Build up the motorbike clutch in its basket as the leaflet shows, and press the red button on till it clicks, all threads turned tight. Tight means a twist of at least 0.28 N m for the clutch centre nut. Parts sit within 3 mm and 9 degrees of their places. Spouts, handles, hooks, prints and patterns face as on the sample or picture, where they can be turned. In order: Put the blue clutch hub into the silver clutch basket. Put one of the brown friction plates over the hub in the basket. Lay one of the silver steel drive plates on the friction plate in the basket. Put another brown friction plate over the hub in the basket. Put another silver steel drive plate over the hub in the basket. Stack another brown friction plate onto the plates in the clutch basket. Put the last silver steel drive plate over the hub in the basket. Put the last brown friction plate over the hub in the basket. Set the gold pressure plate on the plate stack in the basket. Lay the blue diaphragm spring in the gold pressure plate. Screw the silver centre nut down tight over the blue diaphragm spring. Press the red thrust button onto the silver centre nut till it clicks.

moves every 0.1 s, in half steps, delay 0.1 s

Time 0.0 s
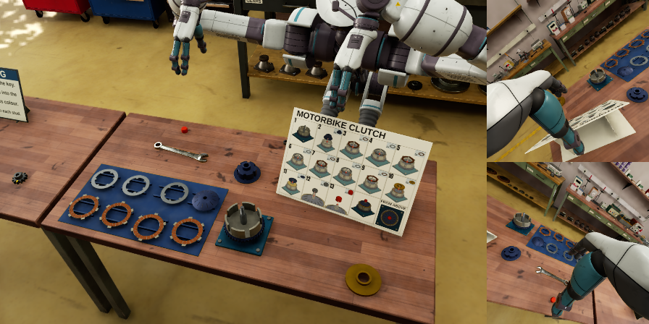C545 R441686563501600501455501410119t521486652i530630654m506630655e424702672 L558677495500600500544500590119t521514652i530370654m506370654e672666489

hold
B500499500
B500496500
B500492500
B500487500
B500483500
B500479500
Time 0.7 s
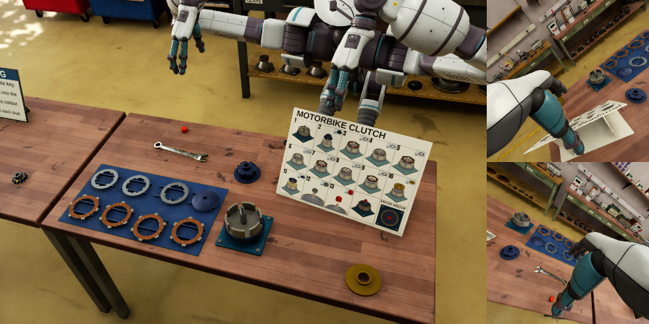C545 R438686564500600501455501410119t521486652i530630654m506630655e421702673 L555677497500600500544500590119t521514652i530370654m506370654e669666490

B500476500
B500473500
B500471500
B500468500
B500465500
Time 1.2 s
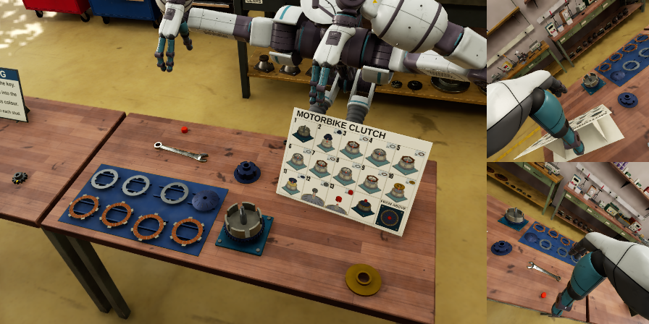C545 R428686569500600501455501410119t521486652i530630654m506630655e409702679 L544677502500600500544500590119t521514652i530370654m506370654e657666496

B500463501
B500463501
B500462500
B500462500
B500462500
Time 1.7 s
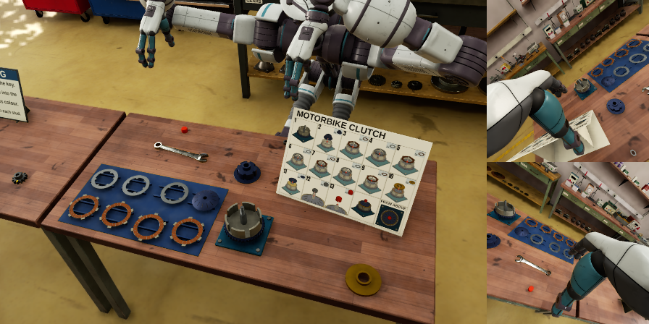C545 R409686579501600501456501410119t521486652i530630654m506630655e391702687 L525677511500600500544500590119t521514652i530370654m506370654e640666505

B500462500
B500463500
B500464500
B500466500
B500469500
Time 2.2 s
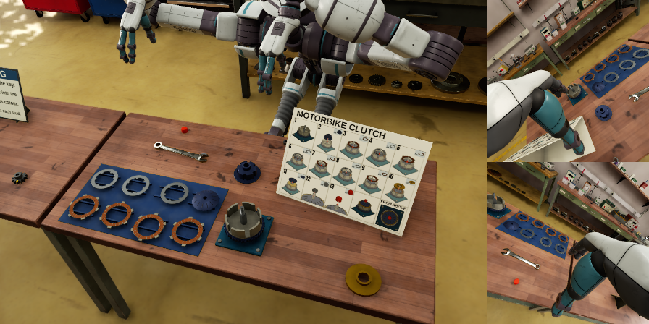C545 R390686588501600501456501410119t521486652i530630654m506630655e373702696 L507677520500600500544500590119t521514652i530370654m506370654e622666514

B500472500
B500475500
B500478500
B500482500
B500485500
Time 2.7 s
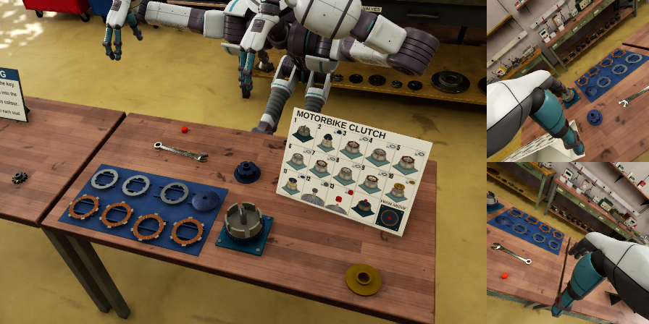C545 R377686594501600500456501410119t521486652i530630654m506630655e360702703 L494677526500600500544500590119t521514652i530370654m506370654e608666520

B500489500
B500494500
hold
hold
hold
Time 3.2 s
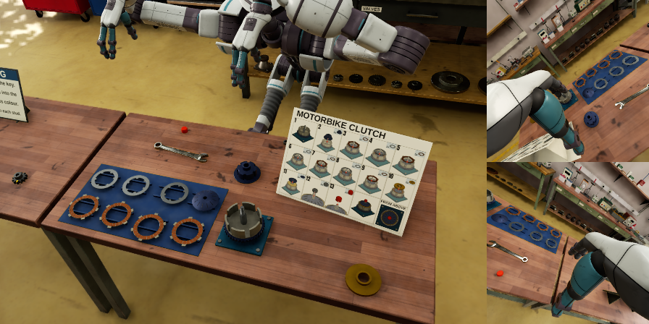C545 R372686596501600500456501410119t521486652i530630654m506630655e355702705 L489677529500600500544500590119t521514652i530370654m506370654e604666522

hold
hold
hold
Li499500500m500510500
Li496500500m500537493
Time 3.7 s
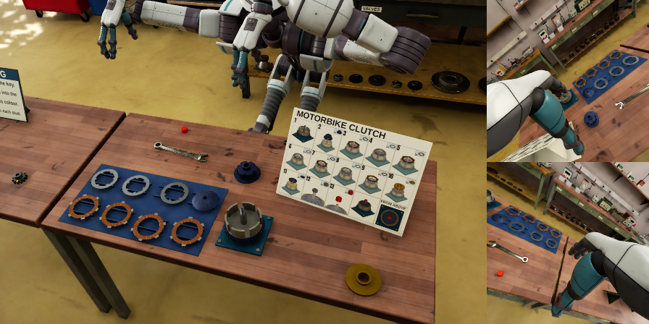C545 R373686596501600501456501410119t521486652i530630654m506630655e356702705 L489677529500600500544500590119t521514652i530370654m506370654e604666522

Li493500499m501564468
Li493500499m502559450
Lm503534450
hold
hold
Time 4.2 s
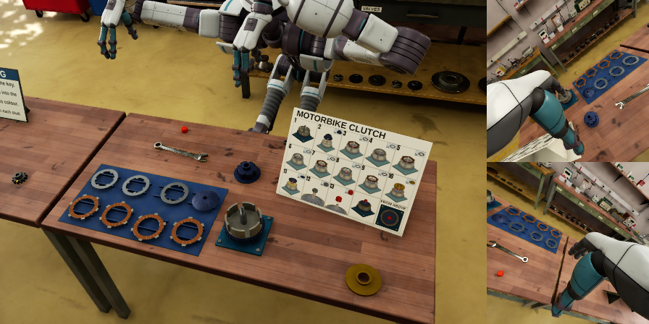C545 R373686596501600501456501410119t521486652i530630654m506630655e355702705 L490677529500600500544500590086t521514652i522371653m508443605e604666522

Lm500500496
hold
Lm500500499
Ri498500500m500485500
Ri495500500m500452488
Ri493500499m502432459
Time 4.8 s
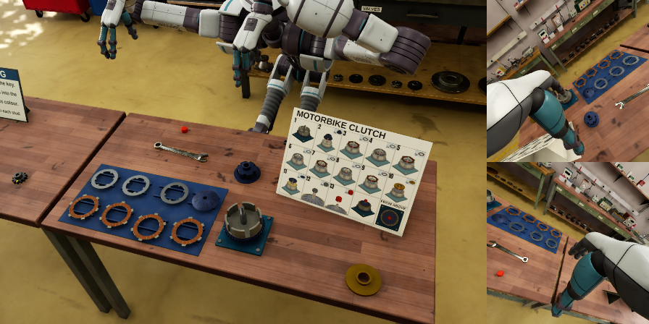C545 R373686596501600501456501410119t521486652i529630654m506626655e355702705 L490677529500600500544500590085t522514652i521371653m508446593e604666522

Ri494500499m503446442
Rm503475455
hold
Rm500499494
hold
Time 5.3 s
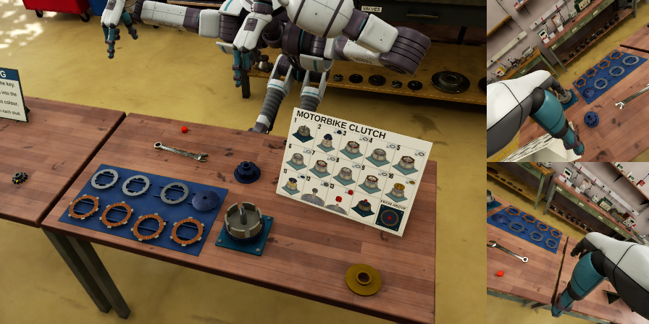C545 R373686596501600501456501410085t521486652i522629653m509554595e355702705 L490677529500600500544500590085t522514652i521371653m508446593e604666522

hold
R508506494t500503501i500490502 L508502494t500497501i500510502
R516516486t500506501i500486502 L521504485t500494501i500513502
R532530473t500509501i500486501 L539506469t500491501i500514501
R547544463t500510500i500489500 L556508455t500490500i500511500
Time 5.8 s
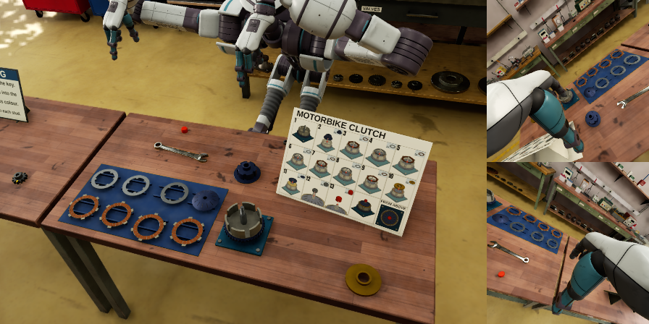C545 R375688594501600501455501410074t522491653i522617655m508554593e355702704 L492677526500600499544501590075t522509653i522382655m508446593e606668522

R559556452t500510500i500490500 L570512442t500490500i500510500e570538517
R566562447t500510500i500489496 L579512437t500490500i500510496e579542523
R569564446t500511500i501489490 L582512435t500489500i501511491e574542526
R567564446t500510499i502490485 L582514435t500490499i502510486e569544527
R567564446t500510494i502492485 L579512437t500490494i501504492e569544529
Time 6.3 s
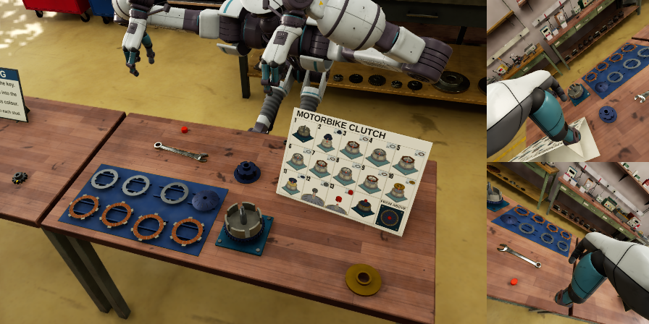C545 R391704581500600501455501410048t522507653i523598647m508554593e353701695 L512680510500600500544500590049t522493653i522401648m508446593e624678527

R567564446t501511487i501497492 L581512437t501489487i501503492e562540531
R569562446t502511482i501496497 L582512435t502489484i500502496e558536532
R569560444t502509486 L582514435t501489496i501508495m500500499
R571556443t501504493e498494415 L582512435t499503502i500501498m500500501
R572552441t500503498i500499499e500492407 L582514435t500500495i500499499m500500501
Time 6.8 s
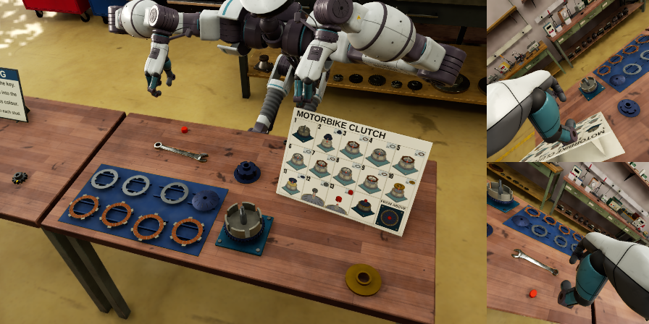C545 R410721566500600501455501411027t524525634i525590636m508554593e351701676 L534684493500600500544500590027t524475641i524410636m508446592e641689535

R574544439 L580512435t501501494
R579540439t500498502i500498499 L582512435t501499495
R579534437t501503499i501495499m500500497 L582512435t500500498m500500499e533518530
R580528435t500501499i500500501m500500499 L582514435t500500498
R580524435i500502501m500500501e530492388 L581512437
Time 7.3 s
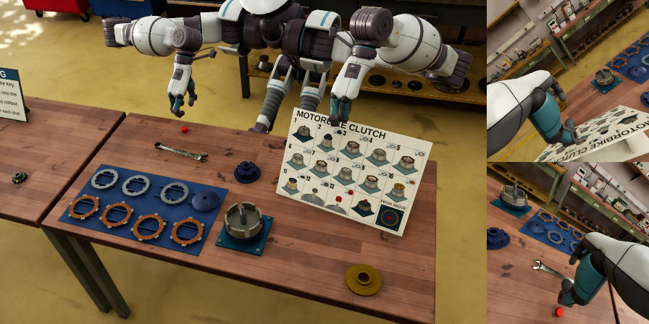C545 R430732549500600501455501411023t524527634i525586634m508554591e354699647 L556687475500600500544500590030t524477635i524407636m508446593e651696543

R582526435499500498500e541492389 L582514435
R582524433498502499500m500500501 L580512435
R582524435 L579512437
R580522433 L571510443
R582524435 L563510453
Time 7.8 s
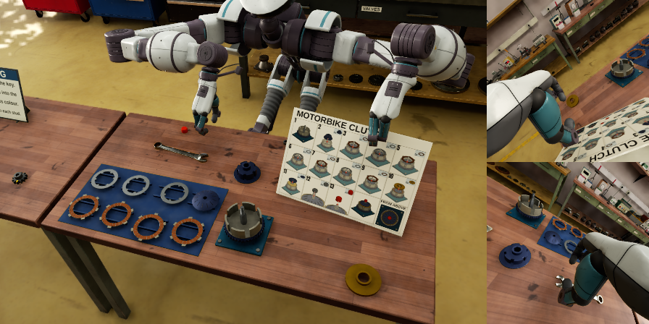C545 R452738531500600501454501411024t524527633i525589635m508554593e365698617 L578691458500600500544500590030t524477634i524407636m508446593e655700547

R582526435 L544508466
R580524435e565502414 L527504478
R579524437498502499500e568502419 L511500491
R574528441e565504429
R558542454e550520445
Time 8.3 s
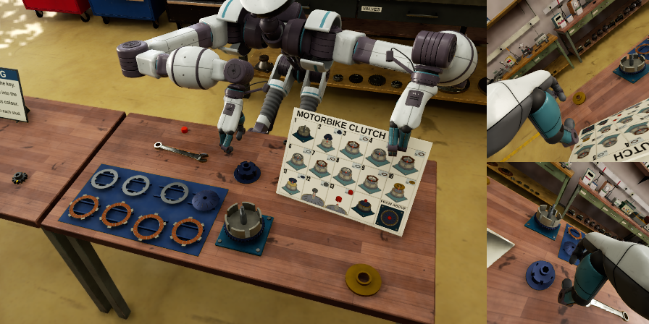C545 R472744515500600501454501411024t524527633i525589635m508554593e382699591 L586692451500600500544500590030t524477634i524407636m508446593e656702548

R538550467e532526465 Le503496505
R517546484
R505530495
hold
R499504502 L500500500
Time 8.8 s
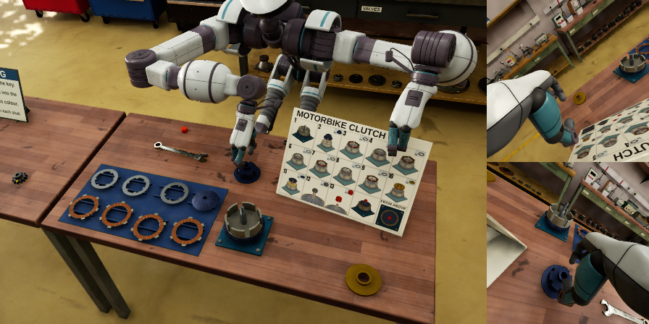C545 R481755507500600500453500411024t524527633i525589635m508554593e390704582 L586692451500600500544500590030t524477634i524407636m508446593e656701548

R500500500
hold
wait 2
R496510499
R494522498
R494532500
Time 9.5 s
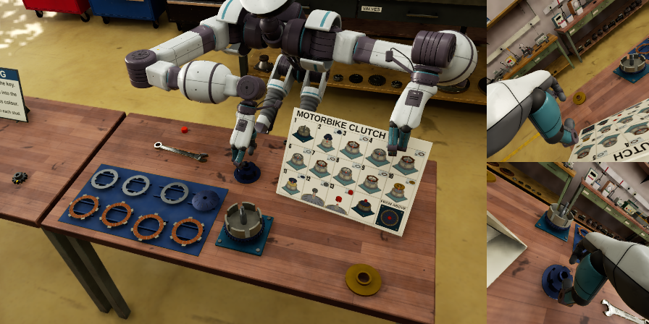C545 R481756507500600500454500411024t524527633i525589635m508554593e390705583 L586692451500600500544500590030t524477634i524407636m508446593e656701548

R494536500
R496534499
R498526499
R500514500
hold
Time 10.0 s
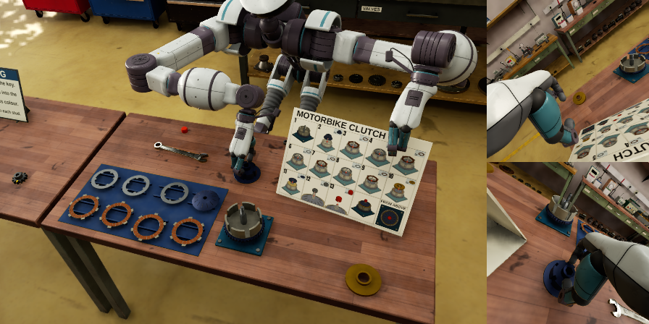C545 R480765507500600500454500411024t524527633i525589635m508554593e389709583 L586692451500600500544500590030t524477634i524407636m508446593e656701548

hold
Rt500503500i500496500
Rt500507500i500493500
Rt500510500i501490500
Rt500510500i501490500
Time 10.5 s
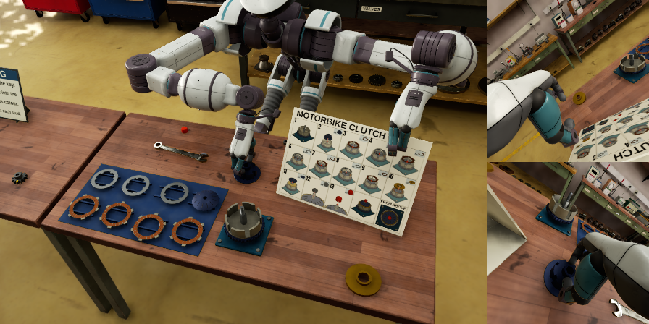C545 R480765507500600500454500411017t524531633i525584635m508554593e389710583 L586692451500600500544500590030t524477634i524407636m508446593e656701548

Ri501495500
Rt500496499i500498499
Rt501502497i502492496m500500497
Rt502509495i503486493m500499496
Rt501509496i502490495m500500496
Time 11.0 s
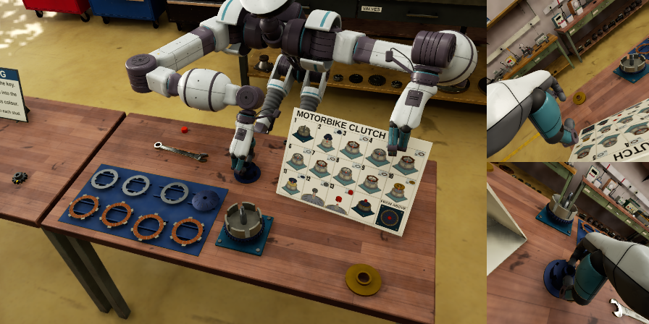C545 R480765507500600500454500411012t524534633i526578635m508554592e389710583 L586692451500600500544500590030t524477634i524407636m508446593e656701548

Rt501511496i502488495m500500496
Rt500511496m500500496
Ri502487495m500500496
Rm500500496
R500494500t500512495i502486494m500500496
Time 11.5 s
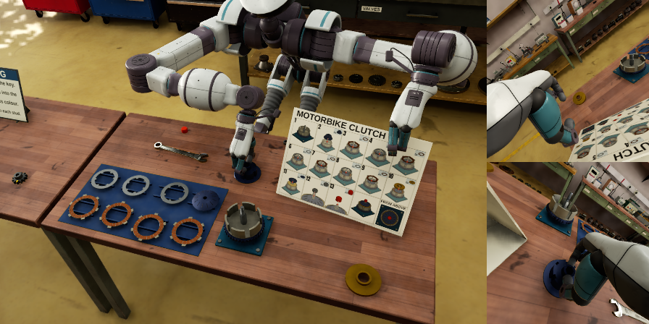C545 R480765507500600500454500411010t525535633i527577635m508554585e389710583 L586692451500600500544500590030t524477634i524407636m508446593e656701548

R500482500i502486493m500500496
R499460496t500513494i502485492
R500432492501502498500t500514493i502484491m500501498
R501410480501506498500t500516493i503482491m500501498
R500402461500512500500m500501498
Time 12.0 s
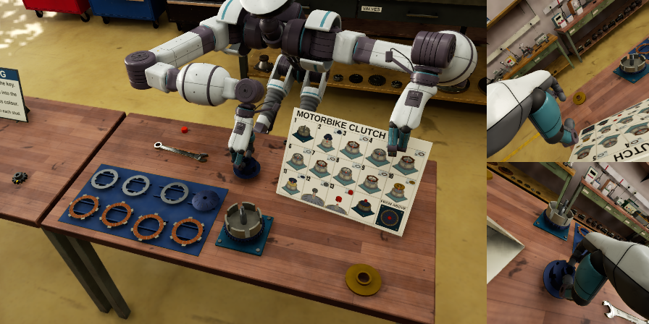C545 R480755505500600500453500412010t525536633i526577636m509555580e389706583 L586692451500600500544500590030t524477634i524407636m508446593e656701548

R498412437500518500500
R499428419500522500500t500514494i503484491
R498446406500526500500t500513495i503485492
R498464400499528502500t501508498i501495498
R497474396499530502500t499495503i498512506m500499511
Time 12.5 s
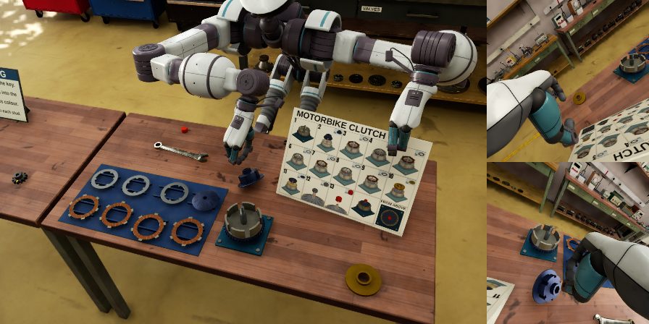C545 R479736488501600501439501421000t525546629i529564629m509555578e401694575 L586692451500600500544500590030t524477634i524407636m508446593e656701548

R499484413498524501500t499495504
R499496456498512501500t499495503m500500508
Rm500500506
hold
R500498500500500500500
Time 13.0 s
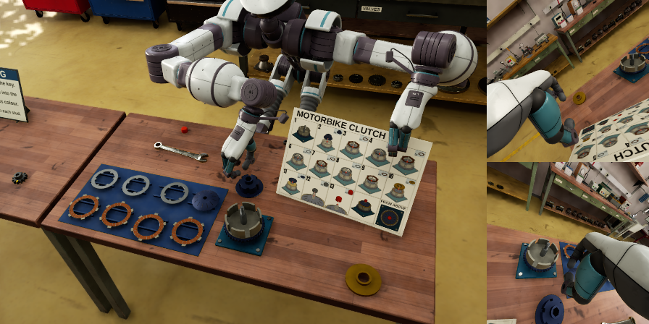C545 R479732472500600501426501432003t524542633i527575635m509554591e414691568 L586692451500600500544500590030t524477634i524407636m508446593e656701548

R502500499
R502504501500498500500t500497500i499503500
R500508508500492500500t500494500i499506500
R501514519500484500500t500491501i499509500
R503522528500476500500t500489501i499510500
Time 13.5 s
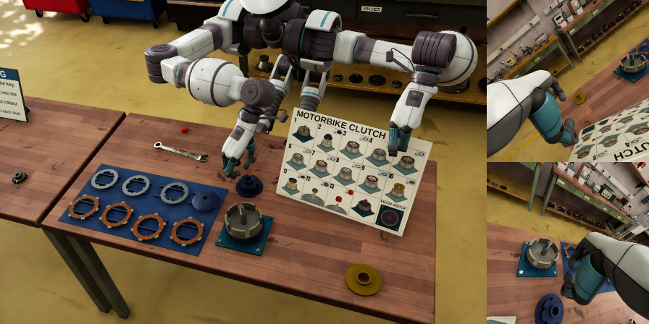C545 R479733472500600501428501430007t524539633i526578635m509554593e413692568 L586692451500600500544500590030t524477634i524407636m508446593e656701548

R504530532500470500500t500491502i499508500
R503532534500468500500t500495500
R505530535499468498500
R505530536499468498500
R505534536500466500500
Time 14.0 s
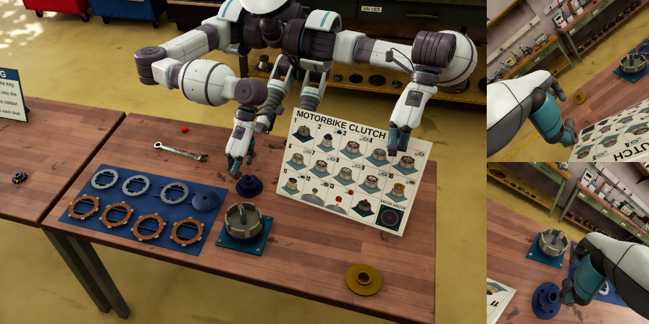C545 R480741482500600500452500412024t524528634i525589635m509554593e402696574 L586692451500600500544500590030t524477634i524407636m508446593e656701548

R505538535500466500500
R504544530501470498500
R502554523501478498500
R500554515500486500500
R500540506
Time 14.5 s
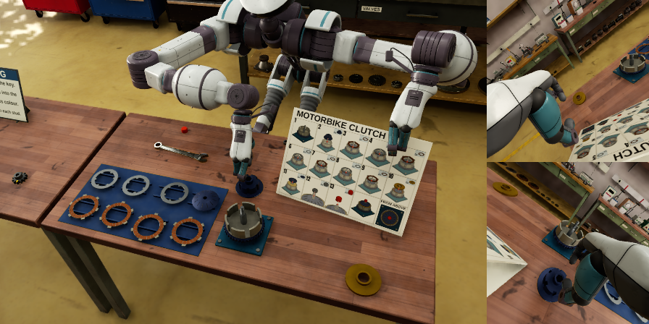C545 R481752489500600500475500403024t524527634i525589635m509554593e392704581 L586692451500600500544500590030t524477634i524407636m508446593e656701548

R499522502
R502508501501500498500
hold
hold
hold
hold
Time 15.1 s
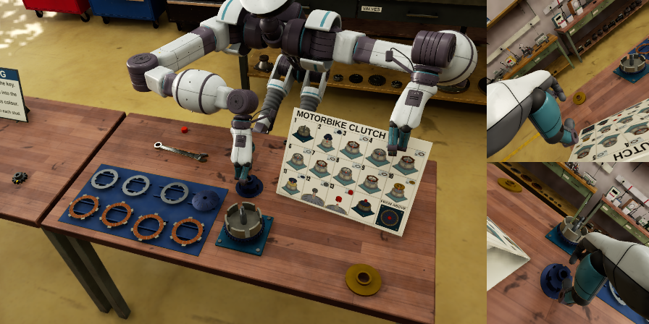C545 R481757490500600500478500403024t524527634i525589635m509554593e391708581 L586692451500600500544500590030t524477634i524407636m508446593e656701548

R500508500
R500516500
R500526500
R500530500
R500526500
R500518500
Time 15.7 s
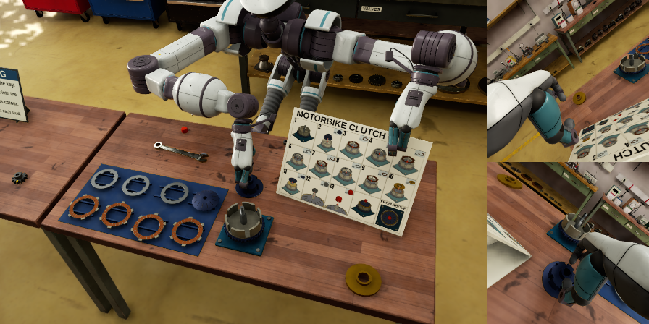C545 R481762490500600500478500403024t524527634i525589635m509554593e391710581 L586692451500600500544500590030t524477634i524407636m508446593e656701548

R500510500
hold
R500502500
Rt500504500i500496500
Rt501507500i501493500
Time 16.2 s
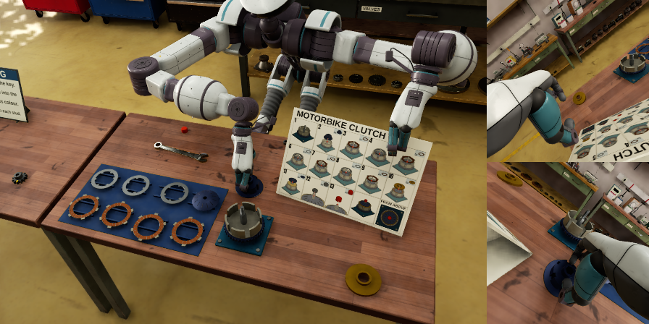C545 R481765490500600500478500403024t524527634i525589635m509554593e391712581 L586692451500600500544500590030t524477634i524407636m508446593e656701548

Rt500510500i501490500
Rt500509500i501490500
Ri501495500
Rt500494499i500499499
Rt501499497i501494496m500500498
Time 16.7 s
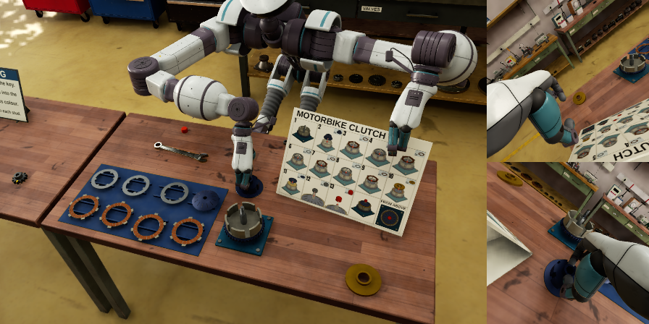C545 R481765490500600500478500403009t524537634i526579636m509554593e391712581 L586692451500600500544500590030t524477634i524407636m508446593e656701548

Rt501507495i502488494m500499496
Rt502514494i503485493
Rt501513495m500500496
Rt501515494i503483493m500500496
Rt500515494m500500496
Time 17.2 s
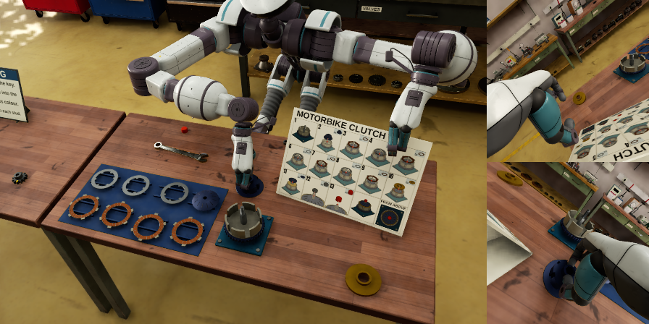C545 R481765490500600500478500403009t525535632i527577634m509553588e391712581 L586692451500600500544500590030t524477634i524407636m508446593e656701548

Rm500500496
Rm500500496
hold
R500494500t500514494i503484492m500501497
R500482500
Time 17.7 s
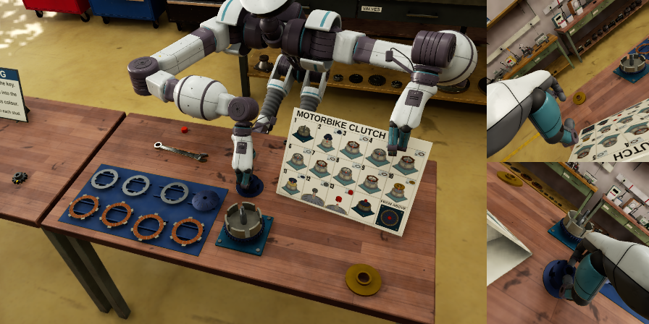C545 R481765490500600499478499403009t525535633i526576635m509553582e391712581 L586692451500600500544500590030t524477634i524407636m508446593e656701548

R499460496500502500500i503485492m500501498
R499432489500506500500t500513495m500501498
R500410477500512500500t500512495i503486492
R498402460500522500500t500511495m500501499
R496408445500530500500i502487493
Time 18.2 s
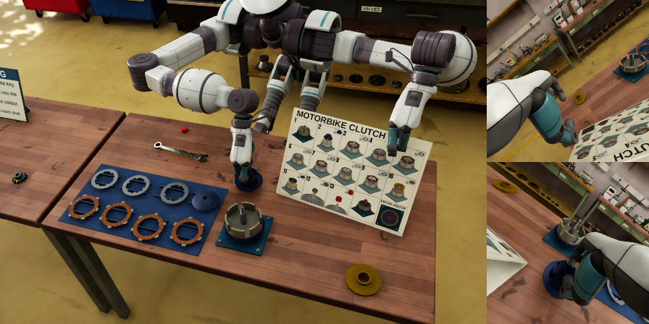C545 R481755488500600500475500403010t525536633i526576636m509555579e393705580 L586692451500600500544500590030t524477634i524407636m508446593e656701548

R495418434500536500500t500510496
R495432426500538500500
R495448418500538500500
R494464409499536502500t500509496i502488493
R493480403499536502500
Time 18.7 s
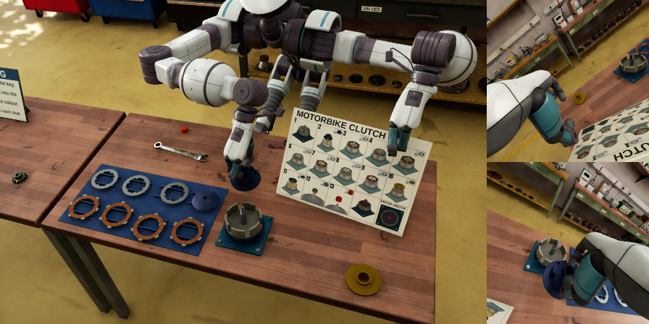C545 R480733469501600501444501417010t524536633i526576636m509556578e410693570 L586692451500600500544500590030t524477634i524407636m508446593e656701548

R493492405498534501500
R493498413498532501500
R495498434498524501500
R496498460497514503500
R497496481495508503500
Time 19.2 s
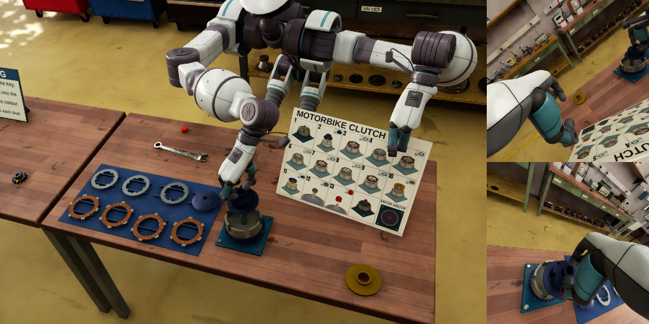C545 R478731447501600502423502437010t524536633i526576636m509556578e435691559 L586692451500600500544500590030t524477634i524407636m508446593e656701548

R498496493
hold
hold
hold
hold
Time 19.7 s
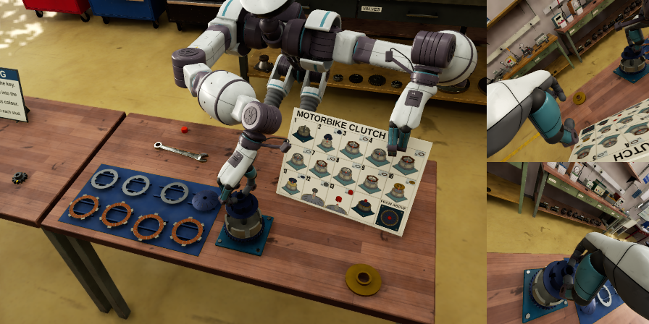C545 R477731444500600500420500439010t524536633i526576636m509556578e439691558 L586692451500600500544500590030t524477634i524407636m508446593e656701548

R499500502495502503500
R501504504490504506500
R501518504
R501528502
R500534500
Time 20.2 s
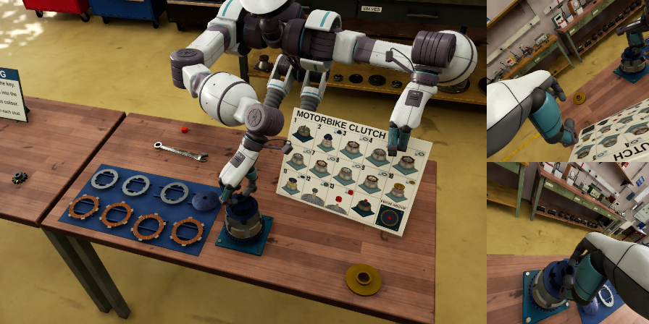C545 R477734444497600495419495441010t524536633i526576636m509556578e437692558 L586692451500600500544500590030t524477634i524407636m508446593e656701548

R500528500498500499500
R499520502
R499514502
R502510501
R502508501
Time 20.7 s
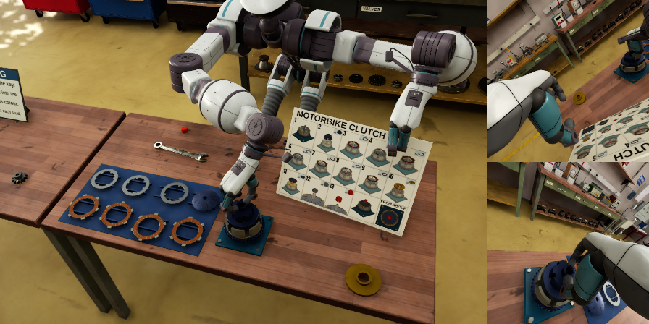C545 R477742444497600495419494441010t524536633i526576636m509556578e435696558 L586692451500600500544500590030t524477634i524407636m508446593e656701548

R500504500
hold
R499496502
hold
hold
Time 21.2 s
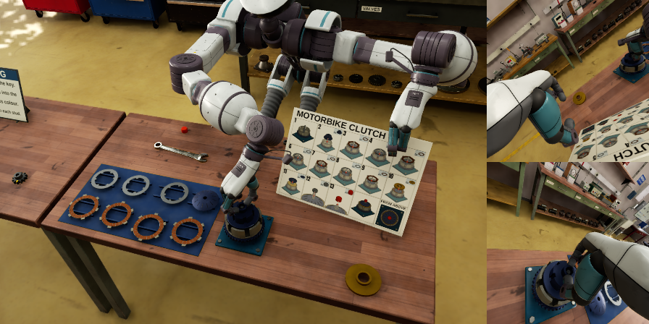C545 R477743444497600495419495441010t524536633i526576636m509556578e435697558 L586692451500600500544500590030t524477634i524407636m508446593e656701548

hold
R500504500
R499512502
R499522502
R499528502498502501500
R500526500
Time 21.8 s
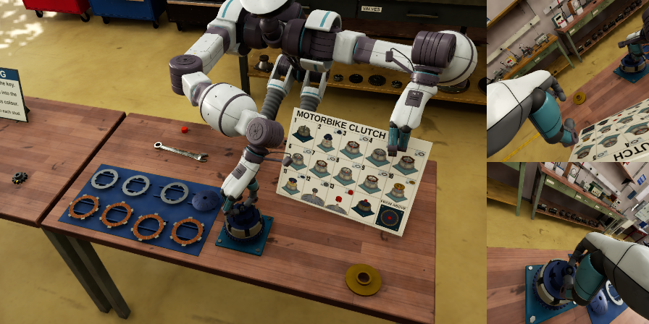C545 R477746444497600495419495441010t524536633i526576636m509556578e435698558 L586692451500600500544500590030t524477634i524407636m508446593e656701548

R500518500
R499510502
R499512502t500506498i502490495
R500508500t500502499i501496498
Rt500499500i500501500
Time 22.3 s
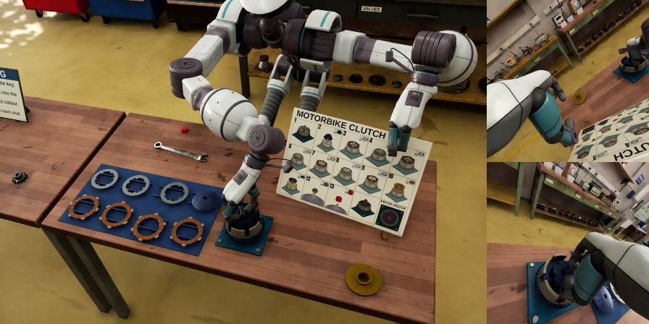C545 R477752444496600494419493442010t524536633i526576636m509556578e434701558 L586692451500600500544500590030t524477634i524407636m508446593e656701548

hold
Rt500499500i500501500
Rt500499500
Rt500496500i500503500
Rt500492501i499509499m500499504
Rt499490500i498511499m500498508
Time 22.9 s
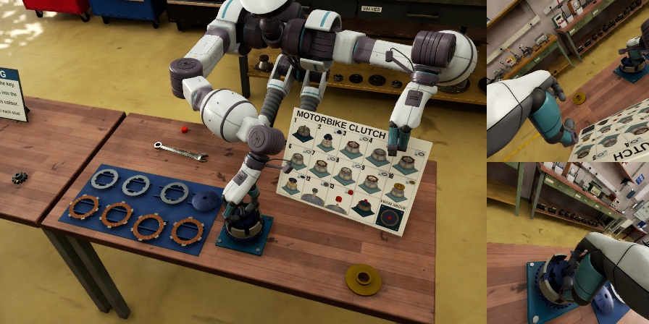C545 R477752444496600494419493442016t525532633i526580636m509556578e434701558 L586692451500600500544500590030t524477634i524407636m508446593e656701548

Rt500493501m500498509
Rt500496500i500503500m500500509
Rm500501506
Rm500501504
Rm500500502
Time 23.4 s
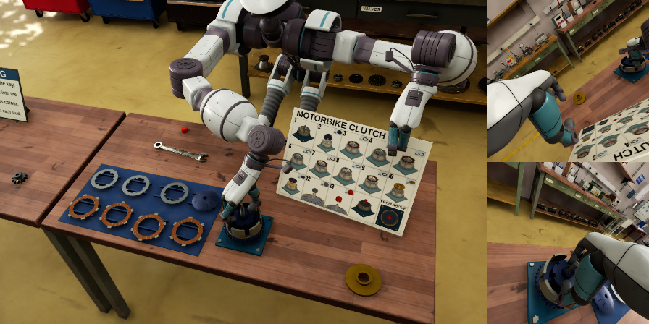C545 R477752444497600494419493442028t524524633i525590635m509554591e434701558 L586692451500600500544500590030t524477634i524407636m508446593e656701548

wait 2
R500490500t500501500
R500476500t499497504i499503500
R498456499500498500500t497494509i498506505
R494448500500496500500t496492514i497506509
R475458501499488498500t498492514i497509515
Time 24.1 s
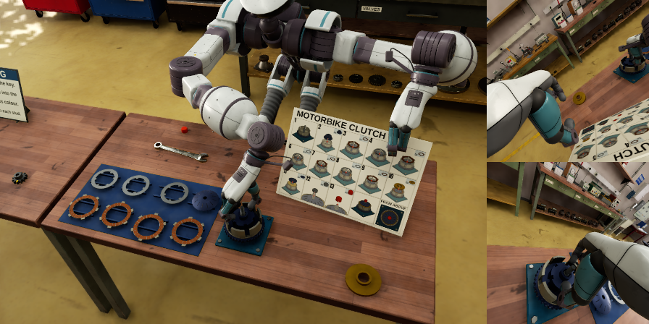C545 R477748444497600494419494441032t523521638i524593637m509554592e434699558 L586692451500600500544500590030t524477634i524407636m508446593e656701548

R456478501500480494500t500490510i498510513e440500521
R436494497500472492500t502490505e422512529
R428500497500466492500t502490502i500510503e414516535
R426502499498464491500t500490501i500511501
R428500499498466491500t500489500i500513500
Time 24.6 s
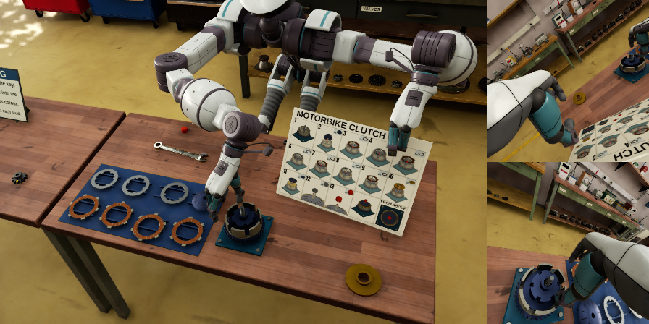C545 R465742444502600494433497426055t522505653i521608654m509554592e419698564 L586692451500600500544500590030t524477634i524407636m508446593e656701548

R430504500498466491500t499489500i500511500
R430512498498464491500t499488498i500510499
R430520498496464491500i501507498
R432526498496466491500i501504499
R436532499499466489500t500499500
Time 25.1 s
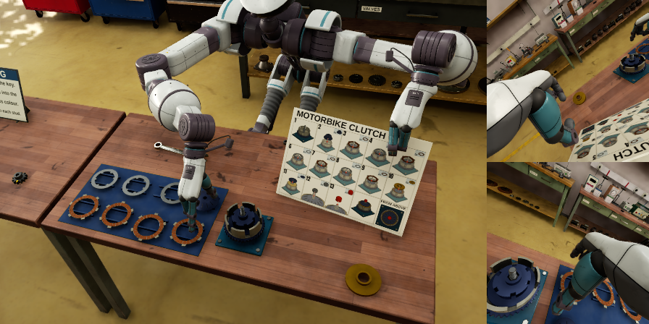C545 R447744444511599494460499408082t521488652i521626654m509554592e401705574 L586692451500600500544500590030t524477634i524407636m508446593e656701548

R438536498498466491500i500501500
R447548496498470491500
R457556497498478493500
R478548498497488495500
R492532500
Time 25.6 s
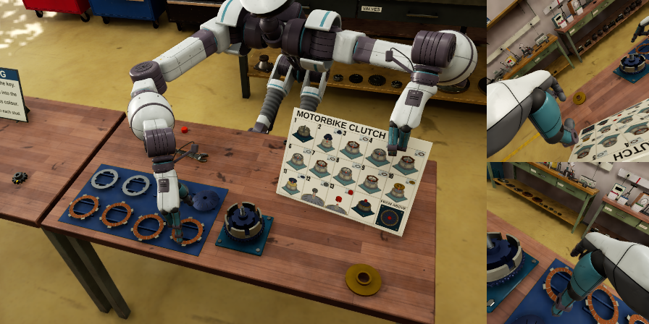C545 R433755443520598498488500401084t521487652i522629653m509554592e393716580 L586692451500600500544500590030t524477634i524407636m508446593e656701548

R499514502500498500500
hold
R500500500
hold
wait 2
R500508500
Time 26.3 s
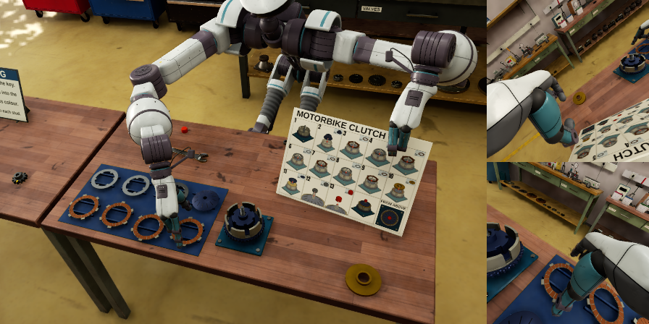C545 R432759443521598498490500400084t521487652i522629653m509554592e392719581 L586692451500600500544500590030t524477634i524407636m508446593e656701548

R502516501500502500500
R502528501
R502532501
R502530501
R502522501
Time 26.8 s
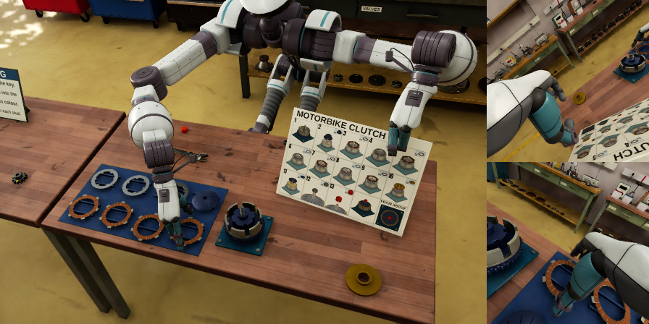C545 R432765443521598498489500401084t521487652i522629653m509554592e392722581 L586692451500600500544500590030t524477634i524407636m508446593e656701548

R500512500
hold
hold
Rt500505501i500498500
Rt500508501i500495501
Rt500508501i500493501
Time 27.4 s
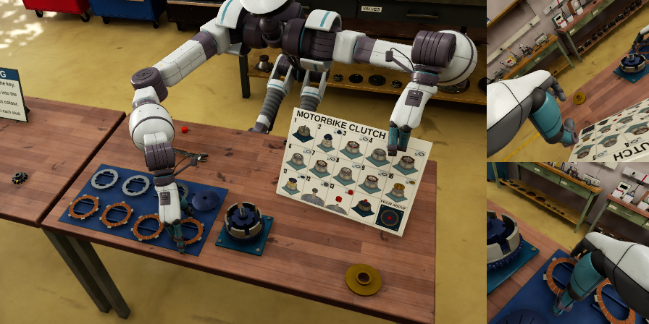C545 R432767443521598498489500401080t521490653i522627653m509554592e392723581 L586692451500600500544500590030t524477634i524407636m508446593e656701548

Rt500506500i500491501
Rt500502501i500495502
Rt500507502i500493502m500500498
Rt500511502i500490502m500499496
hold
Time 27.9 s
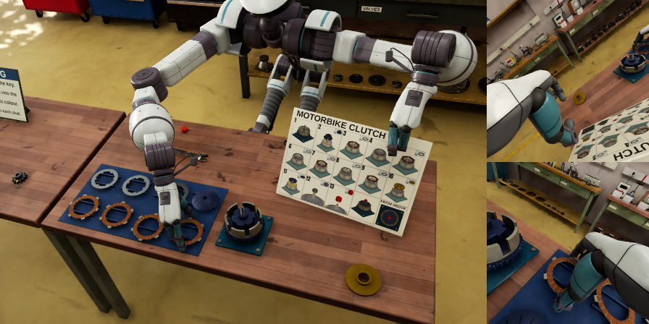C545 R432767443521598498489500401075t521493653i522623655m509554592e392723581 L586692451500600500544500590030t524477634i524407636m508446593e656701548

Rt500510502m500500496
Rt500509502m500500496
Rm500500496
R500498500m500500496
R500488500
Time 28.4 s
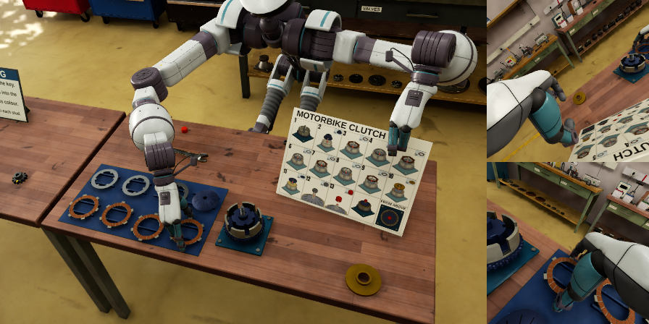C545 R432767443521598498489500401074t521493653i521622654m509554585e392723581 L586692451500600500544500590030t524477634i524407636m508446593e656701548

R500472500m500500496
R502444501
R504422501
R514404502500506500500m500502498
R529400502502514501500
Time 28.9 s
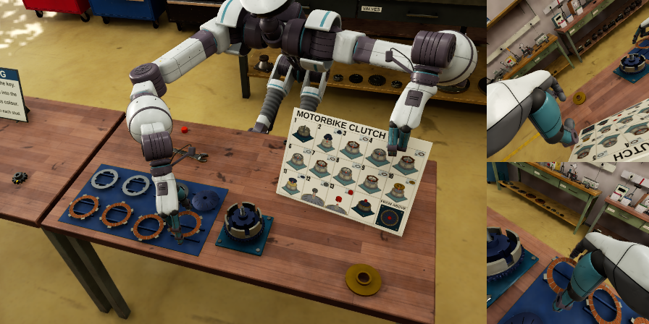C545 R433754444521598497489500401074t521493653i521622654m509554580e392718580 L586692451500600500544500590030t524477634i524407636m508446593e656701548

R551412502501524502500
R570434502501530502500
R580460503501534502500
R582480502500536500500
R582494502500538500500
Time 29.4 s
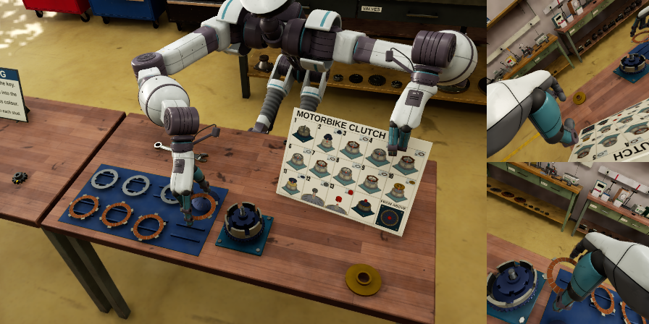C545 R449736444518598493464500407075t521493653i521622654m509556579e398704576 L586692451500600500544500590030t524477634i524407636m508446593e656701548

R580500503500538500500
R582500504500536500500
R580502503500536500500
R576508502500534500500
R566516501500530500500
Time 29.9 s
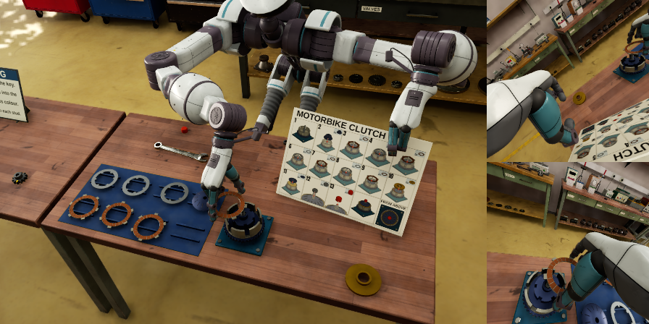C545 R470736444516598486434500425075t521493653i521622654m509556579e412698568 L586692451500600500544500590030t524477634i524407636m508446593e656701548

R541538501500520500500
R519554499
R504554499502502501500
R500536500
R499516502500500500500
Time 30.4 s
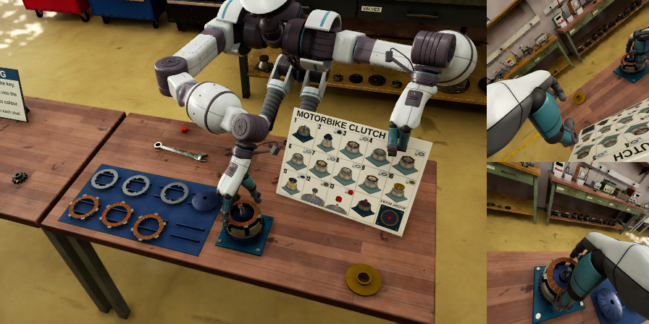C545 R478747444514598485425500434075t521493653i521622654m509556579e421702563 L586692451500600500544500590030t524477634i524407636m508446593e656701548

hold
hold
R500500500
hold
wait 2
R501502498498500499500
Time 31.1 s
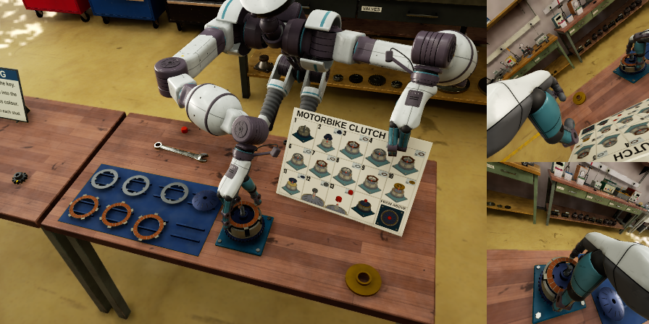C545 R478748444514598485425500434075t521493653i521622654m509556579e421703563 L586692451500600500544500590030t524477634i524407636m508446593e656701548

R501506498497500497500
R500510500497500497500
R500508500
R502508501
R502506501
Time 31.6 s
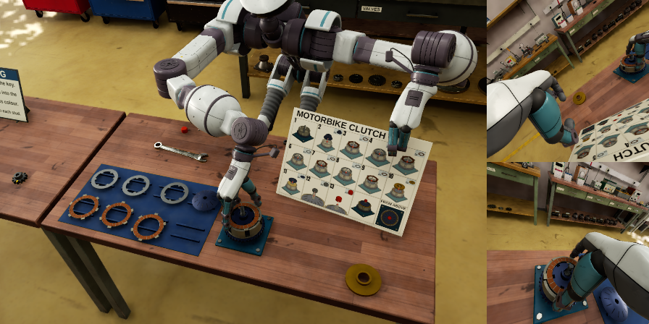C545 R478750444515597482425500434075t521493653i521622654m509556579e420704563 L586692451500600500544500590030t524477634i524407636m508446593e656701548

R502504501
R500502500
hold
hold
R500504500
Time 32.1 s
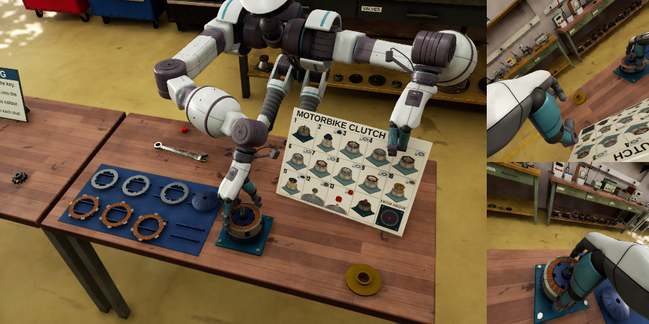C545 R478751444515597483425500434075t521493653i521622654m509556579e420705563 L586692451500600500544500590030t524477634i524407636m508446593e656701548

R500510500
R500516500
R500516500
R500514500
R498512499t499508501i500494501
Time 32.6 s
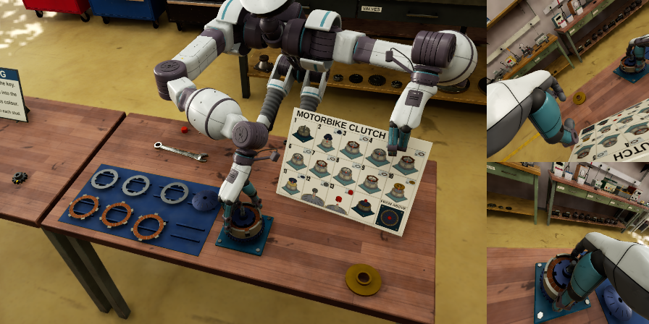C545 R478753444515597483425500434075t522493653i521622654m509556579e420706563 L586692451500600500544500590030t524477634i524407636m508446593e656701548

R498510499t500503501i500498501
Rt499500500i499500500
Rt500499500i499500500
hold
Rt500499500i500501500
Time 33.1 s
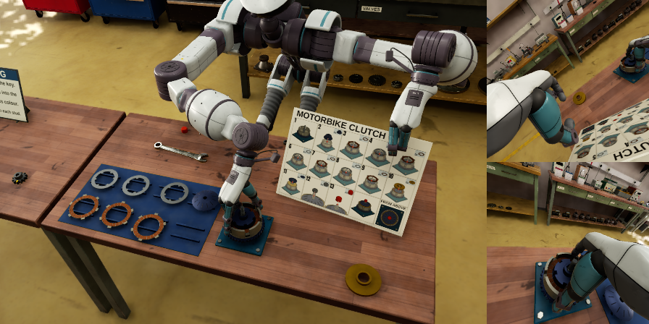C545 R478754444515597482425499433078t522491653i522624654m509556579e420707563 L586692451500600500544500590030t524477634i524407636m508446593e656701548

Rt499498500i500502500
Rt499498500i500502500
hold
Rt499501500m500499514
Rt499505501i499496501m500499513
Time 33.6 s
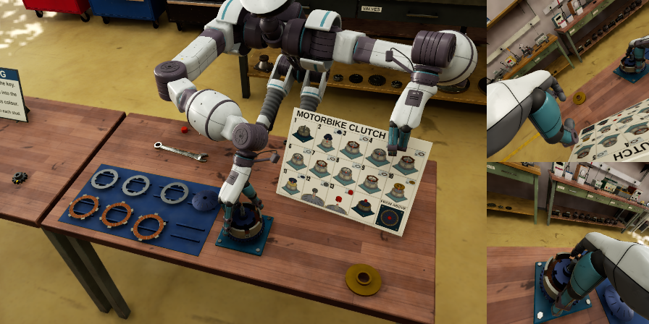C545 R478755444515597483425499434084t522487652i522628653m509556579e420707563 L586692451500600500544500590030t524477634i524407636m508446593e656701548

Rt499506502i499495502m500500505
Rt499504501i499497501m500500497
Rt499502501i499499500
hold
Rt500501500i500499500
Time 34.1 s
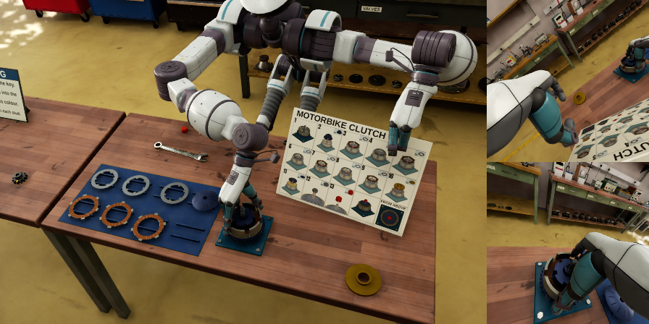C545 R478755444515597483425499433081t522489653i522627654m509554587e420707563 L586692451500600500544500590030t524477634i524407636m508446593e656701548

Ri500501500m500500501
R498502499t500502501m500500502
R498492499
R498478499t499502501m500500502
R496460501t499505501i500496501
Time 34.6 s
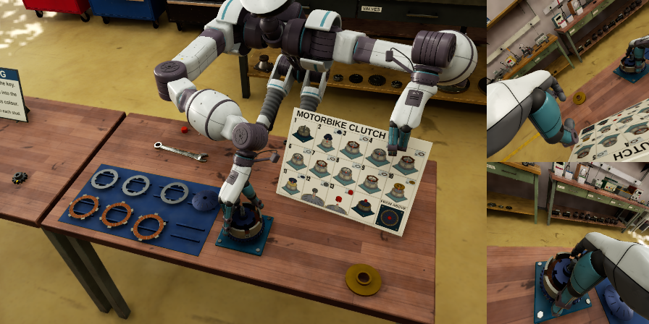C545 R478754444515597483425500433083t522488652i522628653m509554588e420706563 L586692451500600500544500590030t524477634i524407636m508446593e656701548

R488452507t499500500i500499500m500500504
R468464518501502502500
R445484528503504503500t500501500i500498501
R421498539505504504500
R408504548505504504500
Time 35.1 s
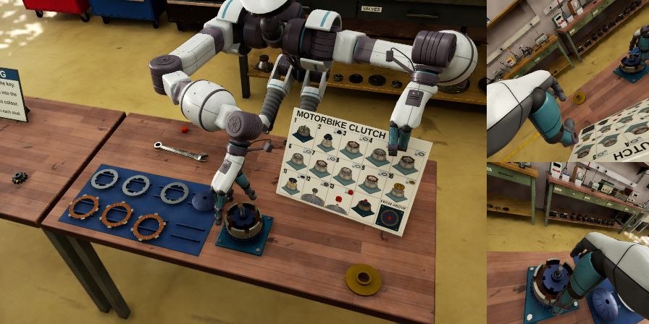C545 R474746447514598483425499434081t521489653i522626654m509554592e414701566 L586692451500600500544500590030t524477634i524407636m508446593e656701548

R403506550505504504500t500501500
R403508550508504502500
R403508550508504502500
R401510550507504504500
R401510550507504504500
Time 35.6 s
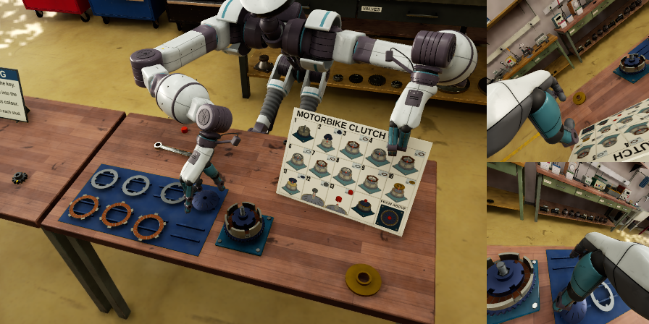C545 R446747461510599487422500437075t522493653i522623655m509554593e395701579 L586692451500600500544500590030t524477634i524407636m508446593e656701548

R404508549507504504500
R404508549507504504500
R403508550505504504500
R403508550505504504500
R403508550507504506500
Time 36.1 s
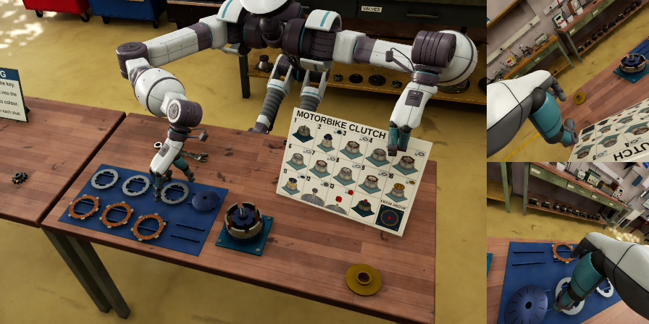C545 R422749474507599492420501440075t522493653i522623655m509554593e379702595 L586692451500600500544500590030t524477634i524407636m508446593e656701548

R403508550507504506500
R404508549507506504500
R404508549505506504500
R408512548505504504500
R425522540505502504500
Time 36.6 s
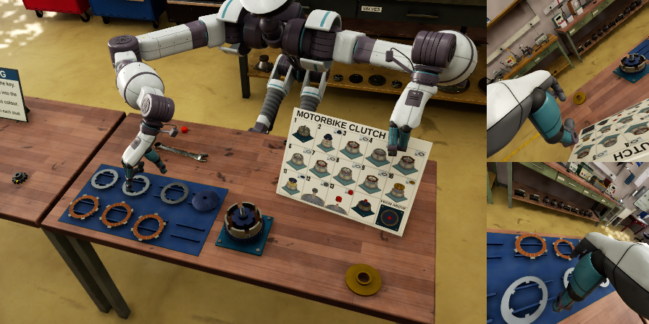C545 R394752489502600497417500444075t522493653i522623655m509554593e367703611 L586692451500600500544500590030t524477634i524407636m508446593e656701548

R447534527503502503500
R472536513501502502500
R491530504
R498516499
hold
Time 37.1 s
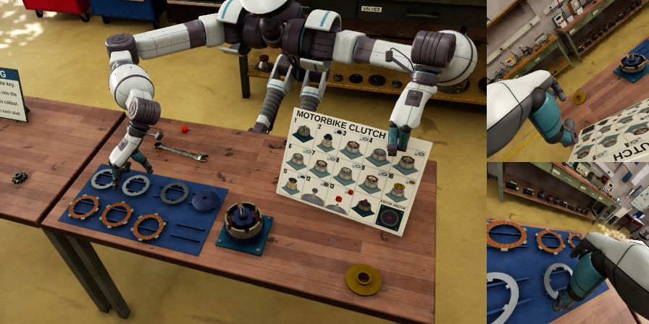C545 R381759496500600500416500445075t522493653i522623655m509554593e362706619 L586692451500600500544500590030t524477634i524407636m508446593e656701548

hold
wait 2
R501506502
R501514504
R501524504
R499528502500502500500
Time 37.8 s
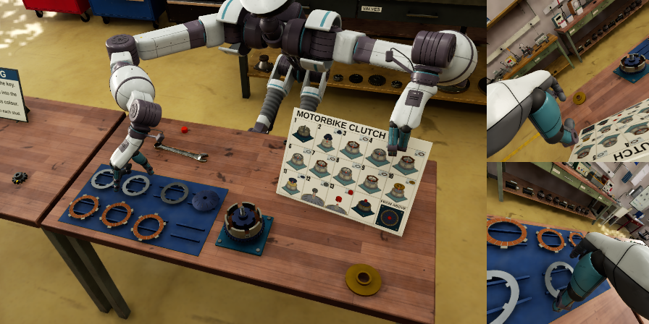C545 R381761496500600500416500445075t522493653i522623655m509554593e362707619 L586692451500600500544500590030t524477634i524407636m508446593e656701548

R499526502
R502518501
R502510501
hold
hold
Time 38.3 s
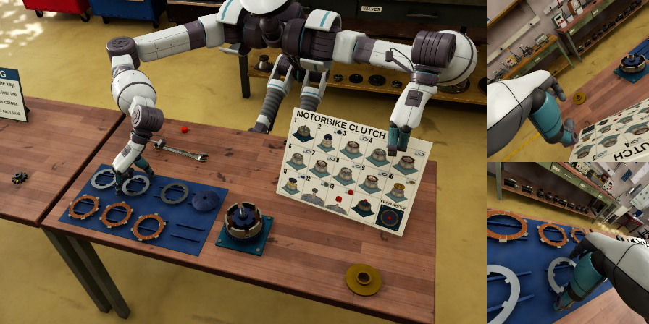C545 R381767497500600500416500446075t522493653i522623655m509554593e362710619 L586692451500600500544500590030t524477634i524407636m508446593e656701548

Rt500503500i500497500
Rt500507500i500494500
Rt499510500i499492500
Rt499510500i499491500
Rt500499500i500501500
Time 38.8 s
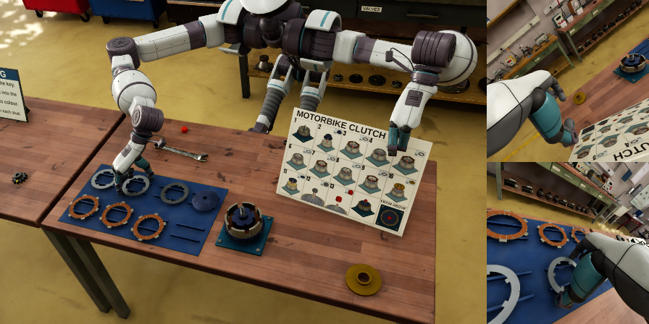C545 R382767497500600500416500446063t521501653i521616655m509554593e362710619 L586692451500600500544500590030t524477634i524407636m508446593e656701548

Rt500502501i500498501m500500499
Rt501506501i501494501m500499496
hold
Rt500506501m500500496
Rt500507501i500494501m500500496
Rm500500496
Rt500507500m500500496
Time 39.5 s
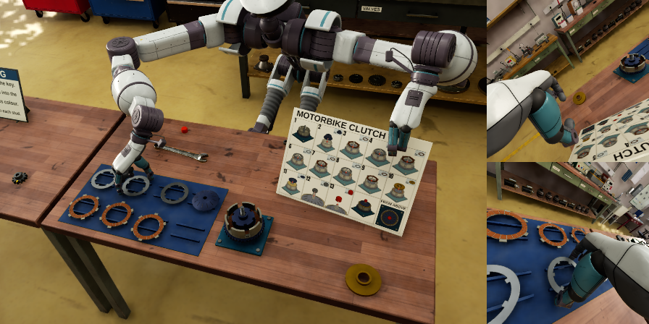C545 R382767497500600500416500446063t521501654i522615655m509554587e362710619 L586692451500600500544500590030t524477634i524407636m508446593e656701548

hold
R500494500m500500496
R500482500
R500458500
R500430500i500493501m500501498
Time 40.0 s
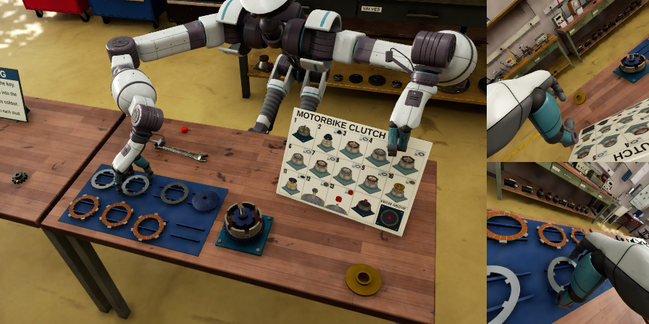C545 R381765497500600500416500446062t521502654i521615655m509554581e362709619 L586692451500600500544500590030t524477634i524407636m508446593e656701548

R509408496e509452490
R522398489
R543406479502498501500m500501499
R566426464502496501500
R583450454500496500500
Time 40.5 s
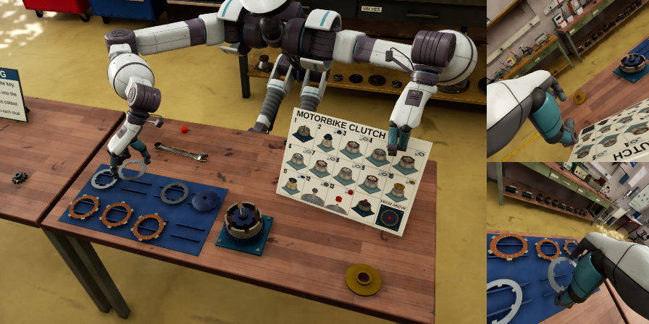C545 R386743494500600500416500446063t521502654i521615655m509555579e365699616 L586692452500600500544500590030t524477634i524407636m508446593e656701548

R593472448500496500500
R599490448500496500500
R599498448500496500500
R599500448500496500500
R600500446500494500500
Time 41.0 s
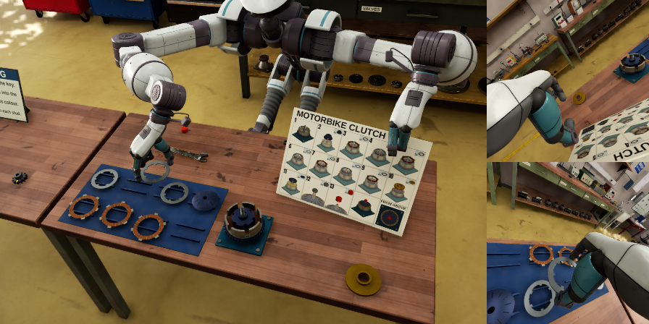C545 R411735481500600500418500443063t521502654i521615655m509555579e378694597 L586692451500600500544500590030t524477634i524407636m508446593e656701548

R600500446
R599500448498496499500
R599500448498496501500
R599500448499496502500
R599500448500496500500
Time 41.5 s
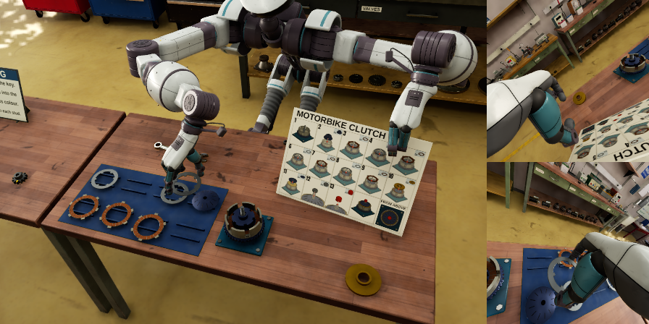C545 R435735468500600500420500440063t521502654i521615655m509555579e396693579 L586692451500600500544500590030t524477634i524407636m508446593e656701548

R599500448498494499500
R599500448498494499500
R599500448
R595502449498496499500
R585506455
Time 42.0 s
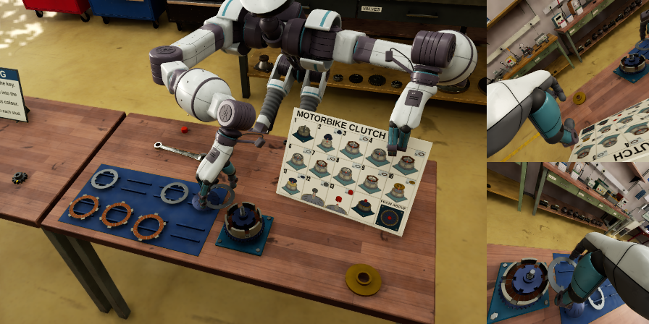C545 R464736452500600501423501436063t521502654i521615655m509555579e421692565 L586692451500600500544500590030t524477634i524407636m508446593e656701548

R563520465498496501500
R536542481
R515550492
R503542497
R500524500
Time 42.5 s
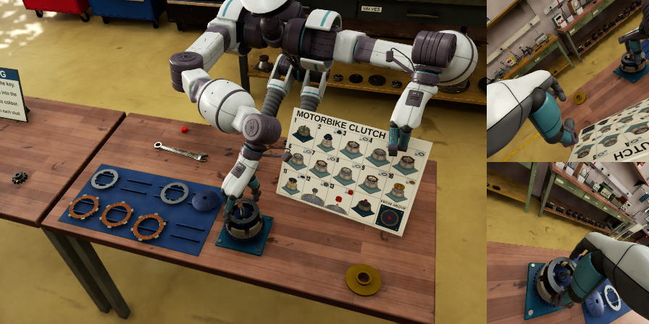C545 R479743444499600500425500434063t521502654i521615655m509555579e435696558 L586692451500600500544500590030t524477634i524407636m508446593e657701548

R499510502
hold
hold
hold
hold
R500502500
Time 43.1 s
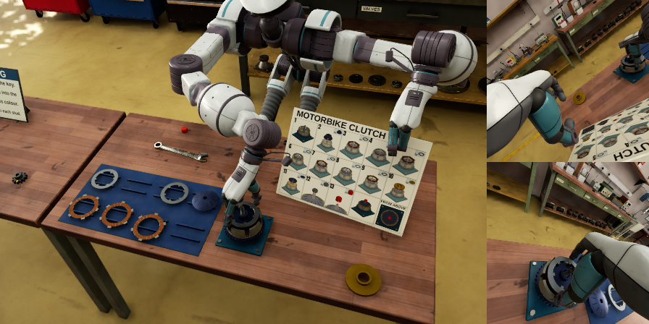C545 R479746444500600500425500434063t521502654i521615655m509555579e435698558 L586692451500600500544500590030t524477634i524407636m508446593e657701548

R500506500
R500506500
R500504500t499505500i501495500
Rt500502500i501498500
Rt501500500i500501500
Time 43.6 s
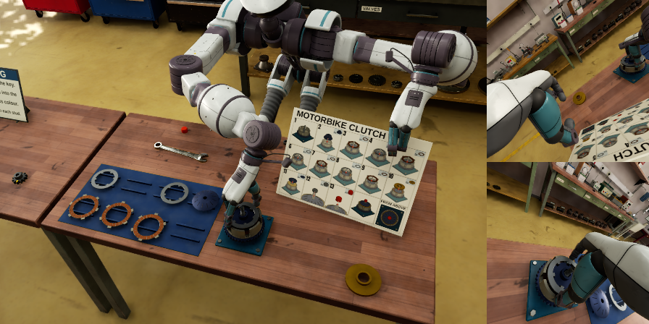C545 R479748444500600500425500434063t521501653i521615655m509555579e435698558 L586692451500600500544500590030t524477634i524407636m508446593e656701548

Rt500499500
Rt500499500i499501500
Rt500497500i500502500m500499502
Rt500495500i500504500m500499507
Rm500500507
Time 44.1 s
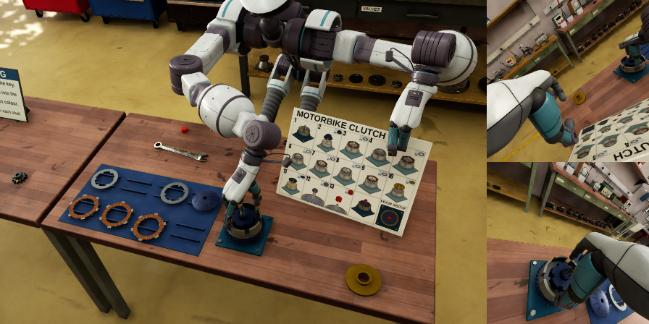C545 R479748444500600500425499434067t521499653i521618655m509555580e435698558 L586692451500600500544500590030t524477634i524407636m508446593e656701548

Rt500497500m500500508
Rm500500507
Rm500500506
hold
Ri500501499
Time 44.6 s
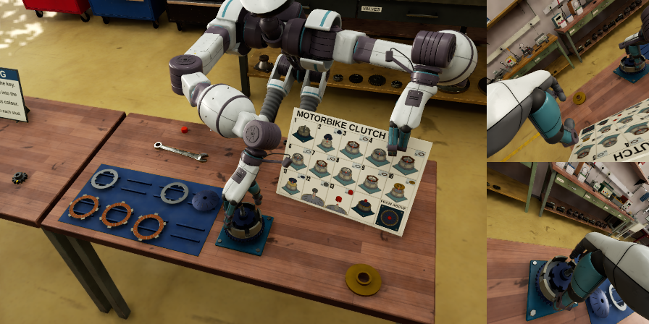C545 R479748444500600500425500434072t521495653i521621655m509554592e435698558 L586692451500600500544500590030t524477634i524407636m508446593e656701548

hold
hold
R498488499501498498500t500498500i500502500
R494478500t500495500i500505500
R477474502501496498500t500493499i500507499
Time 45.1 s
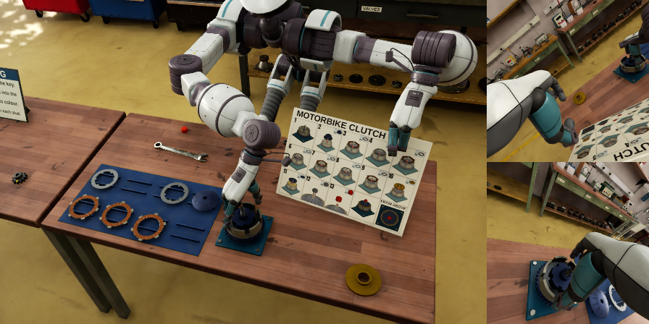C545 R478746444500600500425500434075t521493653i521623654m509555592e434698558 L586692451500600500544500590030t524477634i524407636m508446593e656701548

R458480503499492498500
R428494505497488495500
R407508508498484493500
R395514507498482493500
R393514506496482493500
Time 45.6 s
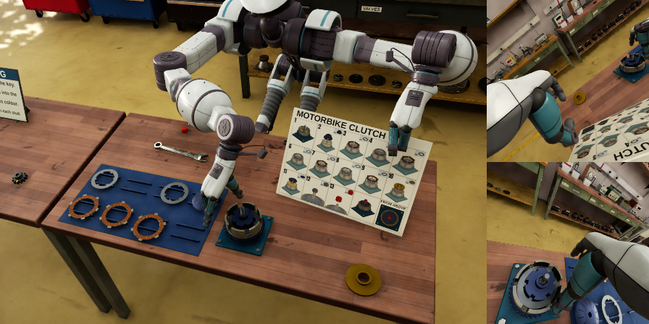C545 R462744445504600499433501426084t521487652i521629653m509555592e420697564 L586692451500600500544500590030t524477634i524407636m508446593e657701548

R392514508496482491500
R392514510496480491500
R390516508494480492500
R390516508494482492500
R392516508494482492500
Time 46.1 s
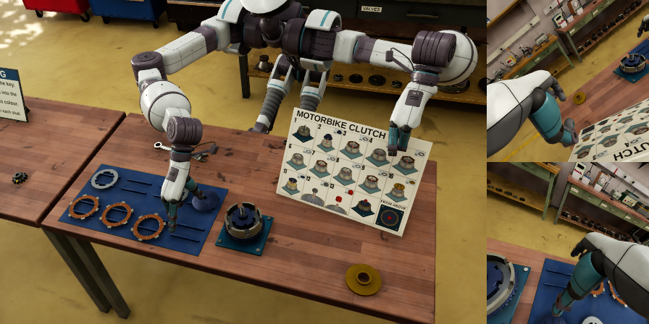C545 R433748447511599496447502415084t521487652i521629653m509555592e397703577 L586692451500600500544500590030t524477634i524407636m508446593e657701548

R392514508494482492500
R395514507493482494500
R399518506493482494500
R420526505495486495500
R443538505497492495500
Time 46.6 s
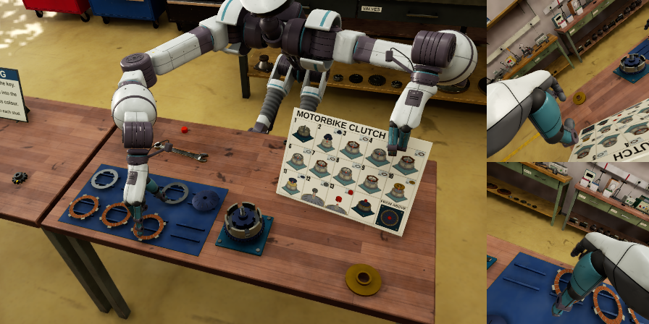C545 R405752449518598493462500407084t521487652i521629653m509555592e383711589 L586692451500600500544500590030t524477634i524407636m508446593e657701548

R473538501499496498500
R488530499
R500514500
hold
hold
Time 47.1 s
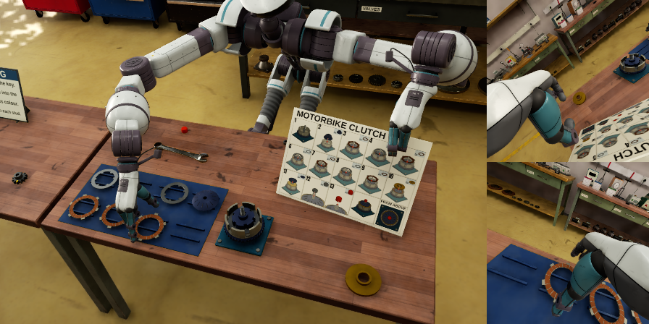C545 R400760450520598493465500406084t521487652i521629653m509555592e381717592 L586692451500600500544500590030t524477634i524407636m508446593e657701548

R500500500
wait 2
R502508501
R502516501
R500526500
R500532500
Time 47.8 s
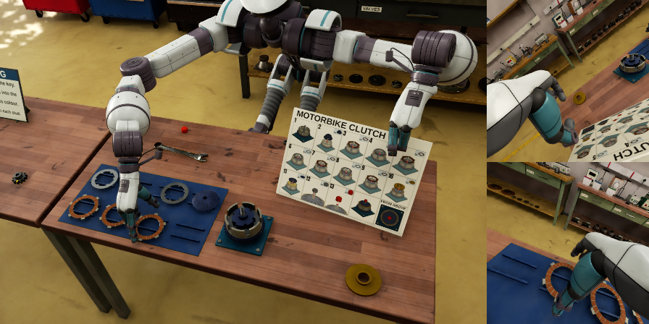C545 R400761450520598493465500406084t521487652i521629653m509555592e381717592 L586692451500600500544500590030t524477634i524407636m508446593e656701548

R500530500
R502520501
hold
R499502502
hold
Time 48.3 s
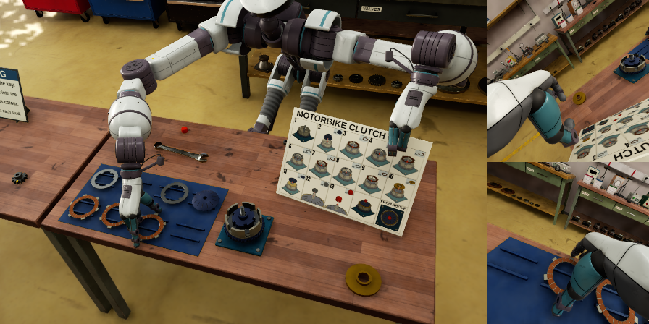C545 R400767450520598493465500406084t521487652i521629653m509555592e381720592 L586692451500600500544500590030t524477634i524407636m508446593e656701548

Rt500502501i500491502
Rt500506501i500489502
Rt500509501
Rt500507501i500499500
Rt500505502i500496501
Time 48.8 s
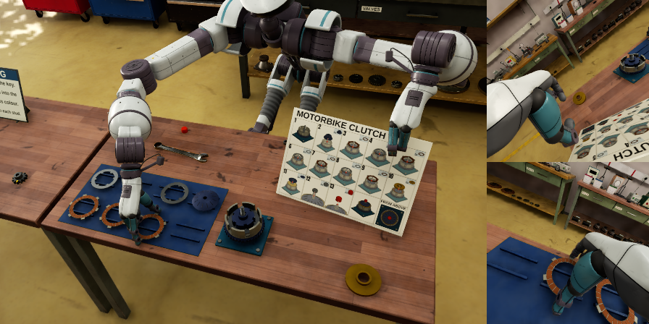C545 R400767450520598493465500406078t521489652i521620654m509555592e380720592 L586692451500600500544500590030t524477634i524407636m508446593e656701548

Rt500506503i500491502m500500496
Rt500506502i501489502
Rt500508502m500500496
Rm500500496
Rm500500496
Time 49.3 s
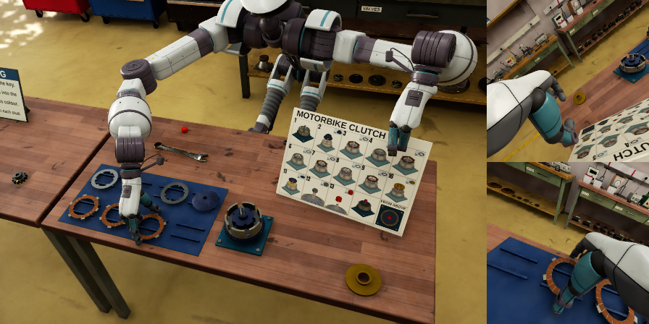C545 R400767450520598493465500406076t521490653i521619655m509555588e380720592 L586692451500600500544500590030t524477634i524407636m508446593e656701548

Rm500500496
R500494500
R500482500m500500496
R504458499
R511432499500502500500m500500497
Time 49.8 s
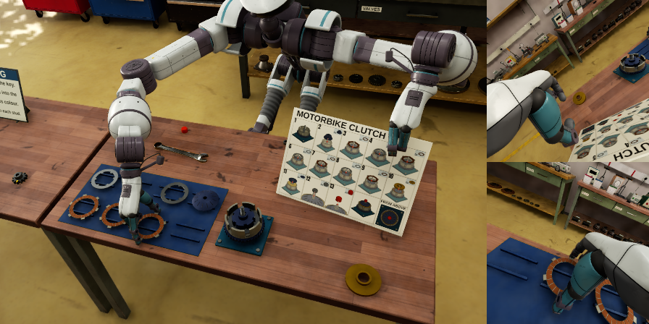C545 R400767450520598493465500406076t521490653i522620655m509555583e380720592 L586692451500600500544500590030t524477634i524407636m508446593e656701548

R528414497500506500500m500501498
R551414497500510500500
R576426496499512502500
R595446495499516502500
R606462491502518501500
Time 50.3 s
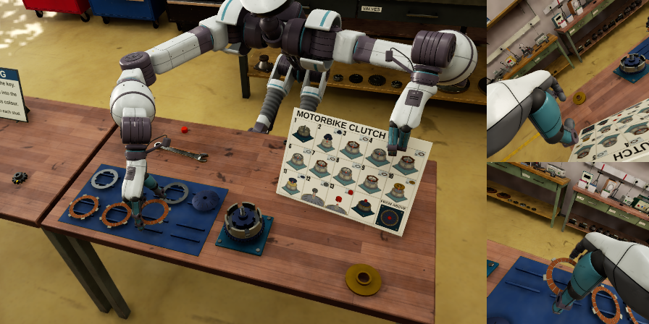C545 R410746449519598491459500409077t521490653i522620655m509556579e383709589 L586692451500600500544500590030t524477634i524407636m508446593e656701548

R608470492502520501500
R610476492500520500500
R610478492500518500500
R612482491500518500500
R612486491500520500500
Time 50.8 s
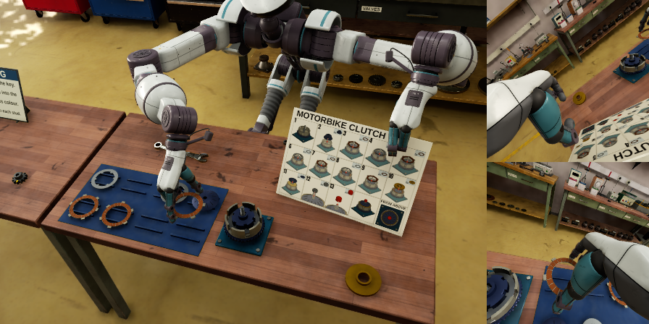C545 R439738447517598488443500418077t521490653i522620655m509556579e395702579 L586692451500600500544500590030t524477634i524407636m508446593e656701548

R612492491500520500500
R612496493502520501500
R603502493502518501500
R589508493500514500500
R561526496500510500500
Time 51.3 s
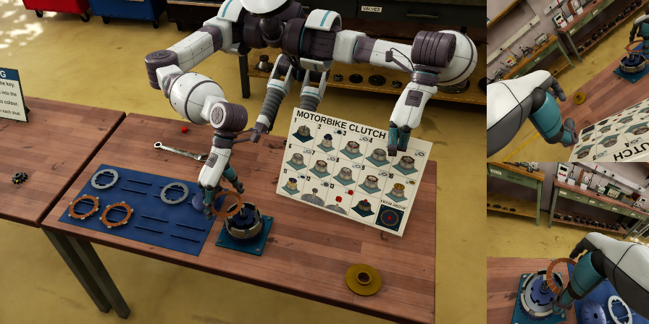C545 R469736444515598485429500430077t521490653i522620655m509556579e415697566 L586692451500600500544500590030t524477634i524407636m508446593e656701548

R534550499500506500500
R513558499
R502546499
R500526500
Rt501509502i499492501m500500499
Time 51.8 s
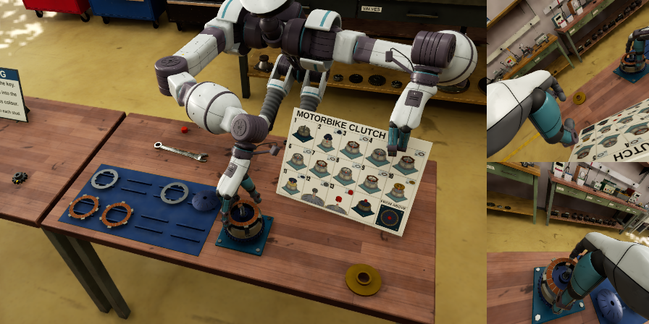C545 R478747443514598485425500434077t521490653i522620655m509556579e421702563 L586692451500600500544500590030t524477634i524407636m508446593e656701548

hold
hold
hold
hold
hold
hold
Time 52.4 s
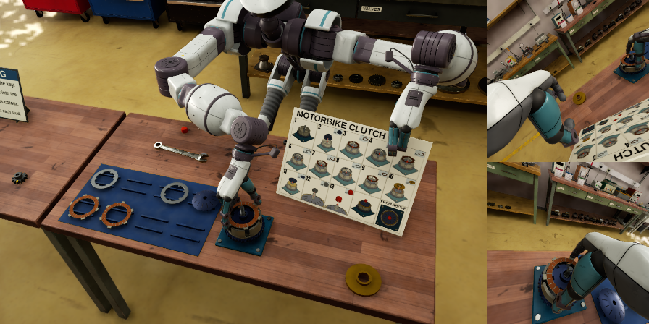C545 R478748443514598485425500433077t522491653i520620654m509556578e421702563 L586692451500600500544500590030t524477634i524407636m508446593e656701548

R502504501
R502510501
R500512500
R500510500t499508502i501491502
R500508500
R500506500
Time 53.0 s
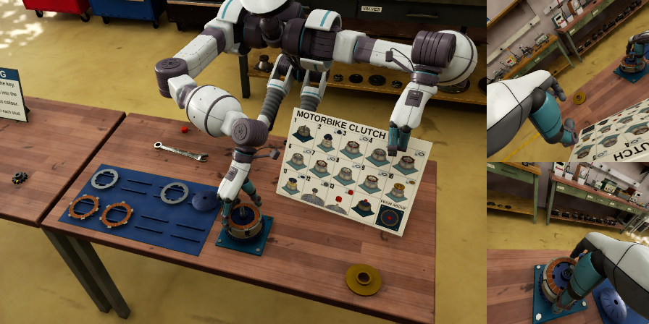C545 R478750443514598484425500433077t522491653i520620654m509556578e421703563 L586692451500600500544500590030t524477634i524407636m508446593e656701548

R500504500
hold
hold
hold
R500506500
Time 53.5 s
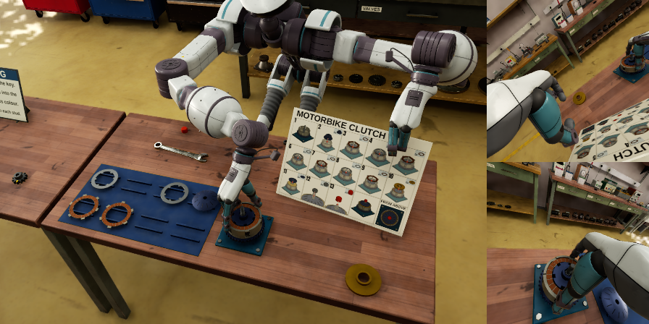C545 R478751443514598484425500433077t521490653i521620655m509556578e421704563 L586692451500600500544500590030t524477634i524407636m508446593e656701548

R500514500
R500518500
R498516499t500506501i501494501
R498512499t499502501i500498501
Rt499500500i500501500
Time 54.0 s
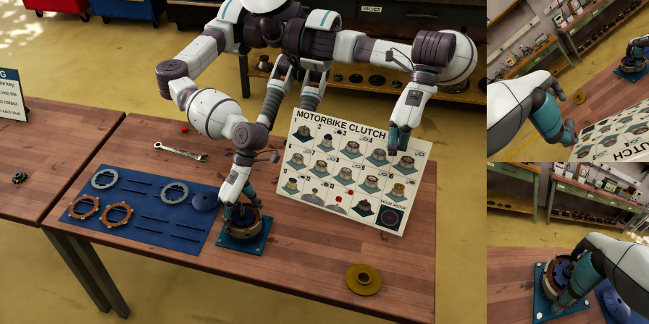C545 R478754444514598485425500433078t522490653i521620655m509556578e421705563 L586692451500600500544500590030t524477634i524407636m508446593e656701548

R500506500t499500500
hold
Rt499500500i500501500
Rt499499500i500502500
hold
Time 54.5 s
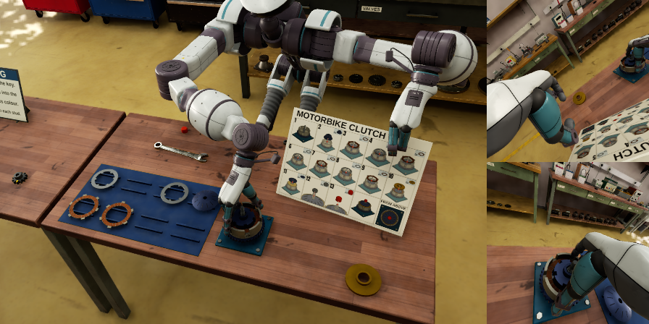C545 R478754444514598485425500433081t522487652i521622655m509556578e421706563 L586692451500600500544500590030t524477634i524407636m508446593e656701548

Rt498500500
Rt498500500
Ri499498500
hold
Ri499498500
R498498499
R498488499
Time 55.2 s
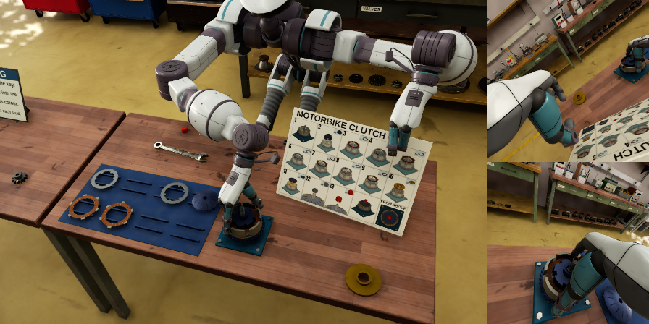C545 R478755444514598485425500433083t521486652i521623654m509556578e421706563 L586692451500600500544500590030t524477634i524407636m508446593e656701548

R498476501t499502500
R495462503
R490456508499498502500i500502500m500499502
R471472521501492502500t501500500i501504499m500499507
R451492534503488505500t501504501i501499500m500498509
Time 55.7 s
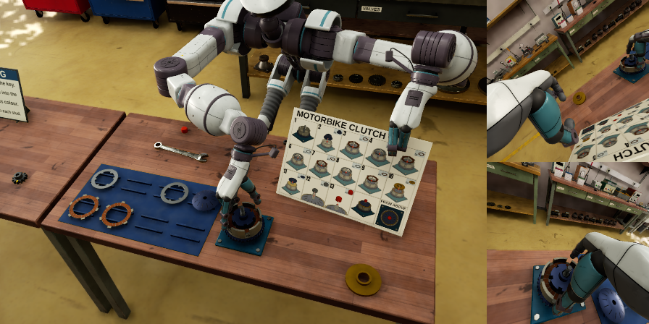C545 R477747444513598484426499433081t520488652i520624654m509555579e420702563 L586692451500600500544500590030t524477634i524407636m508446593e656701548

R427506547504484507500m500499509
R414510556504482507500t500504501m500500507
R409510560504480507500m500501505
R411510561506480508500
R411510561507480506500
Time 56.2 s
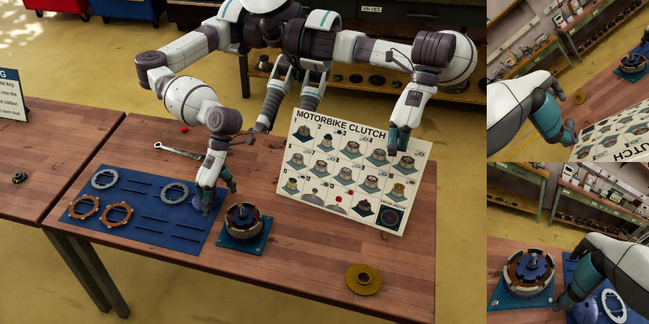C545 R458748457509599489437497423073t521492653i522617656m509554591e399701576 L586692451500600500544500590030t524477634i524407636m508446593e656701548

R411512559507480506500
R409512560507480506500
R411510561507480506500
R411510559509480506500
R416512556507482506500
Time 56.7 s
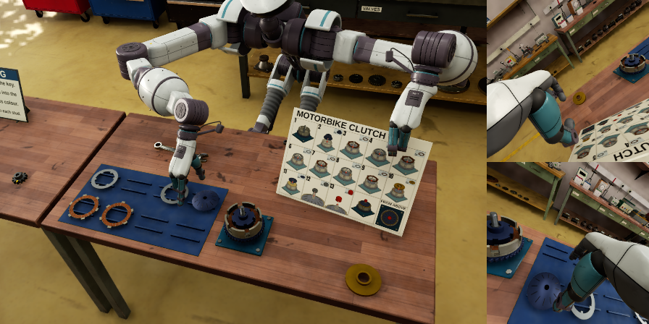C545 R434751474504600495452498412073t521493653i522617656m509554592e378703596 L586692451500600500544500590030t524477634i524407636m508446593e657701548

R432524546505486505500
R452534533505490504500
R475536516504494501500
R491530504
R498518499
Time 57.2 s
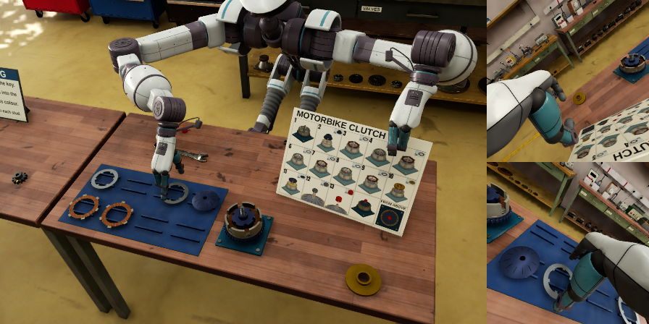C545 R418757485500600500463500407073t521493653i522617656m509554592e368706609 L586692451500600500544500590030t524477634i524407636m508446593e657701548

hold
hold
hold
hold
R500508500
R500516500
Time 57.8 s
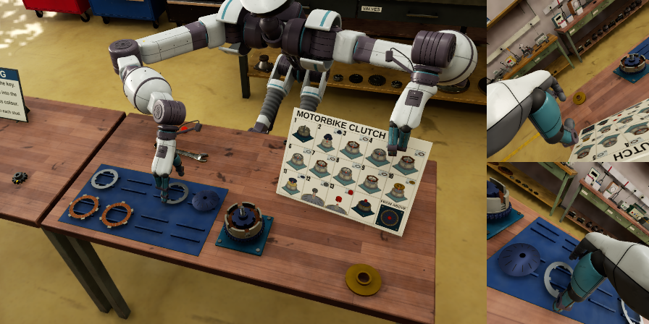C545 R418760485500600500463500407073t521493653i522617656m509554592e368707610 L586692451500600500544500590030t524477634i524407636m508446593e656701548

R500526500
R500530500
R500528500
R498520499
hold
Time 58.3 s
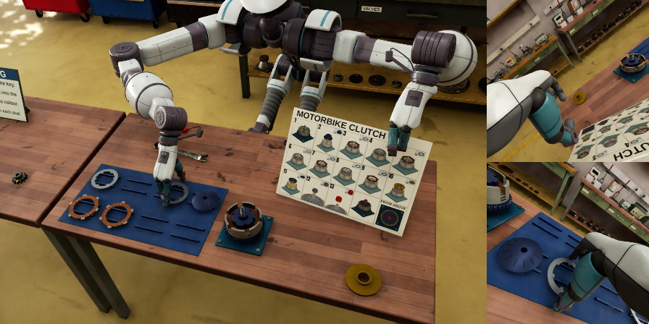C545 R418766485500600500463500407073t521493653i522617656m509554592e368710609 L586692451500600500544500590030t524477634i524407636m508446593e656701548

R500502500
Rt501502500
Rt501506500i500502498
Rt500509500i500498498
Rt500510500i500494499
Rt500505500i500492499
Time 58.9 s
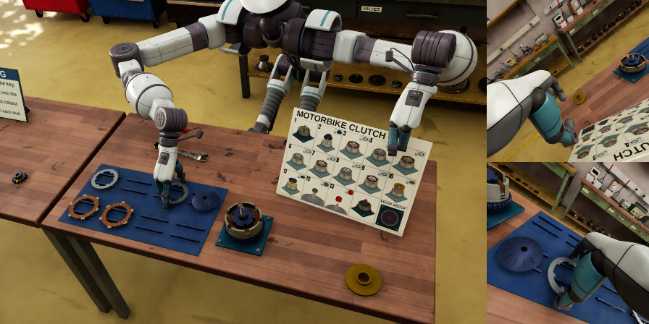C545 R418767485500600500463500407067t522499653i522617655m509554592e368711609 L586692451500600500544500590030t524477634i524407636m508446593e656701548

Rt500502501i500498501
Rt500506501i500495501m500500497
Rt500510501i500494501m500499496
Rt500508501m500500496
Rt500508500i501492501m500500496
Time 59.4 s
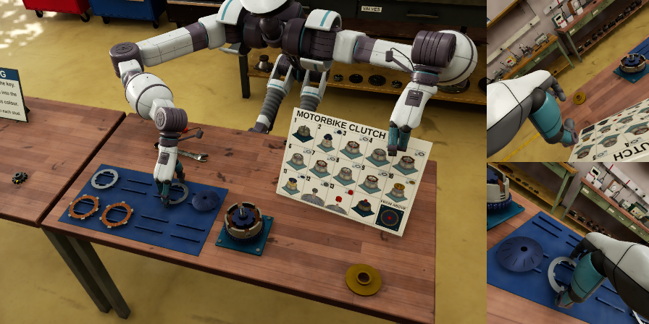C545 R418767485500600500463500407063t521501654i521615655m509554590e368711609 L586692451500600500544500590030t524477634i524407636m508446593e656701548

Rm500500496
Rm500500496
Rt500508501i500492501m500500496
R500498500
R500488500m500500496e500486500
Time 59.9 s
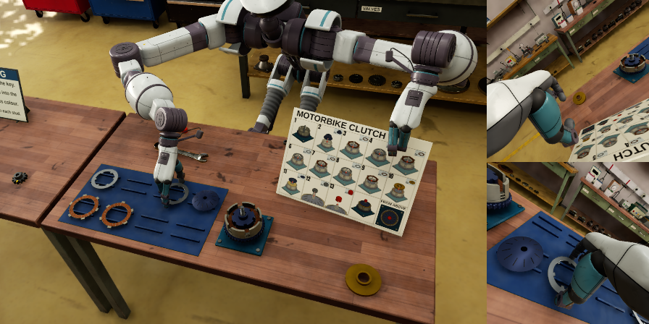C545 R418767485500600500463500407062t521502653i522615655m509554584e368711609 L586692451500600500544500590030t524477634i524407636m508446593e656701548

R500472500
R502442501
R502420499m500501498
R513402491500502500500
R528402481502506501500
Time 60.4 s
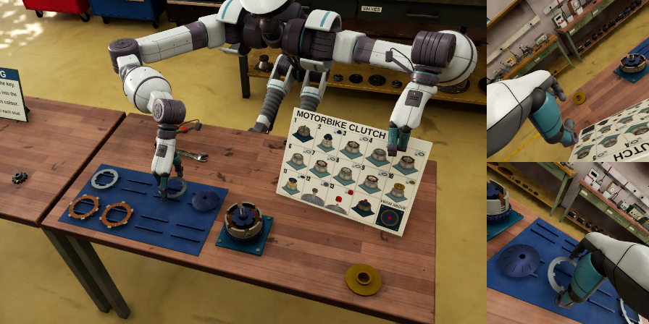C545 R418756485500600500463500407063t521502654i521615655m509555579e368705609 L586692451500600500544500590030t524477634i524407636m508446593e656701548

R553414465502512501500
R573436453500516500500
R586464444499518502500e571462420
R591482440499520502500
R593496438499520502500
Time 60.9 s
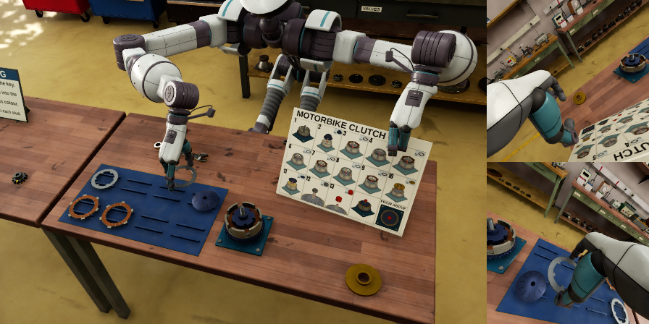C545 R430737477501600500455500411063t521502654i521615655m509555578e380694594 L586692451500600500544500590030t524477634i524407636m508446593e656701548

R594498436500520500500
R595500439500520500500
R595500439499522502500
R595502439498522501500
R593502438498520501500
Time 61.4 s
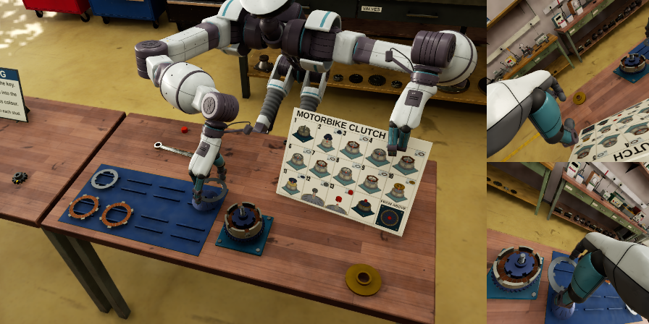C545 R457736458500600501437501423063t521502654i521615655m509555578e407690572 L586692451500600500544500590030t524477634i524407636m508446593e656701548

R584506444499518502500
R571512453499516502500
R548534469498510499500
R523552483498504499500
R504550493
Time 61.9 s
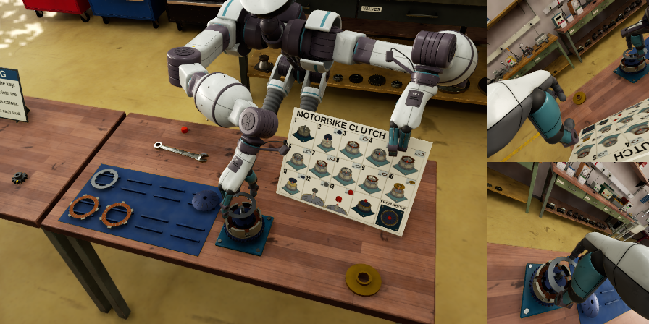C545 R478739445500600501425501433063t521502654i521615655m509555578e434692559 L587692451500600500544500590030t524477634i524407636m508446593e656701548

R499534498
R499518502
hold
R500498500
hold
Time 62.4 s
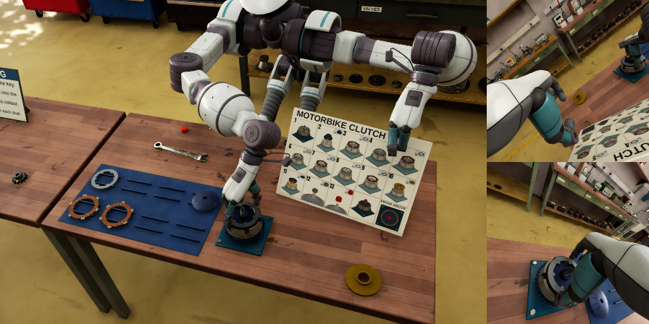C545 R479747444500600500425500434063t521502654i521615655m509555578e435696558 L586692451500600500544500590030t524477634i524407636m508446593e656701548

hold
R500502500500502500500
hold
R500504500
Rt500506501i500494501
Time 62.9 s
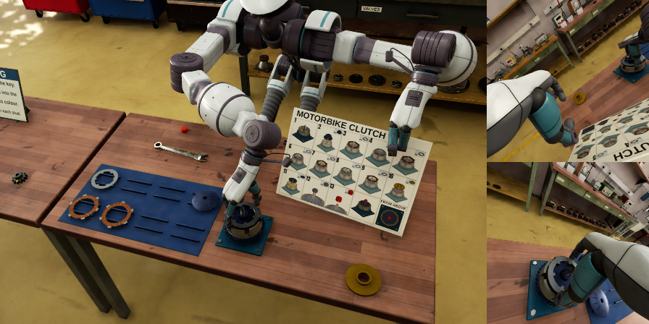C545 R479747444500600500425500434063t521502654i521615655m509555578e435696558 L586692451500600500544500590030t524477634i524407636m508446593e656701548

Rt500502500i500498500
R500500500t500499500i500501500
hold
Rt500499500i500501500
Rt500498500i500501500m500500502
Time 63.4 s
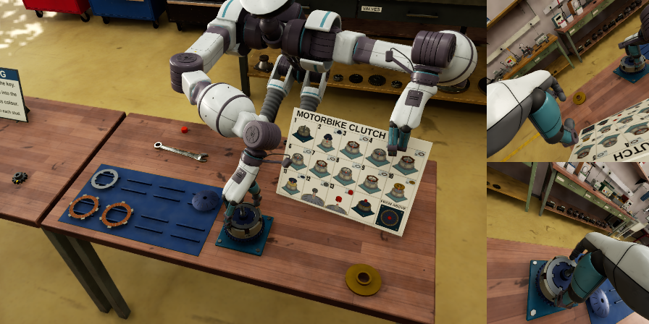C545 R479748444500600500425500434065t521501654i521616655m509555578e435696558 L586692451500600500544500590030t524477634i524407636m508446593e656701548

Rt500495500i500504500m500499507
Ri500504500
Rt500497500m500500507
Rm500500507
Rm500500507
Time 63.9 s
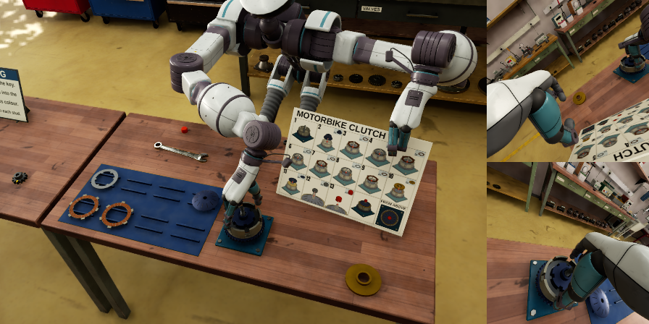C545 R479748444500600500425500434072t521495653i521621655m509554587e435696558 L586692451500600500544500590030t524477634i524407636m508446593e656701548

hold
hold
R498488501t500496500i500504500
R493476502t501493499i501507499
R476472506498500499500t501493499i501507499
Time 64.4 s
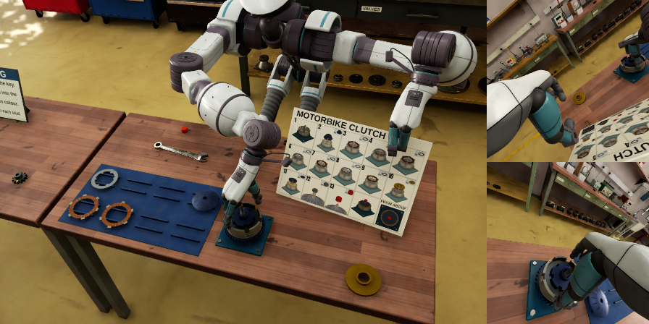C545 R479747444500600500425500434074t521494654i521622655m509554593e435696558 L586692451500600500544500590030t524477634i524407636m508446593e656701548

R454478510
R423490516499500498500
R404502519497500495500
R392510523497500495500
R392510523497500497500
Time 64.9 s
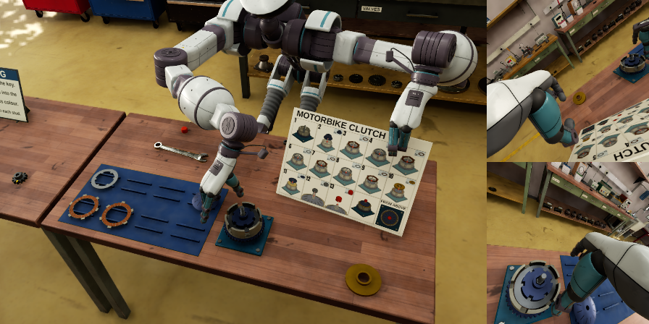C545 R461743448502600498425500434084t522487652i522629653m509554593e421694564 L586692451500600500544500590030t524477634i524407636m508446593e656701548

R392508525497500497500
R392508523497498497500
R390508522497500497500
R390508522497500497500
R392508523497500497500
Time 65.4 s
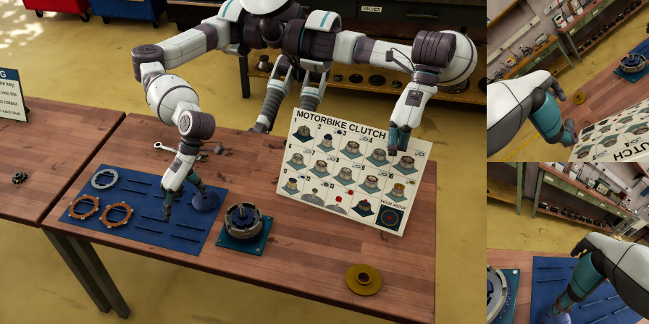C545 R432745454504600494425500434084t522487652i522629653m509554593e399696577 L586692451500600500544500590030t524477634i524407636m508446593e656701548

R392508525497500497500
R392508525497500495500
R392508523497500495500
R392510523497500497500
R392508523497500497500
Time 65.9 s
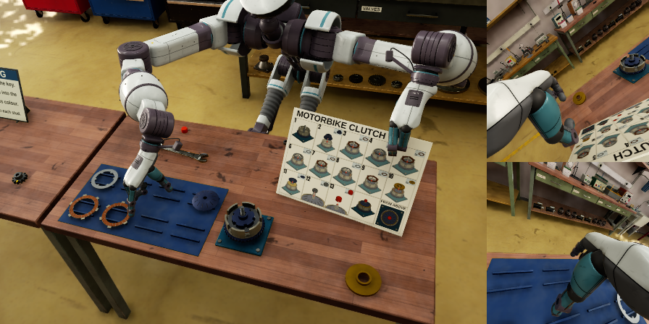C545 R403748460508599492425500434084t522487652i522629653m509554593e382700591 L586692451500600500544500590030t524477634i524407636m508446593e656701548

R390508522497500497500
R392508523497500497500
R392510525497500497500
R392508525495500496500
R392508523
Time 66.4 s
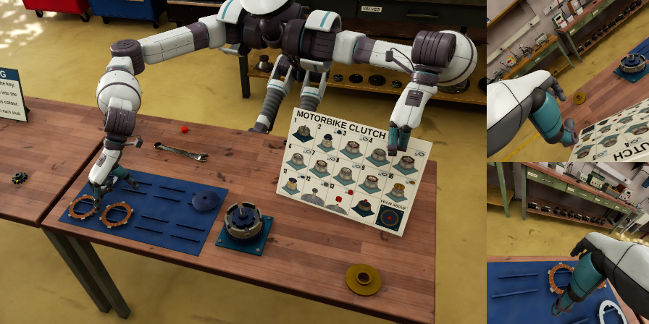C545 R373750467511599489425501433084t522487652i522629653m509554593e371704604 L586692451500600500544500590030t524477634i524407636m508446593e656701548

R392508523496500499500
R394510523497500497500
R397512522495500496500
R417522517
R441532513
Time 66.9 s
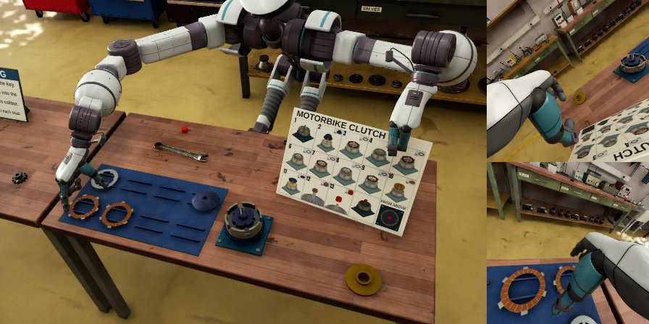C545 R345753473514598485426501433084t522487652i522629653m509554593e365709613 L586692451500600500544500590030t524477634i524407636m508446593e656701548

R469536506498500499500
R489530501
R498518501e498500506
hold
hold
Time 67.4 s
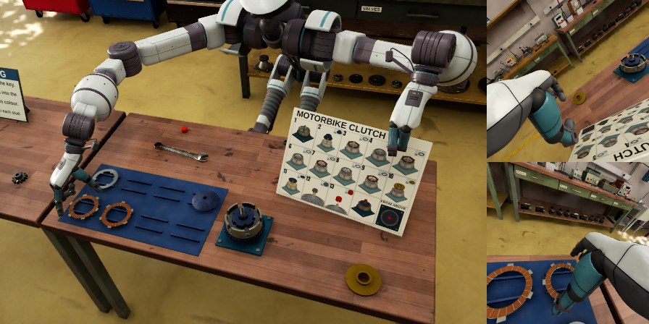C545 R340760474514598484426500433084t522487652i522629653m509554593e364712616 L586692451500600500544500590030t524477634i524407636m508446593e656701548

hold
hold
hold
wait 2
R500506500
R500516500
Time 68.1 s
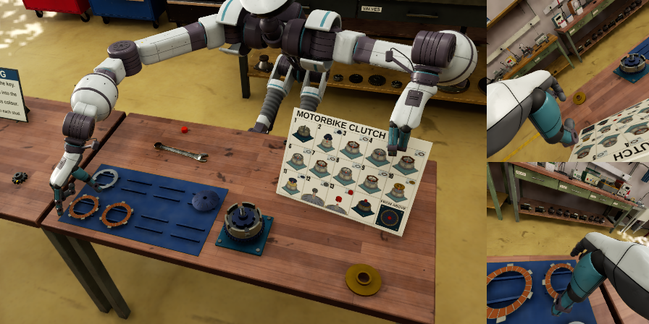C545 R340760474514598484426500433084t522487652i522629653m509554593e364712616 L586692451500600500544500590030t524477634i524407636m508446593e656701548

R502528501
R501532502
R499526502
R500518500
hold
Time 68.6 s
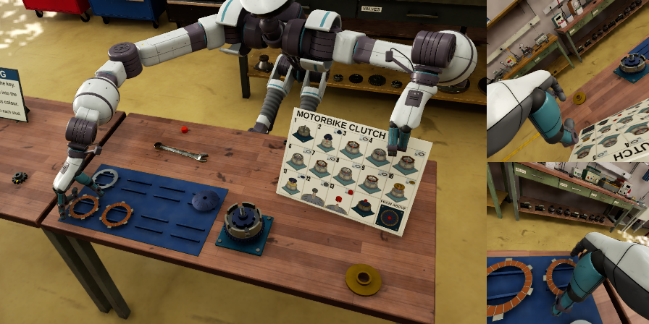C545 R340766475514598485426500433084t522487652i522629653m509554593e364715616 L586692451500600500544500590030t524477634i524407636m508446593e656701548

R502504501
hold
Rt499509502i499490502
Rt499510502i499489502
Ri500491501
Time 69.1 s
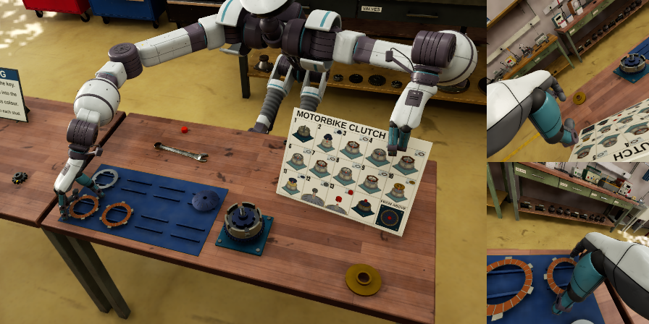C545 R340767475514598484426500433077t521491653i521623654m509554593e364715616 L586692451500600500544500590030t524477634i524407636m508446593e656701548

Rt500502501i500497501
Rt500506502i500493502m500500498
Rt500510502i500490502m500499496
hold
Rm500500496
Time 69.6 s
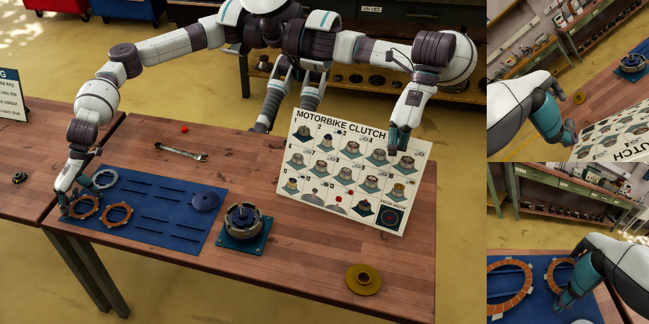C545 R340767475514598484426500433075t521492654i521621655m509554591e364715616 L586692451500600500544500590030t524477634i524407636m508446593e656701548

Rm500500496
Rm500500496
Rm500500496
R500494500
R500482500m500500496
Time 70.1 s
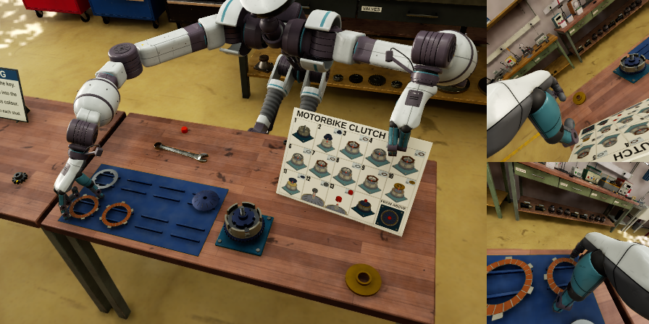C545 R340767475514598485426500433075t521492653i521621654m509554584e364715616 L586692451500600500544500590030t524477634i524407636m508446593e656701548

R507462498
R520442495
R546436490m500501498
R573448484
R593464480
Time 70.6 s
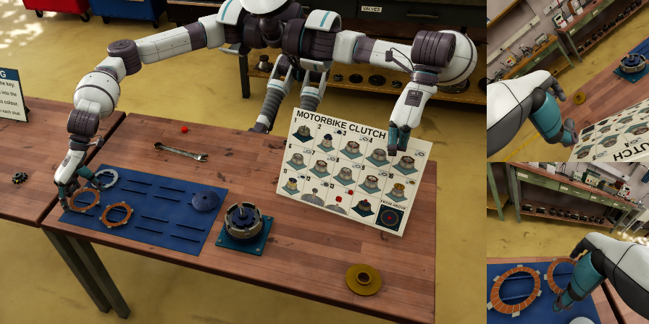C545 R347755473514598484426500433075t521492653i521621654m509555579e364711615 L586692451500600500544500590030t524477634i524407636m508446593e656701548

R604474476
R608480475
R606482477
R608480477e525478463
R608480477
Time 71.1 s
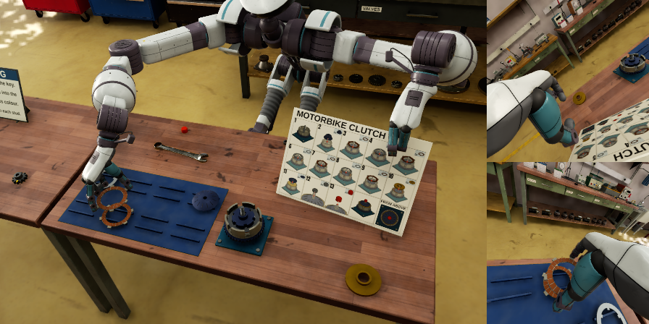C545 R374749467514598484426500433075t521492653i521621654m509555579e368707609 L586692451500600500544500590030t524477634i524407636m508446593e656701548

R608480475
R606482475
R606482477
R608482477
R608482477
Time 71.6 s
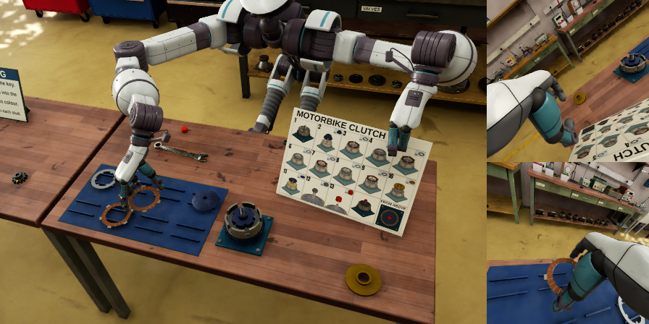C545 R403744460514598484426500433075t521492653i521621654m509555579e377702597 L586692451500600500544500590030t524477634i524407636m508446593e656701548

R608482477
R606482477
R606480477
R608480477
R608482477
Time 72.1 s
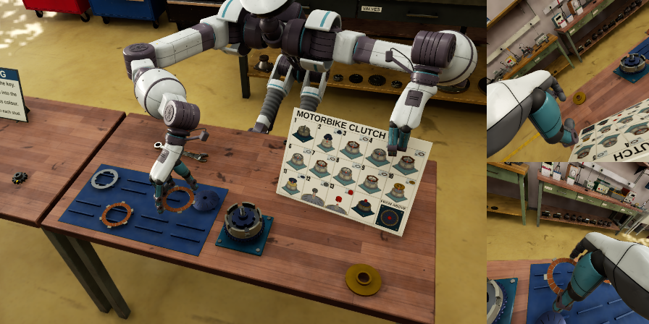C545 R429739454514598484426500433075t521492653i521621654m509555579e389698584 L586692451500600500544500590030t524477634i524407636m508446593e656701548

R608486475
R608490475
R608494477
R608496477
R599500479
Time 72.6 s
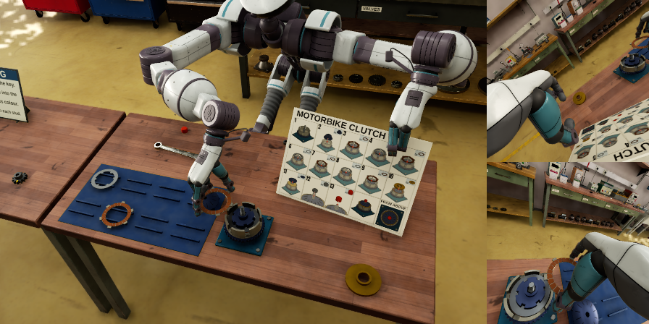C545 R461736447514598484426500433075t521492653i521621654m509555579e408695571 L586692451500600500544500590030t524477634i524407636m508446593e656701548

R586508482
R561526488
R533550492
R511556497
R501546498
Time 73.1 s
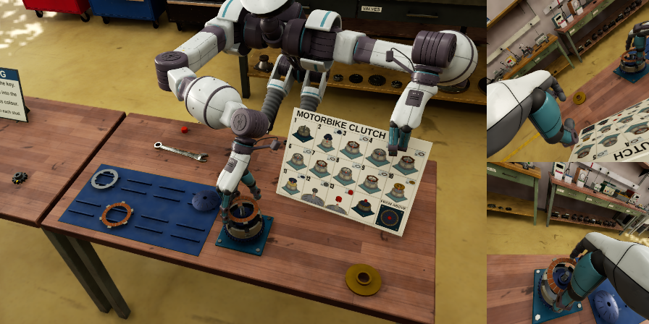C545 R478743443513598484426500433075t521492653i521621654m509555579e422697563 L586692451500600500544500590030t524477634i524407636m508446593e656701548

R500526500
hold
hold
hold
hold
hold
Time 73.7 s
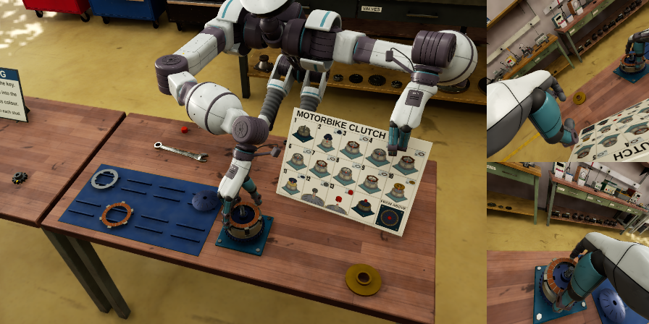C545 R478748443514598484426500433075t521492653i521621654m509555579e421700563 L586692451500600500544500590030t524477634i524407636m508446593e656701548

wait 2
R499504502
R499508502
R500510500
R500510500
R500508500
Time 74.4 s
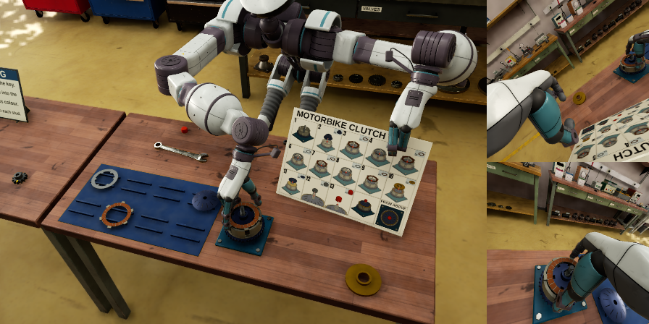C545 R478749444514598484426500433075t521492653i521621654m509555579e421701563 L586692451500600500544500590030t524477634i524407636m508446593e656701548

R500506500
R500504500
hold
hold
hold
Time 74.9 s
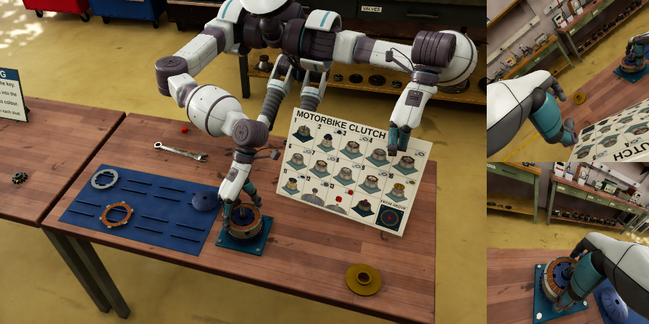C545 R478751444514598484426500433075t521492653i521621654m509555579e421702563 L586692451500600500544500590030t524477634i524407636m508446593e656701548

R500504500
R500508500
R500510500
R502508501500502500500t500507501i500493501m500501500
R502506501t500502501i500498501
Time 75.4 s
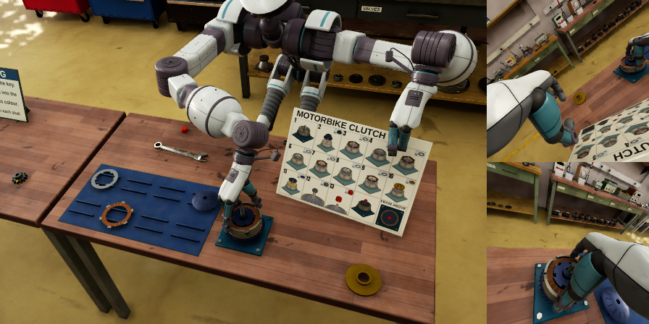C545 R478752444514598484426500433075t521492653i521621654m509555579e421702563 L586692451500600500544500590030t524477634i524407636m508446593e656701548

R500502500t500500501i500501500m500499500
Rt500499500m500499500
Ri500501500
Ri500501500
Rt500498499i500503500
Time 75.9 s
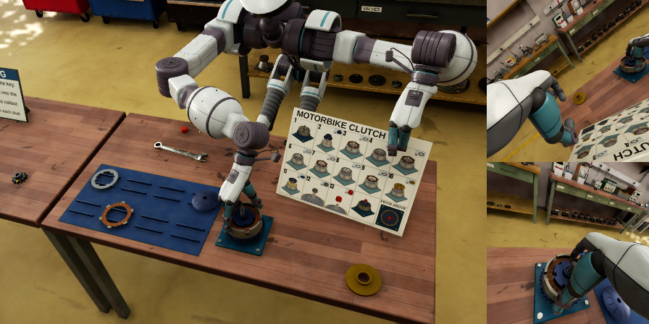C545 R478753444514598484425500434078t521490653i521622654m509555579e421703563 L586692451500600500544500590030t524477634i524407636m508446593e656701548

Rt500496499
hold
Rt500499500i500502500m500499505
Rt500502501m500499508
Rm500500510
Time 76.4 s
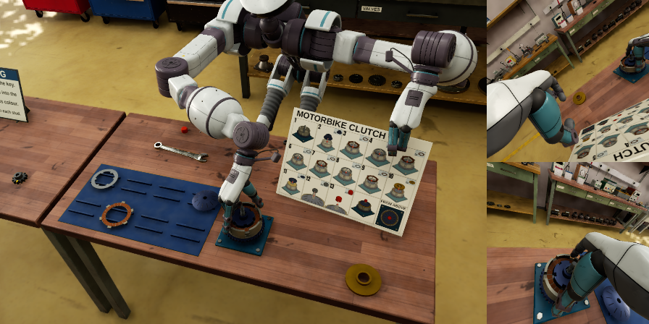C545 R478753444514598484425500434083t521486652i521626654m509554580e421703563 L586692451500600500544500590030t524477634i524407636m508446593e656701548

Rm500501508
Rm500501505
Rm500500503
hold
hold
R499488502
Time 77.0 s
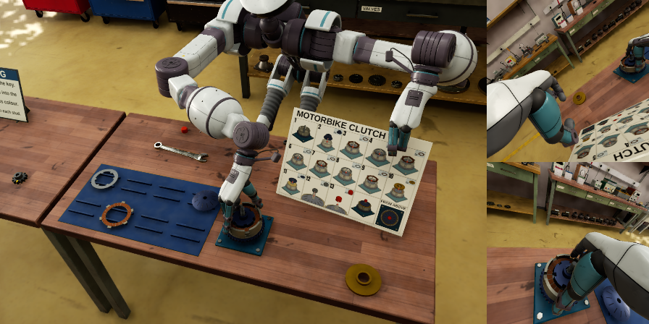C545 R478753444514598484425500434081t521489653i521626654m509554592e421703563 L586692451500600500544500590030t524477634i524407636m508446593e656701548

R495476503
R478466511502498501500
R459466520
R431478531501496502500
R412494540503494503500t500504501i500498501
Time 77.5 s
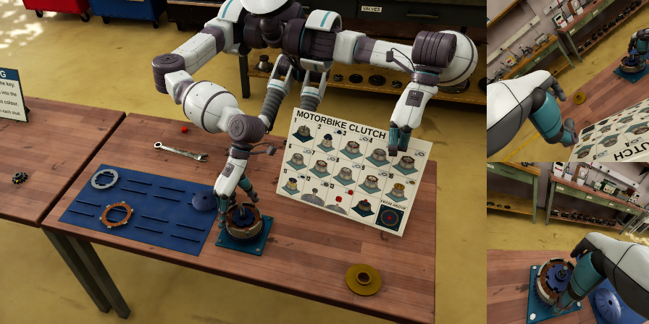C545 R474746446513598485426500433080t521489653i521626654m509554592e417699565 L586692451500600500544500590030t524477634i524407636m508446593e656701548

R403502546503492503500i500497501
R400504547503492503500t500508502i500494502m500500498
R400506547503494503500t500501500i500499500m500500501
R402506548505494504500t500502501i500497501m499500500
R402506548505492505500t500497499i500502499m500500501
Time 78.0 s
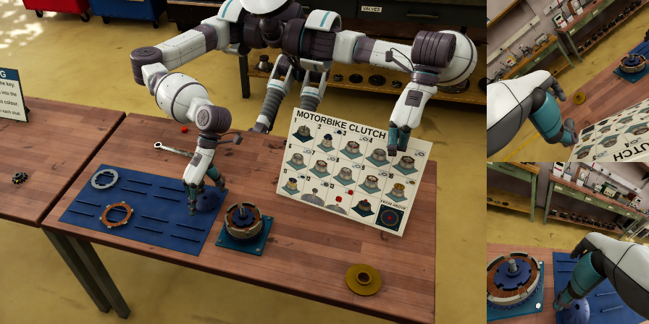C545 R449746458511599487430499429072t521495654i521621655m509554592e395699579 L586692451500600500544500590030t524477634i524407636m508446593e656701548

R401506546503492505500t500499499e432498567
R401506546503494503500e436498570
R400506547503494503500t499497499
R400506547503494503500t500498499
R402508548505494504500t500499500
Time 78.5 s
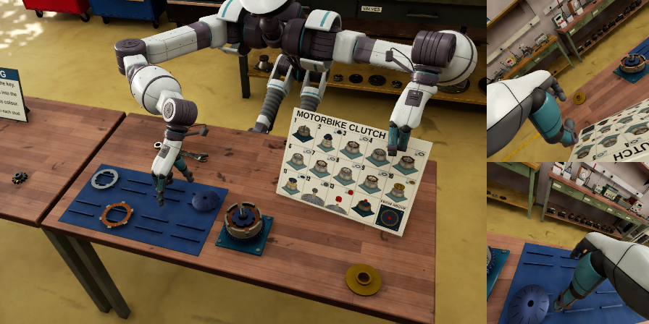C545 R425748470508599491434498425074t521494654i521623654m509554592e377699597 L586692451500600500544500590030t524477634i524407636m508446593e656701548

R403506546505494504500t500501500
R403506546503492503500
R400506547503492505500
R400506547503494505500e462504571
R400504547503494503500e467502570
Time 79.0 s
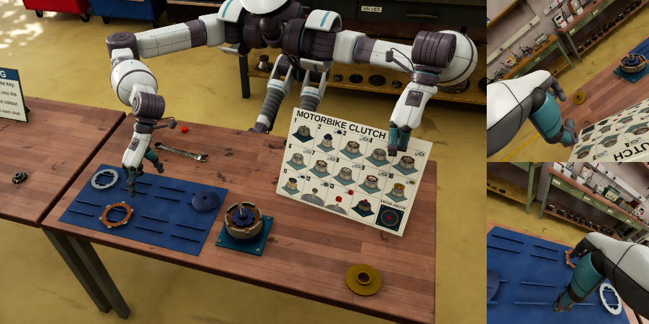C545 R395750485505600495440498420075t521492653i521623654m509554593e364702616 L586692451500600500544500590030t524477634i524407636m508446593e656701548

R401504546503494503500e472502565
R401506546503494503500
R402510548503494503500
R402508548503494503500
R406508543503494503500
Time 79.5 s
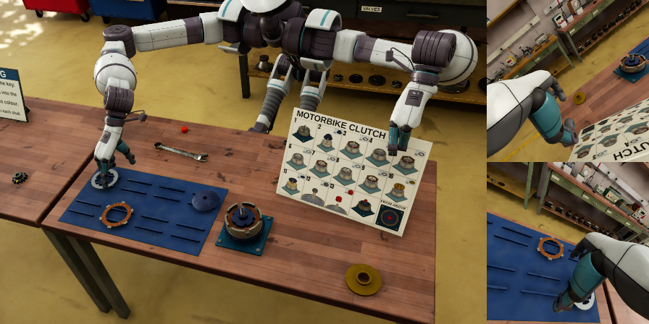C545 R369752498502600498445499416075t521492653i521623654m509554593e357704634 L586692451500600500544500590030t524477634i524407636m508446593e657700549

R424520535503494503500
R448532525
R472534513
R488528505
R498518501e499496504
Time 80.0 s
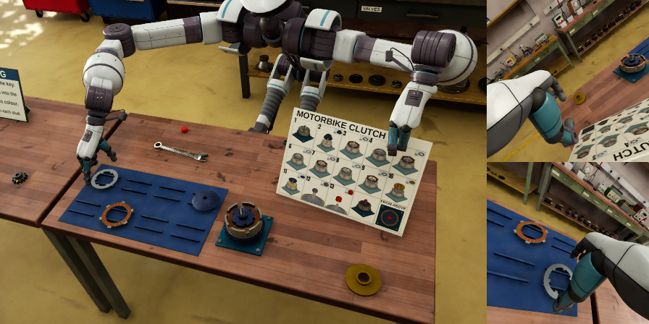C545 R351757506501600500448500414075t521492653i521623654m509554593e354707644 L586692451500600500544500590030t524477634i524407636m508446593e657700549

Re499492502
hold
hold
hold
hold
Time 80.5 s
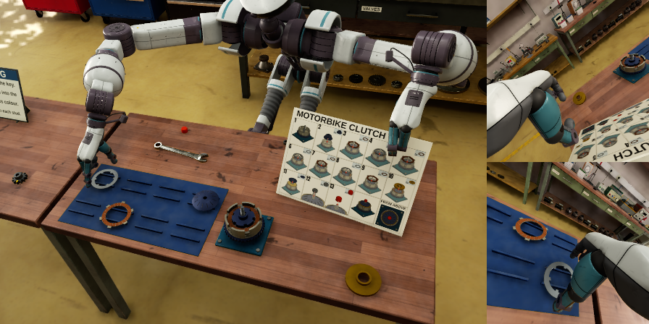C545 R351760506500600500448500414075t521492653i521623654m509554593e354707644 L586692451500600500544500590030t524477634i524407636m508446593e656701548

R500508500
R500516500
R500524500
R500530500
R500528500
R500520500
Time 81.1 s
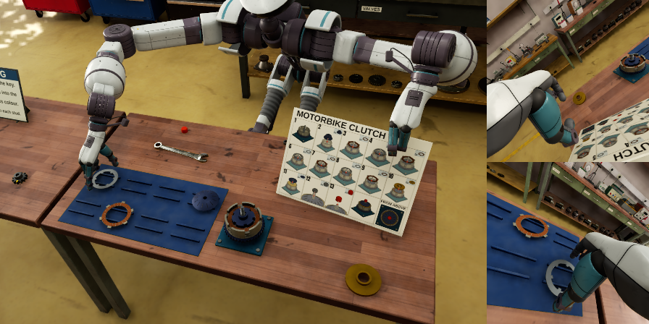C545 R351764506500600500448500414075t521492653i521623654m509554593e353709644 L586692451500600500544500590030t524477634i524407636m508446593e656701548

R500510500
hold
hold
Rt500503500i500497500
Rt500506500i500494500
Rt500509500i500491500
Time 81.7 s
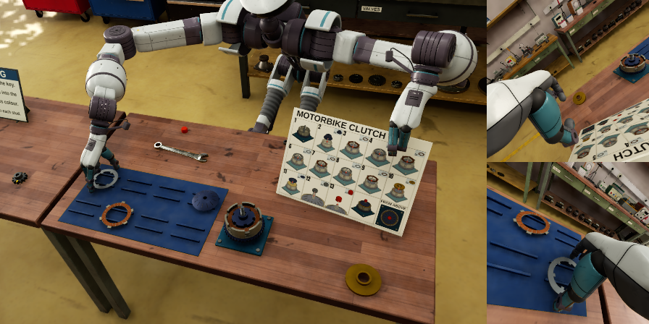C545 R351767506500600500448500414072t521494653i521620654m509554593e353710644 L586692451500600500544500590030t524477634i524407636m508446593e656701548

Rt500510500i500490500
Rt500506500i500494500
Rt500504501i500497501
Rt501507501i501494501m500500497
Rt500509501i501491501m500499496
Rm500500496
Rt500510501i500491501m500500496
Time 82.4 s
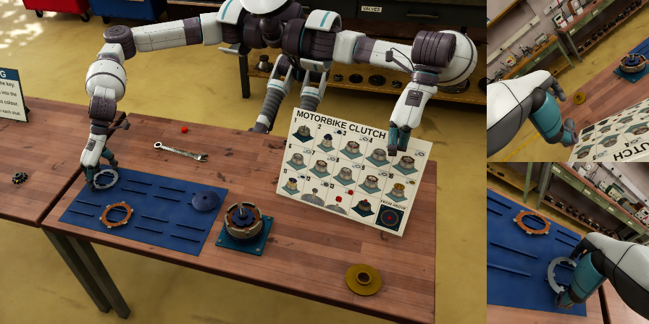C545 R350767506500600500448500414063t521501653i521614655m509554590e353710644 L586692451500600500544500590030t524477634i524407636m508446593e656701548

Rm500500496
Rm500500496
hold
R500498500i501490501m500500496
R500488500
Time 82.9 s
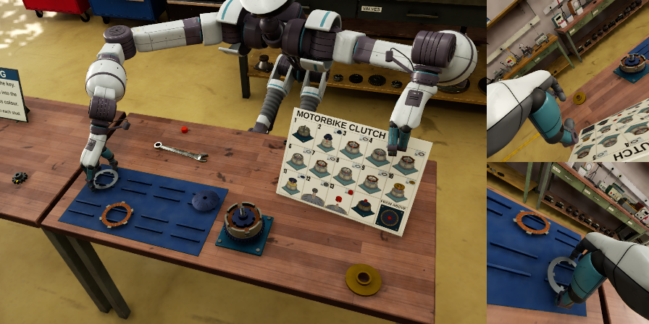C545 R351767506500600500448500414062t521501653i521614655m509554584e353710644 L586692451500600500544500590030t524477634i524407636m508446593e656701548

R502472499m500500497
R507444496m500501498
R517422492
R540416482500502500500m500502498
R564424472502504501500
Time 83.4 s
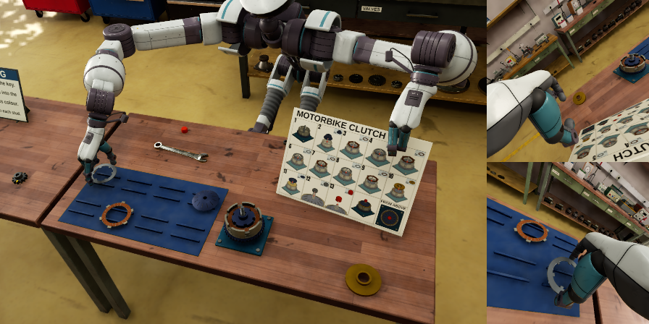C545 R352756506500600500448500414063t521501653i521614655m509555580e354707643 L586692451500600500544500590030t524477634i524407636m508446593e656701548

R584448459502506501500e520466441
R594468453500506500500e524472434
R600484453500506500500e527480433
R600486451500508500500e532480428
R602494453502508501500e534486426
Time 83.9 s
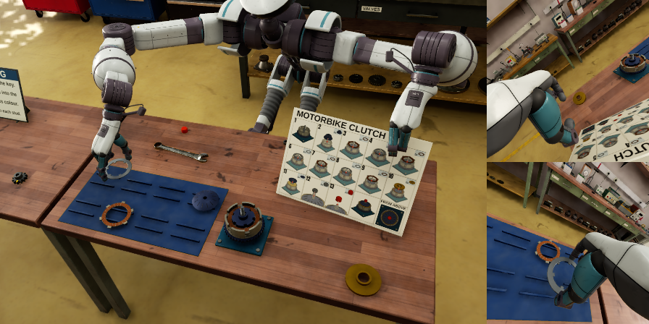C545 R374743495500600500444500417063t521501653i521614655m509556578e359699629 L586692451500600500544500590030t524477634i524407636m508446593e656701548

R602490451500506500500e538482428
R600494451500506500500
R600486451500506500500
R602492453500506500500
R602490451499506502500
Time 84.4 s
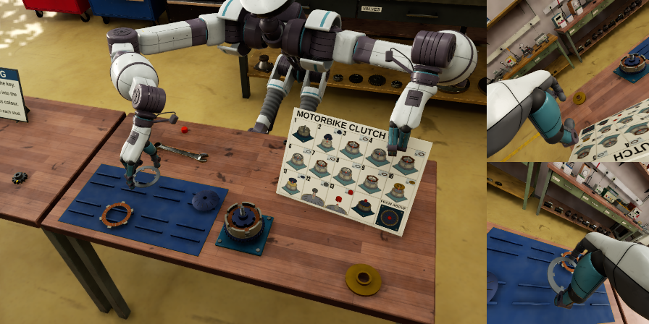C545 R401741482500600500439500421063t521501653i521614655m509556578e370695608 L586692451500600500544500590030t524477634i524407636m508446593e656701548

R600492451500506500500
R600492453500506500500
R600492453500508500500
R602490453500508500500
R602490453500506500500e580484433
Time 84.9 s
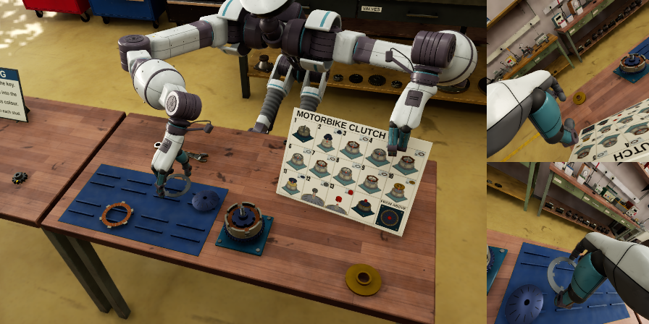C545 R428739468500600500434500425063t521501653i521614655m509556578e387692588 L586692451500600500544500590030t524477634i524407636m508446593e656701548

R602490451498506501500e586484434
R602490451498506501500e589488439
R600492453500506500500
R600492453500506500500
R600498453498506499500
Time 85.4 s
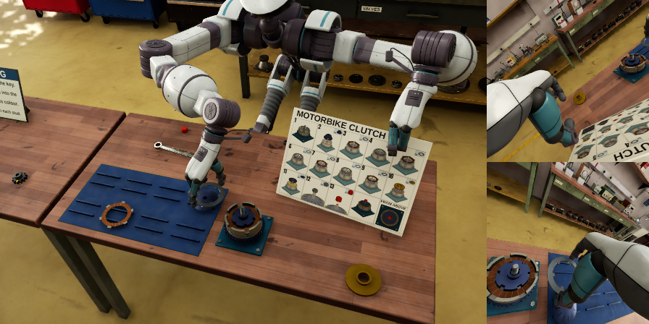C545 R455736455500600501429501430063t521501653i521614655m509556578e411689570 L586692451500600500544500590030t524477634i524407636m508446593e656701548

R591502456498506501500
R576510463498506501500
R552530477
R526548488500502500500
R507550496
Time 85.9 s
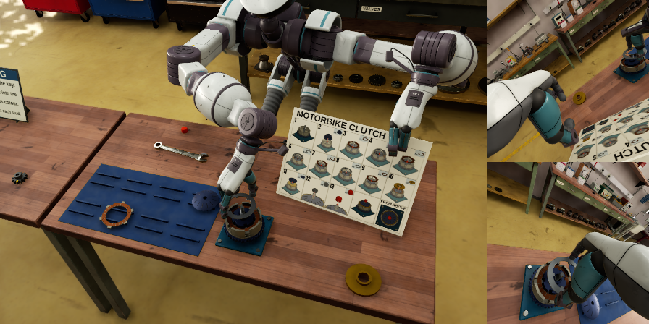C545 R477739444500600500426500433063t521501653i521614655m509556578e434690560 L587692451500600500544500590030t524477634i524407636m508446593e656701548

R501536498498500499500
R500516500
hold
hold
R500500500
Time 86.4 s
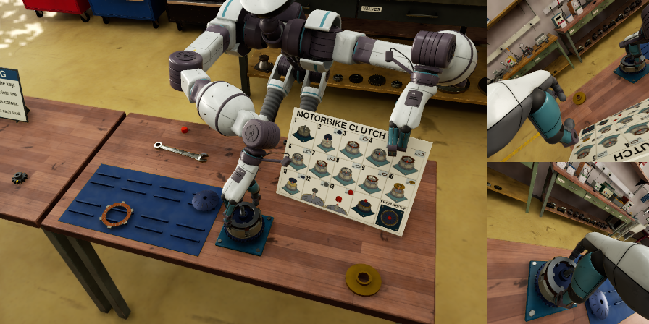C545 R478747444500600500425500434063t521501653i521614655m509556578e435694559 L586692451500600500544500590030t524477634i524407636m508446593e656701548

hold
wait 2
R500502500
R500504500
R500506500
R499504502t500507501i500493501
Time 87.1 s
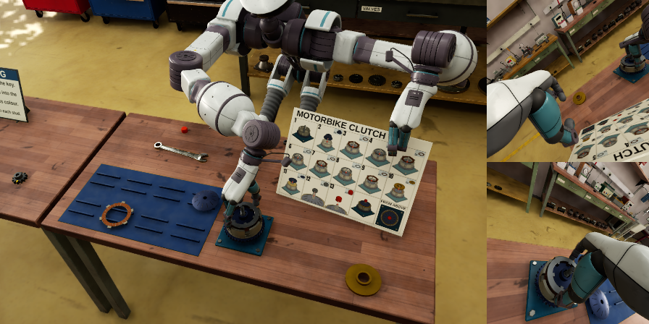C545 R478747444500600500425500433063t521501653i521614655m509556578e435695559 L586692451500600500544500590030t524477634i524407636m508446593e656701548

Rt500502500i500498500
R500500500t500499500i500501500
hold
Rt500499500i500501500
Rt500499500i500501500
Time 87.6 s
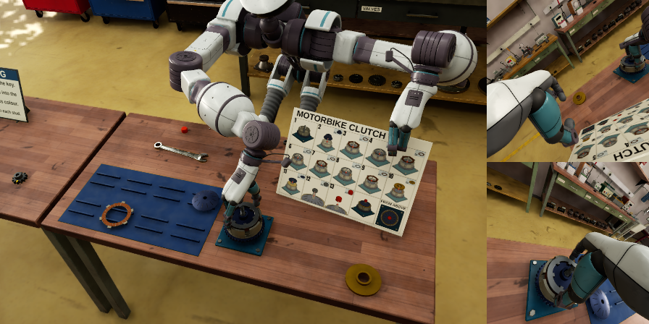C545 R478748444500600500425500433065t521500653i521615655m509556578e434695559 L586692451500600500544500590030t524477634i524407636m508446593e656701548

Rt500497500i500503500
Rt500495500i500505500m500499504
Rm500498509
Rm500498509
Rm500500509
hold
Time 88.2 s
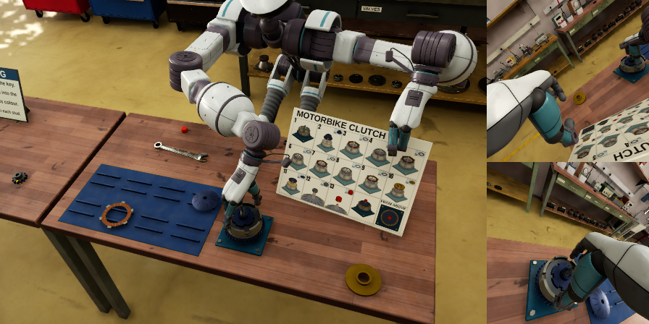C545 R478748444500600500425500433072t521495653i521621655m509554586e434695559 L586692451500600500544500590030t524477634i524407636m508446593e656701548

Rm500500504
hold
hold
R498490499t500497500i500504500
R494478500t500494499i500507499
R478472504501498498500t500494499i500507499
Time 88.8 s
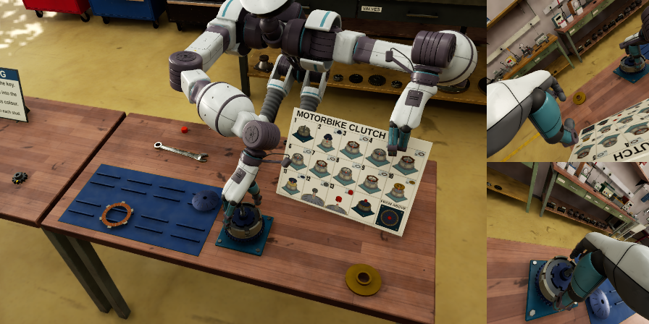C545 R478748444500600500425500433073t521494653i521621655m509554592e434695559 L586692451500600500544500590030t524477634i524407636m508446593e656701548

R461476508501494498500t500496499
R435488511499490496500
R413500516498486493500
R400508518498484493500
R395510519500484494500
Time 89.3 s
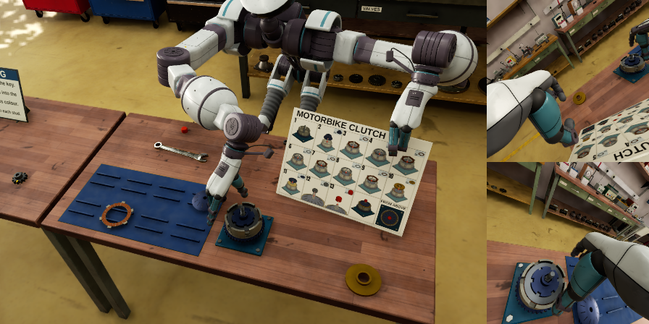C545 R465743446502600499430501428083t521487652i521629653m509554592e421693564 L586692451500600500544500590030t524477634i524407636m508446593e656701548

R396510517500484494500
R398510518497484495500
R398510518497484495500
R395510519498484493500
R395510519498484493500
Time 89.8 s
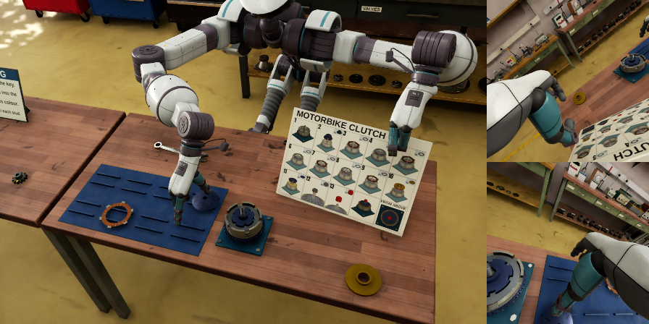C545 R441745451507600498441502419084t521487652i521629653m509554592e397697578 L586692451500600500544500590030t524477634i524407636m508446593e656701548

R395512519495484495500
R398510518495484495500
R396510517497484495500
R396510517497484495500
R396510517495484495500
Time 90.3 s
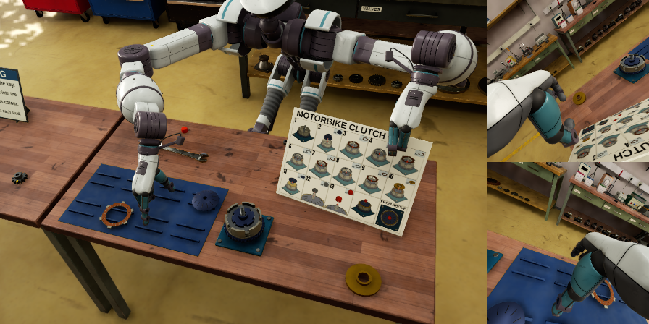C545 R413748456512599497454503411084t521487652i521629653m509554592e381704592 L586692451500600500544500590030t524477634i524407636m508446593e656701548

R397510520495484495500
R397512520495484495500
R400510518495484495500
R405514516497486495500
R425524511497490497500
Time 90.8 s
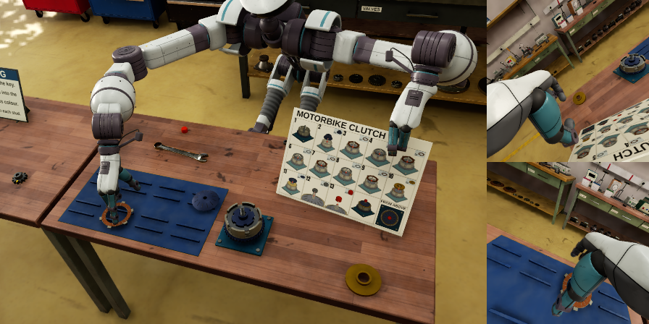C545 R383751462518598496470501405084t521487652i521629653m509554592e372711603 L586692451500600500544500590030t524477634i524407636m508446593e656701548

R450538509497492497500
R474536505
R489528501
R500512500
hold
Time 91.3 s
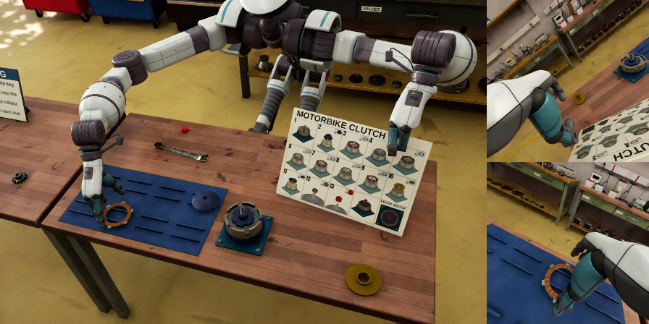C545 R370759464521598495476500403084t521487652i521629653m509554592e370717606 L586692451500600500544500590030t524477634i524407636m508446593e656701548

R500500500
hold
hold
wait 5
R500508500
R501516502
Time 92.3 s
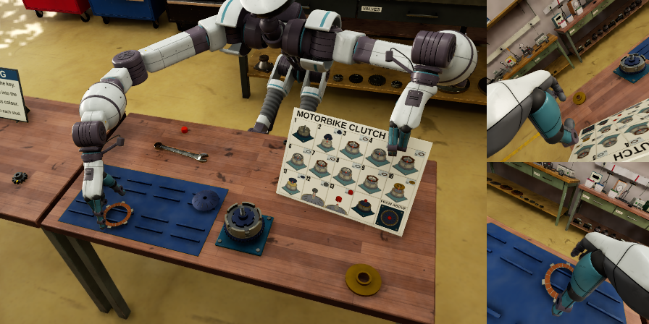C545 R371760464520598495476500403084t521487652i521629653m509554592e370717606 L586692451500600500544500590030t524477634i524407636m508446593e656701548

R501526502
R501530502
R502528501
R500520500
hold
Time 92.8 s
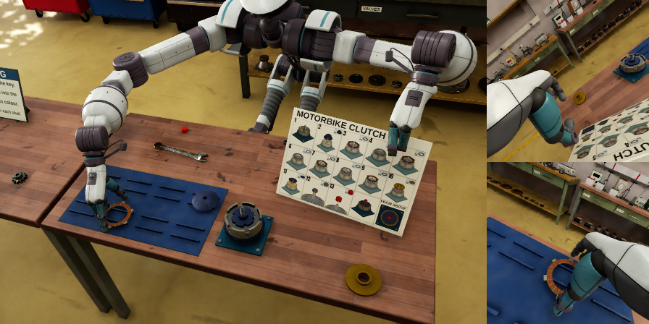C545 R371766464520598495476500403084t521487652i521629653m509554592e369720607 L586692451500600500544500590030t524477634i524407636m508446593e656701548

hold
Rt500506501i500492502
Rt500509501i500488502
Rt500508501
Rt500503501i500497501
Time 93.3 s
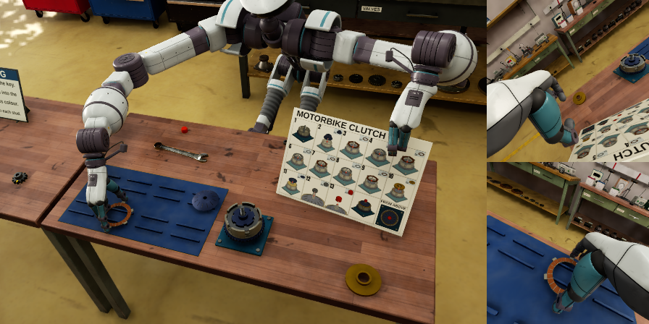C545 R371767464520598495476500403076t521492653i521622654m509554592e369721607 L586692451500600500544500590030t524477634i524407636m508446593e656701548

Rt500507502i500495502m500500499
Rt501511502i501491502m500499496
Rt500510502i501490502
R500502500m500500496
Rm500500496
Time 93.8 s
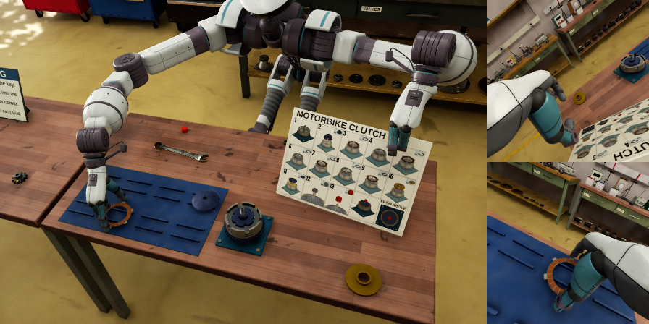C545 R371767464520598495476500403074t522493653i521622654m509553589e369721607 L586692451500600500544500590030t524477634i524407636m508446593e656701548

Rm500500496
hold
R500500500m500500496
R500490500
R502474499m500500496
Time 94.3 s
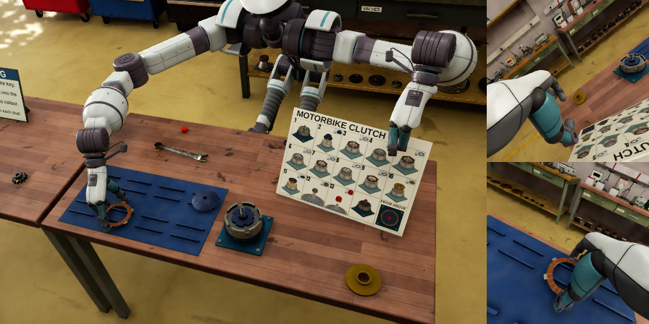C545 R371767464520598495476500403074t521493653i521621655m509553584e369721607 L586692451500600500544500590030t524477634i524407636m508446593e656701548

R507444498500502500500
R518422496500504500500m500501498e502454492
R541412493500506500500
R565422491502510501500m500502499
R587442484502514501500
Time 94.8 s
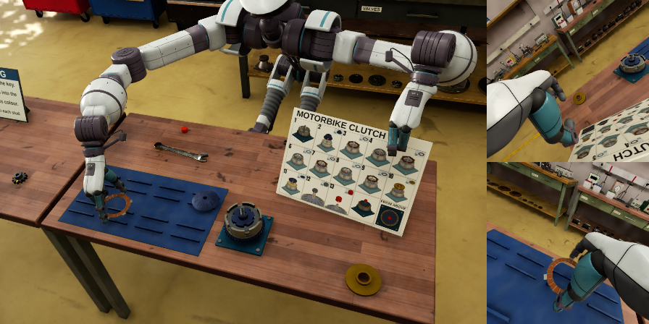C545 R375752463520598494473500404074t521493653i521621655m509554579e370712605 L586692451500600500544500590030t524477634i524407636m508446593e656701548

R600464482499516502500
R609478480499516502500
R607484481500516500500
R609484480500516500500
R609488482502516501500
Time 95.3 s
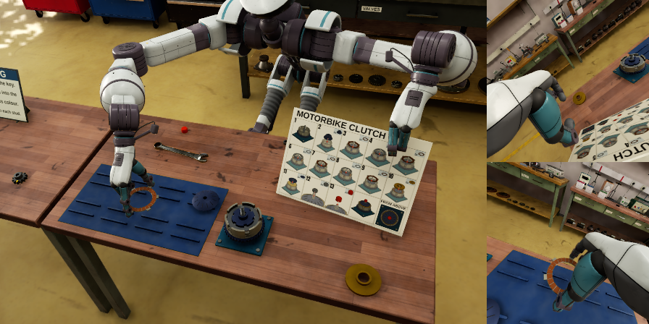C545 R401742458519598491460500409075t521493653i521621655m509555579e375704599 L586692451500600500544500590030t524477634i524407636m508446593e656701548

R611484480500516500500
R609484480500516500500e547472455
R609486482501518498500e552472452
R609486482501518498500
R609490480500516500500
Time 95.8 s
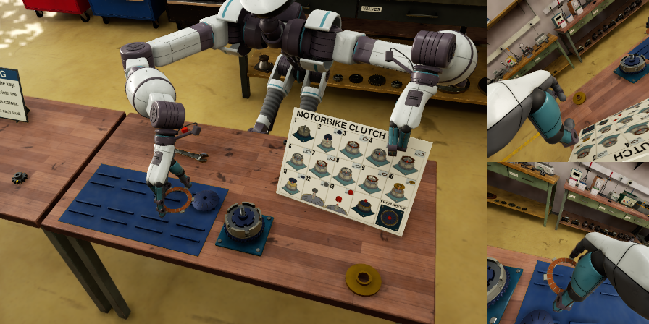C545 R428738453517598489447500415075t521493653i521621655m509555579e387698586 L586692451500600500544500590030t524477634i524407636m508446593e656701548

R611490480500516500500t502510502i500491502
R611492480500518500500
R609494482500518500500
R607498481501516502500
R598500481501514502500t499509502
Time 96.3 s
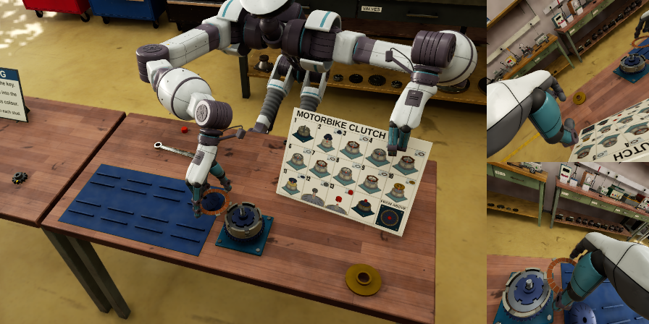C545 R460736447516598486432500426075t523493653i521622655m509555579e407694572 L586692451500600500544500590030t524477634i524407636m508446593e656701548

R580506487500512500500
R554516492498508499500
R526538495
R509556498500502500500
R500554500
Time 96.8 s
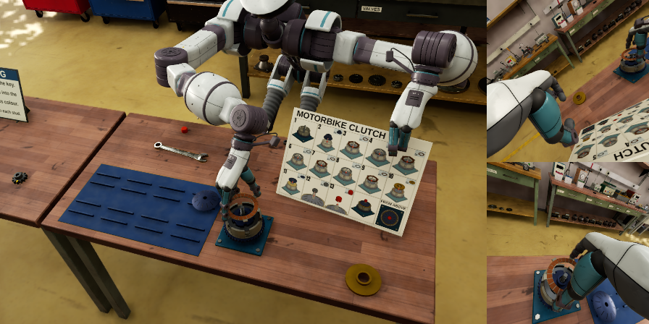C545 R478739444514598484426500433075t522493654i521622655m509555579e422694564 L586692451500600500544500590030t524477634i524407636m508446593e656701548

R500536500
R500514500
R499504502
hold
hold
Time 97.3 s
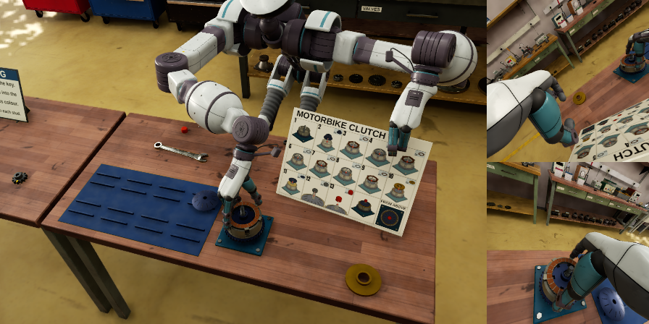C545 R478748444514598484425500434075t522493654i521622655m509555579e421698563 L586692451500600500544500590030t524477634i524407636m508446593e656701548

hold
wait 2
R499502498
R499506498500498500500
R501508498
R500508500
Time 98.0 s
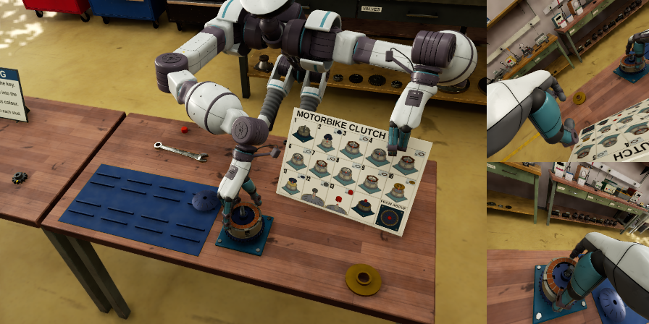C545 R478748444514598485426500433075t522493654i521622655m509555579e421698563 L586692451500600500544500590030t524477634i524407636m508446593e656701548

R500506500
R500506500
hold
hold
hold
R499504502
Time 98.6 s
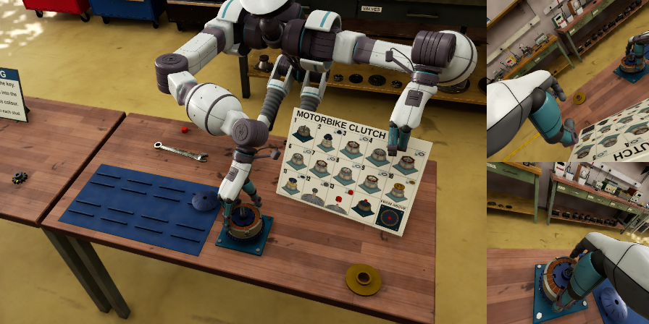C545 R478750444514598485426500433075t522493654i521622655m509555579e421699563 L586692451500600500544500590030t524477634i524407636m508446593e656701548

R499506502t499507501i500493501
Rt500502500i500498500
Rt500499500i500501500
R500500500
Ri500501500
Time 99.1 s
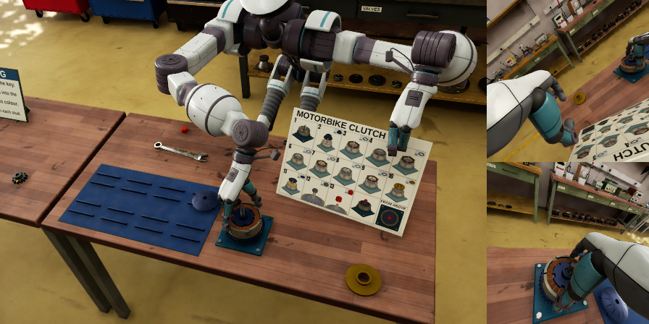C545 R478751444514598485426500433078t521491653i521623654m509555579e421700563 L586692451500600500544500590030t524477634i524407636m508446593e656701548

Rt500499500
Rt500498500i500502500
hold
Ri500502500m500499506
Rm500500507
Ri500501500m500500507
Rm500500507
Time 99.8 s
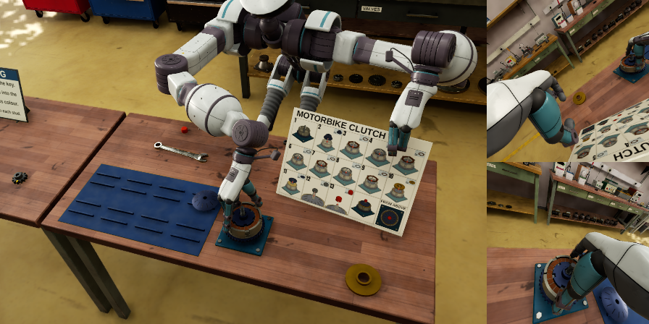C545 R478751444514598485426500433080t521489653i521625654m509555584e421700563 L586692451500600500544500590030t524477634i524407636m508446593e656701548

Rm500499506
Rm500500505
hold
hold
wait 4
R500488500
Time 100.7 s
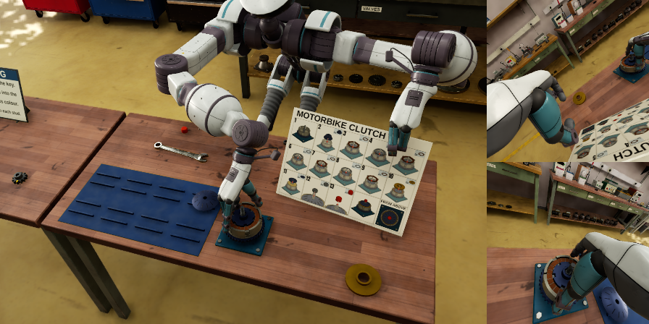C545 R478751444514598485426500433081t521489653i521627654m509555593e421700563 L586692451500600500544500590030t524477634i524407636m508446593e656701548

R500474500
R495460503
R487456511
R464470525
R443488543502498501500t500503500i500495501
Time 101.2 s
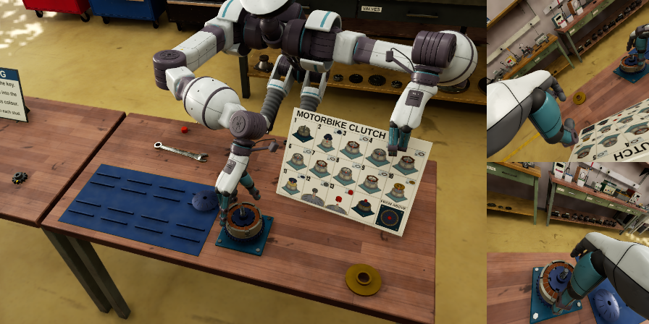C545 R476743445514598484426500433081t521489653i521627654m509555593e420696564 L586692451500600500544500590030t524477634i524407636m508446593e656701548

R425498556503498503500t500503501i500496501
R414496564503496503500t500505501i501493501m500500499
R412494565503496503500t500502500i500498500m499500500
R411490567503496503500i500499500
R411486567505496504500t500504501i500496501m500500499
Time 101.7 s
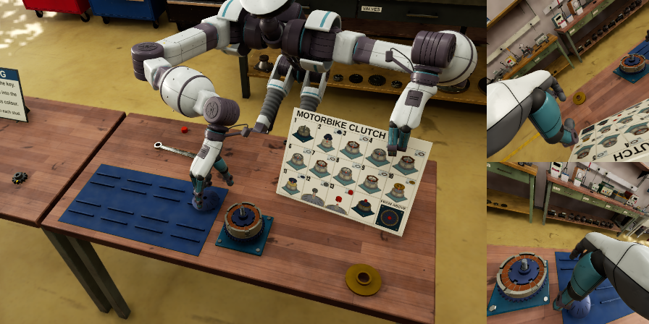C545 R457741459512598486427499431072t522494654i522619655m509555592e399694577 L586692451500600500544500590030t524477634i524407636m508446593e656701548

R410482565t500501500i500501500m500500501
R412480565504496501500
R412480565503496503500
R412482565505496504500e439486579
R412482565505498504500
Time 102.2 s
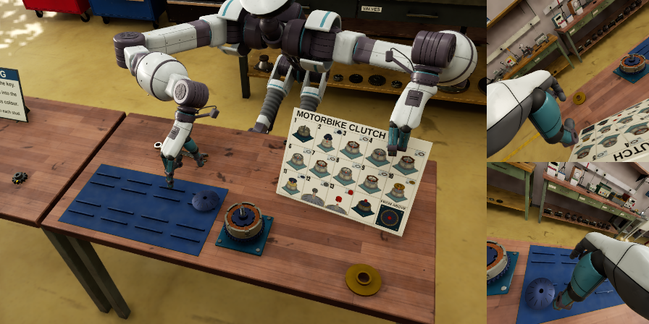C545 R431736479509599489430499429072t522495654i521621655m508555593e379692597 L586692451500600500544500590030t524477634i524407636m508446593e656701548

R412480565503498503500
R412482565503496503500
R412480565503496503500
R412480565505498504500
R412480565505498504500
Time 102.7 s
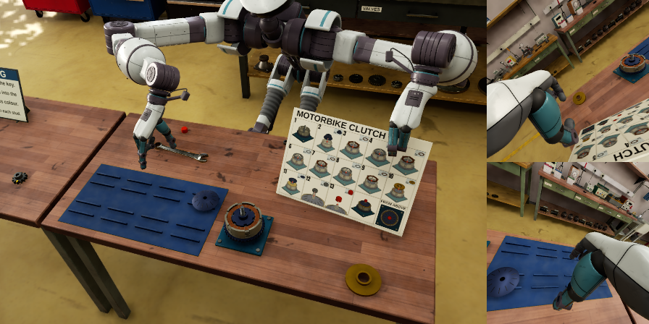C545 R407731498507599492432498427072t522495654i521621655m508555593e365691619 L586692451500600500544500590030t524477634i524407636m508446593e656701548

R414480564503496503500e466500586
R412480565503496503500e471500585
R412480565503498503500e476500582
R412482565503498503500
R412480563503496503500
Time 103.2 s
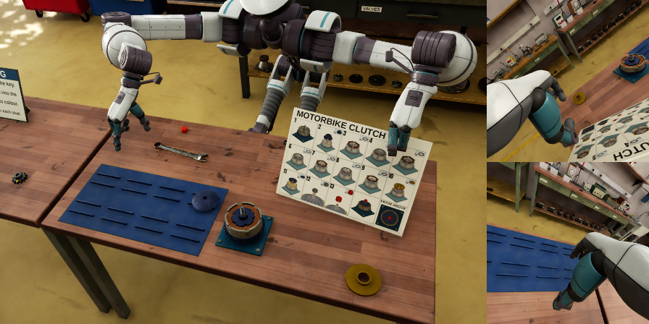C545 R384726516504600495434499425072t522495654i521621655m508555593e356692642 L586692451500600500544500590030t524477634i524407636m508446593e656702548

R412480565503496503500
R412480565503496503500e488508575
R412480565503498503500e491506570
R414480566503498503500e494508569
R414484564505498504500e495512563
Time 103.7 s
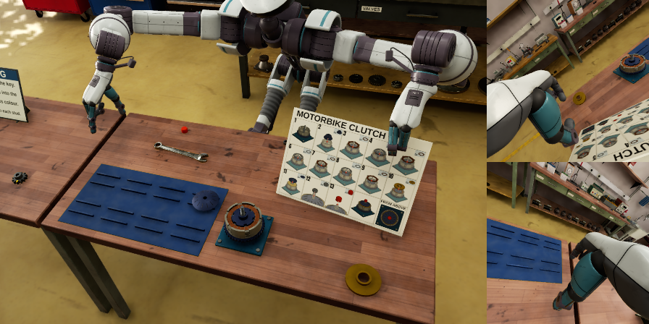C545 R360721533502600497437499422072t522495654i521621655m508555593e352695663 L586692451500600500544500590030t524477634i524407636m508446593e656701548

R418486559503498503500e498508560
R435500549503498503500e500508548
R453516537
R474526518502498501500
R490526506
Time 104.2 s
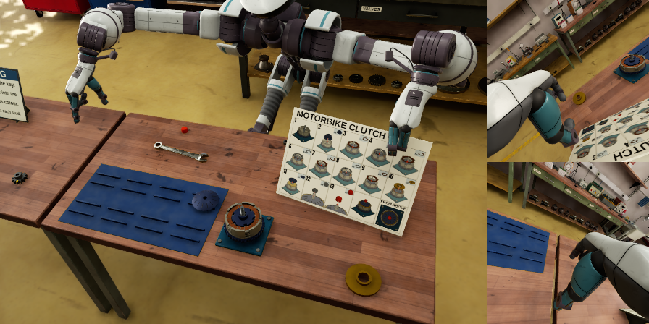C545 R343721547500600500438500421072t522495654i521621655m508555593e351698678 L586692451500600500544500590030t524477634i524407636m508446593e656701548

R500518500
hold
R500500500
hold
hold
B500502500
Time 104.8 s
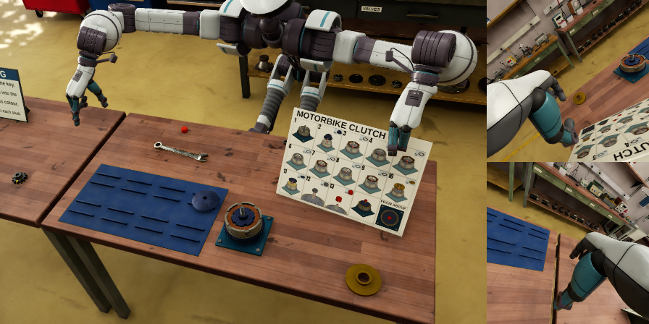C545 R342724547500600500439500421072t522495654i521621655m508555593e351700679 L586692451500600500544500590030t524477634i524407636m508446593e656701548

B500505500
B500509500
B499512500
B499516500
B499519500
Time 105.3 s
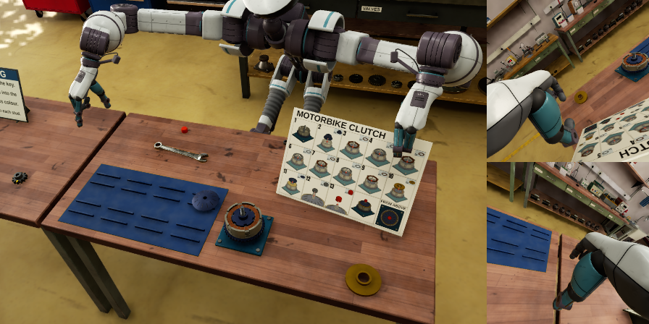C545 R346724545500600500439500421072t522495654i521621655m508555593e354700678 L590692450500600500544500590030t524477634i524407636m508446593e659701547

B499522500
B499524500
B499527500
B499530500
B499533500
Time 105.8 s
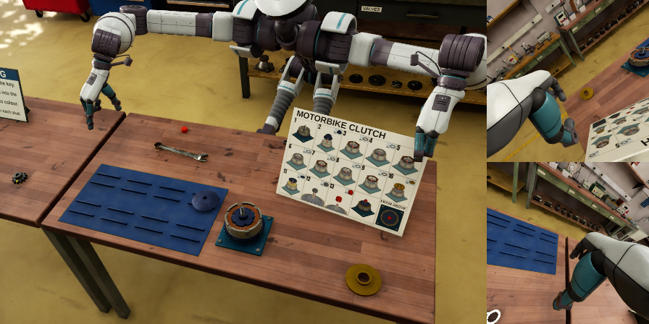C545 R358724540500600500439500421072t522495654i521621655m508555593e366700673 L602692445500600500544500590030t524477634i524407636m508446593e671701542

B499534500
B498536501
B498537501
B498538500
B499539500
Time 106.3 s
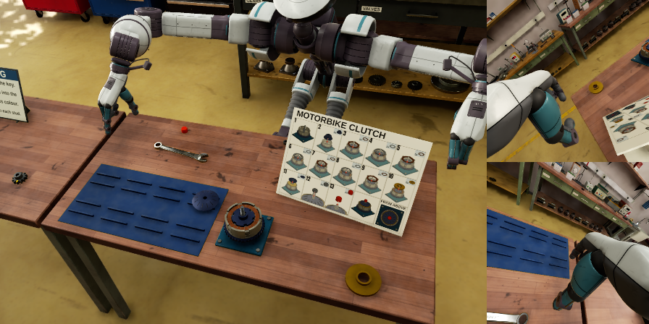C545 R376724532500600500439500421072t522495654i521621655m508555593e383700665 L620692437500600500543500590030t524477634i524407636m508446593e688701535

B499539500
B499539500
B498539500
B498539500
B498538500
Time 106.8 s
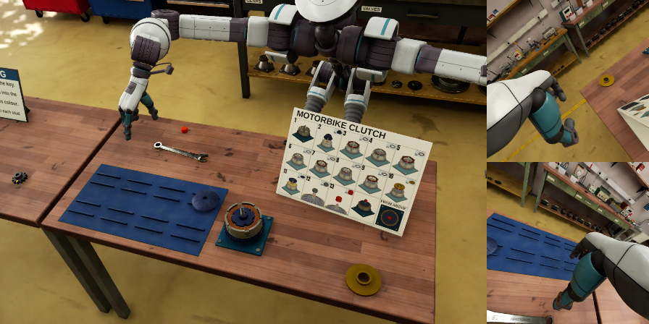C545 R395724524500600500439500421072t522495654i521621655m508555593e402700657 L639692428500600500543500590030t524477634i524407636m508446593e707701526

B499536500
B499534500
B499533500
B498531500
B498529500
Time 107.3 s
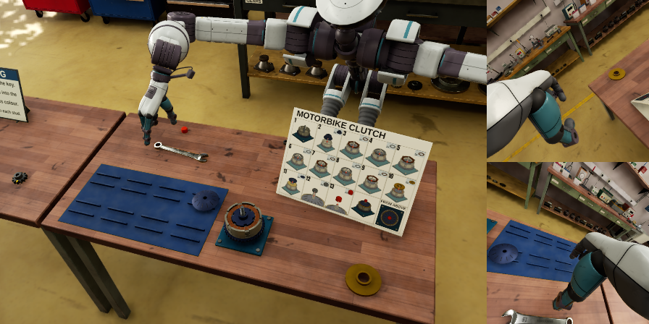C545 R412724516500600500439500421072t522495654i521621655m508555593e420700649 L656692421500600500543500590030t524477634i524407636m508446593e725701518

B499526501
B499523501
B499520500
B499517499
B500513500
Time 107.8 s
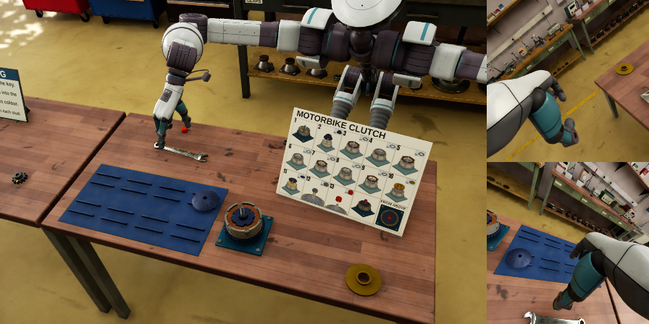C545 R425724511500600500439500421072t522495654i521621655m508555593e432700643 L669692416500600500543500590030t524477634i524407636m508446593e738701513

B500510500
B500506500
hold
hold
hold
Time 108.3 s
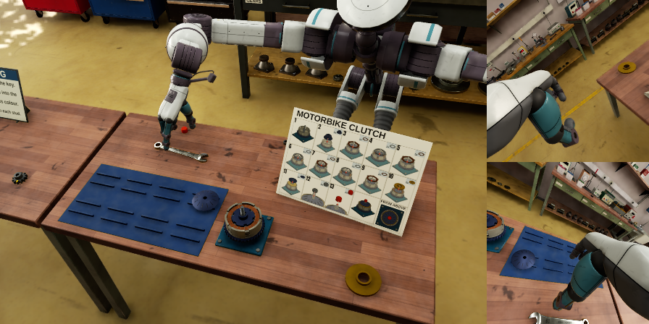C545 R428724509500600500439500421072t522495654i521621655m508555593e436700641 L672692414500600500543500590030t524477634i524407636m508446593e742701511

hold
hold
hold
hold
Le503494505
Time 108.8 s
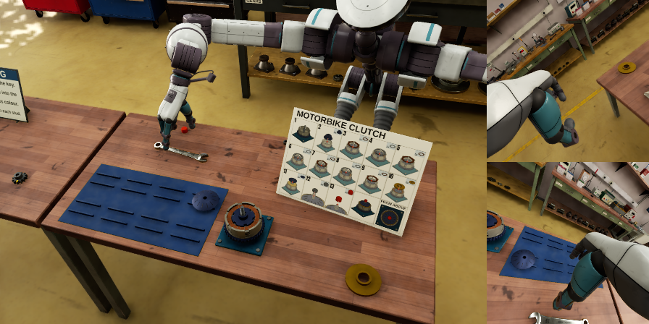C545 R428724510500600500439500421072t522495654i521621655m508555593e436700642 L672692414500600500543500590030t524477634i524407636m508446593e742701511

Le504488507
hold
Le502486507
hold
Le504490507
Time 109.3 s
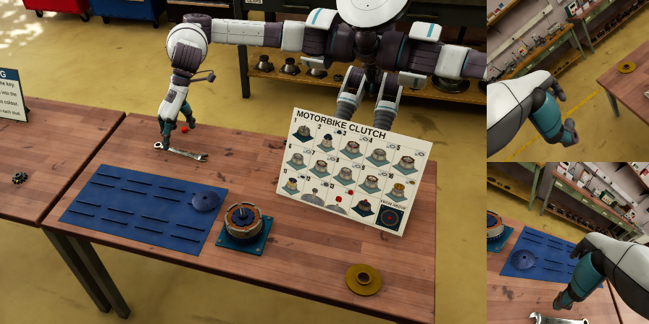C545 R428724510500600500439500421072t522495654i521621655m508555593e436699642 L672692414500600500543500590030t524477634i524407636m508446593e742699513

hold
hold
hold
hold
hold
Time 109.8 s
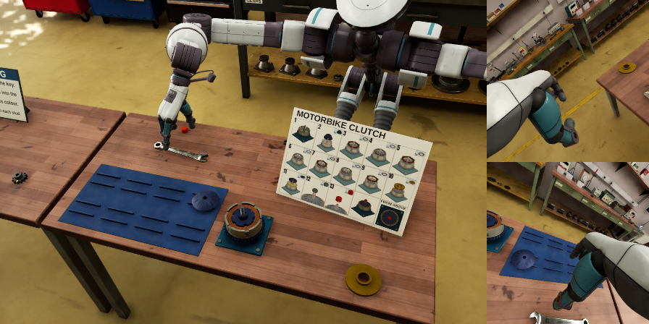C545 R428724510500600500439500421072t522495654i521621655m508555593e436699642 L672692414500600500543500590030t524477634i524407636m508446593e743697514

hold
L490506499500502500500
L476514496500506500500
L453526491500510500500e483512477
L432538490500514500500e476522467
L414550487500516500500
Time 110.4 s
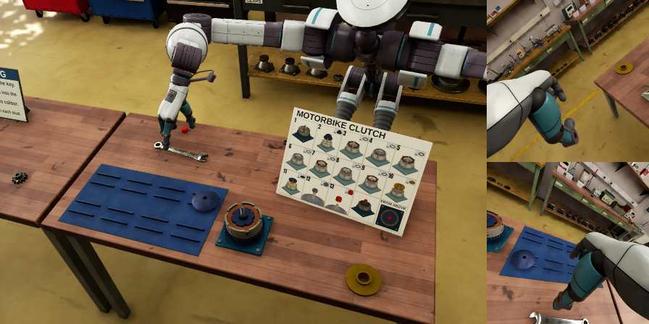C545 R428724510500600500439500421072t522495654i521621655m508555593e436699642 L667694414500600500547500588030t524477634i524407636m508446593e741698512

L407552485500518500500
L404554486500520500500
L402554486500520500500
L402554486499520502500
L402554486499520502500
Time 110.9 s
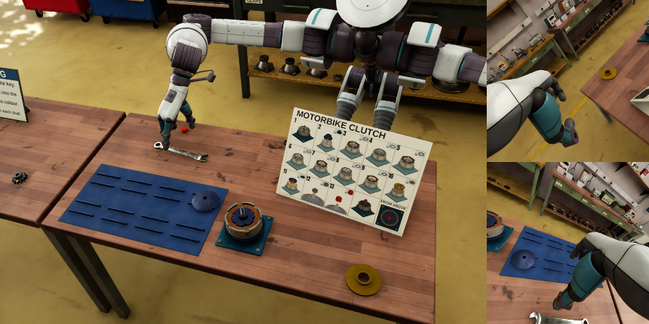C545 R428724510500600500439500421072t522495654i521621655m508555593e436700642 L645707410501600500560500580030t524477634i524407636m508446593e732701502

L405554485499520502500e457502461
L405554485499520502500e454500463
L404554486499520502500
L402556486500520500500
L405554485500520500500
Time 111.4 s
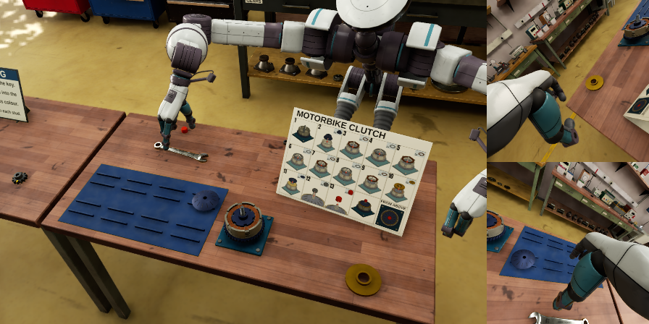C545 R428724510500600500439500421072t522495654i521621655m508555593e436700641 L616723406500600500575500566030t524477634i524407636m508446593e719702491

L404554486499520502500
L404552486499518502500e437514464
L402554486499518502500e428512462
L402554486498520499500e426516466
L405556485498520499500e422520466
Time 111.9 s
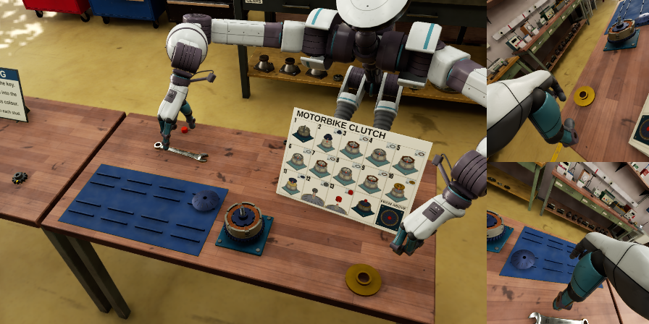C545 R428724510500600500439500421072t522495654i521621655m508555593e436699642 L589737402500600501586500551030t524477634i524407636m508446593e701706480

L405554485499520502500e421522470
L409556486499518502500
L428564491498514501500
L450566493498510501500
L476554496
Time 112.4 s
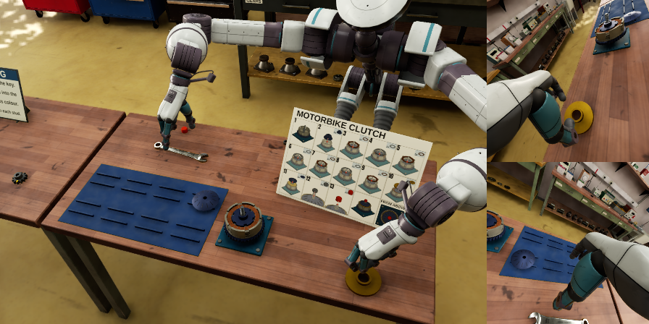C545 R428724510500600500439500421072t522495654i521621655m508555593e436699642 L565753399500600500594500535030t524477634i524407636m508446593e680713472

L492536500500502500500
L500516500
hold
hold
hold
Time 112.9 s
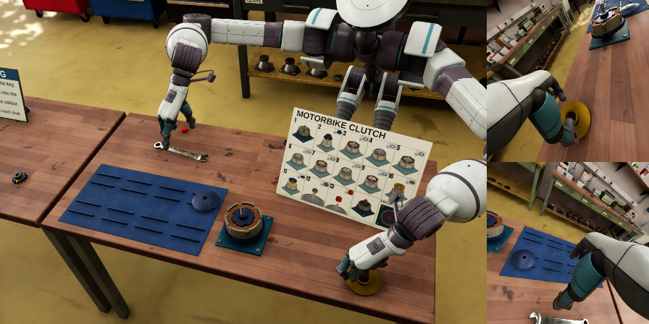C545 R428724510500600500439500421072t522495654i521621655m508555593e436699642 L562762398500600500594500533030t524477634i524407636m508446593e677717471

Le504488501
L500500500e506468502
Le502452501
Le501444502
Le501442504
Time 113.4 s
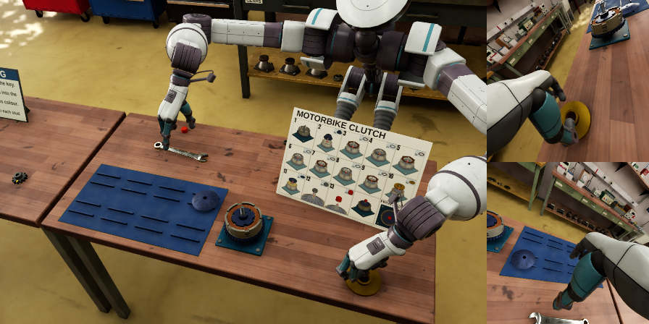C545 R428724510500600500439500421072t522495654i521621655m508555593e436700642 L562762398500600500594500533030t524477634i524407636m508446593e677711471

Le495444503
Le493444504
Le490442506
Le492444508
Re501498498 Le488448507
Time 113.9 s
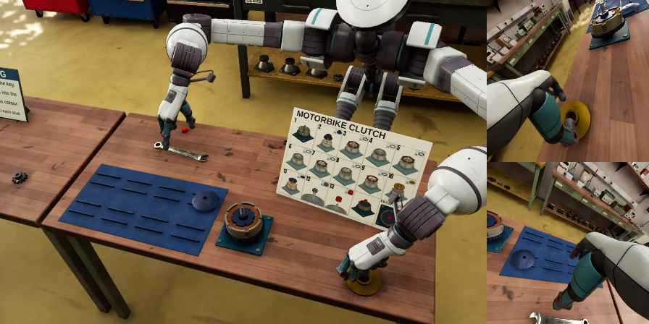C545 R428724510500600500439500421072t522495654i521621655m508555593e436699642 L562762398500600500594500533030t524477634i524407636m508446593e676696472

Le483442510
Le480440511
Le481454509
Le478452511
Le475454510
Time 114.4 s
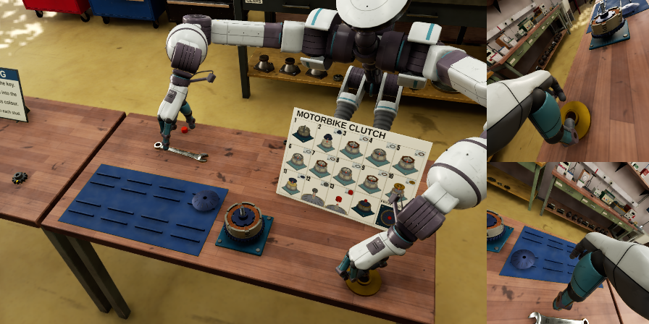C545 R428724510500600500439500421072t522495654i521621655m508555593e436700641 L562762398500600500594500533030t524477634i524407636m508446593e671682474

Le472454511
Le475462510
hold
Le493492502
hold
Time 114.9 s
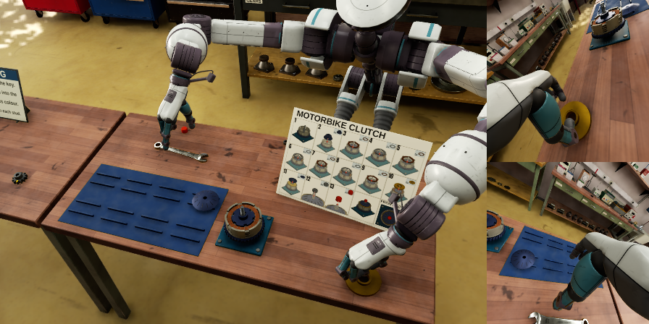C545 R428724510500600500439500421072t522495654i521621655m508555593e436700641 L562762398500600500594500533030t524477634i524407636m508446593e665672477

hold
hold
L505510497
L509518496
L512530495e517530492
L510534494e522542489
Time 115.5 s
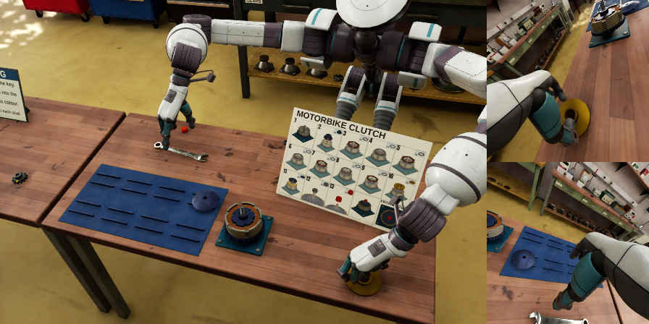C545 R428724510500600500439500421072t522495654i521621655m508555593e436700641 L563764398500600500594500533030t524477634i524407636m508446593e665673476

L507532496e519540491
L502522499
L499512502
L501508502500500500500
hold
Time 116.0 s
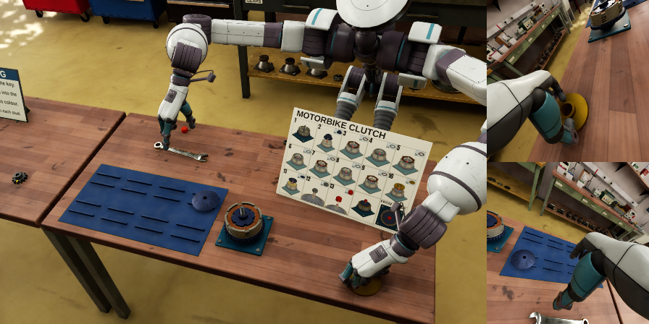C545 R428724510500600500439500421072t522495654i521621655m508555593e436700641 L564769397500600500594500533030t524477634i524407635m508446593e669681474

Lt500498500i500502500
Lt500495500i501505500
Lt500492499i501508500
Lt500490499i501510500
Lt500498499i500503499m500500499
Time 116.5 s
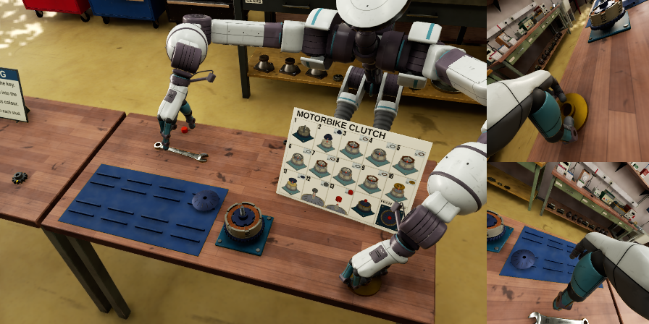C545 R428724510500600500439500421072t522495654i521621655m508555593e436700641 L564770397499600500594501533022t524472634i525413635m508446593e669681474

Lt501494497i501507497m500500496
Lt502488496i502512495
Lt501488496m500500496
L500502500t501485496i502514496m500500496
Lm500500496
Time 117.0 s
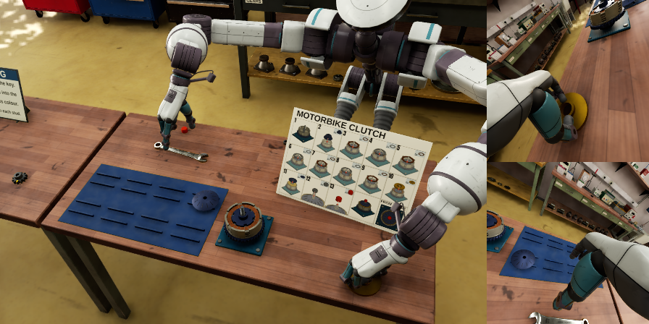C545 R428724510500600500439500421072t522495654i521621655m508555593e436700641 L564770397500600500594500533020t524470633i525414634m508446588e669681474

Lm500500496
Lm500500496
hold
Lm500500496
R500492500e501500498 L500496500e515518498
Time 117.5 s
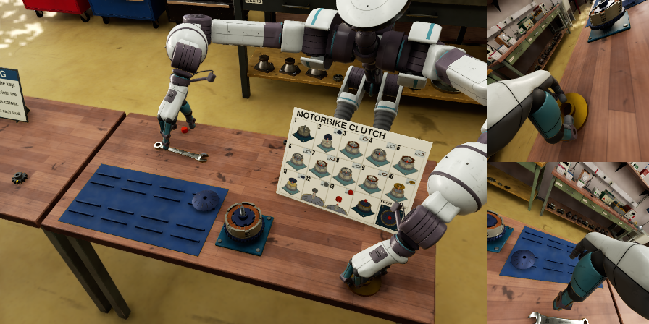C545 R428724510500600500439500421072t522495654i521621655m508555593e436700641 L564770397500600500594500533019t524470633i525415635m508446582e669681474

R500480500e499500496 L500484500e528536495
R502468501e500496494 L500468500i503515494m500499499e533536494
R502458501e500486494 L500454500499500502500e525530500
R499450502e501484490 L500444500e520526501
R499454502e502482492 L499454502e514518502
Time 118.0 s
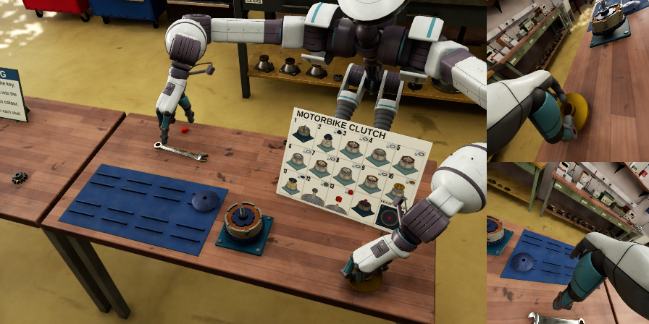C545 R428716510500600500439500421072t522495654i521621655m508555593e436699640 L564762397500600500594500533020t524470634i526415635m508445579e675688474

R500464500500500500500e503478497 L500462500e506504502
R500466500e503478497 L500466500e503500503
R500464500e503476497 L500462500e501498502
R500464500e503476497 L499464502e499496504
R500462500e503472497 L499462502e499494504
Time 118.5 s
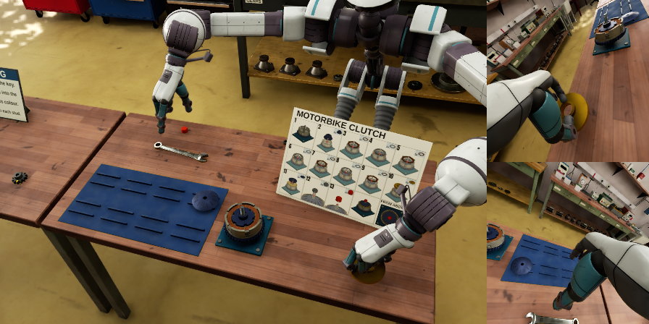C545 R428705510500600500439500421072t522495654i521621655m508555593e437693638 L564751397499600500594501533020t524470634i526415635m508445579e677690474

R500460500e503468497 L498456499e496490505
R500458500e503466497 L498458499498500499500e495488505
R500454500e503466497 L498454499e496490505
R500454500e503468497 L500454500e496490505
R500456500e504468495 L500454500e495488505
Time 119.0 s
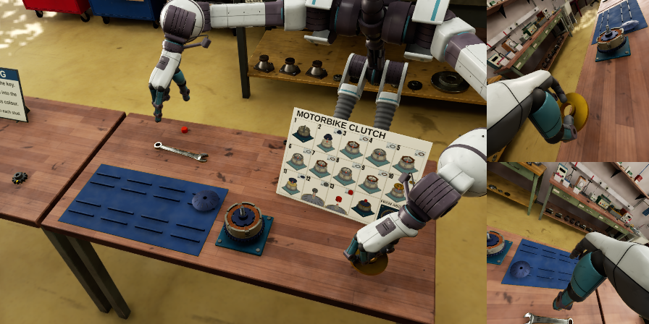C545 R428693510500600500439500421072t522495654i521621655m508555593e438684637 L564739397500600499594501533020t524470634i526415635m508445579e676687475

R500458500e503468497 L500458500e493488504
R500456500e503468497 L500456500e493488504
R500460500e503470497 L500460500e493490504
R500464500e504474495 L499462502e490494506
R498462499e503472497 L499462502e488496507
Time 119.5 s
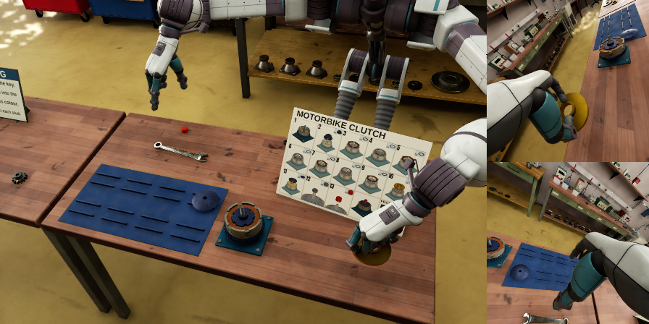C545 R428682510500600500439500421072t522495654i521621655m508555593e438675636 L564728397500600499594501533020t524470634i526415635m508445579e674684477

R498468499e504470499 L500466500e485496508
R500478500e502478499 L500480500e483504508
Re501494496 L500494500502500499500e485522508
R501502498 Le489524503
L500504500
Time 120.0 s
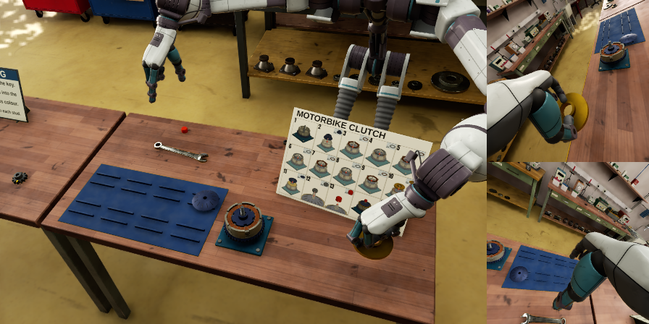C545 R428677510500600500439500421072t522495654i521621655m508555593e439670635 L564723397500600500594500533020t524470634i526415635m508445579e671685479

hold
hold
hold
L490492506
L478490513500498500500
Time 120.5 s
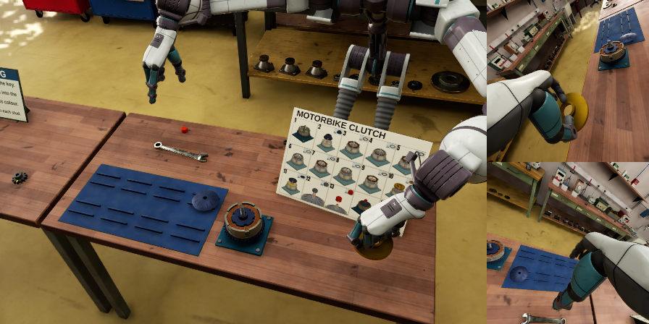C545 R428677510500600500439500421072t522495654i521621655m508555593e439670635 L564723397500600500594500533020t524470634i526415635m508445579e670687479

L456484523500496500500
L439478533500496500500
L425472540500496500500
L420470543500494500500e462484496
L417472546e460478495
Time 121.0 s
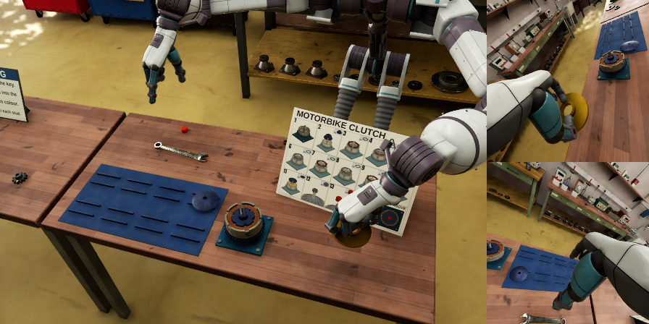C545 R428677510500600500439500421072t522495654i521621655m508555593e439670635 L550718405500600500593500536020t524470634i526415635m508445579e664686478

L420472544498496499500
L417476546500494500500
L417476546499494502500
L415482545499496502500
L415486545500496500500e441488503
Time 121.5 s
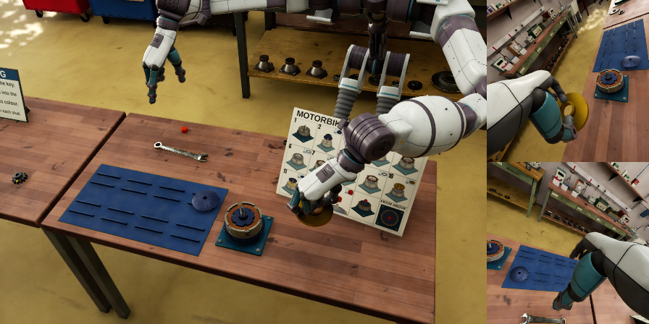C545 R428677510500600500439500421072t522495654i521621655m508555593e439670635 L530712416500600500591500541020t524470634i526415635m508445579e651682477

L415490545500494500500e439486504
L415492545e438488506
L415496547498496499500e438490508
L415498547498494499500e435494511
L415498547499494502500e432494513
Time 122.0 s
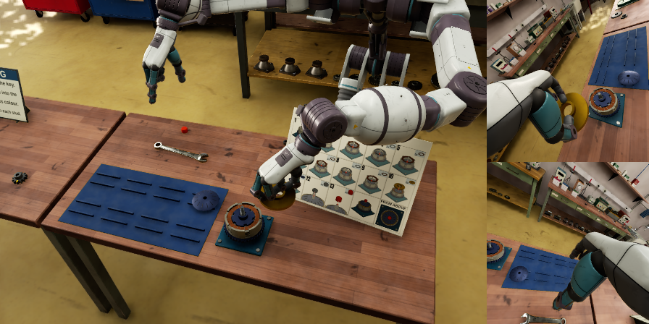C545 R428677510500600500439500421072t522495654i521621655m508555593e439670635 L504710429500600500589500545020t524470634i526415635m508445579e634679478

L417498546499496502500e432492515
L422498543500496500500e435490518
L430498537e439492519
L449496528499498502500e457494513
L471498517499498502500
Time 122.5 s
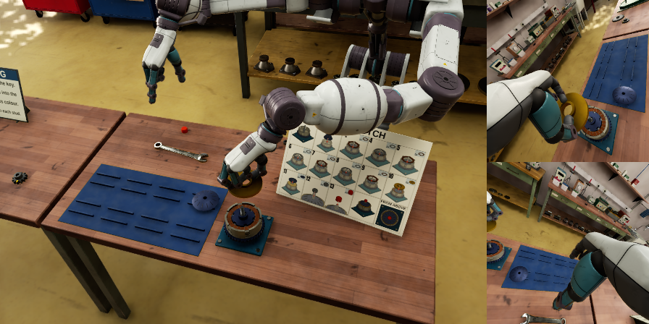C545 R427677510500600500439500421072t522495654i521621655m508555593e439670635 L483710441500600501588500548020t524470634i526415635m508445579e616677483

L490498508
hold
L500498500
hold
hold
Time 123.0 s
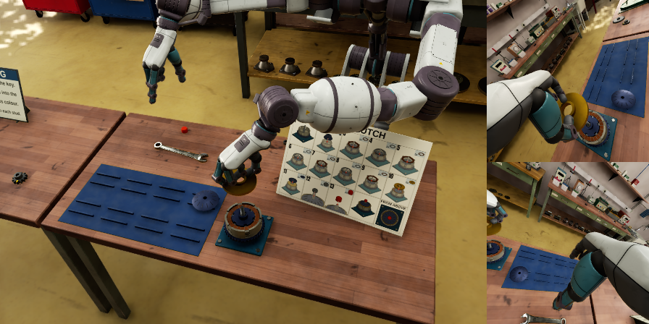C545 R428676510500600500439500421072t522495654i521621655m508555593e439670635 L481710442499600500587500549020t524470634i526415635m508445579e613677484

Le505472495
Le512444493
Le512432495
Le507432498
L500498500500500500500e506434502
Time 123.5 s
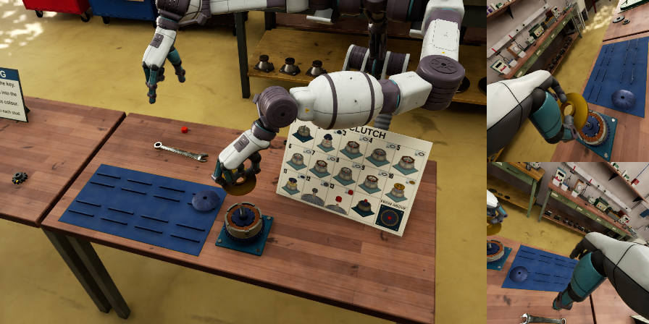C545 R428676510500600500439500421072t522495654i521621655m508555593e439670635 L481710442500600500587500549020t524470634i526415635m508445579e614667483

Le503436505
Le500434508
Le497432512
Re500500500 Le492436514
Le489440516
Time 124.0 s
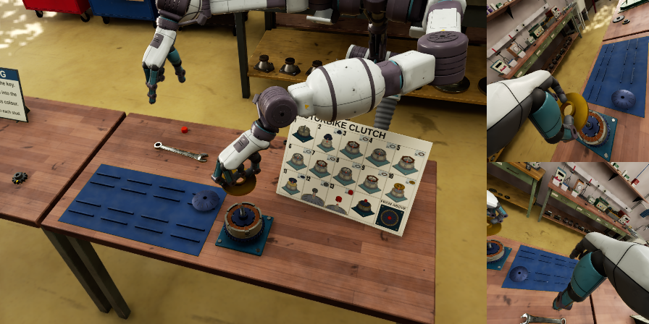C545 R428677510500600500439500421072t522495654i521621655m508555593e439670635 L481710442500600500587500549020t524470634i526415635m508445579e614650484

Lt502485494e487440519
Le484440522
Le481444524
L502498501e481450524
Le478450527
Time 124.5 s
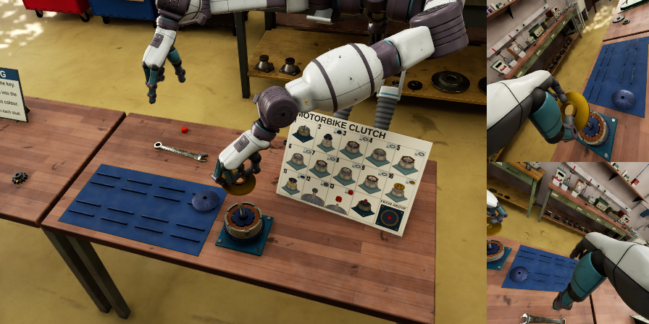C545 R428677510500600500439500421072t522495654i521621655m508555593e439670635 L481710442500600500587500549020t525470634i526416635m508445579e610634490

Le478452529
hold
Le491486510
hold
hold
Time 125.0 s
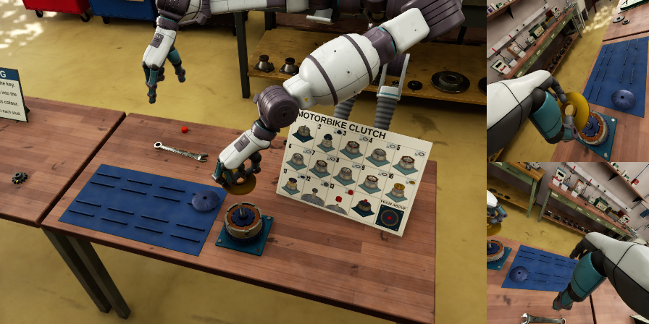C545 R428677510500600500439500421072t522495654i521621655m508555593e439670635 L481710442500600500587500549019t525470634i526416635m508445579e606625495

hold
L500500500
L500508500501498498500
L500518500501500496500e498520493
L498536499500500494500e498544483
L499552496501500490500e493560481
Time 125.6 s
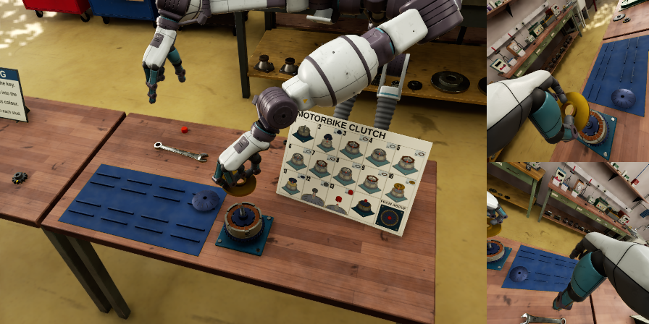C545 R428676510500600500439500421072t522495654i521621655m508555593e439670635 L481711442501600500587499549019t525470634i526416635m508445579e605626495

L497560497503500490500e488568482
L496558499503500490500e487566486
L498554499501500490500e484562489
L498550499500500492500
L500540500499500496500
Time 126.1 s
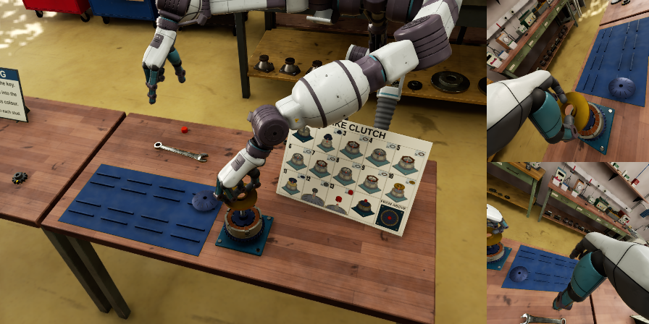C545 R428677509500600500439500421072t522495654i521621655m508555593e439670635 L481727442510599502587490549019t525470634i526416635m508445579e602643491

L500534500e493528496
L500526500e502530492
L500526500500500500500e500528494
L502524501
L499518502
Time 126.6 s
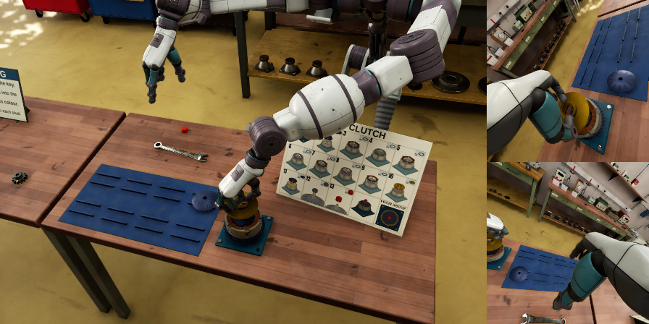C545 R428676510500600500439500421072t522495654i521621655m508555593e439670635 L481736441513599502586488549019t525470634i526416635m508445579e601652490

L500506500
hold
hold
hold
L500500500
L500504500
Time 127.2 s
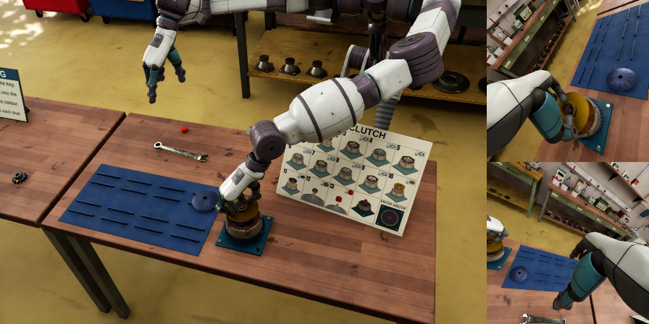C545 R428676510500600500439500421072t522495654i521621655m508555593e439670635 L481739442513599502586488549019t525470634i526416635m508445579e601653490

L500506500
L500508500
L500510500
L500510500
L500508500
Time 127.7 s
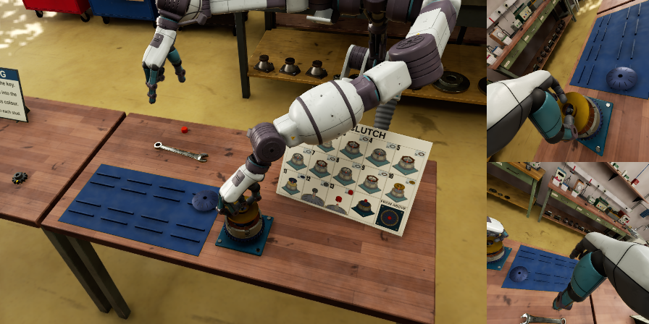C545 R428677510500600500439500421072t522495654i521621655m508555593e439670635 L481741441513599502586488549019t525470634i526416635m508445579e601654489

L500508500
L502510501
L502510501
L500510500
L500510500
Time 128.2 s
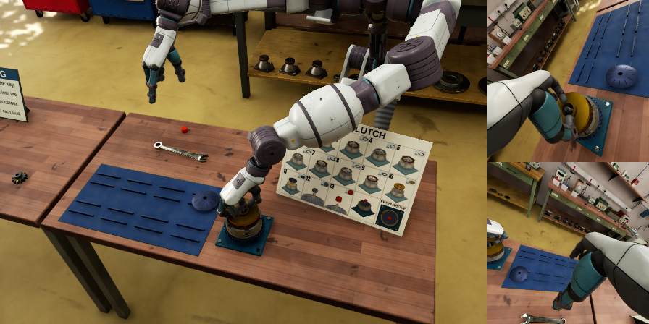C545 R428677510500600500439500421072t522495654i521621655m508555593e439670635 L481744441513599502586488549019t525470634i526416635m508445579e601656489

L500510500
L500510500
L500510500
L500508500
L500508500
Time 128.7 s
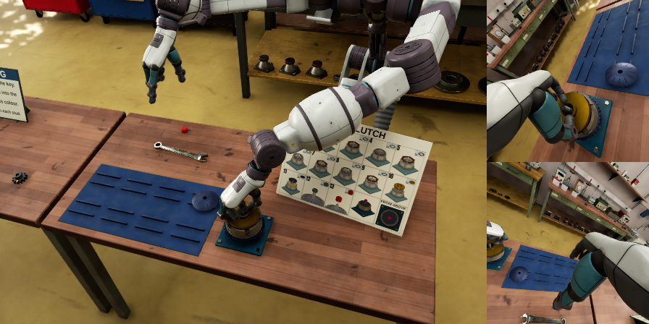C545 R428677510500600500439500421072t522495654i521621655m508555593e439670635 L481747441513599502586488549019t525470634i526416635m508445579e600658489

L500508500
L500510500t500489496i501510496
Lt500496499i500504499
Lt500501500i500499500
hold
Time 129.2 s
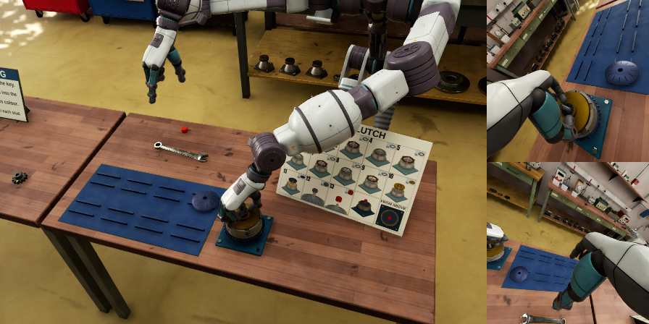C545 R428676510500600500439500421072t522495654i521621655m508555593e439670635 L481749441513599502586488549020t525470634i526416635m508445579e600660489

Lt500501500i500499500
Lt500502500i500499500
Lt500504500i500496500
Lt500506501i499491500m500501504
Lt499504500i498491501m500501508
Li498492501m500502509
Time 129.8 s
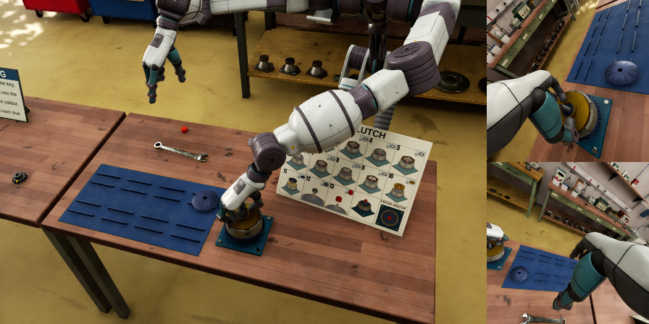C545 R428676510500600500439500421072t522495654i521621655m508555593e439670635 L481749441512599502586488549028t525476635i525409635m508445581e600660489

Lm500500508
Lm500500506
Li499497502m500499504
Li499498502
hold
hold
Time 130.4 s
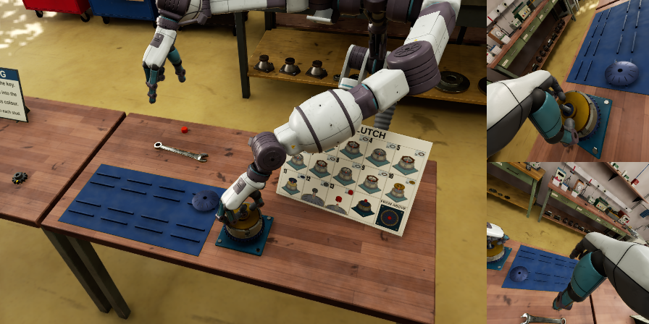C545 R428676510500600500439500421072t522495654i521621655m508555593e439670635 L481749442512599502586489549031t524477634i524405636m508446592e600659489

R499502498 L501502498i499499501
R501512496 L501492498
R504526493 L501478498
R506546487 L500456500i500501500
R509566482 L500436500i501502499
R513586476 L500420500499498502500e512452501
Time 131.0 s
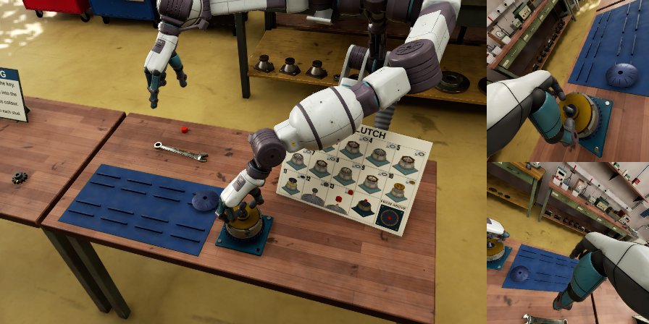C545 R428682508500600500439500421072t522495654i521621655m508555593e439672635 L481744441512599502586488549031t524477634i524405637m508446592e601657489

R514598473 L499410502498496506500e518440501
R516602473 L500398500498494508500i500501500e525438500
R516602473 L504394499500492508500e527440501
R516598471498502499500 L511388497499492510500e535434501
R517600467500504500500 L524396496500494508500e544440499
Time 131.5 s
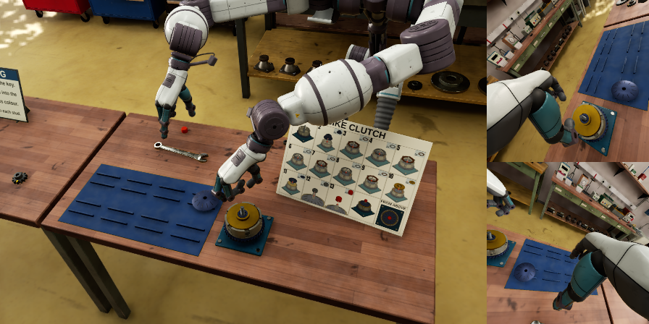C545 R432707501500600500439500421072t522495654i521621655m508555593e440680634 L481719441507600500585494553030t524477634i525407636m508446592e607642489

R521594460500510500500 L547404488500494508500e566444493
R525590453500516500500 L569422481500494506500e582450489
R532586444499522502500 L590446473501494504500e591462485
R533582439499528502500 L603468472e599472485
R534578435500530500500 L607486471500498500500e599484485
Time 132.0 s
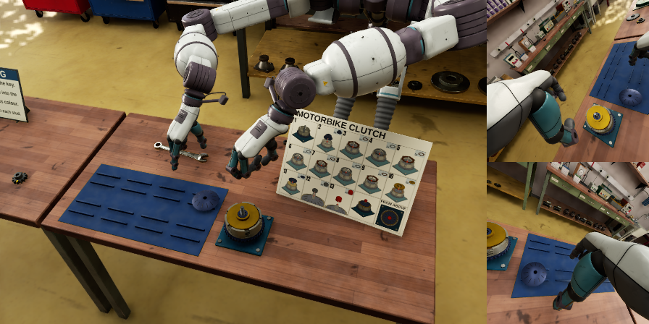C545 R438732490500600500430501428072t522495654i521621655m508555593e443690623 L495696438500600499581500558030t524477634i525407636m508446592e625627487

R531576438499530502500 L608488469500496500500e598486489
R525576455499524502500 L607494471e597492493
R516568471498516501500 L607490473502498499500e594496497
R508554488 L609492474502498499500e593498500
R503534497500502500500 L607490473501496498500
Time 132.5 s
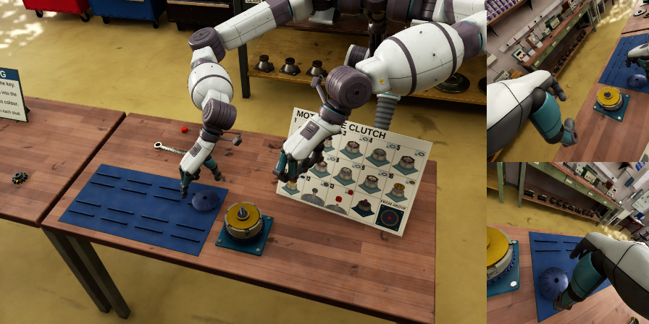C545 R444751477500600500416500445072t522495654i521621655m508555593e449701606 L521693430499600499580501560030t524477634i525407636m508446592e652624485

R498512499 L607488471
R500506500 L609494474502498499500e589510508
L609492472502496501500e586508511
L605490471e583508514
L596490474501498498500e573514514
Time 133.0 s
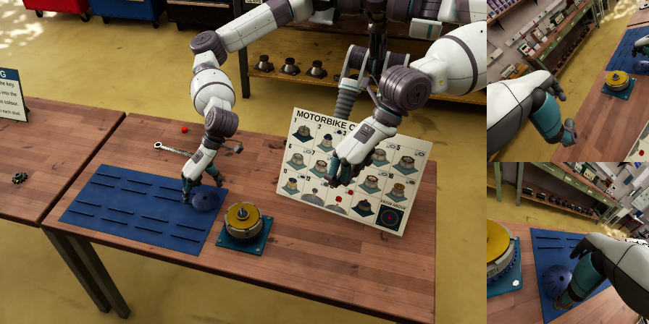C545 R445757476500600500415500447072t522495654i521621655m508555593e450703605 L553690422499600500578501562030t524477634i525407636m508446592e678625487

L585494477501498498500e562512515
L560496483
L536496489
L516498496
hold
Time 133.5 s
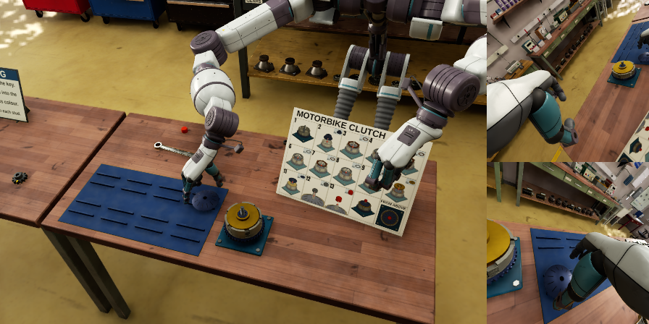C545 R445757476500600500415500447072t522495654i521621655m508555593e450703605 L573689417500600500577501563030t524477634i525407636m508446592e693628490

hold
hold
R502508501500502500500
R504516501
R503526503
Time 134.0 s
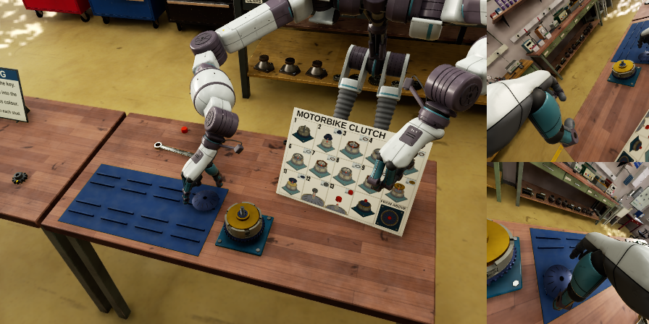C545 R445758476500600500415500447072t522495654i521621655m508555593e450703605 L573689417500600500577500563030t524477634i525407636m508446592e693628490

R501532502
R500534500
R500530500
R500524500
R500520500
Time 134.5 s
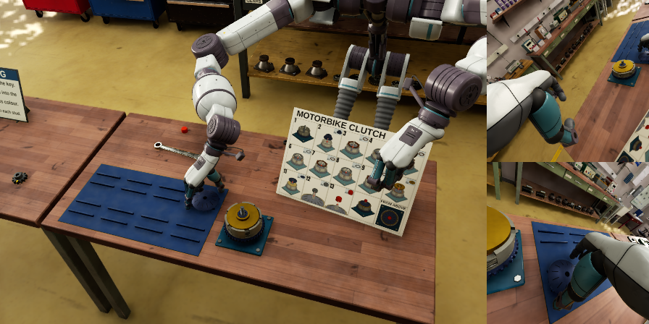C545 R445766476500600500415500448072t522495654i521621655m508555593e451706605 L573689417500600500577500563030t524477634i525407636m508446592e693628490

hold
R499506502
Rt500501500i500499500
Rt500504500i500495500
Rt500508500i500492500
Rt500511500i500488500
Rt500513500i501486500
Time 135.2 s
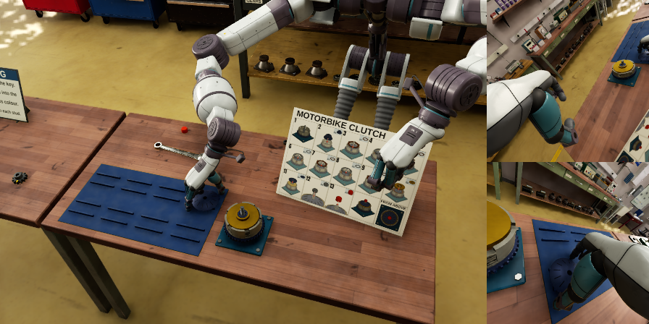C545 R446768476500600500415500448071t521496653i521620654m508555593e451707605 L574689417500600500577500563030t524477634i525407636m508446592e693628490

Rt500505501i501494501
R500508500t500517501i501484501m500500497
Rt501527499i502474499m500499496
Rt501530498i502471498
Ri503473498m500500496
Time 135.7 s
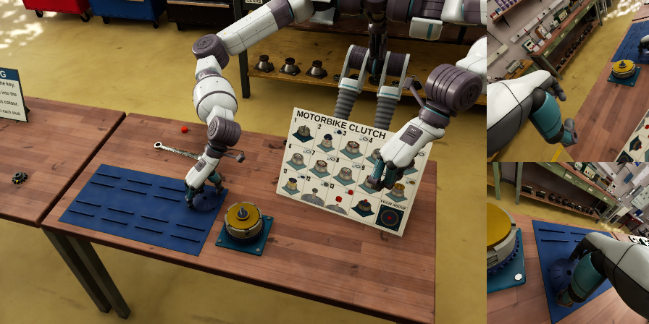C545 R446767476500600499415500448056t521505654i521609655m508555591e451707605 L574688417500600500577500563030t524477634i525407636m508446592e693628490

Ri503473498m501500496
Rt502528498m501500496
Rm500500496
R499508502
R499498502m500500496
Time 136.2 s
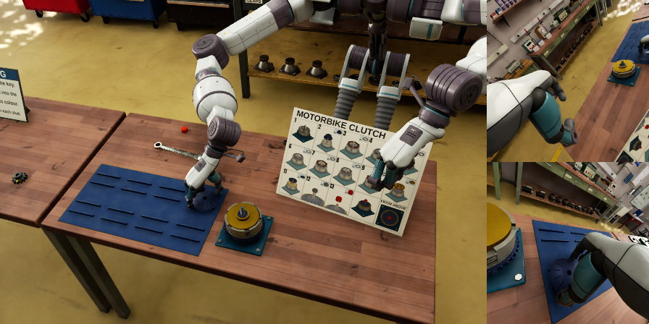C545 R446767476500600499415500448055t521506653i521609654m509554585e451707605 L574688417500600500577500563030t524477634i525407636m508446592e693628490

R500480500
R500450500m500501497
R502420499
R513404489500496500500
R528400474500488500500
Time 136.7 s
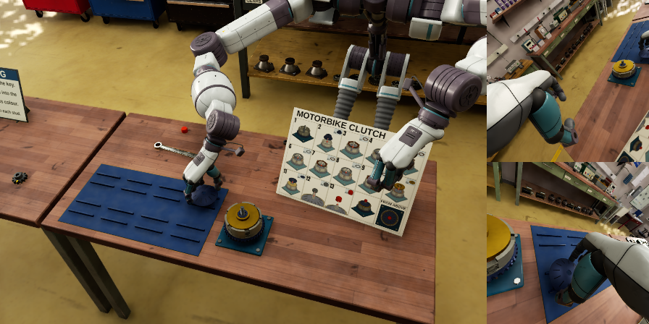C545 R446758476500600500415500448055t522506653i521609655m509555580e450703605 L573689417500600500577500563030t524477634i525407636m508446592e693628490

R545414456500480500500
R559432442502476501500
R570454432502472501500
R576468427500470500500
R578484426498472499500
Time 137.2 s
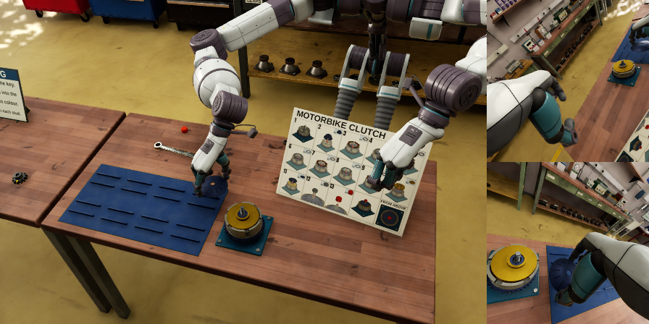C545 R457738466500600500424500435055t522506653i521609655m509555580e452695594 L573689417500600500577500563030t524477634i525407636m508446592e693628490

R578492428498472499500
R567500437498476499500
R551502450498482499500
R531510469498488499500
R514514485
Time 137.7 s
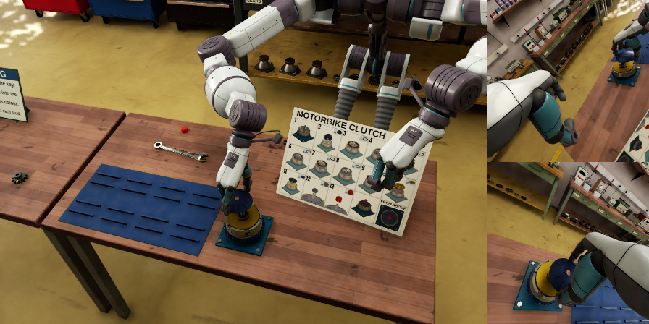C545 R477735446500600500443500418055t522506653i521609655m509555580e461695578 L573689417500600500577500563030t524477634i525407636m508446592e693628490

R505512495
hold
R499500502
hold
hold
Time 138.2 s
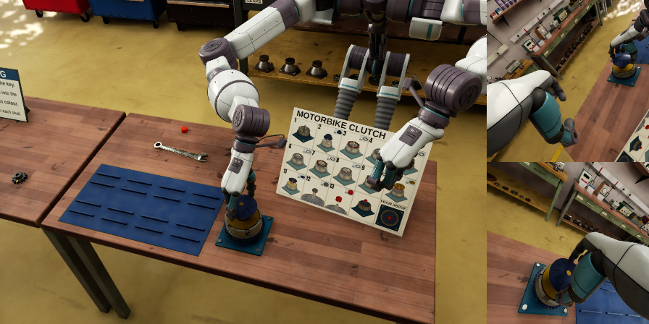C545 R479737444500600500445500416055t522506653i521609655m509555580e462696577 L573689417500600500577500563030t524477634i525407636m508446592e693628490

hold
R500502500
R500506500500498500500
R500508500
R499508502
R499510502
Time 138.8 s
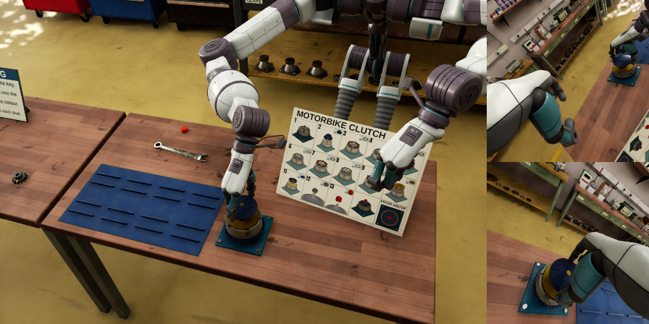C545 R479738444500600500446500416055t522506653i521609655m509555580e462696577 L573689417500600500577500563030t524477634i525407636m508446592e693628490

R500510500
R500510500
R500510500
R500512500
R500512500
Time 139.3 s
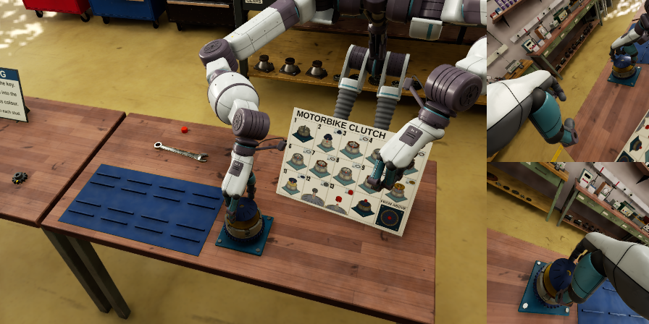C545 R479741444500600499446500416055t522506653i521609655m509555580e462697578 L573689417500600500577500563030t524477634i525407636m508446592e693628490

R502512501
R500510500
R500510500
R500510500
R500510500
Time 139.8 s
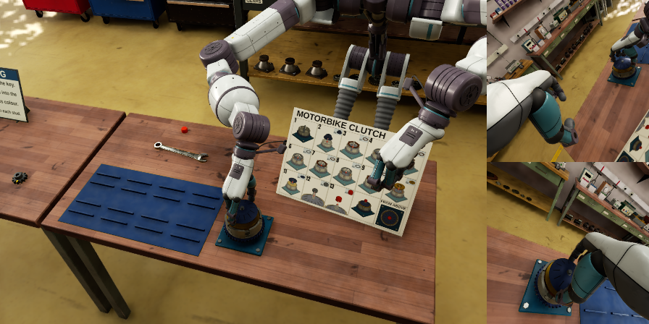C545 R479744444500600500446500416055t522506653i521609655m509555580e462699578 L573689417500600500577500563030t524477634i525407636m508446592e693628490

R500510500
R500510500
R500510500
R500506500t500514500i501486500
Rt501500500i500499500
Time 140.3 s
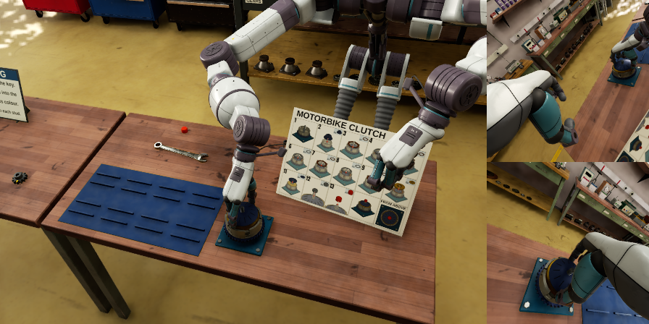C545 R479747444500600500446500416055t522506653i521609655m509555580e462700578 L573689417500600500577500563030t524477634i525407636m508446592e693628490

R500500500t500499500i500501500
hold
Rt499500500i500501500
Ri500501500
Rt500496500i500505500m500500501
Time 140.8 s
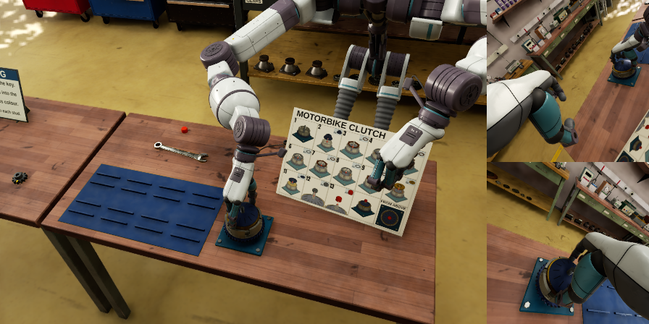C545 R479747444500600499446500416059t522504653i521611654m509555580e462700578 L573689417500600500577500563030t524477634i525407636m508446592e693628490

Rt500492500i500510500m500499506
Rt500491500i500511500m500500507
Rt500495500i500505500m500500508
Rm500500507
hold
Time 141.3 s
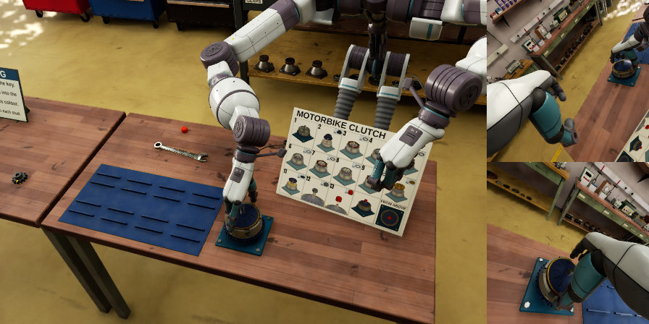C545 R479747444500600499446500416073t521495653i521622654m509555587e462700578 L573689417500600500577500563030t524477634i525407636m508446592e693628490

Rm500500503
hold
Rm500500501
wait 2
R500488500 L511500499500498500500
R499476502 L526500497500496500500
R500456506 L550500493500494500500
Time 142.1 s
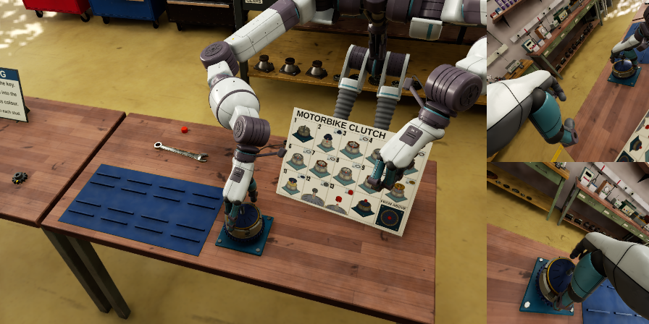C545 R479747444500600500446500416073t521495653i521621655m509554593e462700578 L574689417500600500577500564030t524477634i525407636m508446592e693628490

R504444518t500502500i500498500 L572500488500492500500e555528513
R509440542502498501500t500505500i500495500 L593500486500490500500
R514446564502496501500t500508500i500492500 L604502485500490500500
R513444580t500510500i500491500 L604498485500490500500e570520531
R514444587500498500500t500511500i500490500 L604498485500488500500
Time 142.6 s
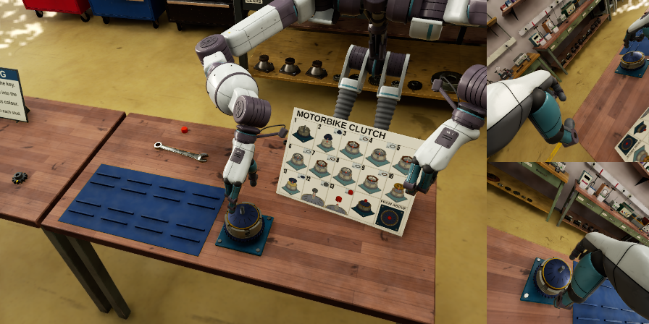C545 R480735450500600500447500415067t521498653i521617655m509554593e457694584 L591689414500600500572500569030t524477634i525407636m508446592e709634495

R514448585t500509499i500490497 L604498485501488498500e564536530
R515458575502498499500t500510493i501489490 L606502483502488499500
R511478557t502511486i502490486 L607502481502488499500
R508502539502498499500t502510484i503491485 L602502482500488500500
R504520522t502506487i503492490 L591500485500490500500e545516533
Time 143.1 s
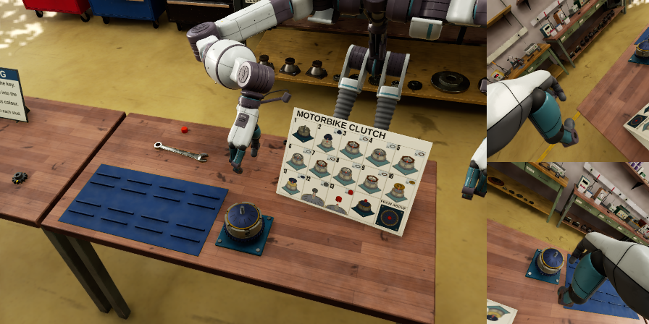C545 R484721472500600499448499414037t522518646i522597645m509554593e449690598 L623689409500600500564500577030t524477634i525407636m508446592e726643503

R499524510t501506493i502491495 L580500489501492498500
R499516502t500508497i501492499 L556498490501494498500
Rt500509499 L535502493501496498500
Rt500499500i500499499
Rt501504498i501493498m500500497 L502500499
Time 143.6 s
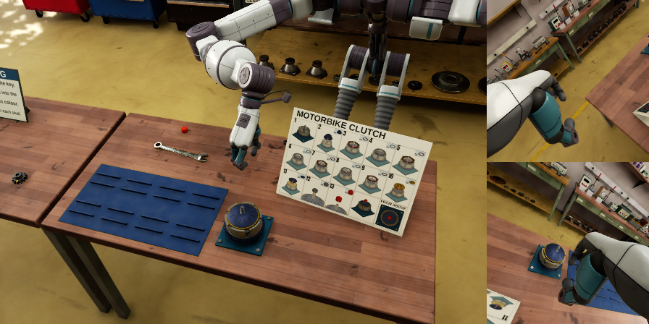C545 R485725475500600499449499414019t524530634i526584635m509554593e448691601 L641689406500600500558500581030t524477634i525407636m508446592e735647510

Rt500500499i500499500m500500501
Rt500503500i500501501m500500501
Rt500502500i500499500m500500501
Rt500502501i500501501 B500497500
B500492500
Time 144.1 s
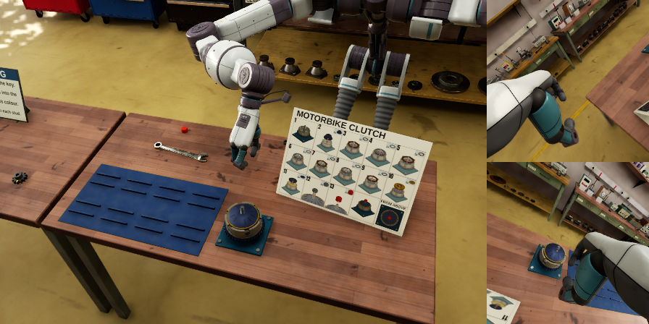C545 R485725475500600500449500414015t524533633i526582635m509554593e449691601 L642689406500600500558500581030t524477634i525407636m508446592e734647510

B500487500
Ri500501500m500500501 L495498503 B499482500
B499477500
B499472500
B500469500
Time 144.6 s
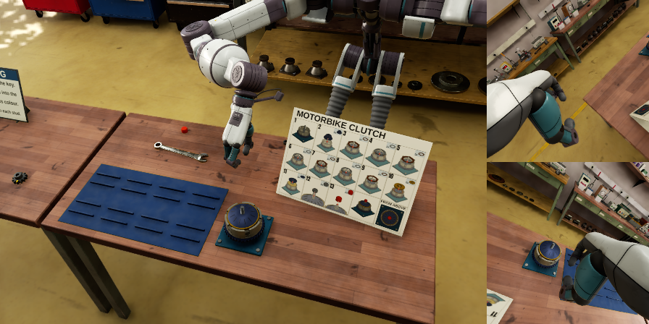C545 R478725479500600500449500414014t524534634i526583635m509554593e442691605 L635689410500600500558500581030t524477634i525407636m508446592e728647513

B499467500
B499465500
B499463500
B499463500
B499464499
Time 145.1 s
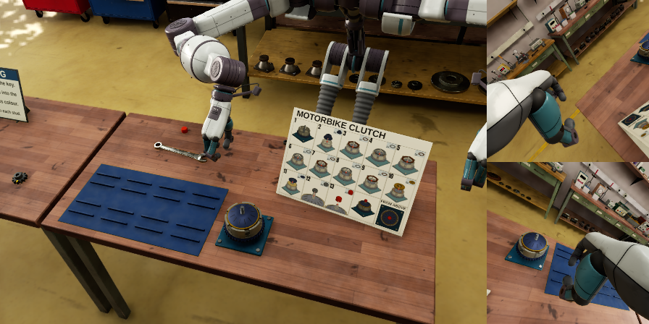C545 R462725487500600500449500414015t524534634i526583635m509554593e426691613 L619689418500600500558500581030t524477634i525407636m508446592e712647521

B499466499
B499468500
B500471500
B500474500
B499479500
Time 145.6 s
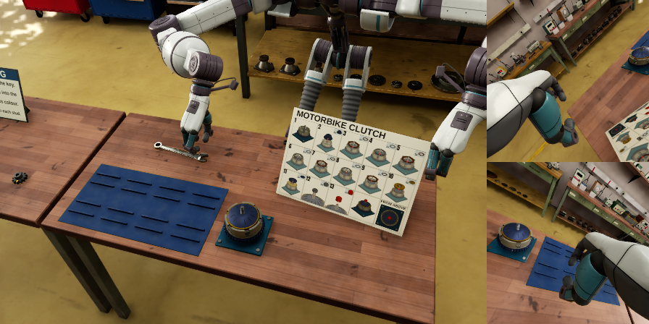C545 R446725496500600499449500414015t524534634i526583635m509554593e409691621 L602689426500600500558500581030t524477634i525407636m508446592e695647530

B499484500
B500489500
B500494500
hold
hold
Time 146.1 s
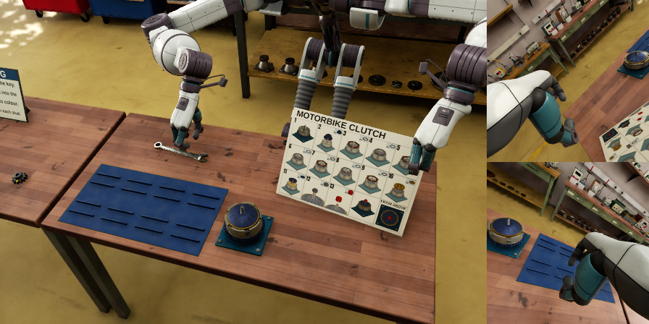C545 R438725500500600499449500414015t524534634i526583635m509554593e402691625 L595688430500600500558500581030t524477634i525407636m508446592e688647533

hold
hold
hold
R499500502
R509504505
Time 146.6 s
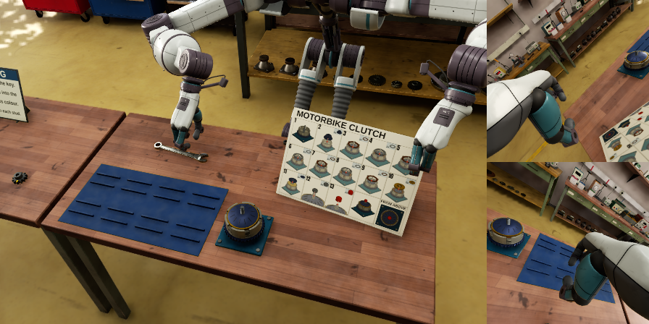C545 R439725499500600500449500414015t524534634i526583635m509554593e403691625 L595689430500600500558500581030t524477634i525407636m508446592e688647533

R522508512
R541516524500498500500
R559522535
R573530545500498500500
R582532549
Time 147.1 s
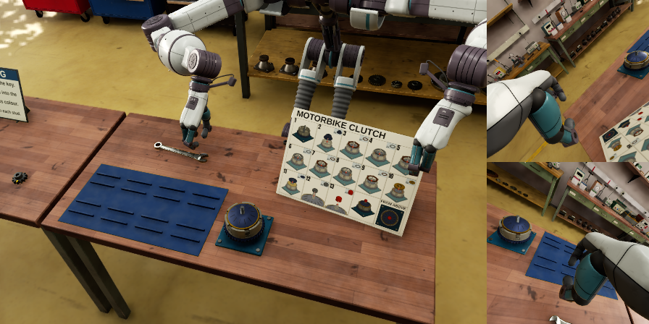C545 R447728504500600499449499414015t524534634i526583635m509554593e402693626 L595689430500600500558500581030t524477634i525407636m508446592e688647533

R585534552502498501500
R587534553502496499500
R588532551
R588534551
R585534552502498501500
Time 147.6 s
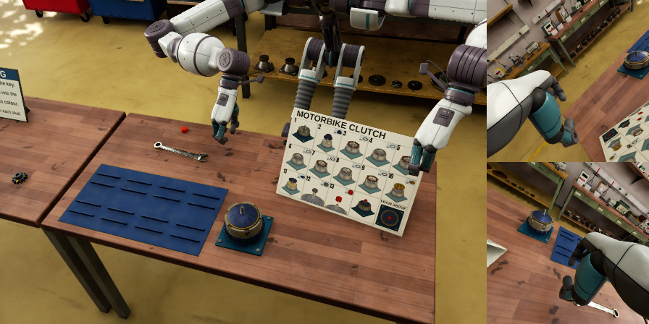C545 R470737518500600499451499413015t524534634i526583635m509554593e404699625 L595689430500600500558500581030t524477634i525407636m508446592e688647533

R585532552502496501500
R586534550
R586532550501496498500
R588534551
R588534551502498501500e529520454
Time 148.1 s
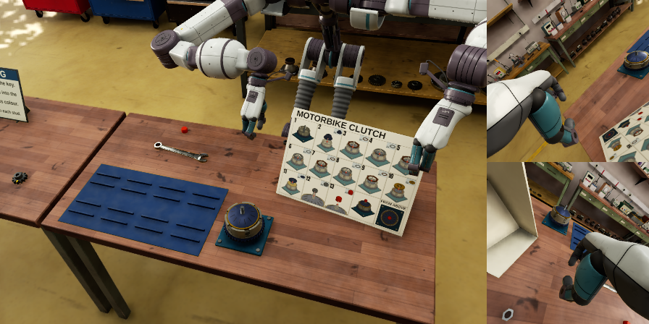C545 R493746532500600499454499411015t524534634i526583635m509554593e410708619 L595689430500600500558500581030t524477634i525407636m508446592e688647533

R586534550502498501500e527484439
R581536547502498501500e523460432
R562548538e518460441
R541556526502498499500e516468457
R519546513e510486480
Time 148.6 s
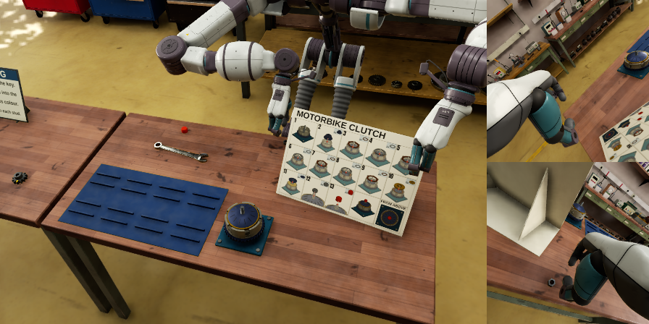C545 R515756544499600499455499411015t524534634i526583635m509554593e417705604 L595689430500600500558500581030t524477634i525407636m508446592e688647533

R505530504e503502497
R500516500
R500506500
hold
hold
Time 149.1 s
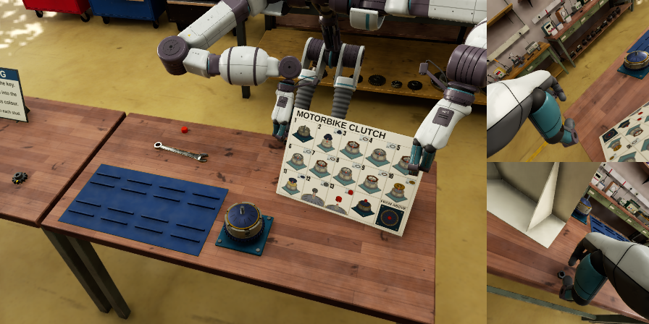C545 R517764546500600500456500410015t524534634i526583635m509554593e418704602 L595689430500600500558500581030t524477634i525407636m508446592e688647533

hold
hold
R501508498
R501520496
R502532494
R500538494
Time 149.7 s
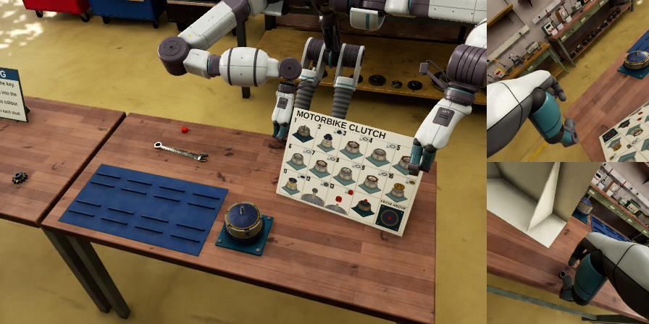C545 R517765545500600500456500410015t524534634i526583635m509554593e418705602 L595689430500600500558500581030t524477634i525407636m508446592e688647533

R499534496
R501524498
hold
R500502500
R500500500
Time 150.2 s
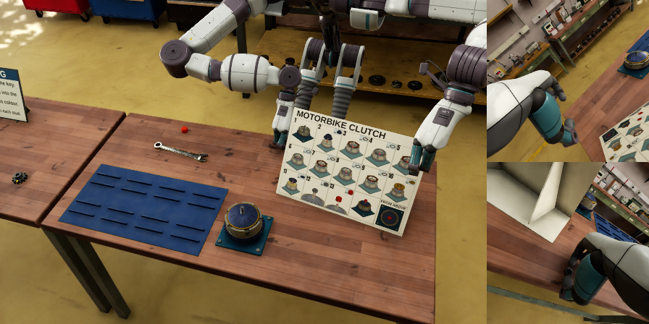C545 R517773544500600500456500410015t524534634i526583635m509554593e419709603 L595689430500600500558500581030t524477634i525407636m508446592e688647533

Rt500503500i500496500
Rt500505500i501495500
Ri501495500
Ri501495500
Ri500495500
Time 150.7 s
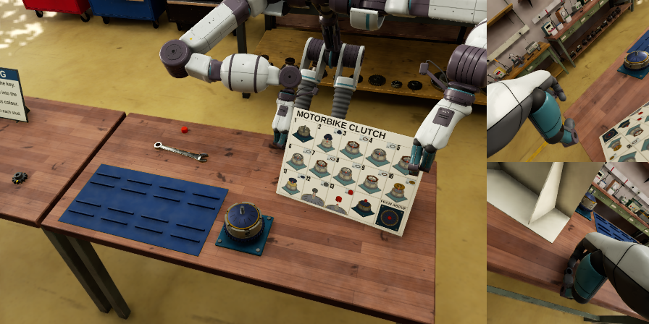C545 R517773544500600500456500410008t525538634i527578635m509554593e419709603 L595689430500600500558500581030t524477634i525407636m508446592e688647533

Rt499501500i500495500
Rt500498499i500499499
Rt500501498i500498498m500500498
Rt501505497i501496497m500499496
Ri501495498
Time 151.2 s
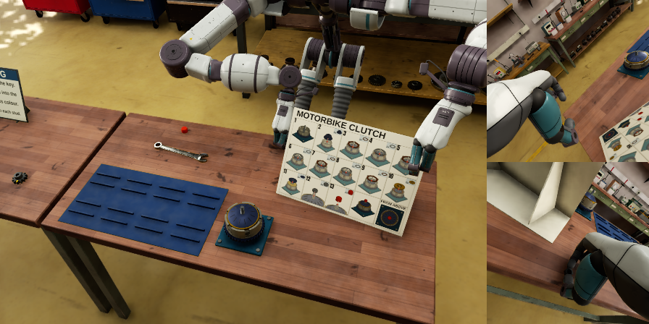C545 R517773544500600500456500410006t524538633i527574635m509554592e419709603 L595689430500600500558500581030t524477634i525407636m508446592e688647533

Rt501507498i501494498m500500496
Rm500500496
Ri501494498m500500496
Ri501493497m500500496
Rt500507498m500500496
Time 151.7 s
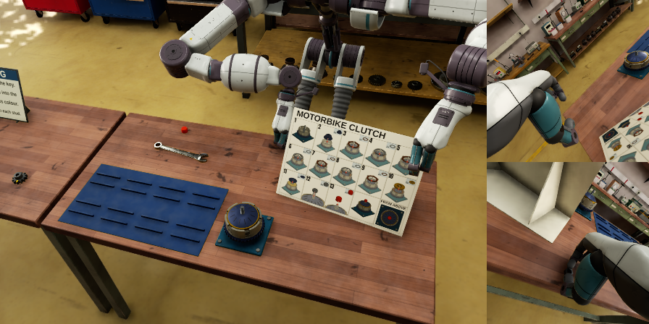C545 R517773544500600500456500410004t524539633i527573635m509554586e419709603 L595689430500600500558500581030t524477634i525407636m508446592e688647533

R500494500
R500482500m500500496
R500460500
R499434502
R498412499m500502498
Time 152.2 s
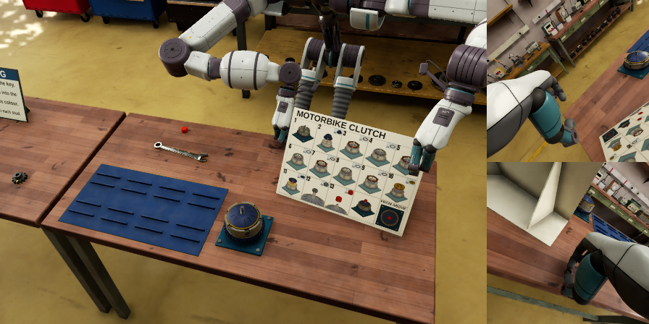C545 R517769544500600500456500410004t524539633i527573635m509554580e419707602 L595689430500600500558500581030t524477634i525407636m508446592e688647533

R498400493
R493398479
R486404461501502502500
R476422437502504501500
R469446417500504500500
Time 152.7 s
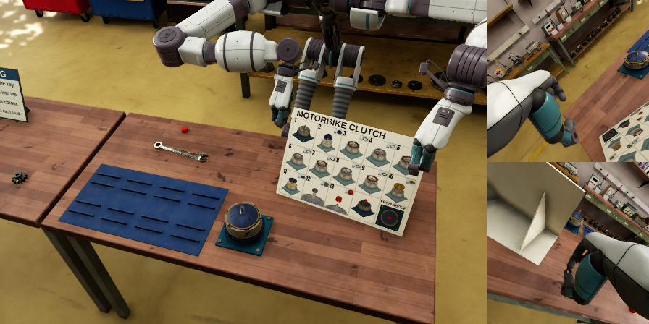C545 R515741538500600500455500411005t524539633i527573635m509556578e417692598 L595689430500600500558500581030t524477634i525407636m508446592e688647533

R462470405500504500500
R461486398
R462496396498504499500
R460500396
R460502396498504501500
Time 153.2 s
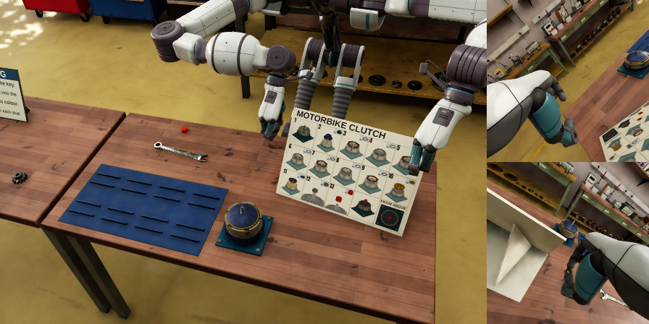C545 R505735512500600501452501413005t524539633i527573635m509556578e418685595 L595689430500600500558500581030t524477634i525407636m508446592e688647533

R460502396498504501500
R460502396498504499500
R460502396498504499500
R460502396498504501500
R460502396496504501500
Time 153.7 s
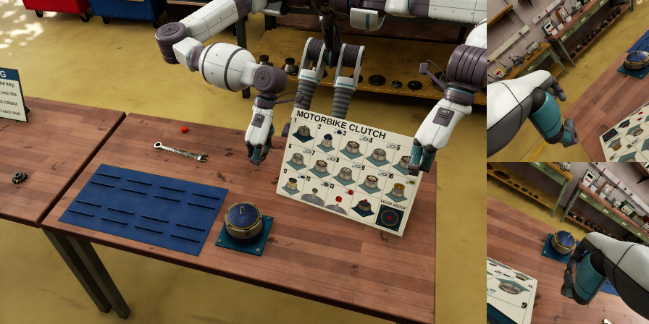C545 R495735487500600501449502414005t524539633i527573635m509556578e423683588 L595689430500600500558500581030t524477634i525407636m508446592e688647533

R460502396496504501500
R460502396498504501500
R459502398498504501500
R463504401498504501500
R468506413
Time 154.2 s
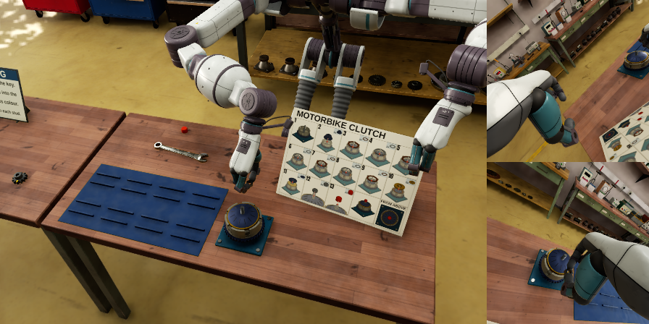C545 R483735457500600501445501416005t524539633i527573635m509556578e433682577 L595689430500600500558500581030t524477634i525407636m508446592e688647533

R473510431496502501500
R481516455496502501500
R491524481
R497524495
hold
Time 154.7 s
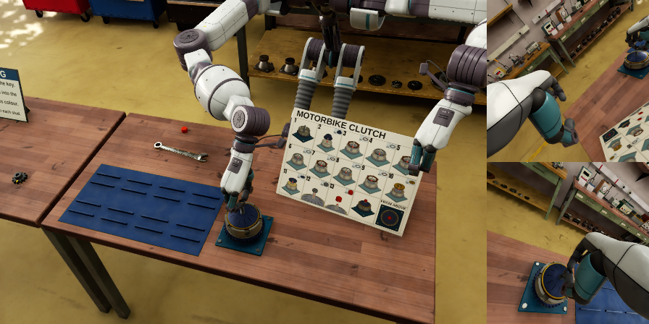C545 R478738444500600501444501417005t524539633i527573635m509556578e442682570 L595689430500600500558500581030t524477634i525407636m508446592e688647533

R500504500
hold
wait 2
R500502500
R498506499
R499508498
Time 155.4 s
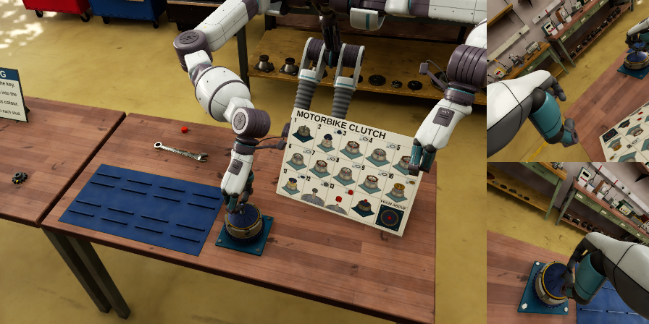C545 R478739444500600500444500417005t524539633i527573635m509556578e442683571 L595689430500600500558500581030t524477634i525407636m508446592e688647533

R499510498
R498510499t502506498
R498510499
R500508500
R500510500
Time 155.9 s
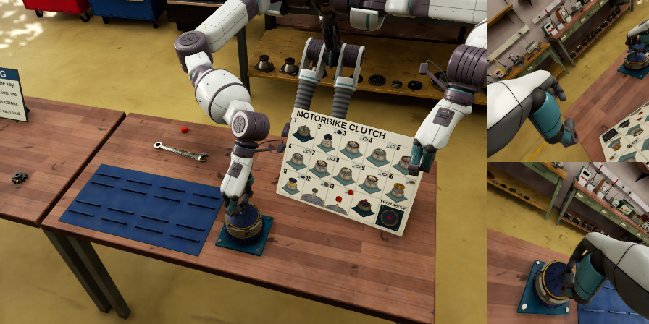C545 R478742444500600500444500417005t525539633i527573635m509556578e442684571 L595689430500600500558500581030t524477634i525407636m508446592e688647533

R500510500
R500510500
R500510500
R500510500
R500510500
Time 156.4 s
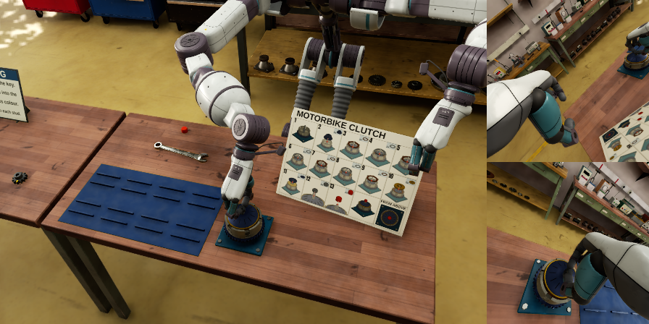C545 R478745444500600500444500417005t525539633i527573635m509556578e442686571 L595689430500600500558500581030t524477634i525407636m508446592e688647533

R500510500
R500512500
R500512500t500507497
R500500500
hold
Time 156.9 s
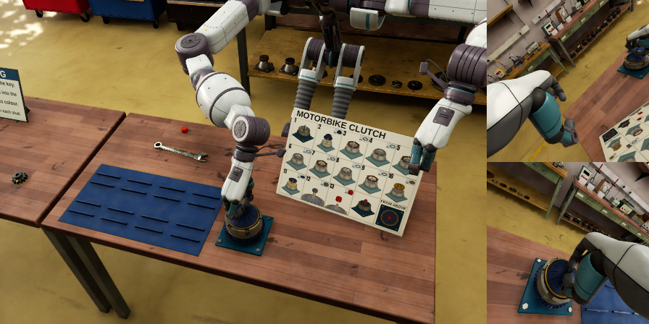C545 R478746444500600499444500417005t525539633i527573635m509556578e442686571 L595688430500600500558500581030t524477634i525407636m508446592e688647533

hold
hold
hold
hold
R500502500500520500500
R502502501500544500500t501510496i502490496m500500501
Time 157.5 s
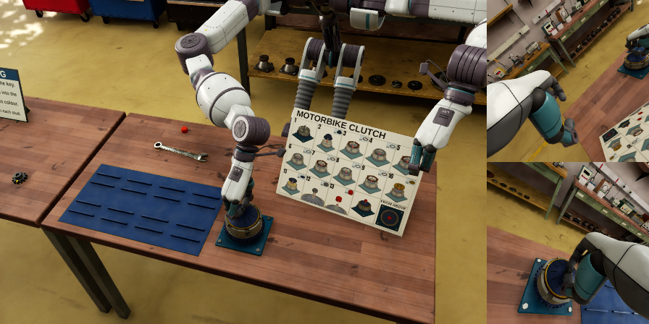C545 R478746444500600500443500418005t525539633i527573635m509556578e442686571 L595689430500600500558500581030t524477634i525407636m508446592e688647533

R502502501502568501500t501512495i502488495
R502504501502586501500t501513495i502487494
R502504499502596501500
R504506499502594501500m500500499
R504506499502578501500e606488454
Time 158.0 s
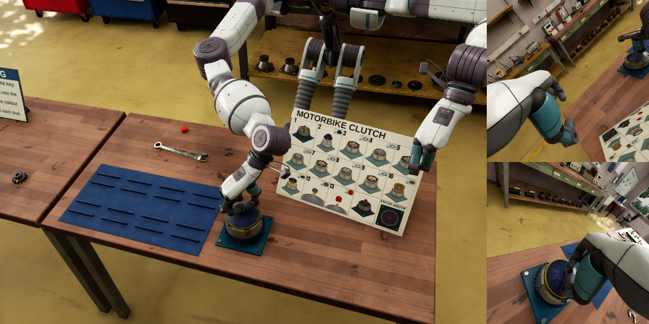C545 R478746444501600499403501476005t523539633i527572636m509556579e459686560 L595688430500600500558500581030t524477634i525407636m508446592e688647533

R502506499501556502500t502510496i502491496
R502506499501530502500t501504499i501497499m500500501
R501506498502512501500t500499500i500501500m500500501
R501506498502502501500
Rt500498500
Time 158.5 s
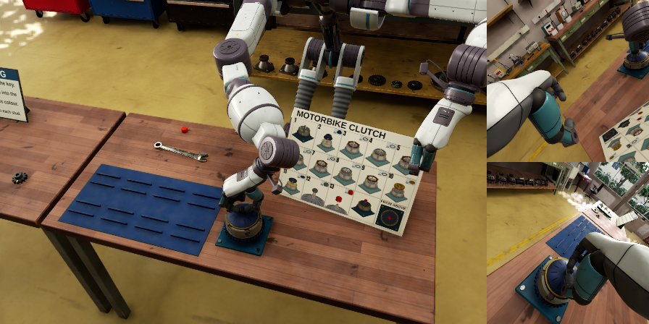C545 R478746445500600499401500511006t523538633i527573636m509556579e476684553 L595689430500600500558500581030t524477634i525407636m508446592e688647533

Ri500501500
Rt500497500i499503500
Rt501494501i499508500m500499504
Rt501496500m500500507
Rt501500500i500504500m500500507
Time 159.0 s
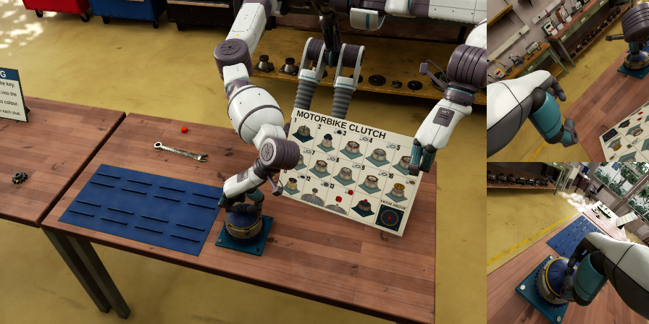C545 R479746444500600500401500510014t523533634i526579636m509555582e477684553 L595689430500600500558500581030t524477634i525407636m508446592e688647533

R500498500500498500500t501503500m500500507
R500498500500488500500t500503500i500499500m500499506
R498500499500474500500m500499505
R496500499500444500500
R496498499500414500500
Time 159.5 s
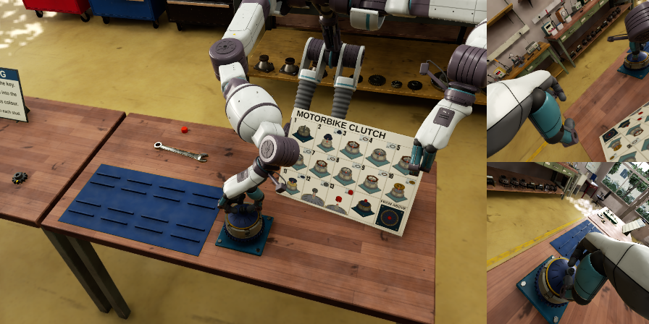C545 R479746444500600500400500496012t524535633i526581636m509554592e473684554 L595689430500600500558500581030t524477634i525407636m508446592e688647533

R496498499498400499500
R496500501499402498500
R498500501499420498500
R500500500499442498500
R501500498499468498500
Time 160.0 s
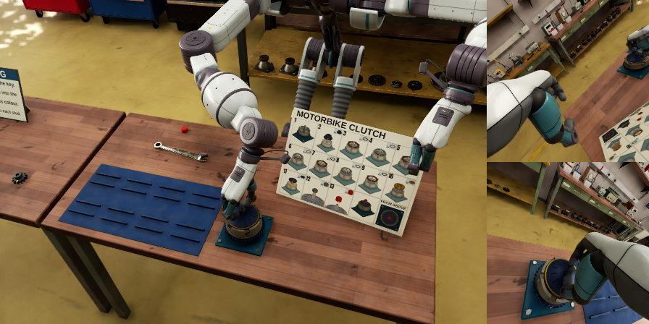C545 R478746444499600500434499425012t524535633i526581636m509554592e447682567 L595689430500600500558500581030t524477634i525407636m508446592e688647533

hold
hold
hold
R484500512501500498500
R471500521
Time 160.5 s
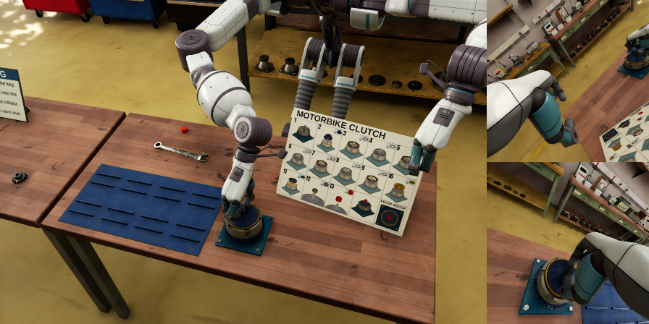C545 R478746444500600500441500419012t524535633i526581636m509554592e443682570 L595689430500600500558500581030t524477634i525407636m508446592e688647533

R476500504501500498500
R496500478
R520500466
R533500470
R542502484t506503499
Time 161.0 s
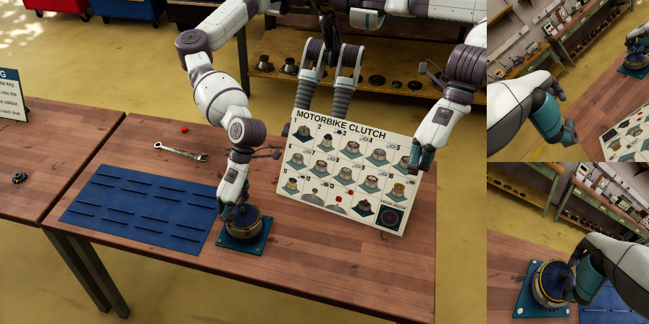C545 R475746442501600501441501419015t517533634i526581636m509554592e443682570 L595688430500600500558500581030t524477634i525407636m508446592e688647533

R538504496t509505498
R521506516
R504500532t500501500
R482498537
R467498528t498499500
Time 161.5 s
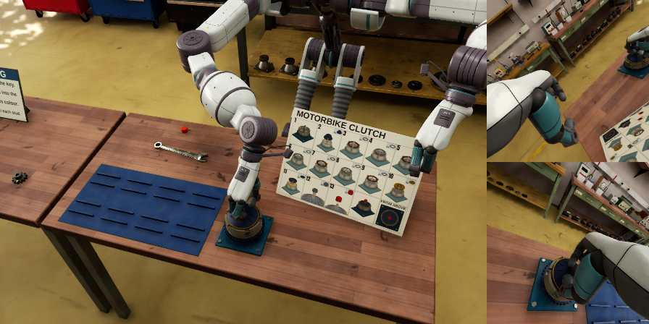C545 R482747444500600500441500419011t526537633i526581636m509554592e444682569 L596689429500600500558500581030t524477634i525407636m508446592e688647533

R460502516t499499500i500496498
R465502499i500494497
R481500480i500498499
R496500468
R518500465
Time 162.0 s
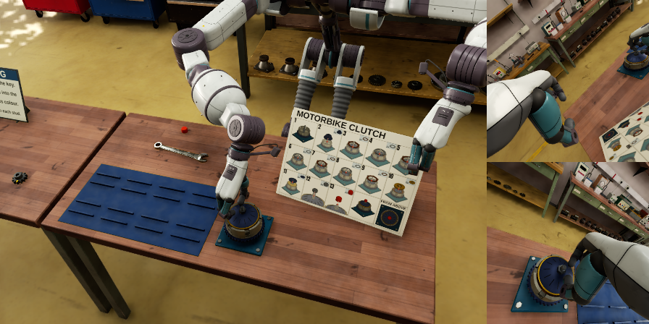C545 R474746445501600500441501419011t524535633i526580635m509554592e440682572 L595689430500600500558500581030t524477634i525407636m508446592e688647533

R531500471i500501500
R540502484t505503499
R538504496t507504498
R523508515t505503498
R504502530t501501499
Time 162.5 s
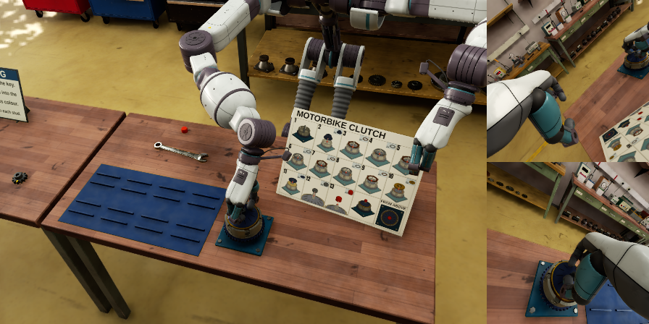C545 R482747441501600500441501419011t525536633i526581635m509554592e446682567 L596689430500600500558500581030t524477634i525407636m508446592e688647533

R482496537t499500500
R467498530
R458502516i500495499
R463502498i500494499
R481500480
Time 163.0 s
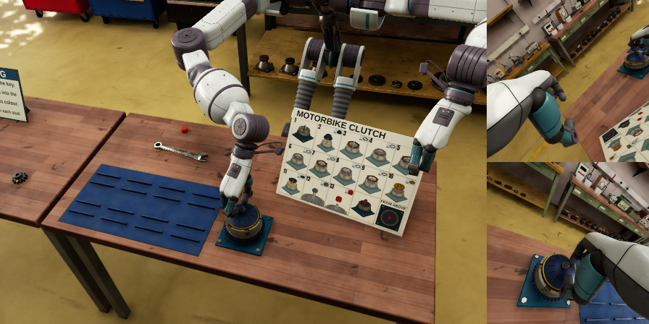C545 R476747448501600500441500419011t524536633i526581635m509554592e439682572 L595689430500600500558500581030t524477634i525407636m508446592e688647533

R496500468i500500499
R518500465i500501500
R531500471
R540502482
R541504495t508504498
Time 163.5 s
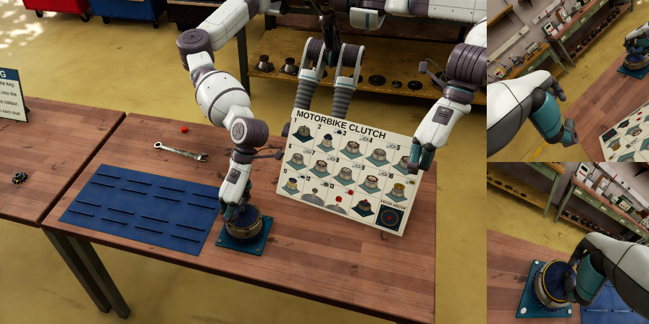C545 R476746442501600501441501419014t518533635i526581635m509554592e444682569 L595688431500600500558500581030t524477634i525407636m508446592e688647533

R523508515t506503499
R504502530t501501500
R482496537t499499500m500500501
R467498530t498499500
R458502516
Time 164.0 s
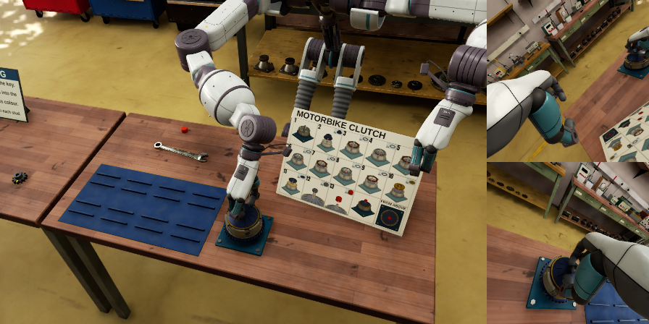C545 R480746446500600500441500419013t525536633i526586637m509554593e443682570 L596689430500600500558500581030t524477634i525407636m508446592e688647533

R463502498i500494498
R481500480
R496500468i500499500
R518500465i500501500
R531500471
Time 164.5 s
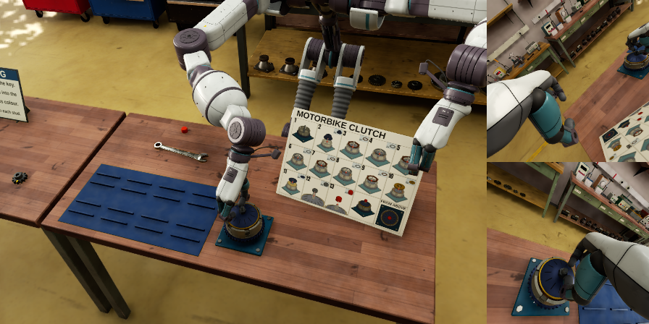C545 R474747443501600501441501419013t522534634i526580635m509554593e441682571 L595689430500600500558500581030t524477634i525407636m508446592e688647533

R540502484t505503499e528510483
R538504496t508504498
R523508515
R504502530t501500500
R482498537t499499500
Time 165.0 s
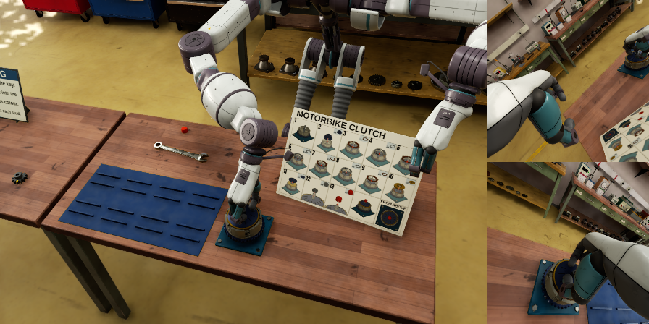C545 R482747443500600500441500419011t526536633i526581635m509554593e446683568 L596689429500600500558500581030t524477634i525407636m508446592e688647533

R467500530
R458502516t499500500i500495499
R465504499
R481502480
R496500468
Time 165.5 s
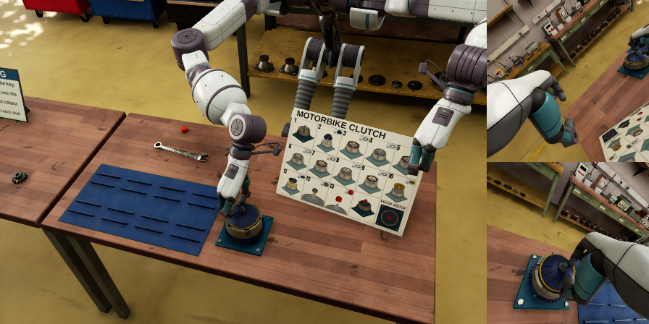C545 R474747447501600500441501419011t524536633i526580635m509554593e439683573 L595689430500600500558500581030t524477634i525407636m508446592e688647533

R518500465i500501500
R533500472
R542502484
R538504496t508504498
R521506514
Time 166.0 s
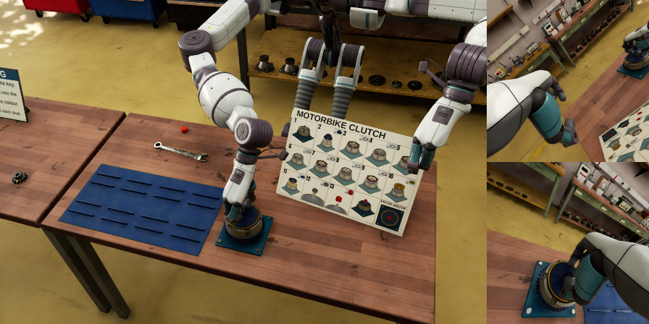C545 R480746441501600500441501419012t523535634i526581635m509554593e446683568 L595688430500600500558500581030t524477634i525407636m508446592e688647533

R504500530t501501500
R482500537t499500500
R467500530t498499500
R458504518i500496499
R463504500i500494498
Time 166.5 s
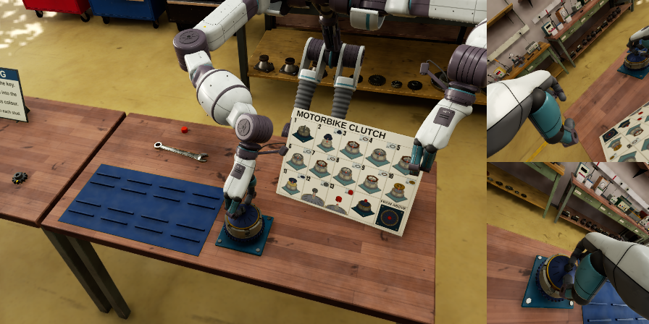C545 R478747447500600500441500419013t525536633i526584636m509554593e441682571 L595689430500600500558500581030t524477634i525407636m508446592e688647533

R479500480i500497499
R497500466i500499500
R520500466i500501500
R532500473
R540500484t506502499
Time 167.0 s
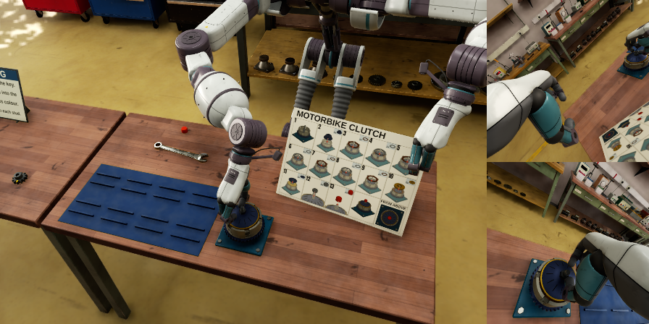C545 R475747443501600501441501419013t518533634i526580635m509554593e443683570 L595688430500600500558500581030t524477634i525407636m508446592e688647533

R539504494t508503498
R523506515t505503499
R504502530t500501500
R482500537
R466502532
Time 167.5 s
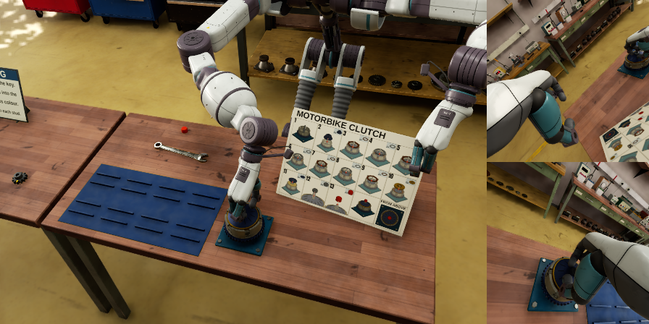C545 R482747445500600500441500419011t525536633i526582635m509554593e444682568 L596689430500600500558500581030t524477634i525407636m508446592e688647533

R456504517
R462504502i500494499
R478500496i500497500
Ri500499500
Ri500501500
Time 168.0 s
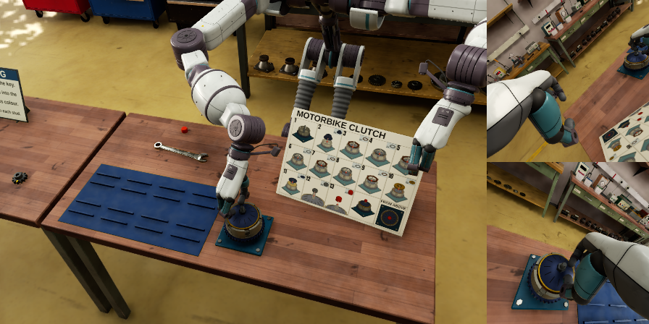C545 R474747447501600500441501419010t525536633i526580635m509554593e439682573 L595689430500600500558500581030t524477634i525407636m508446592e688647533

hold
R499500498
R498500483
R504500470
R519500468
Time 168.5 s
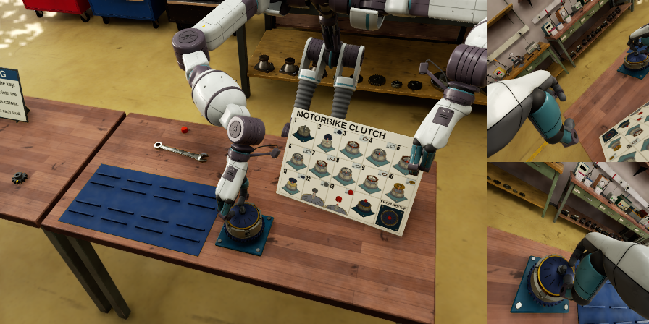C545 R474747445501600500441501419011t525536633i526581635m509554593e440682572 L595689430500600500558500581030t524477634i525407636m508446592e688647533

R532500473
R540502482
R541504495t508503498
R524508513t506503498
R506502531t501501499
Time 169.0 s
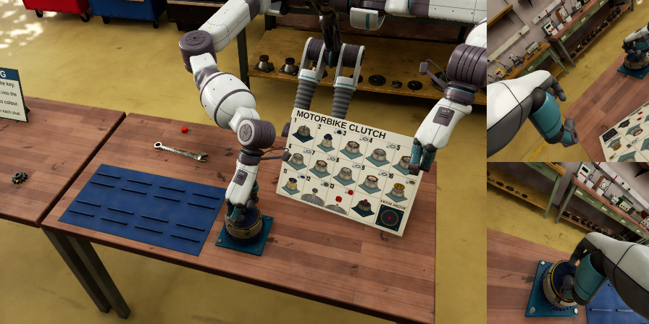C545 R482747441501600500441501419011t525536633i526581635m509554592e446682567 L596689430500600500558500581030t524477634i525407636m508446592e688647533

R484502537t499500500
R466502532
R456504517
R463504500i500494499
R479500480500500500500i500497500
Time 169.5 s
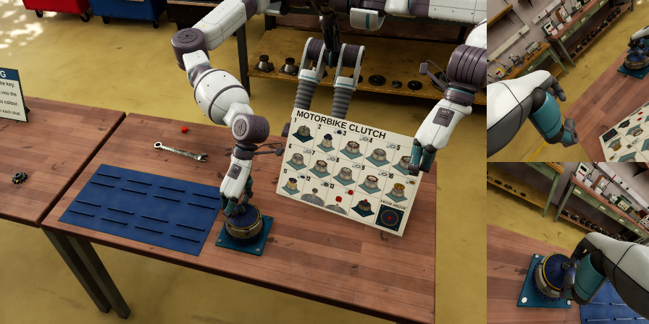C545 R476747448501600500441500419011t525536633i526582635m509554593e439682572 L595689430500600500558500581030t524477634i525407636m508446592e688647533

R496498468i500499500
R520500466i500501500
R533500472
R540502482
R539504494t508503498
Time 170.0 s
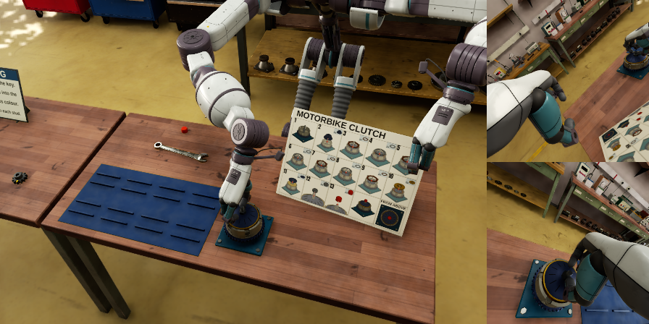C545 R476747442501600501441501419014t518533635i526581635m509554593e444682569 L595688431500600500558500581030t524477634i525407636m508446592e688647533

R523508515t505503499
R504502530t501501500
R484502537t499500500
R466502532
R456504517t499499500
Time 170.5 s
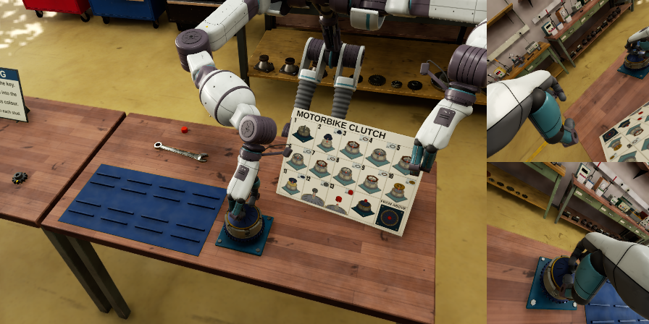C545 R481747446500600500442500419013t525536633i526585636m509554593e443682569 L596689430500600500558500581030t524477634i525407636m508446592e688647533

R463504500i500495499
R479500480
R496498468
R517498467
R532500473
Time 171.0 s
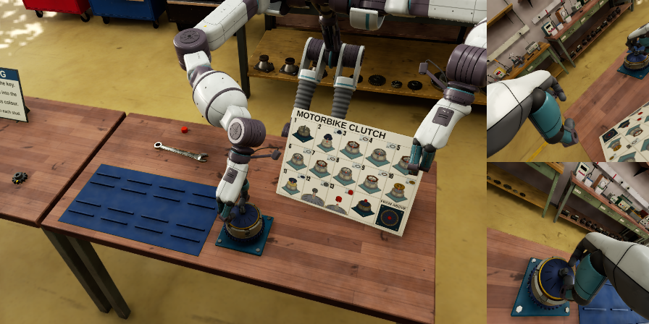C545 R474747443501600501441501419014t521533633i526580635m509554593e442682571 L595689430500600500558500581030t524477634i525407636m508446592e688647533

R542502484t505503499e528508483
R538504496t507505498
R521506516
R504500532t500501500
R484502537
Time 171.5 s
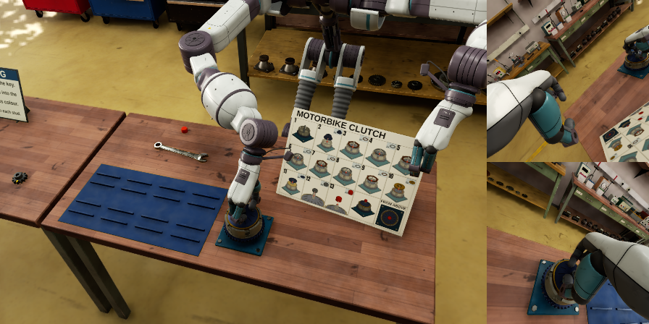C545 R482747443500600500441500419010t526537633i526580635m509554592e446683567 L596689429500600500558500581030t524477634i525407636m508446592e688647533

R467502530
R455506519t499499500
R462504502
R478502482
R497500466
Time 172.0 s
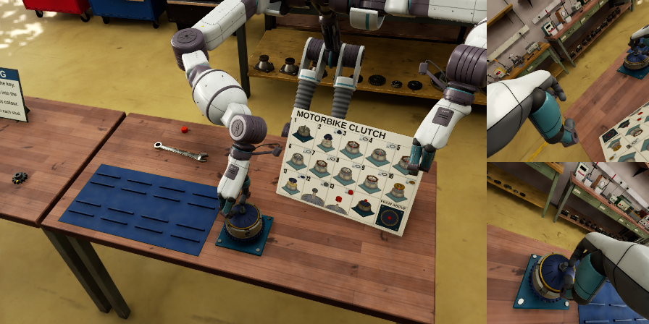C545 R474747447501600500441500419011t524536633i526580635m509554593e439683573 L595689430500600500558500581030t524477634i525407636m508446592e688647533

R518500465
R532500473
R540500484t506503499
R538502496t508504498
R523506515t505503499
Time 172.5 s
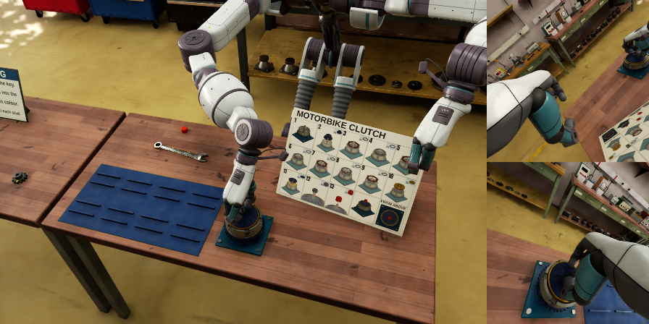C545 R479746441501600500442500419013t522534634i526580635m509554593e446682568 L595688431500600500558500581030t524477634i525407636m508446592e688647533

R504502532t501501500
R482502537t499500500
R467502530
R456504517
R462504502
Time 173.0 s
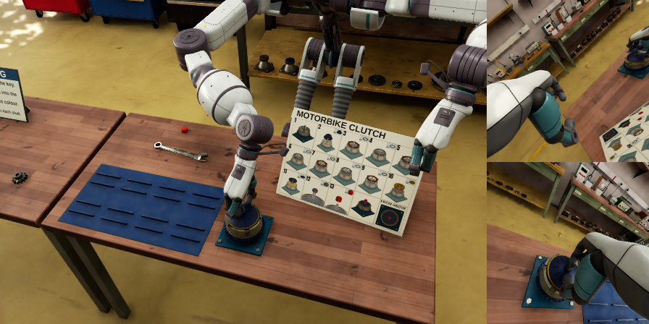C545 R478747447500600500441500419012t525536633i526583636m509554593e441682571 L595689430500600500558500581030t524477634i525407636m508446592e688647533

R478500482
R496498468
R518500465t499500500
R533500472
R540502482t505502499
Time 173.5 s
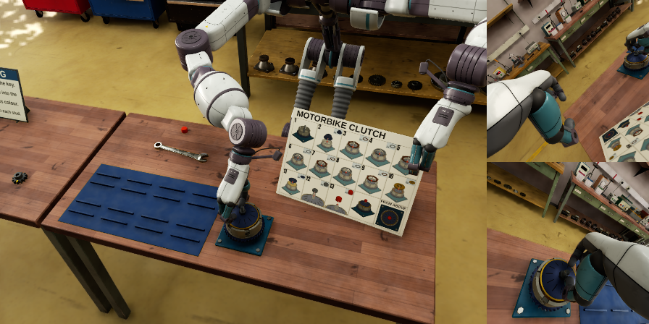C545 R475747443500600501441501419013t518534634i526580635m509554593e443682570 L595688430500600500558500581030t524477634i525407636m508446592e688647533

R541504495t509503498
R523508515t505503499
R504500532t501501500
R481502538t499500500
R467502530
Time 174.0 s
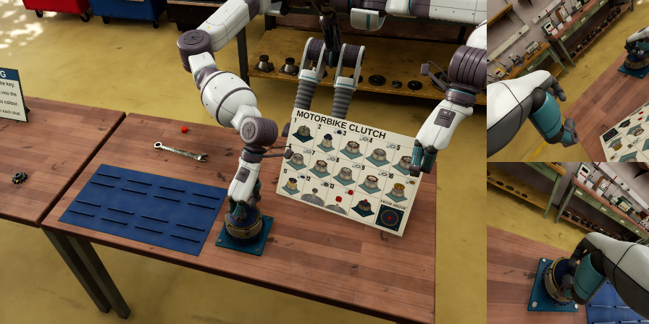C545 R482747445500600500441500419011t526536633i526582636m509554593e444682568 L596689430500600500558500581030t524477634i525407636m508446592e688647533

R456504517
R462502502
R478502482t499500500
R496500468
R518500465
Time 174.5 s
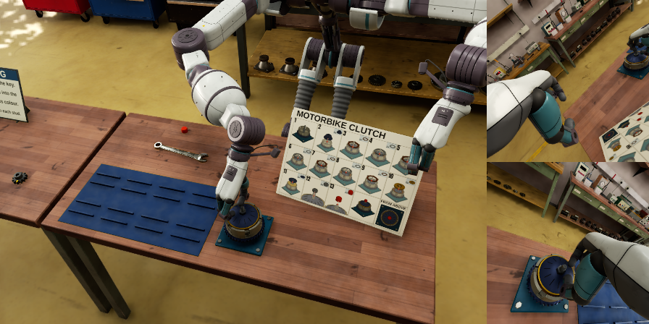C545 R474747446501600500441500419011t525536633i526580635m509554593e440682572 L595688430500600500558500581030t524477634i525407636m508446592e688647533

R531500471
R542500484t506502499
R545502496t510503499
R535502509t512504498
R511502528t504501499
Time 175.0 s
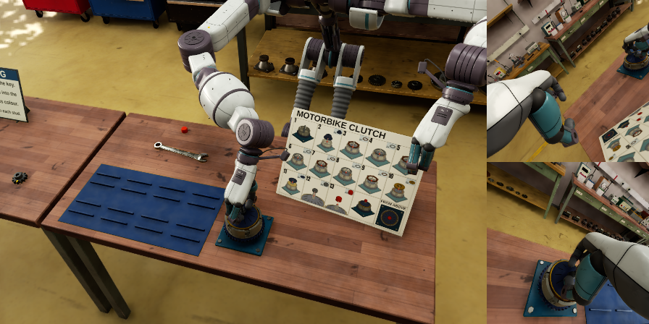C545 R481747442501600500442500419011t523536633i526580635m509554593e446682568 L595688430500600500558500581030t524477634i525407636m508446592e688647533

R484502537t500499500
R464502532
R454504518i500497499
R454504508i500493498e481508516
R475500500i500497499
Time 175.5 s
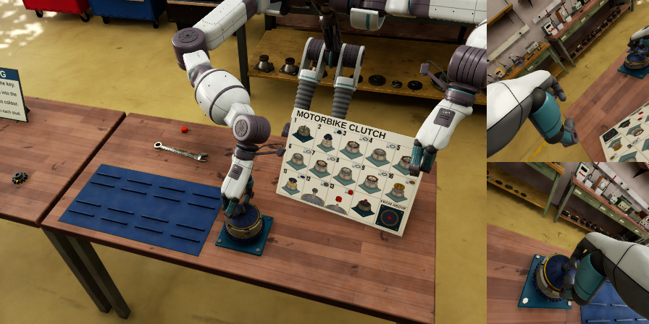C545 R476747447500600500441500419012t525535633i526581636m509554593e440682572 L595689430500600500558500581030t524477634i525407636m508446592e688647533

Ri500499500
Ri500501500
hold
R498500499500498500500
R501500498500486500500
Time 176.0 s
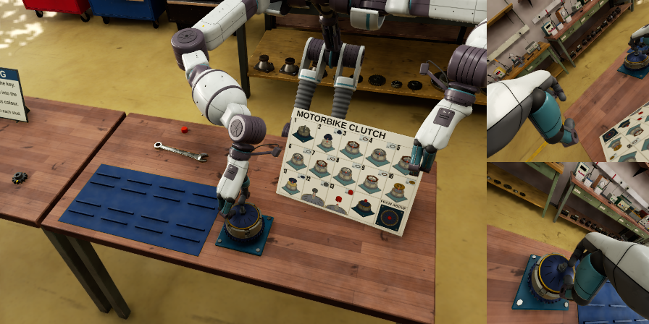C545 R474747447500600500441500419012t524535633i526581635m509554593e439683573 L595689430500600500558500581030t524477634i525407636m508446592e688647533

R504500495500474500500
R506500493498468499500
R506502493498468499500
R506502493500468500500
R508502492500466500500
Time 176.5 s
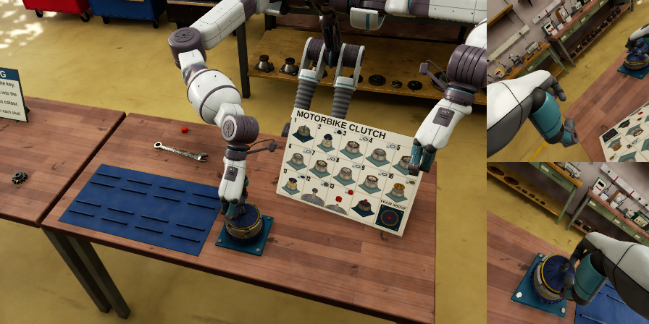C545 R475747446500600500463500407012t524535633i526581635m509554593e436683575 L595689430500600500558500581030t524477634i525407636m508446592e688647533

R508500492498466499500
R506502493498468499500
R504502493501468498500
R506502493501470498500
R505502495498482499500
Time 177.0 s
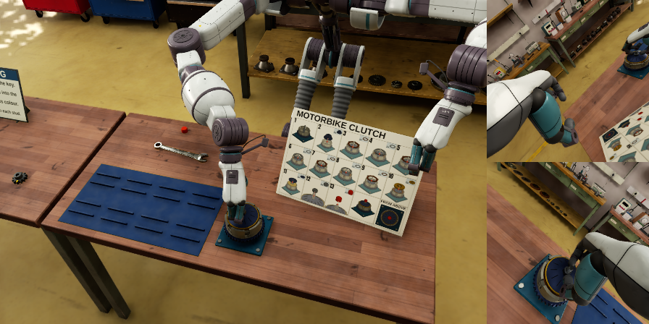C545 R477748443500600500493500400012t524535633i526581635m509554593e435684576 L595689430500600500558500581030t524477634i525407636m508446592e688647533

R501502498498494499500
hold
Rt500501500i500499500
Rt500505500i501495500
hold
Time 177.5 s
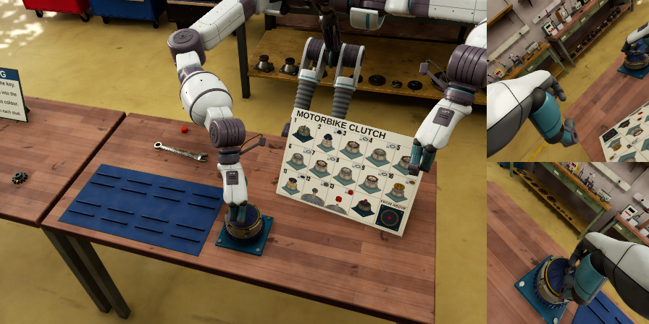C545 R477748443500600500499500400011t525536633i526580635m509554593e435684576 L595689430500600500558500581030t524477634i525407636m508446592e688647533

Rt499499500i500495500
Rt500498500i500495500
Ri500495500
Ri500500499
Rt501509497i502494496m500500498
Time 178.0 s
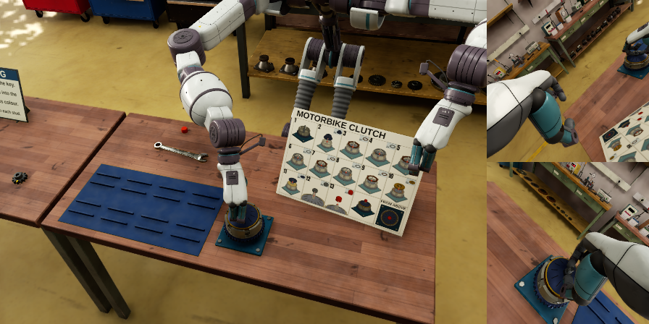C545 R477748443500600499499500400007t524536633i527573635m509554593e435684576 L595689430500600500558500581030t524477634i525407636m508446592e688647533

Rt502517493i503486492m500499496
Rt502522489i503481489
Rt502520490m500500496
Rt502522490i502480489m500500496
Rm500500496
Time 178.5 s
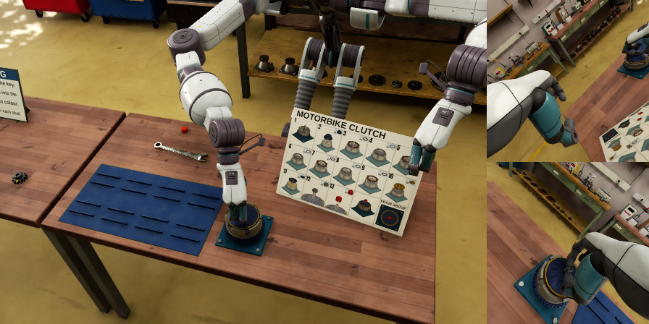C545 R477748443500600499498499400003t525539633i531572634m509554588e435684576 L595689430500600500558500581030t524477634i525407636m508446592e688647533

Rm500500496
Ri502479487m500500496
hold
Rm500500496
R500502500502506501500
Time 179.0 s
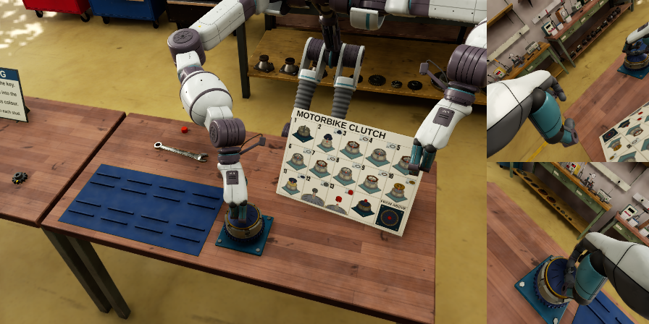C545 R478748443501600499499499400003t523539633i528572635m509554582e435684576 L595689430500600500558500581030t524477634i525407636m508446592e688647533

R499502502502516501500
R499502502502530501500t505521489m500502499
R499502502502546501500
R501502502500554500500
R501502502500556500500
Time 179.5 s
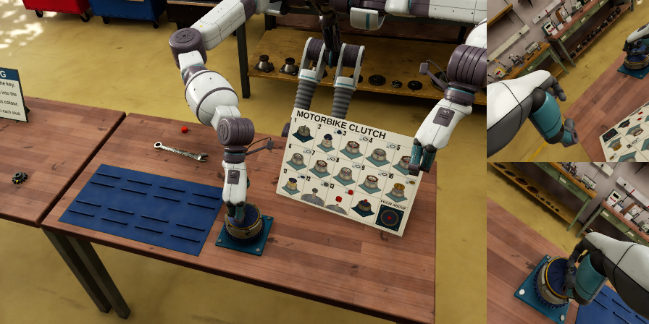C545 R478748443501600500473500404004t522539633i528572635m509556579e437683575 L595689430500600500558500581030t524477634i525407636m508446592e688647533

R501502502502556501500
R501502502502556501500
R501504502502556501500
R502504501502558501500
R502504501502550501500t507522489i503479487
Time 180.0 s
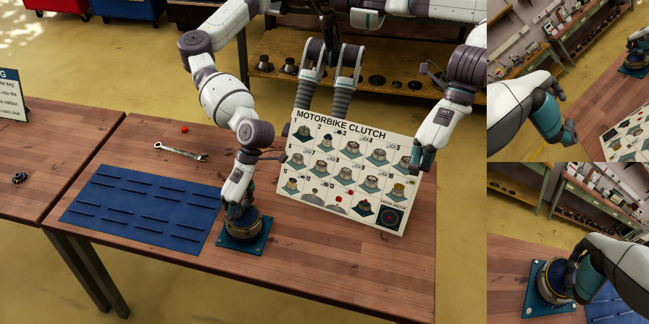C545 R478748444501600499429500429004t521539633i528573636m509556579e445683568 L595689430500600500558500581030t524477634i525407636m508446592e688647533

R502504501502534501500
R502504501502524501500
R502504501502520501500
R502504501502520501500
R500500500500496500500t510522488i504480487
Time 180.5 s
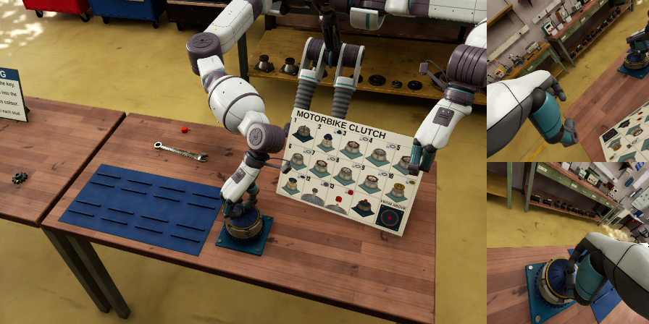C545 R478748444501600499413500450005t520539633i528573636m509556579e453683563 L595689430500600500558500581030t524477634i525407636m508446592e688647533

hold
hold
hold
hold
R503500497500516500500
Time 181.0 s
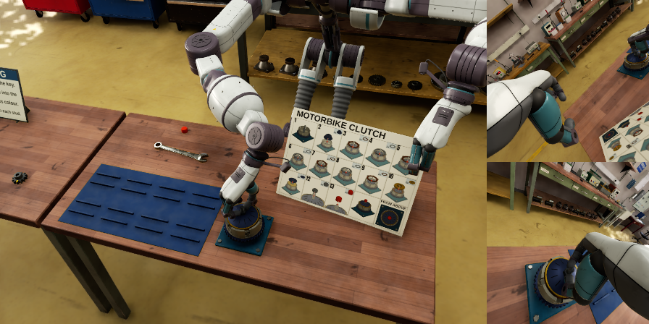C545 R478748444501600499415500447005t522539633i527572635m509556579e452682564 L595689430500600500558500581030t524477634i525407636m508446592e688647533

R502502499501528498500
R503502497501522498500
R503502497502510501500
hold
hold
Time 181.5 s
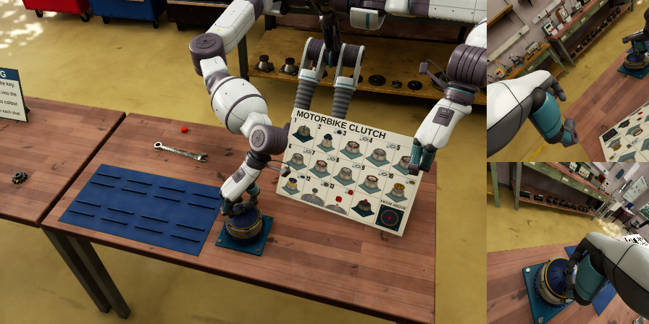C545 R478748444501600499409500459005t521539633i527572636m509556579e455683562 L595689430500600500558500581030t524477634i525407636m508446592e688647533

R503502497500518500500
R503502497500532500500
R503504497500524500500t510523487i504480488
hold
hold
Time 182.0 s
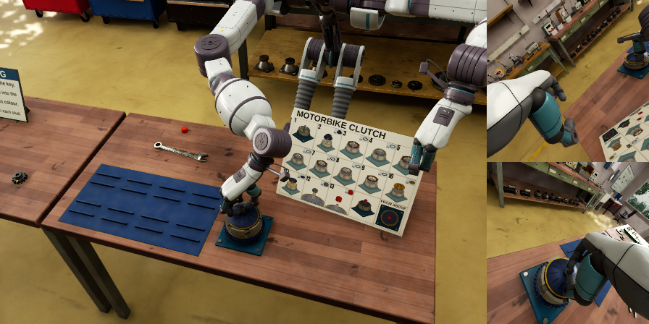C545 R478748445501600499404500472005t520538633i527572635m509556579e460683560 L595689430500600500558500581030t524477634i525407636m508446592e688647533

Rt511524487
R501502498500500500500
hold
hold
hold
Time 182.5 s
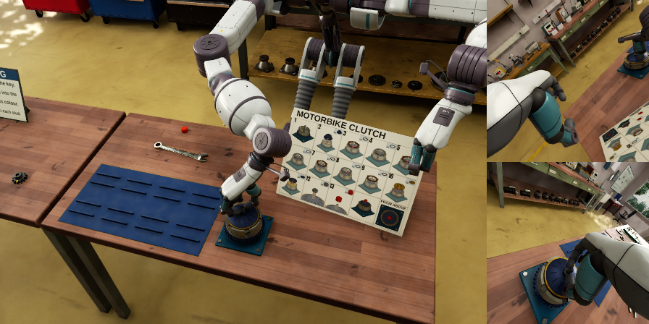C545 R478747445500600499404500471005t521538634i528572636m509556579e459683560 L595689430500600500558500581030t524477634i525407636m508446592e688647533

R500500500500500500500t512524487
hold
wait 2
R501502496t510523488
R502502492t505512495i501491495
R505504491501500498500t499500500i500500501
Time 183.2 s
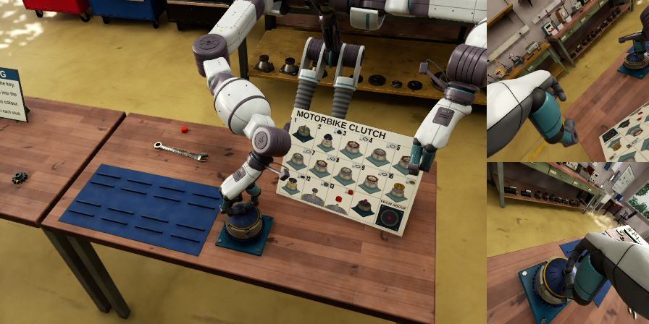C545 R477747445500600499404500471005t523538634i528572635m509556579e458683560 L595689430500600500558500581030t524477634i525407636m508446592e688647533

R505504491501498498500t500499500i500501500
R504504493500496500500
R504502495500496500500t502499500i500501500
R502498499500496500500t502498500i500502500
R500490500502496501500t502495500i499507500m500500501
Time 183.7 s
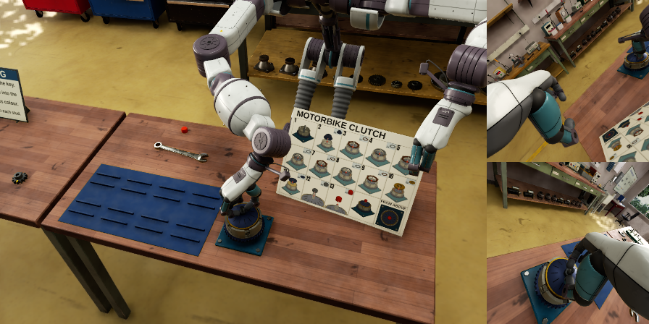C545 R478748444501600499405500468008t521536634i528573636m509556579e459683560 L595689430500600500558500581030t524477634i525407636m508446592e688647533

R500484500t502492499i498510499m500499507
R501486498500498500500t502492501i498511500m500500507
Rt501497500i498507500m500500507
R500500500500498500500t501501500m500500507
R500500500500498500500t500502499m500499506
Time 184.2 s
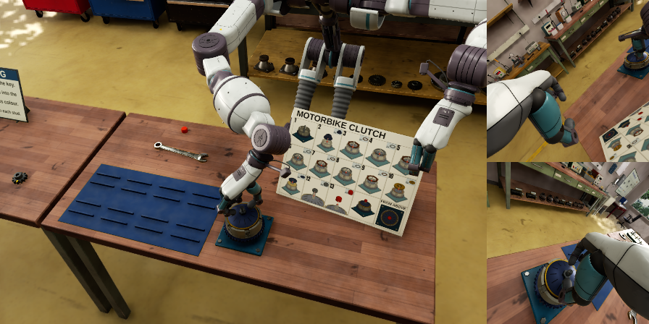C545 R478745444501600499406500466023t524527634i526586636m509555586e458681560 L595689430500600500558500581030t524477634i525407636m508446592e688647533

R500500500500498500500
Rm500500502
hold
hold
R497492503
R493484511
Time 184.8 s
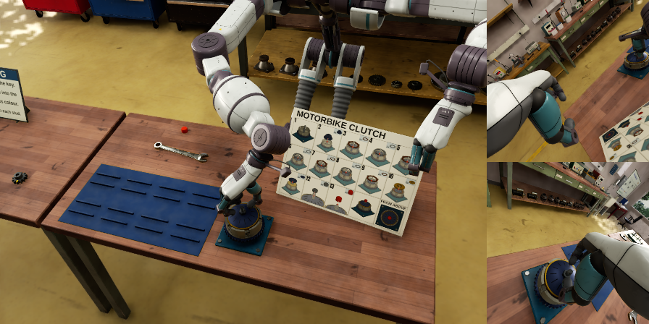C545 R478745444501600499406500465021t524529633i525587636m509555593e458681560 L595689430500600500558500581030t524477634i525407636m508446592e688647533

R486486529500498500500
R476496549500496500500
R464506573500496500500
R454512587501496498500
R451514597502494499500
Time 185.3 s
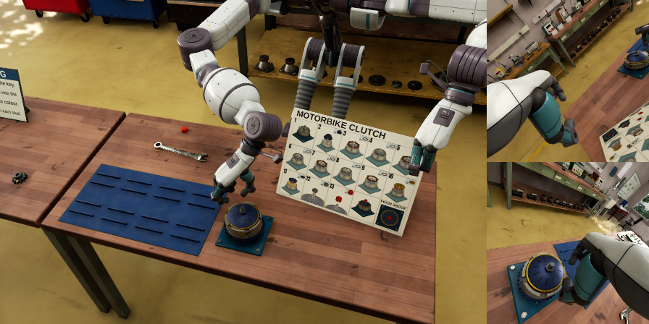C545 R472743457500600498407499462021t524529633i525587636m509555593e445680568 L595689430500600500558500581030t524477634i525407636m508446592e688647533

R450512598502494499500
R453512597502494499500
R453512597502494499500
R450512598502496501500
R450512598502496501500
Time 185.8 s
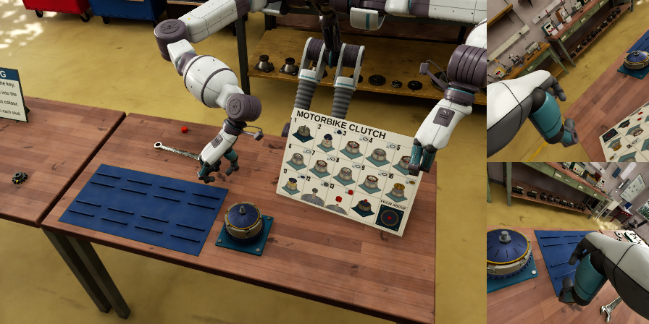C545 R459747483500600499410500457021t524529633i525587636m509555593e422681589 L595689430500600500558500581030t524477634i525407636m508446592e688647533

R450514598502494499500
R450514598502494499500
R451514597502494501500
R453514597502494501500
R451512597502496499500
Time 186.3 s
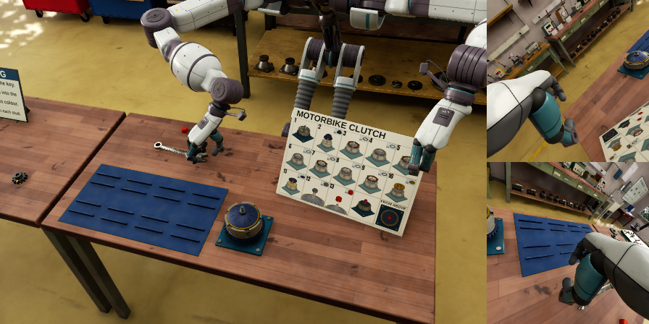C545 R446750509500600499412499452021t524529633i525587636m509555593e406681614 L595689430500600500558500581030t524477634i525407636m508446592e688647533

R451512597502496499500
R451512597500494500500
R453514597500494500500
R453514597502494499500
R451512597502494501500
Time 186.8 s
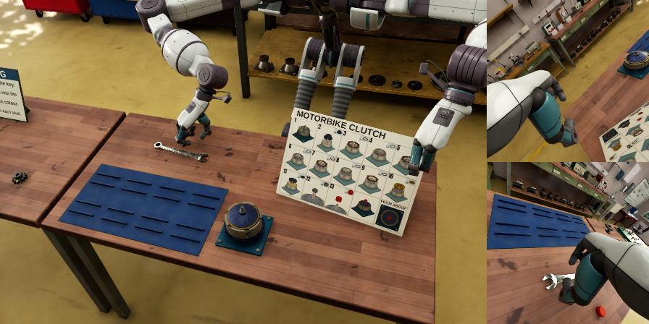C545 R435753533500600499414499449021t524529633i525587636m509555593e396681643 L595689430500600500558500581030t524477634i525407636m508446592e688647533

R452512595502496501500
R452512595500496500500
R453512595500494500500
R455514591
R464524573501496498500
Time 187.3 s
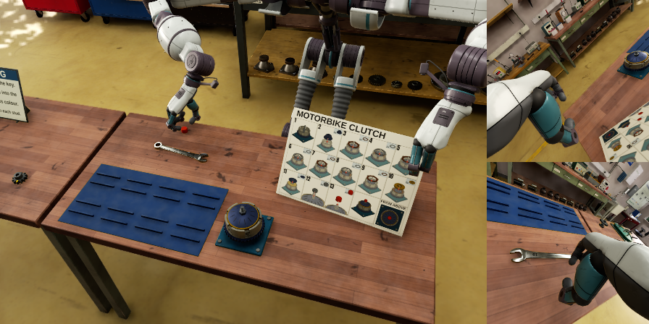C545 R421757561500600499417499444021t524529633i525587636m509555593e394679676 L595689430500600500558500581030t524477634i525407636m508446592e688647533

R474536551
R485538525502498501500
R495532509
R500516500500500500500
hold
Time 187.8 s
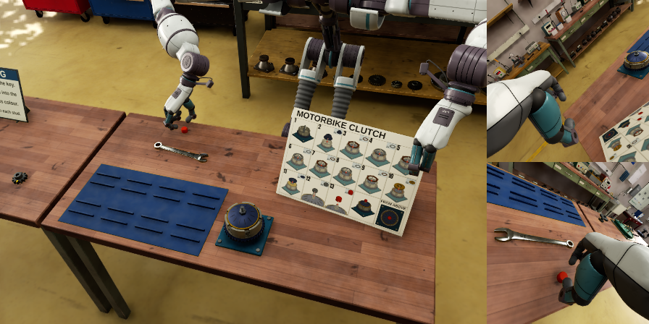C545 R416765571500600500418500442021t524529633i525587636m509555593e396678690 L595689430500600500558500581030t524477634i525407636m508446592e688647533

hold
hold
hold
hold
hold
R501508502
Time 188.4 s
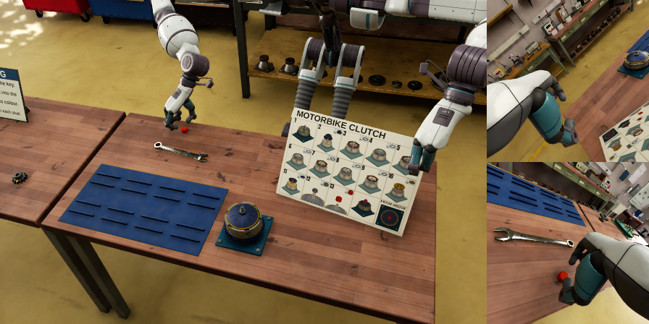C545 R416765571500600500418500442021t524529633i525587636m509555593e396678690 L595689430500600500558500581030t524477634i525407636m508446592e688647533

R501516502
R501526502e498498493
R501528502e499500487
R499526502e500506492
R499522502
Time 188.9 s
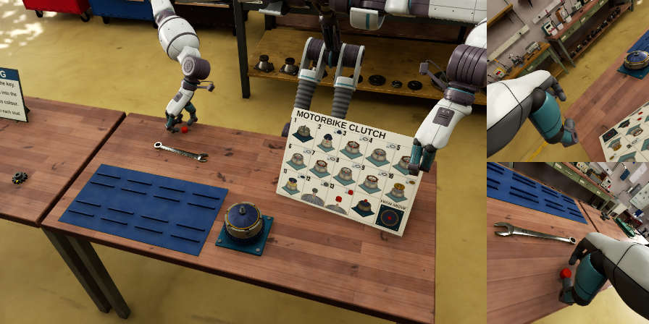C545 R417770571500600500418500442021t524529633i525587636m509555593e395678688 L595689430500600500558500581030t524477634i525407636m508446592e688647533

hold
hold
R500500500
Rt500504500i500496500
Rt501507500i501493500
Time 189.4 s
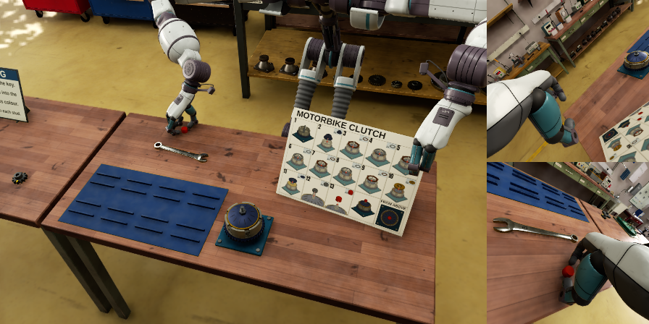C545 R416773572500600500418500442021t524529633i525586636m509555593e395679688 L595689430500600500558500581030t524477634i525407636m508446592e688647533

Rt500510500i501490500
Rt500509500i501495500
Rt500502500i500499500
Rt501497498i501496497m500500499
Rt501501497i501491496m500499496
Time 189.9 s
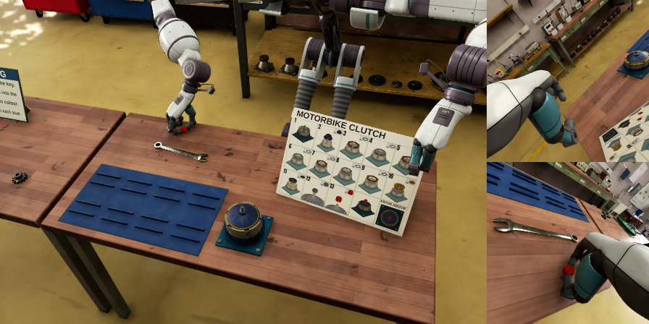C545 R416772572500600500418500442010t524537634i526580636m509555593e395679688 L595689430500600500558500581030t524477634i525407636m508446592e688647533

Rt501506496i502490495
Ri501493497m500500496
Rt501509497i502491497m500500496
Rm500500496
Rm500500496
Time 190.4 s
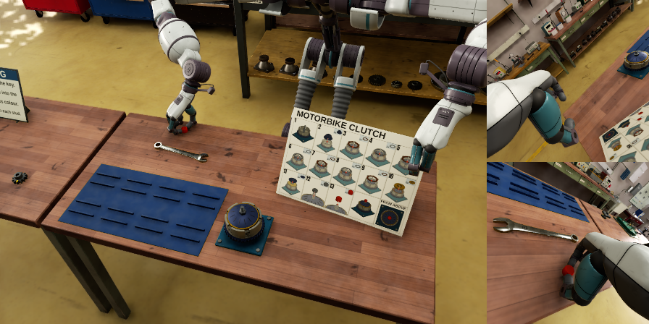C545 R416773572500600500418500442009t525536632i527577635m509554586e395679688 L595689430500600500558500581030t524477634i525407636m508446592e688647533

Ri501490496m500500496
R500494500
R500482500m500500496
R504464493
R509444482
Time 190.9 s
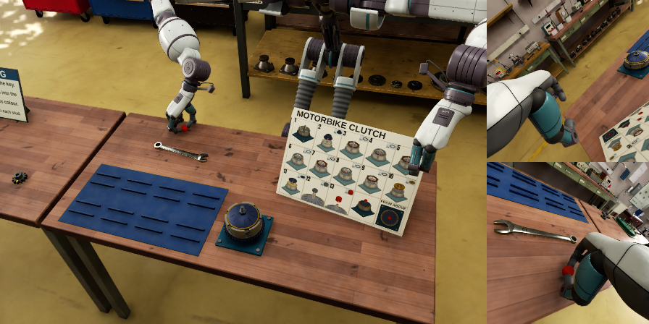C545 R417770571500600500418500442008t525536632i526576635m509554580e396679688 L595689430500600500558500581030t524477634i525407636m508446592e688647533

R519438462500496500500m500502499
R532450434500494500500
R542468414502494501500
R545478404502492501500e492504390
R547482403500492500500
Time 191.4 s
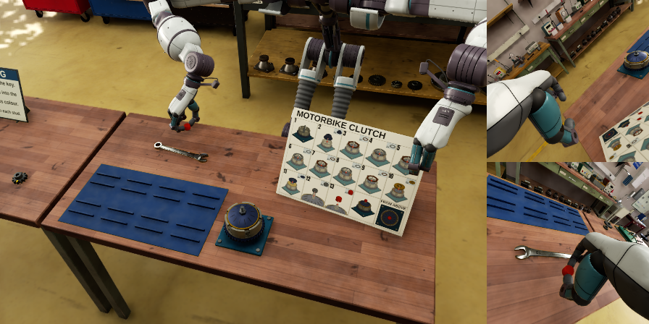C545 R424757556500600500421500439009t525536632i526576635m509556579e394679676 L595689430500600500558500581030t524477634i525407636m508446592e688647533

R547482403500492500500
R549484403500492500500
R547482403498492501500
R547482403498492499500
R547484403500492500500e521496400
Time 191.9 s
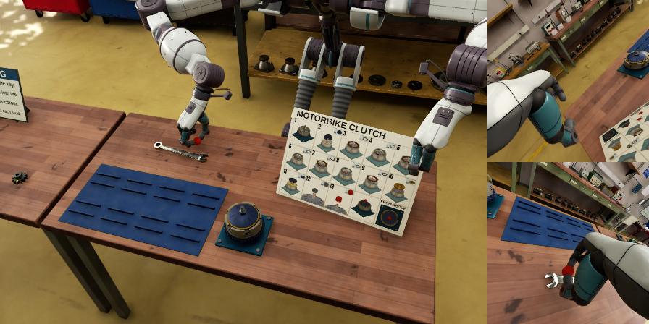C545 R437753529500600500426500433009t525536632i526576635m509556579e395680647 L595689430500600500558500581030t524477634i525407636m508446592e688647533

R549484403500492500500
R549484403498492501500
R547482403498492501500
R547484405498492499500
R547484403498492499500
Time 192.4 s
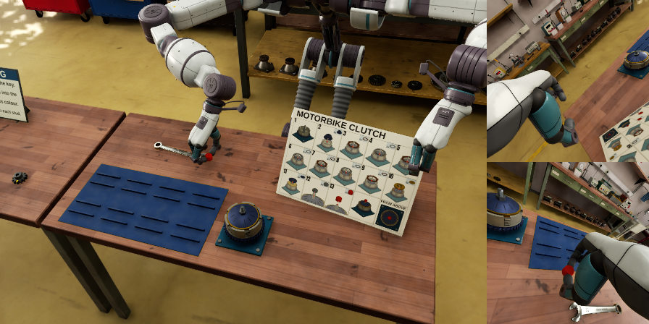C545 R449748503500600501431500428009t525536632i526576635m509556579e403680620 L595689430500600500558500581030t524477634i525407636m508446592e688647533

R547484403498492499500
R549482403498492499500
R549482403498492501500
R547482403498492501500
R547484403498492501500
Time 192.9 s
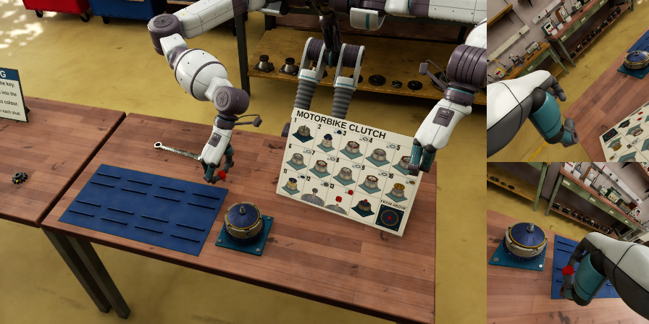C545 R462744477500600501436501423009t525536632i526576635m509556579e415680597 L595689430500600500558500581030t524477634i525407636m508446592e688647533

R547484403498492499500
R547484403498492499500
R543484410498492501500
R538486421498492501500
R526490441
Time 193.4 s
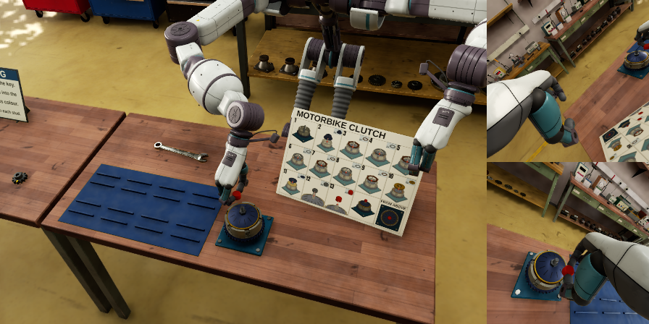C545 R475740451500600501442501418009t525536632i526576635m509556579e434678577 L595689430500600500558500581030t524477634i525407636m508446592e688647533

R514496464
R504502485498498499500
R499502496
hold
hold
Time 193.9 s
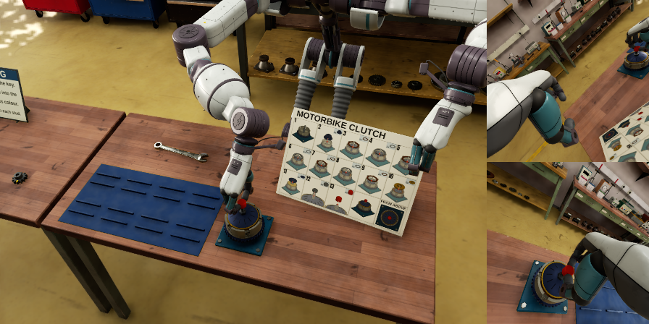C545 R477739444500600501444501417009t525536632i526576635m509556579e441678570 L595689430500600500558500581030t524477634i525407636m508446592e688647533

hold
hold
R500500500
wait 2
R500502500
R500504500
R498508499
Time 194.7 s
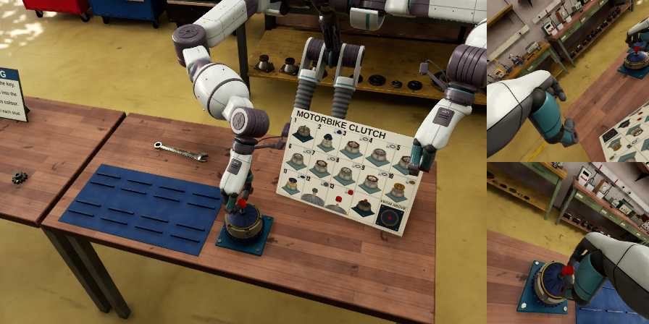C545 R477739444500600500444500417009t525536632i526576635m509556579e441678570 L595689430500600500558500581030t524477634i525407636m508446592e688647533

R498510499
R500510500
R500508500
R500510500
R500510500
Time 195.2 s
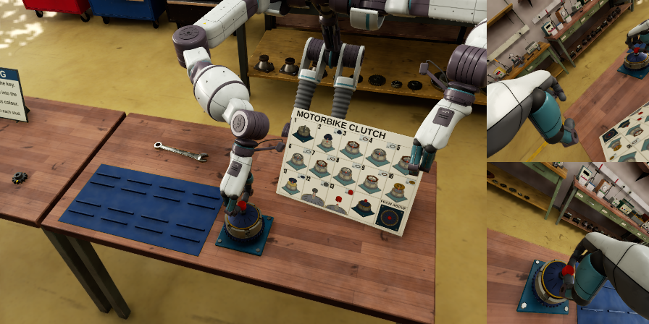C545 R477741444500600500444500417009t525536632i526576635m509556579e441679570 L595689430500600500558500581030t524477634i525407636m508446592e688647533

R500510500
R500508500
R500508500
hold
hold
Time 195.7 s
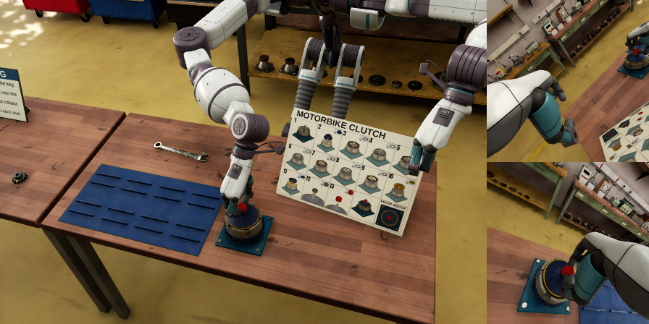C545 R477744444500600500444500417009t525536632i526576635m509556579e441680570 L595689430500600500558500581030t524477634i525407636m508446592e688647533

Rt500511496i502488494
R500504500t501518493i504481490m500499501
R500508500t502520491i504479488
R500512500t503521491i504478488m500500499
R500516500
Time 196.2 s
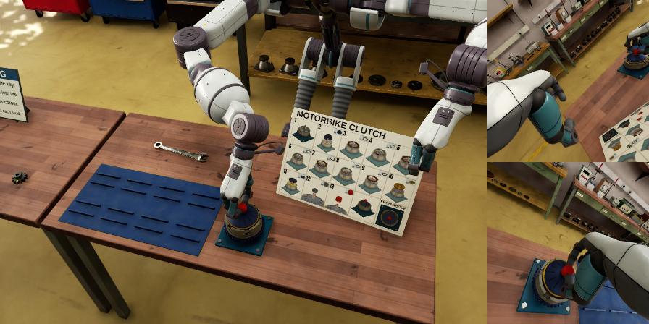C545 R477744444500600500444500417008t524537632i530576635m509555580e441680570 L595689430500600500558500581030t524477634i525407636m508446592e688647533

R500518500
R500520500
hold
hold
hold
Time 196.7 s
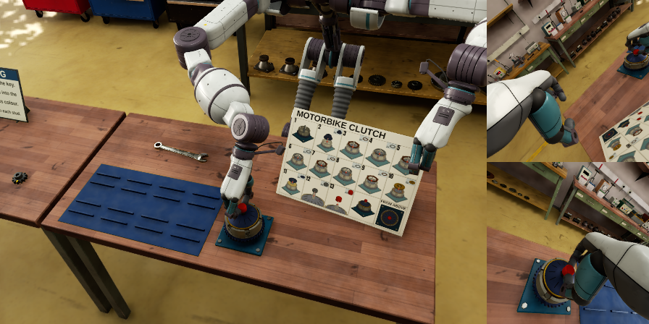C545 R477744444500600499444500417008t525537632i526576635m509556578e441681571 L595688430500600500558500581030t524477634i525407636m508446592e688647533

R500520500
R500524500
R500528500
R500530500
R500532500
R500536500
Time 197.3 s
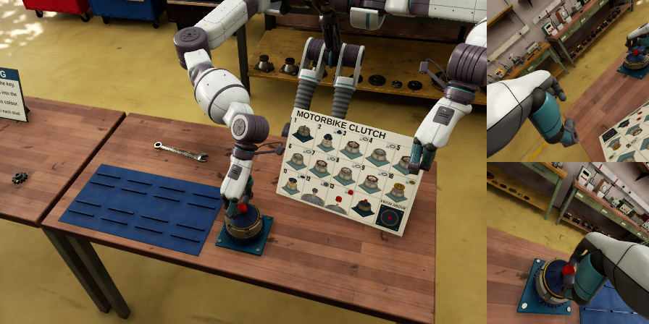C545 R477745444500600499444499417008t525537631i526576635m509556578e441681571 L595688430500600500558500581030t524477634i525407636m508446592e688647533

hold
R500536500
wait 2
R501530498
R501524498
R502516501
R502510501
R502504501
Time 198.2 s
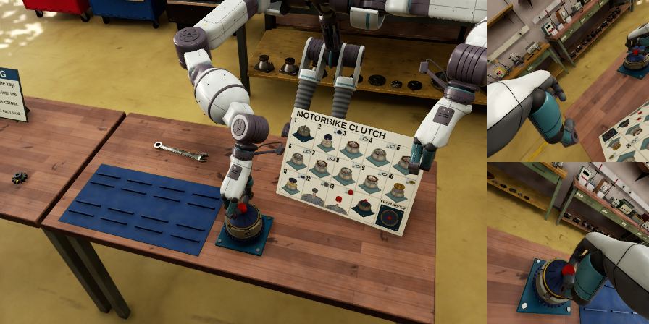C545 R477745444500600499444500417008t525537632i526576635m509556578e441681571 L595688430500600500558500581030t524477634i525407636m508446592e688647533

R502498501
hold
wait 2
R500498500
hold
R500496500
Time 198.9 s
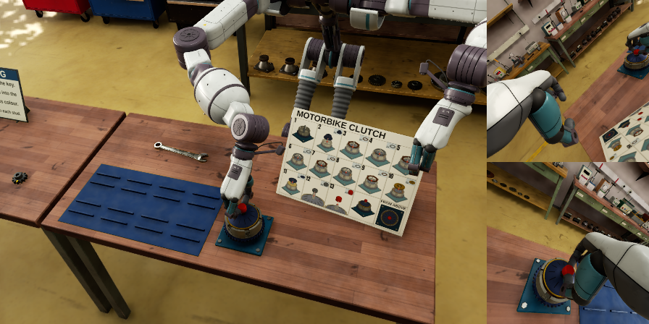C545 R477744444500600500444500417008t525537632i526576636m509556578e441680571 L595689430500600500558500581030t524477634i525407636m508446592e688647533

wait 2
R500500500t501516493i503483491
R500502500t500506498i501494497
Rt500499500i500500501
Ri500501500
hold
Rt500499499i500501499
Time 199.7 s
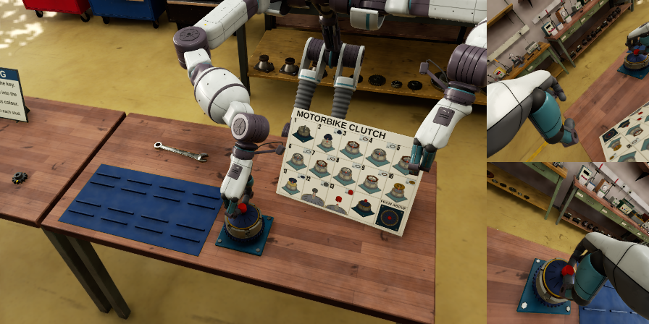C545 R477744444500600500444500417011t525535633i526578636m509556578e441680570 L595689430500600500558500581030t524477634i525407636m508446592e688647533

Rt500497500i500502500
Rt500493501i499509499m500499504
Rt500489501i499512499m500498508
Rt499493500i499508499m500499510
Rt499499500i499503500m500500509
R500496500m500500506
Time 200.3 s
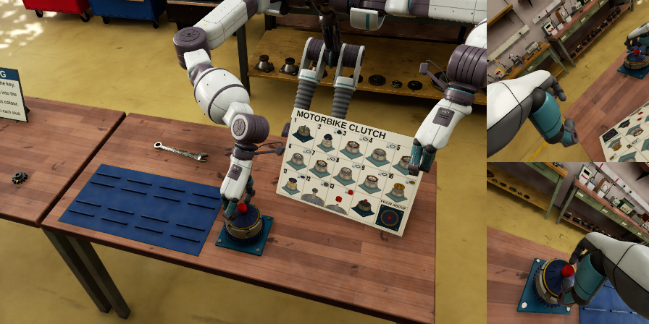C545 R477744444500600500444500417026t525525633i525589635m509554586e441680570 L595689430500600500558500581030t524477634i525407636m508446592e688647533

R500486500t500502500
R500472500m500500502
R495452503t500501500
R484440512
R462444527
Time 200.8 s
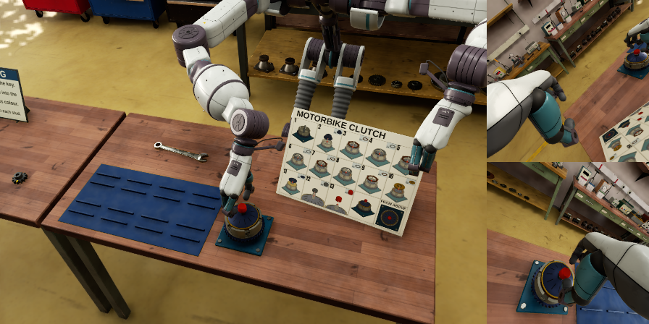C545 R477740444500600500444500417024t524527633i525589635m509554592e441677571 L595689430500600500558500581030t524477634i525407636m508446592e688647533

R441462540500500500500
R422474551
R416478556
R421482553
R437486543
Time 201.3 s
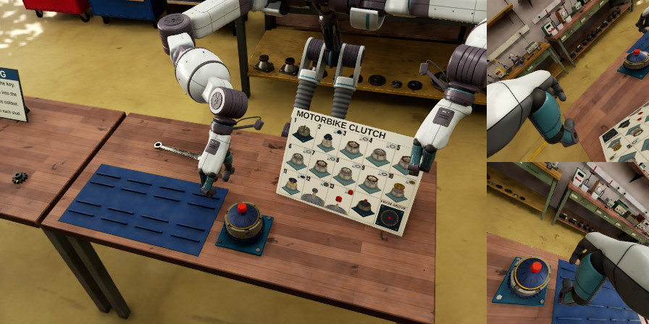C545 R461728456500600499444499417024t524527633i525589635m509554593e426672583 L595689430500600500558500581030t524477634i525407636m508446592e688647533

R457492530
R474496518
R490498508
hold
hold
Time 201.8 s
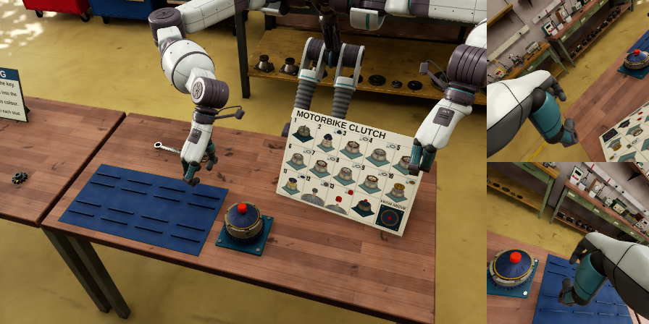C545 R450726463500600500444500417024t524527633i525589635m509554593e419671592 L595689430500600500558500581030t524477634i525407636m508446592e688647533

hold
hold
hold
hold
hold
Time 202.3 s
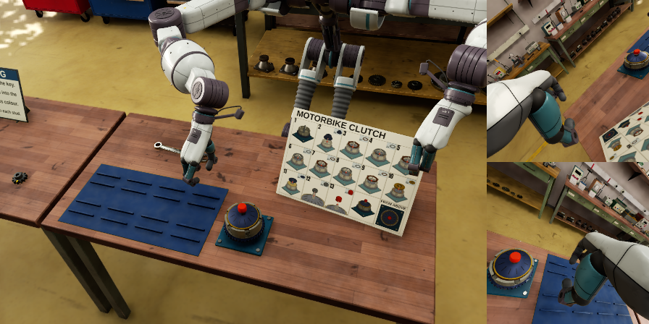C545 R450726463500600500444500417024t524527633i525589635m509554593e419671592 L595689430500600500558500581030t524477634i525407636m508446592e688647533

hold
hold
hold
hold
hold
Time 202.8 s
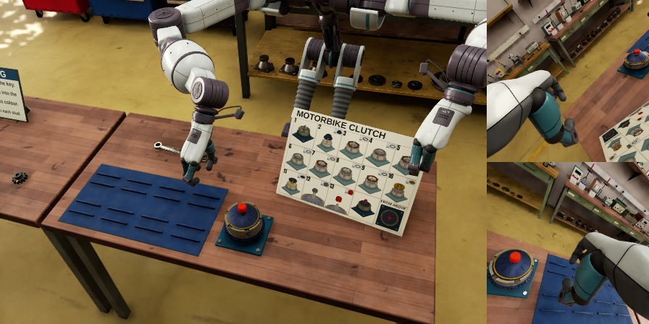C545 R450726463500600500444500417024t524527633i525589635m509554593e419671592 L595689430500600500558500581030t524477634i525407636m508446592e688647533

done
